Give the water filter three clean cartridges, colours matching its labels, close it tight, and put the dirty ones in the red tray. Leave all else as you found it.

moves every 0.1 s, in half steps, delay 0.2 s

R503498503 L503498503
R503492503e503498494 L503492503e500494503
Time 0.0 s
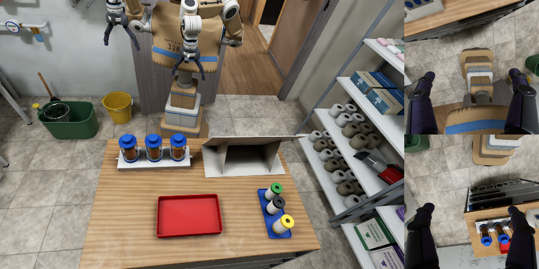C550 R423630484500600500599500489126t500426646i500574647e419571540 L501650466500600500401500512126t500575646i500426647e538585511

R502480504e504484496 L503480503e505474507
R502464504e504468496 L504464504e507456510
R503450503e511460494 L503450506e506448511
R503442503e508456497 L502442504e502446513
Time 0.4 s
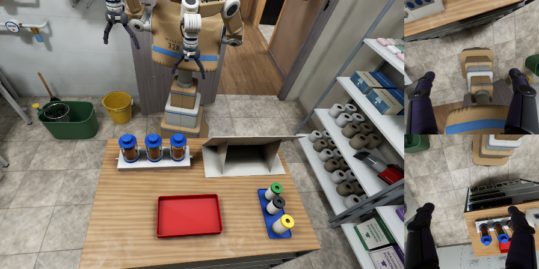C550 R422627484500600500599500489126t500426646i500574647e419570540 L501647466500600500401500512126t500575646i500426647e538582512

R503444503e504456498 L501444501e502448510
R503452503e503458497 L501450501e503452506
R501452501e503456494 L503452503e504450504
R501458501e502458491 L503460503e506452500
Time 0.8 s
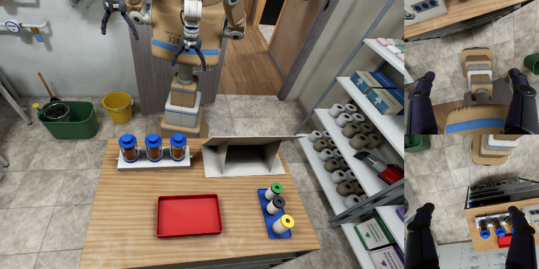C550 R423616484500600499599499489126t500426646i500574647e420560540 L501636466500600500401500512126t500575646i500426647e539570515

R503470503e494466495 L503472503e507462498
L503488503e504482498
hold
hold
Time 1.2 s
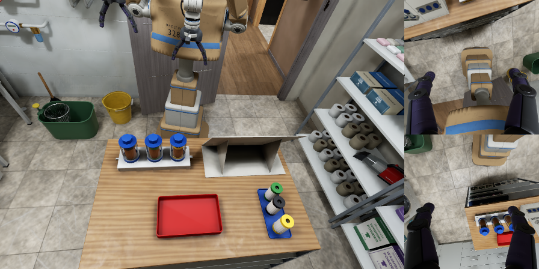C550 R423609484500600500599500489126t500426646i500574647e419551540 L501629466500600500401500512126t500575646i500426647e541560516

hold
hold
L521504498492502503500
L544514491486506506500e562488489
L569524487478508509500e601490479
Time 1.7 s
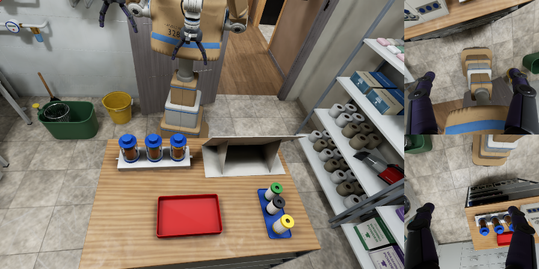C550 R423609484500600500599500489126t500426646i500574647e419550540 L501629466500600500401500512126t500575646i500426647e541559516

L587530482469510510500e632500472
L597532481464512510500e645512476
L597534478464514510500e640522487
L593534479465512508500e629536493
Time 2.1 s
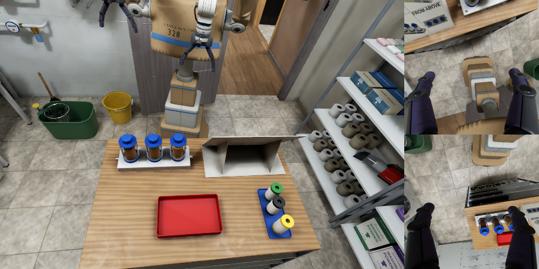C550 R423609484500600500599500489126t500426646i500574647e419551540 L513634462494599485402496517126t500575646i500426647e561557512

L593534479465512508500e629548499
L593536479462510509500e628564503
L593536479462510509500e622576512
L591536481463510507500e621596519
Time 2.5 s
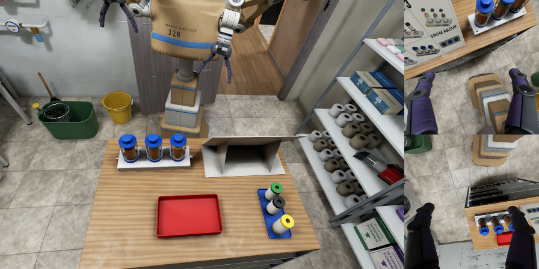C550 R423609484500600500599500489126t500426646i500574647e419551540 L533642456484591461404495528126t500575646i500426647e590564510

L587534480465510506500e613614528
L573528483469506504500e593610534
L555518488477504501500
L527508495487502499500
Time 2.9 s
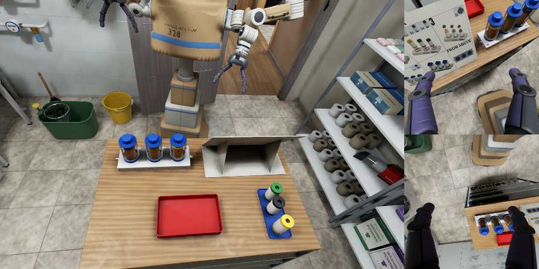C550 R423609484500600500599500489126t500426646i500574647e419551539 L552649450474576441407497536126t500575646i500426647e617584515

L506500500
hold
hold
hold
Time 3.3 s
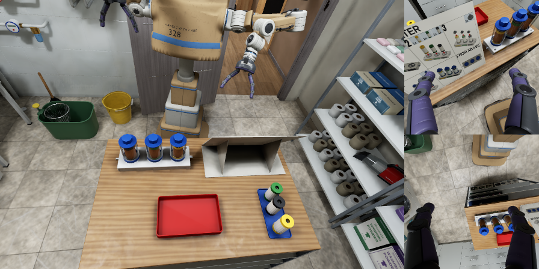C550 R423609484500600500599500489126t500426646i500574647e419551539 L559652448473570434408501539126t500575646i500426647e625594519

hold
L497496506
L496494507
hold
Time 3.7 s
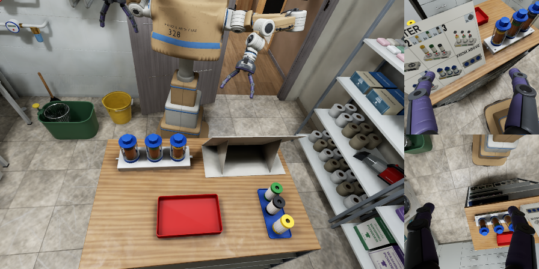C550 R423609484500600500599500489126t500426646i500574647e419551539 L560652448473570434408500538126t500575646i500426647e626594520

hold
hold
B501500501
B505500504
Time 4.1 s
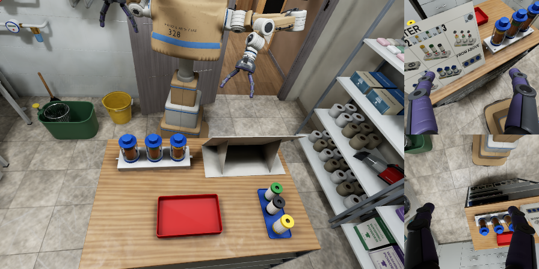C550 R423609484500600500599500489126t500426646i500574647e419551539 L559652448473570434408500538126t500575646i500426647e626594520

B511500509
B518500514
B524500519
B529500523
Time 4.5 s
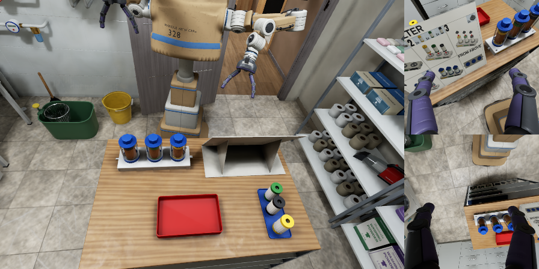C550 R424609480500600499600500490126t500426646i500574647e419551536 L561652447474570433407500536126t500575646i500426647e626594519

B535500527
B540500530
B542501532
R497498503 B544501534
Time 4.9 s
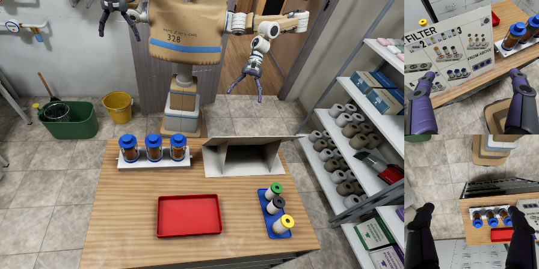C550 R430609461500600500600500498126t500426646i500574647e420551519 L568652438479570431405500530126t500575646i500426647e628594516

B544501535
L499494504499500501500 B545501536
B544500534
B541500532
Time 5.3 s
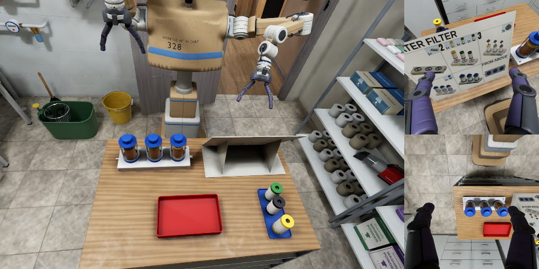C550 R439609436500600500600500508126t500426646i500574647e424551494 L580652428486570430402500520126t500575646i500426647e631594511

L496498502 B536500529
B532500525
B528500521
B522500517
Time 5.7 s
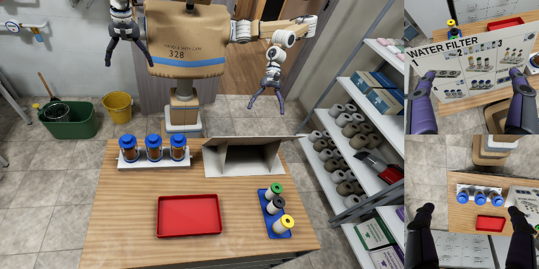C550 R450609415500600500599500517126t500426646i500574647e430551470 L590652419492569428401500511126t500575646i500426647e634595507

B515500512
B508500506
hold
hold
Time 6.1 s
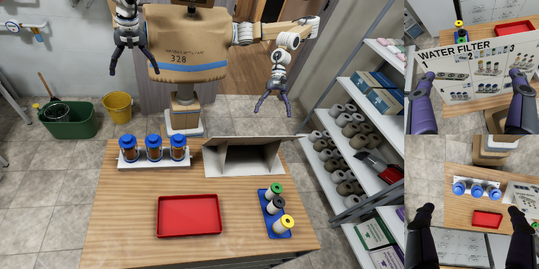C550 R456609405500600500598500521126t500426646i500574647e434551457 L596652415495569428400500507126t500575646i500426647e636595505

hold
hold
hold
hold
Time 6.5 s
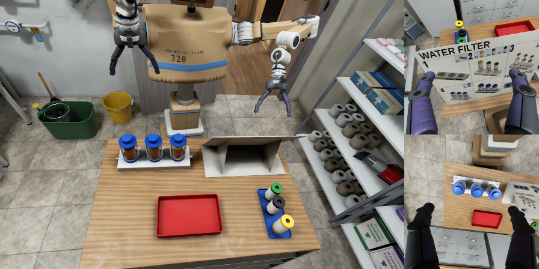C550 R456609405500600500598500521126t500426646i500574647e434551456 L596652415495569428400500507126t500575646i500426647e636595505

hold
hold
R507512501500510500500t500512500i500488500
R520528496500522500500
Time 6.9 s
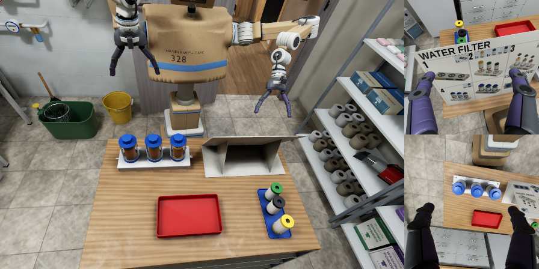C550 R456609405500600500598500521126t500426646i500574647e434551456 L596652415495569428400500507126t500575646i500426647e636595504

R534546493500534500500t500511500i500489500e485518467
R544558491499544499500t500507499i500490499e487520464
R548566492499548499500t500506500i500489500e493524461
R551570492499550499500t500506500i500489500e502532453
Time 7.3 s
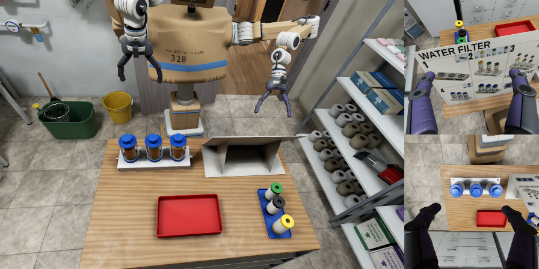C550 R462616403499600500600501503107t500438646i500561647e432553452 L596652415495569428400500507126t500575646i500426647e636595504

R551576492500550497500t500506500i500488500e509536452
R549578491500550497500t500507500i500489500e516538453
R549580491499550499500t500507500i500489500e524544451
R551584489499550499500t500508500i500489500e528552449
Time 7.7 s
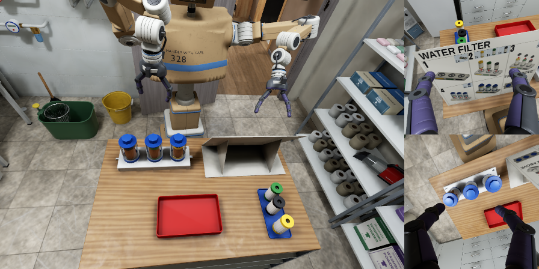C550 R473632401499600500594501467085t500446646i500548647e433559443 L596652415495569428400500506126t500575646i500426647e636595505

R549588491497550497500t500508500i500495500
R549590491497550497500t500508500i500495500
R549594491499550499500t500508500
R549594491499548499500t500499500i500499500
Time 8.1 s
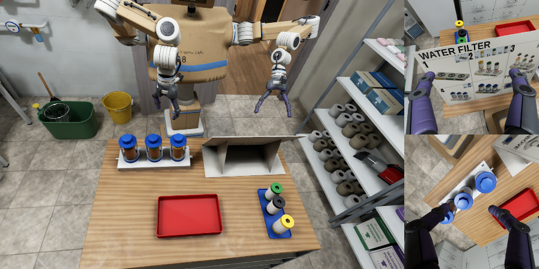C550 R484650399499600500576500435066t500455646i500538647e438569433 L596652415495569428400500506126t500575646i500426647e636595504

R539578493499540499500t500506499i500487498
R525556496499528499500t500505500i500499500
R511532500499516499500t500509499i500489498
Rt500502500i500505500
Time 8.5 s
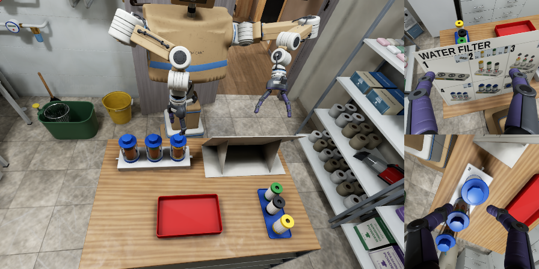C550 R494669396499600500552501415054t500461646i500531646e447582426 L596652415495569428400500506126t500575646i500426647e636595504

hold
Ri500507501
hold
R499498501
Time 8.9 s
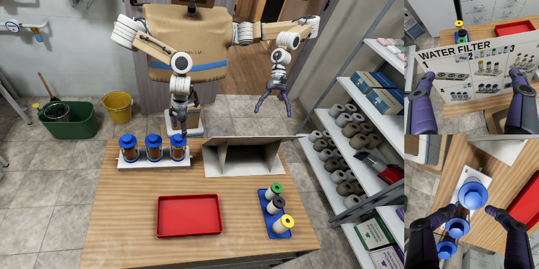C550 R495671396500600500548500412051t500465646i500533646e449586424 L596652415495569428400500507126t500575646i500426647e636594504

R499502501 Lt500488500i500512500
R499512501
R499524499 Lt500489500i500511500
R499536499 Lt500493499i500510499
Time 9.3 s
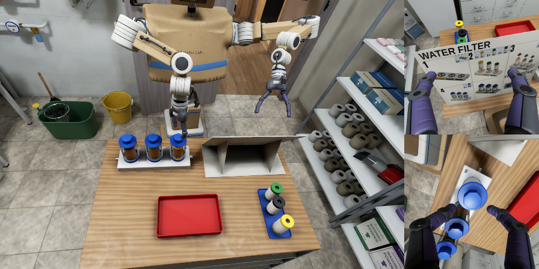C550 R495672396500600500548500413054t500465646i500535647e449586424 L596652415495569428400500507120t500568647i500432647e636594504

R497536500 Lt500494500i500511500
R497532503 Lt500494500i500511500
R497524503 Lt500494500i500512500
R497516503 Lt500493500i500512500
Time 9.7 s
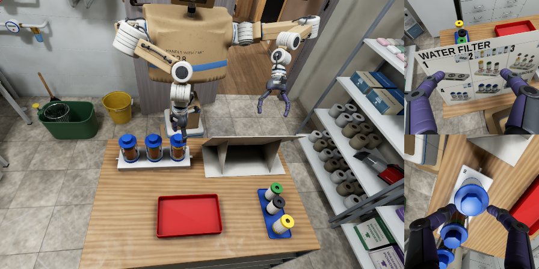C550 R495679395500600500548500413054t500465646i500535647e450590423 L596652415495569428400500506096t500558646i500446647e636594504

R497508503t500512500i500488500 Lt500493500i500512500
Lt500492500i500505500
Rt500505500i500496500 Lt500492500i500505500
Rt500506498i500489497 Lt500492500
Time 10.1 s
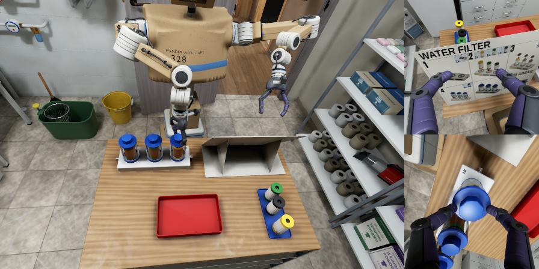C550 R495683395500600500548500413044t500470646i500531647e450593422 L596652415495569428400500507074t500550646i500459647e636594504

Rt500517494i500474490 Lt500497500i500501500
Rt500527489i500461482 Lt500495499i500512498
R496498502500494500500 Lt500496500i500501500
R496496502500480500500t500529488i500461481 Lt500492499i500510498
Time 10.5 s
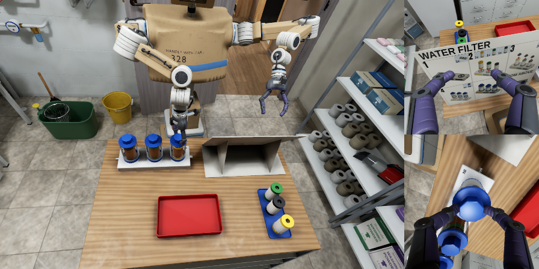C550 R495683395500600500548500413038t500472646i500527646e450593422 L596652415495569428400500507064t500542646i500461647e636595504

R496496502499460499500 Lt500499501i500495501
R496496502499436499500t500528489 Lt500501500
R497496500500416500500e512482511
R499496501500396500500 Lt500501500
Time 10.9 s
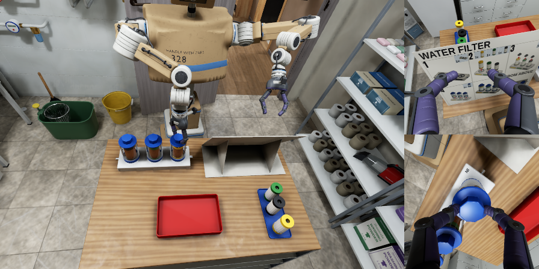C550 R495683396500600500565499424036t500473645i500526646e450593422 L596652415495569428400500507054t500537646i500467646e636594504

R499496501500386500500
R497496500500382500500e507498504
R499496501500382500500
R499496501500386500500e504500501
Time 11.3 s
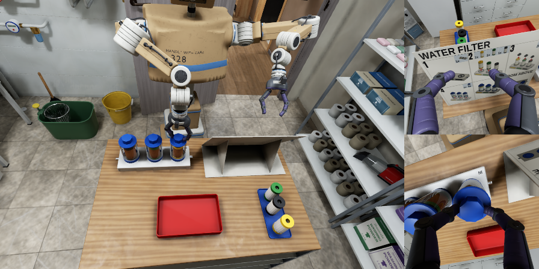C550 R495683396500600500599500489036t500473645i500526646e451589424 L596652415495569428400500507060t500539646i500462647e636594504

R499496501500382500500e503502500
R499496501500382500500e501506499
R499496501499382499500
R499496501499384499500e504500501
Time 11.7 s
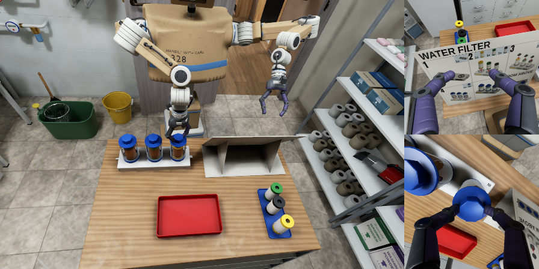C550 R495683396500600500575500567036t500473645i500526646e452589424 L596652415495569428400500507060t500539646i500462647e636594504

R500496503500384500500e504506498
R500496503500386500500e504506498
R500496503500384500500
R500496503500386500500e506500503
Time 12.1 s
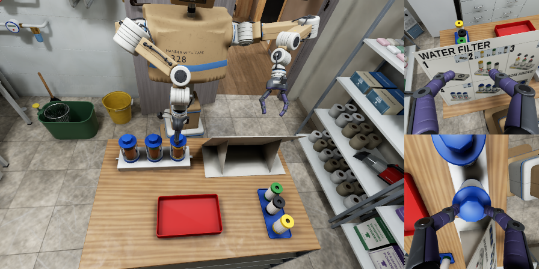C550 R495683395500600500499500600036t500473645i500526646e451588424 L596652415495569428400500507060t500539646i500462647e636595505

R500496503500386500500e501506499
R499496504500384500500e501506499
R499496504500382500500e503504500
R499496504500384500500
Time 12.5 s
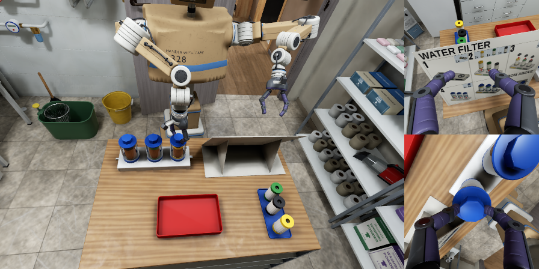C550 R495683395500600500425500566036t500474645i500526646e452588424 L596652415495569428400500506060t500539646i500462647e636595505

R499496504500386500500e504500501
R499496504500386500500e500506497
R497496503500386500500e500506497
R497496503500384500500
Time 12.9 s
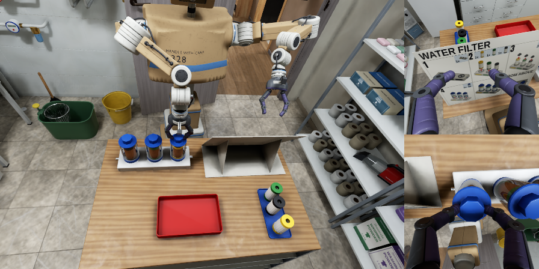C550 R495682395500600500401500488036t500474645i500527646e452588424 L596652415495569428400500507060t500539646i500462647e636595505

R497496503500410500500
R497496503500454500500
hold
hold
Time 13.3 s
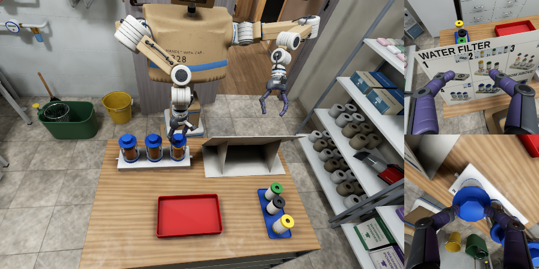C550 R495682395500600500433500426036t500474645i500527646e452587425 L596652415495569428400500507060t500539646i500462647e636594505

hold
hold
R496494504
R493492505
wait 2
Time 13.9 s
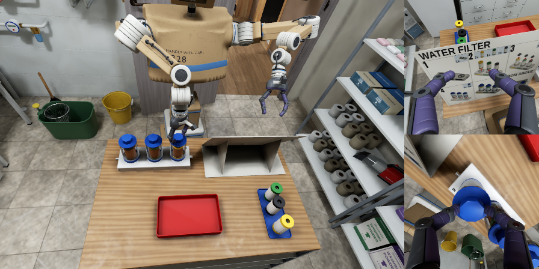C550 R495682395500600500434500425036t500474645i500527646e452586425 L596652415495569428400500507060t500539646i500462647e636594505

Rt500525490i500464484
Rt500512497i500482495
Rt500499500i500501500
Rt500497500i500502500
Rt500496500i500504500
Rt500493500i500506500
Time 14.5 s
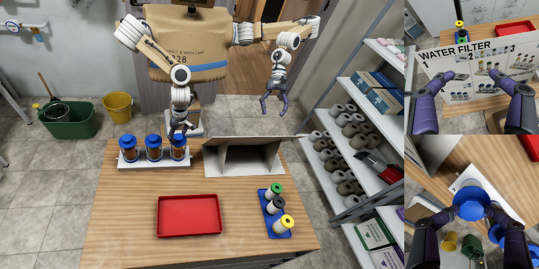C550 R495682395500600499434500425038t500473646i500527647e452586425 L596652415495569428400500506060t500539646i500462647e636594505

Ri500507500
Ri500504500
hold
R497498503500534500500
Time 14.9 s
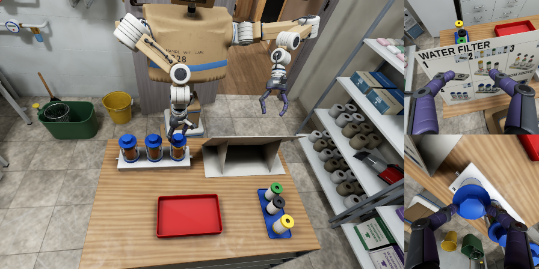C550 R495682396500600499434500425051t500466646i500533647e452586425 L596652415495569428400500507060t500539646i500462647e636594504

R497498503500580500500
R497498503500608497500
R497498503499618499500
R499498501500616500500
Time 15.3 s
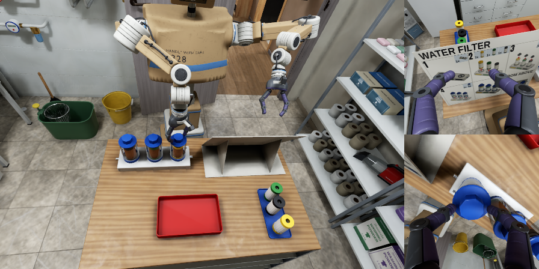C550 R495682396500600500417500444054t500465646i500535647e451587424 L596652415495569428400500507060t500539646i500462647e636594504

R499498501500618500500
R497498503500618500500
R496498504500616500500e503520494
R497498503500616500500e504510498
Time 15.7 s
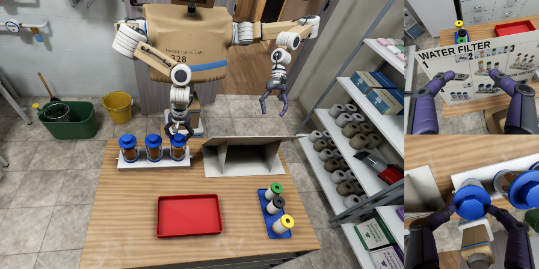C550 R495682396500600500404500527054t500465646i500535647e449592422 L596652415495569428400500507060t500539646i500462647e636594504

R497498503500616500500e507504501
R497498503500616500500e506500503
R497498503500618500500e504502501
R497498503500618500500e504502501
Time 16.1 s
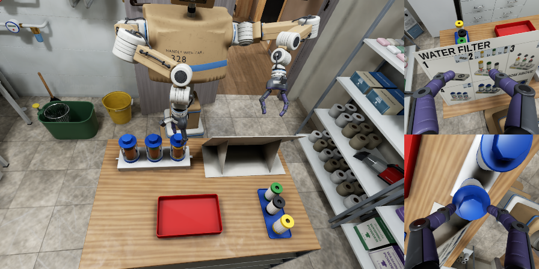C550 R495682396500600500457500590054t500465646i500535647e449595421 L596652415495569428400500507060t500539646i500462647e636594505

R497498503500618500500e504502501
R496498502500618500500e503504500
R497496503500618500500e503504500
R497498503500616500500e504502501
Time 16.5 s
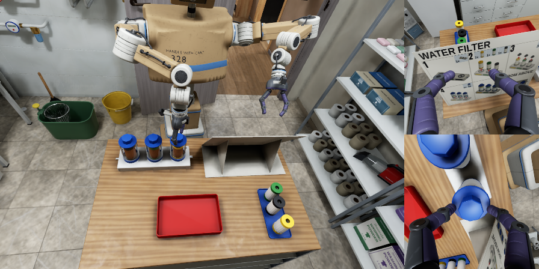C550 R495682396500600500540500592054t500465646i500535647e449595421 L596652415495569428400500506060t500539646i500462647e636595504

R497498503499618499500e504500501
R496498502499618499500e503502500
R496498502501616499500e503502500
R497498503501616499500e504502501
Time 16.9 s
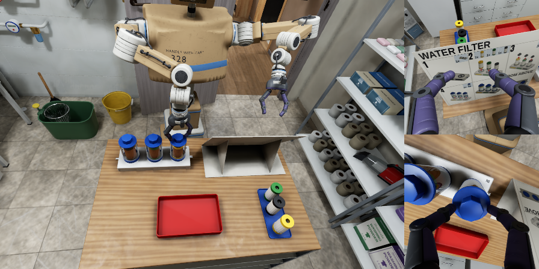C550 R495682396500600499596500529054t500465646i500535647e449595421 L596652415495569428400500507060t500539646i500462647e636594504

R497496503500616500500t500502500i500498500e504502501
R497496503500584500500t500512500i500488500
R497498503500538500500
Rt500502500i500497500
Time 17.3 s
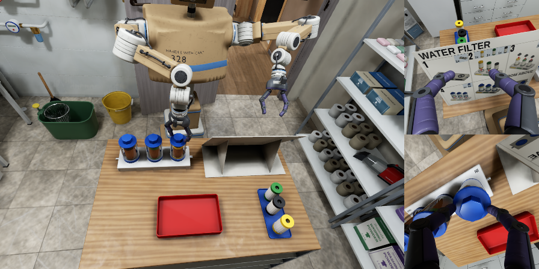C550 R495682396500600500585500448053t500465646i500535647e449595421 L596652415495569428400500507060t500539646i500462647e636595504

Rt500507498i500486496
R496498502499500499500t500518494i500471489
R496498502499498499500t500527489i500460481
R496496502500466500500
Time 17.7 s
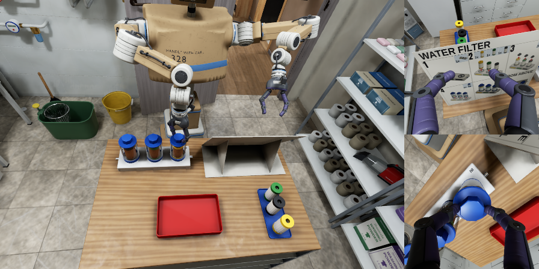C550 R495682396500600500575500434040t500472646i500529647e449595421 L596652415495569428400500506060t500539646i500462647e636594504

R496496502500420500500t500528489i500460481e510482509
R497496503500390500500
R497496503500384500500
R497496503500384500500
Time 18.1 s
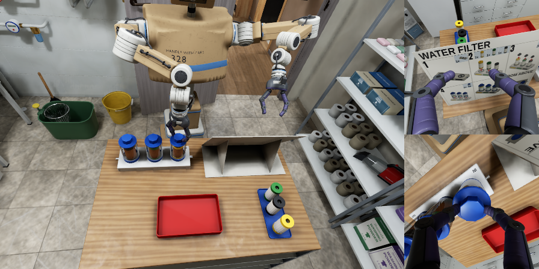C550 R495682396500600500590500457036t500474645i500527646e449594421 L596652415495569428400500507060t500539646i500462647e636595504

R497496503500384500500e512476514
R499496501500384500500
R497496503500382500500e509494505
R499496504500384500500e503504500
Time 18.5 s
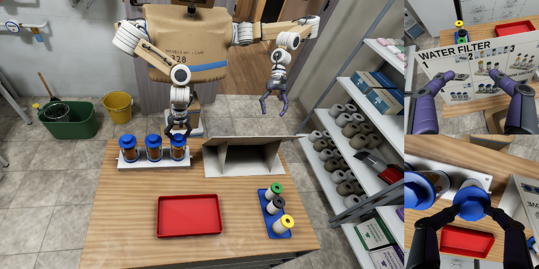C550 R495682396500600500592500539036t500474645i500527646e451589424 L596652415495569428400500507060t500539646i500462647e636595505

R499496504500382500500e501504499
R499496504500380500500e503504500
R499496504500380500500e503504500
R499496504500382500500e503504500
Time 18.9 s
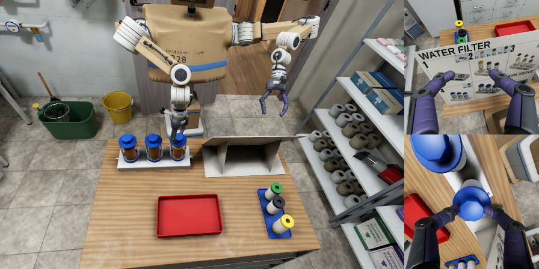C550 R495682395500600500531500595036t500473645i500526646e451587424 L596652415495569428400500507060t500539646i500462647e636595505

R499496504500384500500
R499496504500384500500e503502500
R497496506500382500500e500506497
R497496506501382499500e503506497
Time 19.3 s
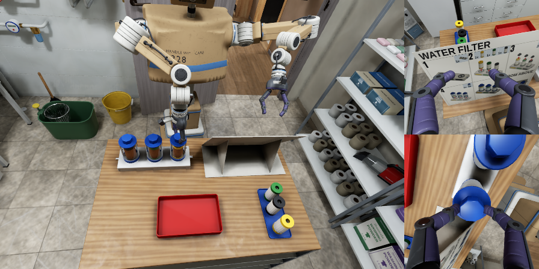C550 R495682395500600500448500585036t500473645i500526646e452587425 L596652415495569428400500506060t500539646i500462647e636595505

R497496506500386500500e504500501
R497496506500382500500e504502501
R497496506500380500500e504506498
R497496506500382500500e504504498
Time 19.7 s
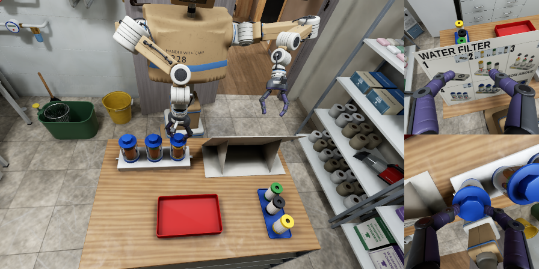C550 R495681395500600499401500517036t500474645i500526646e451587425 L596652415495569428400500507060t500539646i500462647e636595505

R495496506500384500500
R495496506500416500500e507498504
R496496504501464501500e506506500
hold
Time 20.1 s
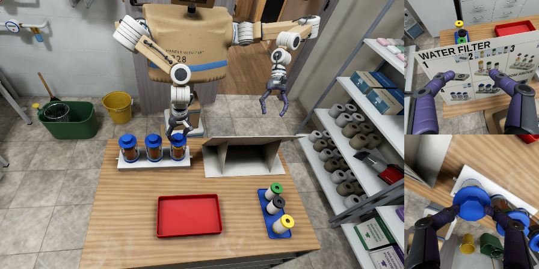C550 R495681395501600499423500436036t500474645i500526646e451586425 L596652415495569428400500507060t500539646i500462647e636594505

R496496504500500500500 L496496502
hold
Rt500525490i500463484
Rt500512497i500482495
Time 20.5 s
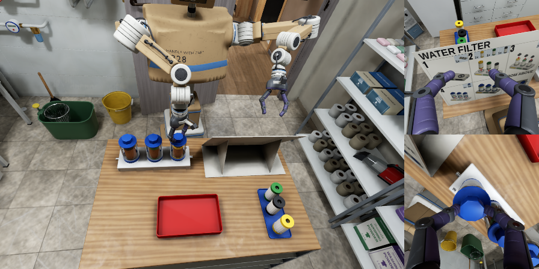C550 R495681395500600500435500424036t500474645i500527646e452586425 L596652415495569428400500507060t500539646i500462647e636594505

Rt500499500i500500501
Rt500497500i500502500
Rt500496500i500504500
R494498503t500493500i500506499
Ri500507499
Ri500504500
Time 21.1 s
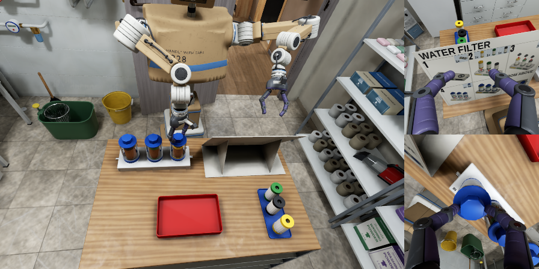C550 R495681396500600500435500424044t500470646i500531647e452586425 L596652415495569428400500507060t500539646i500462647e636594504

R497498503500502500500
R497498503500534500500
R497498503500580500500
R497498500500610500500
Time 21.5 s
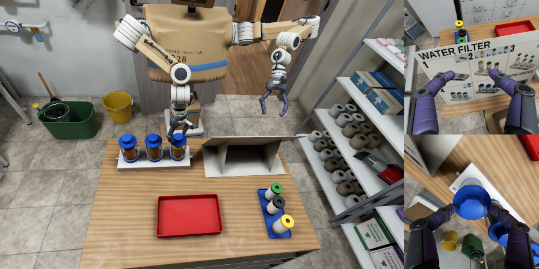C550 R495681396500600500432500426054t500465646i500536647e451586425 L596652415495569428400500507060t500539646i500462647e636594504

R496498502500618500500
R497498503499616499500
R497498503499616499500
R497498503500616500500
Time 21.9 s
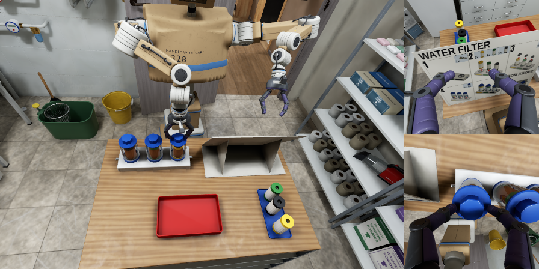C550 R495681396500600500400500495054t500465646i500535647e450590423 L596652415495569428400500507060t500539646i500462647e636594504

R497498503500618500500e507512498
R497498503500618500500e507504501
R496498504500618500500e507504501
R497498503500616500500e507502501
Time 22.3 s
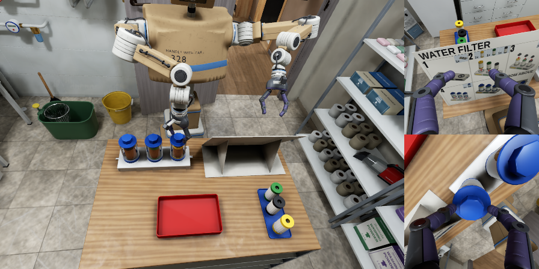C550 R495681395500600499431501572054t500465646i500535647e449594421 L596652415495569428400500507060t500539646i500462647e636595504

R497498503501618499500e504500501
R497498503501616499500e504502501
R496498502500616500500e504504501
R497496503500618500500e507500501
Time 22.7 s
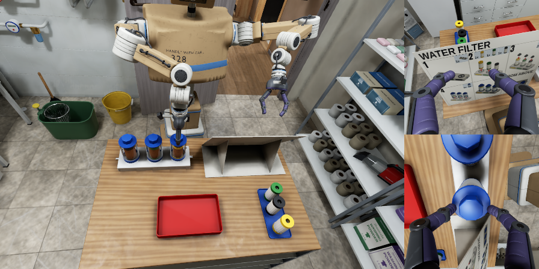C550 R495681396500600500509500600054t500465646i500535647e449594421 L596652415495569428400500507060t500539646i500462647e636594504

R497496503500618500500e506504500
R497498503500616500500e506506500
R496500502500618500500e504502501
R497498503500616500500e506498503
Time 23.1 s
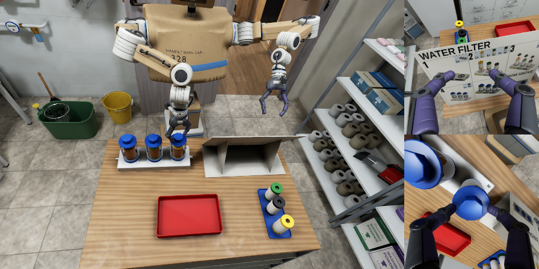C550 R495681396500600500582500558054t500465646i500535647e449594421 L596652415495569428400500507060t500539646i500462647e636594504

R497498503500618500500e504502501
R497498503499618499500e503504500
R496498502499614499500t500502500i500498500e501504499
R496496502501584499500t500511500i500488500
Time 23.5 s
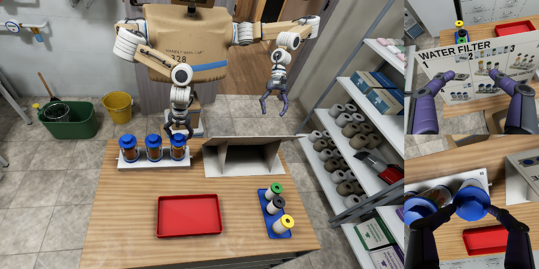C550 R495681396500600500597500477054t500465646i500535647e449594421 L596652415495569428400500507060t500539646i500462647e636595504

R497498503501538499500t500511500i500488500
R497498503t500501500i500497499
Rt500508498i500487496
Rt500519493i500472489
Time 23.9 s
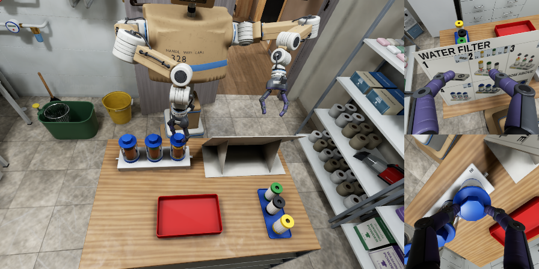C550 R495681396500600500575500434040t500472646i500529647e449595421 L596652415495569428400500507060t500539646i500462647e636594504

Rt500528489i500460482
R497498503500466500500
R497496503500420500500t500527489i500460482e510482509
R497496503500392500500
R497496503499382499500i500461482
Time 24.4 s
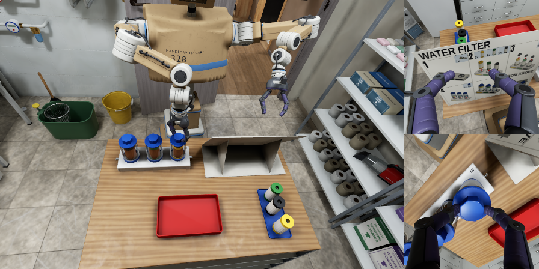C550 R495681396500600500581500442036t500474645i500527646e449595421 L596652415495569428400500506060t500539646i500462647e636594504

R497496503499384499500
R497496503500382500500e513476515
R497496503499386501500
R497496503500384500500e510492507
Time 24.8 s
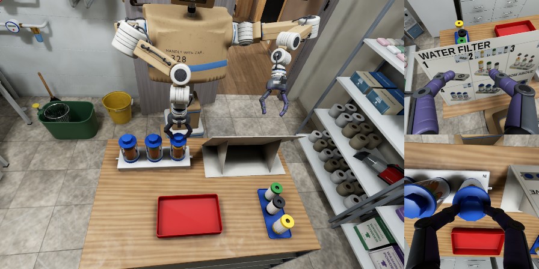C550 R495681396501600500598499520036t500473645i500526646e450590423 L596652415495569428400500507060t500539646i500462647e636594504

R497496503500382500500e503502500
R497496503500380500500e501506499
R499496504500382500500e503504500
R499496504500384500500e504506498
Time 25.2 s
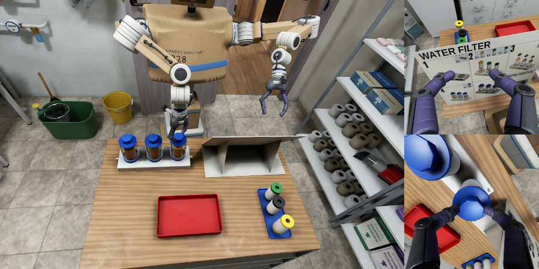C550 R495681396500600500550500587036t500473645i500526646e451587425 L596652415495569428400500506060t500539646i500462647e636595505

R499496504500382500500
R499496504500382500500e504502501
R499496504500384500500e501506499
R497496506500382500500e500506497
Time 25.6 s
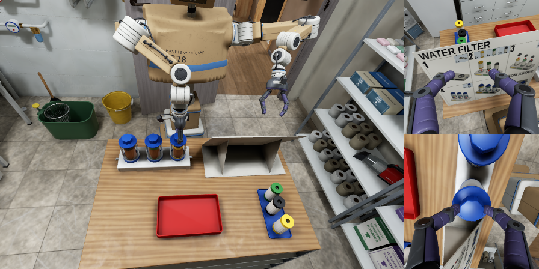C550 R495681395500600500467500594036t500473645i500526646e452587425 L596652415495569428400500507060t500539646i500462647e636595505

R497496506500382500500e501504499
R497496506500384500500
R497496506500382500500e504502501
R497496506500384500500e503508497
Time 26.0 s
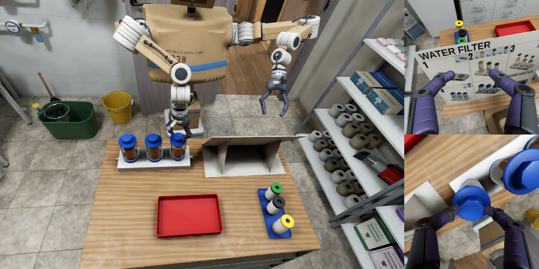C550 R495681395500600499407500537036t500473645i500526646e451587425 L596652415495569428400500507060t500539646i500462647e636595505

R496496504500382500500e503508497
R496496504500386500500
R496496504500418500500
R496496504501464501500
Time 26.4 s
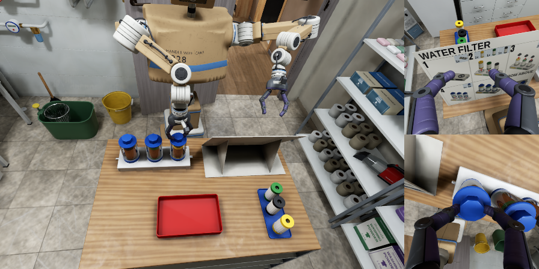C550 R495681395500600499412500453036t500474645i500526646e451587425 L596652415495569428400500507060t500539646i500462647e636595505

hold
hold
Rt500525490i500464484
Rt500512497i500483495
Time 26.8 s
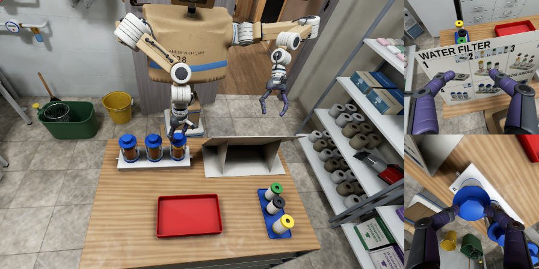C550 R495681395500600500435500424036t500474645i500527646e452585426 L596652415495569428400500507060t500539646i500462647e636595505

Rt500499500i500500501
Rt500497500i500502500
Rt500495500i500504500
Rt500493500i500506499
Ri500507500
Ri500504500
R496498502499502499500
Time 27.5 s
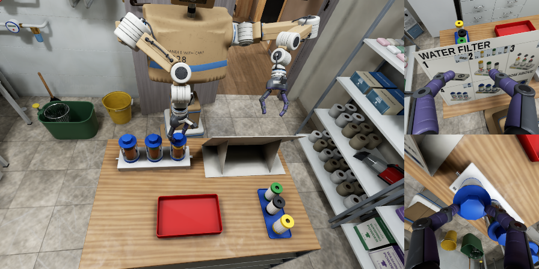C550 R495680396500600500435500424046t500469645i500531646e452585426 L596652415495569428400500507060t500539646i500462647e636595504

R497498503499534499500
R497498503500580500500
R497498503501608499500
R496498502500618500500t500499501
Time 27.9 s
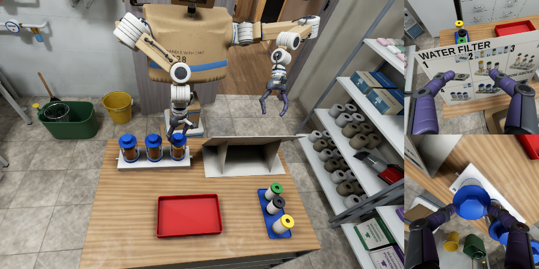C550 R495680396500600499428500431054t500465645i500535646e451586425 L596652415495569428400500507060t500539646i500462647e636595504

R497498503500618500500
R497498503500616500500
R497498503500614500500
R497498503500616500500e503518494
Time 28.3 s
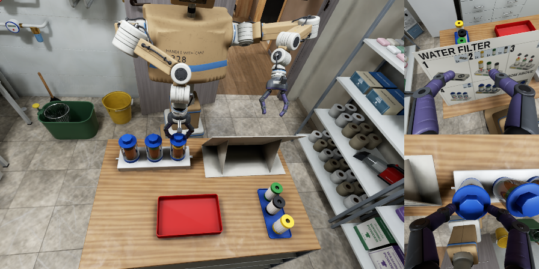C550 R495681396500600500400500506054t500464646i500535646e450591423 L596652415495569428400500507060t500539646i500462647e636595504

R497498503500618500500e504506498
R497498503500618500500e507502501
R497498503500616500500e504502501
R496498502500618500500e506506500
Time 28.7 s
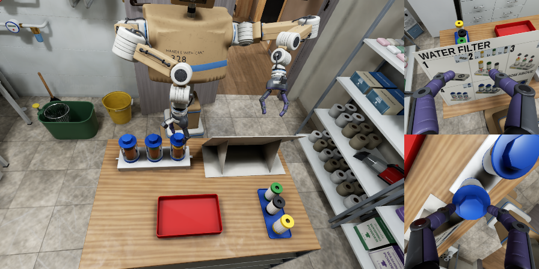C550 R495680396500600500439500580055t500464646i500535646e449594421 L596652415495569428400500507060t500539646i500462647e636594504

R496498502500618500500e506506500
R497498503500616500500e506506500
R497498503500616500500e506498503
R497498503500616500500
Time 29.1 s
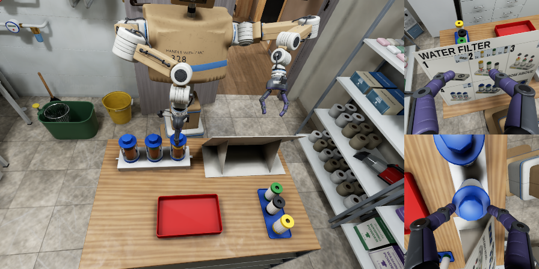C550 R495681396500600500520500598055t500464646i500535646e449594421 L596652415495569428400500507060t500539646i500462647e636595504

R497498503500618500500e504502501
R497498503500616500500e506498503
R497496503499618499500e504498501
R496496502499618499500e501504499
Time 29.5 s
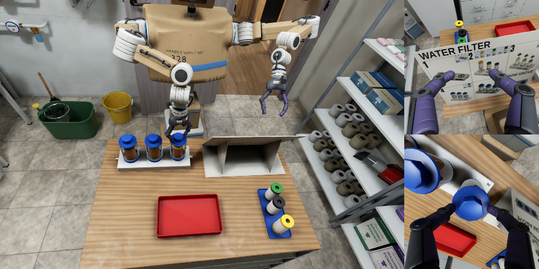C550 R495681396500600500587500550055t500464646i500535646e449594421 L596652415495569428400500507060t500539646i500462647e636595504

R496498502501618499500e503504500
R497498503501616499500t500503500i500498500e506500503
R497498503500584500500t500512500i500488500
R497498503500538500500t500512500
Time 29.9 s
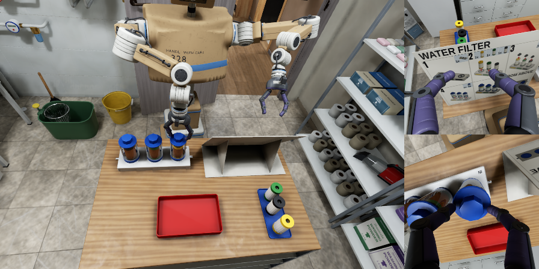C550 R495681396500600500594500467055t500464646i500535646e449594421 L596652415495569428400500507060t500539646i500462647e636594504

Rt500502499i500497499
Rt500509497i500487496
Rt500520492i500472489
Rt500529488i500460482
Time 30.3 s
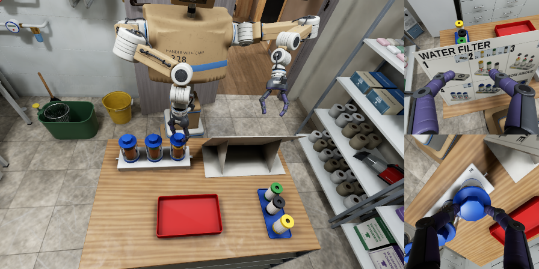C550 R495681396500600500575500434041t500471646i500529647e449594421 L596652415495569428400500506060t500539646i500462647e636595504

R496496502499466499500e506488505
R496496502499420499500t500528489i500461482
R497494503500390500500
R497494503500382500500
R497496503500384500500e512476514
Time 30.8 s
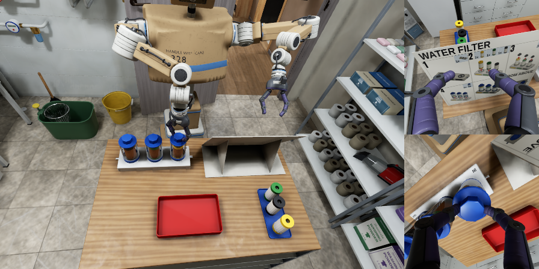C550 R495681396500600500590499456036t500474645i500527646e449592422 L596652415495569428400500507060t500539646i500462647e636595505

R497496503500382500500
R497494503500382500500e512488508
R497496503500384500500e504500501
R497496503499382499500e504504498
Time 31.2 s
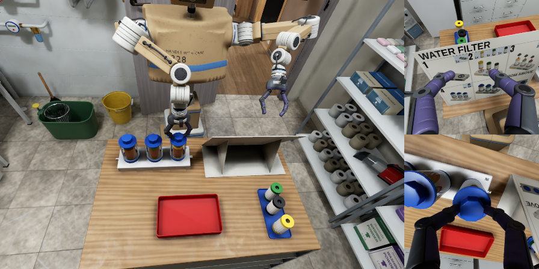C550 R495681396500600500592500540036t500474645i500526646e451587424 L596652415495569428400500507060t500539646i500462647e636595505

R499494504499382499500
R499496504500382500500e504502501
R499496504500382500500e504506498
R499496504500382500500e504506498
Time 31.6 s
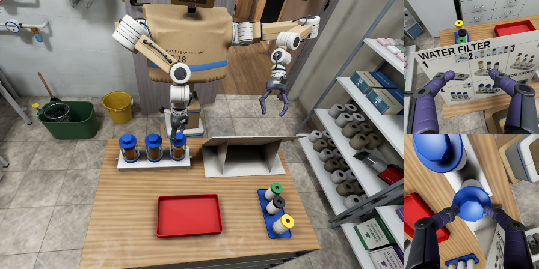C550 R495681395500600500531500595036t500473645i500526646e451586425 L596652415495569428400500507060t500539646i500462647e636595505

R499496504500384500500e503504500
R499496504500380500500e504502501
R497496506500382500500e503502500
R497496506500382500500e503504500
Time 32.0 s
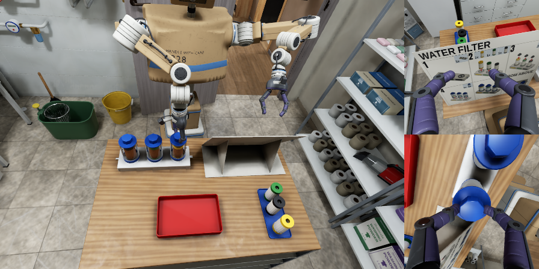C550 R495681395500600500448500585036t500473645i500526646e451586425 L596652415495569428400500507060t500539646i500462647e636595505

R497496506500384500500e503504500
R497494506500384500500e503504500
R497492506500384500500e504500501
R497490506500380500500e504500501
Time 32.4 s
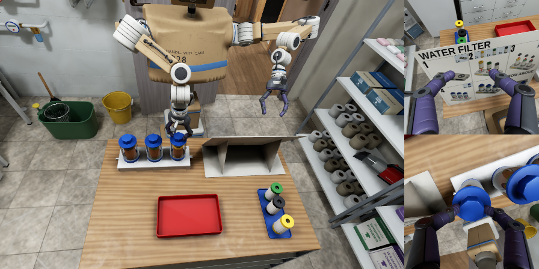C550 R495680395500600499401500516036t500474645i500526646e451586425 L596652415495569428400500506060t500539646i500462647e636595505

R496488504500382500500e504498501
R495488506500418500500e503500500
R496492504500464500500
hold
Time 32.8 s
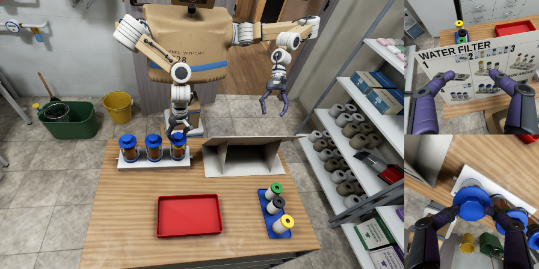C550 R495680396500600500423500436036t500474645i500527646e451586425 L596652415495569428400500506060t500539646i500462647e636595505

hold
hold
R496496502
R496490502 L487498505
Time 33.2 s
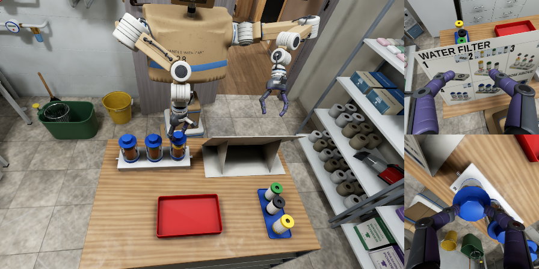C550 R495679396500600500435500424036t500474645i500527646e451586425 L596652415495569428400500507060t500539646i500462647e636595504

R497472503500502500500 L459504506500504500500
R497452503500504500500 L430512508500508500500
R496434502500506500500 L407516509501512499500
R496420502500508500500 L394518511501512499500
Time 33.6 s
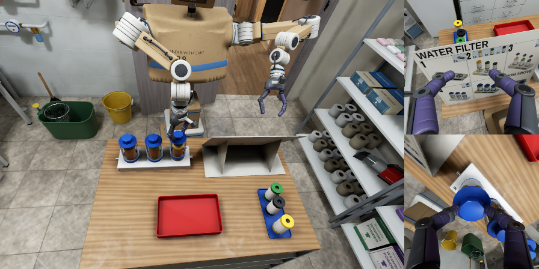C550 R495677396500600500434500425036t500474645i500527646e451584426 L593653415494569428400500507060t500539646i500462647e635593502

R496412502500508500500 L393520510500512500500e443458412
R496404507500508500500 L391520509500514500500e428460409
R492406514500510500500 L393520504500514500500
R480420528500512500500 L392522499501512501500
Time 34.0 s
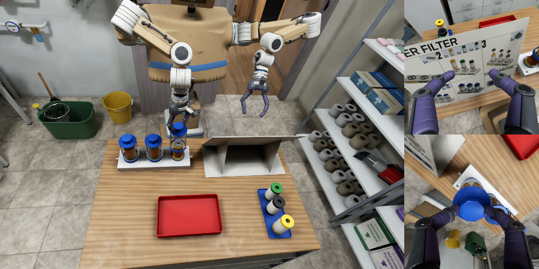C550 R495661395500600499430500428036t500474645i500527646e450576430 L573657417489570429401500515060t500539646i500462647e626585486

R458450554501516501500 L392520493501512501500
R439476575501520501500 L393520489500514500500e407500430
R430486582501522499500 L392520482500514500500e410508439
R422488575503522500500 L394522476500514500500
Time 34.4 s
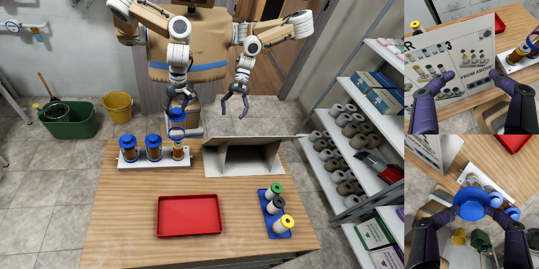C550 R491646401500600499424500435036t500474645i500527646e445567436 L551662417483570431403500524060t500539646i500462647e606580467

R413490553501522501500 L400520470500514500500
R405494532501522501500 L401522466500514500500
R400496508501522501500 L405520461500512500500
R398498493503522500500e422502526 L406520457500512500500e441536473
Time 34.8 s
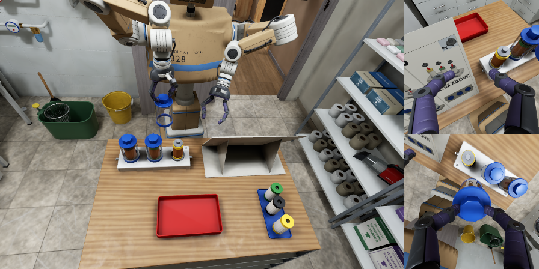C550 R475643416501600499415500448036t500474645i500527646e424563438 L528667412476571433406500534060t500539646i500462647e587583456

R395498487503522500500e428502531 L409520454500514500500e442536477
R402498488501520501500 L413518455499514501500
R419498491500516503500 L429512462499510501500
R440498494500512503500 L449508469499508501500
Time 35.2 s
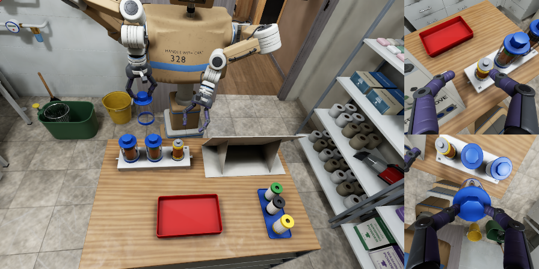C550 R454643415501600500408501462036t500474645i500527646e405564444 L507672403471572437409501542060t500539646i500462647e572590450

R472496498 L477502487
hold
hold
L504498501
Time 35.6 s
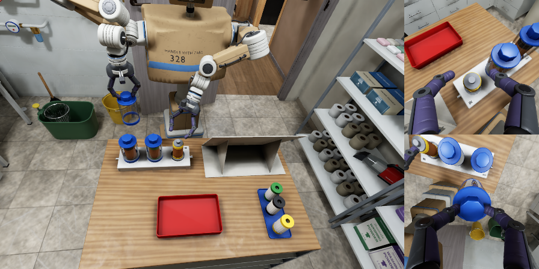C550 R440643413501600500405501470036t500474645i500527646e396567447 L495675396467572438412500547060t500539646i500462647e565595448

R500498503
hold
R503498503 L503498503
R504498504 L504498501
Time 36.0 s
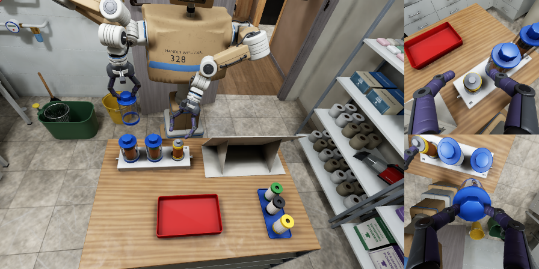C550 R440643413500600500405500470036t500474645i500527646e397567447 L495675396467571438412500547060t500539646i500462647e565595448

hold
hold
hold
L502514504
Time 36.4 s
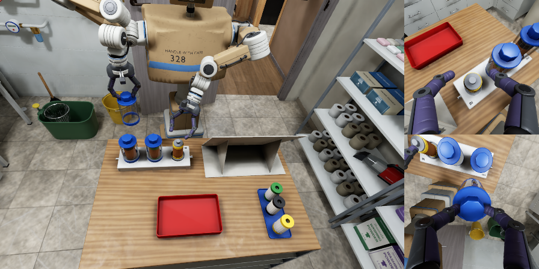C550 R441644413500600500405500470036t500474645i500527646e397567447 L495675396467571438412500547060t500539646i500462647e565595448

L503532506
L503548506
L503556506
L503556506
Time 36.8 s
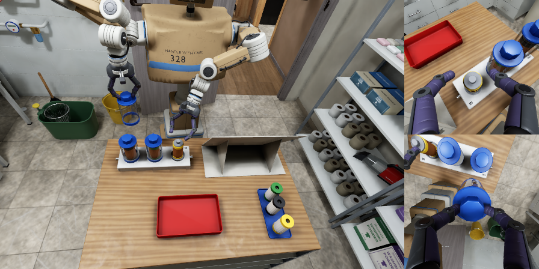C550 R440644413500600500405500470036t500474645i500527646e397567447 L496679396467571438412500547060t500539646i500462647e565598447

L503550506
L502540504e507546495
L502528504e510542495
R503496503 L503518503
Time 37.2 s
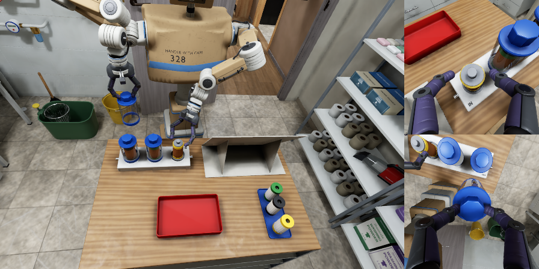C550 R440644413500600500405500470036t500474645i500527646e397567447 L496691397467571438412500547060t500539646i500462647e564606445

L501508501
L500502503
L502500504
Lt500494500i500506500
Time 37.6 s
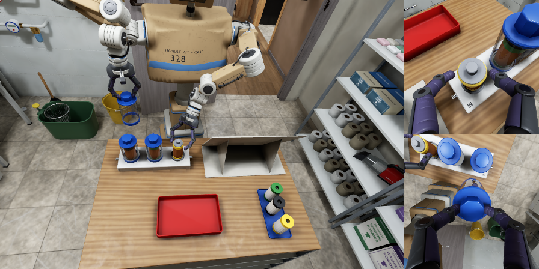C550 R441644413500600500405500470036t500474645i500527646e397566446 L496696397467571438412500547060t500539646i500462647e565612445

Lt500488500i500512500
Lt500488500i500512500
Lt500497499i500504499
Lt500491497i500515495
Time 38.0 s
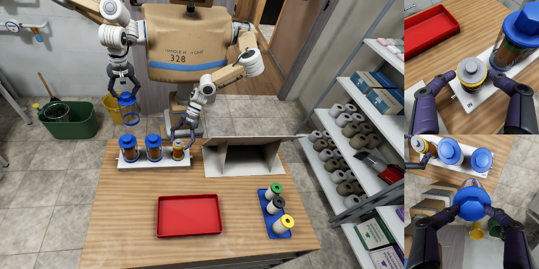C550 R441644413500600500405500470036t500474645i500527646e397566446 L496696397467571438412500547051t500534646i500467647e565612445

Lt500480493i500531488
Lt500473490i500539483
Li500537484
Lt500471489i500539482
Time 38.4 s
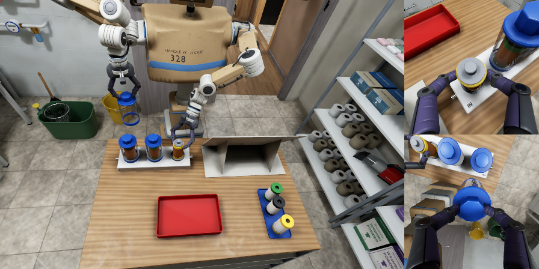C550 R441644413500600500405500470036t500474645i500527646e397566446 L496696397467571438412500547042t500530646i500471646e565613445

hold
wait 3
L502494504
hold
hold
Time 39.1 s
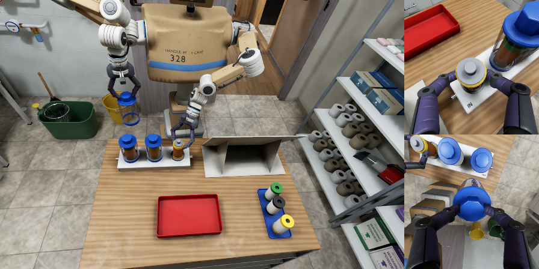C550 R441644413500600500405500470036t500474645i500527646e397566446 L496696397467571438412500547040t500529645i500472646e565613445

L503496503
hold
L503492503
L502472504
L502452504
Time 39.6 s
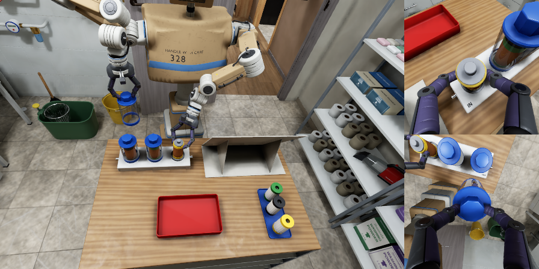C550 R441644413500600500405500470036t500474645i500527646e397566446 L496696397467571438412500547040t500529645i500472646e565612445

L502436504
L501428501
L501412501
L501398501
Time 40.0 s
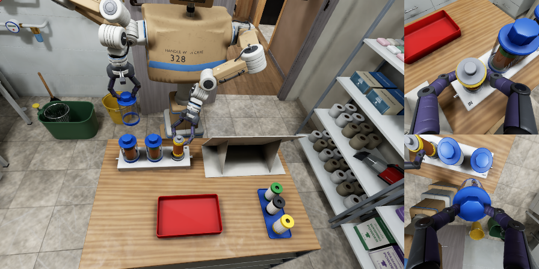C550 R441644413500600500405500470036t500474645i500527646e397566446 L496688397467571438412500547040t500529645i500472646e566607445

L500392503
L500394503
L501406501
L501428501
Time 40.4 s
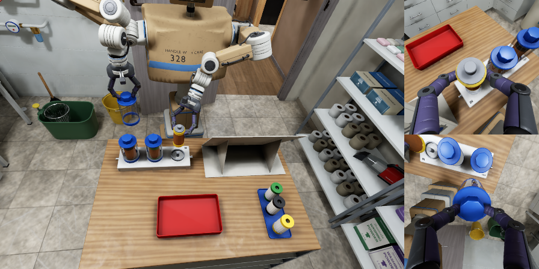C550 R441644413500600500405500470036t500474645i500527646e397566446 L496668397467571438412500547040t500529645i500472646e568594448

L501456501
hold
Rt500527490i500460481
hold
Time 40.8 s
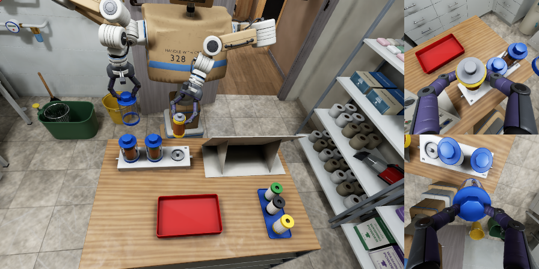C550 R441644413500600500405500470036t500474645i500527646e397566446 L496654397467571438412500547040t500529645i500472646e569585452

hold
L502496504
B500500497
B499501488
B497502476
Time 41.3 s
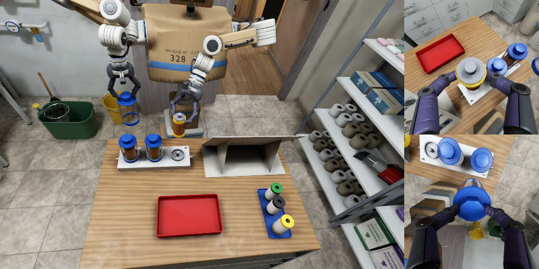C550 R441644413500600500405500470036t500474646i500527646e397566446 L496654397467571438412500547040t500529645i500472646e569585452

B495502463
B494503451
B493504440
B492504434
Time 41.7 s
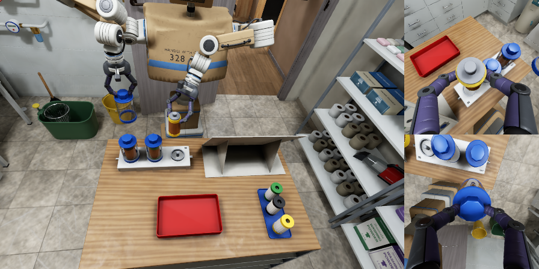C550 R435644418500600500403500476036t500474646i500527646e393566454 L489654398463571440415500553040t500529645i500472646e565584448

B492505428
B491505422
B491505423
B491505422
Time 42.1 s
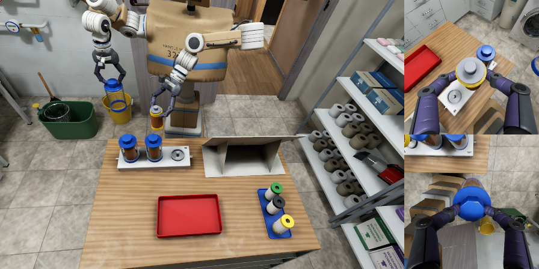C550 R420644436500600500400500495036t500474646i500527646e386566479 L469653405452571449427500568040t500529645i500472646e554584440

B491505427
B492504434
B493504441
B494503451
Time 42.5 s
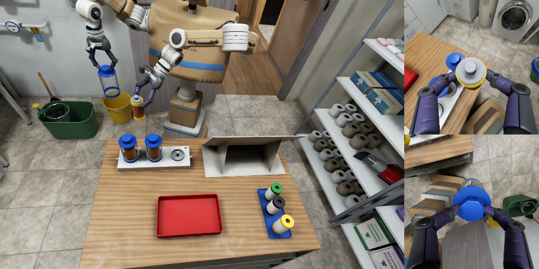C550 R407644459500600500402500518036t500474646i500527646e384566509 L448653419442571460444500583040t500529645i500472646e539584433

B496503462
B497502475
B498501487
hold
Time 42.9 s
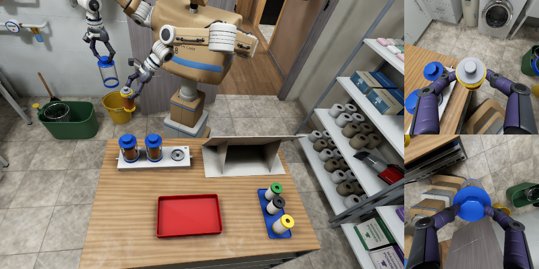C550 R402644476500600499405500532036t500474646i500527646e386566528 L437653430437571469457500590040t500529645i500472646e528585431

hold
L534500490500492500500 B500500500
L564502478500482500500
L586504468500476500500
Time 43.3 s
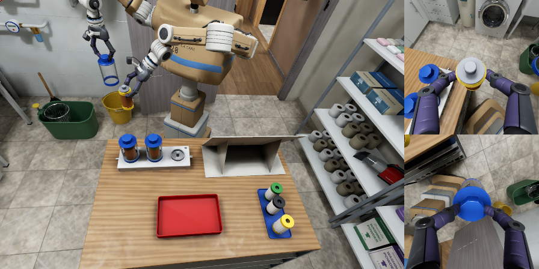C550 R401644478500600500406500534036t500474646i500527646e387566531 L435653431436571471459500591040t500529645i500472646e526585431

L598506462500474500500
L603508459500472500500
L602508461500472500500
L603510459499470499500
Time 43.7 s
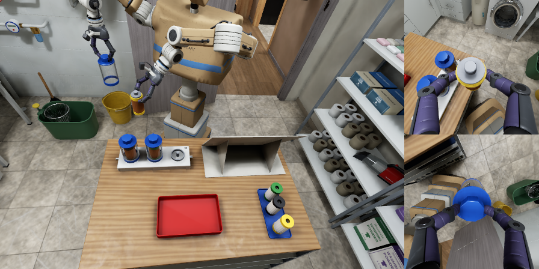C550 R402644479500600500406500534036t500474646i500527646e387566531 L451655425441571462446500584040t500529645i500472646e535583427

L600508459499470499500e539486493
L600508454500468497500e542488493
L594508448501470499500e541488497
L590510438500468500500e542484498
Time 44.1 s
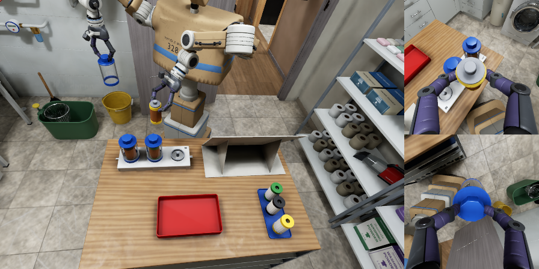C550 R401644478500600500406500534036t500474646i500527646e387567532 L472657415450571450430500571040t500529645i500472646e544580424

L584510433500468500500e542496493
L576508423499468499500e543512486
L567508418499468499500e540520483
L559510413500468500500e535524483
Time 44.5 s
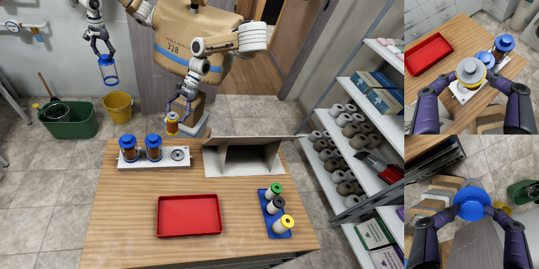C550 R402644478500600500406500534036t500474646i500527646e387567532 L490660402462571441415499553040t500529645i500472646e554578422

L549508409500470500500e529528483
L537506404499472499500e518536481
L530508400499470499500
L526508398500470500500
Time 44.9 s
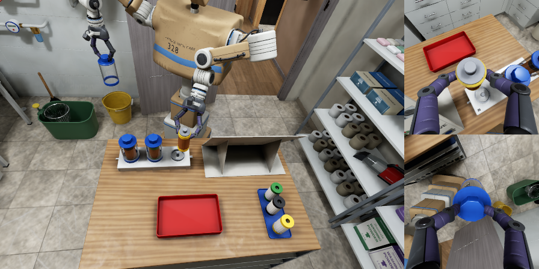C550 R402644478500600500406500534036t500474646i500527646e387566532 L503663383477571434406500533040t500529645i500472646e562583419

L524508397499472501500
L521506397497472500500
L520508402497472500500
L519514406497470500500
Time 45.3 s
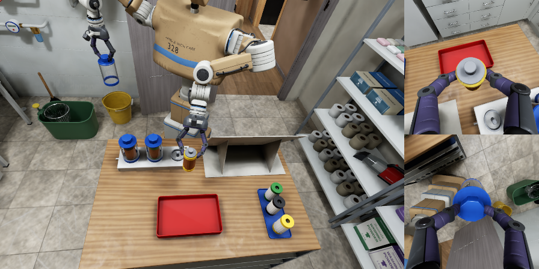C550 R402644478500600500406500534036t500474646i500527646e387566532 L509665360492572431401500512040t500529645i500472646e561590416

L515522413499472501500
L510530436497484500500
L507534463
L504524484
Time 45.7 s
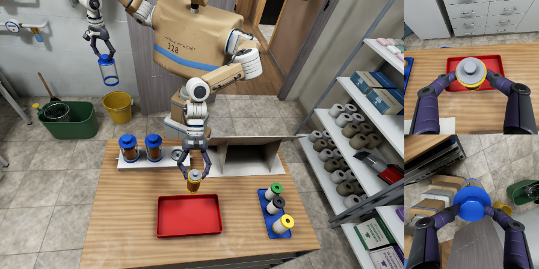C550 R402644478500600500406500534036t500474646i500527646e387566532 L513669339507572431401501490040t500529645i500472646e550598414

hold
L500498503499500501500
hold
hold
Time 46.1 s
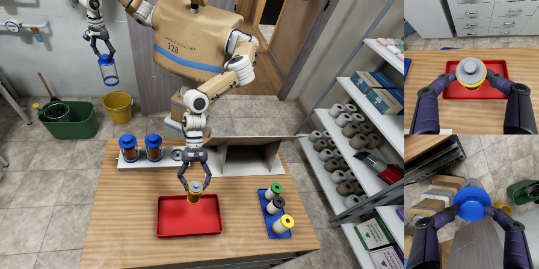C550 R402644478500600500406500534036t500474646i500527646e387566532 L514675333509571430401501488040t500529645i500472646e547604414

hold
L502496504
L500496506
L500496506
L500498506
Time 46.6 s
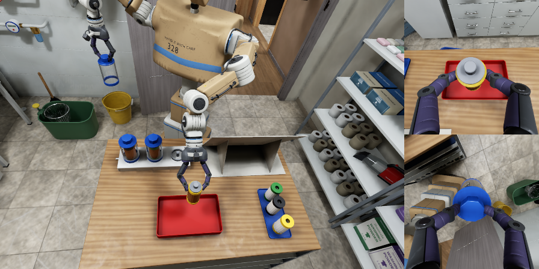C550 R402644478500600500406500534036t500474646i500527646e387566532 L514675333509571430401500488040t500529645i500472646e547604414

hold
hold
hold
L496518513
L489542520
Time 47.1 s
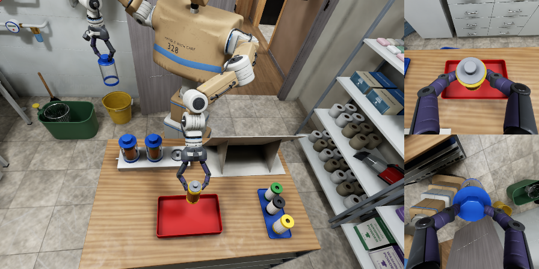C550 R402644478500600500406500534036t500474646i500527646e387566532 L513675334509571430401500488040t500529645i500472646e547604414

L488560519
L492568512e487562499
L496576507
L503578506
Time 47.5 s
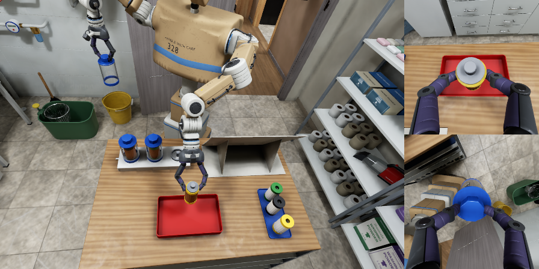C550 R402644478500600500406500534036t500474646i500527646e387566532 L511683336509571430401501488040t500529645i500472646e545609414

L503564506
L503544503
L503526503
L502518504t500479493i500531488
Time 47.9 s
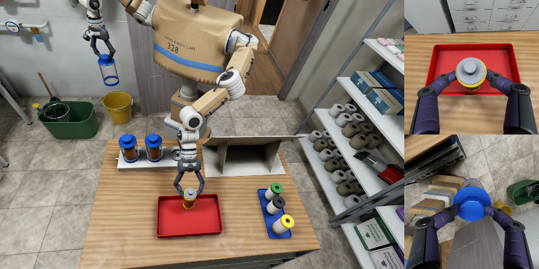C550 R402644478500600500406500534036t500474646i500527646e387566532 L511699337509571430401501487040t500529645i500472646e542621415

L503508503t500493498i500511497
Lt500501500i500499500
Lt500503500i500497500
Lt500504500i500496500
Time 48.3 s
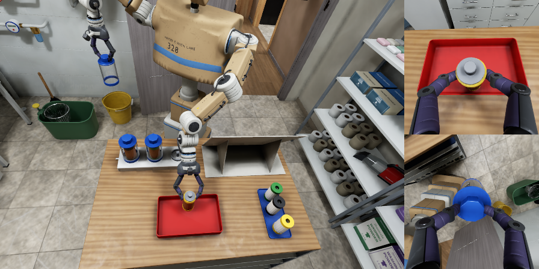C550 R402644478500600500406500534036t500474646i500527646e386566532 L510704337509571430401500488041t500529645i500471646e541625416

hold
Lt500502500
Li500498500
L502494504
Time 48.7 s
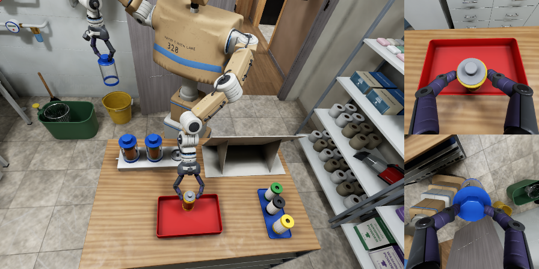C550 R402644478500600500406500534036t500474646i500527646e387566532 L511704337509571430401500488049t500533645i500467646e541625415

L503484503t500501501
L503472503
L504460501t500501501i500499501
L504452501t500494500i500505501
L504460501t500488500i500511501
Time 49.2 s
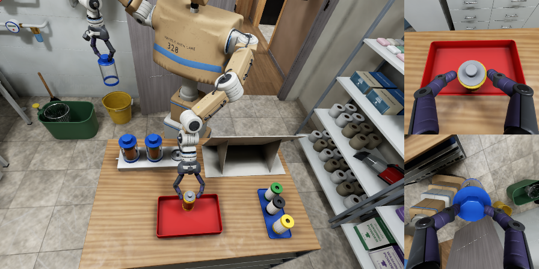C550 R402644478500600500406500534036t500474646i500527646e387566532 L511702337509571430401500488052t500535646i500466646e542623415

L503474503t500488500i500512500
L503486503t500489500i500512500
Lt500493498i500511497
L503496503t500497500i500505500
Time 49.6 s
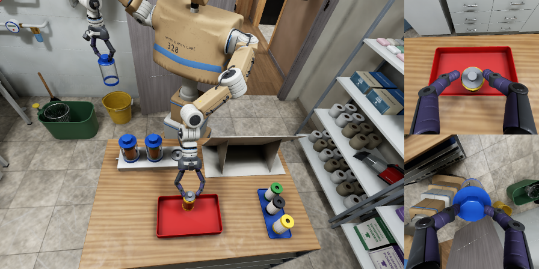C550 R402644478500600500406500534036t500474646i500527646e387566532 L511694337509571430401500488035t500525646i500474647e544617414

Lt500491497i500512496
Lt500500501i500500501
L502498504i500498501
L502500504
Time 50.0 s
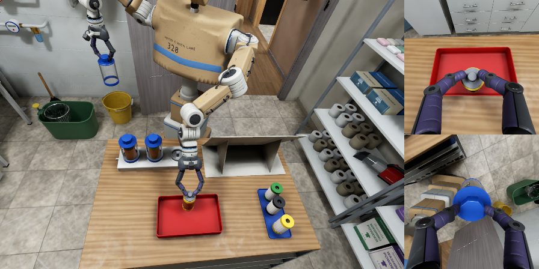C550 R402644478500600500406500534036t500474646i500527646e387566532 L511694337509571430401500488018t500518645i500483646e544617414

L502506504
L503510503
L503510503
L503506503
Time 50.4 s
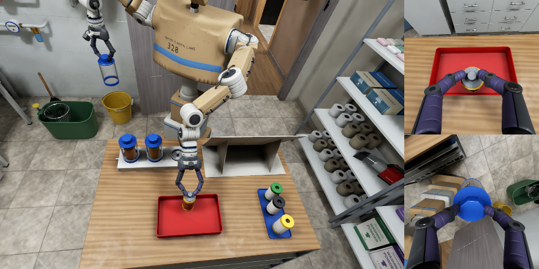C550 R402644478500600500406500534036t500474646i500527646e387566532 L511694337509571430401500488020t500518646i500482647e544618414

L503502503
hold
hold
Lt500495500i500505500
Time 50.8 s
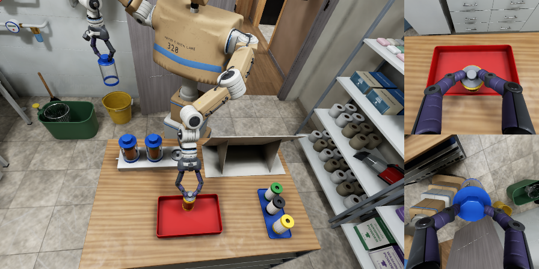C550 R402644478500600500406500534036t500474646i500527646e387566532 L510696337509571430401500488020t500519646i500482647e543619414

Lt500493498i500510497
Lt500496500i500504500
Lt500494497i500510496
Lt500488495i500517492
Lt500486494i500520491
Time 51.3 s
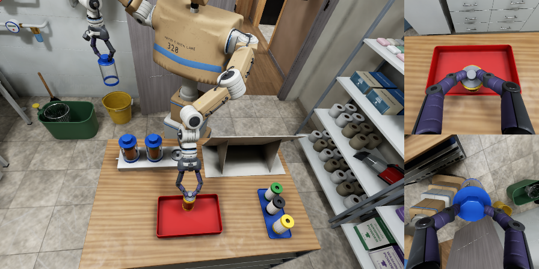C550 R402644478500600500406500534036t500474646i500527646e387566532 L510696337509571430401500488014t500515646i500485646e543619414

L503494503
L503480503t500486494i500521491
L504462504
L504444504
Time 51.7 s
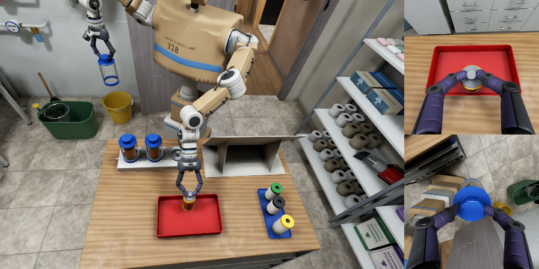C550 R402644478500600500406500534036t500474646i500527646e387566532 L510696337509571430401500488012t500514645i500486646e543619414

L508434500500498500500
L539440487501494501500
L573458474501494501500i500520491
L596478466500494500500
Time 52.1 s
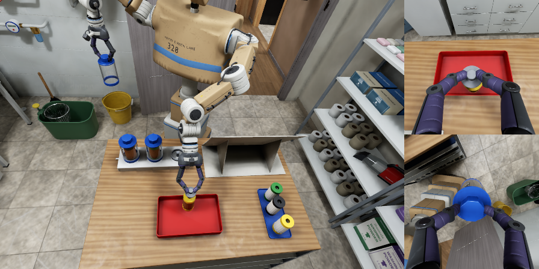C550 R402644478500600500406500534036t500474646i500527646e387566532 L511686337509571430401500487012t500514645i500486646e546612414

L603496465500494500500
L608504466500492500500t500487495i500519492
L604508470500494500500
L604510476499494501500e562516500
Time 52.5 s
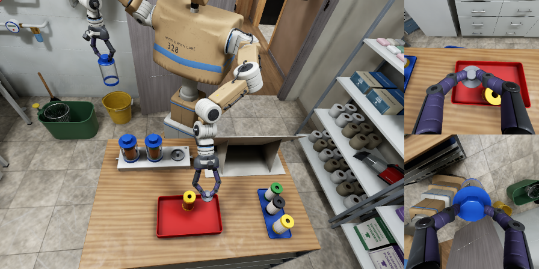C550 R402644478500600500406500534036t500474646i500527646e386566532 L529681329512571431401500483012t500514645i500486646e558608411

L610510481499494501500e568518503
L611510491500494500500
L609508500500496500500t500488495i500517493
L606508506499496499500e571516511
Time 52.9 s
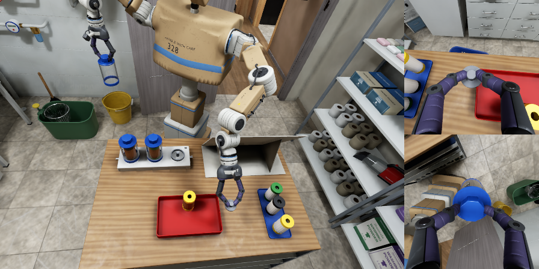C550 R402644478500600500406500534036t500474646i500527646e387567532 L551684323515571432402500478012t500514646i500486646e572611411

L607508511499494499500t500489495
L608510518500494500500
L604510523499494501500
L606510527499494501500
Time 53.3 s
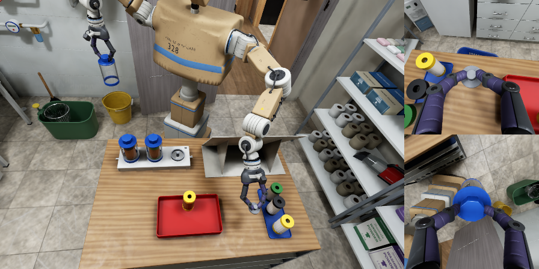C550 R402644478500600500406500534036t500474646i500527646e387567532 L574687323518571432403500474012t500514646i500486646e588613414

L602508528500494500500e561514534
L586506525500496500500
L569504520500496500500
L537500513
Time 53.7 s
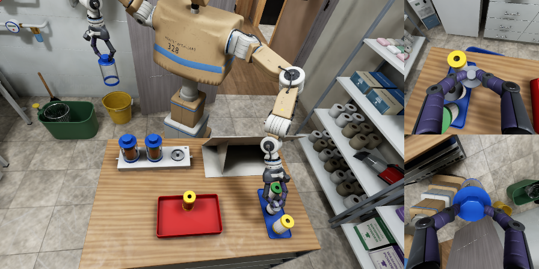C550 R402644478500600500406500534036t500474646i500527646e387566532 L596689328521571433405500470012t500514646i500486646e603614421

L513496507
hold
hold
hold
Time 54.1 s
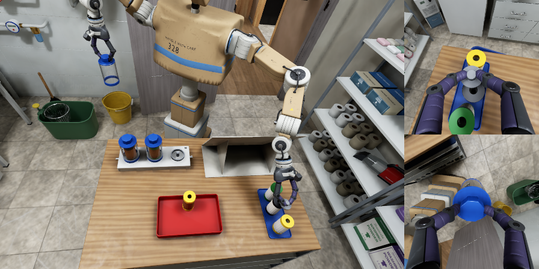C550 R402644478500600500406500534036t500474646i500527646e387566531 L606691330522571433405500469012t500514645i500486646e608615424

hold
L497496503
L497494503
L497494503
hold
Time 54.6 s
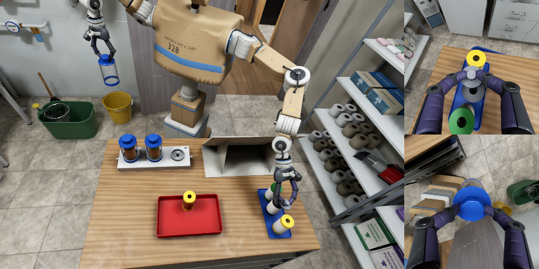C550 R402644478500600500406500534036t500474646i500527646e387566531 L606690330522571433405500468012t500514645i500486646e608615424

hold
L502498474
L506500446
L505502439
L504502452
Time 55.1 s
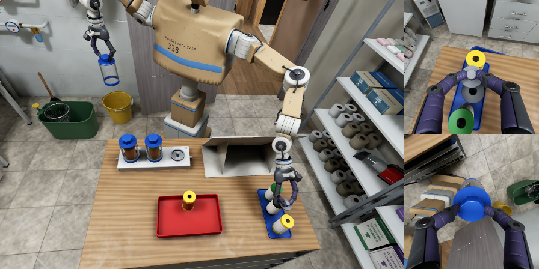C550 R402644478500600500406500534036t500474646i500527646e387566532 L606690328522571433405500468012t500514645i500486646e606616423

L502500472
L501500490
L500500500
L499500501
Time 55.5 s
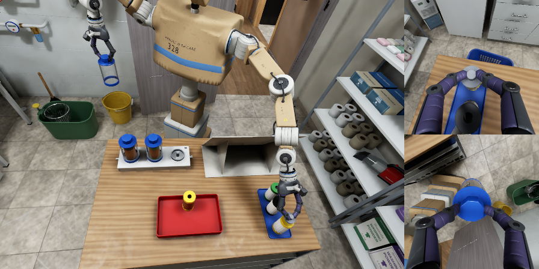C550 R402644478500600500406500534036t500474646i500527646e387566532 L607692316522572434405500469012t500514645i500486646e592621416

L497504503499500499500
L499506504
L500506506
L500504506
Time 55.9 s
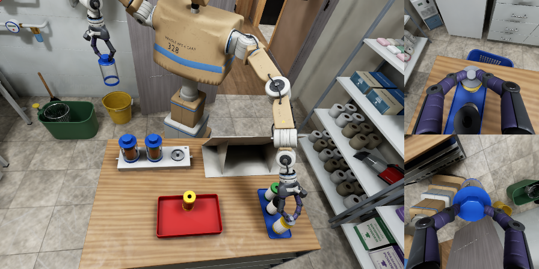C550 R402644478500600500406500534036t500474646i500527646e387566532 L607693316522571433405500469012t500514645i500486646e590623415

hold
Lt500488495i500518492
hold
hold
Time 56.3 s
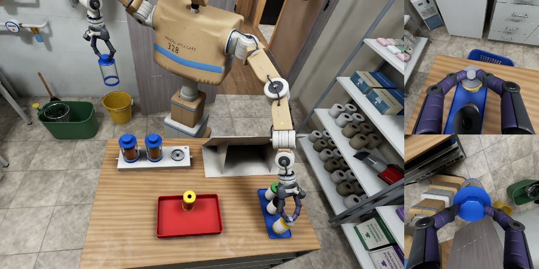C550 R402644478500600500406500534036t500474646i500527646e387566532 L607695316522571433405500469012t500514645i500486646e590624415

hold
hold
hold
L499494507
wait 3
L499502504
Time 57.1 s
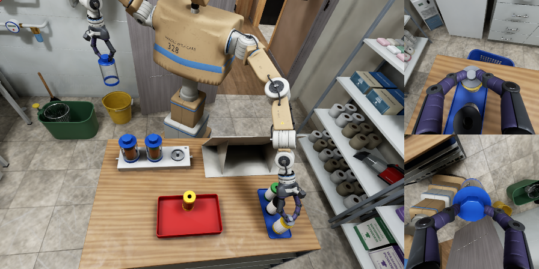C550 R402644478500600500406500534036t500474646i500527646e387566532 L607695316522571433405500468012t500514645i500486646e590624415

L497506506t500491496i500514494
L497504506t500497499i500505499
Lt500501500i500499500
Lt500503500i500497500
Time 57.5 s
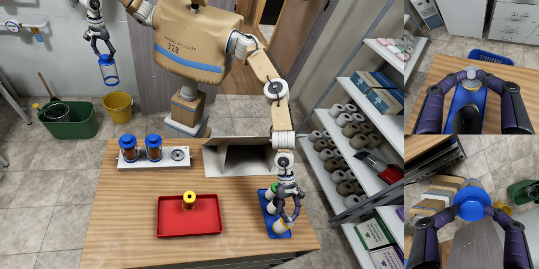C550 R402644478500600500406500534036t500474646i500527646e387566532 L607696316522571433405500468012t500515646i500486646e590625415

Lt500505500i500495500
Lt500518500i500482500
Lt500520500i500480500
hold
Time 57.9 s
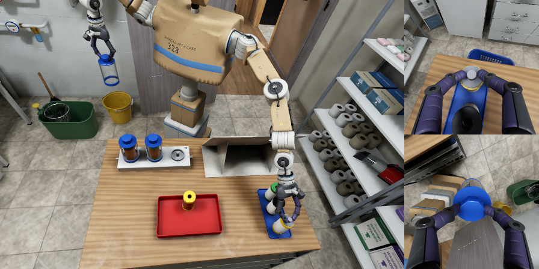C550 R402644478500600500406500534036t500474646i500527646e387566532 L607696316522571433405500468021t500519646i500482646e590625415

hold
Lt500502500i500497500
L499496504
L500506506
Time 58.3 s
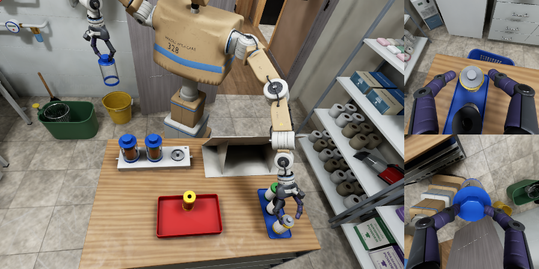C550 R402644478500600500406500534036t500474646i500527646e387566532 L607696316522571433405500468057t500537646i500464646e590625415

L499516507
L499524507
L497522506
L497520506
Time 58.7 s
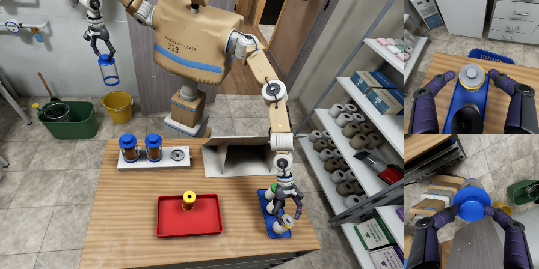C550 R402644478500600500406500534036t500474646i500527646e387566532 L607699316522571433405500468058t500538646i500463647e588627415

L497512506
hold
hold
L500494506
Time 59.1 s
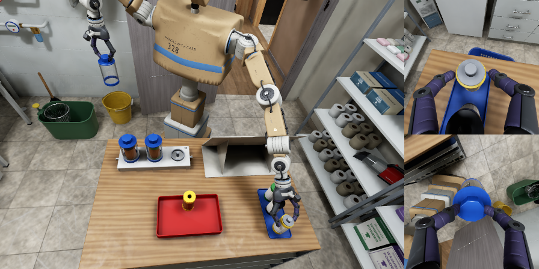C550 R402644478500600500406500534036t500474646i500527646e387566532 L607704316522571433405500469058t500538646i500463647e585632415

Lt500488500i500512500
L499496507
Lt500488500i500512500
Lt500494498i500510497
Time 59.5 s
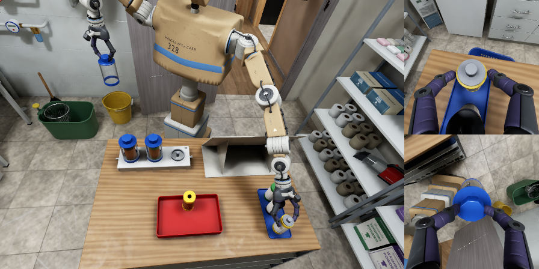C550 R402644478500600500406500534036t500474646i500527646e387566532 L607704316522571433405500468048t500532646i500468647e584633415

Lt500483494i500526491
Lt500474489i500540482
Lt500473489i500539482
Lt500472489i500541481
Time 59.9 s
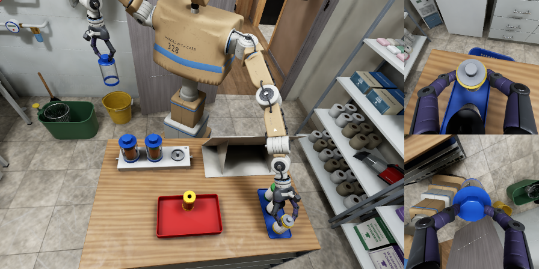C550 R402644478500600500406500534036t500474646i500527646e387566532 L607704316522571433405500468041t500529646i500471646e584633415

hold
hold
L500470506500502500500
L500444506500504500500
L499416507500510500500
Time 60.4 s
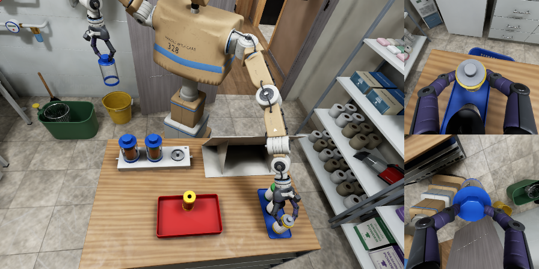C550 R402644478500600500406500534036t500474646i500527646e387566532 L607704316522571433405500468040t500528645i500471646e584633415

L498396509500516500500
L492388512500520500500
L481390515501522501500
L457404523501524501500
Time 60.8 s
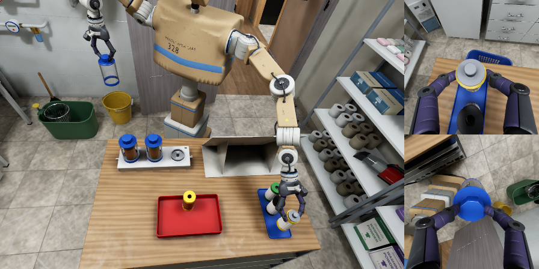C550 R402644478500600500406500534036t500474646i500527646e387566532 L607689316518571432403500475040t500528645i500471646e596619417

L433420534500524500500
L414444543500524500500
L404464548500522500500
L401476548501520501500
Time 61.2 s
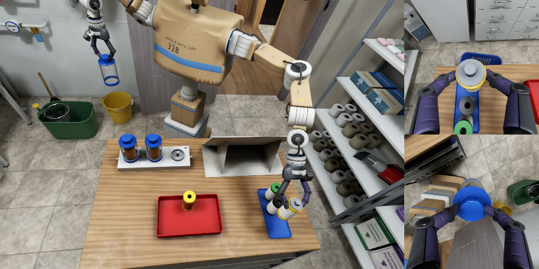C550 R402644478500600500406500534036t500474646i500527646e387566532 L599670321506571430400500491040t500528645i500471646e606607423

L401482548501520501500
Rt500526490i500460480 L400484549501520501500
L400484549500520500500
L397484549500520500500
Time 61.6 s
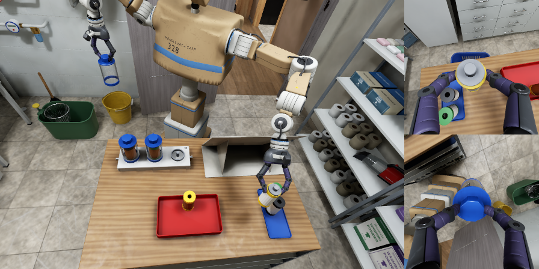C550 R402644478500600500406500534036t500474646i500527646e387566531 L579665330496571430400500506040t500528645i500471646e610605427

L397486549501520501500e475482485
L397484549501520501500e471478484
L400484549501520501500e465478482
L400486552500520500500
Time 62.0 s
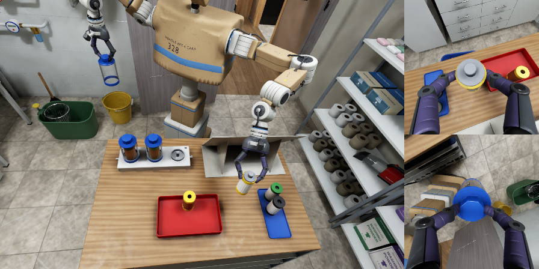C550 R402644478500600500406500534036t500474646i500527646e387566531 L558662340486571431402500520040t500528645i500471646e608602425

L400486552500520500500
L404484551500520500500
L404484553501520501500
L407486556501520501500
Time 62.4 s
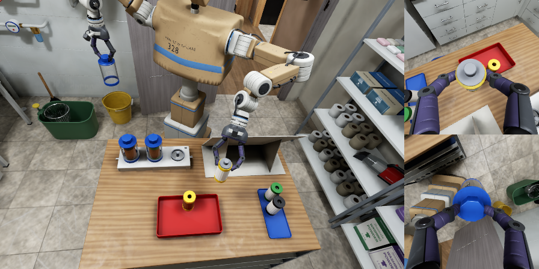C550 R402644478500600500406500534036t500474646i500527646e387567531 L537660351476571433406500534040t500528645i500471646e601598422

L408484559500520500500
L408484562500520500500e443474485
L411484564500520500500e440474488
L415484566500520500500e440478491
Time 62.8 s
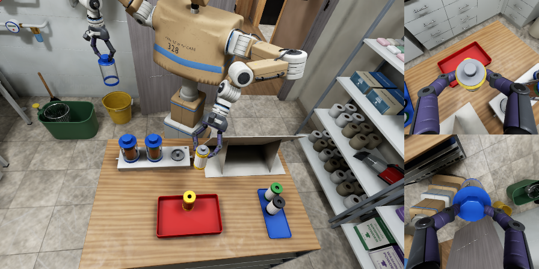C550 R402644478500600500406500534036t500474646i500527646e387567532 L516657362467571438412500547040t500528645i500471646e591595419

L415486569500520500500e437478494
L415484571501520501500e436480495
L419486570501518501500
L422486572500518500500
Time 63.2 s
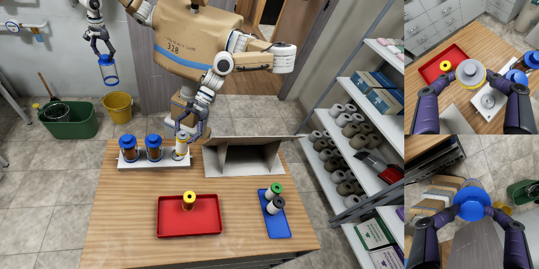C550 R402644478500600500406500534036t500474646i500527646e387567532 L497655376459571443419501559040t500528645i500471646e578589417

L421486574500520500500
L420484575500520500500
L421486574500520500500
L421484574501520501500
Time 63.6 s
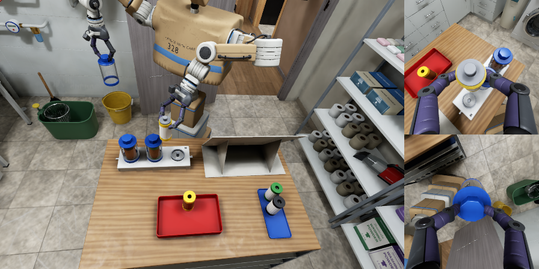C550 R402644478500600500406500534036t500474646i500527646e387566532 L480652392451571449428500570040t500528645i500471646e564585417

L421484574501520501500e431486521
L422486572500520500500
L422486572499520501500
L421486574500520503500
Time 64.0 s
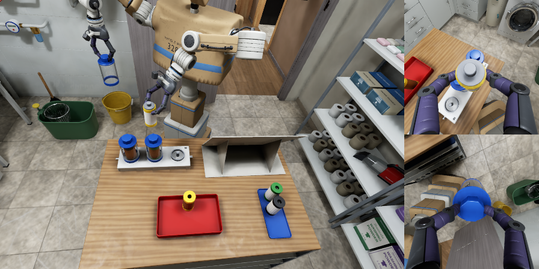C550 R402644478500600500406500534036t500474646i500527646e387566532 L463650407445571457439500579040t500528645i500471646e550582421

L424488571501520501500
L430496566500520500500
L437506559499518501500
L454520547500512503500
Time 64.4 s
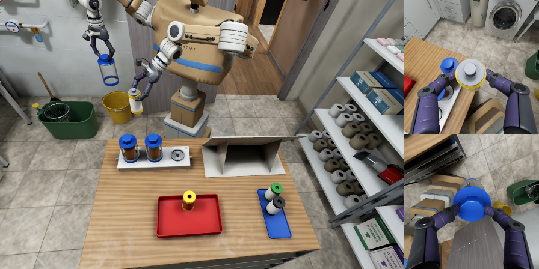C550 R401644479500600500406500534036t500474646i500527646e387566531 L445648423439571466451500587040t500528645i500471646e535581427

L473532529
L489522515
hold
hold
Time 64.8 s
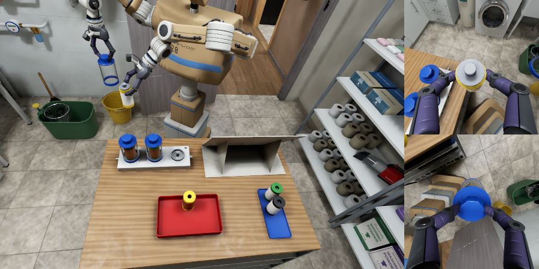C550 R401644479500600500406500534036t500474646i500527646e387566531 L434652433436571471458500591040t500528645i500471646e526585431

hold
hold
hold
L504498498
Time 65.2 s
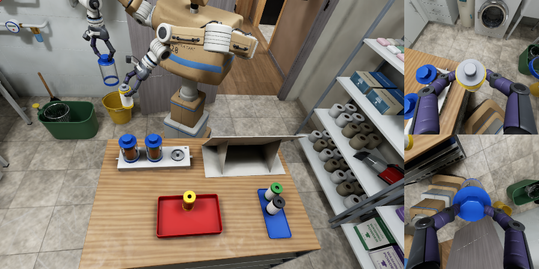C550 R402644478500600500406500534036t500474646i500527646e387566531 L434653433436571471459500591040t500528645i500471646e525585431

L508498497
L508498497
hold
hold
hold
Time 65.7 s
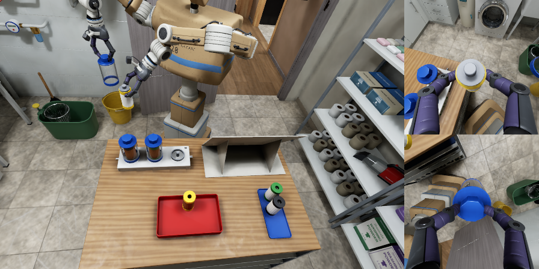C550 R401644478500600500406500534036t500474646i500527646e387566531 L434654433436571471458500591040t500528645i500471646e526586431

B500500502
B501500509
B503499521
B505498534
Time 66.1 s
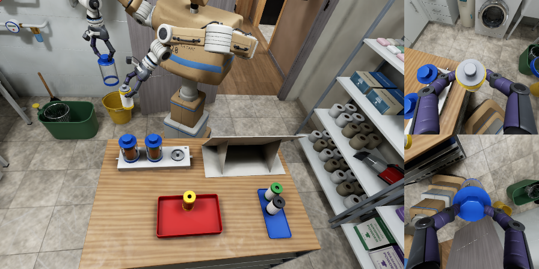C550 R401644478500600500406500534036t500474646i500527646e387566531 L434654432436571471458500591040t500528645i500471646e526586431

B506498546
B507498556
B508498565
Lt500473490i500542480 B509497571
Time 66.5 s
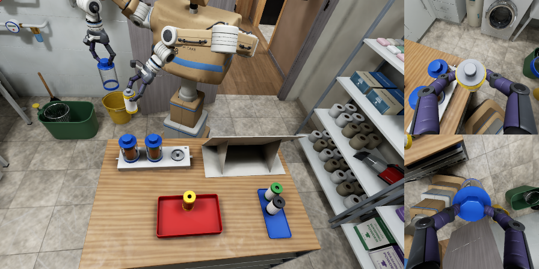C550 R404644467500600500403500525036t500474646i500527646e385566519 L441654425439571465450500587040t500528645i500471646e533586432

B510497576
B510497578
B510497579
B510497575
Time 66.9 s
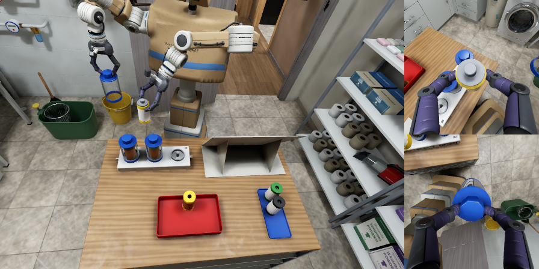C550 R414644445500600500400500505036t500474646i500527646e385566491 L459654411447571453434500575040t500528645i500471646e547586436

B509497571
B508498564
B507498557
B506498545
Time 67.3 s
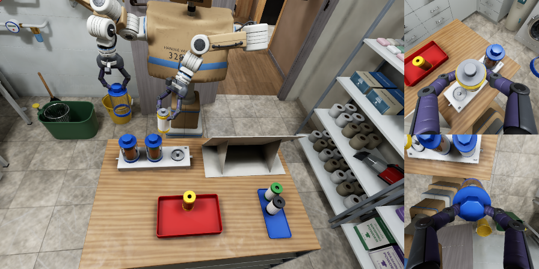C550 R430644424500600500401500483036t500474646i500527646e391566462 L481654400459571443419500558040t500528645i500471646e562586444

B505498534
B503499522
hold
hold
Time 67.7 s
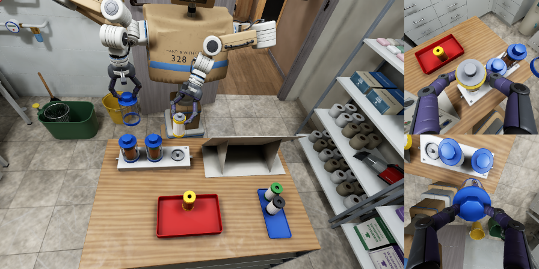C550 R442644412500600500405500469036t500474646i500527646e398566445 L496654396467571438411500546040t500528645i500471646e569586451

hold
hold
hold
hold
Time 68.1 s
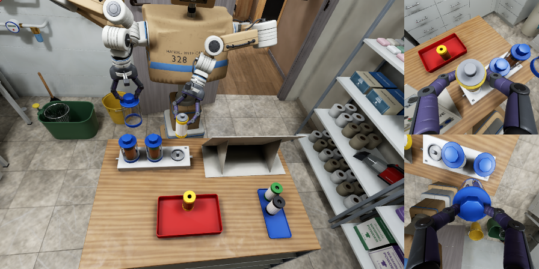C550 R444644411500600500405500468036t500474646i500527646e399566443 L498654396468571437411500545040t500528645i500471646e570586452

hold
hold
L497530506
L492564506500502500500
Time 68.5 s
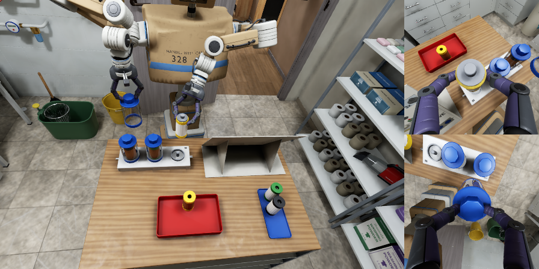C550 R444644411500600500405500468036t500474646i500527646e399566443 L498654396468571437411500545040t500528645i500471646e570586452

L490582505500504500500
L496584504
L497580506
L499572507
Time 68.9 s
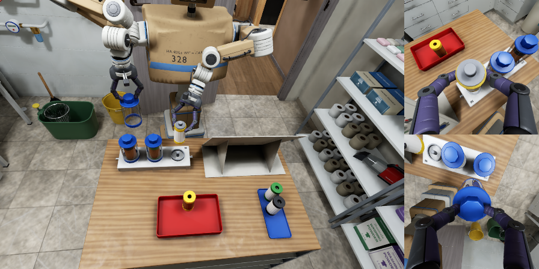C550 R444644411500600500405500468036t500474646i500527646e399566443 L496668396468571438411500546040t500528645i500471646e569593449

L500566506
L502556504
L502532504
hold
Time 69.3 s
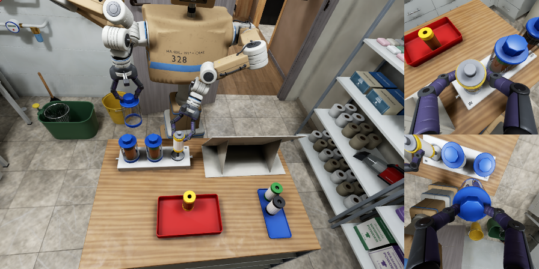C550 R444644411500600500405500468036t500474646i500527646e399566443 L496683396467571438411500546040t500528645i500471646e567604446

hold
hold
L501500501
L501502501
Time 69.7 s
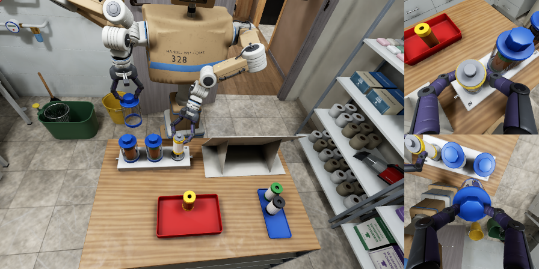C550 R444644411500600500405500468036t500474646i500527646e399566443 L496686397467571438411500546040t500528645i500471646e566607446

L500504503499502501500
L500504503
L503506503500500500500
L503508503
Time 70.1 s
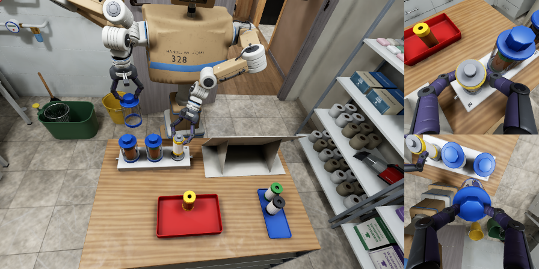C550 R444644411500600500405500468036t500474646i500527646e399566443 L495688396466571438412500547040t500528645i500471646e566608445

L502510504
L502510504
L502506504
hold
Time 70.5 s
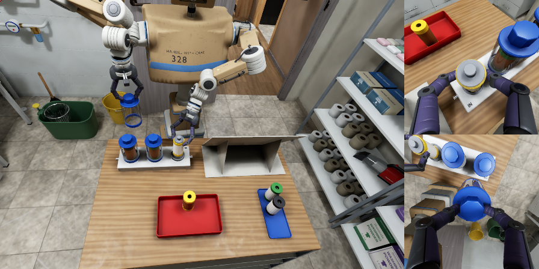C550 R444644411500600500405500468036t500474646i500527646e399566443 L495690396467571438412500547040t500528645i500471646e566610445

hold
hold
L501510501
L501522501
L502522504
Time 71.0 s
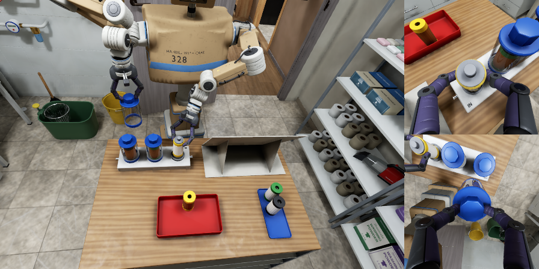C550 R444644411500600500405500468036t500474646i500527646e399566443 L495691396467571438412500547040t500528645i500471646e566610445

L502514504t500480494i500533487
L502506504t500493498i500512497
Lt500501500i500499500
Lt500503500i500497500
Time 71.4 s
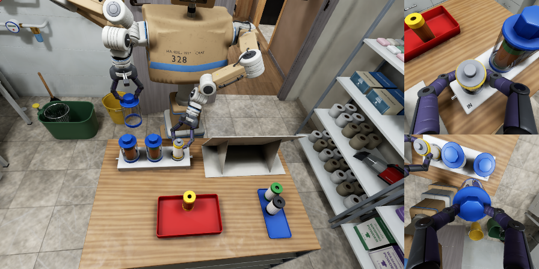C550 R444644411500600500405500468036t500474646i500527646e399566443 L495696396467571438412500547040t500528645i500471646e565614445

Lt500504500i500495500
Lt500508500i500493500
hold
Li500497500
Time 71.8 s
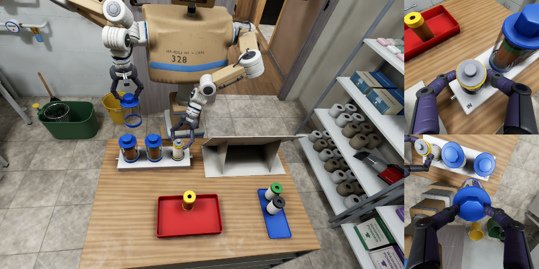C550 R444644411500600500405500468036t500474646i500527646e399566443 L495696396467571438412500547047t500531645i500468647e565614445

L501494501i500498500
L501470501
L502442504
L502422504500498500500
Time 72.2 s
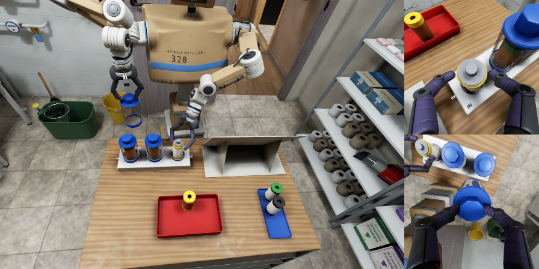C550 R444644411500600500405500468036t500474646i500527646e399566443 L495696396467571438412500547058t500538645i500463647e565614445

R506496505 L507414504501496499500
R532496510500494500500 L532420513504492498500
R560496517500490500500 L562430522504490498500t500501501
R586496522500486500500 L587446526504488498500
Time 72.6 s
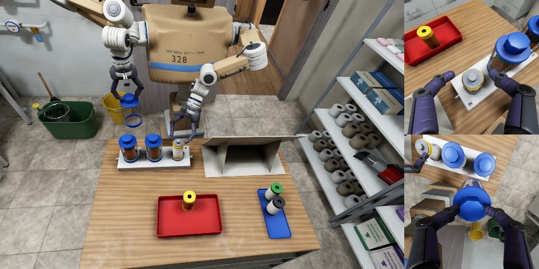C550 R444644411500600500405500468036t500474646i500527646e399566443 L496681396468571438411500546059t500538645i500462647e567604446

R597496524500482500500 L599462529504486498500
R599496523500482500500 L600470530506486500500
R597498519499482499500 L602474531506488500500
R589500503499482499500e582494488 L602476534506488497500e576470535
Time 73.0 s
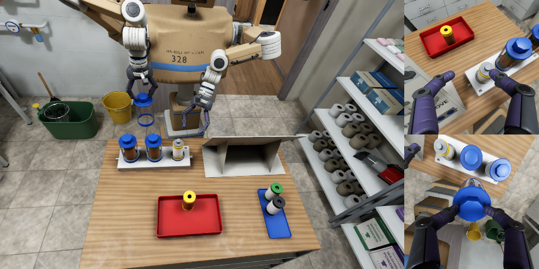C550 R460644415500600500409500459036t500474646i500527646e411564439 L512670401473573437408499538060t500539646i500462647e579594449

R582500485501482499500e582498491 L605476534506488497500e577472544
R565500468501484499500 L603476533506488497500e580478549
R555502455499486499500 L605478531506488497500e584486556
R546504447499488499500 L603478533506488497500e585492562
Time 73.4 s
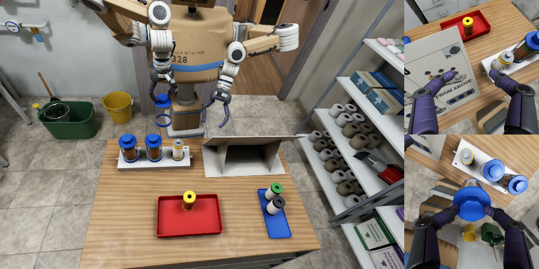C550 R479644415499600500415500447036t500474646i500527646e428562436 L534665407479575437405499530060t500539646i500462647e596587457

R542504446499488499500 L600478533506490500500e579496570
R539504446499488499500 L600476533504488498500e579500576
R538508450497488500500 L603476533506488497500e575510580
R524518468497492500500 L599476531506488497500e570514584
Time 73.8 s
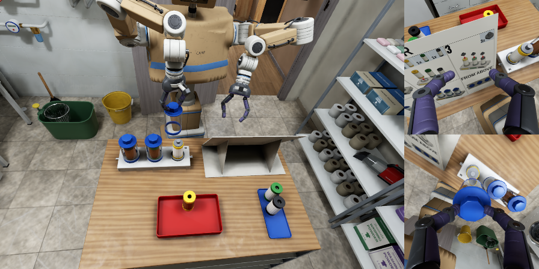C550 R490646404500600501421500439036t500474646i500527646e442565435 L556661413485577438403499523060t500539646i500462647e614585470

R511524483 L599476531506488500500e560518588
R498516493 L599474531504488498500e552522589
R494504500499500499500 L595476530506490497500e540524580
L582480526506490497500
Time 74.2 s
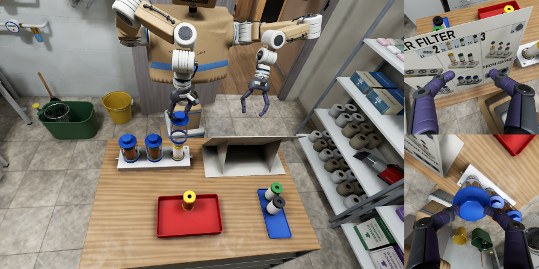C550 R496650396499600500425500434036t500474646i500527646e452569433 L578656419490579440401499514060t500539646i500462647e629588488

R496496502499500499500 L566482520504492498500
L534488510
L510494504
hold
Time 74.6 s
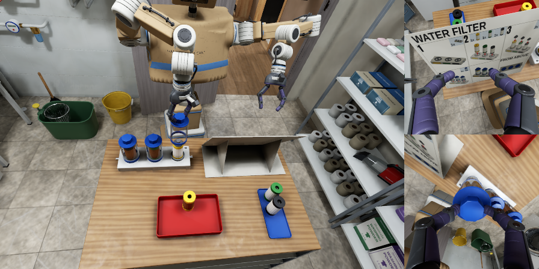C550 R496650396500600500425500434036t500474646i500527646e451570433 L596652424495581441400499508060t500539646i500462647e636593503

hold
hold
hold
R496496504 L494498503
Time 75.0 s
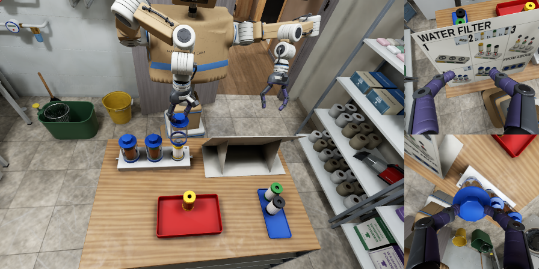C550 R496650396500600500425500434036t500474646i500527646e451570433 L598652424495581442400499507060t500539646i500462647e636593504

hold
L493496502
hold
hold
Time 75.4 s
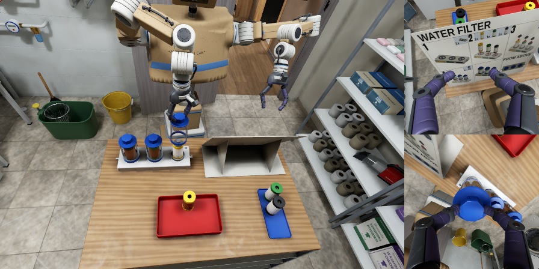C550 R496650396500600500425500434036t500474646i500527646e451570433 L597652424495581442400499507060t500539646i500462647e636593504

hold
R497518503
R496540502
R496556502
R497562500
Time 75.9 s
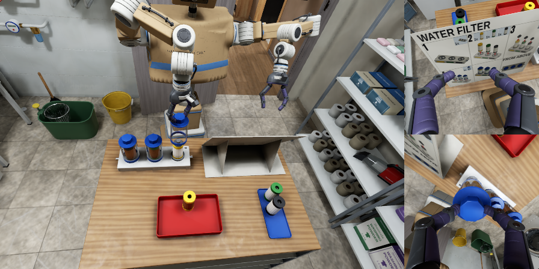C550 R496652396500600500425500434036t500474646i500527646e451570432 L597652424495581442400499507060t500539646i500462647e636593504

R497564503
R497566503
R497562503
R497558503
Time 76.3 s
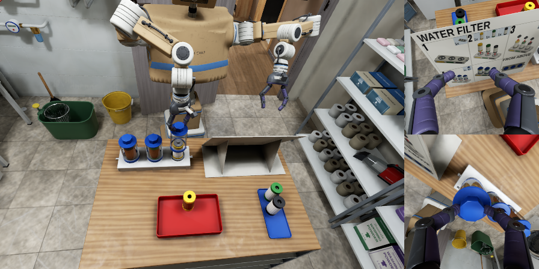C550 R496665396500600500425500434036t500474646i500526646e450577427 L597652424495581442400499507060t500539646i500462647e636593504

R497540503
R496524502
R496516502
R497512503
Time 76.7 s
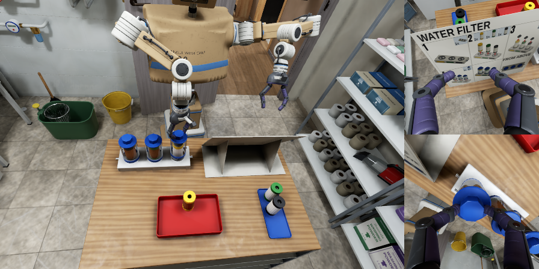C550 R496677396500600500425500434036t500474646i500526646e451584423 L597652424495581442400499507060t500539646i500462647e636593504

R497506503
hold
hold
R499500504500532500500
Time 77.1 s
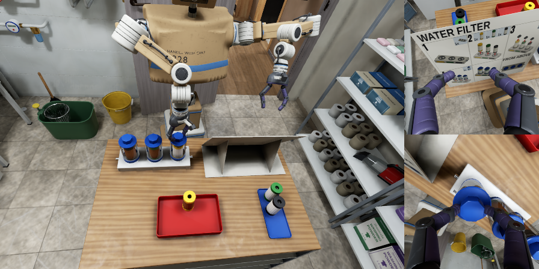C550 R495680395500600500424500434036t500474646i500527646e451586422 L597652424495581442400500507060t500539646i500462647e636593504

R497500506500568500500
R497500506500594500500
R497500506501608499500
R497500506501614499500
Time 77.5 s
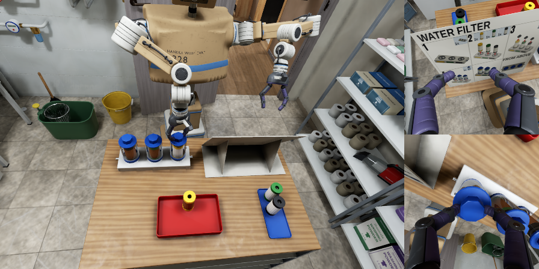C550 R495680395500600499412500453036t500474646i500527646e450587421 L597652424495581442400499507060t500539646i500462647e636593504

R496500507500618500500 L497496503
R496500507500616500500
R497500506501614501500e506512497
R499500507503614500500
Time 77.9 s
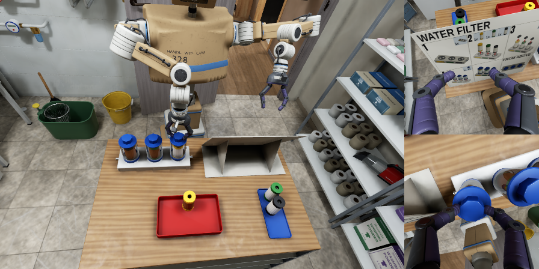C550 R495680395500600499405501532036t500474646i500527646e448592419 L597652424495581442400499507060t500539646i500462647e636593504

R499500507500618500500e507504501
R499500507500618500500e507496504
R499498507500616500500
R500498506501616499500e506504500
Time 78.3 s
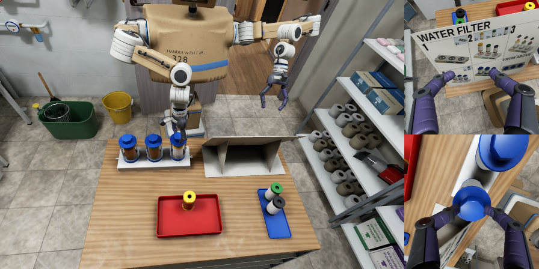C550 R495681395500600499460501592036t500474646i500526646e448593418 L597652424495581442400500507060t500539646i500462647e636593504

R500500506501616499500e506504500
R500498506501618499500e506504500
R499498504501616499500e507502501
R499498504500616500500
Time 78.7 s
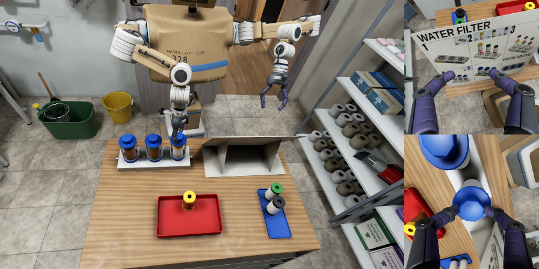C550 R495681396500600499542501591036t500473646i500526645e448593418 L597652424495581442400500507060t500539646i500462647e636593504

R499498504500614500500e506504500
R499498504500614497500e506500500
R499498504500616497500e503500500
R497498503501616499500e504500501
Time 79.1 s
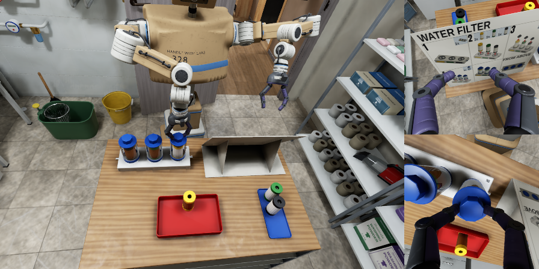C550 R495681396499600500596501529036t500473646i500526645e448594418 L597652424495581442400499507060t500539646i500462647e636593504

R497498503500614500500e506504500
R497498503499616499500e504506498
R497498503499608499500
R497498503501570499500
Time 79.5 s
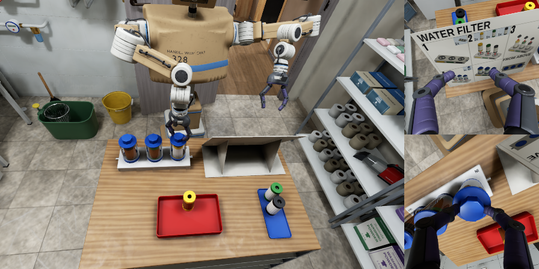C550 R495681396499600500586501449036t500473646i500526645e449593418 L597652424495581442400499507060t500539646i500462647e636593504

R497498503500528500500
hold
hold
Rt500520493i500469487
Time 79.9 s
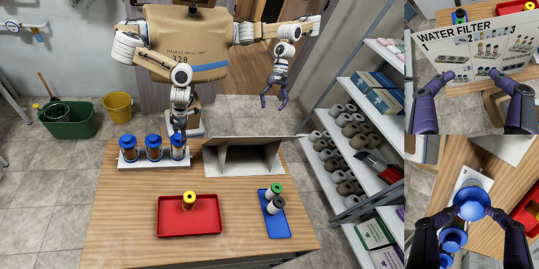C550 R495681396500600500549500413036t500474646i500526645e448595418 L597652424495581442400500507060t500539646i500462647e636593504

Rt500507498i500489497
Rt500499500i500501500
Rt500497500i500503500
Rt500495500i500504500
Rt500492500i500507500
hold
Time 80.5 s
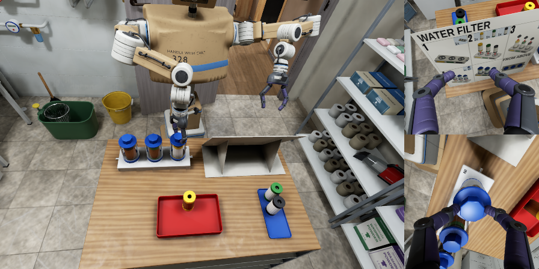C550 R495681396499600500549500413042t500471646i500530646e448595418 L597652424495581442400499507060t500539646i500462647e636593504

Rt500496500i500504501
R496498502500492500500i500501501
R496498502501452499500
R497498503501410499500e506480508
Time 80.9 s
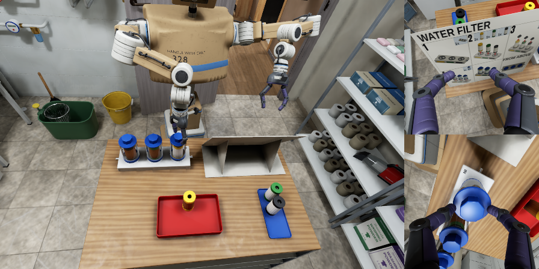C550 R495681396499600500549500413055t500464646i500536646e448595418 L597652424495581442400499507060t500539646i500462647e636593504

R496498502500388500500
R496498502500382500500
R496498502500384500500
R497496503500382500500e510478512
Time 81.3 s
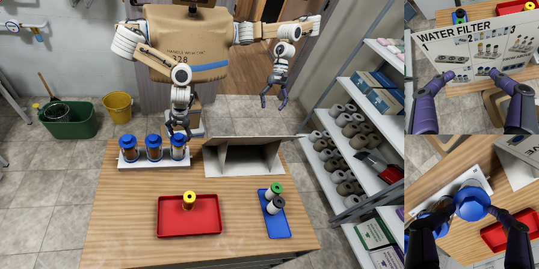C550 R495681396500600500592500460054t500464646i500535647e449592419 L597652424495581442400500507060t500539646i500462647e636593504

R497496503500382500500
R497498503501384499500
R496498502501382499500e504496504
R496498502500382500500e503502500
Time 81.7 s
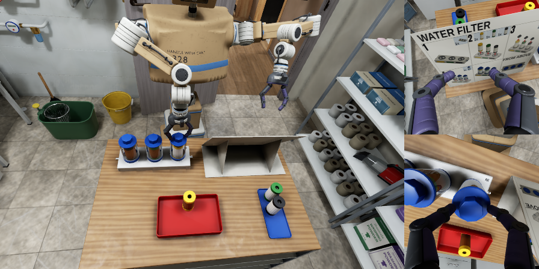C550 R495681396500600500590500543054t500464646i500535647e451587421 L597652424495581442400499507060t500539646i500462647e636593504

R496496502500384500500e503502500
R497498503500384500500e503502500
R497498503500382500500
R497498503500382500500e504502501
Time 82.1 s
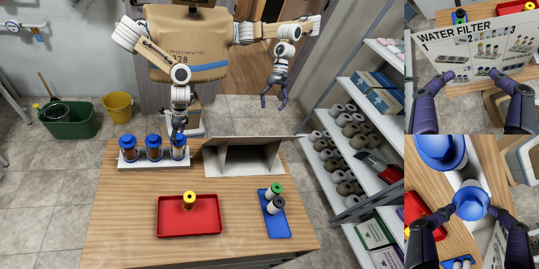C550 R495681396500600500527500596054t500464646i500535647e451586422 L597652424495581442400500507060t500539646i500462647e636593504

R499496501499384499500e500506497
R496498502500382500500e498508496
R496498502500382500500
R497498503500384500500e504502501
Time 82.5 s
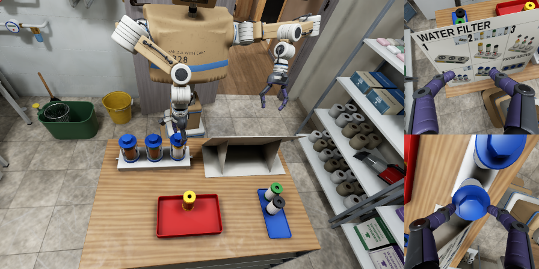C550 R495681396500600500444500583054t500464646i500535647e451586422 L597652424495581442400499507060t500539646i500462647e636593504

R497496503500384500500e501506499
R497498503500384500500
R497498500500384500500e504500501
R497498503500392500500t500506500i500494500e501508496
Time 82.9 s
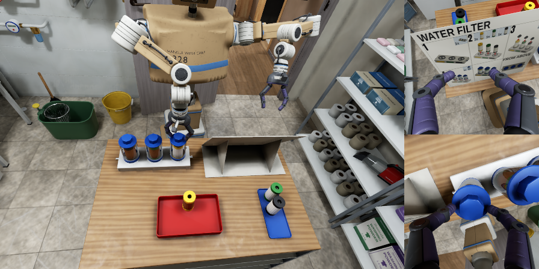C550 R495681396500600500401500512054t500464646i500535647e451586422 L597652424495581442400499507060t500539646i500462647e636593504

R497498503501428499500t500512500i500488500
Rt500512500i500488500
R496498502500496500500t500506499i500489498
Rt500513496i500477492
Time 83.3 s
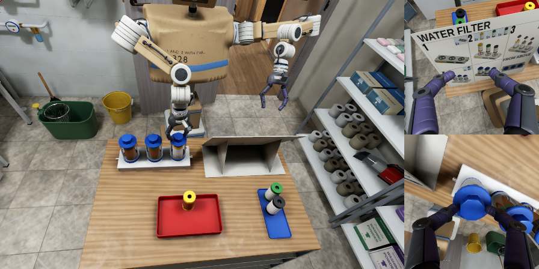C550 R495681396500600500413500451041t500472646i500529647e451586422 L597652424495581442400500507060t500539646i500462647e636593504

Rt500523490i500463483
R499498501500508500500t500526489i500461481
R499496501500548500500t500528488i500459480
R497496503500592500500
R497496503499612499500
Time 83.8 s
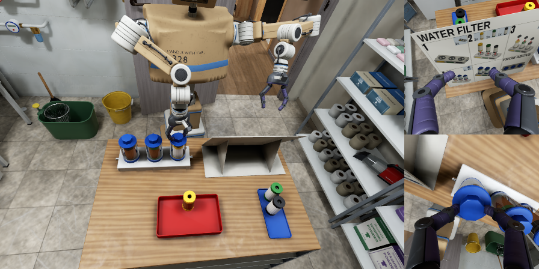C550 R495681396500600500412500453037t500474645i500527646e451586422 L597652424495581442400499507060t500539646i500462647e636593504

R496496502499616499500
R496496502500618500500
R496498502500620500500
R496496502500618500500e504516496
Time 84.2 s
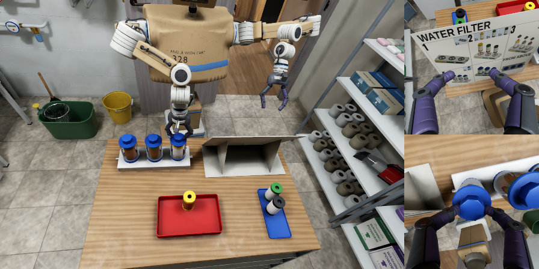C550 R495681396500600500403500524036t500474645i500527646e449590419 L597652424495581442400499507060t500539646i500462647e636593504

R494496503500618500500e506506500
R494496503500618500500e507502501
R496496504500616500500e507500501
R496498504500618500500e507502501
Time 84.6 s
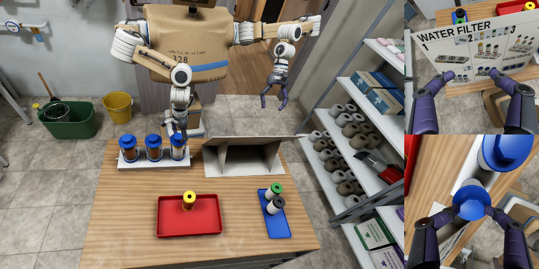C550 R495681396500600500456500590036t500474645i500526646e448594418 L597652424495581442400499507060t500539646i500462647e636593504

R495498506500616500500e507500501
R495496506500618500500e507502501
R495496506500616500500e506504500
R495496506500616500500e507500501
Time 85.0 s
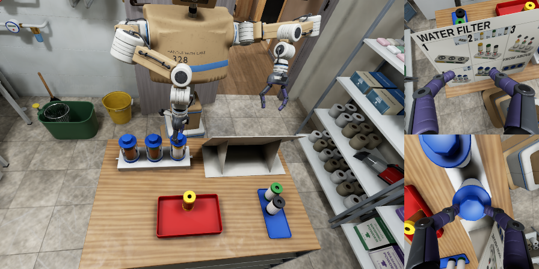C550 R495681395500600500539500592036t500474645i500526646e448594418 L597652424495581442400500507060t500539646i500462647e636593504

R496496507500616500500e507502501
R496496507500618500500e507502501
R497496506500618500500e509500502
R497496506500618500500e507502501
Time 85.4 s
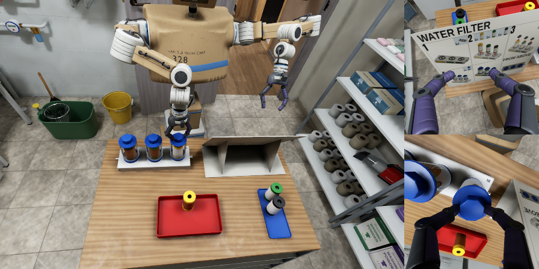C550 R495682395500600499595500532036t500474645i500527646e448594418 L597652424495581442400500507060t500539646i500462647e636593504

R499496507500616500500e504502501
R499496507501616499500e506504500
R499496507501608499500e506504500
R499496504500570500500
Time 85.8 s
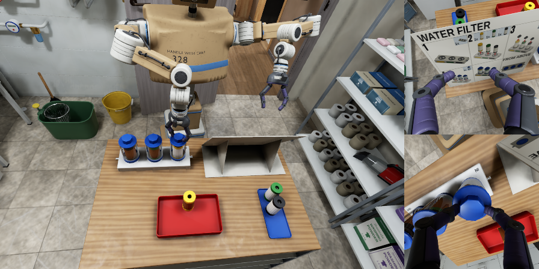C550 R495682395500600499586500449036t500474645i500527646e448594418 L597652424495581442400500507060t500539646i500462647e636593504

R499496504500526500500
hold
hold
Rt500521492i500468487
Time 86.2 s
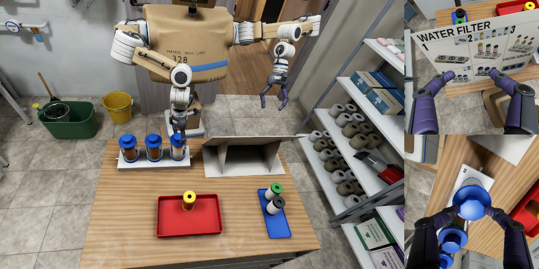C550 R495682395500600500548500412036t500474645i500527646e448595418 L597652424495581442400499507060t500539646i500462647e636593504

Rt500507498i500488497
Rt500499500i500501500
Rt500497500i500503500
Rt500495500i500504500
R499498504t500492500i500507500
Rt500494500
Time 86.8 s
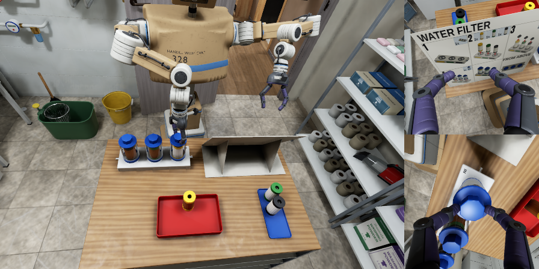C550 R495681396500600500548500412042t500471645i500530647e448595418 L597652424495581442400499507060t500539646i500462647e636593504

Ri500504500
R496498502500492500500i500501500
R496498502500452500500t500500501
R497498503500408500500e510480509
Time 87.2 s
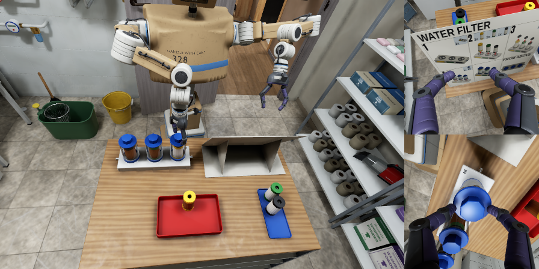C550 R495682396500600500549500413054t500465645i500535647e448595418 L597652424495581442400499507060t500539646i500462647e636593504

R497498503500388500500
R496496502500384500500
R496496502500382500500
R496498502501384499500e510478512
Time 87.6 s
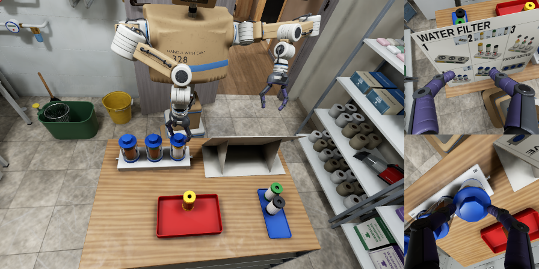C550 R495682396500600500592500461054t500465646i500535647e449591419 L597652424495581442400499507060t500539646i500462647e636593504

R496498502500384500500
R497496503500384500500e509492505
R497496503500384500500e503502500
R496498502500384500500e501504499
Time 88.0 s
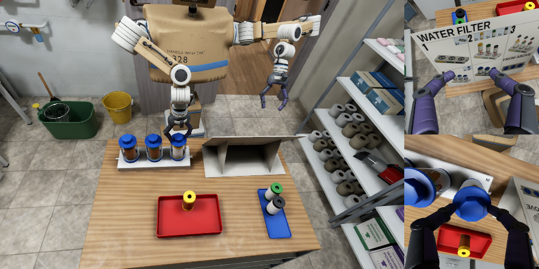C550 R495682396500600500590501544054t500465646i500535647e451586422 L597652424495581442400500507060t500539646i500462647e636593504

R496498502500384500500e504506498
R497498503500384500500
R497498503500384500500e506504500
R497496503500382500500e504506498
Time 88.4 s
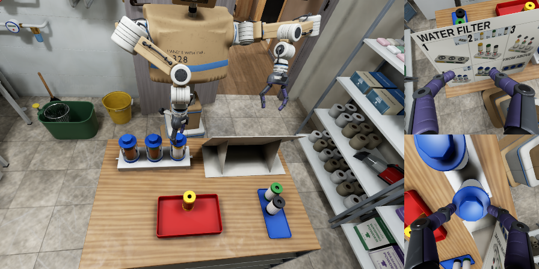C550 R495682396500600500526500597054t500465646i500535647e450586421 L597652424495581442400500507060t500539646i500462647e636593504

R497498503500384500500e503504500
R496498502500382500500e504502501
R496498502500384500500e504504498
R499498501500382500500
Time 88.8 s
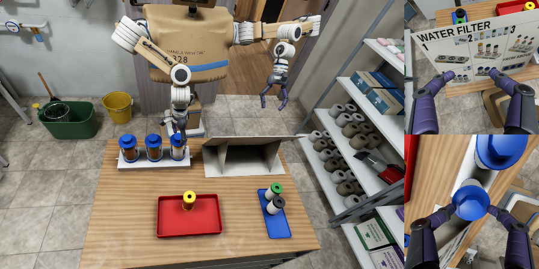C550 R495682396500600500444500583054t500465646i500535647e451586422 L597652424495581442400499507060t500539646i500462647e636593504

R499498501500384500500e506500503
R497496503500384500500e501506499
R496496502500382500500e498508496
R496498502500392500500t500506500i500494500
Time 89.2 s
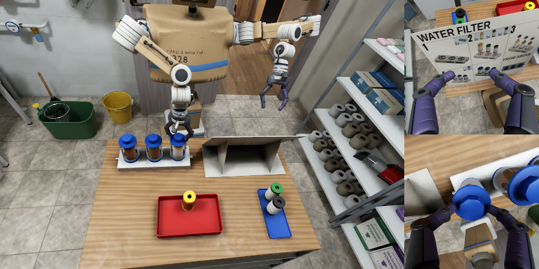C550 R495682396500600500401500512054t500465646i500535647e451586422 L597652424495581442400499507060t500539646i500462647e636593504

R497500503500432500500t500512500i500488500
R497498503500474500500i500488500
Rt500508498i500489498
Rt500517494i500475491
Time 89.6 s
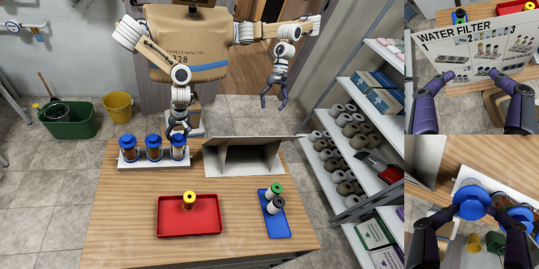C550 R495682396500600500413499452041t500472647i500529647e451585422 L597652424495581442400500507060t500539646i500462647e636593504

Rt500526488i500462482
R496496502500508500500t500527488i500462482
R496496502500548500500t500529488i500460481
R496496502499590499500
R496496502499612499500
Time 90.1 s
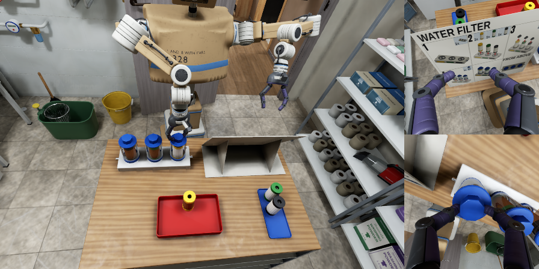C550 R495682396499600500412499453036t500474646i500527646e451586422 L597652424495581442400499507060t500539646i500462647e636593504

R496496502500618500500
R496496502500616500500
R496496502500618500500
R494496503500620500500
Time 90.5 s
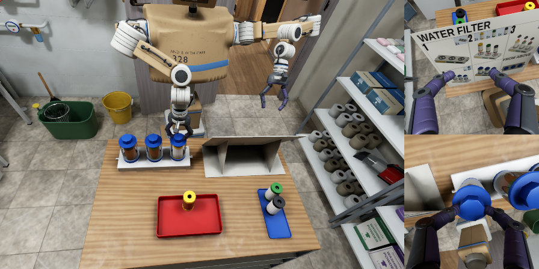C550 R495682396500600500403500525036t500474646i500527646e449590420 L597652424495581442400499507060t500539646i500462647e636593504

R494496503500618500500e503512497
R494496503500618500500e504502501
R493496505500616500500e506504500
R495496506500616500500e507500501
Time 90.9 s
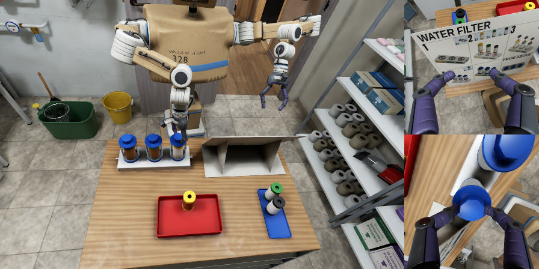C550 R495682395500600500456500590036t500474646i500527646e448594418 L597652424495581442400499507060t500539646i500462647e636593504

R495496506500618500500e507500501
R495496506500618500500e507502501
R495496506500616500500e509498502
R496496507500616500500e507502501
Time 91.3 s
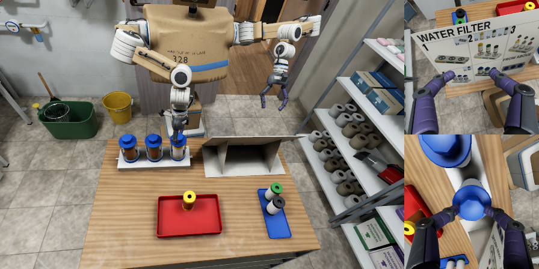C550 R495682395500600500538500592036t500474646i500527646e448594418 L597652424495581442400499507060t500539646i500462647e636593504

R496496507500616500500e506504500
R496496507500614500500e509498502
R497496506500618500500e507502501
R497496506500618500500e507502501
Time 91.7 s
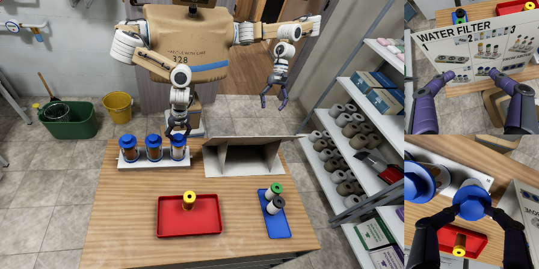C550 R495682395500600500595500532036t500474646i500527646e448594418 L597652424495581442400499507060t500539646i500462647e636593504

R497496506500618500500e509500502
R497496506500614500500e507502501
R499496504501610499500
R499496504501570499500
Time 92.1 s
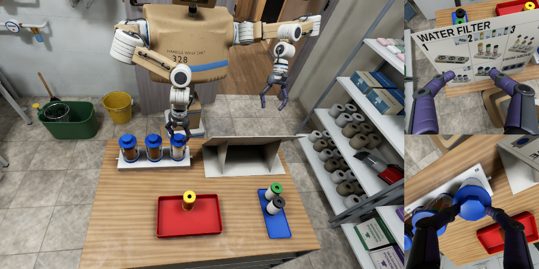C550 R495682395500600499586500449036t500474646i500527646e448594418 L597652424495581442400499507060t500539646i500462647e636593504

R499496504500526500500
hold
hold
Rt500522492i500468487
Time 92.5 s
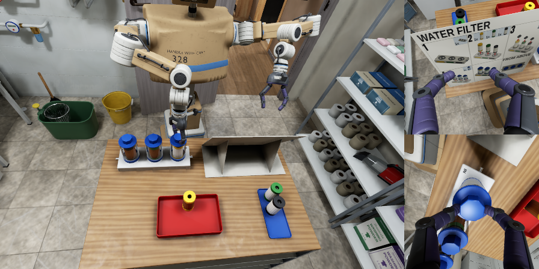C550 R495682395500600500548500412036t500474646i500527646e448596417 L597652424495581442400500507060t500539646i500462647e636593504

Rt500508498i500488497
Rt500499500i500501500
R499496504t500497500i500503500
Rt500495500i500504500
Rt500492500i500507500
hold
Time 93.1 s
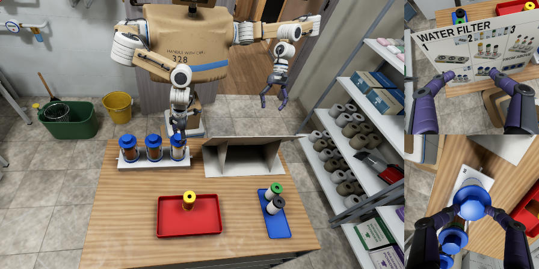C550 R495682396500600500548500413041t500472646i500529646e448596417 L597652424495581442400499507060t500539646i500462647e636593504

Rt500496500i500504500
R496498502500492500500i500501500
R497498503500452500500
R497498503500410500500e509482508
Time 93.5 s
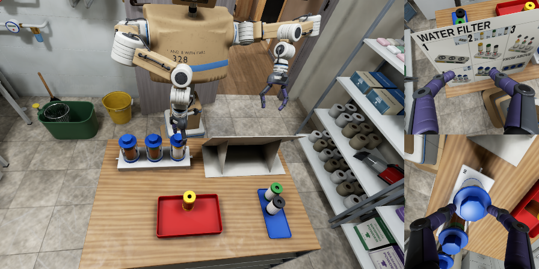C550 R495682396500600500549500413054t500465646i500535646e448596417 L597652424495581442400499507060t500539646i500462647e636593504

R497496503500390500500
R496496502501382499500
R496498502501382499500
R496498502500384500500e513478512
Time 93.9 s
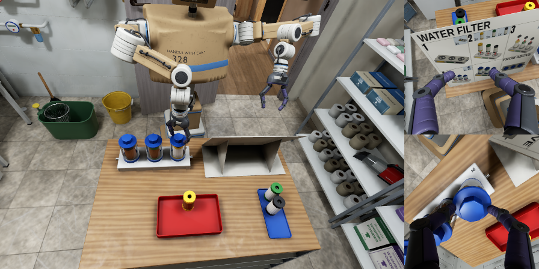C550 R495682396500600500587500451054t500464646i500535646e449593419 L597652424495581442400499507060t500539646i500462647e636593504

R497496503500386500500
R497496503500382500500
R497498503500382500500e509494505
R497498500500384500500e504502501
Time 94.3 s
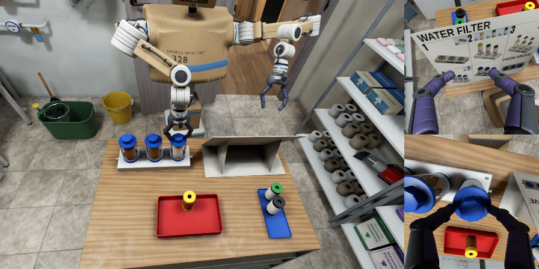C550 R495682396500600500594500533054t500464646i500535646e450588421 L597652424495581442400500507060t500539646i500462647e636593504

R496498502500382500500e503504500
R496498502500382500500e503502500
R497498503500382500500e503502500
R497498503500382500500e504504498
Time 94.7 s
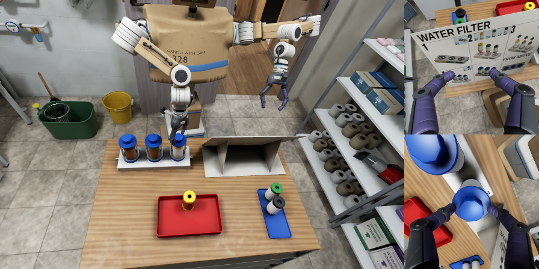C550 R495682396500600500537500593054t500464646i500535646e451587421 L597652424495581442400499507060t500539646i500462647e636593504

R497498503500382500500e504506498
R497496503500384500500
R497498503500384500500e504500501
R497496503500384500500e501506499
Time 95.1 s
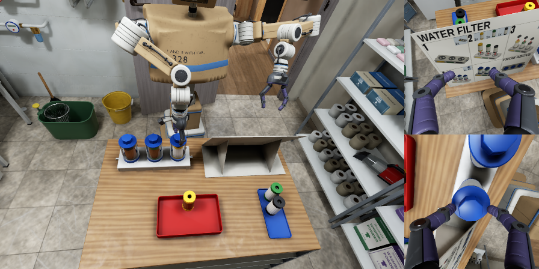C550 R495682396500600500453500588054t500464646i500535646e451587421 L597652424495581442400499507060t500539646i500462647e636593504

R497498500501382499500e501506499
R496498502500382500500e504500501
R497498503500382500500e506502500
R497498503500390500500t500506500i500494500
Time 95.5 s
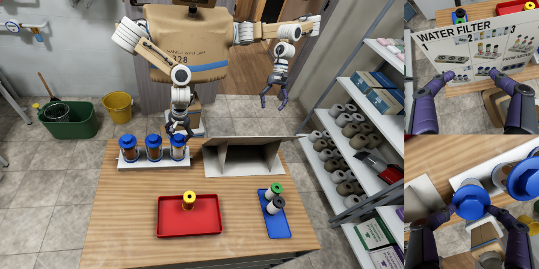C550 R495682396500600500403500523054t500464646i500535646e451587422 L597652424495581442400499507060t500539646i500462647e636593504

R497498503500432500500t500512500i500488500e503504500
R499496501500474500500i500488500
Rt500507499i500490498
R496498502t500515495i500477492
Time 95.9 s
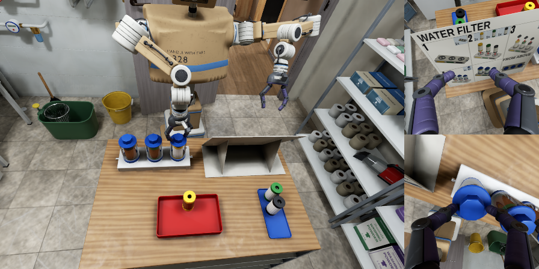C550 R495682396500600500412500453045t500469646i500531647e451586422 L597652424495581442400499507060t500539646i500462647e636593504

Rt500525489i500463483
R496498502499508499500t500527488i500461481
R496496502499546499500t500529488i500460481
R496496502500588500500t500528488
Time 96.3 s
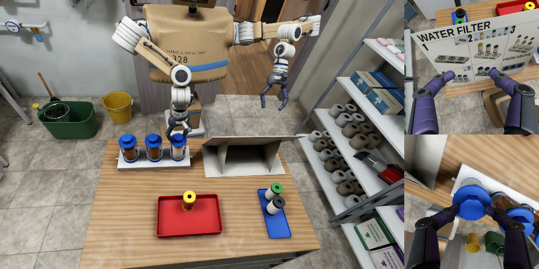C550 R495682396500600500412500452037t500474646i500527646e451587422 L597652424495581442400499507060t500539646i500462647e636593504

R496496502500610500500
R496496502500616500500
R496496502500614500500
R496496502500614500500
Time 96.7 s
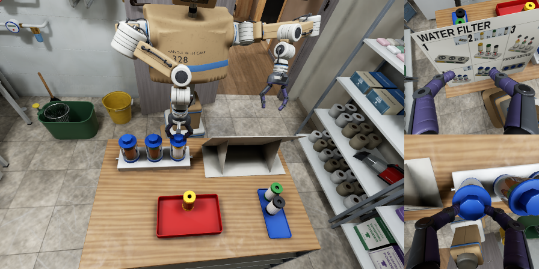C550 R495682396500600500401500513036t500474646i500527646e450590420 L597652424495581442400499507060t500539646i500462647e636593504

R494496503500616500500e500516494
R494496503500612500500e504506498
R494496503499616501500e507502501
R494496503499616501500e506506500
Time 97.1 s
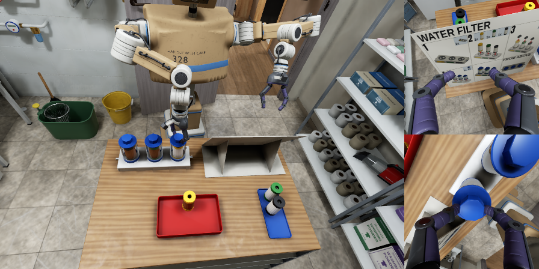C550 R495682396500600500443500582036t500474646i500526646e448594418 L597652424495581442400500507060t500539646i500462647e636593504

R493496505500612500500e504500501
R493496505500612500500e504500501
R495496506500616500500e504500501
R495496506500616500500e504500501
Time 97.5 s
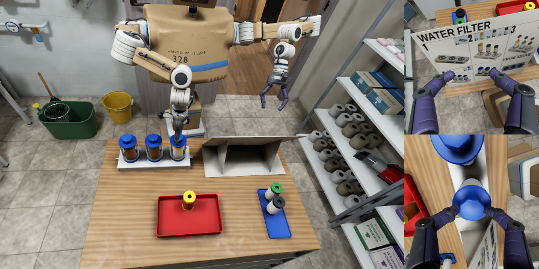C550 R495683395500600500522500597036t500474646i500527646e448595418 L597652424495581442400499507060t500539646i500462647e636593504

R495496506500614500500e506504500
R496496507500612500500e507502501
R496496507500614500500e507502501
R496496507500614500500e507502501
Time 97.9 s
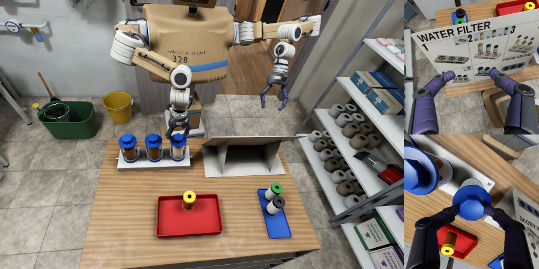C550 R495683395500600500588500548036t500474646i500527646e448595418 L597652424495581442400500507060t500539646i500462647e636593504

R497496506500614500500e509498502
R497496506500606500500
R499496507500568500500
hold
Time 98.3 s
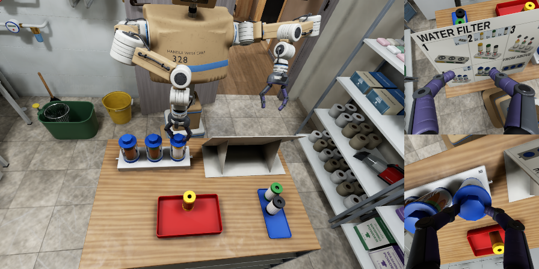C550 R495683395500600500595500468036t500474646i500527646e448595418 L597652424495581442400500507060t500539646i500462647e636593504

hold
R499496507501500499500
hold
hold
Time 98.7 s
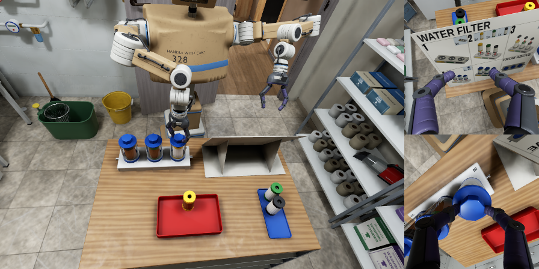C550 R495683395500600499586500449036t500474645i500527646e448596417 L597652424495581442400499507060t500539646i500462647e636593504

R500496506500524500500e512492505
R500496506500546500500
R499496507500550500500e509500502
R499496504500546500500
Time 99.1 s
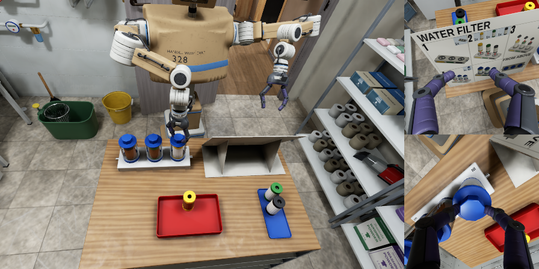C550 R495683395500600499579500439036t500474645i500527646e448595417 L597652424495581442400499507060t500539646i500462647e636593504

R499496504500538500500
R500496506501530499500
R499496504501518499500
R500496506
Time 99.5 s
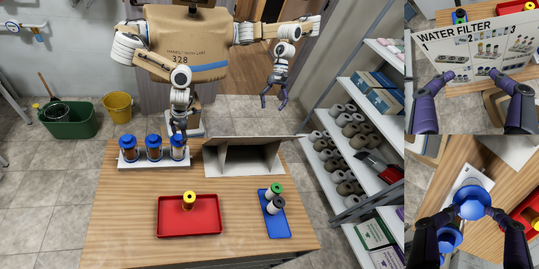C550 R495683395500600499558500418036t500474645i500527646e448596417 L597652424495581442400499507060t500539646i500462647e636593504

R502496507500504500500
hold
hold
Rt500521493i500468488
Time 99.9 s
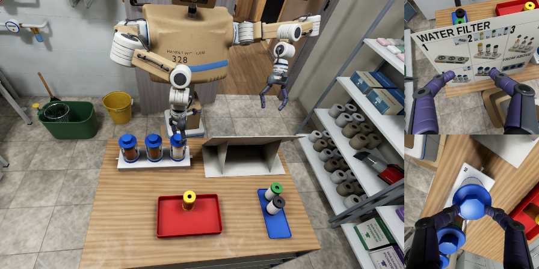C550 R494683395500600499554500416036t500474645i500527646e447596417 L597652424495581442400500507060t500539646i500462647e636593504

Rt500507498i500489497
Rt500499500i500501500
Rt500497500i500503500
Rt500495500i500504500
Rt500492500i500506500
Ri500506500
Ri500503500
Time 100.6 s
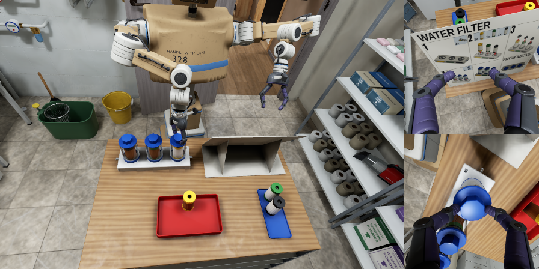C550 R495683396500600500553500415043t500471646i500531646e448596417 L597652425495581442400499507060t500539646i500462647e636593504

R496494502
R496468502e505472510
R501442501500498500500e511454518
R520426499500494500500e532450527
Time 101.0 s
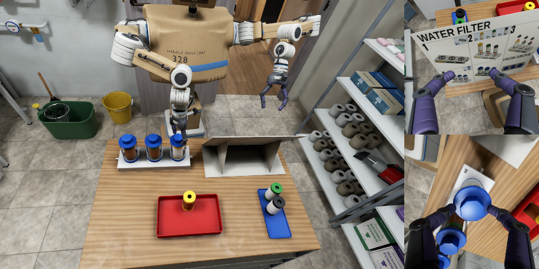C550 R495682396500600500553500415054t500465646i500535646e448596417 L597652424495581442400500507060t500539646i500462647e636593504

R539434496500490500500e557458536
R546470491500490500500e566484531
R544506491
R524514495
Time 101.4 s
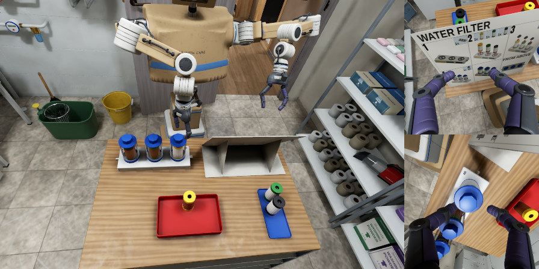C550 R499670395500600500556500417054t500464646i500535646e453586423 L597652425495581442400500507060t500539646i500462647e636593504

R506506500499498499500
R496498502
hold
hold
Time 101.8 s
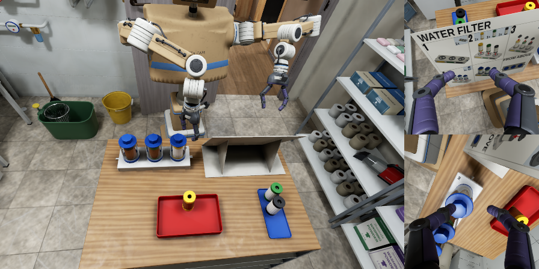C550 R506671393500600500559500419054t500464646i500535646e461588425 L597652424495581442400499507060t500539646i500462647e636593504

hold
B499496497
B497483488
B495468476
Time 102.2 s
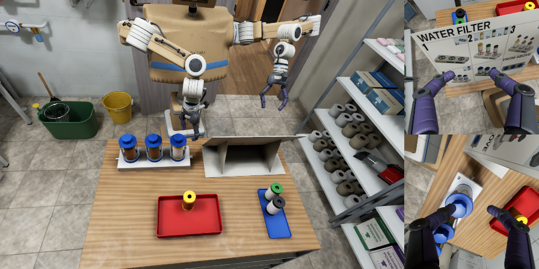C550 R506671393500600500559500419054t500464646i500535646e461587425 L597652424495581442400499507060t500539646i500462647e636593504

B493457467
B492455465
B493459469
B496472479
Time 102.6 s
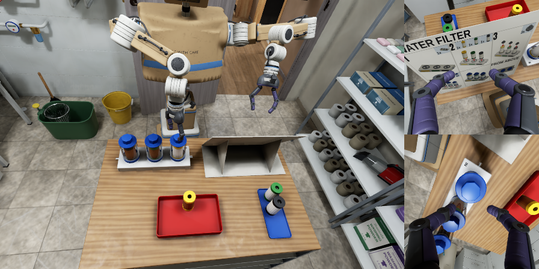C550 R487671392500600499554500416054t500464646i500535646e442587426 L580652418492581442401499514060t500539646i500462647e623592494

hold
hold
hold
hold
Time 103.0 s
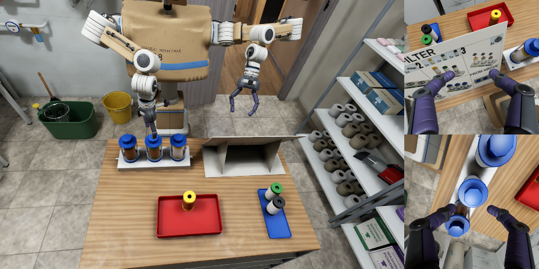C550 R466671393501600500548499412054t500464646i500535646e427588430 L561651412489581443402500520060t500539646i500462647e611593486

hold
hold
hold
hold
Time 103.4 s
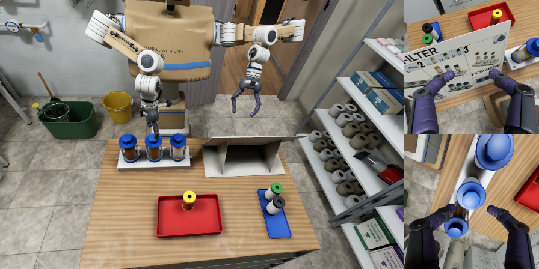C550 R467671392500600500548500412054t500464646i500535646e426587429 L562652412488581443402499520060t500539646i500462647e611592486

hold
hold
R494508503
R496520504
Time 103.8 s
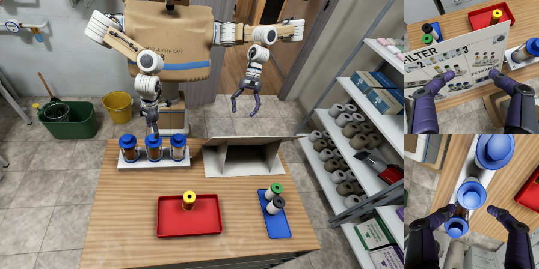C550 R468671393500600500548500412054t500464646i500535646e427588429 L562652412488581443402499520060t500539646i500462647e611593486

R499532504500498500500
R499538504
R497536503
R496528504
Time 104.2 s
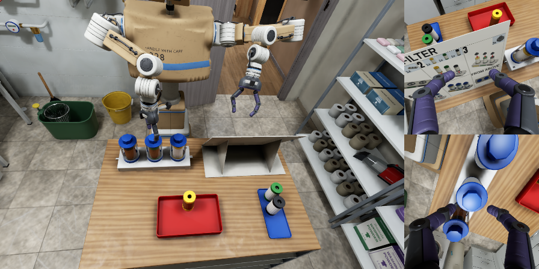C550 R468675393500600500549500413054t500464646i500535646e427590428 L562652412488581443402500520060t500539646i500462647e611593486

R496520504
R497512503t500505500i500494500
Rt500511500i500488500
R497500503t500512500i500488500
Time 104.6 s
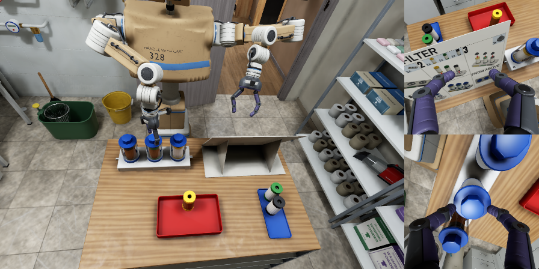C550 R468682393500600500549500413054t500464646i500535646e427594427 L562652412488581443402499520060t500539646i500462647e611593486

Rt500503500i500494499
Rt500510497i500482495
Rt500521492i500468486
R497498503500498500500t500527489i500461481
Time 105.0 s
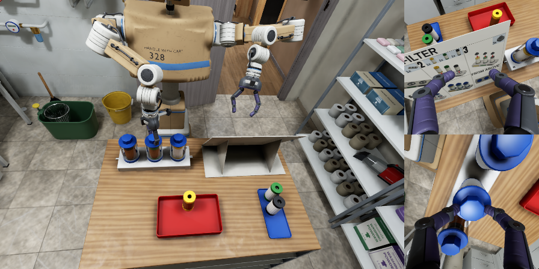C550 R468683393500600500549500413039t500472646i500528647e427595427 L562652412488581443402499520060t500539646i500462647e611593486

R496498504500486500500i500462482
R496496504500472500500t500528489i500460482
R497496503500448500500t500527489
R497496503500426500500i500460481
R497496503500406500500
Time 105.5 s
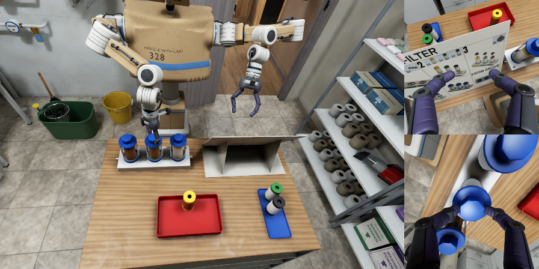C550 R468683393500600500557500418036t500474645i500527646e427594427 L562652412488581443402499520060t500539646i500462647e611593486

R497496503500390500500e506492505
R497496503500386500500
R496496504500382500500e504498501
R496496504500382500500e506504500
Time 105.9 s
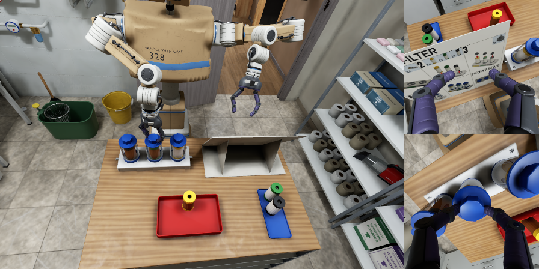C550 R468683393500600499595500468036t500474645i500527646e427592428 L562652412488581443402500520060t500539646i500462647e611593486

R496496504500384500500e506504500
R496496504500384500500e507504501
R496496504500384500500e508506500
R496496504500384500500e508506500
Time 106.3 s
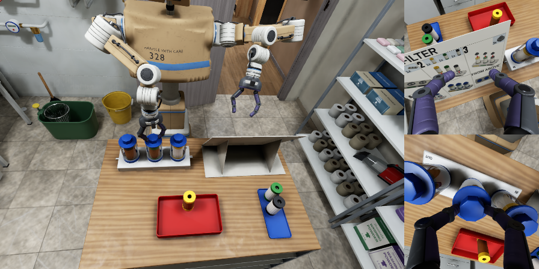C550 R468683393500600500586500550036t500474645i500527646e427591428 L562652412488581443402499520060t500539646i500462647e611593486

R496496504499386501500e507502501
R496496504499382501500e507502501
R496496504500382500500e507504501
R496496504500384500500e506504500
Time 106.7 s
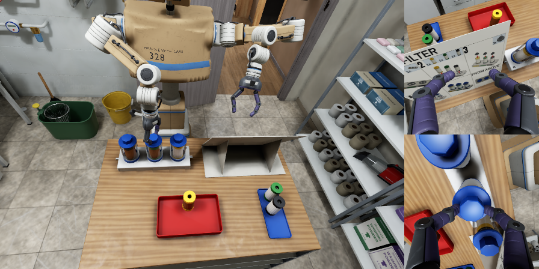C550 R468683393500600500520500598036t500474645i500526646e427591428 L562652412488581443402499520060t500539646i500462647e611593486

R496496504500384500500e506506500
R496496504500386500500e506504500
R496496504500384500500e504504501
R496496504500386500500e504502501
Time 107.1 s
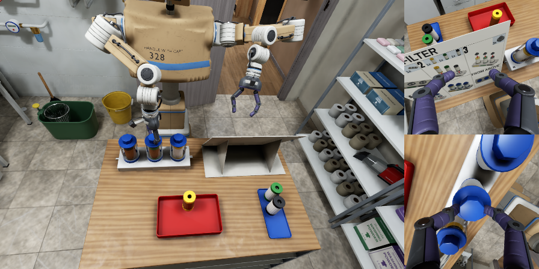C550 R468682393500600500440500580036t500474645i500526646e427591428 L562652412488581443402500520060t500539646i500462647e611592486

R496496504500382500500e504502501
R496496504500382500500e504502501
R496496504500382500500e504502501
R496496504500384500500e504504501
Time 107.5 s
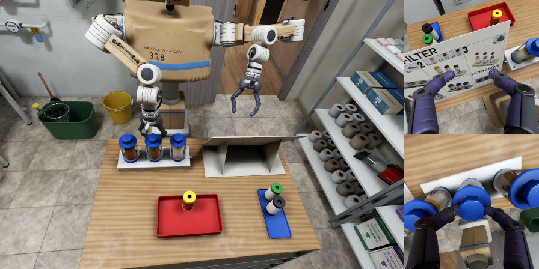C550 R468682393500600500400500508036t500474645i500526646e427591428 L562652412488581443402499520060t500539646i500462647e611592486

R496496504500392500500
R494496503500430500500
R497496503500474500500
hold
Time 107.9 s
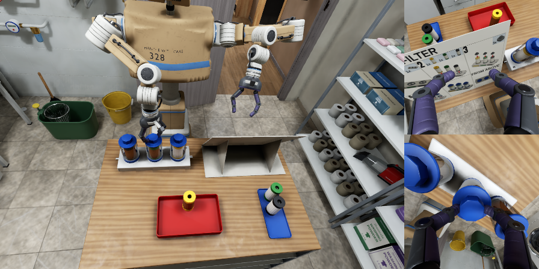C550 R468682393500600500427500432036t500474645i500527646e428590429 L562652412488581443402499520060t500539646i500462647e611593486

hold
Rt500521493i500469488
Rt500507498i500489497
Rt500499500i500501500
Rt500497500i500503500
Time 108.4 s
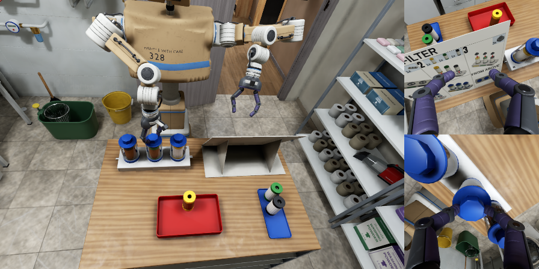C550 R468682393500600500435500424038t500473645i500527646e428590429 L562652412488581443402499520060t500539646i500462647e611593486

Rt500495500i500504500
R496498502t500493500i500506500
Ri500506500
Ri500504500
R497498503499508499500
R497498503499548499500
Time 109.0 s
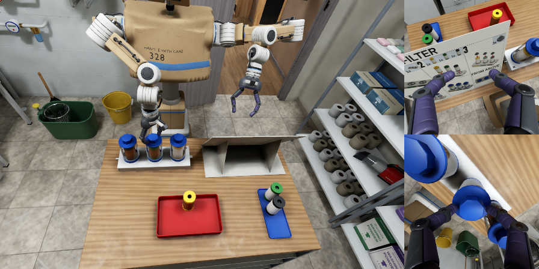C550 R468682393500600500435500424051t500466645i500533646e428590429 L562652412488581443402499520060t500539646i500462647e611593486

R497498503500590500500
R496498504500610500500t500500501
R496498504500616500500
R497498503500618500500
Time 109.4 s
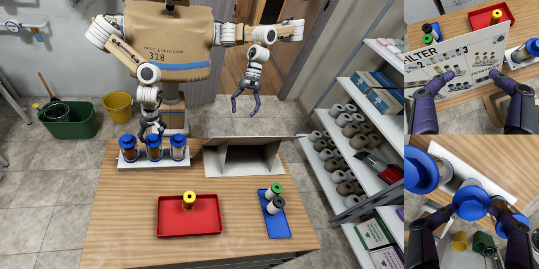C550 R468682393500600500414500450054t500465645i500535646e427592428 L562652412488581443402499520060t500539646i500462647e611593486

R497498503500618500500
R497498503500618500500e506516497
R497498503500616500500e506506500
R496498504500616500500e507500501
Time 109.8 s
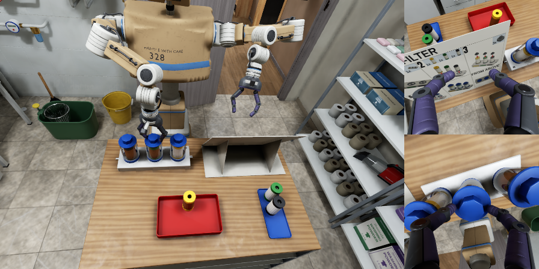C550 R468682393500600500405500532054t500465646i500535646e426596426 L562652412488581443402499520060t500539646i500462647e611593486

R496498504500618500500e507502501
R497498503500616500500e509502502
R497498503500618500500e509502502
R497496503500616500500
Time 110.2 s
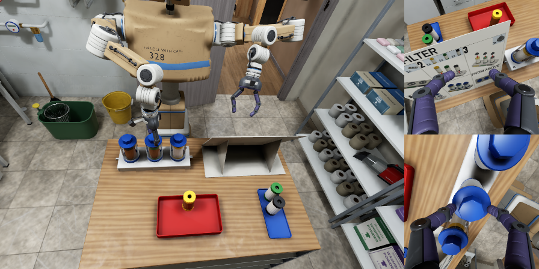C550 R467682393500600500462500592054t500465646i500535646e426597426 L562652412488581443402500520060t500539646i500462647e611593486

R496496504500614500500e504502501
R496498504500616500500e506498503
R497498503500618500500e506500503
R497498503499616499500e506506500
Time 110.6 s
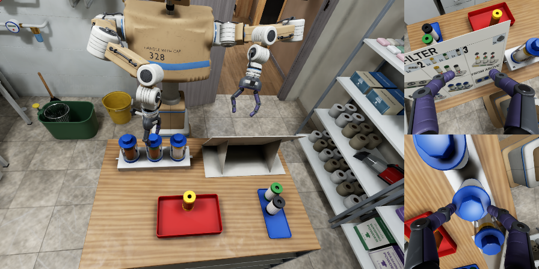C550 R468682393500600500545500590054t500465646i500535646e426597426 L562652412488581443402499520060t500539646i500462647e611593486

R497498503499618499500e503504500
R496498504500618500500e504502501
R496498504501616499500e507502501
R497498503501620499500e504502501
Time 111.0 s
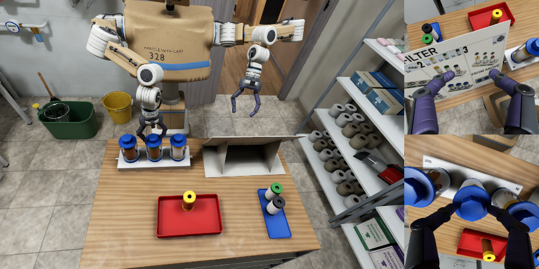C550 R468682393500600499597500524054t500465646i500535646e426597426 L562652412488581443402499520060t500539646i500462647e611593486

R497498503500610500500t500506500i500494501
R497496503500568500500t500512500i500488501
R497498503499528499500i500488500
Rt500505499i500493499
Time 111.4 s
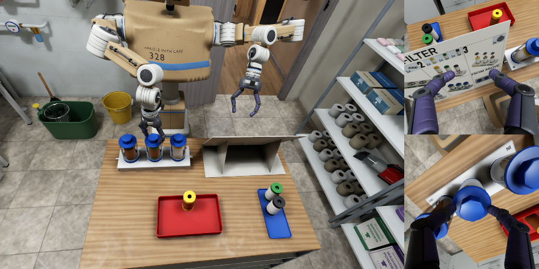C550 R468682393500600500583500445052t500466646i500534646e426597426 L562652412488581443402499520060t500539646i500462647e611593486

Rt500514495i500480493
Rt500523490i500466485
R497498503500492500500t500526489i500462482e507494504
R497496503500452500500t500529488i500460481e510486507
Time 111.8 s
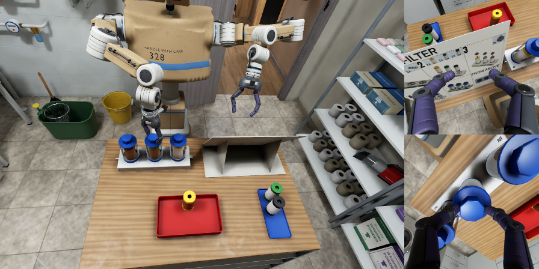C550 R468682393500600500576499435039t500473646i500528647e426598425 L562652412488581443402500520060t500539646i500462647e611593486

R497496503500410500500i500460481
R497496503500388500500
R497496503500382500500
R497496503500382500500
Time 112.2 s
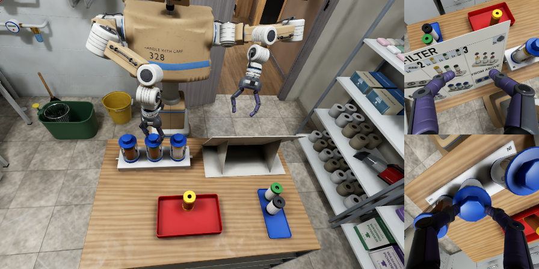C550 R468682393500600500593500463036t500474646i500527646e426596426 L562652412488581443402499520060t500539646i500462647e611593486

R497496503500382500500
R499494504500382500500e509494505
R497496506500384500500e504502501
R496496504500382500500e503502500
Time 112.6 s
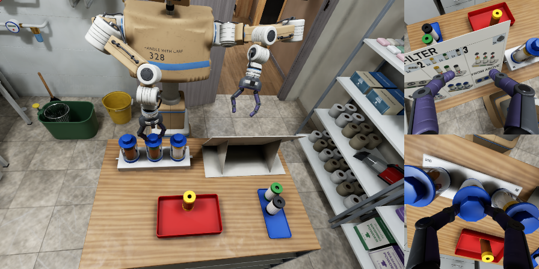C550 R468682393500600500589500546036t500474646i500527646e427591428 L562652412488581443402499520060t500539646i500462647e611593486

R496496504500382500500e504502501
R497496506500384500500e504502501
R497496506500382500500e504502501
R496496504500384500500e504502501
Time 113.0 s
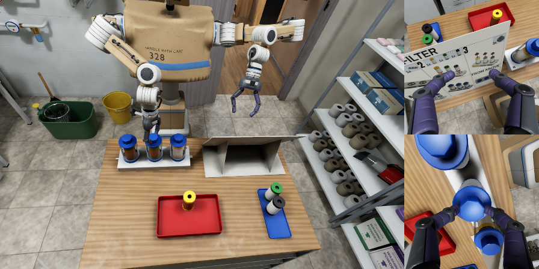C550 R468682392500600500523500597036t500474646i500527646e427591428 L562652412488581443402499520060t500539646i500462647e611593486

R496496504500382500500e504502501
R496496504500382500500e504504501
R496496504500384500500e503504500
R496496504500382500500e503504500
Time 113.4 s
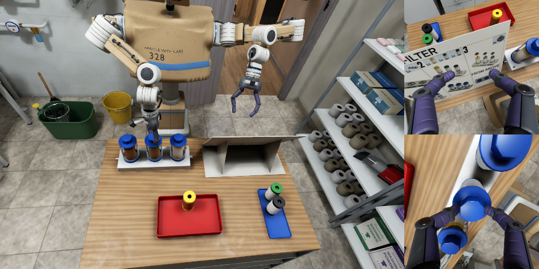C550 R468682392500600500441500581036t500474646i500527646e427591428 L562652412488581443402499520060t500539646i500462647e611593486

R496496504500384500500e503504500
R496496504500384500500e504502501
R496496504500384500500e504502501
R496496504500382500500e506500503
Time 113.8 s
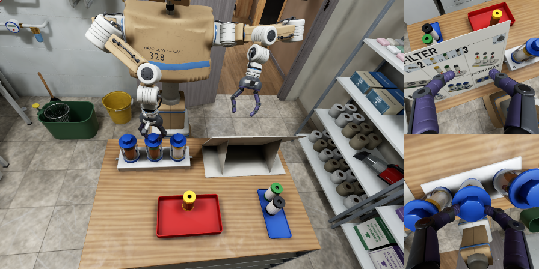C550 R468682393500600500400500509036t500474646i500527646e427591428 L562652412488581443402500520060t500539646i500462647e611593486

R494496503500392500500
R494496503500430500500
hold
R494496503499496499500
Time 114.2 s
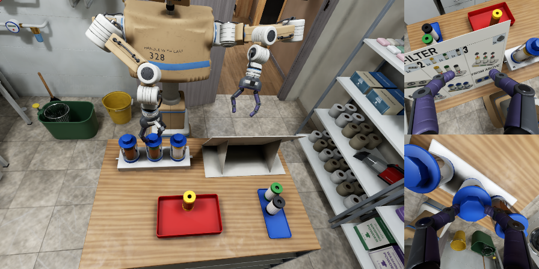C550 R468682393500600500426500433036t500474646i500527646e428590429 L562652412488581443402499520060t500539646i500462647e611593486

hold
hold
Rt500522492i500468487
Rt500508498i500489497
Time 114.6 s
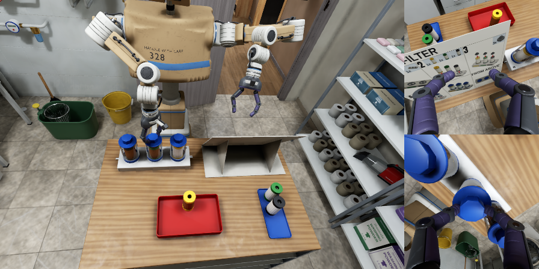C550 R468682393500600500435500424036t500474646i500527646e428589429 L562652412488581443402499520060t500539646i500462647e611592486

Rt500499500i500501500
Rt500497500i500503500
Rt500495500i500504500
Rt500492500i500507500
Ri500506500
Rt500496500i500504500
R499498501500508500500i500501500
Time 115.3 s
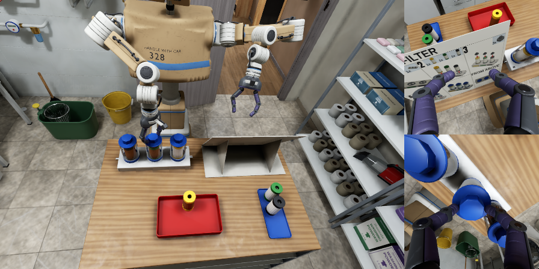C550 R467682393500600500435500424047t500468646i500531647e427589429 L562652412488581443402500520060t500539646i500462647e611593486

R497498503500548500500
R497498503500590500500
R497498503500612500500
R497498503500616500500
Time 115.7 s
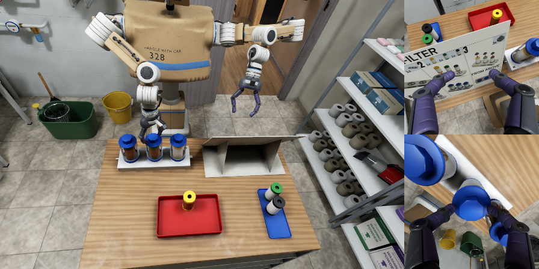C550 R468682393500600500425500434054t500464646i500535646e428589429 L562652412488581443402499520060t500539646i500462647e611593486

R497498503500618500500
R497498503500616500500
R496498504500618500500
R496498504500614500500e504510498
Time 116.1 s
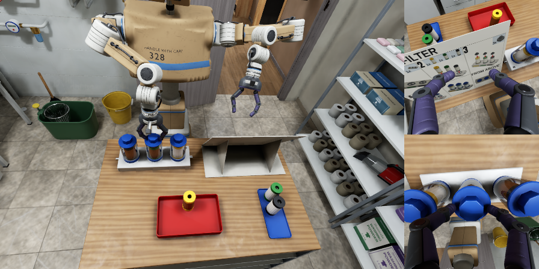C550 R468682393500600500401500511054t500464646i500535646e426594427 L562652412488581443402499520060t500539646i500462647e611593486

R496498504500618500500e506498503
R497496503500616500500
R497498503500618500500e507504501
R497498503500618500500e506500503
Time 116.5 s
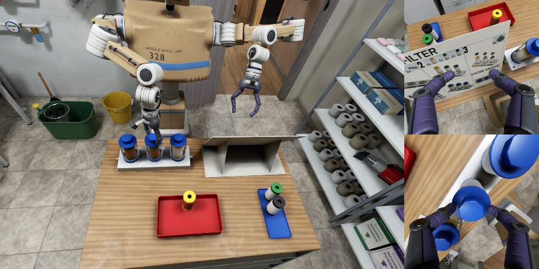C550 R467682393500600500443500582054t500464646i500535646e426596426 L562652412488581443402500520060t500539646i500462647e611593486

R497498503500616500500e506500503
R499498504500618500500e506502503
R496496504500616500500e507502501
R496496504500618500500e506506500
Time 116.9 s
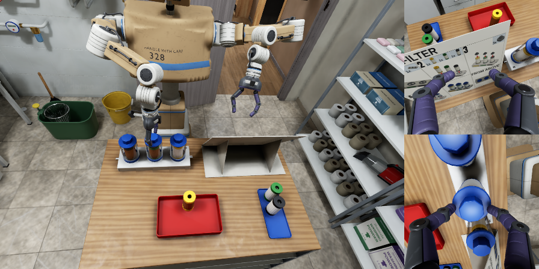C550 R468682393500600500526500597054t500464646i500535646e426596426 L562652412488581443402499520060t500539646i500462647e611593486

R497498503500616500500e504504501
R497500503499616499500e504500501
R497498503499618499500e504500501
R497496503500618500500e504504501
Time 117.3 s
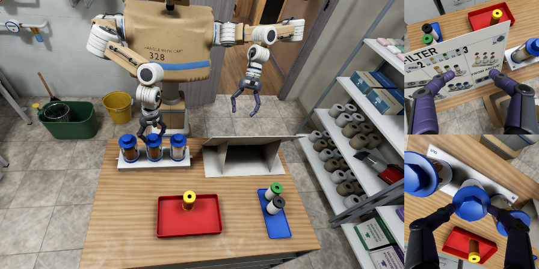C550 R468682393500600500589500545054t500464646i500535646e426597426 L562652412488581443402499520060t500539646i500462647e611593486

R496498502501616499500e507502501
R497498503501610499500t500506500i500494500
R496498504500570500500t500512500i500488500e504502501
R496498504500528500500t500512500i500488500
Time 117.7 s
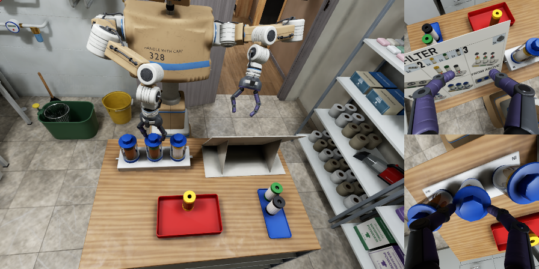C550 R468682393500600500592500462054t500464646i500535646e426596426 L562652412488581443402500520060t500539646i500462647e611593486

Rt500506499i500490498
Rt500514495i500477492
Rt500524490i500463483
R497498503500492500500t500526489i500461481
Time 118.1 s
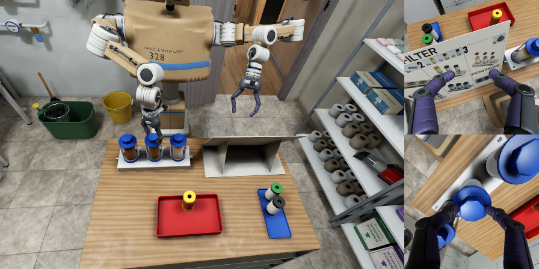C550 R468682393500600500576500435039t500472646i500528647e426596426 L562652412488581443402499520060t500539646i500462647e611593486

R497496503499452499500t500528489i500459481
R497496503499410499500i500460481
R497496503500386500500
R497496503500382500500
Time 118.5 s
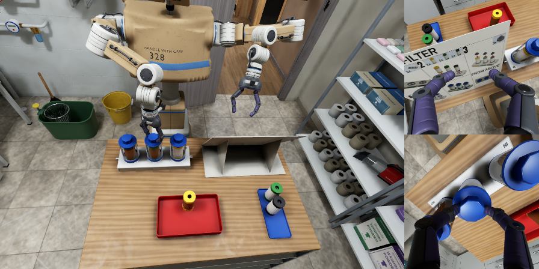C550 R468682393500600500589500454036t500474645i500527646e426596426 L562652412488581443402499520060t500539646i500462647e611593486

R497496503500384500500
R497496503500384500500
R496496504500382500500e507494504
R496496504500382500500e503502500
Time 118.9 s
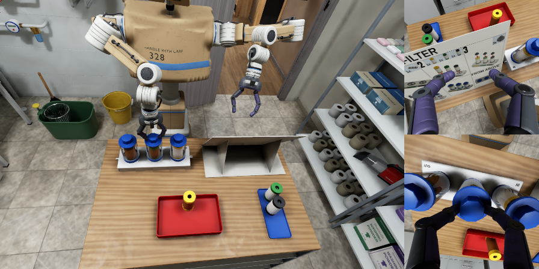C550 R468682393500600500593500536036t500474645i500527646e427592428 L562652412488581443402499520060t500539646i500462647e611593486

R496496504500382500500e503504500
R496496504500382500500e503506500
R496496504500384500500e503504500
R496496504500384500500e504502501 L497496503
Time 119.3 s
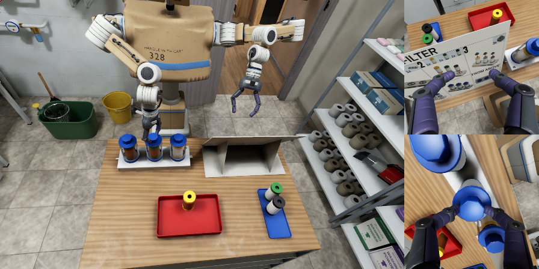C550 R468682392500600500533500594036t500474645i500527646e428590428 L562652412488581443402499520060t500539646i500462647e611593486

R496496504500384500500e504502501
R496496504500384500500e504502501
R496496504500382500500e504502501
R496496504500382500500e504502501
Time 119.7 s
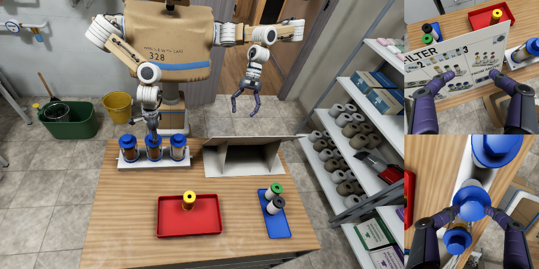C550 R468682393500600500451500587036t500474645i500526646e427590428 L562652412488581443402499520060t500539646i500462647e611593486

R496496504500384500500e506504500
R496496504500384500500e506504500
R496496504500384500500e506504500
R496496504500382500500e506504500
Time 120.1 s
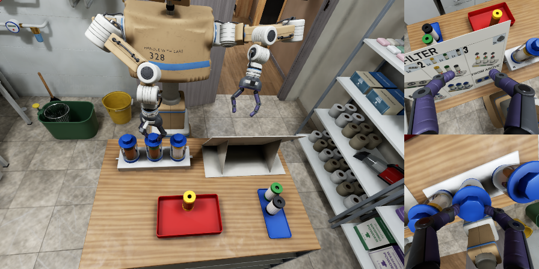C550 R468681393500600500402500520036t500474645i500527646e427590429 L562652412488581443402499520060t500539646i500462647e611593486

R496496504500384500500e506504500
R494496503500392500500
R494496503500430500500
Re507504501
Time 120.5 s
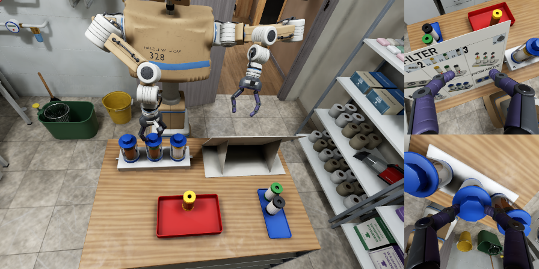C550 R468681393500600500420500440036t500474645i500527646e427590428 L562652412488581443402500520060t500539646i500462647e611592486

hold
hold
Rt500521493i500468488
Rt500507498i500489497
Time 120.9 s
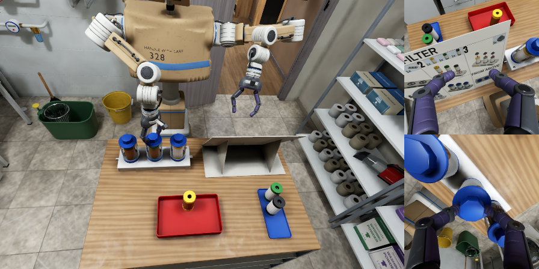C550 R468681393500600500435500424036t500474645i500527646e428589429 L562652412488581443402499520060t500539646i500462647e611593486

Rt500499500i500501500
Rt500497500i500503500
Rt500495500i500505500
Rt500493500i500507500
Rt500494500
Ri500503500
R497498503500508500500
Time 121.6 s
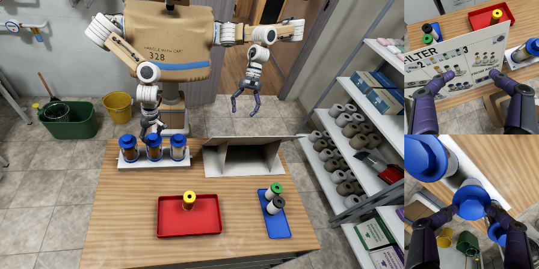C550 R467681393500600500435500424047t500468646i500532646e427589429 L562652412488581443402500520060t500539646i500462647e611593486

R497498503500546500500
R497498503499590499500
R497498503499614499500
R497496503500616500500
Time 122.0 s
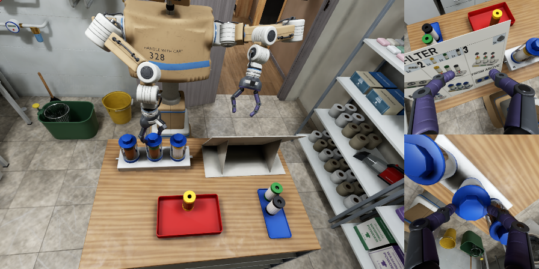C550 R467681393500600500425500434054t500464646i500535646e427590429 L562652412488581443402499520060t500539646i500462647e611593486

R497496503500618500500
R499498504500618500500
R497500503500616500500e507512498
R497498503500618500500e509502502
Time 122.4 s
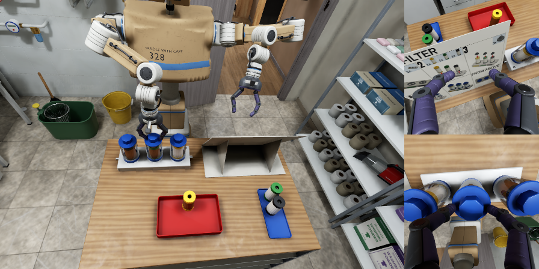C550 R468681393500600500401501511054t500464646i500535646e426595426 L562652412488581443402499520060t500539646i500462647e611593486

R496498504500616500500e509500502
R496498504500616500500e507504501
R497496503500618500500e507504501
R497498503500616500500e506500503
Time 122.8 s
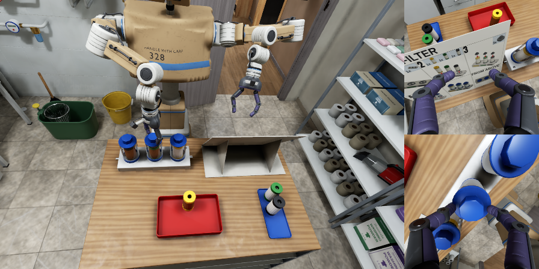C550 R468681393500600500443500582054t500464646i500535646e426596426 L562652412488581443402499520060t500539646i500462647e611593486

R497498503500616500500e506500503
R497498503500618500500
R497496503500618500500e507506501
R496498504499618499500e504498501
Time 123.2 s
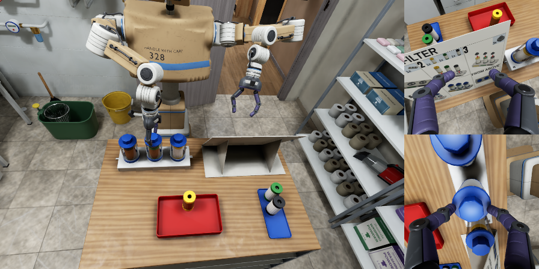C550 R468681393500600500525500597054t500464646i500535646e426596426 L562652412488581443402499520060t500539646i500462647e611593486

R496498504499618499500e504498501
R497498503500616497500e506504500
R496498502501618499500e507504501
R497498503500618500500e509502502
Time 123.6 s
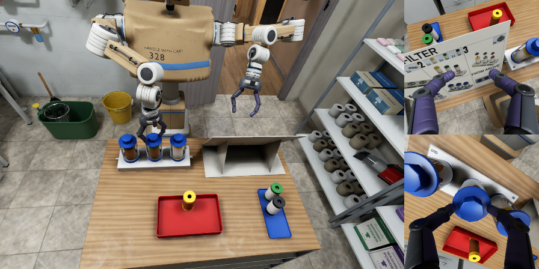C550 R468681393500600499590500545054t500464646i500535646e426596426 L562652412488581443402499520060t500539646i500462647e611593486

R497496503500616500500e507504501
R496496504500608500500t500505500i500494500e503504500
R496498504499570499500t500512500i500488500
hold
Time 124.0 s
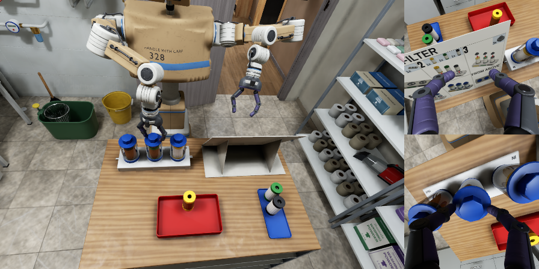C550 R468681393500600500592500461054t500464646i500535646e426596426 L562652412488581443402499520060t500539646i500462647e611593486

R497498503500504500500t500503500i500494499
Rt500510497i500482495
Rt500521492i500468486
R496498504500492500500t500527489i500461481
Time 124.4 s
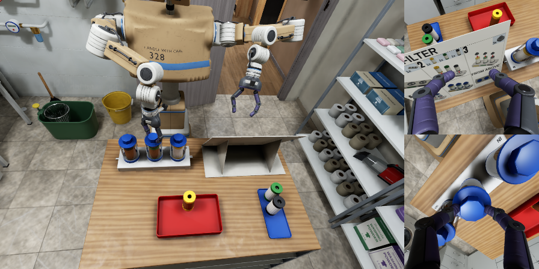C550 R468681393500600499576500435040t500472646i500528647e426596426 L562652412488581443402500520060t500539646i500462647e611593486

R496498504500452500500i500462482
R496496504500410500500t500528489i500460481
R497496503500386500500e509476511
R497496503500384500500
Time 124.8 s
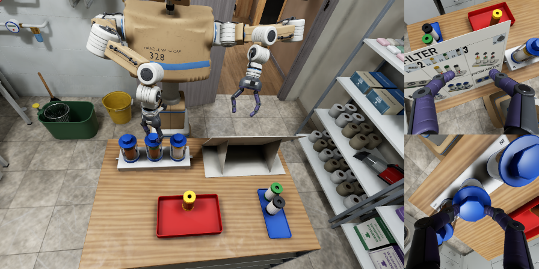C550 R468681393500600500584500445036t500473645i500526646e426596426 L562652412488581443402499520060t500539646i500462647e611593486

R497496503500384500500
R497496503500382500500
R497496503500384500500e507498504
R497496503500384500500e503506500
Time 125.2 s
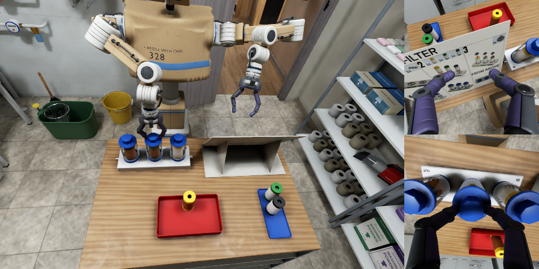C550 R468681393500600500596500527036t500473645i500526646e427591428 L562652412488581443402500520060t500539646i500462647e611593486

R497496503500382500500e506506500
R497496503500380500500e506506500
R496496504500384500500e504506498
R496496504500384500500e503504500
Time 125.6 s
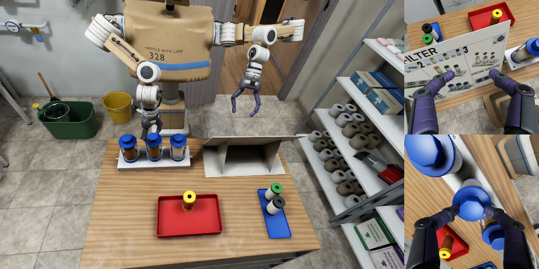C550 R468681393500600500543500590036t500473645i500526646e427590429 L562652412488581443402499520060t500539646i500462647e611593486

R496496504500382500500e504502501
R496496504499382501500e506500503
R496496504500382500500e507502501
R496496504500384500500e507502501
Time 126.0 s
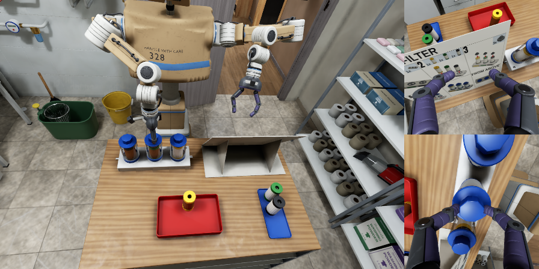C550 R468681393500600500461500592036t500473645i500526646e427590428 L562652412488581443402499520060t500539646i500462647e611593486

R496496504500382500500e504502501
R496496504500380500500e504502501
R496496504500384500500e503504500
R496494504500384500500e503504500
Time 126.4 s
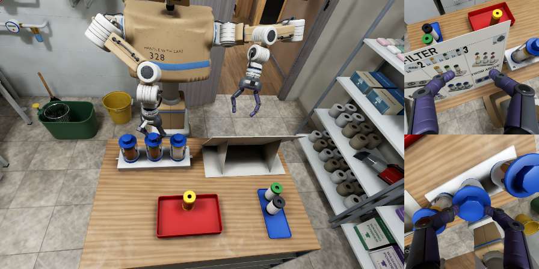C550 R468681393500600500404500530036t500473645i500526646e427590429 L562652412488581443402499520060t500539646i500462647e611593486

R496490504500382500500
R496488504500390500500
R496488504500430500500
hold
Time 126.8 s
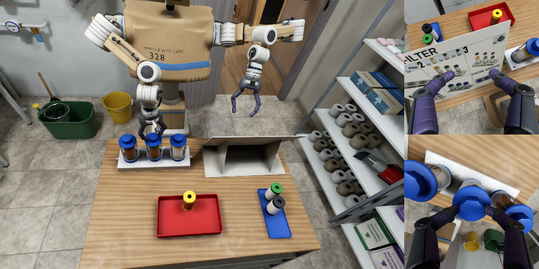C550 R468681393500600500415500447036t500473645i500526646e427589429 L562652412488581443402499520060t500539646i500462647e611593486

hold
R497498500
hold
hold
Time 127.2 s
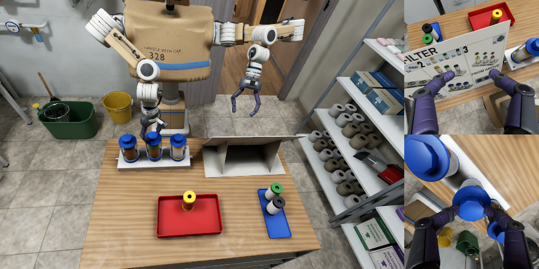C550 R468679393500600500435500424036t500473645i500526646e428587430 L562652412488581443402499520060t500539646i500462647e611593486

hold
R494496503
hold
hold
hold
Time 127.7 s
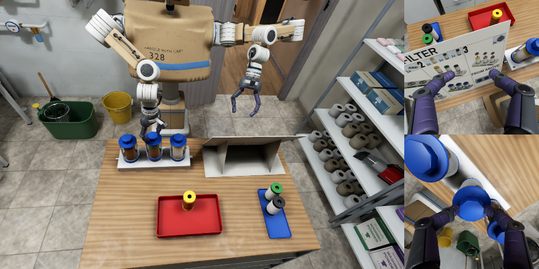C550 R467679393500600500435500424036t500473645i500526646e428587430 L562652412488581443402499520060t500539646i500462647e611593486

R497476503 L466504496501506499500
R497452503499504499500 L432512489501512499500
R496426502499506499500 L404520483503516497500
R496412502500508500500 L396522480504518498500
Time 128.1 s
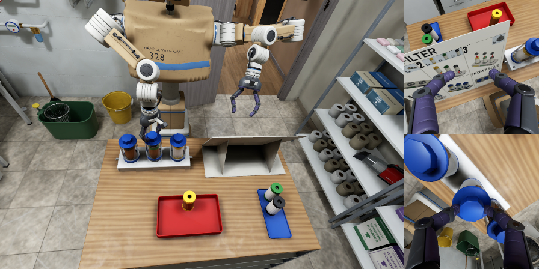C550 R467678393500600500435500424036t500473645i500526646e428586431 L560652412487581443402500521060t500539646i500462647e610592484

R497402503501508501500 L393522480503520500500e439480422
R498402509501508501500 L396522480503520500500e433486425
R485406522500512500500 L393522480501520499500
R469426539500516500500 L393522480501520499500
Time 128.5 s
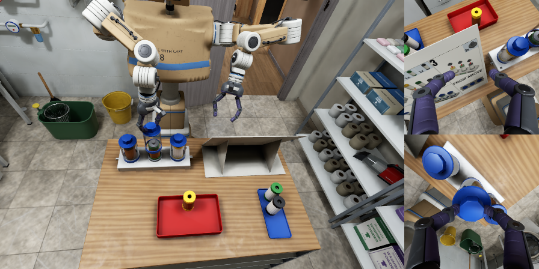C550 R467661392500600500431500428036t500473645i500526646e428577436 L540657407482583448406501533060t500539646i500462647e598587468

R446452562500520500500 L390520480503520500500
R427472574501524501500e404470504 L392522479503520500500
R409484563503524500500e392484501 L392522479501518499500
R397490544503526500500 L392522479501520499500
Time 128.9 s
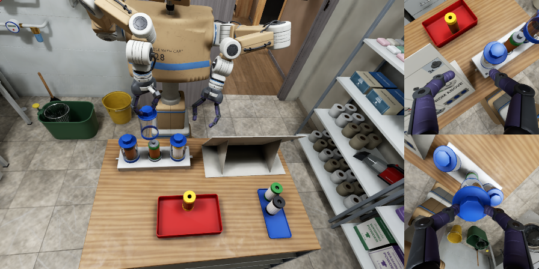C550 R462646400500600499423499436036t500473645i500526646e420566442 L517663403476585453412501547060t500539646i500462647e582586453

R389496523501526501500 L394522479501520499500
R388498506501524501500 L397520479503518500500
R388498497501524501500 L397522479503518500500
R389498496501522501500 L399522477501520499500
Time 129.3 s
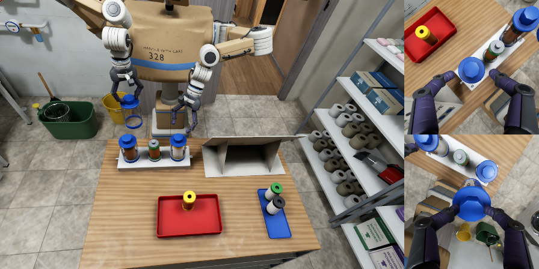C550 R441643409501600499413500451036t500473645i500526646e396563444 L494668399471586459419501559060t500539646i500462647e563590443

R404498498501520501500 L411518481501518499500
R426498500501516501500 L433514487500512500500
R462498503 L466504493499506501500
hold
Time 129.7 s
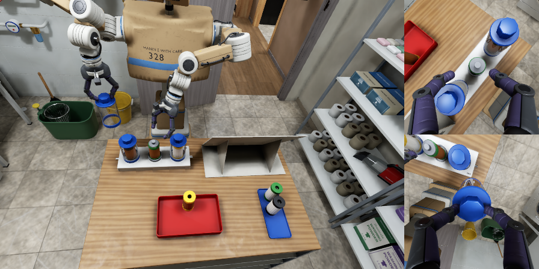C550 R419644408501600499406501466036t500473645i500526646e379565448 L472674394467588465428500569060t500539646i500462647e544595439

L504496501
hold
hold
hold
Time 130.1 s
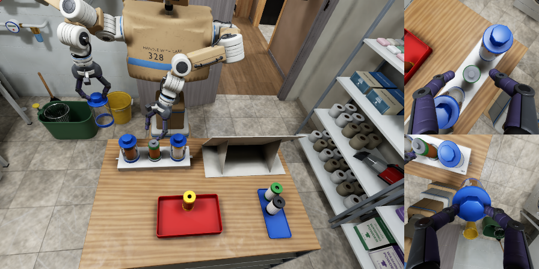C550 R414644408500600500405500469036t500473645i500526646e376566449 L468675393466588466429500571060t500539646i500462647e540596438

L503498503
R504496501
hold
hold
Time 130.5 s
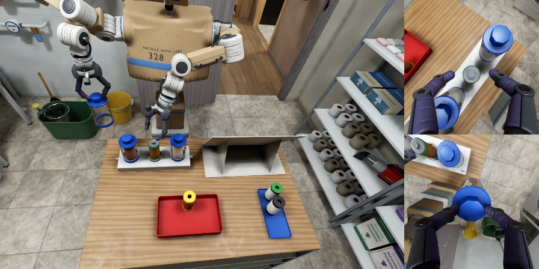C550 R413644408500600500405500469036t500473645i500526646e376566449 L468675393466588466429500571060t500539646i500462647e540596438

hold
hold
L503516506
L504534504
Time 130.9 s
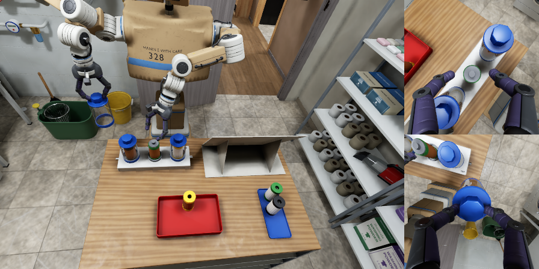C550 R414644408500600500405500469036t500473645i500526646e377566449 L468675393466588466429500571060t500539646i500462647e540596438

L504550504
L504558504
L503556506
L504550504
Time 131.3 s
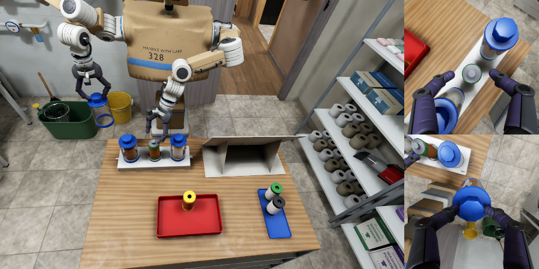C550 R414644408500600500405500469036t500473645i500526646e377566449 L468682393466588466429500571060t500539646i500462647e540601437

L503540503500500500500
L503530503
L502518504
L503510503
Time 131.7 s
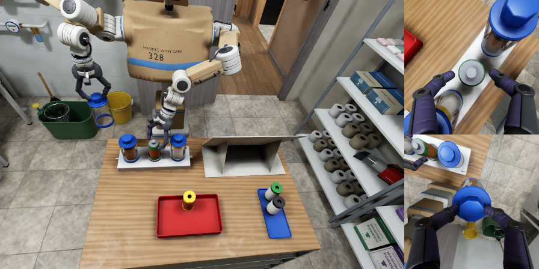C550 R414644408500600500405500469036t500473645i500526646e377566449 L468693393466588466429500571060t500539646i500462647e539608436

hold
hold
hold
Lt500488500i500512500
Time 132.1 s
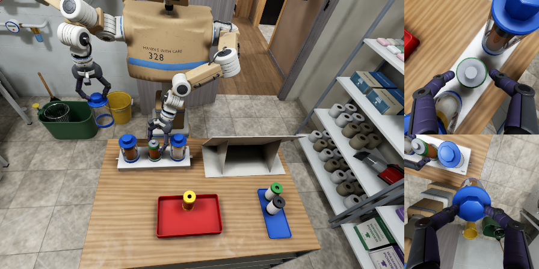C550 R414644408500600500405500469036t500473645i500526646e377566449 L469696393466588466429500571060t500539646i500462647e538610436

hold
Lt500488499i500512500
Lt500497499i500504499
Lt500487496i500520494
Lt500477491i500534486
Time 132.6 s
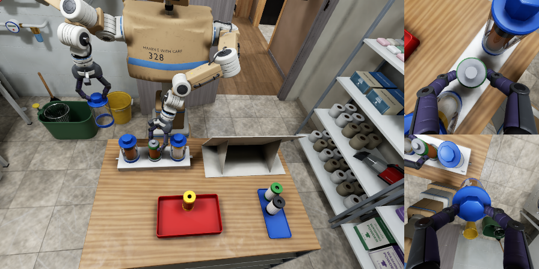C550 R414644408500600500405500469036t500473645i500526646e377566449 L469696394466588466429500571045t500530647i500469647e538610436

Lt500472489i500540482
hold
Lt500472489i500541482
hold
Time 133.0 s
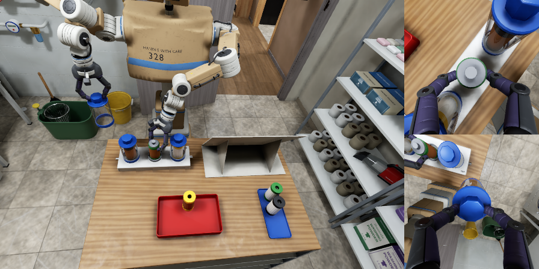C550 R414644408500600500405500469036t500473645i500526646e377566449 L469696393466588466429500571041t500529646i500471646e538610436

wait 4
L503496503
hold
hold
L503472503
L503448503
L503436503
L502428504
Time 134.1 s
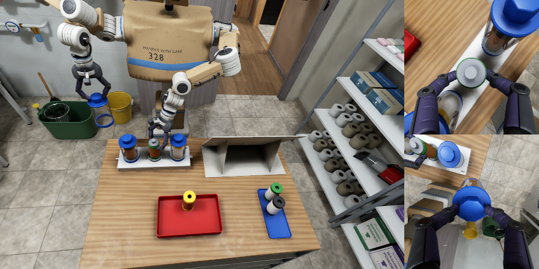C550 R414644408500600500405500469036t500473645i500526646e377566449 L469693393466588466429500571041t500528645i500471646e539609436

L502412504
L500398503
L500390503
L501392501
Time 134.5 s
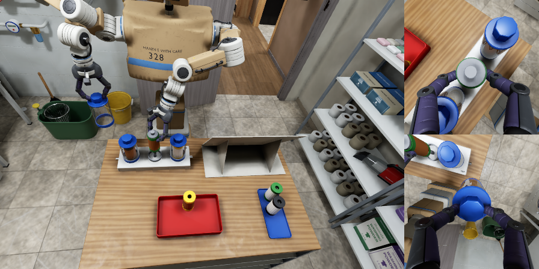C550 R414644408500600500405500469036t500473645i500526646e377566449 L469677394466588466430500571041t500528645i500471646e540599438

L501406501
L501428501
L500458503
L500484503
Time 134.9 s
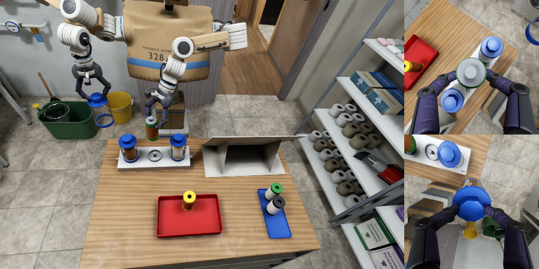C550 R414644408500600500405500469036t500473645i500526646e377566449 L468656393466588466429500571041t500528645i500471646e541587442

hold
hold
hold
hold
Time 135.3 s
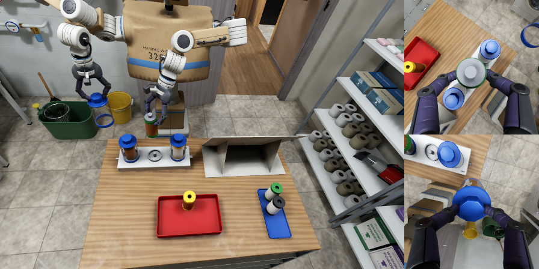C550 R414644408500600500405500469036t500473645i500526646e377566449 L468653393466588466429500571041t500528645i500471646e540584443

B499501496
B498503483
R503496506 B496506465
B494509449
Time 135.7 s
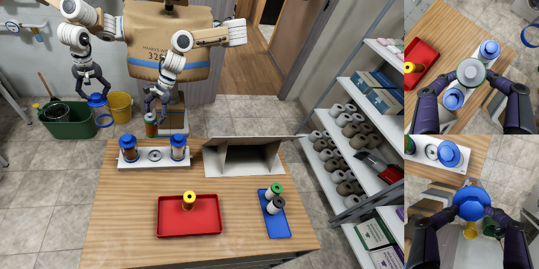C550 R413644409500600500405500470036t500473645i500526646e377566450 L467653393466588467430500572041t500528645i500471646e540584443

B493512439
B493512437
B493512439
B494510447
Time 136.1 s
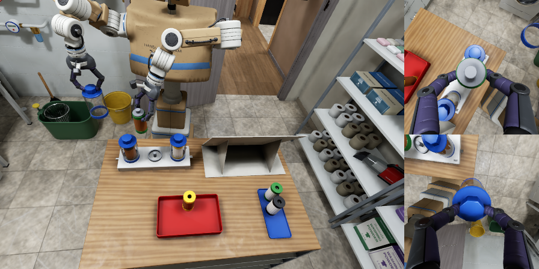C550 R403644422500600500401500484036t500473645i500526646e373566466 L454653399461588472442500581041t500528645i500471646e534584437

B495507463
B497503481
hold
hold
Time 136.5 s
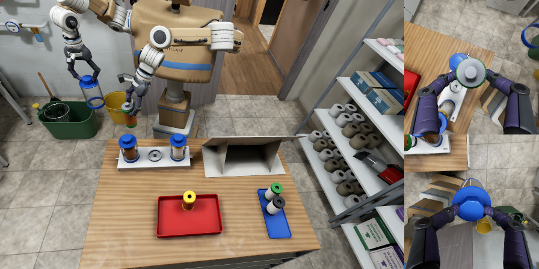C550 R396644435500600500400500498036t500473645i500526646e372566484 L444653405458588478453500588041t500528645i500471646e527584432

hold
hold
hold
hold
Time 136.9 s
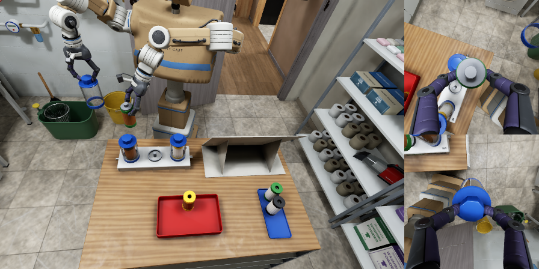C550 R395644435500600500400500498036t500473645i500526646e372566486 L443653405458588478453500589041t500528645i500471646e526584432

hold
L513468495500494500500
L528442485500488500500
L552450467500480500500
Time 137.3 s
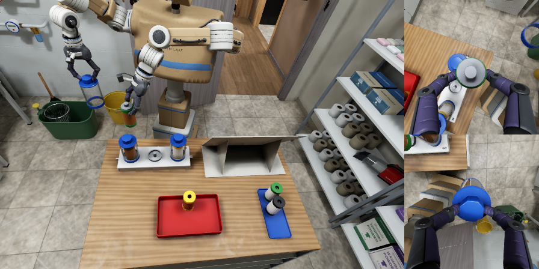C550 R395644436500600500400500498036t500473645i500526646e372566486 L443653405458588478453500588041t500528645i500471646e526584432

L576482450500476500500
L590504438500478500500
L590520438500480500500
L587528441500482500500
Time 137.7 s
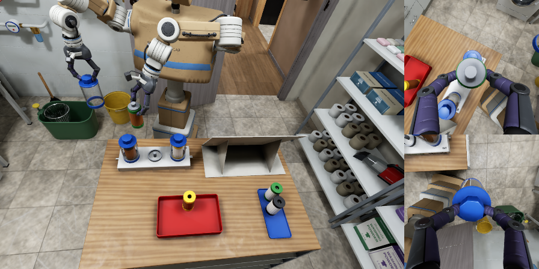C550 R395644436500600500400500498036t500473645i500526646e372566485 L455646396461588472441500580041t500528645i500471646e533580432

L585528443500482500500
L584528444500482500500
L587530441499482499500
L588530440499484499500
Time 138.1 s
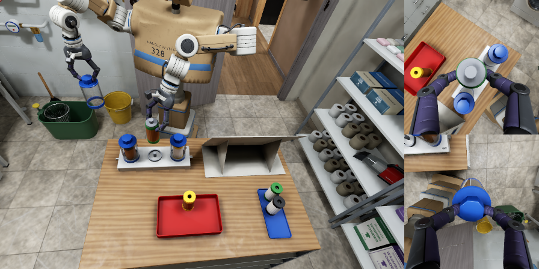C550 R396644435500600500400500498036t500473645i500526646e372566486 L473652383465588467430499572041t500528645i500471646e546583428

L587528441499484499500
L588528440500482500500
L587530441500482500500
L587528441500482500500
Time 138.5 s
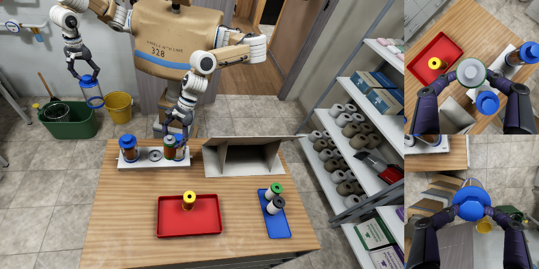C550 R396644435500600500400500498036t500473645i500526646e372566486 L491659369470588463422500563041t500528645i500471646e556588426

L583528443497482500500
L585528440497482500500
L584528441499482499500
L584528441500482500500
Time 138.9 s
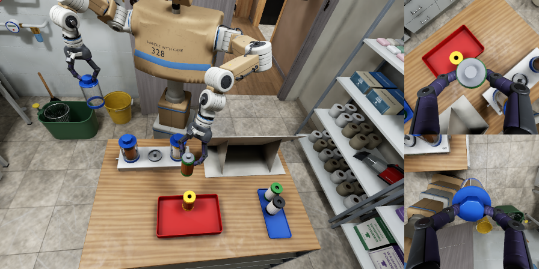C550 R396644435500600500400500498036t500473645i500526646e372566486 L509666355475588459415500552041t500528645i500471646e563594424

L581528444500484500500
L570522453497486500500
L552516464497488500500
L530506482
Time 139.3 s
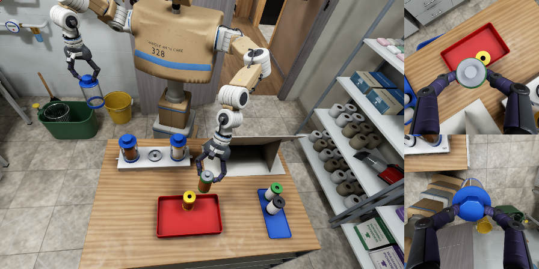C550 R396644435500600500400500498036t500473645i500526646e372566486 L527673342480588457409499541041t500528645i500471646e563600423

hold
hold
L499496504
Lt500473490i500541481
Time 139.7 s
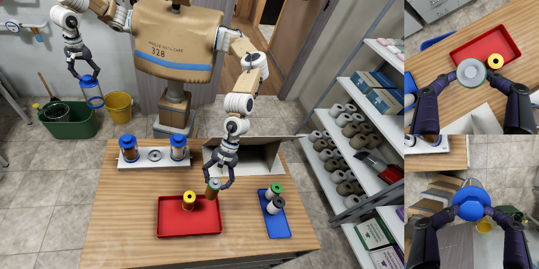C550 R396644435500600500400500498036t500473645i500526646e372566486 L532675338482588456407500538041t500528645i500471646e562603422

hold
hold
hold
L499496507
L499498507
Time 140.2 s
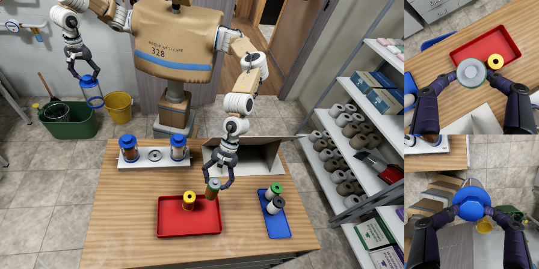C550 R396644435500600500400500498036t500473645i500526646e372566486 L532675338482588456407500538041t500528646i500471646e561603422

L499498507
hold
hold
hold
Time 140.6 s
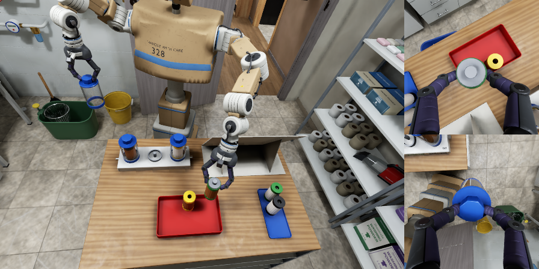C550 R396644435500600500400500498036t500473645i500526646e372566486 L532675338482588456407500538041t500528646i500471646e562603422

L502520504
L502548504
L504568504
L504574504
L504576504
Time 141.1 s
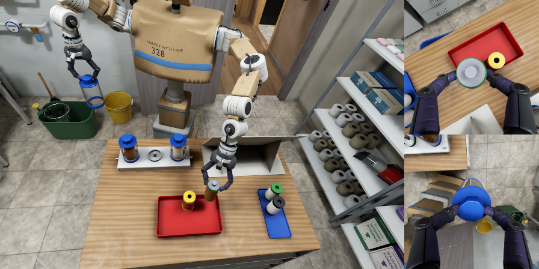C550 R396644436500600500400500498036t500473645i500526646e372566486 L532680338482588456407500538041t500528646i500471646e562606421

L504572504
L502554504
L502538504
L502522504
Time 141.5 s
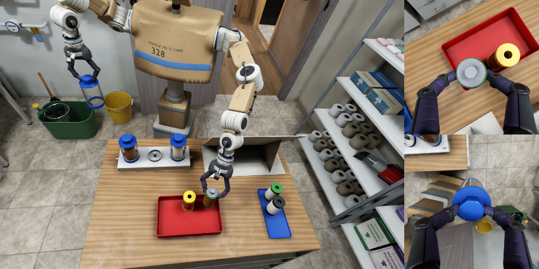C550 R396644435500600500400500498036t500473645i500526646e372566486 L533697338482588456407500538041t500528646i500471646e560616421

L500516506t500479493i500532487
Lt500493498i500512497
L500500506t500501500i500499500
Lt500503500i500497500
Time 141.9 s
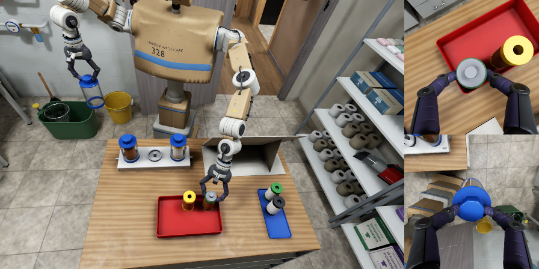C550 R396644435500600500400500498036t500473645i500526646e372566486 L533704338482588456407500538041t500529646i500471646e558621421

Lt500504500i500496500
hold
hold
Lt500502500
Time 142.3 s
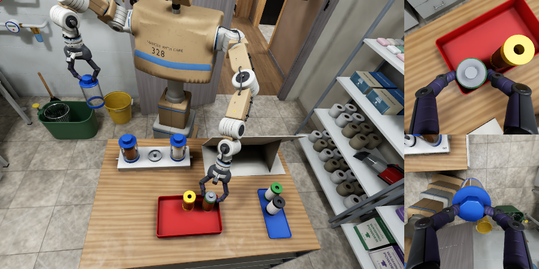C550 R396644436500600500400500498036t500473645i500526646e372566486 L533704338482588456407500538048t500532646i500468646e558622421

L500494506
L502484504i500499500
L502470504
L502458504
L499452504t500495500i500506500
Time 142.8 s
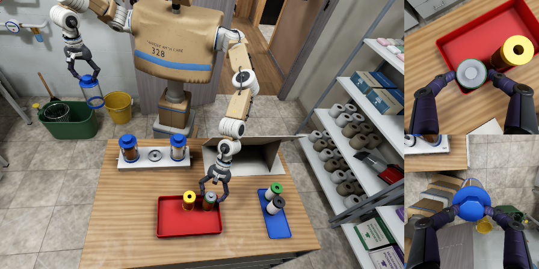C550 R396644435500600500400500498036t500473645i500526646e372566486 L533703337482588456407500538052t500535646i500466646e558621421

L500460503t500489500i500511500
L502472504t500489500i500511500
L502484504t500489500i500511500
L500492506t500497499i500505499
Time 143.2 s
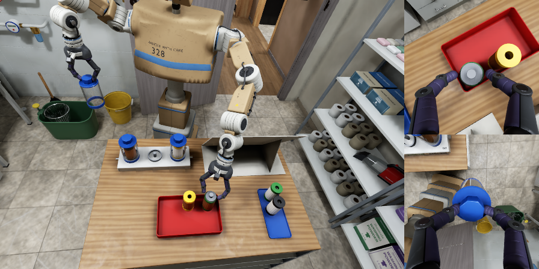C550 R396644436500600500400500498036t500473645i500526646e372566486 L532695337482588456407500538044t500531646i500470646e560616421

Lt500489496i500518494
Lt500498500i500503500
Lt500489497i500516495
Lt500502503i500495504
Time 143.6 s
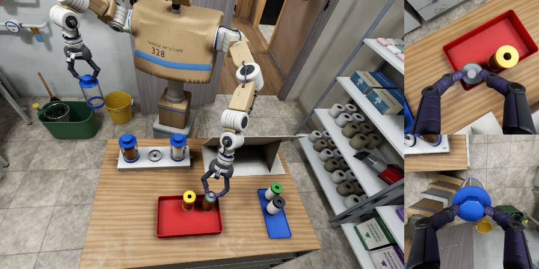C550 R396644435500600500400500498036t500473645i500526646e372566486 L532693337482588456407500538023t500521645i500481645e560614421

Lt500496500i500507499
L500500503t500505502i500492503
L500502503t500503501
L500506503t500504501i500493502
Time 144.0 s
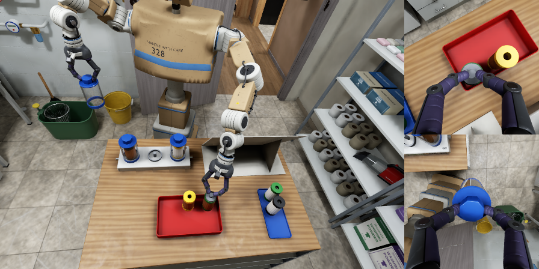C550 R396644435500600500400500498036t500473645i500526646e372566486 L532693337482588456407500538012t500516645i500487645e560614421

L500510506
L500510506
L502506504t500499500i500502500
Lt500491497i500514495
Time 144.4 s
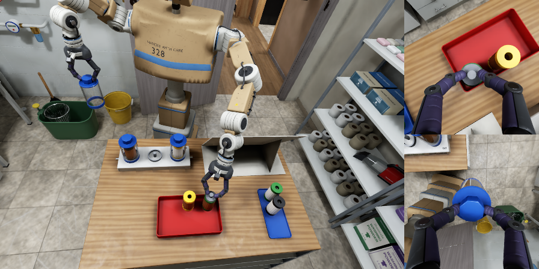C550 R396644435500600500400500498036t500473645i500526646e372566486 L532695337482588456407500538019t500519646i500482646e559616420

Lt500496500i500504500
Lt500493498i500510497
Lt500487495i500519492
Lt500484493i500524488
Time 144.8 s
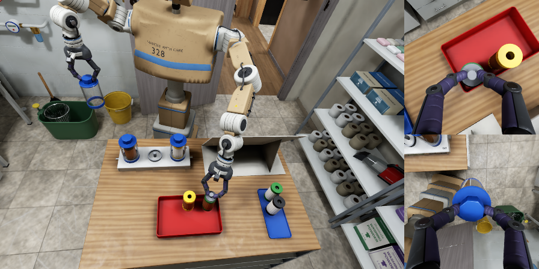C550 R396644435500600500400500498036t500473645i500526646e372566486 L532696337482588456407500538014t500516645i500486646e559617420

L500490506t500486494i500521490
L500476506t500486494
L500456506499496499500i500520491
L500440506500488500500
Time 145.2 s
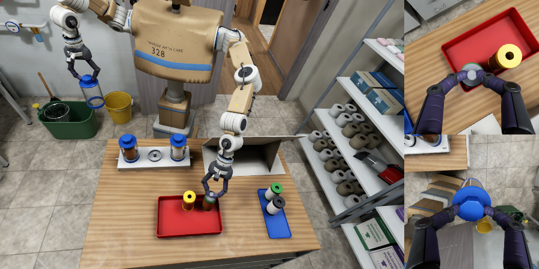C550 R396644435500600500400500498036t500473645i500526646e372566486 L532695337482588456407500538012t500515645i500487646e559616420

L514436505500478500500
L547446502500466500500
L576464500500458500500
L598486497500454500500
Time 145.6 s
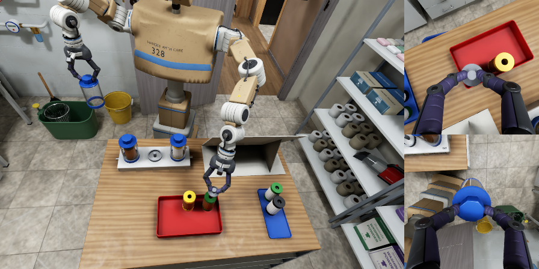C550 R396644436500600500400500498036t500473645i500526646e372566486 L534684337487588453404500527012t500515645i500487646e561609421

L605502501500456500500
L608510510500460500500
L604512520500462500500
L599514534501462499500
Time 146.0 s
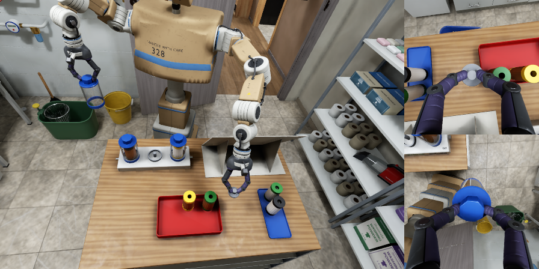C550 R396644435500600500400500498036t500473645i500526646e372566486 L555682336502588452400500495012t500515645i500487646e566608422

L597514546500460497500t500485494i500521490
L591512554499458499500i500522490
L589512563500454500500
L585514567500454500500
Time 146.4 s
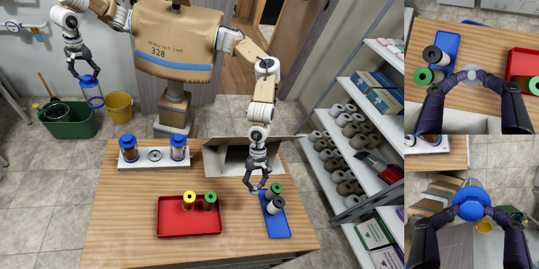C550 R396644435500600500400500498036t500473645i500526646e372566486 L577686342516588454405500467012t500515645i500487646e576609425

L578512566501460499500i500521490
L562510557501468499500
L541506544500478500500
L519500523500488500500
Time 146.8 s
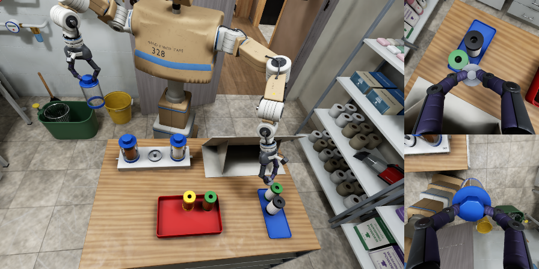C550 R396644435500600500400500498036t500473645i500526646e372566486 L595689355529588461420500440012t500515645i500486646e588610431

L505496510t500487494i500520491
L497496503
hold
Lt500486494
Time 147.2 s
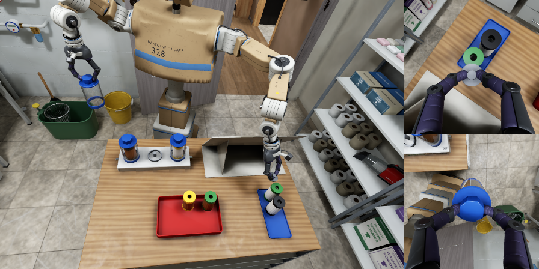C550 R396644435500600500400500498036t500473645i500526646e372566486 L599690359532587463425500434012t500515645i500486646e592610433

hold
L497494503i500521491
L496494502
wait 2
Lt500487494i500520491
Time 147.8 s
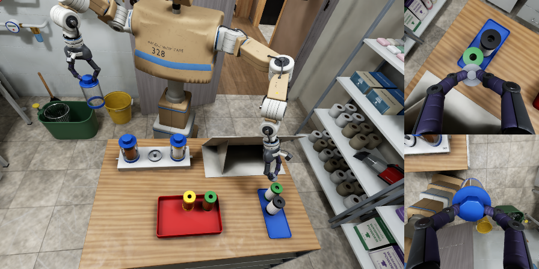C550 R396644435500600500400500498036t500473645i500526646e372566486 L599690359532588464425500434012t500515645i500486646e592610433

L500498503
L511498488
L523500472
L527502468
L524502471500502500500
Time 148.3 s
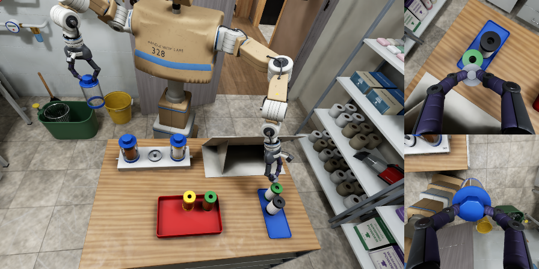C550 R396644436500600500400500498036t500473645i500526646e372566486 L600690357532588464425500434012t500515645i500486646e591610432

L516500482
L508502491
L503502500
L500502503
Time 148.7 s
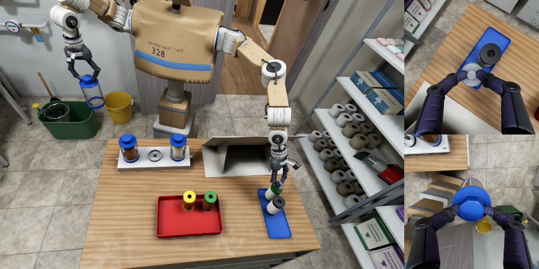C550 R396644435500600500400500498036t500473645i500526646e372566486 L605691351531588464424500435012t500515645i500486646e585613428

L499504504
L497506506
Rt500528488i500461482 L497506506
L499506504
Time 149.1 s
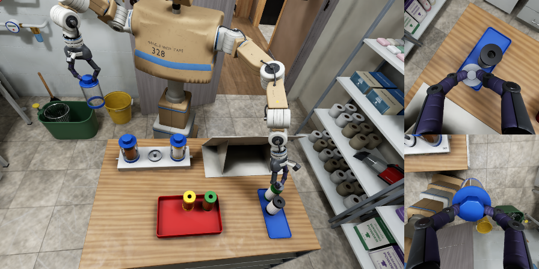C550 R396644435500600500400500498036t500473645i500526646e372566486 L605693350531588464424500435012t500515645i500486646e584614428

hold
hold
hold
L499502504
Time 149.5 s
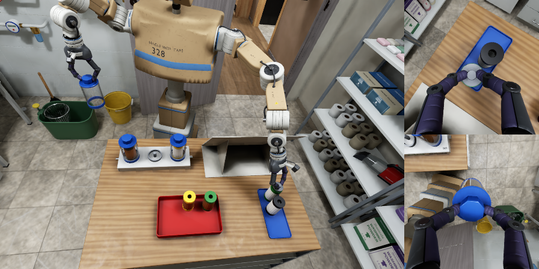C550 R396644435500600500400500498036t500474645i500526646e372566486 L605695350531588464424500435012t500515645i500486646e584615428

L499506504t500490496i500515494
L499504504t500497499i500505498
Lt500501500i500499500
Lt500503500i500497500
Lt500505500i500495500
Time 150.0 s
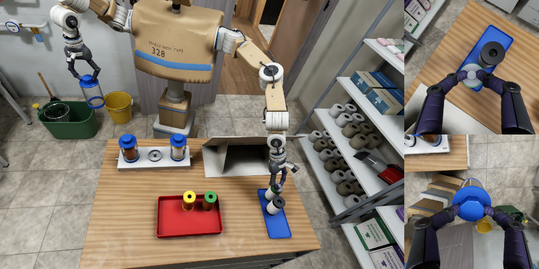C550 R396644435500600500400500498036t500474645i500526646e372566486 L605696350531588464424500435013t500515645i500486646e583616428

Lt500518500i500482500
Lt500520500i500479500
Lt500515500i500483500
hold
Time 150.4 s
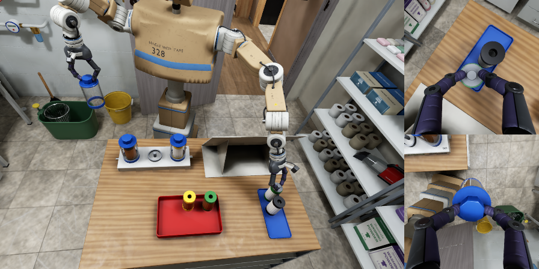C550 R396644435500600500400500498036t500474645i500526646e372566486 L605696350531588464424500435026t500522646i500480646e583616428

L497496506
L497498506
L497506506
L497518506
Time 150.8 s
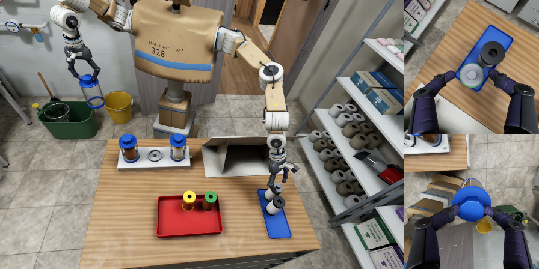C550 R396644435500600500400500498036t500474645i500526646e372566486 L605696350531588464424500435057t500537646i500463646e583616428

L497524506
L497526506
L499520504
L499514504
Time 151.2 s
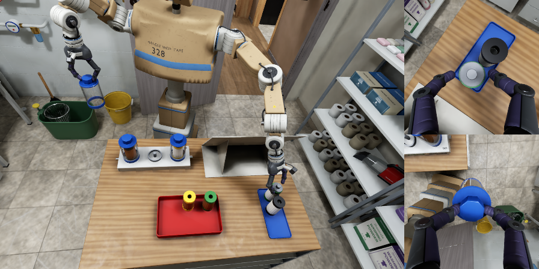C550 R396644435500600500400500498036t500474645i500526646e372566486 L605700351531588464424500435057t500537646i500463646e583619427

hold
hold
hold
Lt500494500i500506500
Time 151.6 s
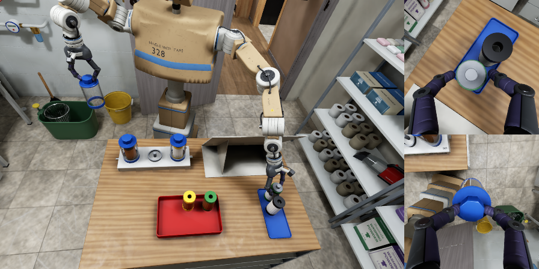C550 R396644435500600500400500498036t500474645i500526646e372566486 L605704350531588464424500435057t500537646i500463646e582621427

Lt500488500i500512500
Lt500488500i500512500
Lt500498499i500504499
Lt500489497i500518495
Lt500478492i500533487
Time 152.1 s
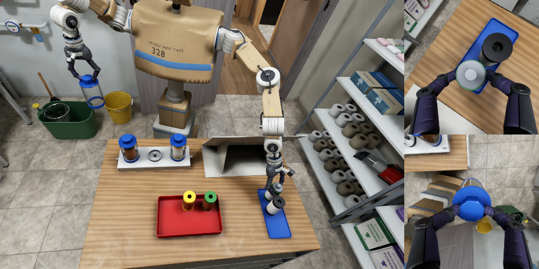C550 R396644435500600500400500498036t500474645i500526646e372566486 L605704350531588464424500435044t500530646i500469647e582621427

Lt500472490i500539483
hold
Lt500471489i500539483
hold
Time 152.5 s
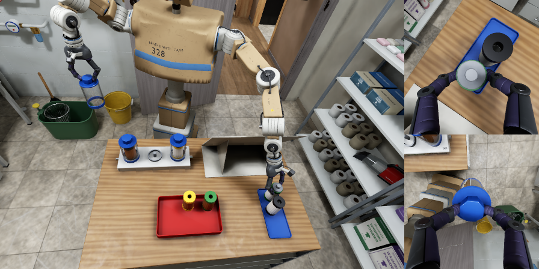C550 R396644435500600500400500498036t500474645i500526646e372566486 L605704350531588464424500435041t500529646i500472646e582621427

hold
hold
hold
L497494506
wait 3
L497470506
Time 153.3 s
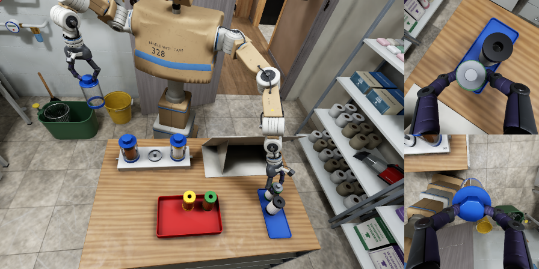C550 R396644435500600500400500498036t500474645i500526646e372566486 L605704351531588464424500435040t500529645i500471646e582621427

L495446506
L476424508500506500500
L454420512500512500500
L424430514500522500500
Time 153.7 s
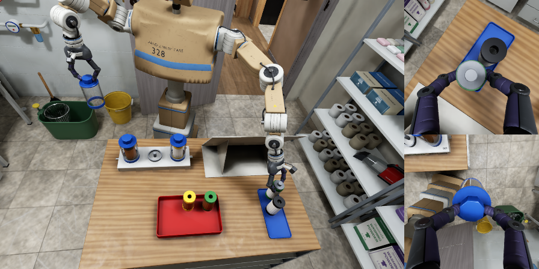C550 R396644435500600500400500498036t500474645i500526646e372566486 L604697351531588463424500435040t500528645i500471646e584617428

L403450519500530500500
L393462518500532500500
L393466518503532500500
L390468519503532500500
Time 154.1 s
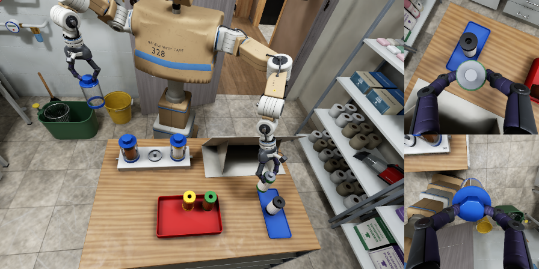C550 R396644435500600500400500498036t500474645i500526646e372566486 L588684353524587458414500449040t500528645i500471646e589608431

L390466519501532501500
L393466518500532500500
L390466519500534500500
L390466519501534501500
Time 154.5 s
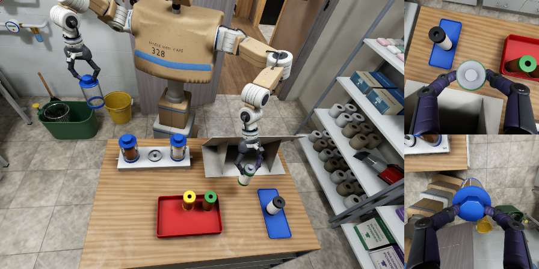C550 R396644435500600500400500498036t500474645i500526646e372566486 L565678357515588454405500470040t500528645i500471646e587604431

L392466520501534501500e460478485
L396466521500532500500e457472488
L396466524500532500500
L395466528501532501500
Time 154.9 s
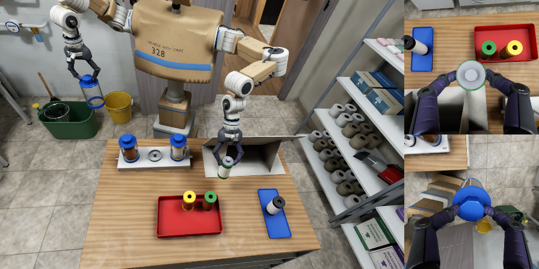C550 R396644435500600500400500498036t500474645i500526646e372566486 L542672360503588452400500494040t500528645i500471646e581600428

L398466531501532501500
L400464535501534501500
L401464537500534500500
L400466541500534500500
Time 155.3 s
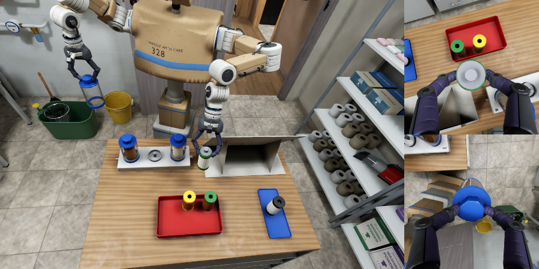C550 R396644435500600500400500498036t500474645i500526646e372566486 L520665366492588453402500517040t500528645i500471646e572595426

L403466544500532500500
L407466545501532501500
L407466548500532503500
L409468549499532501500
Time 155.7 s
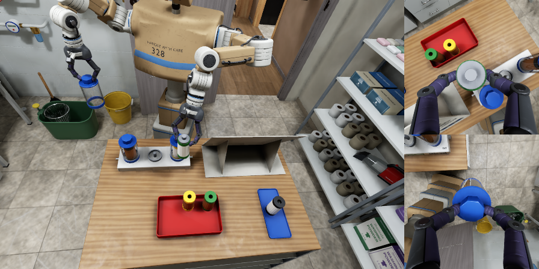C550 R396644435500600500400500498036t500474645i500526646e372566486 L498658375481588456409501541040t500528645i500471646e562590426

L409466552500532500500
L407466553501532501500
L409466552501532501500
L410466550500532500500
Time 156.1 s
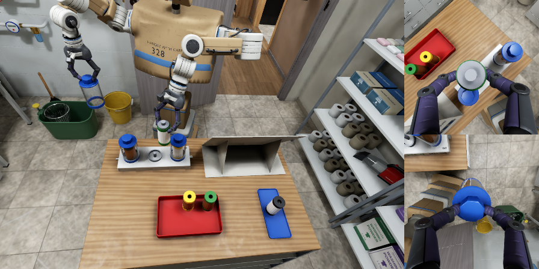C550 R396644436500600500400500498036t500474645i500526646e372566486 L478652385471588462421501561040t500528645i500471646e551586426

L407466550500532500500
L409468552499532501500
L410472550500532503500
L427496541501528501500
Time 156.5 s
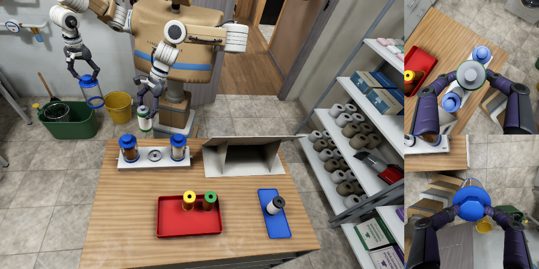C550 R396644436500600500400500498036t500474645i500526646e372566486 L458646396463588470437500578040t500528645i500471646e538583429

L442522533500522500500
L468544520499512501500
L489550509
L502534504
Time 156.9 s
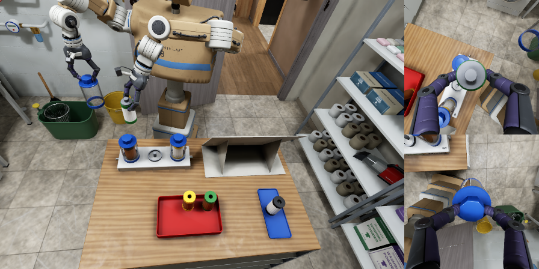C550 R395644436500600500400500498036t500474645i500526646e372566485 L443647405459588477453500588040t500528645i500471646e526583433

hold
hold
L504496504
hold
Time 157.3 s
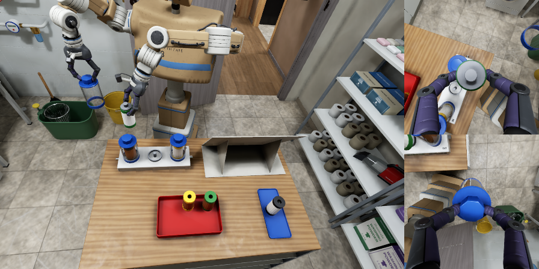C550 R396644435500600500400500498036t500474645i500526646e372566485 L442653405458588477453500588040t500528645i500471646e525587431

B500500501
B501498510
B503496526
B505493543
B507491556
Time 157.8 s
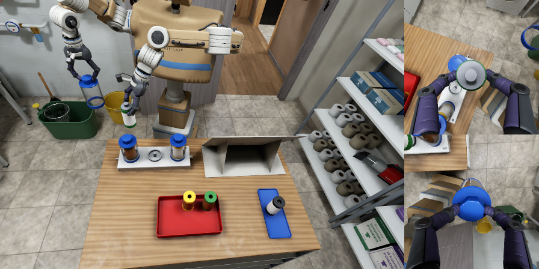C550 R396644435500600500400500497036t500474645i500526646e372566484 L443653405458588477452500588040t500528645i500471646e526587431

B508490564
B508490564
B507491557
B505493545
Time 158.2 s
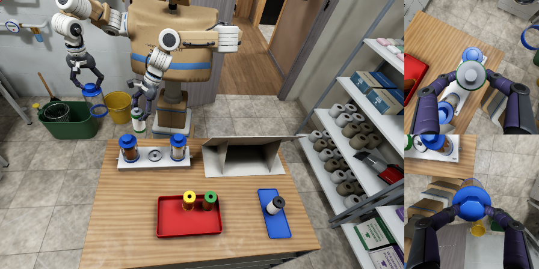C550 R405644420500600500402500482036t500474645i500526646e374566466 L456653397462588471440500580040t500528645i500471646e533587437

B503495529
hold
hold
hold
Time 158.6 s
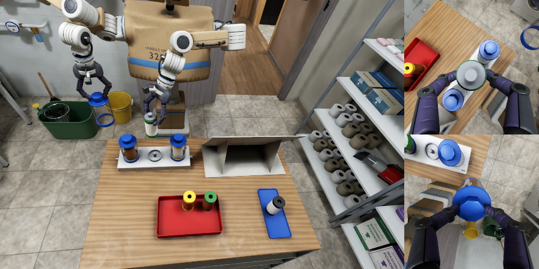C550 R414644409500600500405500469036t500474645i500526646e377566450 L468653393466588466430500571040t500528645i500471646e540587442

hold
L504532501
L504566501
L503584503
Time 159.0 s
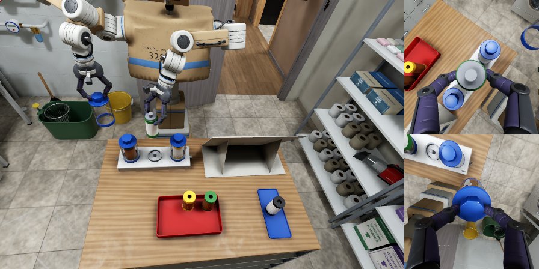C550 R414644409500600500405500469036t500474645i500526646e377566450 L468653393466588466429500571040t500528645i500471646e540587443

L503584503
L504580504
L504574504
L502566504
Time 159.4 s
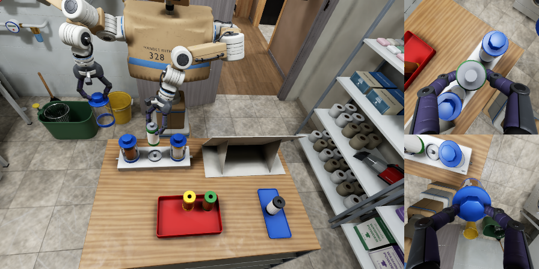C550 R414644409500600500405500469036t500474645i500526646e377566450 L468670393466588466429500571040t500528645i500471646e540596439

L502556504
L503532503
L503508503
hold
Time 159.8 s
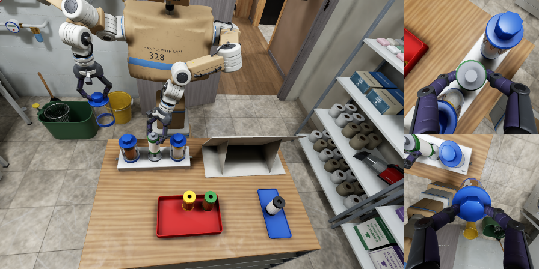C550 R414644409500600500405500469036t500474645i500526646e377566450 L468685393466588466429500571040t500528645i500471646e540606437

hold
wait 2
L503498503
L507498501
L509498502
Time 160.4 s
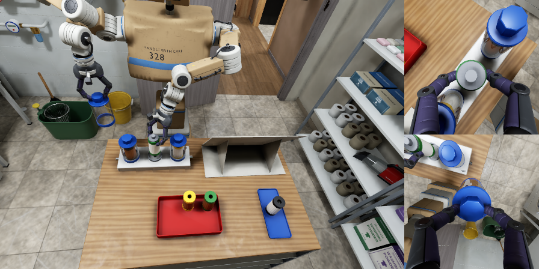C550 R414644409500600500405500469036t500474645i500526646e377566450 L468686393466588466429500571040t500528645i500471646e540607437

hold
hold
hold
L497498503
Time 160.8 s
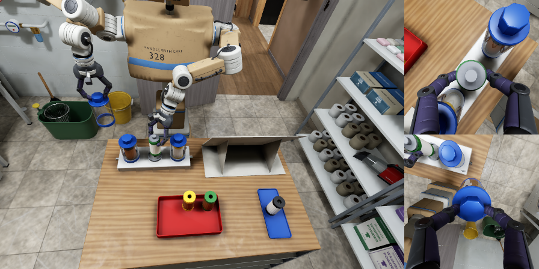C550 R414644409500600500405500469036t500474645i500526646e377566450 L469687393466588466429500571040t500528645i500471646e541607437

L496500504
L497502506
L502504504
L503506503
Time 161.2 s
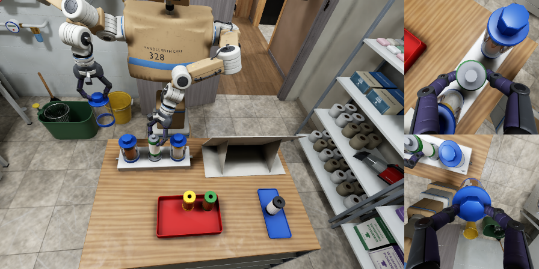C550 R414644409500600500405500469036t500474645i500526646e377566450 L468687393466588466429500571040t500528645i500471646e540607437

L501508501
L500510503
L502512504
hold
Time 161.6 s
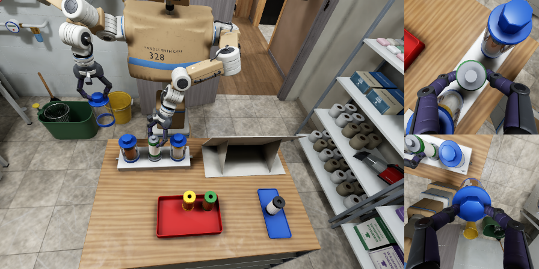C550 R414644409500600500405500469036t500474645i500526646e377566450 L468689393466588466429500571040t500528645i500471646e539608437

hold
hold
L503508503
L503520503
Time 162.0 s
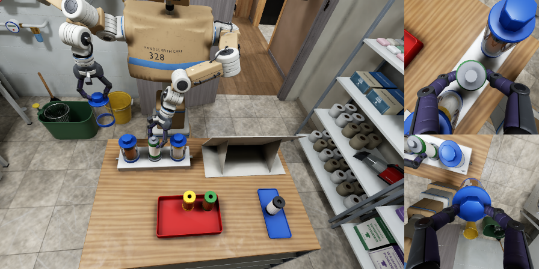C550 R414644409500600500405500469036t500474645i500526646e377566450 L468691393466588466429500571040t500528645i500471646e539610437

L503522503
L503518503t500478492i500531489
L503508503t500492498i500511498
Lt500501500i500499500
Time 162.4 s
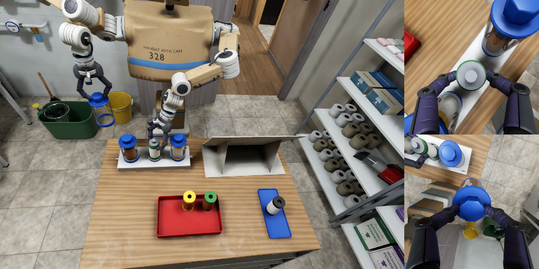C550 R414644409500600500405500469036t500474645i500526646e377566450 L468695393466588466429500571040t500528645i500471646e539612437

Lt500503500i500497500
Lt500505500i500496500
Lt500507500i500493500
Lt500506500
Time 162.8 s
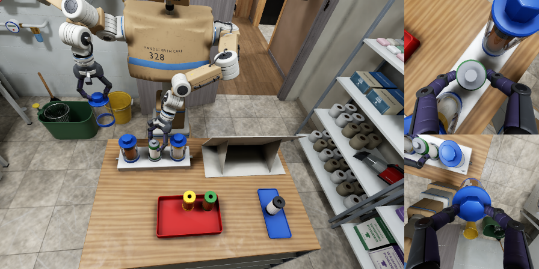C550 R414644409500600500405500469036t500474645i500526646e377566450 L468696393466588466429500571046t500531646i500469646e539613437

Li500496500
L500492503t500502500i500498500
L502468504
L502440504
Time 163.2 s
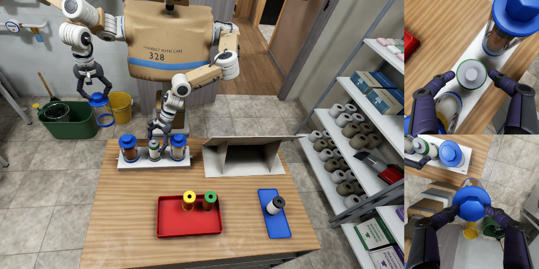C550 R414644409500600500405500469036t500474645i500526646e377566450 L468696393466588466429500571058t500538646i500463646e539613437

L503420503500496500500
R507496504 L507412504499492501500
R536496506500494500500 L536418511499488501500
R570496507500486500500 L569430520499486501500
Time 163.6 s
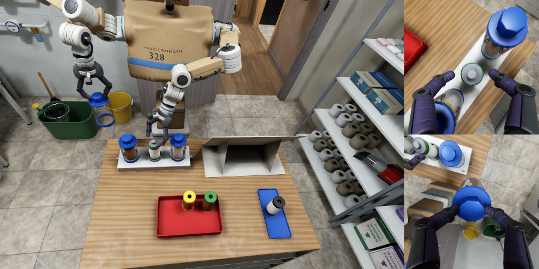C550 R414644409500600500405500469036t500474645i500526646e377566450 L468683393467587465428500569059t500538646i500463646e540606437

R598496509500482500500 L594446525496482502500
R612496508500480500500 L606460527496480502500
R611496507500480500500 L607470528499480501500
R609498506499480499500 L607472528499482501500
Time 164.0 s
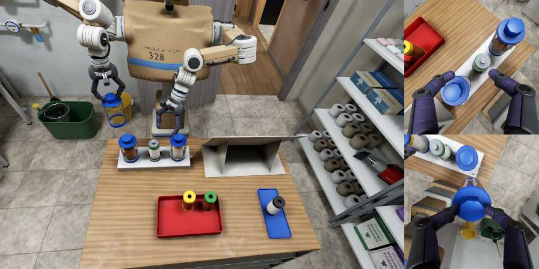C550 R430644409500600500408500460036t500474645i500526646e386565446 L483670396469586459421501561059t500538646i500462646e552596439

R602500493499480499500 L607474528499482501500
R590500479499480499500 L606474527499482499500
R575502463499482499500 L606476527499482499500
R560504452499484499500 L604476528499482501500
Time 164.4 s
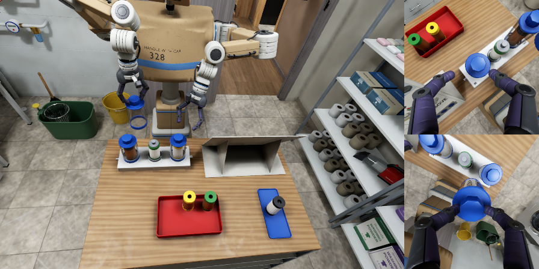C550 R452644408500600500416500446036t500474645i500526646e405565442 L506664401474584453413500549059t500538646i500462646e572593445

R549508444499484499500 L604476528499482501500
R542510446499486499500 L604472528499482501500
R528518461499490499500 L604474528497482500500
R512524481 L602474526497482500500e565506577
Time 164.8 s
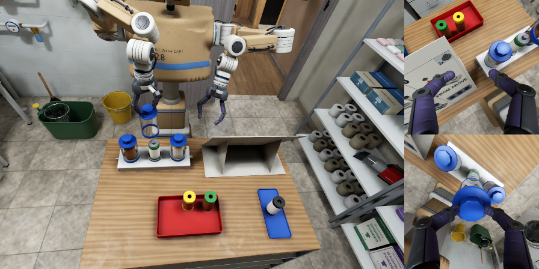C550 R465646397500600501423500437036t500474645i500526646e424569441 L529659406479583448407500538059t500538646i500462646e590591456

R498518493 L602472526499482499500
L596474526500484500500
R496498502497500500500 L586478525500486500500
L567482519499488501500
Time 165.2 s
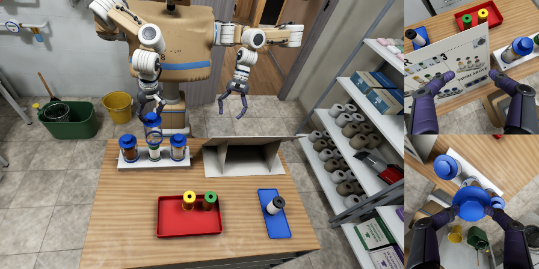C550 R468650393500600501425500434036t500474645i500526646e432575439 L551654411485582444403500526059t500538646i500462646e605593473

L537488510
hold
R493498502
hold
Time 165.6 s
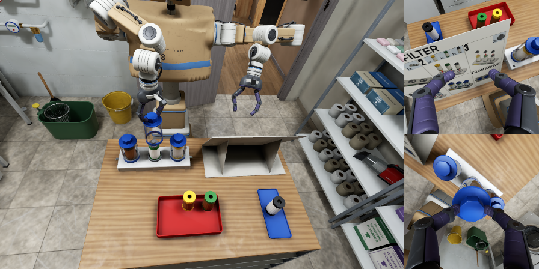C550 R469650393500600500425499434036t500474645i500526646e432575439 L564651414488581443402499519059t500538646i500462646e613597486

hold
hold
R497496506 L496496504
hold
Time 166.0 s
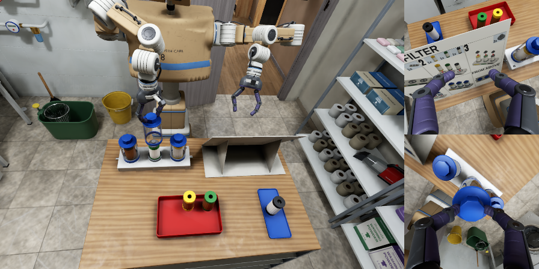C550 R468650393500600500425499434036t500474645i500526646e432575439 L563651413488581443402499519059t500538646i500462646e612597485

L494496503
R496498504
hold
hold
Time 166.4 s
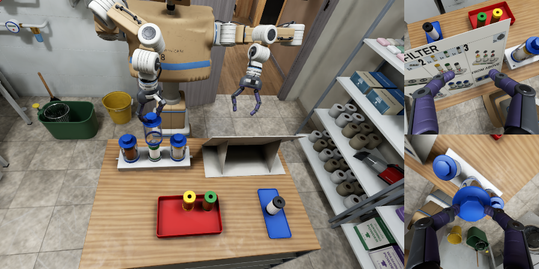C550 R468650393500600500425499434036t500474645i500526646e432575439 L563651414488581443402499519059t500538646i500462646e612597485

R494518503
R493540502
R493556502
R493562502
R496564502
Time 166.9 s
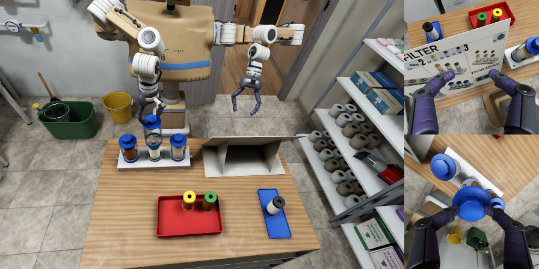C550 R468655393500600500425499434036t500474645i500526646e430576437 L563651414488581443402499519059t500538646i500462646e612597485

R497566503
R499564504
R497558503
R497542503
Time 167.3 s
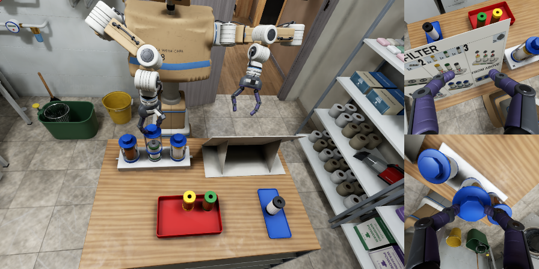C550 R468669393499600500425500434036t500474645i500526646e428583433 L563651414488581443402499519059t500538646i500462646e612597485

R497524503
R497516503t500527489i500460481
R496512504
R496506504
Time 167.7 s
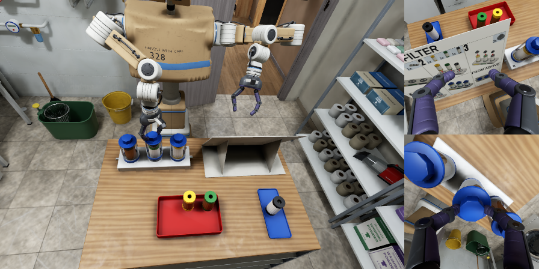C550 R468679393500600500425500434036t500474645i500526646e428589430 L563651414488581443402499519059t500538646i500462646e612597485

R496500504
hold
hold
R496500504501532499500
R496500504501568499500
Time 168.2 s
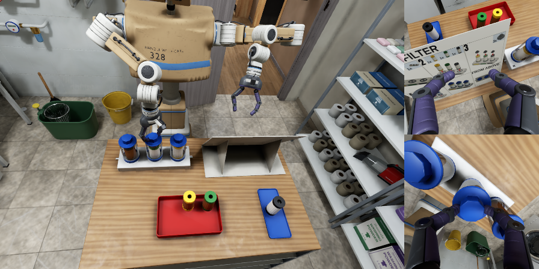C550 R468681393500600499425499434036t500474645i500526646e428590429 L563651414488581443402499519059t500538646i500462646e612597485

R497500506500594500500
R497500506500610500500
R497500506500614500500
R497500506501614499500
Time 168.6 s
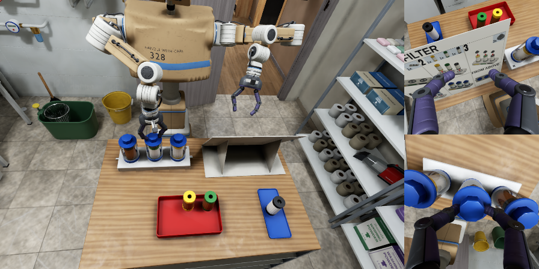C550 R468681393500600499402500480036t500474645i500527646e427592428 L563651414488581443402499519059t500538646i500462646e612597485

R497500506501618499500e506516497
R497500506500616500500e507506501
R499500507500616500500e507504501
R499500507500614500500e507504501
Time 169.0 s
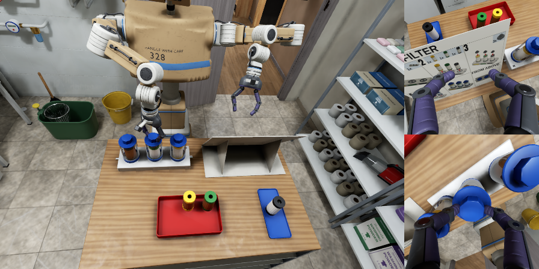C550 R468681393500600500420500560036t500474645i500526646e426596427 L563651414488581443402499519059t500538646i500462646e612597485

R497500506500618500500e507504501
R497500506500616500500e506508500
R499500507500616500500e506508500
R499500507500618497500e506502500
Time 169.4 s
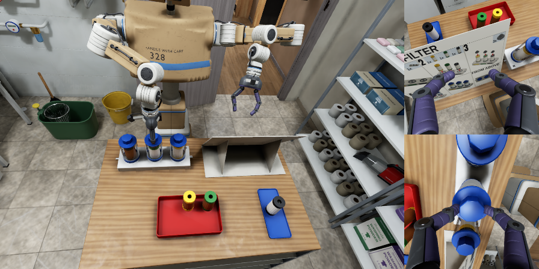C550 R468681393500600500490500600036t500473645i500526646e427596427 L563651414488581443402499519059t500538646i500462646e612597485

R497500506500614497500e507498501
R499498504500616500500
R499498504500616500500e507506501
R499500504500618500500e504504501
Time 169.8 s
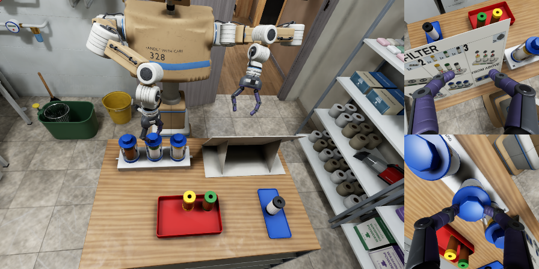C550 R468681393500600500567500574036t500473645i500526646e426596427 L563651414488581443402499519059t500538646i500462646e612597485

R497498506500618500500e504502501
R499498504500612500500e506500503
R499498504500614500500e504504501
R497498506500614500500e506508500
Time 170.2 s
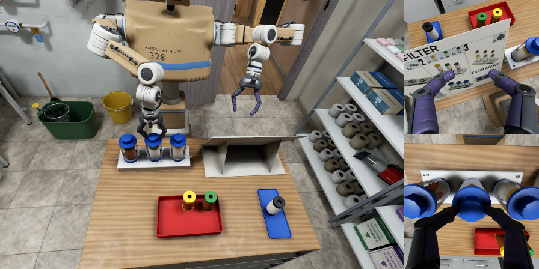C550 R468681393500600500600500497036t500473645i500526646e427596427 L563651414488581443402499519059t500538646i500462646e612597485

R497498506500616500500e504504501
R499498504500608500500e506500503
R497498506500566500500
R497498506500526500500
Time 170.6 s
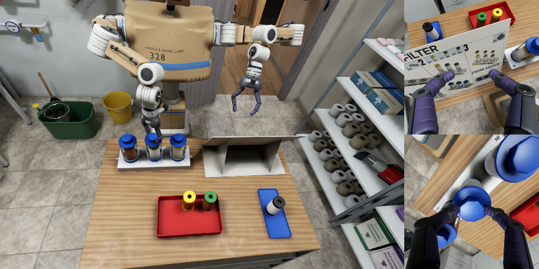C550 R468681393500600500566500425036t500474645i500526646e427596427 L563651414488581443402499519059t500538646i500462646e612597485

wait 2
Rt500521493i500469488
Rt500507498i500489497
Rt500499500i500501500
Rt500497500i500503500
Rt500495500i500504500
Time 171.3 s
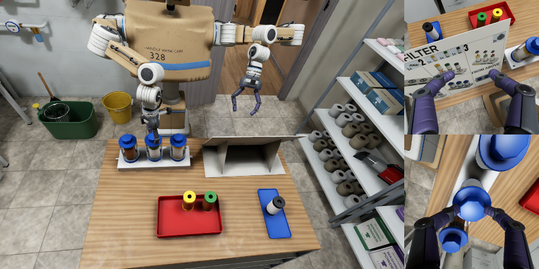C550 R468681393500600500549500413038t500473645i500527646e427596427 L563651414488581443402499519059t500538646i500462646e612597485

Rt500492500i500506500
Ri500506500
Rt500496500i500504500
R496498502499494499500t500499501
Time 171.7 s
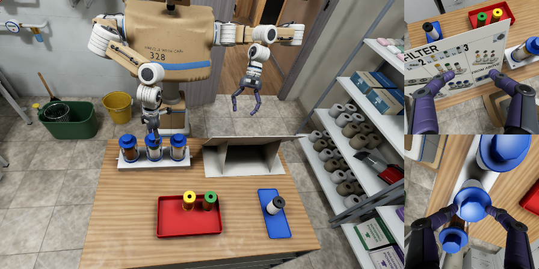C550 R468681393500600500549500413049t500467645i500533646e427596427 L563651414488581443402499519059t500538646i500462646e612597485

R497498503499454499500
R497498503500410500500e510480509
R497498503500386500500
R496496504500382500500
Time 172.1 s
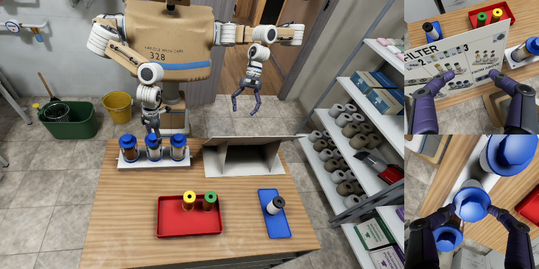C550 R468682393500600500567500426054t500464646i500535646e427596427 L563651414488581443402499519059t500538646i500462646e612597485

R494496503500384500500
R496498502500382500500e507498504
R496498502500382500500e506506500
R497498503500382500500e506506500
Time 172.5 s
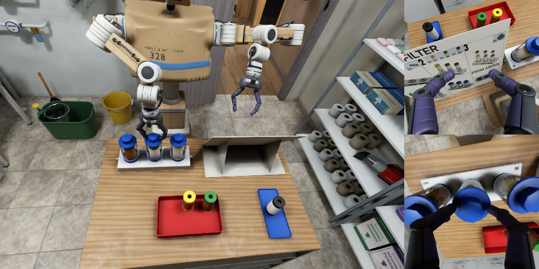C550 R468681393500600500600500502054t500464646i500535646e428591429 L563651414488581443402499519059t500538646i500462646e612597485

R497496503500384500500e506504500
R497498503500382500500
R497498503500382500500e507502501
R497498503500382500500e506506500
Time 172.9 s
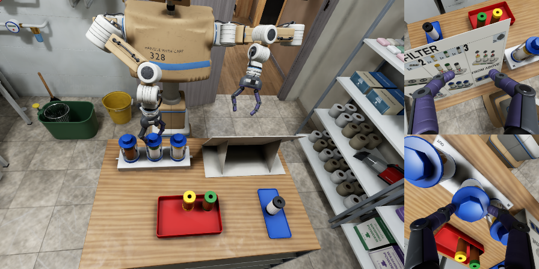C550 R468681393500600500564500577054t500464646i500535646e428591429 L563651414488581443402499519059t500538646i500462646e612597485

R497498503500384500500e506506500
R497498503500384500500e506506500
R497496503500384500500e506506500
R497496503500384500500e504502501
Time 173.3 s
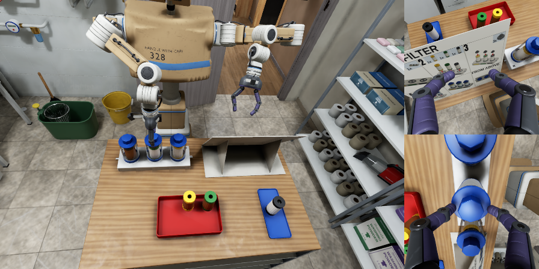C550 R468682393500600500483500598054t500464646i500535646e428591429 L563651414488581443402499519059t500538646i500462646e612597485

R497498503500384500500e504502501
R497498503499384499500e504500501
R497498503499384499500e504502501
R496498502500382500500e504504501
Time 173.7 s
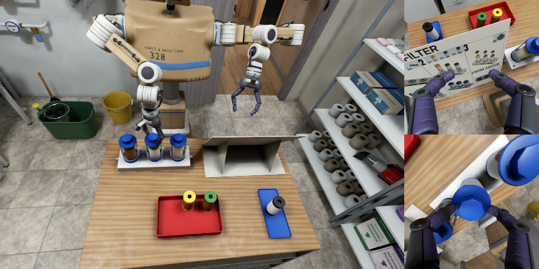C550 R468681393500600500415500552054t500464646i500535646e428591429 L563651414488581443402499519059t500538646i500462646e612597485

R497498503500382500500e506504500
R497498503500390500500t500506500i500494500e504506498
R496498504500430500500t500512500i500488500
hold
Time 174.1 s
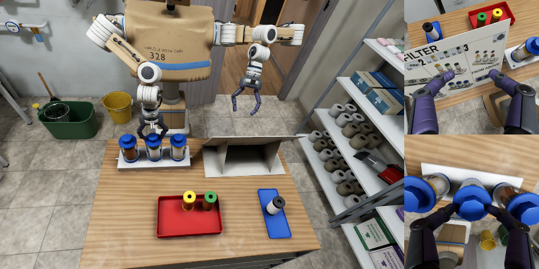C550 R468681393500600500405500470054t500465646i500535646e428590429 L563651414488581443402499519059t500538646i500462646e612597485

R497496503t500504499i500495499
Rt500511496i500483495
Rt500521491i500468487
R497498503500508500500t500527489i500460482
R497496503499548499500i500461482
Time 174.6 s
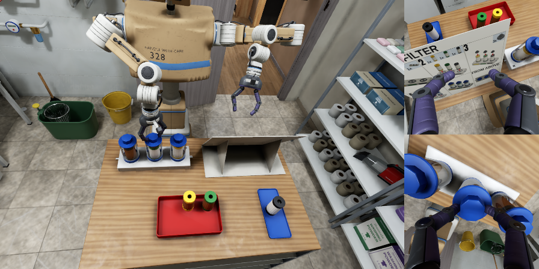C550 R468681393500600500413500451039t500473646i500528646e428590429 L563651414488581443402499519059t500538646i500462646e612597485

R497496503499590499500t500527489i500460482
R497496503500614500500
R497496503500618500500
R497496503500618500500
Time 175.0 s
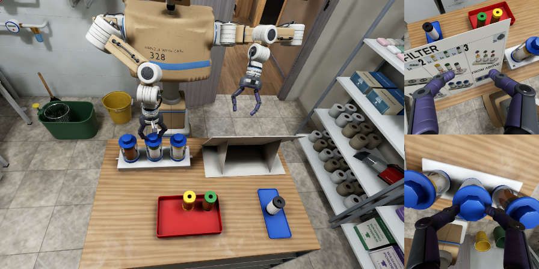C550 R468682393500600500402500482036t500474645i500527646e427592428 L563651414488581443402499519059t500538646i500462646e612597485

R496496504500616500500e504512498
R496496504500618500500
R496496504500616500500e507504501
R496496504500616500500e506498503
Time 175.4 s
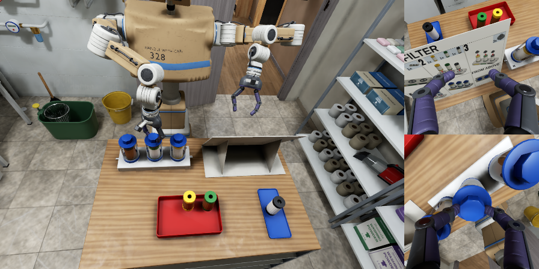C550 R468682393500600500422500563036t500474645i500527646e427596427 L563651414488581443402499519059t500538646i500462646e612597485

R495496506500618500500e506498503
R495496506500616500500e504502501
R495496506500616500500e504502501
R496496507500616500500e507504501
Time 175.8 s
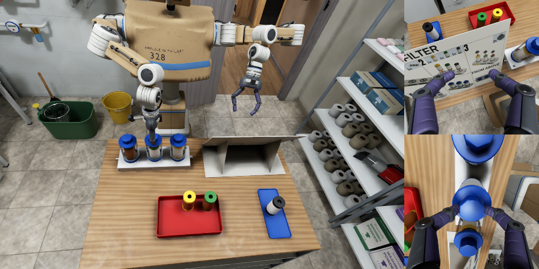C550 R468682393500600500496500600036t500474645i500526646e427596427 L563651414488581443402499519059t500538646i500462646e612597485

R496496507500620500500e507504501
R496496507500616500500e507504501
R496496507500616500500e507504501
R496496507501618499500e507502501
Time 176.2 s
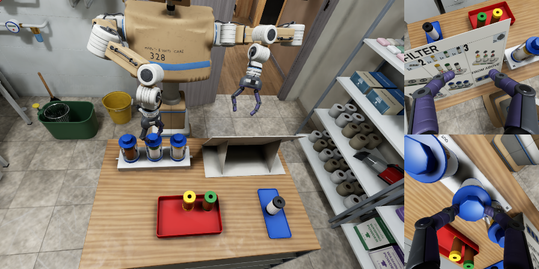C550 R468682392500600500573500568036t500474646i500527646e427597427 L563651414488581443402499519059t500538646i500462646e612597485

R498496509501618499500e507502501
R499496507500618500500e509502502
R499496507500616500500e509502502
R499496507500616500500e509502502
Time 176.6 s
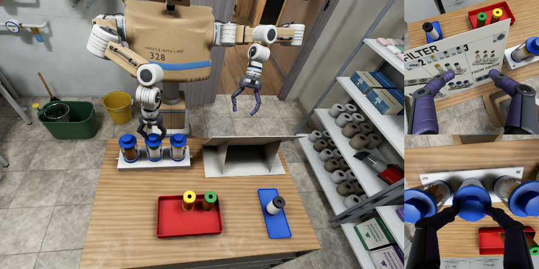C550 R468682392500600500599500489036t500474645i500527646e426597426 L563651414488581443402499519059t500538646i500462646e612597485

R499496507500610500500e507504501
R500496506500568500500
R500496506
R500496506501504499500
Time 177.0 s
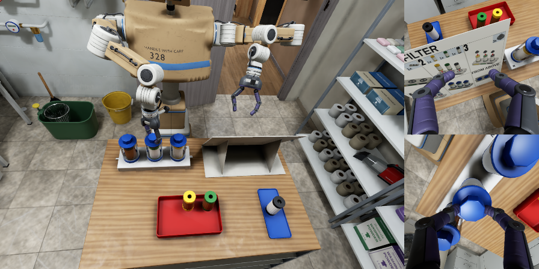C550 R467682393499600500558500419036t500474645i500527646e427597427 L563651414488581443402499519059t500538646i500462646e612597486

hold
hold
Rt500521493i500469488
Rt500507498i500489497
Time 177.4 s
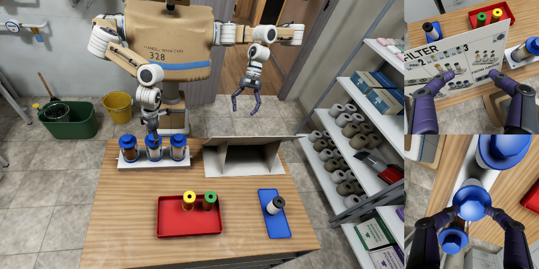C550 R467682393500600500548500412037t500473646i500527646e427597426 L563651414488581443402499519059t500538646i500462646e612597486

Rt500499500i500501500
Rt500497500i500503500
Rt500495500i500505500
Rt500492500i500507500
hold
Rt500496500i500503500
R494498503499492499500t500499500
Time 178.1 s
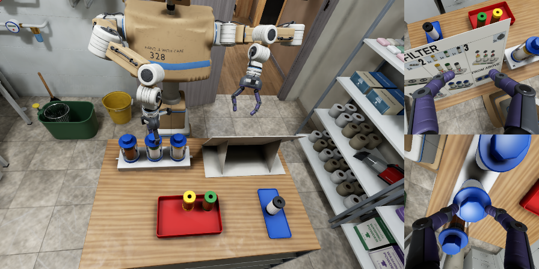C550 R468682393500600500549500413047t500468646i500532646e427597427 L563651414488581443402499519059t500538646i500462646e612597485

R496498504499452499500
R497498503500408500500
R497498503500388500500e512478511
R497496503500382500500
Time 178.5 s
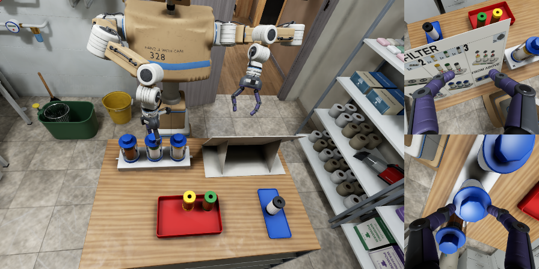C550 R468682393500600500560500420054t500464646i500535646e426597426 L563651414488581443402499519059t500538646i500462646e612597485

R496496504500384500500
R497498503500382500500e509494505
R496498502500384500500
R496498502500386500500e504502501
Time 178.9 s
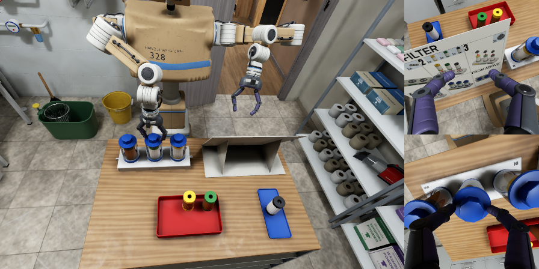C550 R468682393500600500600500492054t500464646i500535646e428592429 L563651414488581443402499519059t500538646i500462646e612597485

R497496503500382500500e503506500
R497498503500384500500e504508498
R497498503500384500500e506504500
R497498503500382500500e506504500
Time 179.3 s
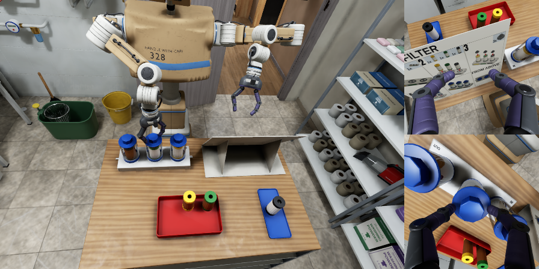C550 R468682393500600500571500570054t500464646i500535646e428591429 L563651414488581443402499519059t500538646i500462646e612597485

R497498503500382500500e504504501
R497498503500382500500e504502501
R496498504500382500500e504502501
R497496503500384500500e504502501
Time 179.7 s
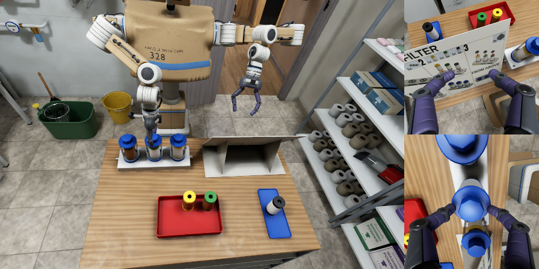C550 R468682393500600500495500600054t500464646i500535646e428591429 L563651414488581443402499519059t500538646i500462646e612597485

R497496503500384500500e506504500
R497496503500382500500e506504500
R497498503500382500500e503504500
R497498503500384500500e503506500
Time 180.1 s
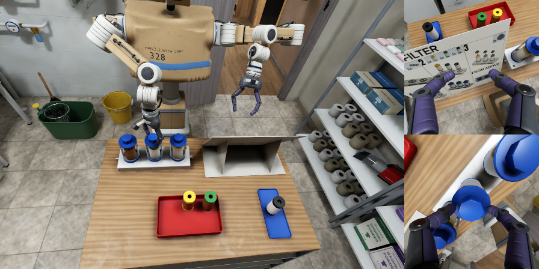C550 R468682393500600500421500561054t500464646i500535646e428591429 L563651414488581443402499519059t500538646i500462646e612597485

R497498503500382500500
R497498503500390500500t500506500i500494500e506500503
R497496503500430500500t500512500i500488500
Rt500512500
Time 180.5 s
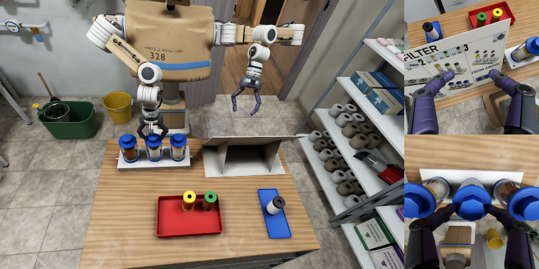C550 R468682393500600500402500480054t500464646i500535646e428591429 L563651414488581443402499519059t500538646i500462646e612597485

Rt500506499i500490498
Rt500514495i500477492
Rt500524490i500464484
R497498503501508499500t500526489i500461482
R497498503499546499500t500528489i500460481
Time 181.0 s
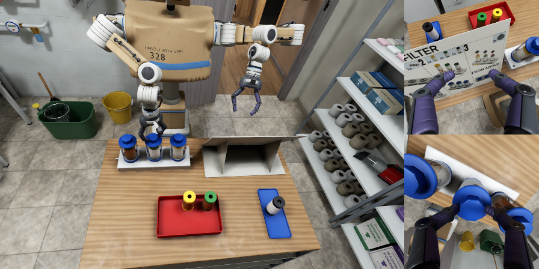C550 R468682393499600500413499451038t500473646i500528646e428590429 L563651414488581443402499519059t500538646i500462646e612597485

R497498503499590499500t500527489
R497498503500614500500
R497498503500618500500
R497498503500618500500
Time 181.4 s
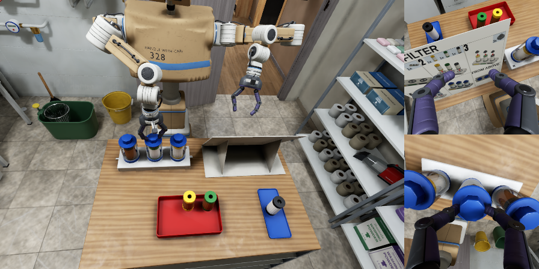C550 R468682393500600499402500482036t500474645i500527646e427592428 L563651414488581443402499519059t500538646i500462646e612597485

R496498504500618500500e501518496
R496498504500616500500e503506500
R496498504500618500500
R496498504500618500500e506508500
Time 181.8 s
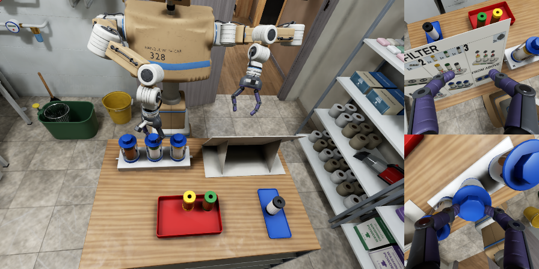C550 R468682393500600500422500562036t500474645i500527646e427597427 L563651414488581443402499519059t500538646i500462646e612597485

R496498504500618500500e506500503
R495498506500618500500e506496503
R495498506500618500500e504502501
R495498506500616500500e504502501
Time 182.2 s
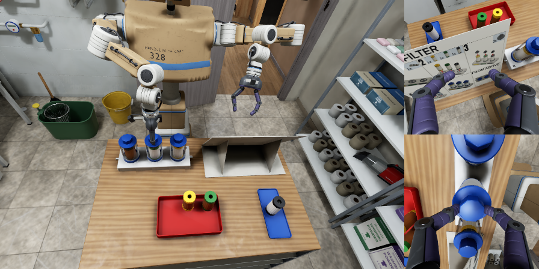C550 R468682393500600500496500600036t500474645i500526646e427597427 L563651414488581443402499519059t500538646i500462646e612597485

R496498507500618500500e507504501
R496498507500616500500e507504501
R496498507500616500500e507504501
R496498507500618500500e509500502
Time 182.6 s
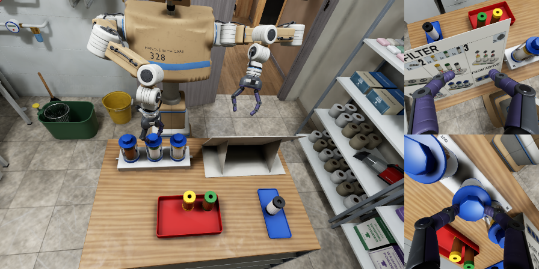C550 R468682392500600500573500568036t500474645i500526646e427597427 L563651414488581443402499519059t500538646i500462646e612597485

R497498506500616500500e509502502
R499498507500614500500e507506501
R499498507500616500500e507506501
R499498507501618499500e504502501
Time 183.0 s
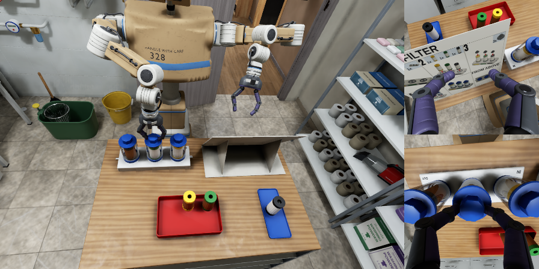C550 R468682392500600500599500489036t500474645i500527646e427597427 L563651414488581443402499519059t500538646i500462646e612597485

R499498507501608499500e506498503
R499498507500570500500
R500498506500526500500
hold
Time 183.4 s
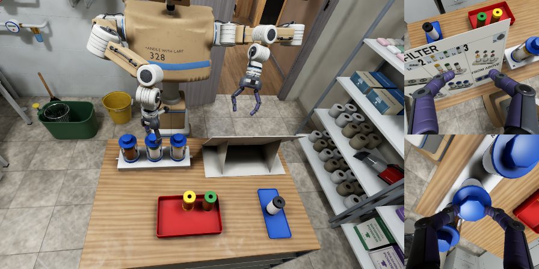C550 R467683393500600500559500419036t500474645i500527646e426597427 L563651414488581443402499519059t500538646i500462646e612597485

hold
Rt500514496i500478494
Rt500499500i500499500
Rt500498500i500502500
Rt500496500i500504500
R497498506t500494500i500506500
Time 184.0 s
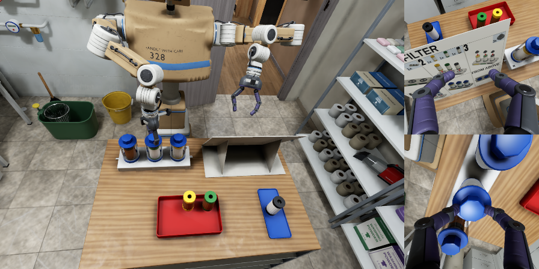C550 R467683393500600500549500413039t500472646i500528646e427597427 L563651414488581443402499519059t500538646i500462646e612597485

R496498504500500500500t500493500i500507500
Rt500495500i500504500
hold
R497498503500474500500
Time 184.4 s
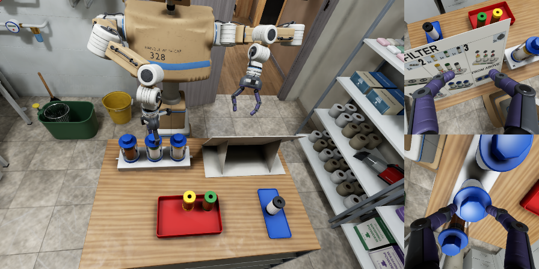C550 R468683393500600500549500413052t500466646i500534646e427597427 L563651414488581443402499519059t500538646i500462646e612597485

R497496503500428500500
R497496503500394500500
R497496503500384500500
R497498503500382500500
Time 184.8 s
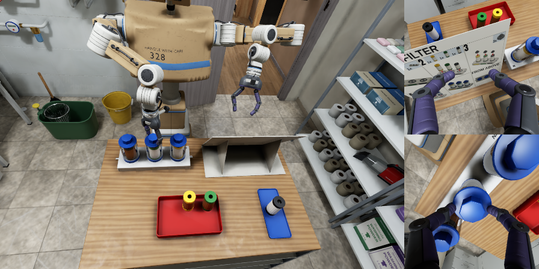C550 R468682393500600500575500433054t500464646i500535646e427596427 L563651414488581443402499519059t500538646i500462646e612597485

R497498503501384499500
R497498503501382499500e504496504
R497496503500384500500e503504500
R497498503500382500500
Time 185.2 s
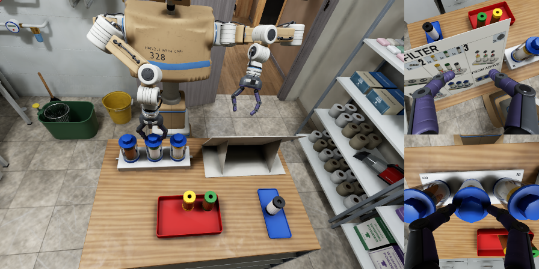C550 R468683393500600500599500513054t500464646i500535646e428592429 L563651414488581443402499519059t500538646i500462646e612597485

R496498502500384500500e503504500
R497498503500382500500e501508499
R497498503500382500500e503506500
R497498503500382500500e504502501
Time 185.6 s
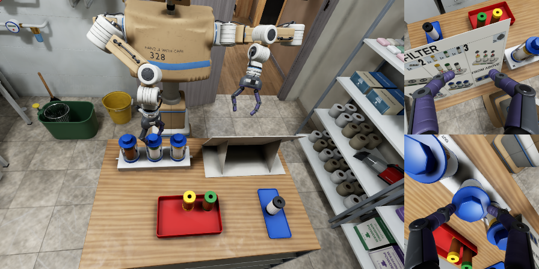C550 R468683393500600500556500583054t500464646i500535646e428591429 L563651414488581443402499519059t500538646i500462646e612597485

R497496503500382500500e504502501
R497496503500382500500e504502501
R497498503500384500500e504504501
R497498503500382500500e501502501
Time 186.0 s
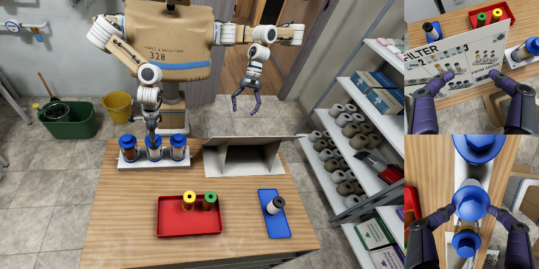C550 R468682393500600500473500596054t500464646i500535646e428592429 L563651414488581443402499519059t500538646i500462646e612597485

R497498503500384500500e501502501
R497498503500384500500e503504500
R497498503500380500500e503504500
R497498503500382500500e503504500
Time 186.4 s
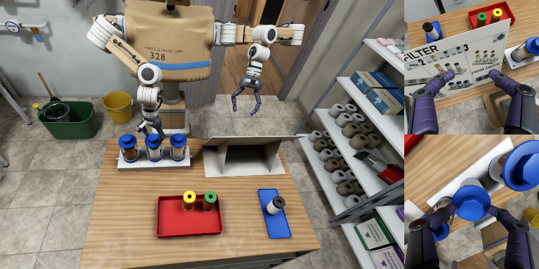C550 R468683393500600500410500543054t500464646i500535646e428591429 L563651414488581443402499519059t500538646i500462646e612597485

R496498502500382500500e501502501
R497498503500408500500t500511500i500488500
R497496503500452500500e503506500
Rt500511500
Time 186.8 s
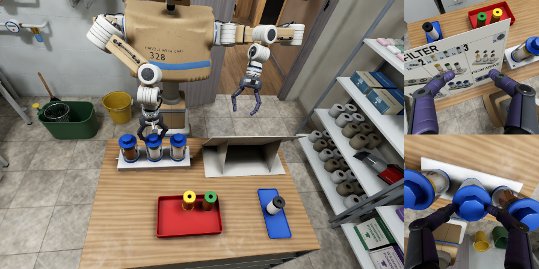C550 R468683393500600500408500462053t500465646i500535646e428591429 L563651414488581443402499519059t500538646i500462646e612597485

Rt500504499i500491498
Rt500514495i500476491
Rt500524490i500462482
R497498503500524500500t500525489i500461481
R497498503500570500500t500527489i500459481
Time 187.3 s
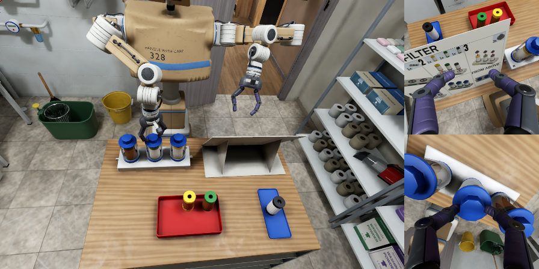C550 R468682393500600500413500451038t500473646i500528647e428592429 L563651414488581443402499519059t500538646i500462646e612597485

R497498503499602499500i500460481
R497498503499614499500
R496496504500614500500
R496498504500616500500e506516497
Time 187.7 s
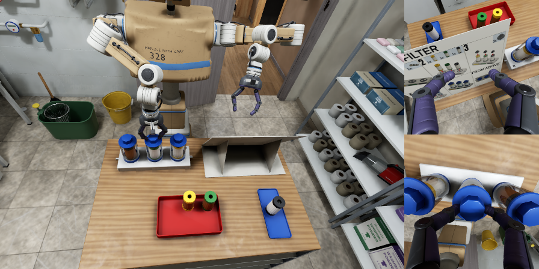C550 R468683393500600500400500492036t500474645i500527646e427594428 L563651414488581443402499519059t500538646i500462646e612597485

R496498504500614500500e506506500
R496498504500616500500e507504501
R496498504500614500500e504504501
R496498504500614500500e504504501
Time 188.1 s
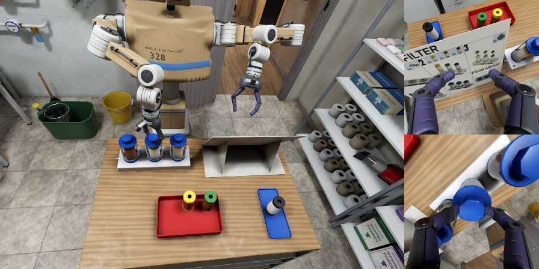C550 R468683393500600500428500569036t500474645i500527646e427597426 L563651414488581443402499519059t500538646i500462646e612597485

R496498504500616500500e504504501
R495498506500616500500e504502501
R495498506500616500500e504502501
R496498507500614500500e507504501
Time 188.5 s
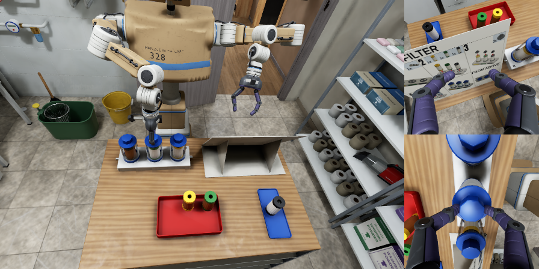C550 R468683393500600500502500600036t500474645i500527646e427597426 L563651414488581443402499519059t500538646i500462646e612597485

R496498507500616500500e507504501
R496498507500614500500e509500502
R496498507500614500500e507504501
R497498506500616500500e507506501
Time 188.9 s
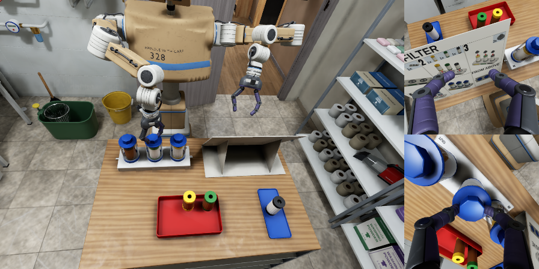C550 R468683392500600500576500565036t500474645i500526646e427597426 L563651414488581443402499519059t500538646i500462646e612597485

R497498506501614499500e507504501
R499498507500614500500e506502503
R499498507500590500500
R499496507500544500500
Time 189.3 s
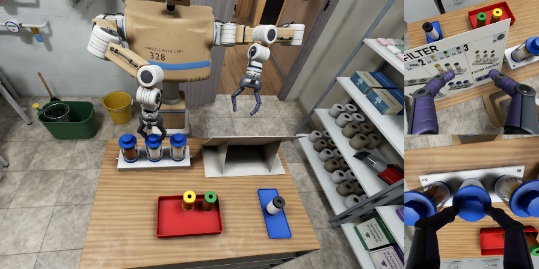C550 R468683392500600500599500487036t500474645i500527646e427597426 L563651414488581443402499519059t500538646i500462646e612597485

hold
hold
R497496506500524500500e506498503
R497496506500548500500
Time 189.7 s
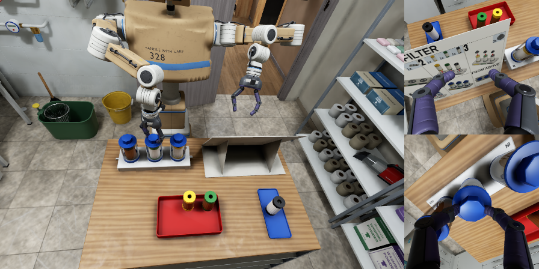C550 R467683393500600500586500448036t500474645i500527646e427598426 L563651414488581443402499519059t500538646i500462646e612597485

R499496507500554500500e507504501
R499496504501548499500e506498503
R499496504501538499500
R500496506500532500500
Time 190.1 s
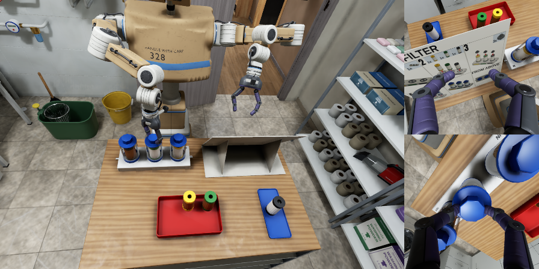C550 R467683393500600500569500428036t500474645i500527646e427598426 L563651414488581443402499519059t500538646i500462646e612597486

R500496506500520500500
hold
R502496507
hold
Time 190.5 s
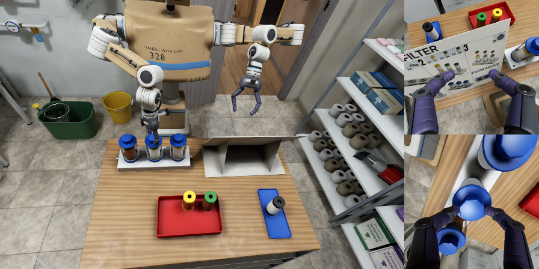C550 R467683392500600500553500415036t500474645i500527646e427598426 L563651414488581443402499519059t500538646i500462646e612597485

Rt500521493i500469488
Rt500507498i500489497
Rt500499500i500501500
Rt500497500i500503500
R500498506t500495500i500504500
Rt500493500i500506500
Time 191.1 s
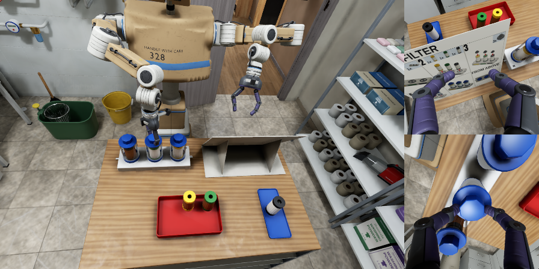C550 R467683393500600500552500415040t500472645i500529646e427598426 L563651414488581443402499519059t500538646i500462646e612597486

Ri500506500
Ri500504500
R494494503i500501500
R497478503
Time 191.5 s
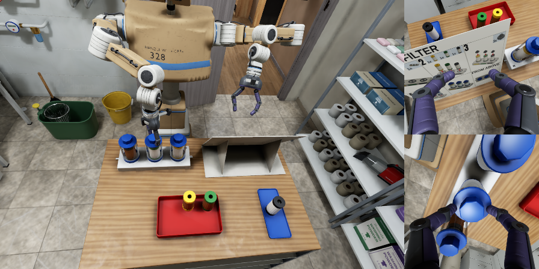C550 R468683393500600500552500414053t500465645i500534646e427598426 L563651414488581443402499519059t500538646i500462646e612597485

R497460503e506470511
R490448499499496499500e501456514
R481446496500492500500
R470460491500490500500
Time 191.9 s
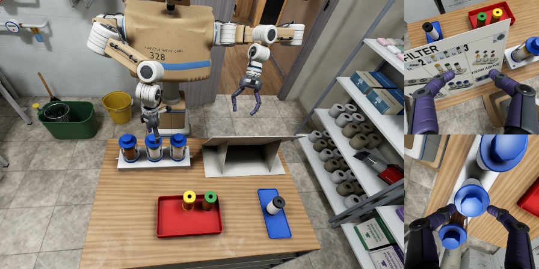C550 R468678393500600500552500414054t500465645i500535646e427595427 L563651414488581443402499519059t500538646i500462646e612597485

R467478489500492500500
R476490491
hold
hold
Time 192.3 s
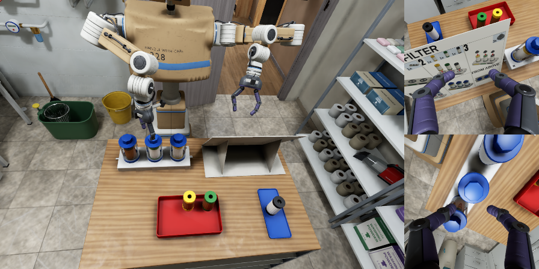C550 R462671390500600500557500418054t500465645i500535646e424589429 L563651414488581443402499519059t500538646i500462646e612597485

hold
B500499499
B501492490
B502481475
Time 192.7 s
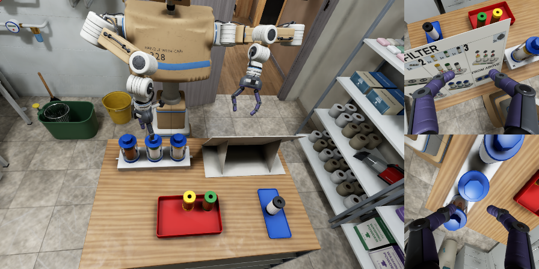C550 R462671390500600500557500418054t500465645i500535646e423588429 L563651414488581443402499519059t500538646i500462646e612597485

L489496500 B503473464
L486494501500500497500 B503475467
B502485480
hold
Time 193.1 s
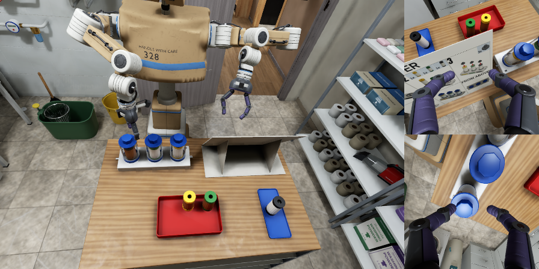C550 R445671389500600500551500414054t500465645i500535646e411588430 L547651406484581444404500527059t500538646i500462646e604596475

hold
hold
hold
hold
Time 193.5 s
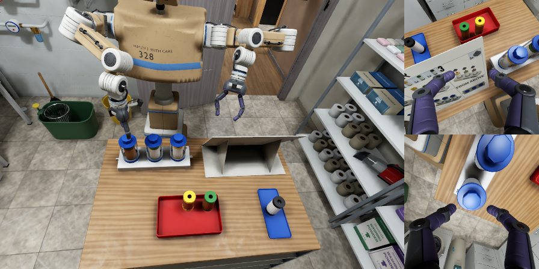C550 R442671390500600500549500413054t500465645i500535646e406588432 L544651404483581444404500529059t500538646i500462646e600597471

hold
hold
L502498504
hold
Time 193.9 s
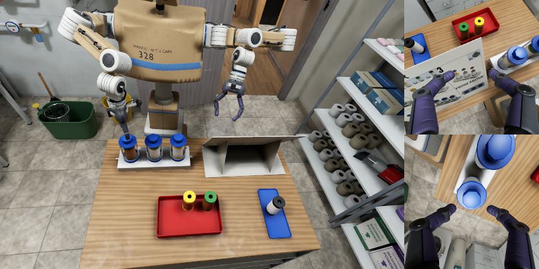C550 R440671390500600500549500413054t500465645i500535646e406589432 L543651404483581444404500529059t500538646i500462646e599597470

hold
R494510503
R494522503
R496530504
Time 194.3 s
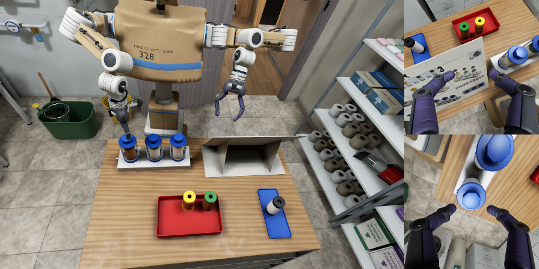C550 R441671390500600500549500413054t500465645i500535646e406588432 L543651404483581444404500529059t500538646i500462646e599597470

R497534503
R497536503
R497530503
R497520503
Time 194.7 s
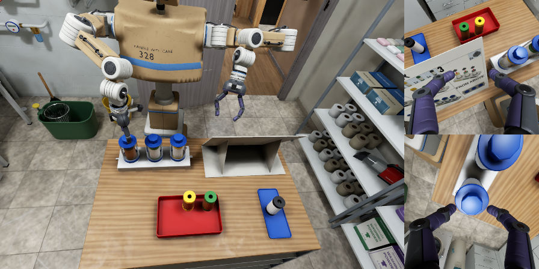C550 R440678390500600500549500413054t500465645i500535646e405592430 L543651404483581444404500529059t500538646i500462646e599597470

R497512503t500505500i500494500
R497506503t500511500i500488500
Rt500511500
Rt500503500i500495499
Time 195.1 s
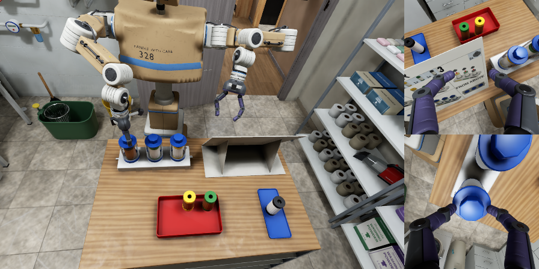C550 R440683390500600500549500413049t500467645i500533646e405596429 L543651404483581444404500529059t500538646i500462646e599597470

Rt500511497i500483495
Rt500521492i500468487
R497496503500498500500t500527489i500461482
R497496506500486500500
R496496504499470499500t500528489i500461481
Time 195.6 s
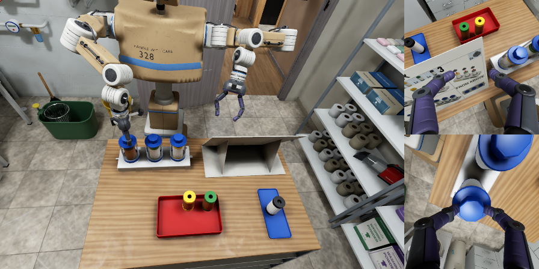C550 R440683390500600500549500413037t500473645i500526646e405596429 L543651404483581444404500529059t500538646i500462646e599597470

R497496503500448500500
R497496503500426500500
R497496503500404500500e513480509
R497496503500390500500
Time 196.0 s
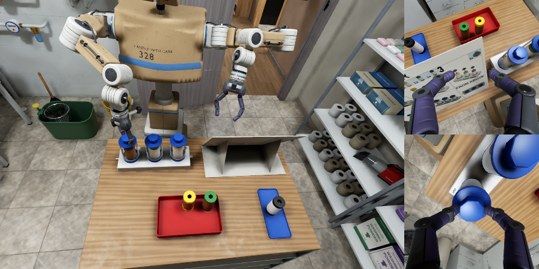C550 R440683390500600500571500429036t500473645i500526646e405595430 L543651404483581444404500529059t500538646i500462646e599597470

R497496503500384500500e509496502
R497496503500384500500e503508497
R497496503500386500500
R499496504500384500500e506504500
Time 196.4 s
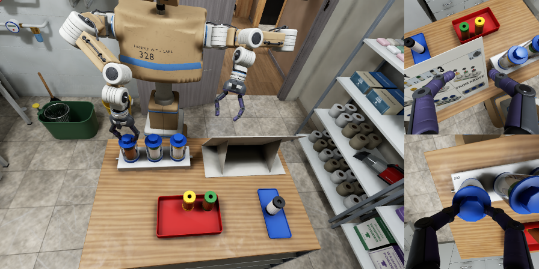C550 R440683390500600500600500500036t500473645i500526646e406591431 L543651404483581444404500529059t500538646i500462646e599597470

R499496504500386500500
R497496503500384500500e503504500
R499496504499384501500e504508498
R499496504500382500500
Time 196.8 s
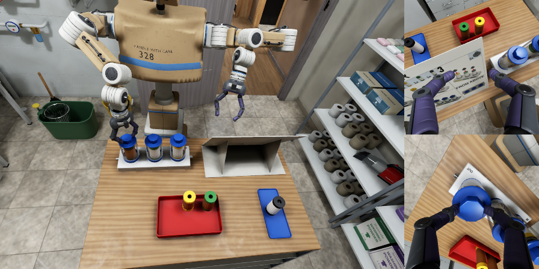C550 R440683390500600500567500574036t500473645i500526646e406591431 L543651404483581444404500529059t500538646i500462646e599597470

R499496504500384500500e504500501
R499496504500384500500e503504500
R497496503500386500500e503502500
R499496504500384500500e504502501
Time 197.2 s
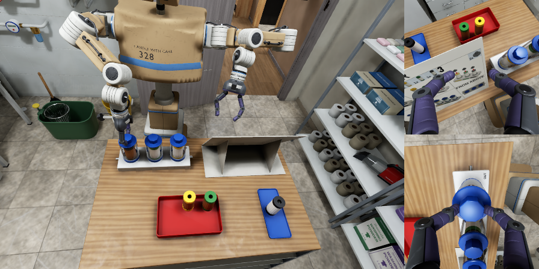C550 R440683390500600500488500599036t500473645i500526646e406591431 L543651404483581444404500529059t500538646i500462646e599597470

R499496504499384499500e503502500
R497496503500384500500e503504500
R497496503500384500500e504506498
R499496504500384500500e503504500
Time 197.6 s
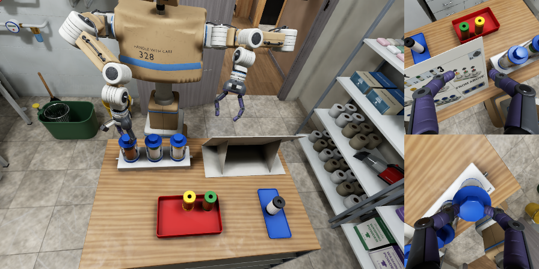C550 R440683390500600500418500557036t500473645i500526646e406591431 L543651404483581444404500529059t500538646i500462646e599597470

R496496504500386500500e503502500
R497496503500384500500
R497496503500384500500e509492505
R496496504499392499500
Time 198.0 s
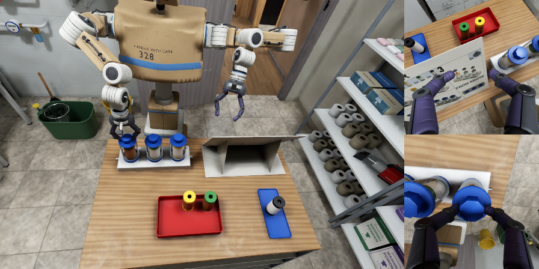C550 R440683390500600500403500477036t500473645i500526646e406591431 L543651404483581444404500529059t500538646i500462646e599597470

R497496503499430499500
hold
R497496503500496500500
hold
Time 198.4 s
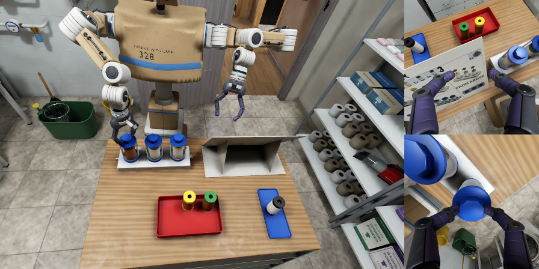C550 R440682390500600499435500424036t500474645i500526646e407589432 L543651404483581444404500529059t500538646i500462646e599597470

hold
Rt500521493i500469488
Rt500507498i500489497
Rt500499500i500501500
Rt500497500i500503500
Rt500495500i500504500
Rt500493500i500507500
hold
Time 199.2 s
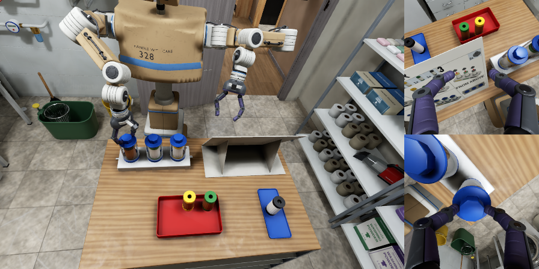C550 R440682390500600500435500424042t500471645i500529646e407588432 L543651404483581444404500529059t500538646i500462646e599597470

Ri500504500
R497498503500508500500
R497498503500548500500
R499498504500590500500
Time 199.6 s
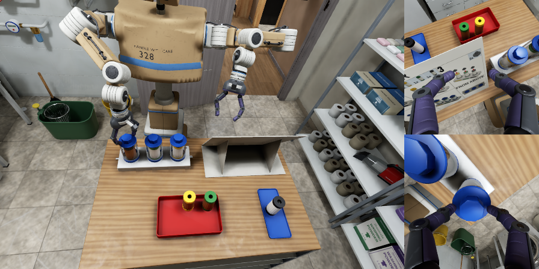C550 R440682390500600500435500424054t500465645i500535646e407588432 L543651404483581444404500529059t500538646i500462646e599597470

R497498503500612500500
R497498503500618500500
R497498503500616500500
R497498503500614500500
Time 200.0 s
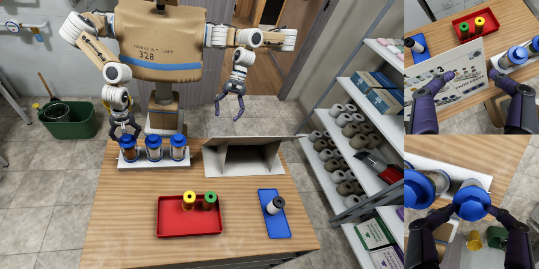C550 R440682390500600500402500480054t500464645i500535646e406591431 L543651404483581444404500529059t500538646i500462646e599597470

R497498506500616500500
R497498506500618500500e501516496
R497498503500618500500e503506500
R497498503500620500500e507502501
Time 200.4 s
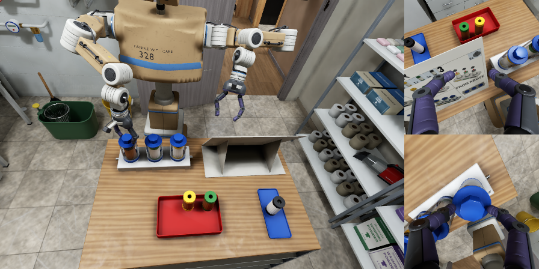C550 R440682390500600500420500560054t500464645i500535646e405596429 L543651404483581444404500529059t500538646i500462646e599597470

R497498503500618500500
R497498503500616500500e506504500
R497498506500618500500e507498501
R497496506500616500500e506494503
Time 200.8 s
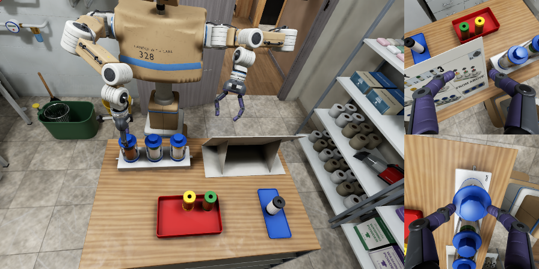C550 R440682390500600500493500600054t500464645i500535646e404597429 L543651404483581444404500529059t500538646i500462646e599597470

R497498503500616500500
R497498503500618500500e506506500
R497498503500616500500e504502501
R497496503500618500500e504500501
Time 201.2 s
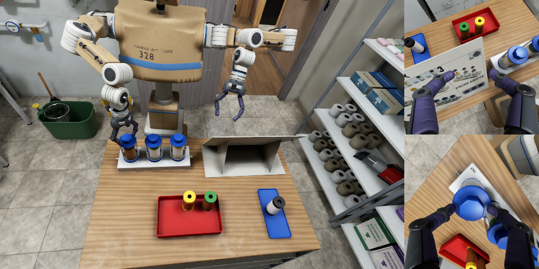C550 R440682390500600500571500571054t500464645i500535646e404597429 L543651404483581444404500529059t500538646i500462646e599597470

R499498504501618499500e507500501
R499498504500616500500e506498503
R496498504500618500500
R496498504499608499500t500505500i500494500e501504499
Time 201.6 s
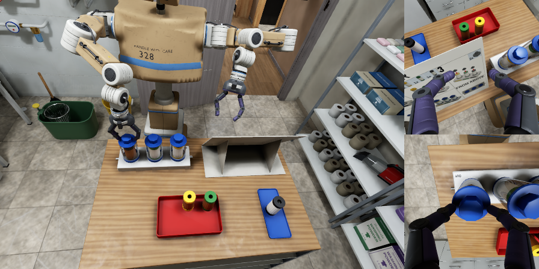C550 R441682390500600500600500492054t500464645i500535646e405597429 L543651404483581444404500529059t500538646i500462646e599597470

R497498503499570499500t500511500i500488500
R497496503500524500500t500511500
Rt500503500i500495499
R497498503500500500500t500510497i500484495
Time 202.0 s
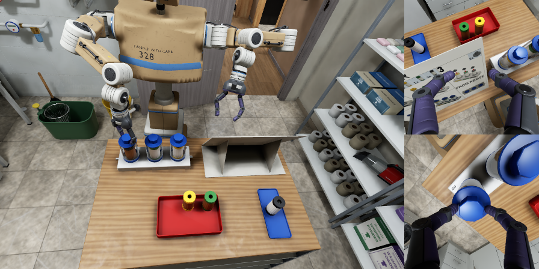C550 R440682390500600499576500435041t500471646i500528646e404597429 L543651404483581444404500529059t500538646i500462646e599597470

Rt500520492i500469487
R497498503500492500500t500527489i500462482
R497498503500452500500t500526490i500463483
R497496503499410499500t500528489i500461482
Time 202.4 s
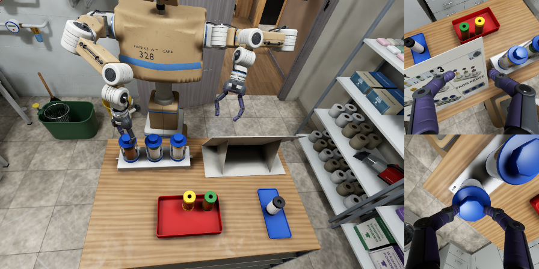C550 R440682390500600500576500435037t500473645i500526646e405597429 L543651404483581444404500529059t500538646i500462646e599597470

R497496503500386500500
R497496503500384500500
R497496503500384500500
R497496503500384500500
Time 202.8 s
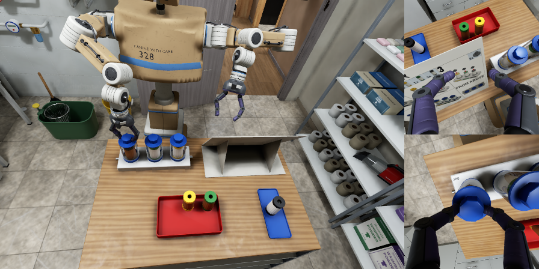C550 R440682390500600500600500495036t500473645i500526646e405594430 L543651404483581444404500529059t500538646i500462646e599597470

R497496503500382500500e507494504
R497496503500384500500e503504500
R497496503500382500500e501506499
R497496503500382500500e504506498
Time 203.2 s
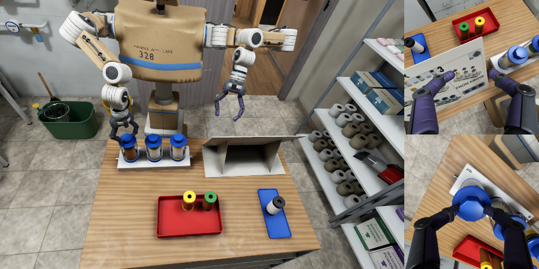C550 R440682390500600500570500572036t500473645i500526646e406591431 L543651404483581444404500529059t500538646i500462646e599597470

R497496503500382500500
R499496504499380499500e503502500
R499496504499382499500
R497496503500384500500e506502500
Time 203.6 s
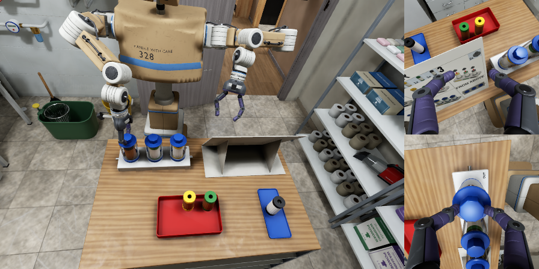C550 R440682390500600500491500600036t500473645i500526646e406591431 L543651404483581444404500529059t500538646i500462646e599597470

R499496504500382500500e508504500
R499496504500384500500e503504500
R499496504500382500500e506504500
R499496504500382500500e503504500
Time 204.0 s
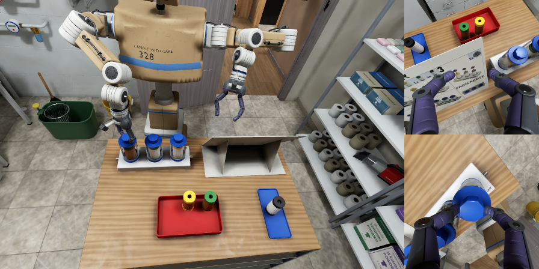C550 R440682390500600500419500559036t500473645i500526646e406591431 L543652404483581444404500529059t500538646i500462646e599597470

R499496504499380499500e503502500
R497496503499384499500e503502500
R497496503500384500500
R497496503500392500500e510494504
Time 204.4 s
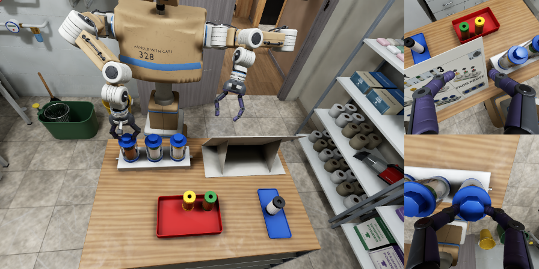C550 R440682390500600500403500477036t500474645i500526646e406591431 L543651404483581444404500529059t500538646i500462646e599597470

R497498503500430500500
R497498503500474500500
hold
hold
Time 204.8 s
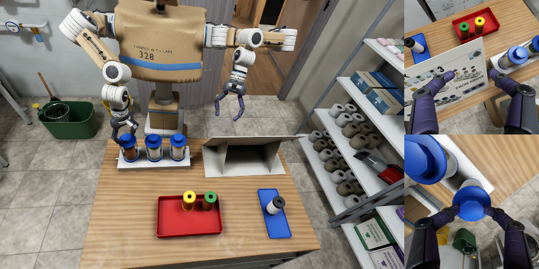C550 R440682390500600500435500424036t500474645i500526646e407589432 L543651404483581444404500529059t500538646i500462646e599597470

hold
hold
R496498502
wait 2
Rt500514496i500479493
Rt500501500i500499500
Rt500498500i500502500
R496498502t500496500i500504500
Rt500494500i500507500
Rt500493500i500507500
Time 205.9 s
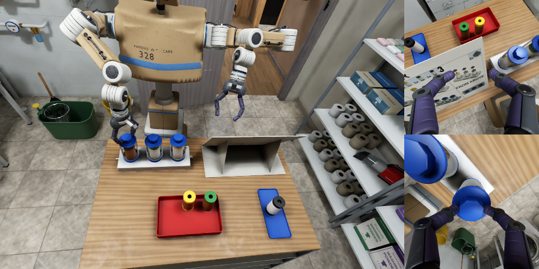C550 R440682390500600500435500424040t500471646i500528646e407589432 L543651404483581444404500529059t500538646i500462646e599597470

hold
Rt500498500
R497498506499524499500i500501501
R497498503499570499500
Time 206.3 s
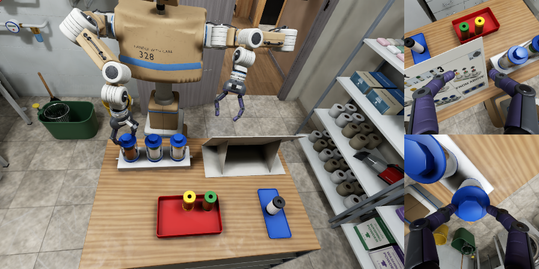C550 R440682389500600500435500424053t500464645i500534646e407589432 L543651404483581444404500529059t500538646i500462646e599597470

R497498503500604500500
R497498503501616499500
R499498504500618500500
R497498503500618500500
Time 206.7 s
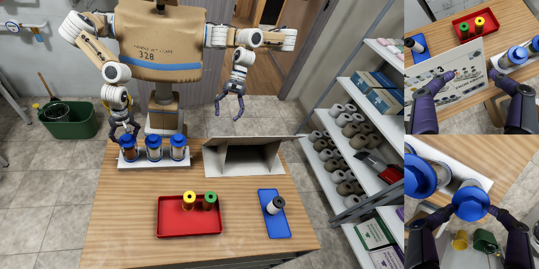C550 R440682389500600500409500458055t500464645i500535647e406591431 L543651404483581444404500529059t500538646i500462646e599597470

R499498504500618500500
R497498506500616500500e506512497
R496498504500616500500
R497498503500618500500e507502501
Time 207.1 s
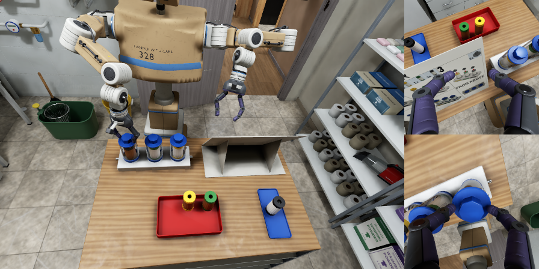C550 R440682389500600500409501542055t500464645i500535647e404596429 L543651404483581444404500529059t500538646i500462646e599597470

R497498503500618500500e509498502
R499496504500618500500e507500501
R497498506500616500500e506504500
R496498504500614500500e506504500
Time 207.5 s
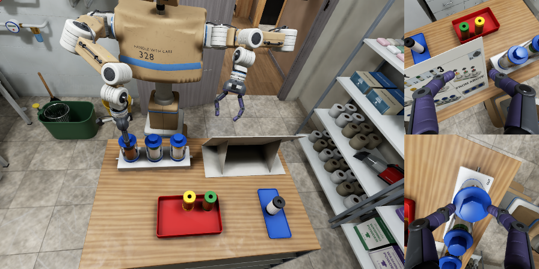C550 R440682389500600500473500596055t500464645i500535647e404596429 L543651404483581444404500529059t500538646i500462646e599597470

R497498503500618500500e504502501
R497498503500618500500e507502501
R497498503500616500500e507502501
R497496503499616499500e504506498
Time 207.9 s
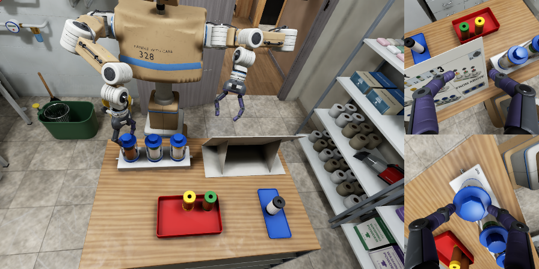C550 R440682389500600500555500584055t500464645i500535647e404597429 L543651404483581444404500529059t500538646i500462646e599597470

R497498503499620499500e504506498
R496498504501618499500e506502500
R499498504501616499500e507500501
R497498503500618500500e507502501
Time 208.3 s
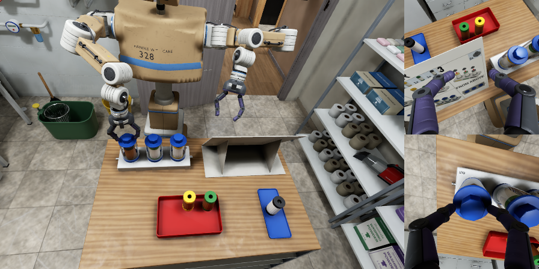C550 R440682389500600499599500513055t500464645i500535647e404597429 L543651404483581444404500529059t500538646i500462646e599597470

R497498503500594500500t500511501i500488500
R497496503499546499500e503502500
Rt500511500
R496498504500502500500t500506498i500490497
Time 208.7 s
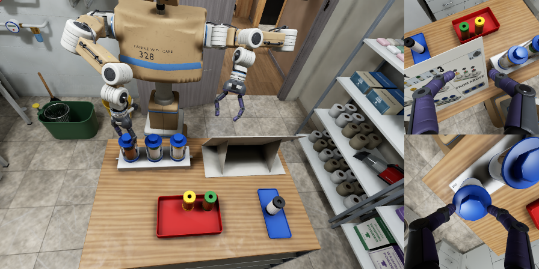C550 R440682389500600500579500439051t500466646i500534647e405597429 L543652404483581444404500529059t500538646i500462646e599597470

Rt500516494i500475490
Rt500525490i500462482
R497498503500474500500t500525490i500462482
R497496503500428500500t500526489i500462481
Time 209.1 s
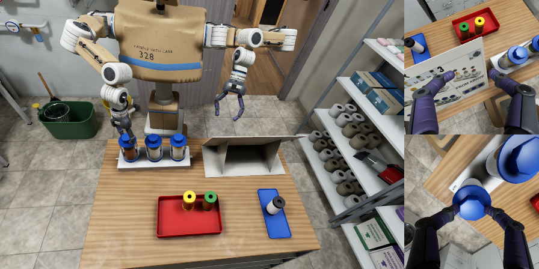C550 R440682389500600500576500434038t500473646i500527647e404597429 L543651404483581444404500529059t500538646i500462646e599597470

R497496503500396500500
R497496503499386499500i500461481e510474509
R496496504500384500500
R496496504500384500500e509488505
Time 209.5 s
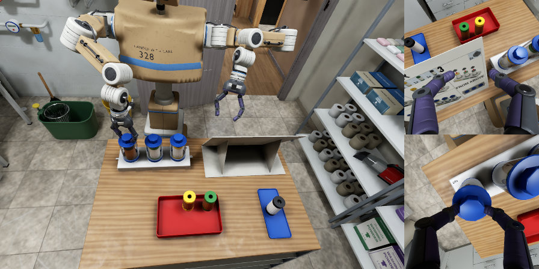C550 R440682389500600500597500474036t500474645i500526646e405595430 L543651404483581444404500529059t500538646i500462646e599597470

R496496504500382500500e504500501
R496496504500382500500e503504500
R494496503500386500500e506504500
R494496503500382500500e506504500
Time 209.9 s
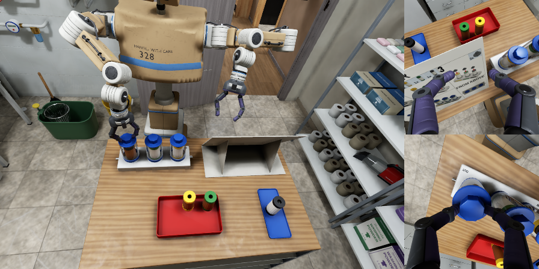C550 R440682389500600500583500556036t500474645i500527646e406591431 L543651404483581444404500529059t500538646i500462646e599597470

R494496503499384501500e506504500
R494496503499384501500e506504500
R493496502500386500500e504500501
R493496502500384500500e504500501
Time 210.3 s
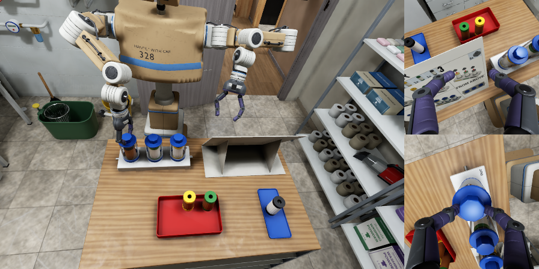C550 R441682390500600500512500599036t500474645i500527646e406591431 L543651404483581444404500529059t500538646i500462646e599597470

R493496502497384500500e503502500
R493496502497384500500e501504499
R494494500500382500500e506504500
R494496500500384500500e507506498
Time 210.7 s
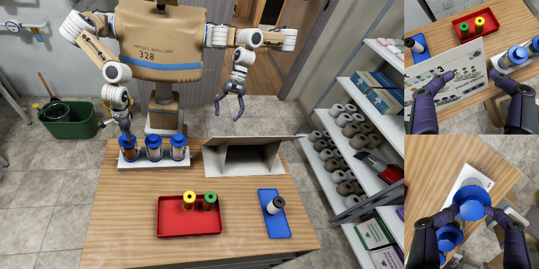C550 R441682390500600500433500575036t500473645i500526646e406591431 L543651404483581444404500529059t500538646i500462646e599597470

R494496500497386500500e506502500
R496496499497384500500e506502500
R496494499500380500500
R496494499500382500500e510494504
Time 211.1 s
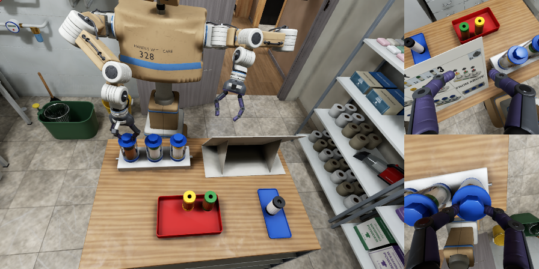C550 R440682390500600500400500499036t500473645i500526646e406591431 L543651404483581444404500529059t500538646i500462646e599597470

R497496500499408499500
R497496500499456499500
R497496500500488500500
hold
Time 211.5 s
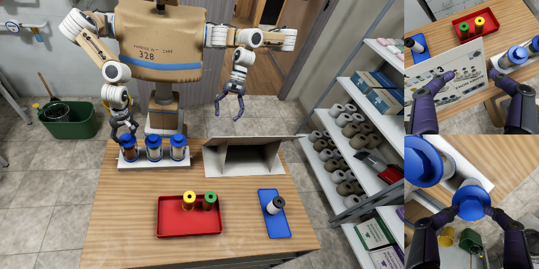C550 R440681390500600500431500428036t500473645i500526646e406589432 L543651404483581444404500529059t500538646i500462646e599597470

hold
Rt500514496i500479493
Rt500499500i500499500
Rt500498500i500502500
R499496501t500496500i500504500
Rt500494500i500508500
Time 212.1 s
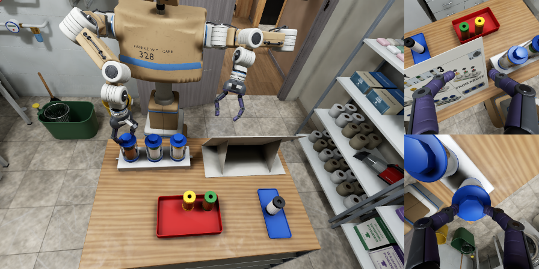C550 R440681390500600500435500424039t500471646i500527646e407589432 L543651404483581444404500529059t500538646i500462646e599597470

Rt500493500i500508500
Rt500496500i500505500
Rt500499500
R497498503499526499500
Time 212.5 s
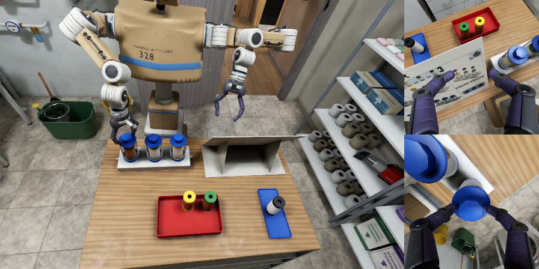C550 R440681389500600500435500424053t500464646i500534646e407589432 L543651404483581444404500529059t500538646i500462646e599597470

R497498503499570499500
R496498504500604500500
R497498503500618500500
R497498503500618500500
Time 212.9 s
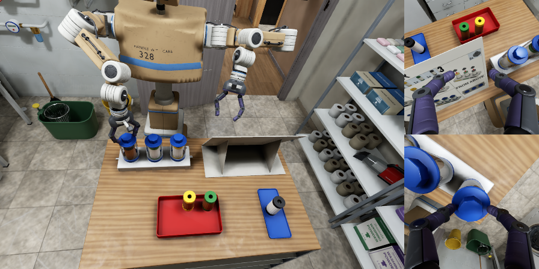C550 R440681389501600499414500449054t500464646i500535646e406590431 L543651404483581444404500529059t500538646i500462646e599597470

R497498503500616500500
R499498504500616500500
R497498506500618500500e507516495
R497498506500618500500e506506500
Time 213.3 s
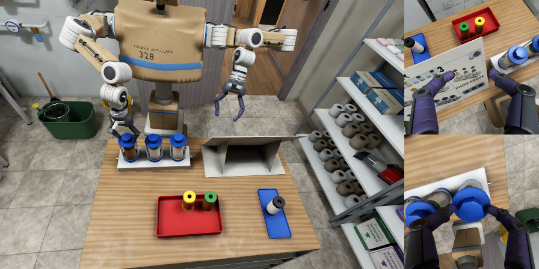C550 R440681389500600499405500532054t500464646i500535646e404595430 L543651404483581444404500529059t500538646i500462646e599597470

R497498503500616500500e507502501
R497498503500616500500e510502501
R497498503500618500500e507500501
R499498504500616500500e507502501
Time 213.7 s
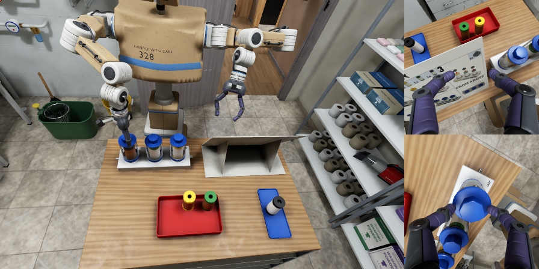C550 R440681389500600500463500593054t500464646i500535646e404596429 L543651404483581444404500529059t500538646i500462646e599597470

R499496504500614500500e507502501
R496498504501618499500e503504500
R496498504499616499500e504504498
R497498503500618500500e503506500
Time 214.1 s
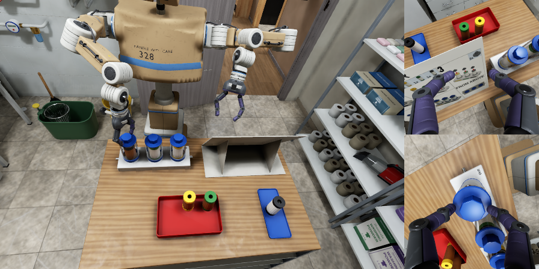C550 R440681389500600500545500589054t500464646i500535646e405596429 L543651404483581444404500529059t500538646i500462646e599597470

R497498503500616500500e506506500
R497498503500616500500e507502501
R497498503500616500500e504500501
R497498503499618499500e503502500
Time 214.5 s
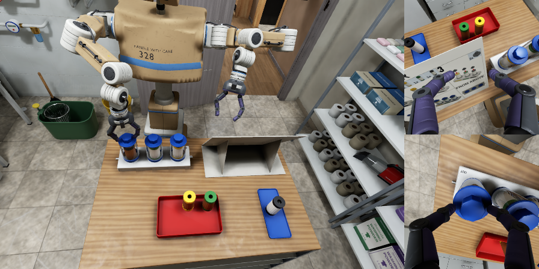C550 R440681389500600500597500525054t500464646i500535646e404596429 L543651404483581444404500529059t500538646i500462646e599597470

R499498504499618499500e503504500
R497498506501594499500t500511500i500488500
R496496504501548499500
Rt500511500
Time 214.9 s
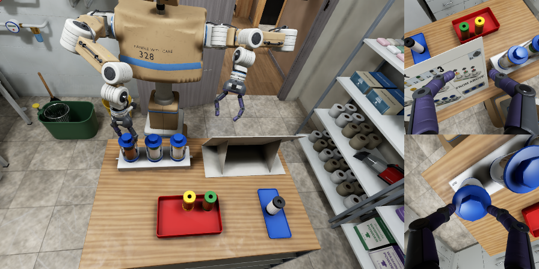C550 R440681389500600499583500445054t500464646i500534646e404596429 L543652404483581444404500529059t500538646i500462646e599597470

R497498503t500506498i500490497
R497498503500500500500t500516494i500474490
Rt500526489i500461481
R497498503500474500500e507490504
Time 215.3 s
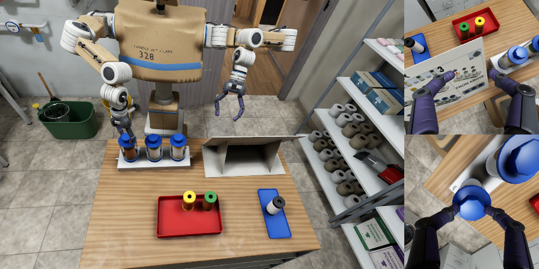C550 R440681390500600500576500435039t500472646i500527647e404597429 L543651404483581444404500529059t500538646i500462646e599597470

R497496503500428500500t500528489i500460481
R497496503500396500500
R497496503499386499500
R496496504499382499500
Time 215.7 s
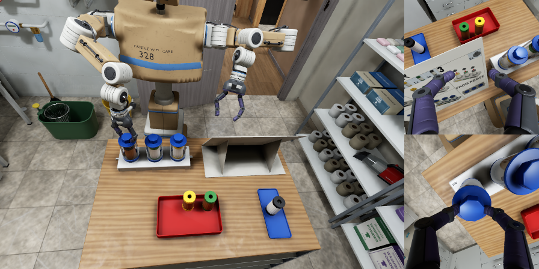C550 R440681389500600500593500463036t500473645i500526646e405595430 L543651404483581444404500529059t500538646i500462646e599597470

R496496504500384500500
R496496504499384501500e510494504
R496496504500382500500e506504500
R494496503500384500500
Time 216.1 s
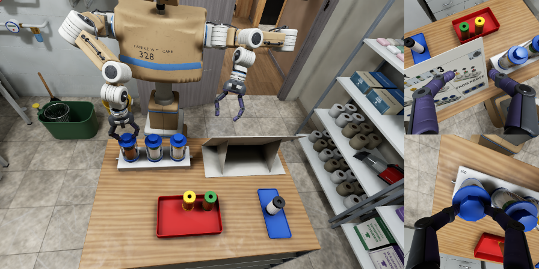C550 R440681389500600500588500547036t500474645i500527646e406591431 L543651404483581444404500529059t500538646i500462646e599597470

R494496503500382500500e506502500
R494496503499382501500e504506498
R494496503500384500500
R494496503500382500500e504502501
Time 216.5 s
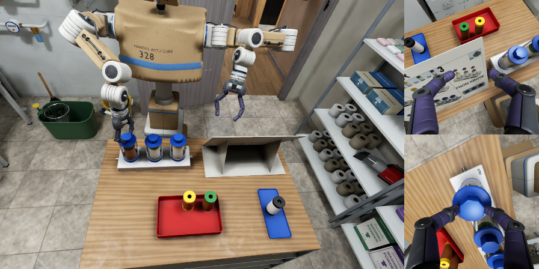C550 R440681390500600500523500597036t500474645i500527646e406590431 L543651404483581444404500529059t500538646i500462646e599597470

R494496503500384500500e504508498
R494496503499386501500e504508498
R493496502497384500500
R493496502500384500500e504500501
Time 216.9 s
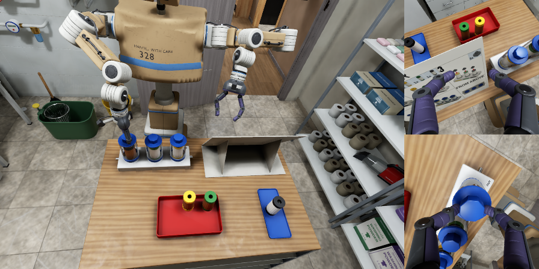C550 R441681390500600500441500581036t500474645i500527646e406590431 L543651404483581444404500529059t500538646i500462646e599597470

R494496500500382500500e506504500
R494496500500384500500e506504500
R494494500500384500500e506504500
R496492502499382501500e506502500
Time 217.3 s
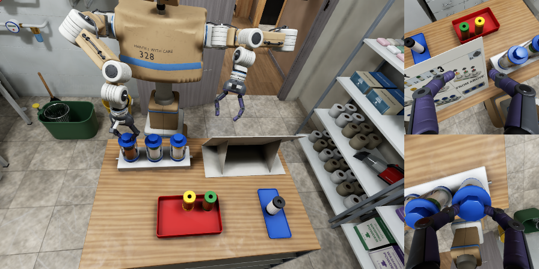C550 R440681390500600500400500509036t500473645i500526646e406590431 L543651404483581444404500529059t500538646i500462646e599597470

R497490500497384500500
R497488500499410499500
R497490503500454500500
hold
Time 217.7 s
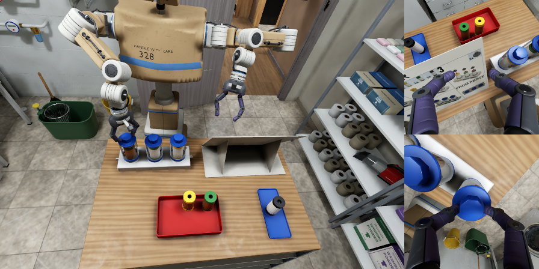C550 R440680389500600500426500432036t500473645i500526646e406589432 L543651404483581444404500529059t500538646i500462646e599597470

hold
hold
R496478504 L466504499500506500500
R496454504500504500500 L435510494500512500500
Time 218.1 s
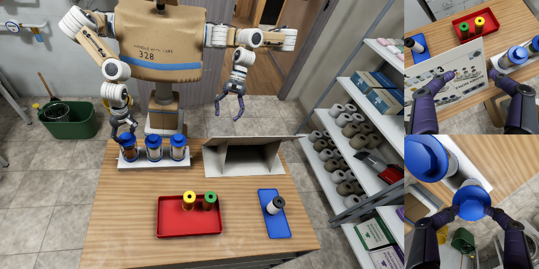C550 R440679389500600500435500424036t500473645i500526646e407588432 L543651404483581444404500529059t500538646i500462646e599597470

R496430502500506500500 L410516491501518499500
R497416503500508500500 L402518488501520499500
R499404504500508500500 L398520487500520500500
R496402507500510500500 L398518487499520501500e439494436
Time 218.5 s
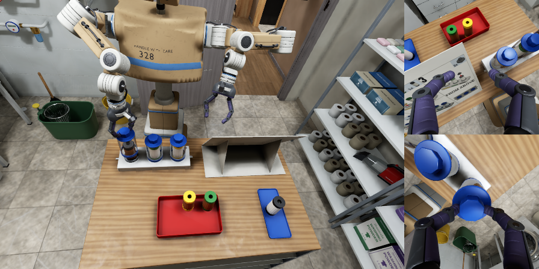C550 R440669389500600500433500426036t500473645i500526646e407583435 L529655402479582447407500538059t500538646i500462646e594595462

R488408522501512499500 L396518489500520500500
R476424538501514499500 L398520490500520500500
R454448561500520500500 L395520487500522500500
R438472579501524501500 L395520487500522500500
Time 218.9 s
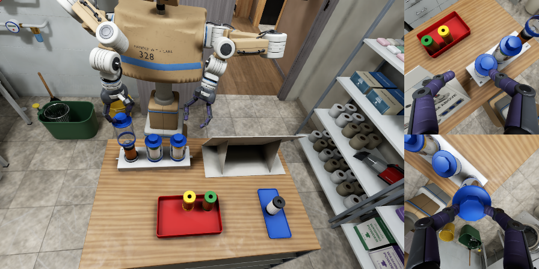C550 R439650392501600499427500431036t500474645i500526646e407573441 L508660399472583451414500551059t500538646i500462646e580593447

R421486574503524500500 L398520487499520501500
R406490558503524500500 L398520487499520501500
R397494535501526501500 L399520486500520500500
R393498518501526501500 L399520486500520500500e417514472
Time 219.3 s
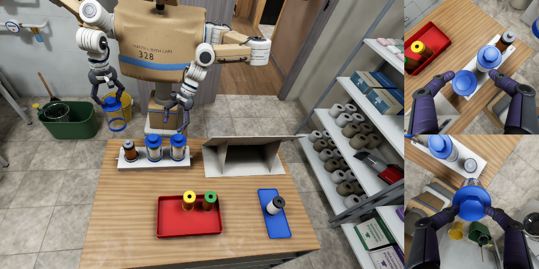C550 R425644406501600499417500444036t500474645i500526646e389565447 L485665396465583456422500563059t500538646i500462646e564595436

R391498509503524500500 L400520487499520501500
R391498509501522501500 L399518486499522501500
R405498508501520501500 L399518486500522500500
R428498507501516501500 L403520487500520500500
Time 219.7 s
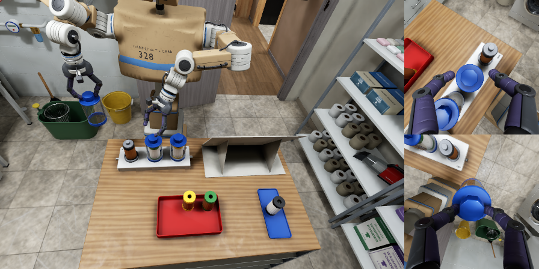C550 R403644409501600500408501460036t500474645i500526646e370565453 L463670393459583463433500574059t500538646i500462646e546598430

R463498504 L420516489499516501500
L437512491499512501500
R503496503 L470504494499508501500
L493498499
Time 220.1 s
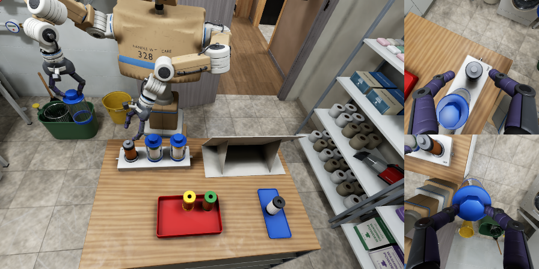C550 R389644410501600500405501469036t500474645i500526646e361566458 L443674391455584469443500582059t500538646i500462646e528603429

L503496503
hold
hold
hold
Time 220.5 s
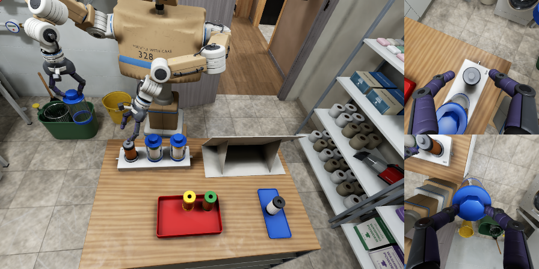C550 R390644410500600500405500469036t500474645i500526646e361566458 L441675390454584470445500584059t500538646i500462646e523604429

R506496503 L504498501
L506498500
R507496504
R504496504
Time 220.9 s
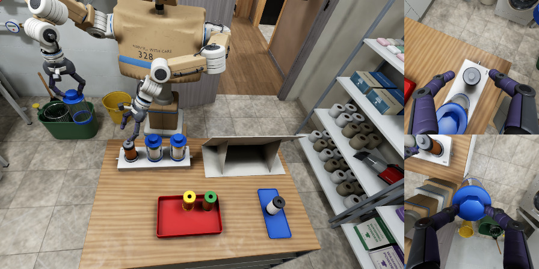C550 R390644410500600500405500469036t500474645i500526646e361566458 L441675390454584470445500584059t500538646i500462646e524604429

hold
hold
L504514504
L504534504
R503496503 L504550504
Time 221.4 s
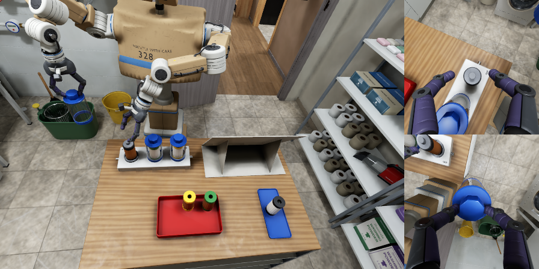C550 R390644410500600500405500469036t500474645i500526646e362566457 L441675390454584470445500584059t500538646i500462646e524604429

L504558504
L504556504497500500500
L503548503
L502538504
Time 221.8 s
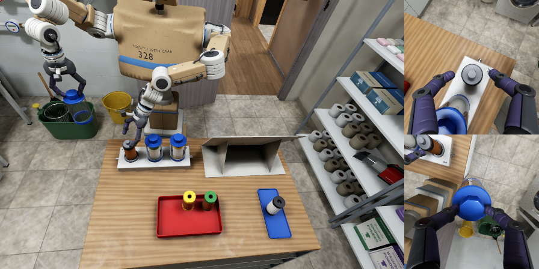C550 R390644410500600500405500469036t500474645i500526646e362566457 L441685390454584470445500584059t500538646i500462646e524610429

L502528504
L503518503
L503510503
hold
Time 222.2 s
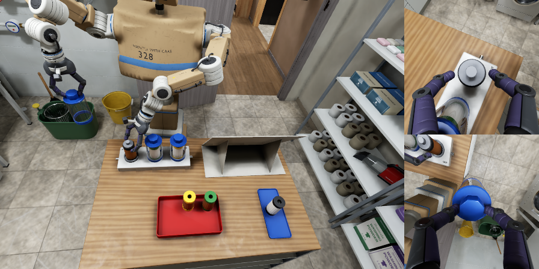C550 R390644410500600500405500469036t500474645i500526646e362566457 L441694390454583470445501584059t500538646i500462646e523616429

hold
Lt500494500i500506500
Lt500488500i500512500
hold
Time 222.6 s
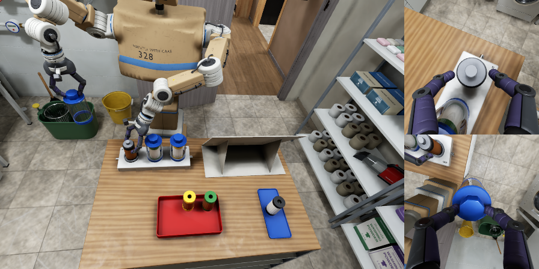C550 R390644410500600500405500469036t500474645i500526646e362566457 L441696390454583469445501584059t500538646i500462646e523617429

Lt500499500i500501500
Lt500493498i500511497
Lt500482495i500527491
Lt500472489i500540482
Lt500473490
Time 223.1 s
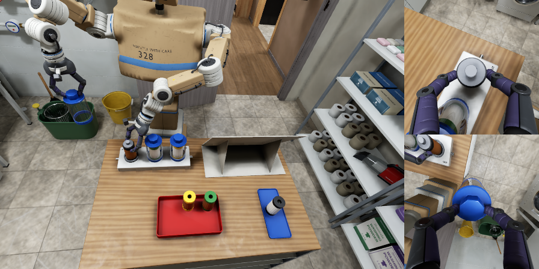C550 R390644410500600500405500469036t500474645i500526646e362566457 L441696390454583469445501584044t500531646i500470646e523617429

Lt500471489i500539482
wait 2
L503474503i500540482
L503450503
L503436503
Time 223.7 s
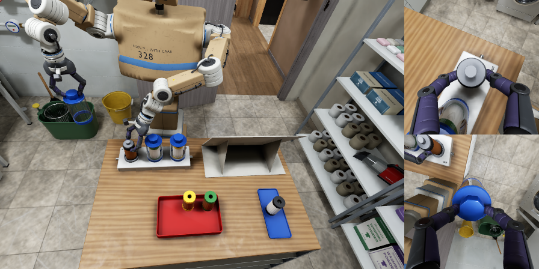C550 R390644410500600500405500469036t500474645i500526646e362566457 L441696390454583469445501584039t500528645i500472646e523617429

L500426503
L500412503
L501400501
L501392501
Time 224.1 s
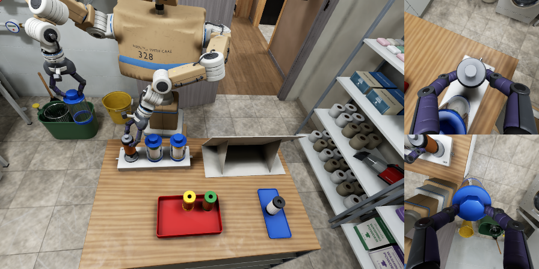C550 R390644410500600500405500469036t500474645i500526646e362566457 L441684390454583469445501584039t500528645i500472646e524609429

L500390503
L502406504
L503426503
L503458503
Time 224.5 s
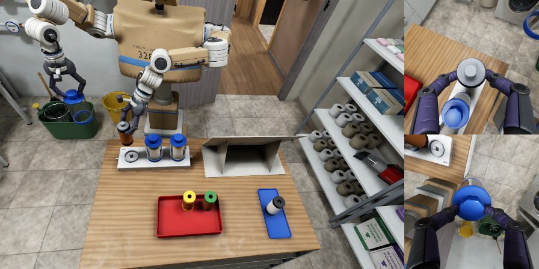C550 R390644410500600500405500469036t500474645i500526646e362566457 L441663390454583469445501584039t500528645i500472646e524596431

hold
hold
hold
L503496503 B500500499
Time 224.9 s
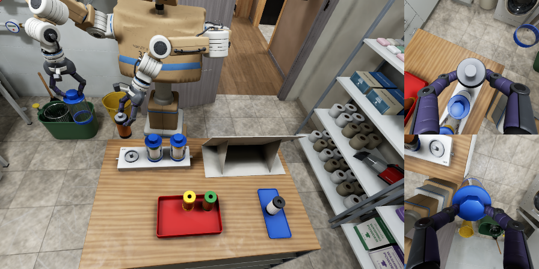C550 R390644410500600500405500469036t500474645i500526646e362566457 L441653390454583469445501584039t500528645i500472646e524591433

B497503490
B493509474
B490515458
B486519444
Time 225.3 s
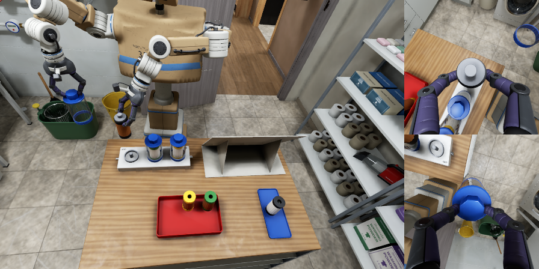C550 R389644411500600500405501470036t500474645i500526646e361566459 L440654390454583470446501584039t500528645i500472646e523590433

B484522437
B484523434
B485521439
B487517451
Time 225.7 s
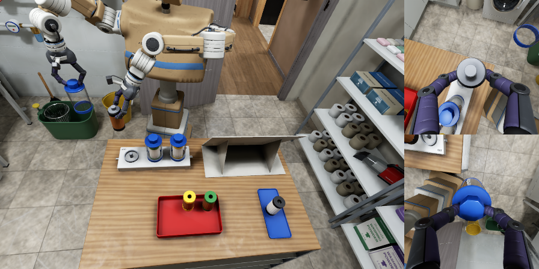C550 R384644429500600500401500484036t500474645i500526646e363566481 L431653401450583477460501591039t500528645i500472646e520590430

B491512466
B496506483
hold
hold
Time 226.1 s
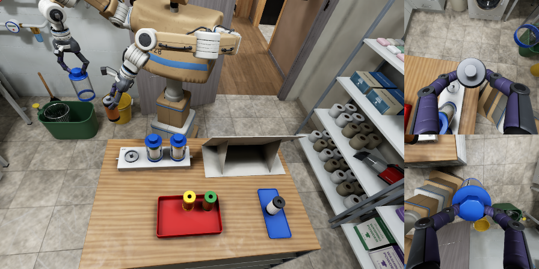C550 R381644447500600500400500499036t500474645i500526646e368566501 L424653413447583485473501596039t500528645i500472646e515591428

hold
hold
L528502482500492500500
L548510454500486500500
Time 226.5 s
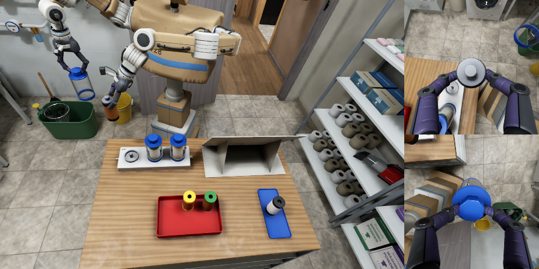C550 R381644448501600500400501500036t500474645i500526646e369566502 L423654413447583485474501597039t500528645i500472646e515591428

L564516434500480500500
L569516428500478500500
L572518425500476500500
L571516426500476500500
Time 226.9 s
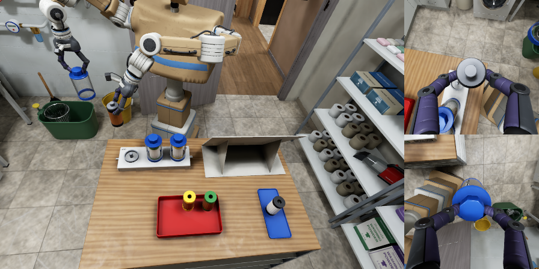C550 R381644448500600500400500500036t500474645i500526646e369566502 L431656404448583481466501594039t500528645i500472646e521592425

L573516423499476501500
L576518423499476501500
L575520425500474500500
L572518425500476500500
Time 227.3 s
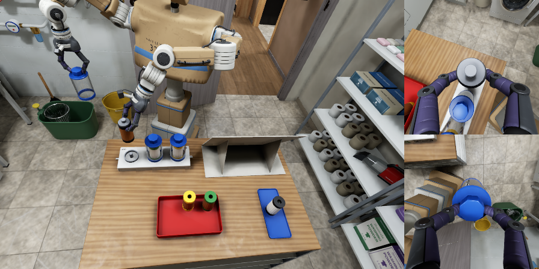C550 R381644448501600500400501500036t500474645i500526646e368566502 L445660387452583472450500587039t500528645i500472646e531595420

L571516426499476499500
L572516425499476499500
L572516425500476500500
L572518425499476501500
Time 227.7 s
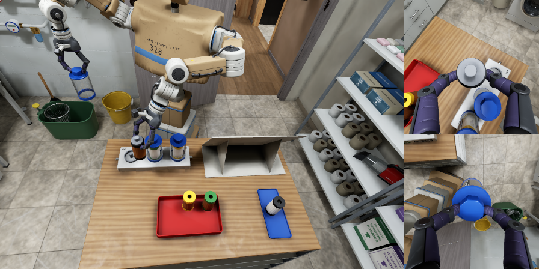C550 R381644448500600500400500500036t500474645i500526646e368566502 L460665370458583464435500576039t500528645i500472646e539598418

L572518425497476500500
L571516424497476500500
L571516426500476500500
L569516428500476500500
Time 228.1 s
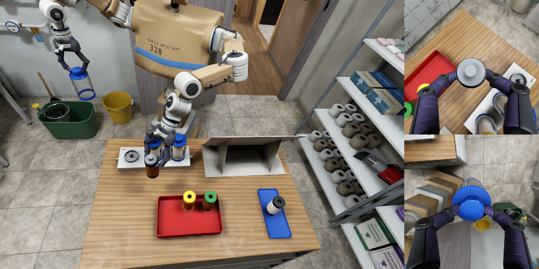C550 R381644448500600500400500500036t500474645i500526646e368566502 L475669353465583457423500564039t500528645i500472646e543602417

L557512441497480500500
L545510454497484500500
L526502475497490500500
hold
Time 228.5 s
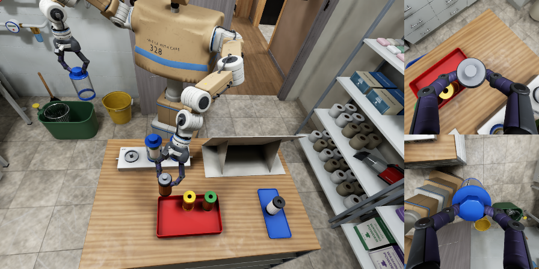C550 R381644448500600500400500500036t500474645i500526646e368566502 L489673337472583452414500551039t500528645i500472646e539606417

hold
hold
hold
hold
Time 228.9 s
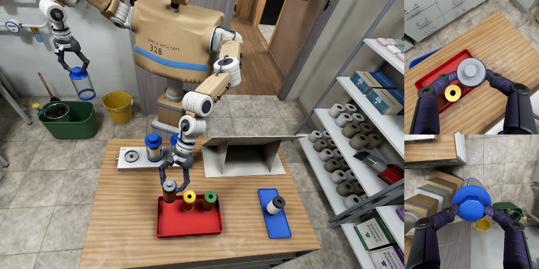C550 R381644448500600500400500500036t500474645i500526646e368566502 L492674333474583451412500547039t500528645i500472646e537608417

L502498507
L502498510
L502498510
hold
hold
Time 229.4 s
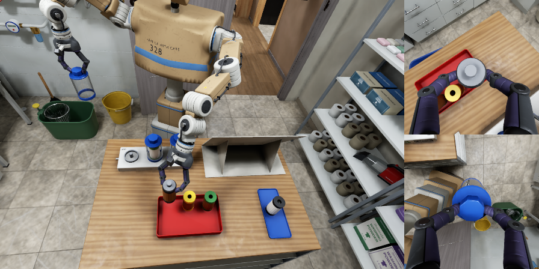C550 R381644448500600500400500500036t500474645i500526646e368566502 L492674334474583450412500547039t500528645i500472646e537608417

L502522504
L500550506
L500568506
L499576504501500501500
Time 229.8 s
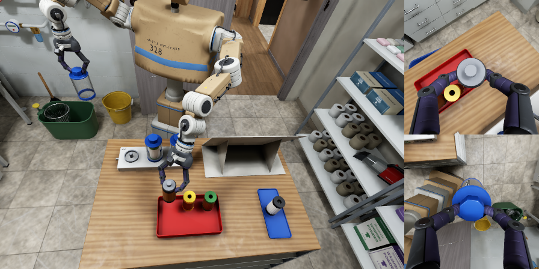C550 R381644448500600500400500500036t500474645i500526646e368566502 L491676334474583450412500547039t500528645i500472646e537609416

L499578504
L500574506
L500556506
L502538507
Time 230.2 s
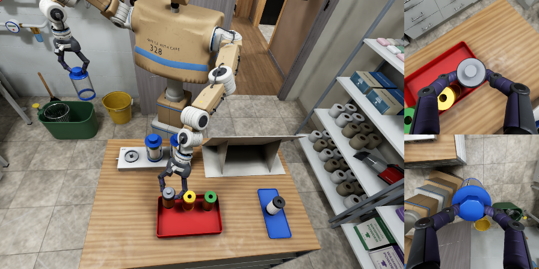C550 R381644448500600500400500500036t500474645i500526646e368566502 L491693334474584452412500547039t500528645i500472646e533620417

L502522507e476528511
L503516508t500478493i500531489e485520508
L503506508t500493498i500511497e490512505
Lt500501500i500499500e492508503
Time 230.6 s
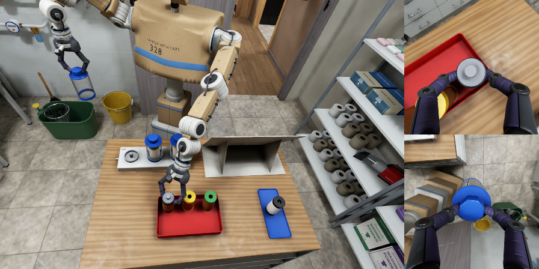C550 R381644448500600500400500500036t500474645i500526646e368566502 L490703334474583452412499547039t500528645i500472646e528628419

Lt500503500i500497500
Lt500505500i500495500
Lt500505500i500495500
Lt500505500
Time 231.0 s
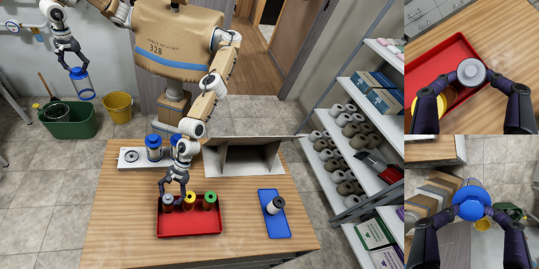C550 R381644448500600500400500500036t500474645i500526646e368566502 L490704334474583451412500547044t500531645i500470646e527629420

Lt500502501
L503494508i500499501
L505484507
L505472507
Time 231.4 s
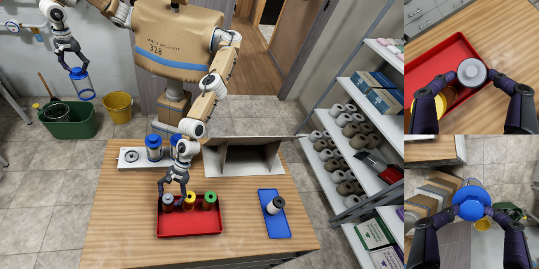C550 R381644448500600500400500500036t500474645i500526646e368566502 L490704334474583451412500547054t500536646i500465646e527629420

L505458507
L505452507t500494500i500506500
L505460507t500488500i500512500
L503472508t500487500i500512500
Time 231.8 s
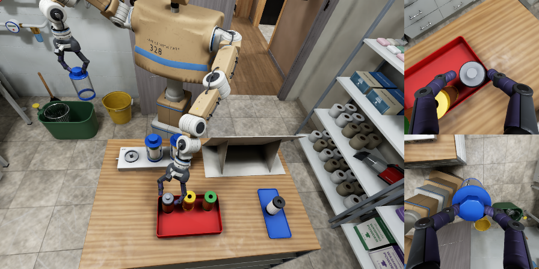C550 R381644448500600500400500500036t500474645i500526646e368566502 L490698333474583451412500547054t500535646i500465647e530625418

Lt500489500i500512500
L505492507t500492498i500511497
Lt500497500i500505500
Lt500491497i500512496
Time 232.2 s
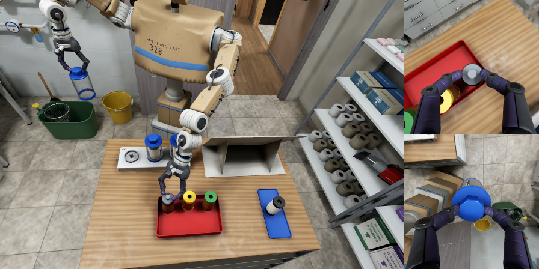C550 R381644448500600500400500500036t500474645i500526646e368566502 L490694333474583451412500547027t500521646i500478647e532620417

Lt500501501i500499501
Lt500501501
Lt500504501
L505496507
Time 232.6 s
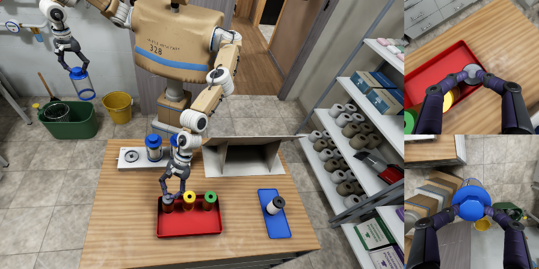C550 R381644448500600500400500500036t500474645i500526646e368566502 L490693333474583451412500547014t500516645i500486645e532620417

hold
hold
hold
L500498506
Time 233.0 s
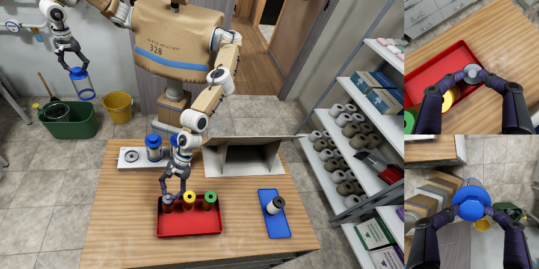C550 R381644448500600500400500500036t500474645i500526646e368566502 L490693333474583451412500547021t500519646i500482646e533620417

L499500504
L499504504
L502508504499498499500
L503510506
L505508507500500500500
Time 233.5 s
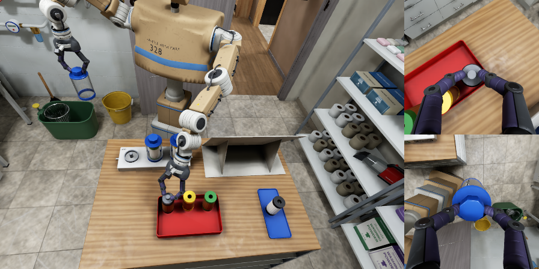C550 R381644448500600500400500500036t500474645i500526646e368566502 L490694333474583451412500547021t500519646i500482646e531621418

hold
hold
hold
Lt500496500i500504500
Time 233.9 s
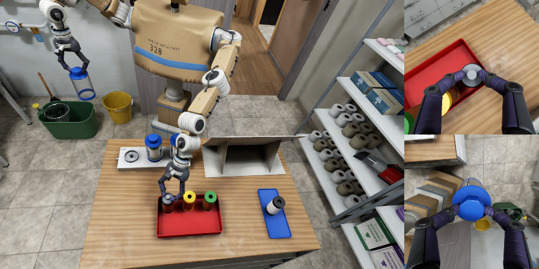C550 R381644448500600500400500500036t500474645i500526646e368566502 L490696333474583451411500546021t500519646i500482646e529623418

hold
Lt500496500i500505500
Lt500494498i500509497
Lt500486494i500522490
Lt500481491i500528485
L503488508t500484492i500524487
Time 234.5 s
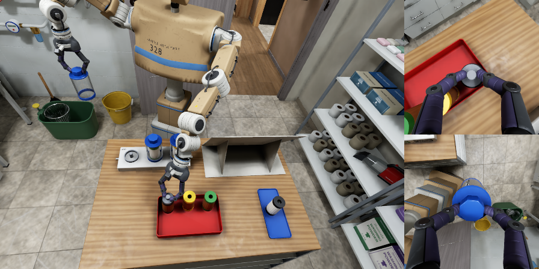C550 R381644448500600500400500500036t500474645i500526646e368566502 L490696333474583451411500546015t500516646i500485647e529623418

L503472508t500483493i500524489
L505452507500496500500t500484493i500523489
L506436508500492500500
L527436512500486500500
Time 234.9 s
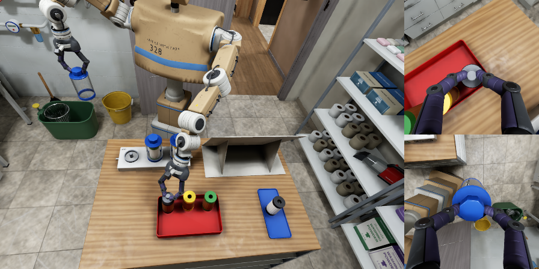C550 R381644448500600500400500500036t500474645i500526646e368566502 L490694333474583451411500546012t500515645i500486646e530621418

L564448516500480500500
L594470519501478501500
L611486521501476501500t500485494i500522490
L613500520503476500500
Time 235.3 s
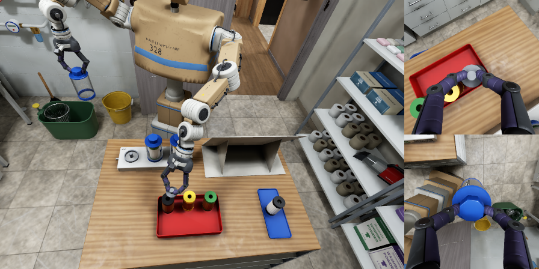C550 R381644448501600500400501500036t500474645i500526646e368566502 L495682334479583448407501538012t500514645i500486646e540611416

L611506518501478499500
L610510520501480499500
R500498503 L608510518500480500500t500486494i500521491
L611508518500480500500i500520491
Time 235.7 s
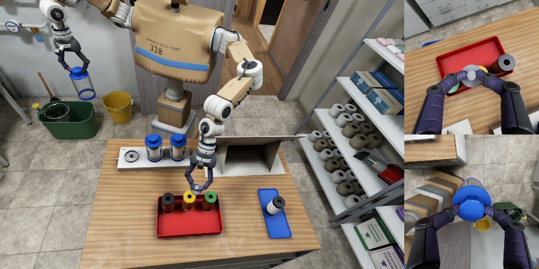C550 R381644448500600500400500500036t500474645i500526646e368566502 L519681337488583446402500521012t500515645i500486646e560608417

L608508518500480500500
L608508518500480500500t500487494
L608508518500480500500
L608508518501478499500i500519492
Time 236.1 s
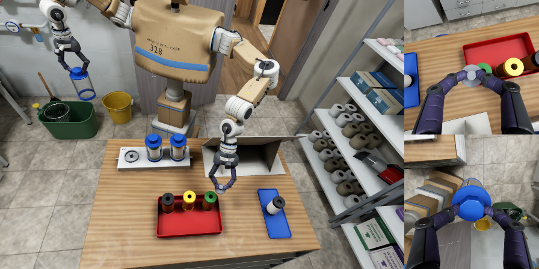C550 R381644448500600500400500500036t500474645i500526646e368566502 L542684340496583445400500507012t500515645i500486646e576609422

L610508517501478499500
L610506517500480500500
L610506517500480500500
L605508518500480500500
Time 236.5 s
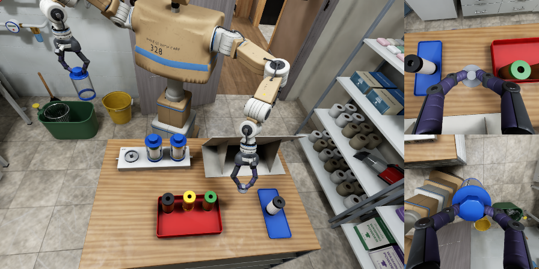C550 R381644448500600500400500500036t500474645i500526646e368566502 L566686343505583445400500491012t500514645i500486646e587611427

L605508518500478500500e522502520
L598506517499480499500
L580502514499484499500
L557502512501488499500
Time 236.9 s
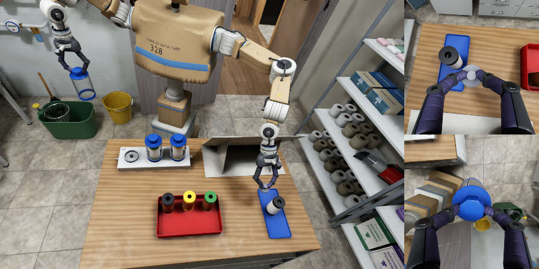C550 R382644448500600500400500500036t500474645i500526646e368566502 L589689346513584447403500476012t500514645i500486646e595612433

L523498505
L503496503
L497494503499500499500
hold
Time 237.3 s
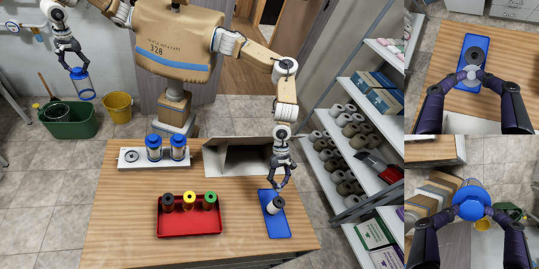C550 R382644448500600500400500500036t500474645i500526646e369566502 L602690347517584448405500468012t500514645i500486646e597613435

hold
L502498477
L508502453
L506504446
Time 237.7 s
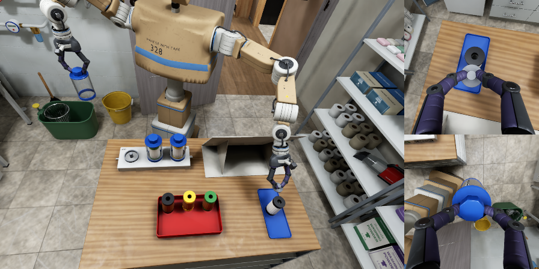C550 R382644448500600500400500500036t500474645i500526646e368566502 L602690347518583448405500468012t500514645i500486646e597613435

L504502457
L503500476
L501500490
L500502500
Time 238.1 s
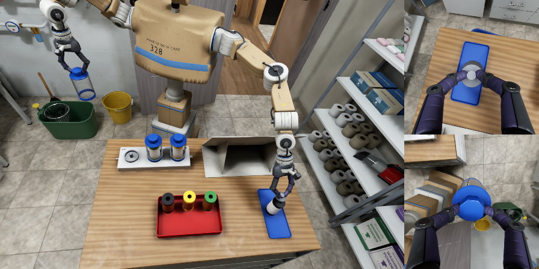C550 R381644447500600500400500500036t500474645i500526646e369566502 L603691336518584448405500468012t500514645i500486646e586616426

L497502503
L499504504
L499504504
L497506506
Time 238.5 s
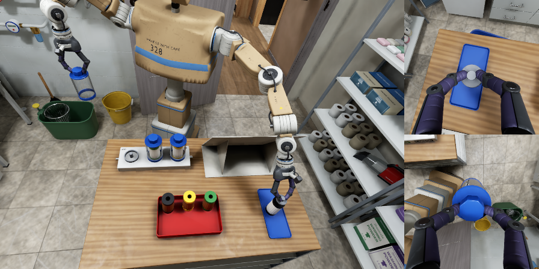C550 R382644448500600500400500500036t500474645i500526646e368566502 L604693335518583448405500468012t500514645i500486646e582618424

L497504506
L497502506
hold
hold
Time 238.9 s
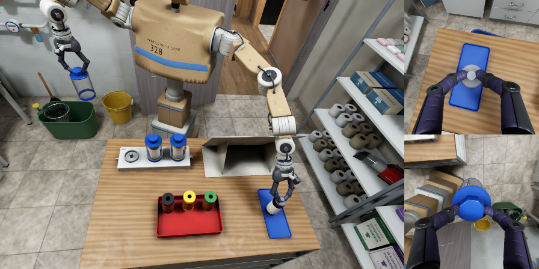C550 R382644448500600500400500500036t500474645i500526646e368566502 L604694335518583448405500468012t500514645i500486646e582619424

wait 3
L494494503
hold
L494494503
L497494506499500501500
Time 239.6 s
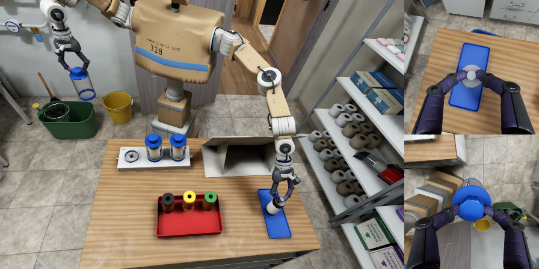C550 R382644448500600500400500500036t500474645i500526646e368566502 L604695334518583448405500468012t500514645i500486646e582620424

hold
hold
L496502504
L496506504t500490496i500515494
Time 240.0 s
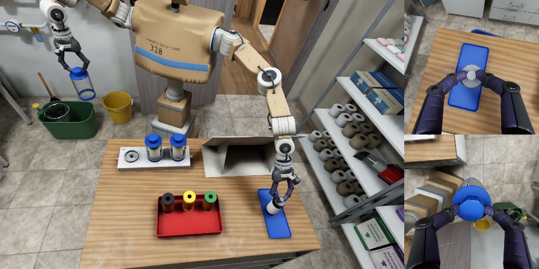C550 R382644448500600500400500500036t500474645i500526646e368566502 L603695334517583447405500468012t500514645i500486646e582619424

Lt500497499i500505498
L499498504t500501500i500499500
Lt500503500i500497500
Lt500505500i500495500
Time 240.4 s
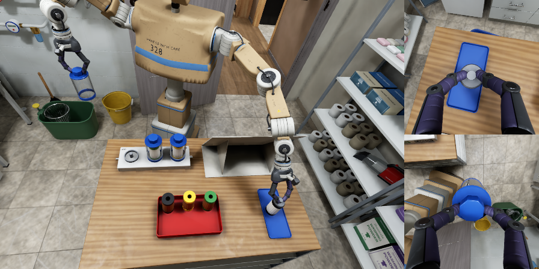C550 R382644448500600500400500500036t500474645i500526646e368566502 L603696334517583447405500469013t500515645i500485646e581620424

Lt500518500i500483500
Lt500520500i500479500
Lt500516500i500484500
hold
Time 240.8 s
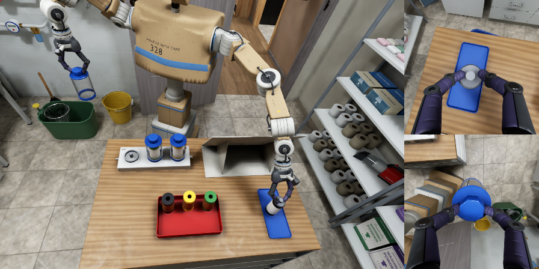C550 R382644448500600500400500500036t500474645i500526646e368566502 L603696334517583447405500469026t500522646i500479646e581621424

hold
hold
L497506506
L498516509
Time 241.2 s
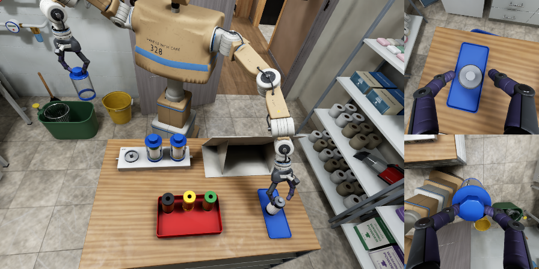C550 R382644448500600500400500500036t500474645i500526646e368566502 L603696334517583447405500468057t500537646i500464646e581621424

L498524509
L497524506
L497518506
L497512506
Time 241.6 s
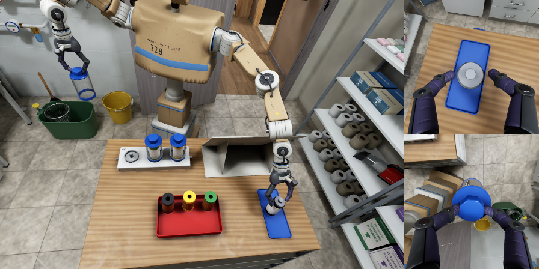C550 R382644448500600500400500500036t500474645i500526646e368566502 L603701335517583447405500468057t500537646i500463646e581623424

hold
hold
hold
Lt500488500i500512500
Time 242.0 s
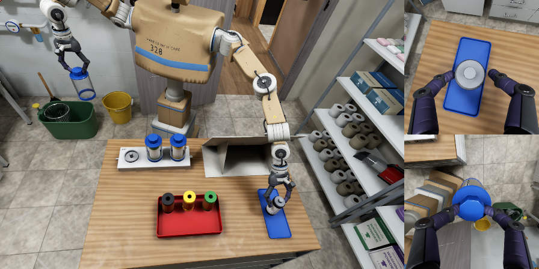C550 R382644448500600500400500500036t500474645i500526646e368566502 L603704335517583447405500468057t500537646i500463646e579625424

hold
Lt500488500i500512500
Lt500498499i500507498
Lt500488496i500523492
Lt500478491i500537484
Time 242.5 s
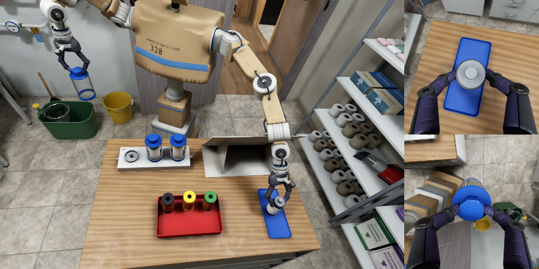C550 R382644448500600500400500500036t500474645i500526646e368566502 L603703335517583447405500468042t500528646i500469647e580625424

Lt500474489i500537483
Lt500471488i500539482
Lt500472489
Li500540482
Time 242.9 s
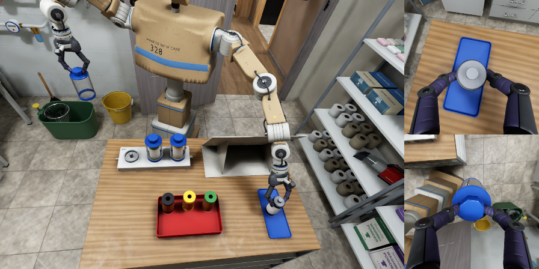C550 R382644448500600500400500500036t500474645i500526646e369566502 L603704335517583447405500468040t500528645i500472646e580625424

hold
L497482506500502500500
L499458504500504500500
L492432506500510500500
L481410512500516500500
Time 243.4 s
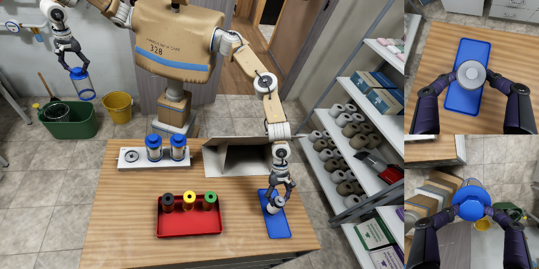C550 R382644448500600500400500500036t500474645i500526646e368566502 L603702335517583447405500469039t500528645i500472646e580625424

L457408517500522500500
L427426526500528500500
L405446529500530500500
L395460531500528500500
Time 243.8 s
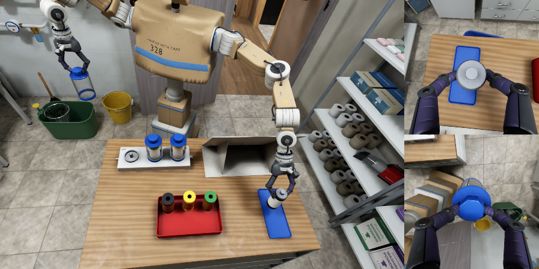C550 R382644448500600500400500500036t500474645i500526646e368566502 L597685336510583445402500481039t500528645i500472646e588613428

L391468530501526501500
L391470530503526500500
L389470531501526501500
L389470531501526501500
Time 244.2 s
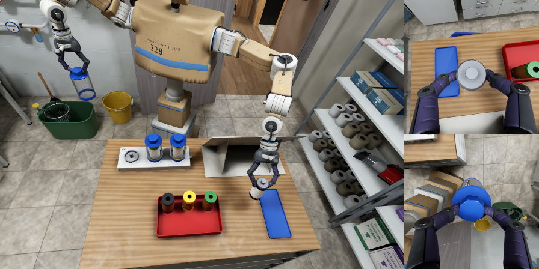C550 R382644448500600500400500500036t500474645i500526646e369566502 L576678342500583444400500501039t500528645i500472646e593608432

L389472531501524501500
L391472530500524500500
L392472528500524500500e467478480
L394472530501524501500e462476479
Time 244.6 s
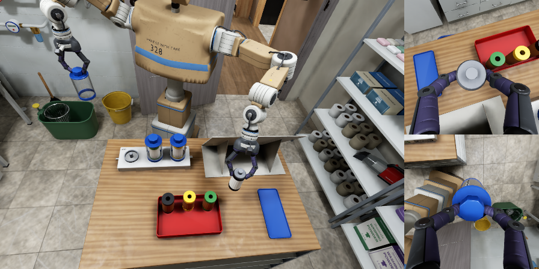C550 R382644448500600500400500500036t500474645i500526646e369566502 L553673348490583445402500519039t500528645i500472646e591605431

L392472531501526501500e460478479
L392472534500526500500
L395472537500524500500
L398472539501524501500
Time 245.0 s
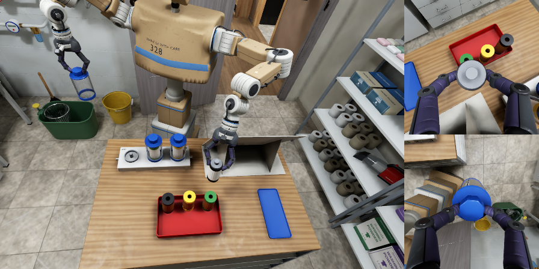C550 R381644448500600500400500500036t500474645i500526646e368566502 L530667354480583448407500536039t500528645i500472646e585600428

L398472542501524501500
L401472542500524500500
L400470546500526500500
L403472549500524500500
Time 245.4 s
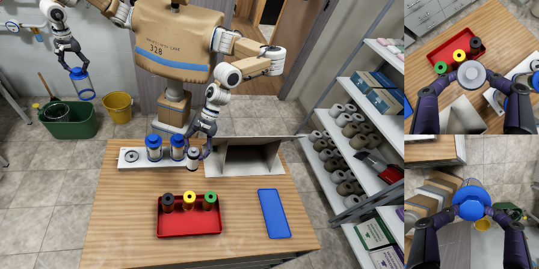C550 R381644448500600500400500500036t500474645i500526646e369566502 L508662363472583453414500552039t500528645i500472646e576596424

L404472553500524500500
L406472555500524500500e443478494
L407472556500524503500e443476497
L408472559500524503500
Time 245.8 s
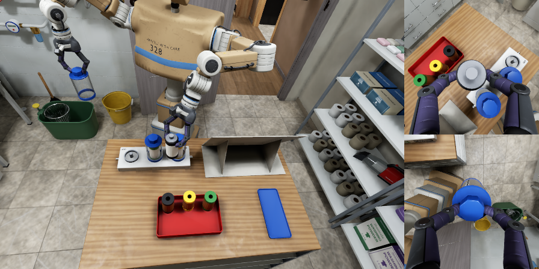C550 R381644448500600500400500500036t500474645i500526646e369566502 L487657373464584458425501566039t500528645i500472646e564592422

Ri500461482 L409472560500524500500
L408472559500526500500
L410474556500524500500
L410472559500524500500
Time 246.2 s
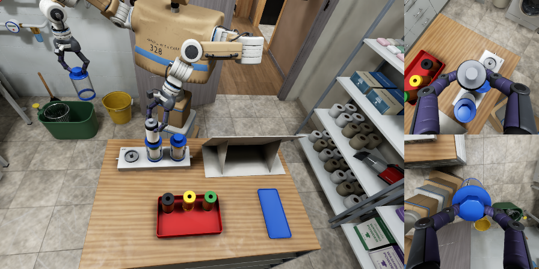C550 R381644448500600500400500500036t500474645i500526646e368566502 L467652386457583465438501578039t500528645i500472646e552587422

L409472560501524501500
L410472559501524501500
L410476559499526501500
L410480559499528501500
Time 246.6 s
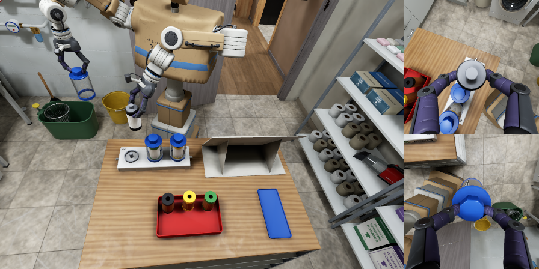C550 R381644448500600500400500500036t500474645i500526646e368566502 L447647398452584474453500588039t500528645i500472646e537584424

L414492554499526501500
L428510545500520503500
L453530533500512503500
L477546519
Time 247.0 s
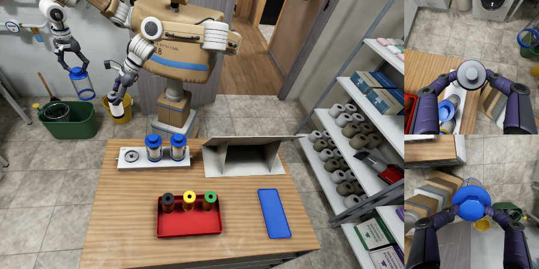C550 R381644448500600500400500500036t500474645i500526646e369566502 L428645410448584483470500595039t500528645i500472646e521583429

L492540509
L500520506
L503500503500500500500
hold
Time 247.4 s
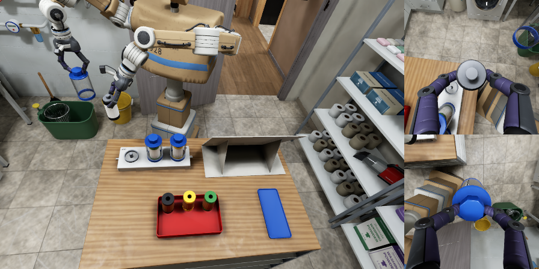C550 R381644448500600500400500500036t500474645i500526646e369566502 L423653413447583485473500596039t500528645i500472646e515588429

hold
B501499504
B505495516
L504498501 B510489534
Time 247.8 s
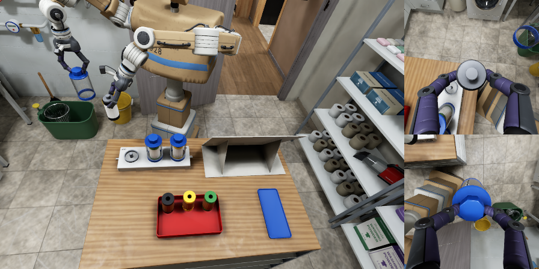C550 R381644448500600500400500500036t500474645i500526646e369566502 L423653414447583485473500596039t500528645i500472646e515588429

B514484550
B517481560
B519479565
B519480565
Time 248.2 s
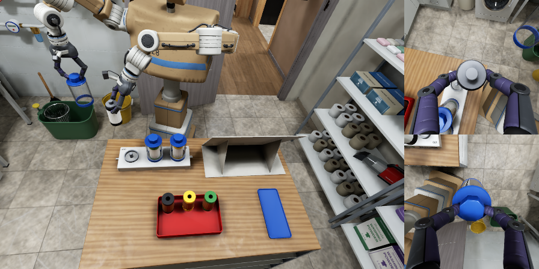C550 R383644434500600500401501489036t500474645i500526646e365566489 L428653405449583479463500593039t500528645i500472646e517588430

B517482557
B514485547
B508491529
hold
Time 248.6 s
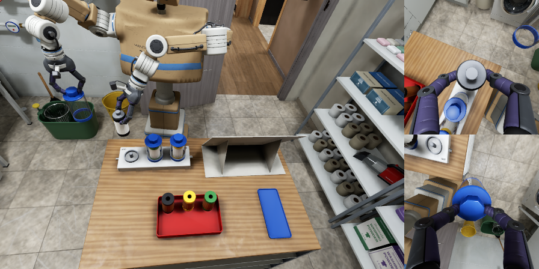C550 R389644412500600500404500471036t500474645i500526646e362566463 L439653391453583471447500585039t500528645i500472646e522588433

hold
hold
hold
hold
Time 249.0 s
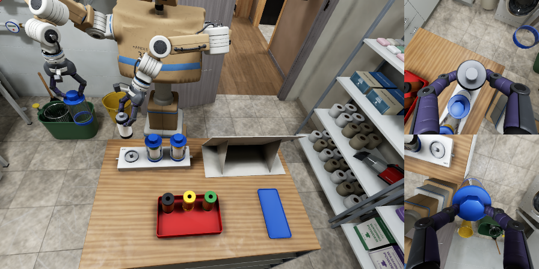C550 R391644409500600500405500468036t500474645i500526646e362566456 L441653390454583469444500583039t500528645i500472646e524588434

hold
hold
hold
L503530506
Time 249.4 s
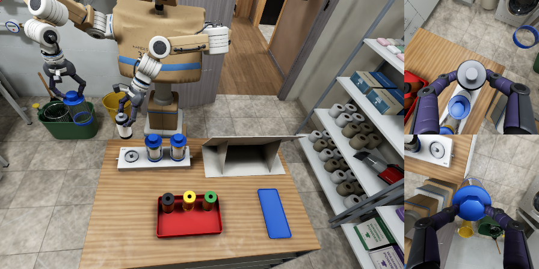C550 R391644408500600500405501468036t500474645i500526646e362566456 L441653389454584469444500583039t500528645i500472646e523588434

L503566506
L503586506
L503584506499502501500
L503580506
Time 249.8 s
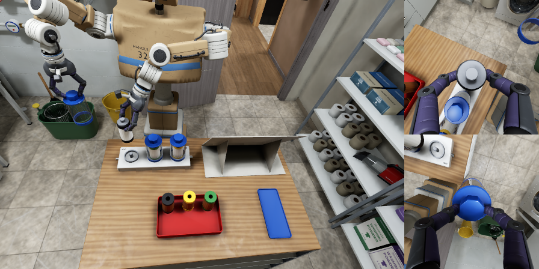C550 R391644409500600500405500468036t500474645i500526646e362566456 L441663390455584469444500583039t500528645i500472646e523592432

L503572506
L503564506
L503558506
L502534504
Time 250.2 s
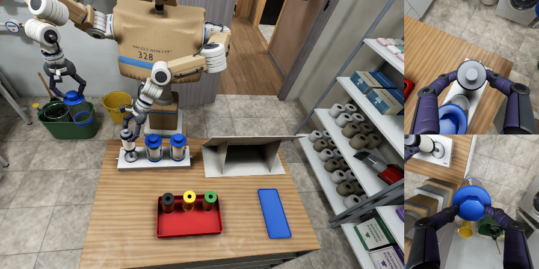C550 R391644409500600500405500468036t500474645i500526646e362566456 L441680390454583469445500583039t500528645i500472646e523603429

hold
hold
hold
hold
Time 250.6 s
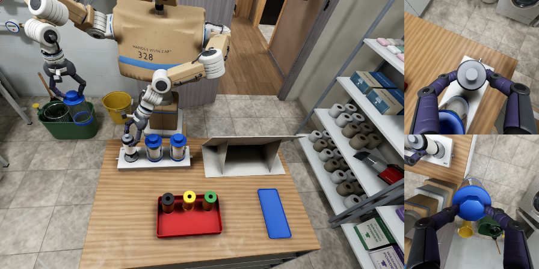C550 R391644409500600500405500468036t500474645i500526646e362566456 L441686391454583469445500583039t500528645i500472646e523608429

L504496501
L507496501
L510498501
hold
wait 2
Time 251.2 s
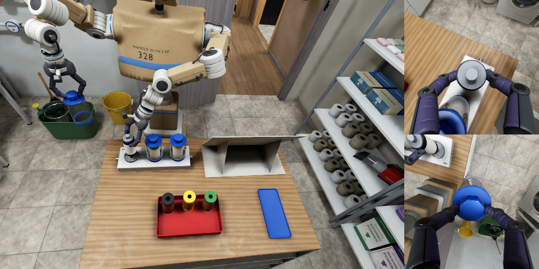C550 R391644409500600500405500468036t500474645i500526646e362566456 L442686390454583469445500583039t500528645i500472646e524608429

L499498504
L493500505
L496502504
L500504503
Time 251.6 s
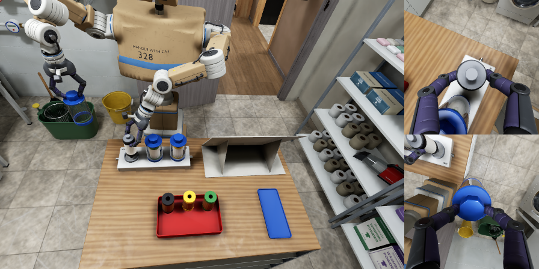C550 R391644409500600500405500468036t500474645i500526646e362566456 L442686390454583469445500583039t500528645i500472646e523608429

L503506503
L503508503
L503512503
L503512503
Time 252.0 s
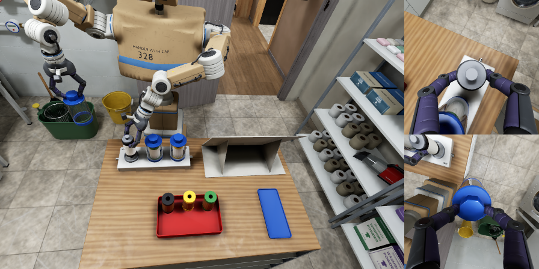C550 R391644409500600500405500468036t500474645i500526646e362566456 L441688390454583469445500583039t500528645i500472646e522609429

L503506503
L503500503
hold
hold
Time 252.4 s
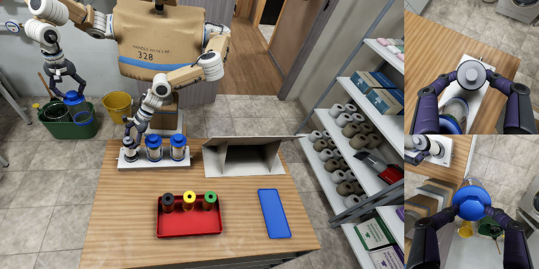C550 R391644409500600500405500468036t500474645i500526646e362566456 L441691390454583469445500583039t500528645i500472646e522611429

L503508503
L503520503
L503522503
L501516501t500479493i500531488
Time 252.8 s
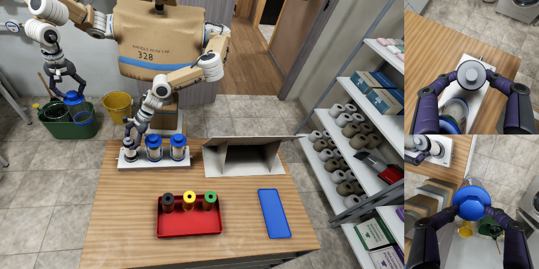C550 R391644409500600500405500468036t500474645i500526646e362566456 L441693390454583469445500583039t500528645i500472646e522612429

L503508503t500493498i500511497
Lt500501500i500499500
Lt500503500i500497500
Lt500505500i500496500
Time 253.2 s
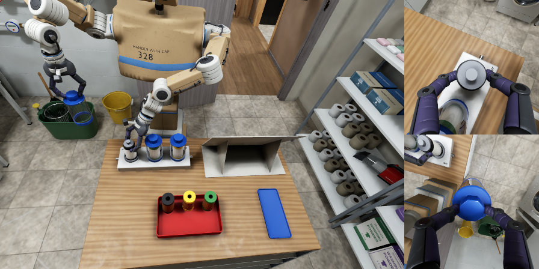C550 R391644409500600500405500468036t500474645i500526646e362566456 L441696390454583469445500583041t500529645i500471646e521615429

Lt500508500i500493500
Lt500507501
Lt500504501
L502492504t500502501
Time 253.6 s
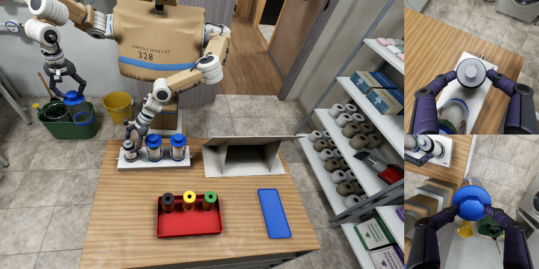C550 R391644409500600500405500468036t500474645i500526646e362566456 L441696390454583469445500583053t500535645i500466646e522615429

L502468504
L501442501500498500500
L501424501500496500500
R507496504 L507418504501492499500
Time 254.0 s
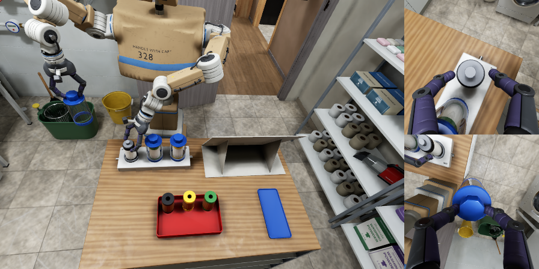C550 R391644409500600500405500468036t500474645i500526646e362566456 L441692390454583469445500583059t500538646i500463646e522613429

R534496504500494500500 L534420507500488500500
R567496504500488500500 L563430512500484500500
R595496503500482500500 L590446515500480500500
R606496503499480501500 L600460516500478500500
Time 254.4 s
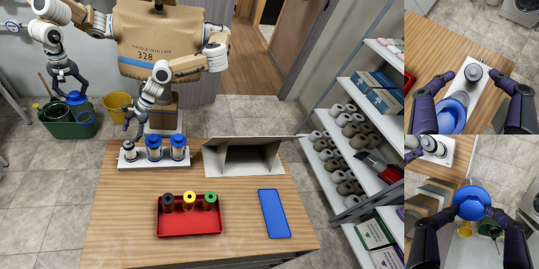C550 R395644409501600500406501465036t500474645i500526646e363566455 L445676391456583466439500579059t500539646i500463646e525602429

R610498501500480500500 L605470518500480500500
R608498499499480499500 L605474518500480500500
R596500488499480499500 L605476518500480500500
R582500473499480499500 L604476517500482500500
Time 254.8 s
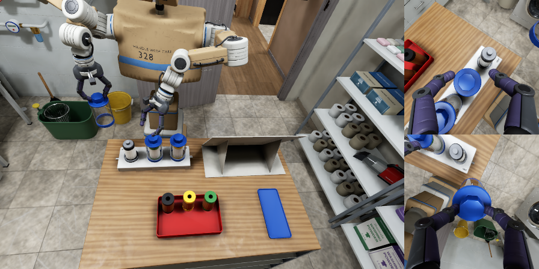C550 R417644408500600501412500452036t500474645i500526646e377565449 L466668394461582459428500569059t500539646i500463646e542595431

R569502458499482499500 L605476518501482499500
R554504447499484499500 L605476518501482499500
R544506443499484499500 L605478518500480500500
R537508445499486499500 L605476518500480500500
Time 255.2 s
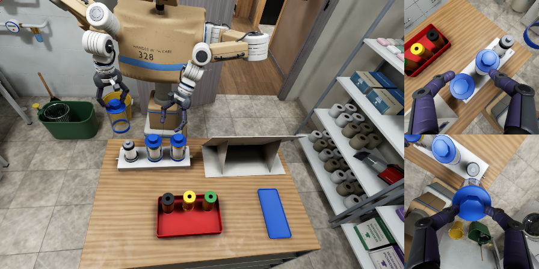C550 R434645401500600500419500441036t500474645i500526646e394566444 L488663396466582454419500559059t500539646i500463646e560591436

R524516462497490500500 L601476517501482499500
R509524481 L603476519501482499500e569496561
R500518494 L603476519499480499500
L603474519499480499500
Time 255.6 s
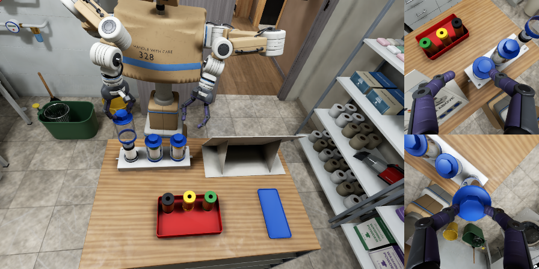C550 R441648391500600500425500434036t500474645i500526646e410572441 L511658399472582449412500548059t500539646i500463646e578590447

L601476517501480499500
L600476516501482499500
R496498502 L587480515500484500500
L566484512500488500500
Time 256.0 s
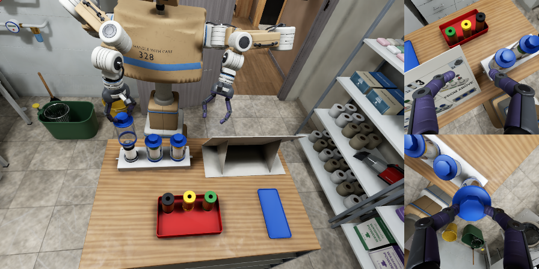C550 R441650390500600500425500434036t500474645i500526646e410573440 L533654402480581445406500535059t500539646i500463646e592592462

L537490507501492499500
L510494504
hold
hold
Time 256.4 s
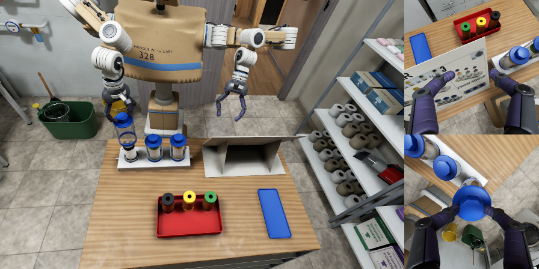C550 R441650390500600500425500434036t500474645i500526646e410574440 L545651403484581444404500528059t500539646i500463646e600596472

hold
hold
hold
R495498506 L494496503
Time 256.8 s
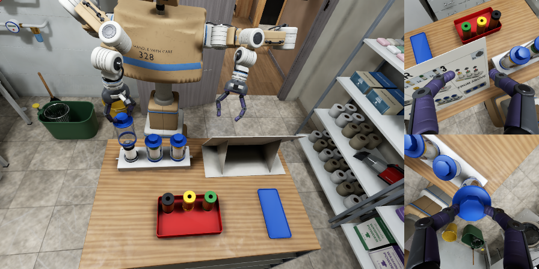C550 R441650390500600500425500434036t500474645i500526646e410574440 L545651403484582444404500528059t500539646i500463646e599596472

hold
L494496503
hold
hold
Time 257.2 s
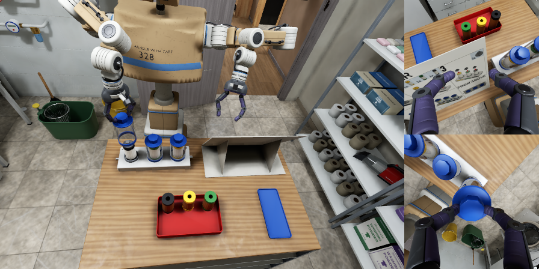C550 R441650390500600500425500434036t500474645i500526646e409573440 L545651403484582444404500528059t500539646i500463646e599595471

R496518504 L497498503
R494540503
R494556503
R496562504
R497566503
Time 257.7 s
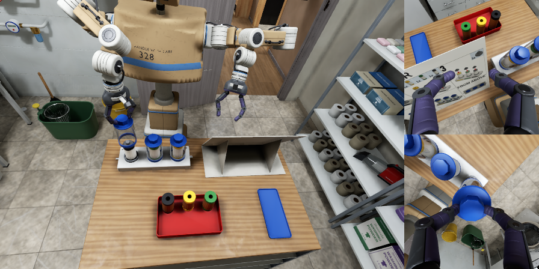C550 R440655390500600500425499434036t500474645i500526646e408575438 L545651404484582444404500528059t500539646i500463646e599595471

R497566503
R499564504
R499556504
R497542503
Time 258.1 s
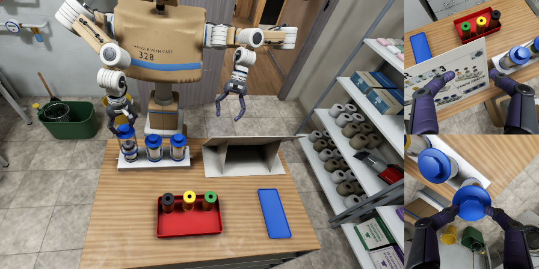C550 R440669390500600500425500434036t500474645i500526646e406582434 L544651403484582444404500528059t500539646i500463646e599595471

R496526504
R497516503
R497512503
R497506503
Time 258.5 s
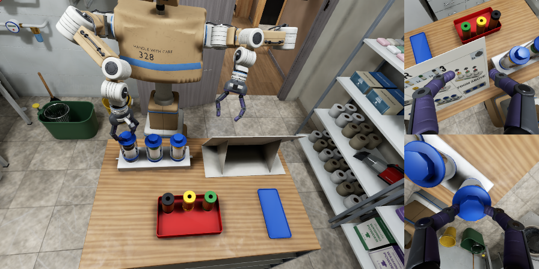C550 R440679390500600500425500434036t500474645i500526646e405588431 L545651403484582444404500528059t500539646i500463646e599595471

hold
hold
R497500506501532499500
R499500504501568499500
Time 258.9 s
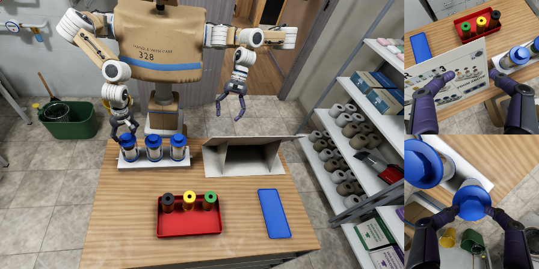C550 R440681390500600499425499434036t500474645i500527646e405589430 L544651403484582444404500528059t500539646i500463646e599595471

R499500504500594500500
R499500504500610500500
R499500504500614500500
R497500503500614500500
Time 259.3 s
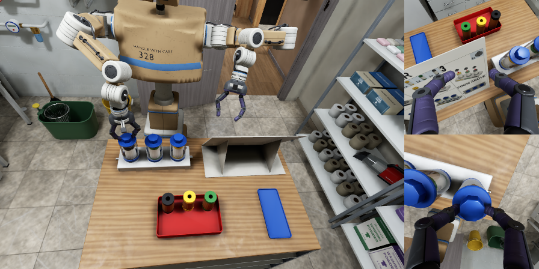C550 R440681390500600499402500480036t500474645i500527646e404591429 L544651404484582444404500528059t500539646i500463646e599595471

R496500504500616500500e504516496
R496500504501618499500e504508498
R496500504500616500500e506504500
R496500504500616500500e508502500
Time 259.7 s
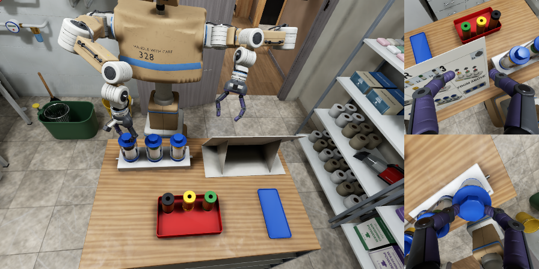C550 R441681390500600500419500559036t500474645i500526646e403595428 L545651403484582444404500528059t500539646i500463646e599595471

R497500506500616500500
R497500506500616500500e506506500
R496500507500616500500e507500501
R496498507500616500500e508502500
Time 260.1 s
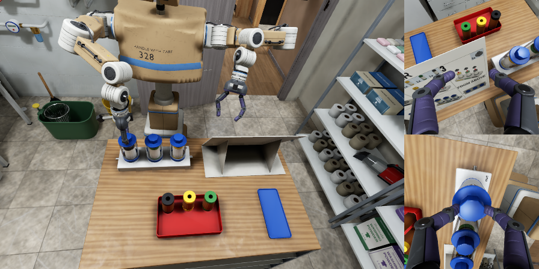C550 R441681390500600500490500599036t500474645i500526646e403596428 L545651403484582444404500528059t500539646i500463646e599595471

R496500507500614500500e506504500
R496500507501616499500e506502500
R496498507501614499500e506502500
R496498507500616500500e507506498
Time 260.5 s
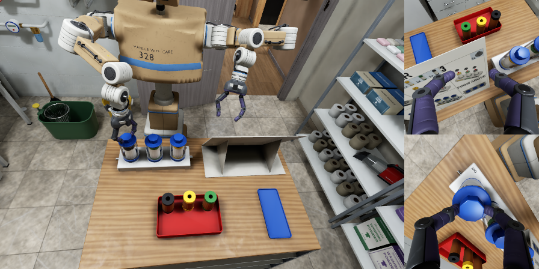C550 R440681390500600499567501574036t500474645i500526646e403596428 L545651403484582444404500528059t500539646i500463646e599595471

R498500509500616500500e510506498
R499498507500616500500e508504500
R499498507500614500500e507502501
R499498507500616500500e507502501
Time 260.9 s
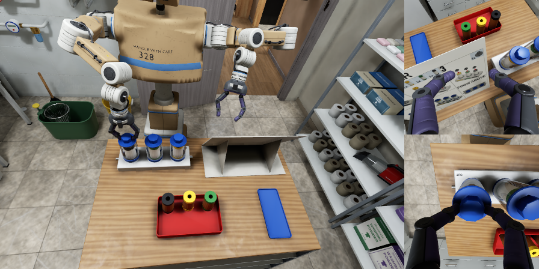C550 R440681390500600500600500498036t500474645i500526646e403596428 L545651403484582444404500528059t500539646i500463646e599595471

R499498507501612499500e506504500
R499498507501606499500e506504500
R499498507500570500500
R499498507500526500500
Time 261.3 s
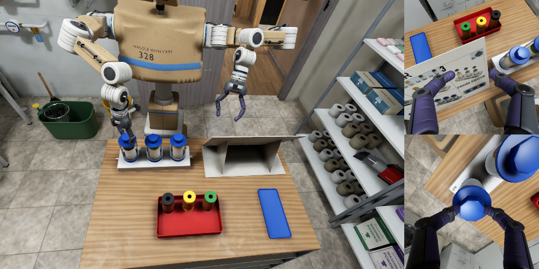C550 R440681390500600500566500425036t500474645i500527646e403596428 L544651403484582444404500528059t500539646i500463646e599595471

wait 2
Rt500521492i500469488
Rt500507498i500489498
Rt500499500i500501500
Rt500497500i500503500
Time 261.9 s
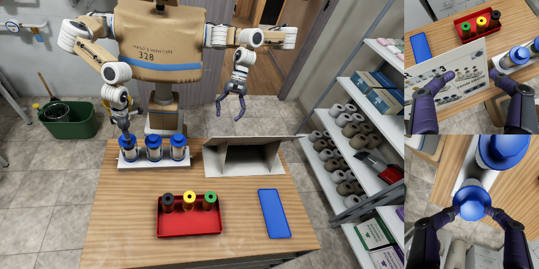C550 R440681390500600500549500413037t500474645i500527646e403596428 L544651403484582444404500528059t500539646i500463646e599595471

Rt500495500i500504500
Rt500492500i500506500
Ri500506500
R497498503t500496501i500503500
R497498503500492500500
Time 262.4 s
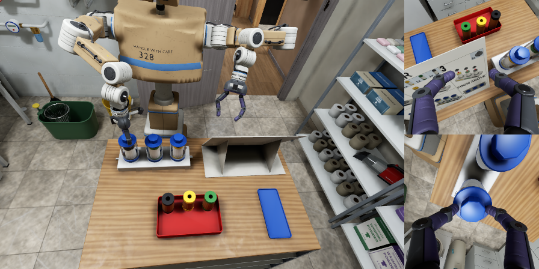C550 R440681390500600500549500413047t500469645i500532647e403596428 L545651404484582444404500528059t500539646i500463646e599595471

R497498503500452500500
R497498503500410500500
R497498503500388500500
R497498503500384500500e513476509
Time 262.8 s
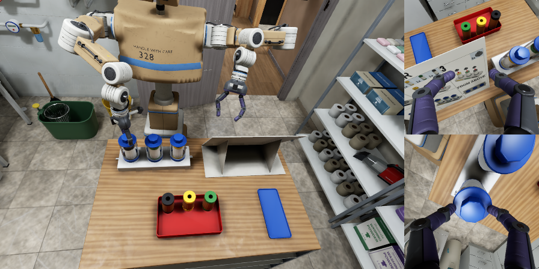C550 R440682390500600500561500421054t500464646i500535647e404595428 L544651403484582444404500528059t500539646i500463646e599595471

R496496502500382500500
R496496504500384500500e509488505
R497498503501384499500e504502501
R497498503501382499500e503504500
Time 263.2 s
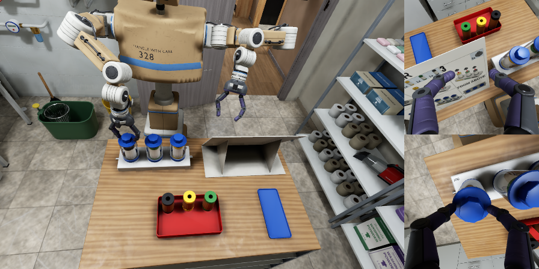C550 R440681390500600500600500493054t500465646i500535647e405590430 L544651403484582444404500528059t500539646i500463646e599595471

R497498503500382500500e506504500
R497496503499382499500
R497496503500382500500e506502500
R497498503500382500500e504506498
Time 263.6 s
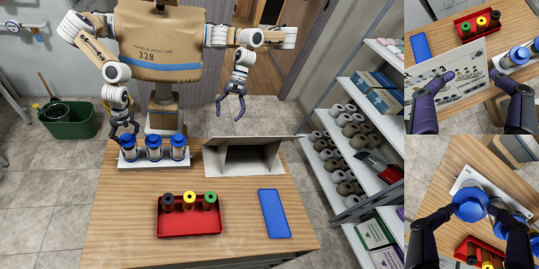C550 R440682390500600500572500570054t500465646i500535647e405590430 L544651403484582444404500528059t500539646i500463646e599595471

R497500503500382500500e504508498
R497498503500382500500e504508498
R497496503500382500500
R497498503500382500500e503504500
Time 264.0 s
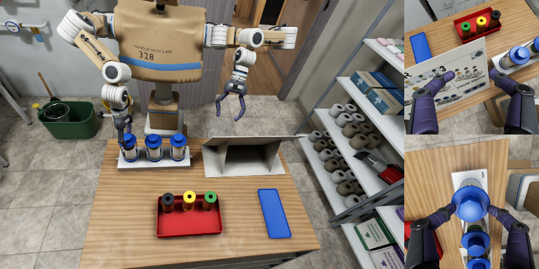C550 R440682390500600500494500600054t500465646i500535647e405590430 L545651404484582444404500528059t500539646i500463646e599595471

R497498503499384499500
R497498503500386500500e503502500
R497496503500382500500e506502500
R497498503500384500500e504506498
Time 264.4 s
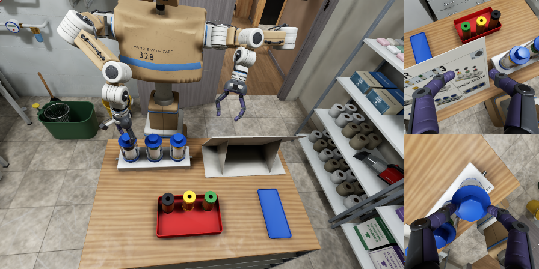C550 R440682390500600500421500561054t500465646i500535647e405590430 L545651404484582444404500528059t500539646i500463646e599595471

R497498503500384500500e504506498
R497498503500392500500t500506500i500494500e504506498
R497498503500428500500t500512500i500488500
Ri500488500
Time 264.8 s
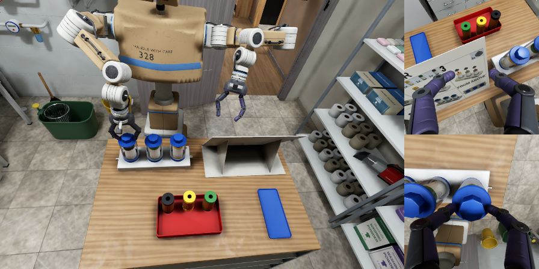C550 R440682390500600500402500480054t500465646i500535647e405590430 L545651403484582444404500528059t500539646i500463646e599595471

Rt500508498i500489498
Rt500516494i500475491
Rt500526489i500462482
R497496503500508500500t500527488i500461481
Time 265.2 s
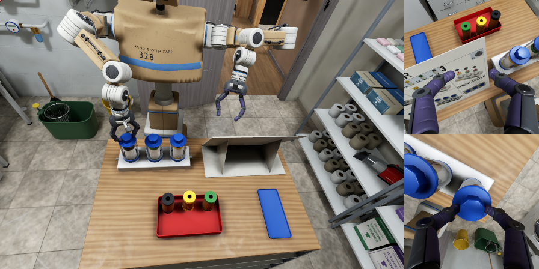C550 R440682390500600500413500451039t500473646i500528647e406590430 L545651403484582444404500528059t500539646i500463646e599595471

R497496503500546500500t500528488i500460481
R497496503499590499500
R497496503499614499500i500459481
R497496503500618500500
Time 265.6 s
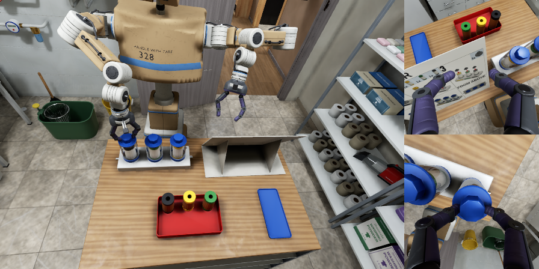C550 R440682390499600500404500471036t500474645i500527646e405590430 L545651403484582444404500528059t500539646i500463646e599595471

R497496503500616500500
R496496504500618500500e501516496
R496496504500618500500e503504500
R496496504500616500500
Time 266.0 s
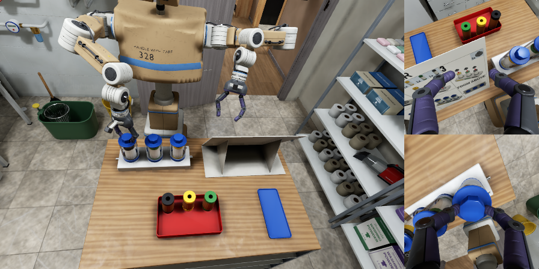C550 R441682390500600500416500554036t500474646i500527646e404595428 L545651403484582444404500528059t500539646i500463646e599595471

R496496504500616500500e506504500
R495496506500618500500e507498501
R495496506499618501500e507498501
R495496506500616500500e507498501
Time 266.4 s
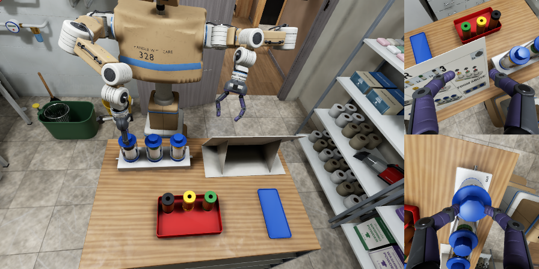C550 R441682390500600500485500599036t500474646i500526646e403596428 L545651403484582444404500527059t500539646i500463646e599595471

R496496507500618500500e506504500
R496496507500618500500e506504500
R496496507500618500500e507502501
R496496507500614500500e507500501
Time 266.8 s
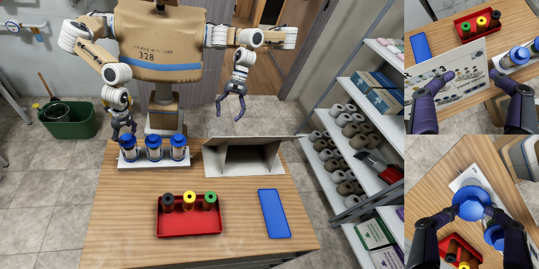C550 R440682390500600500566500575036t500473646i500526646e403596428 L545651403484582444404500528059t500539646i500463646e599595471

R498496509500618500500e508504500
R498496509500616500500e508504500
R498496509500618500500e510500501
R499496507500616500500e510500501
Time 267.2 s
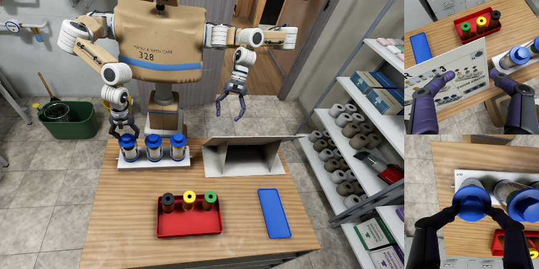C550 R440682389500600500600500500036t500474646i500526646e403596428 L544651403484582444404500528059t500539646i500463646e599595471

R499496507500618500500e510502501
R499496507501610499500e508504500
R499496507501568499500
R499496507500526500500
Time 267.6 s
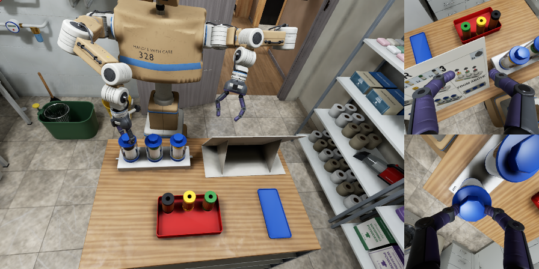C550 R440682390500600499566500425036t500474645i500527646e403596428 L544651404484582444404500528059t500539646i500463646e599595471

hold
R500496506
hold
hold
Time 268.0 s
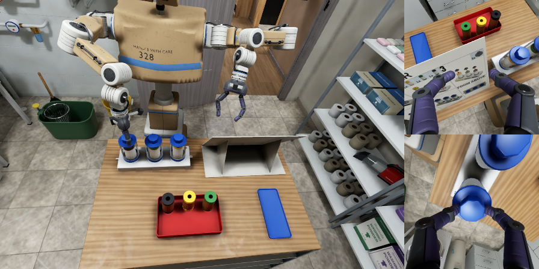C550 R440682390500600499549500413036t500474646i500527646e403596428 L545651403484582444404500528059t500539646i500463646e599595471

Rt500522492i500468487
Rt500508498i500488497
Rt500499500i500501500
Rt500497500i500503500
Rt500495500i500504500
Rt500492500i500507500
hold
Rt500496500i500504500
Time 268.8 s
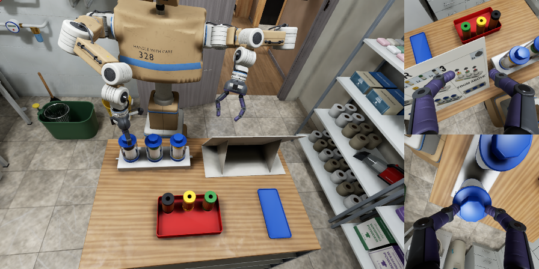C550 R440682390500600500549500413043t500471646i500530647e403596428 L545651404484582444404500528059t500539646i500463646e599595471

R497498503500492500500i500501500
R497498503500454500500
R497498503500410500500
R496496504500386500500 L497496503
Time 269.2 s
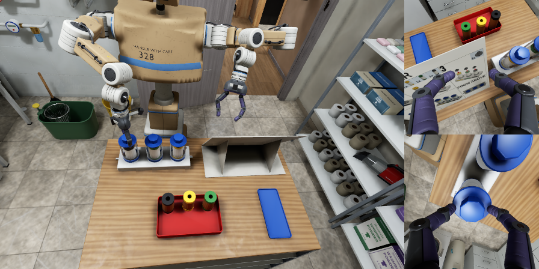C550 R440682390500600500551500414054t500464646i500535647e403596428 L544651403484582444404500527059t500539646i500463646e599595471

R496496504500384500500e510476509
R497498503500382500500
R497498503500384500500
R497498503500384500500e507500501
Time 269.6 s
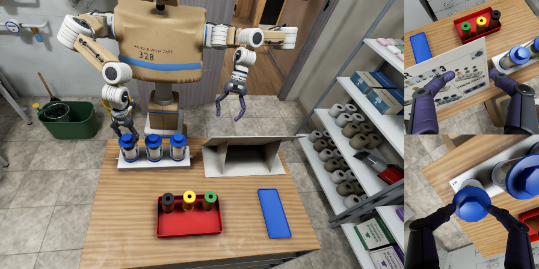C550 R440682390500600500596500471054t500464646i500535647e404592429 L544651403484582444404500528059t500539646i500463646e599595471

R497496503500382500500e503508497
R494498503500384500500e503508497
R497498503500384500500
R497498503500382500500e507500501
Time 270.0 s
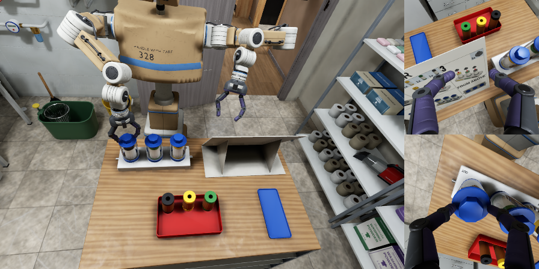C550 R440682390500600500584500554054t500464646i500535647e405591430 L545651403484582444404500528059t500539646i500463646e599595471

R499496504500382500500e506502500
R497498503500382500500e504506498
R497498503500382500500e504506498
R497498503500384500500e504506498
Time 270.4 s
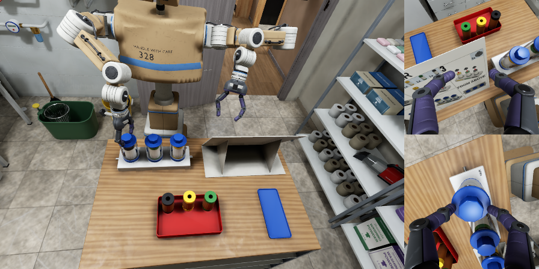C550 R440682390500600500515500599054t500464646i500535647e405590430 L545651403484582444404500528059t500539646i500463646e599595471

R497496503500384500500e504506498
R497496503500382500500
R497498503500382500500e507500501
R497498503500380500500e504506498
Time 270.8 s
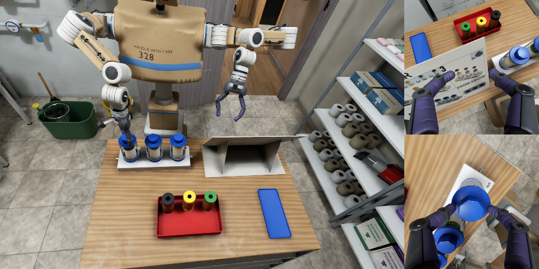C550 R440682390500600500435500576054t500464646i500535647e405590430 L544651403484582444404500528059t500539646i500463646e599595471

R497498503500384500500e501506499
R497498503500384500500e500504500
R497498503500390500500t500506500i500494500
R497498503501432499500t500512500i500488500e503504500
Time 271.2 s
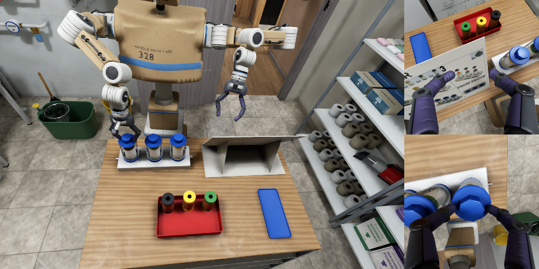C550 R440682390500600500400500501054t500464646i500535647e405590430 L544651403484582444404500528059t500539646i500463646e599595471

Rt500512500i500488500
Rt500506499i500490498
Rt500514495i500477492
Rt500524490i500463483
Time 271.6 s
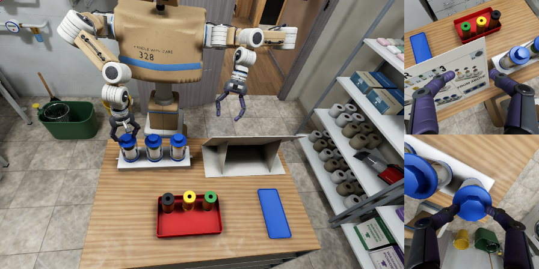C550 R440682390500600500413500450040t500473646i500529647e405590430 L545651404484582444404500528059t500539646i500463646e599595471

R497496503500508500500t500526489i500461482
R497496503499548501500t500528488i500460481
R497496503499590501500t500528489
R497496503499610499500
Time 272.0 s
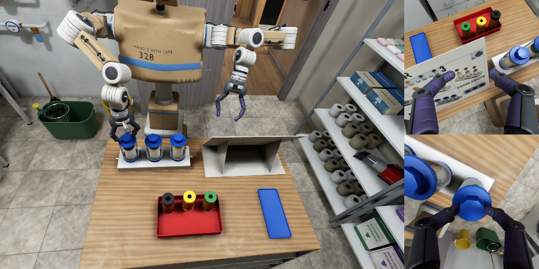C550 R440682390500600500410500456037t500474645i500527646e405590430 L544651403484582444404500528059t500539646i500463646e599595471

R497496503499616499500
R497496503500620500500
R496496504500618500500e507514495
R496496504500618500500e507506498
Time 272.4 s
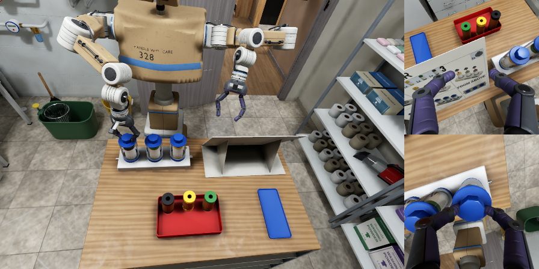C550 R440682390500600500406500534036t500474645i500527646e403594428 L544651403484582444404500528059t500539646i500463646e599595471

R496496504500616500500e508504500
R496496504500616500500e508504500
R495496506500618500500e508502500
R495496506500616500500e507498501
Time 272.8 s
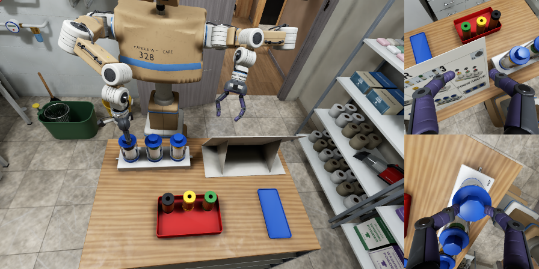C550 R441682390500600500465500593036t500474645i500526646e403596428 L545651403484582444404500527059t500539646i500463646e599595471

R495496506500618500500e510500501
R495496506500618500500e508504500
R496496507500616500500e508504500
R496496507500618500500e508502500
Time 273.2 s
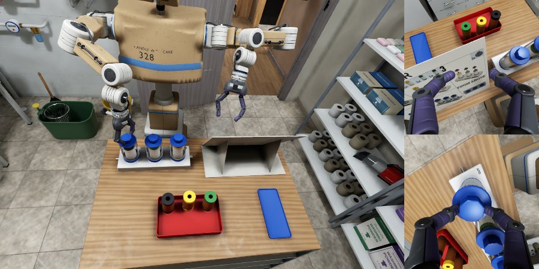C550 R441683390500600499547500588036t500474645i500526646e403596428 L545651403484582444404500527059t500539646i500463646e599595471

R496496507500618500500e510500501
R496496507501618499500e508504500
R498496509501616499500e508504500
R498496509500616500500e508502500
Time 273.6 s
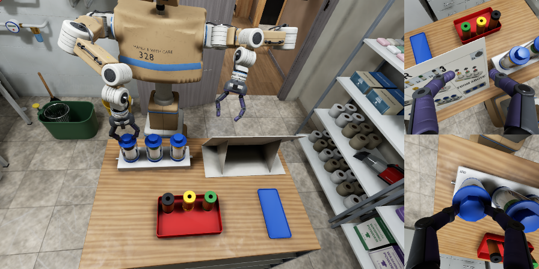C550 R440683389500600499598500522036t500474645i500527646e403596428 L544651403484582444404500528059t500539646i500463646e599595471

R499496507500616500500e510500501
R499496507500616500500e507502501
R499496507500608500500e507502501
R499496507501568499500
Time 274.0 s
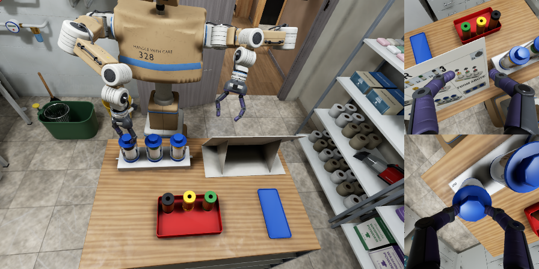C550 R440683390500600500580500440036t500474645i500527646e403596428 L544651403484582444404500528059t500539646i500463646e599595471

R500496506501526499500
hold
hold
Rt500521493i500468488
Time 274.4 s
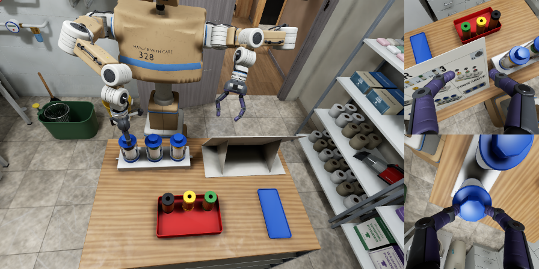C550 R440683390500600500549500413036t500474645i500527646e403597427 L544651403484582444404500528059t500539646i500463646e599595471

Rt500507498i500488497
Rt500499500i500501500
Rt500497500i500503500
Rt500495500i500504500
Rt500492500i500507500
hold
Rt500496500i500503500
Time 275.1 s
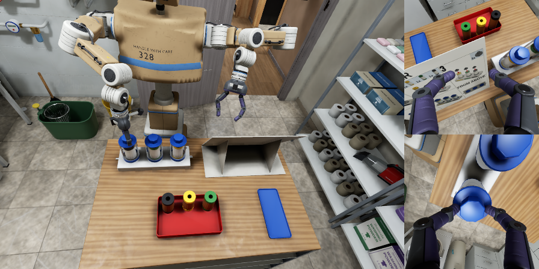C550 R440683390500600500549500413043t500471646i500530647e403597428 L544651404484582444404500528059t500539646i500463646e599595471

R496498504500492500500
R496498504500452500500
R497498503499410499500
R497498503500388500500
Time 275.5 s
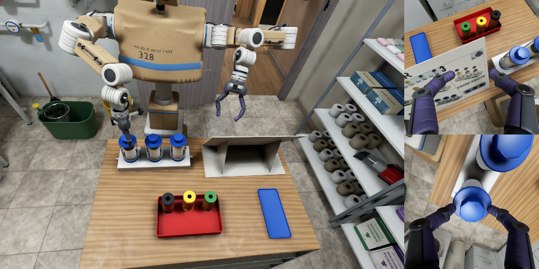C550 R440683390500600500551500414054t500464646i500535647e403597428 L544651403484582444404500527059t500539646i500463646e599595471

R497496503500382500500e515474511
R497498503500384500500
R496498504500380500500e509488505
R497498503500382500500e504500501
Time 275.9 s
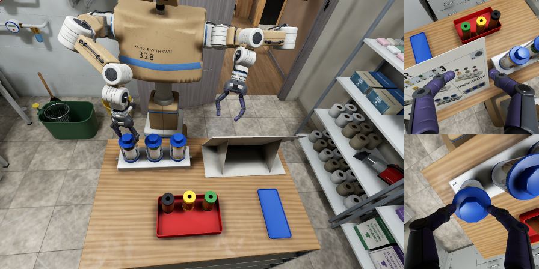C550 R440683390500600500595500470054t500464646i500535647e405593429 L544651403484582444404500528059t500539646i500463646e599595471

R497496503500382500500e503504500
R497496503500384500500e503504500
R497498503500382500500
R497498503500382500500e506502500
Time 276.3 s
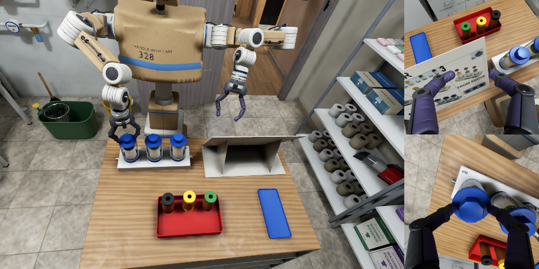C550 R440683390500600500585500553054t500464646i500535647e405591430 L544651403484582444404500528059t500539646i500463646e599595471

R497496503500382500500e504506498
R496498502500386500500e504506498
R497498503500382500500e504506498
R499498504500380500500e504506498
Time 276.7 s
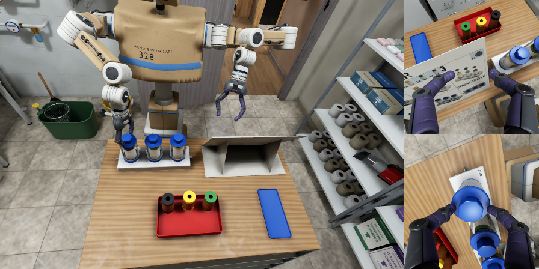C550 R440683390500600500516500599054t500464646i500535647e405591430 L544651403484582444404500528059t500539646i500463646e599595471

R497498503500382500500e504506498
R497498503500382500500
R497498503500382500500e507498501
R497496503500382500500e504504498
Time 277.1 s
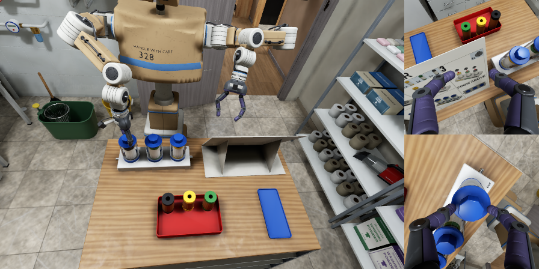C550 R440683390500600500435500576054t500464646i500535647e405591430 L544651403484582444404500528059t500539646i500463646e599595471

R497496503501384499500e501506499
R497498503501382499500e503504500
R497498503500392500500t500505500i500494500e506504500
R497498503500430500500t500512500i500488500
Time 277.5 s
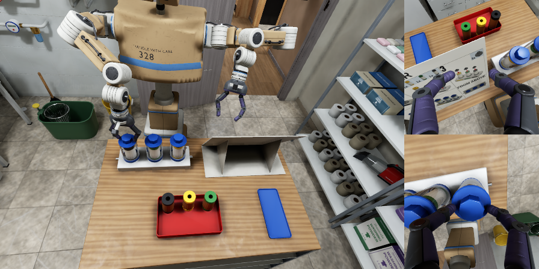C550 R440683390500600500400500501054t500464646i500535647e405590430 L544651403484582444404500528059t500539646i500463646e599595471

R497498503500472500500i500488500
Rt500503500i500494499
Rt500510497i500482494
Rt500521492i500467486
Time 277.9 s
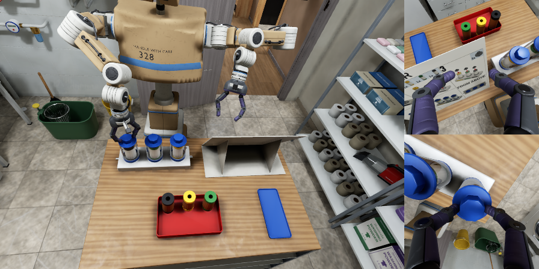C550 R440683390500600500413500451040t500472646i500529647e406590430 L544651403484582444404500528059t500539646i500463646e599595471

R497498503499508499500t500527489i500461481
R499496504499546499500i500462482
R497496503500590500500t500528489i500460481
R497496503500612500500
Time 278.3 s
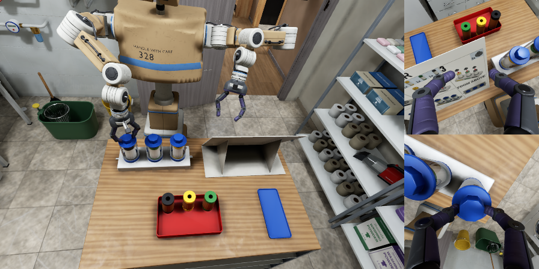C550 R440683390500600500410500456037t500473645i500526646e405590430 L544651403484582444404500528059t500539646i500463646e599595471

R497496503500614500500
R497496503500616500500
R497496503500612500500
R497496503500616500500e507508498
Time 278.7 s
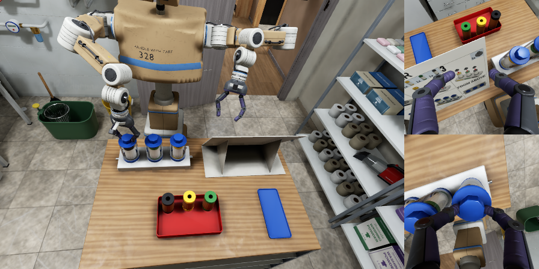C550 R440683390500600500405500533036t500473645i500526646e404595428 L545651403484582444404500527059t500539646i500463646e599595471

R496496504500616500500e507500501
R496496504499614501500e507500501
R496496504500614500500e508502500
R496496504500614500500e506504500
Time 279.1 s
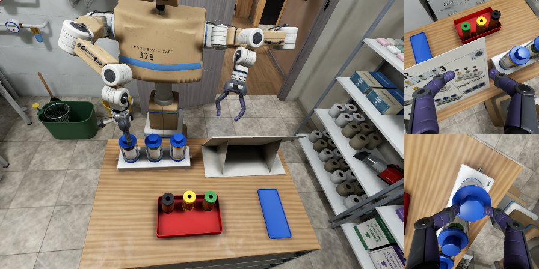C550 R441683390500600500462500592036t500473645i500526646e403597427 L545651403484582444404500528059t500539646i500463646e599595471

R495496506500614500500e506504500
R495496506500616500500e507500501
R495496506500616500500e510498501
R495496506500614500500e508502500
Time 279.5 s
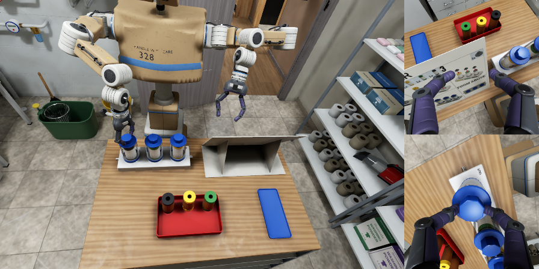C550 R441683390500600500544500590036t500473645i500526646e403597427 L545651403484582444404500528059t500539646i500463646e599595471

R496496507500614500500e508504500
R496496507500614500500e507502501
R496496507500616500500e510500501
R496496507501616499500e508502500
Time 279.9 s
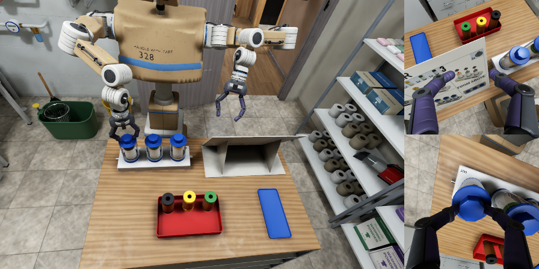C550 R440683389500600499596500528036t500473645i500526646e403597427 L544651403484582444404500528059t500539646i500463646e599595471

R498496509501608499500e508504500
R498496509500568500500
R499496507
hold
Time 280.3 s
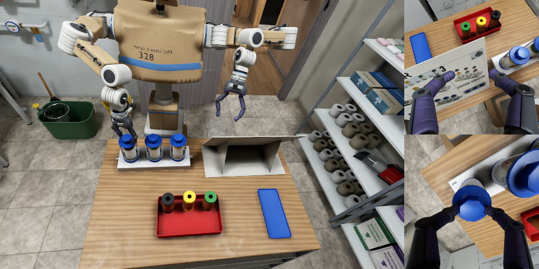C550 R440683389500600500588500452036t500474645i500527646e403597427 L544651403484582444404500528059t500539646i500463646e599595471

hold
R499496507501524499500e507498501
R499496507501548499500
R499496507500554500500e508504500
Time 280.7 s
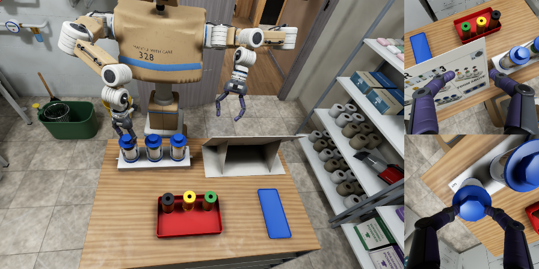C550 R440683389500600499584500446036t500474645i500527646e403597427 L544651403484582444404500528059t500539646i500463646e599595471

R499496507500548500500e510500501
R499496507500540500500
R499496507500532500500
R502496507501520499500
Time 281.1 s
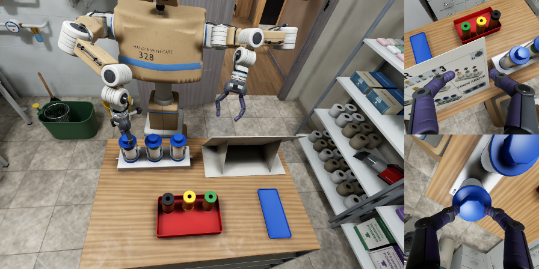C550 R440683390500600500560500420036t500474645i500527646e403597427 L544651403484582444404500528059t500539646i500463646e599595471

R502496507501510499500
R503496508
hold
Rt500521493i500468488
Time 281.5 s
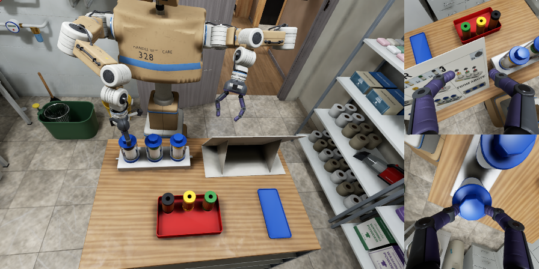C550 R439683389500600499550500414036t500474645i500527646e403598427 L544651403484582444404500528059t500539646i500463646e599596471

Rt500507498i500489497
Rt500499500i500501500
Rt500497500i500503500
Rt500495500i500504500
Rt500492500i500506500
Ri500506500
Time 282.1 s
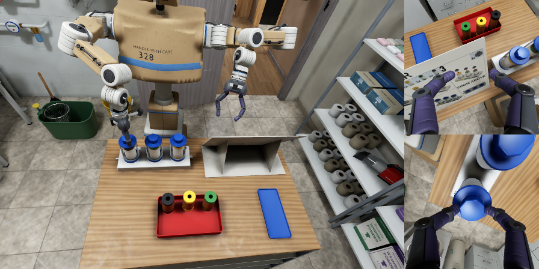C550 R440683390500600500550500413041t500472646i500529647e403598427 L544651404484582444404500528059t500539646i500463646e599596471

Rt500496500i500504500
R496492502500498500500t500495500i500506500
R497466503500492500500t500484500i500516500
R496438504500486500500t500483500i500517500e509452517
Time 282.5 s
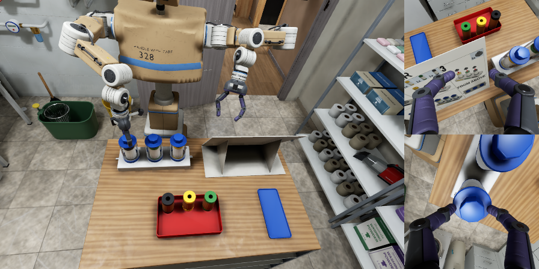C550 R440683390500600500549500413054t500465646i500535647e403598427 L544651403484582444404500527059t500539646i500463646e599595471

R488416513500478500500e500432524
R475408521500474500500t500494500e483430528
R450420536500472500500e450438525
R430444550503474500500e426442530
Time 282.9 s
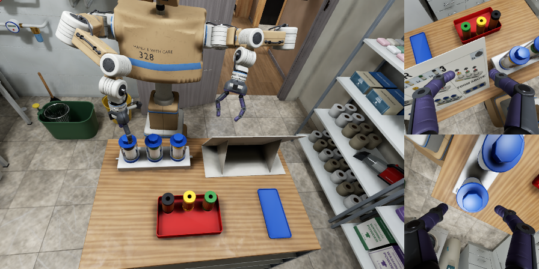C550 R440672390500600500558500418085t500449646i500550647e403589430 L545651403484582444404500528059t500539646i500463646e599595471

R420458557503476500500e416450534
R413464562503476500500e411460538
R416468561501476501500
R417468560501476501500
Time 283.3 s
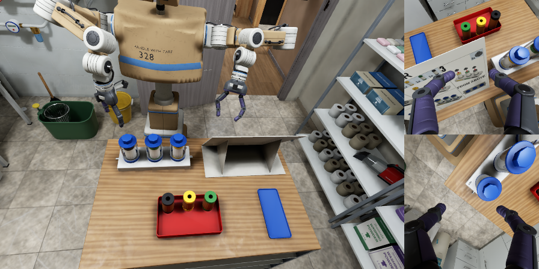C550 R427659399500600499572499431090t500446646i500552647e388575437 L544651403484582444404500528059t500539646i500463646e599595471

R430472552503480500500
R444478540503484500500
R467488524501490501500
hold
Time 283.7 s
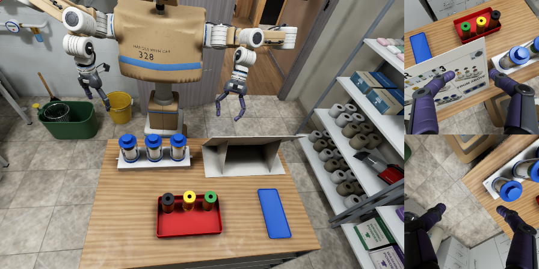C550 R411653411500600499583499444090t500446646i500552647e369570447 L544651404484582444404500528059t500539646i500463646e599596471

hold
hold
hold
hold
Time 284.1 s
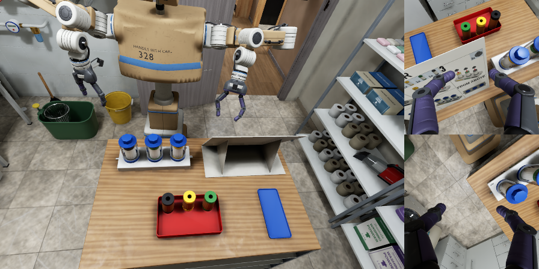C550 R407651414500600500585500447090t500446646i500552647e366570449 L544651403484582444404500528059t500539646i500463646e599595471

R497498503
R497498500
hold
hold
hold
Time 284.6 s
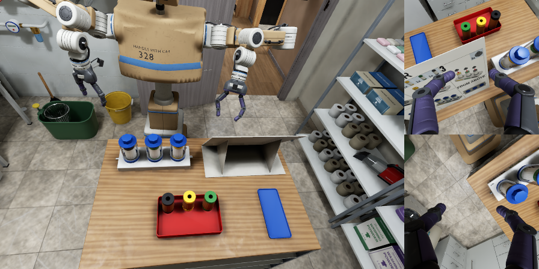C550 R407651414500600500585500447090t500446646i500552647e366570449 L544651404484582444404500528059t500539646i500463646e599595471

hold
hold
hold
hold
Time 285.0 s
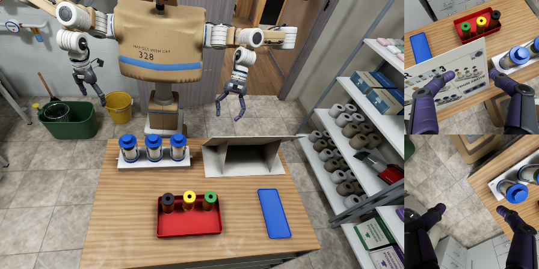C550 R407651414500600500585500447090t500446646i500552647e366570449 L544651403484582444404500528059t500539646i500463646e599595471

hold
hold
hold
hold
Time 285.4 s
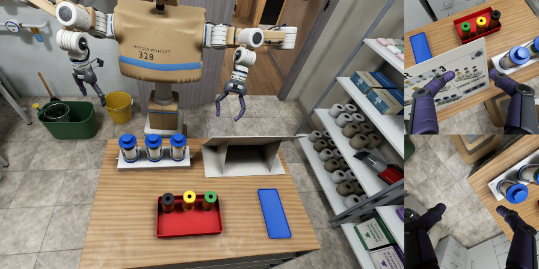C550 R407651414500600500585500447090t500446646i500552647e366570449 L544651403484582444404500528059t500539646i500463646e599595471

done
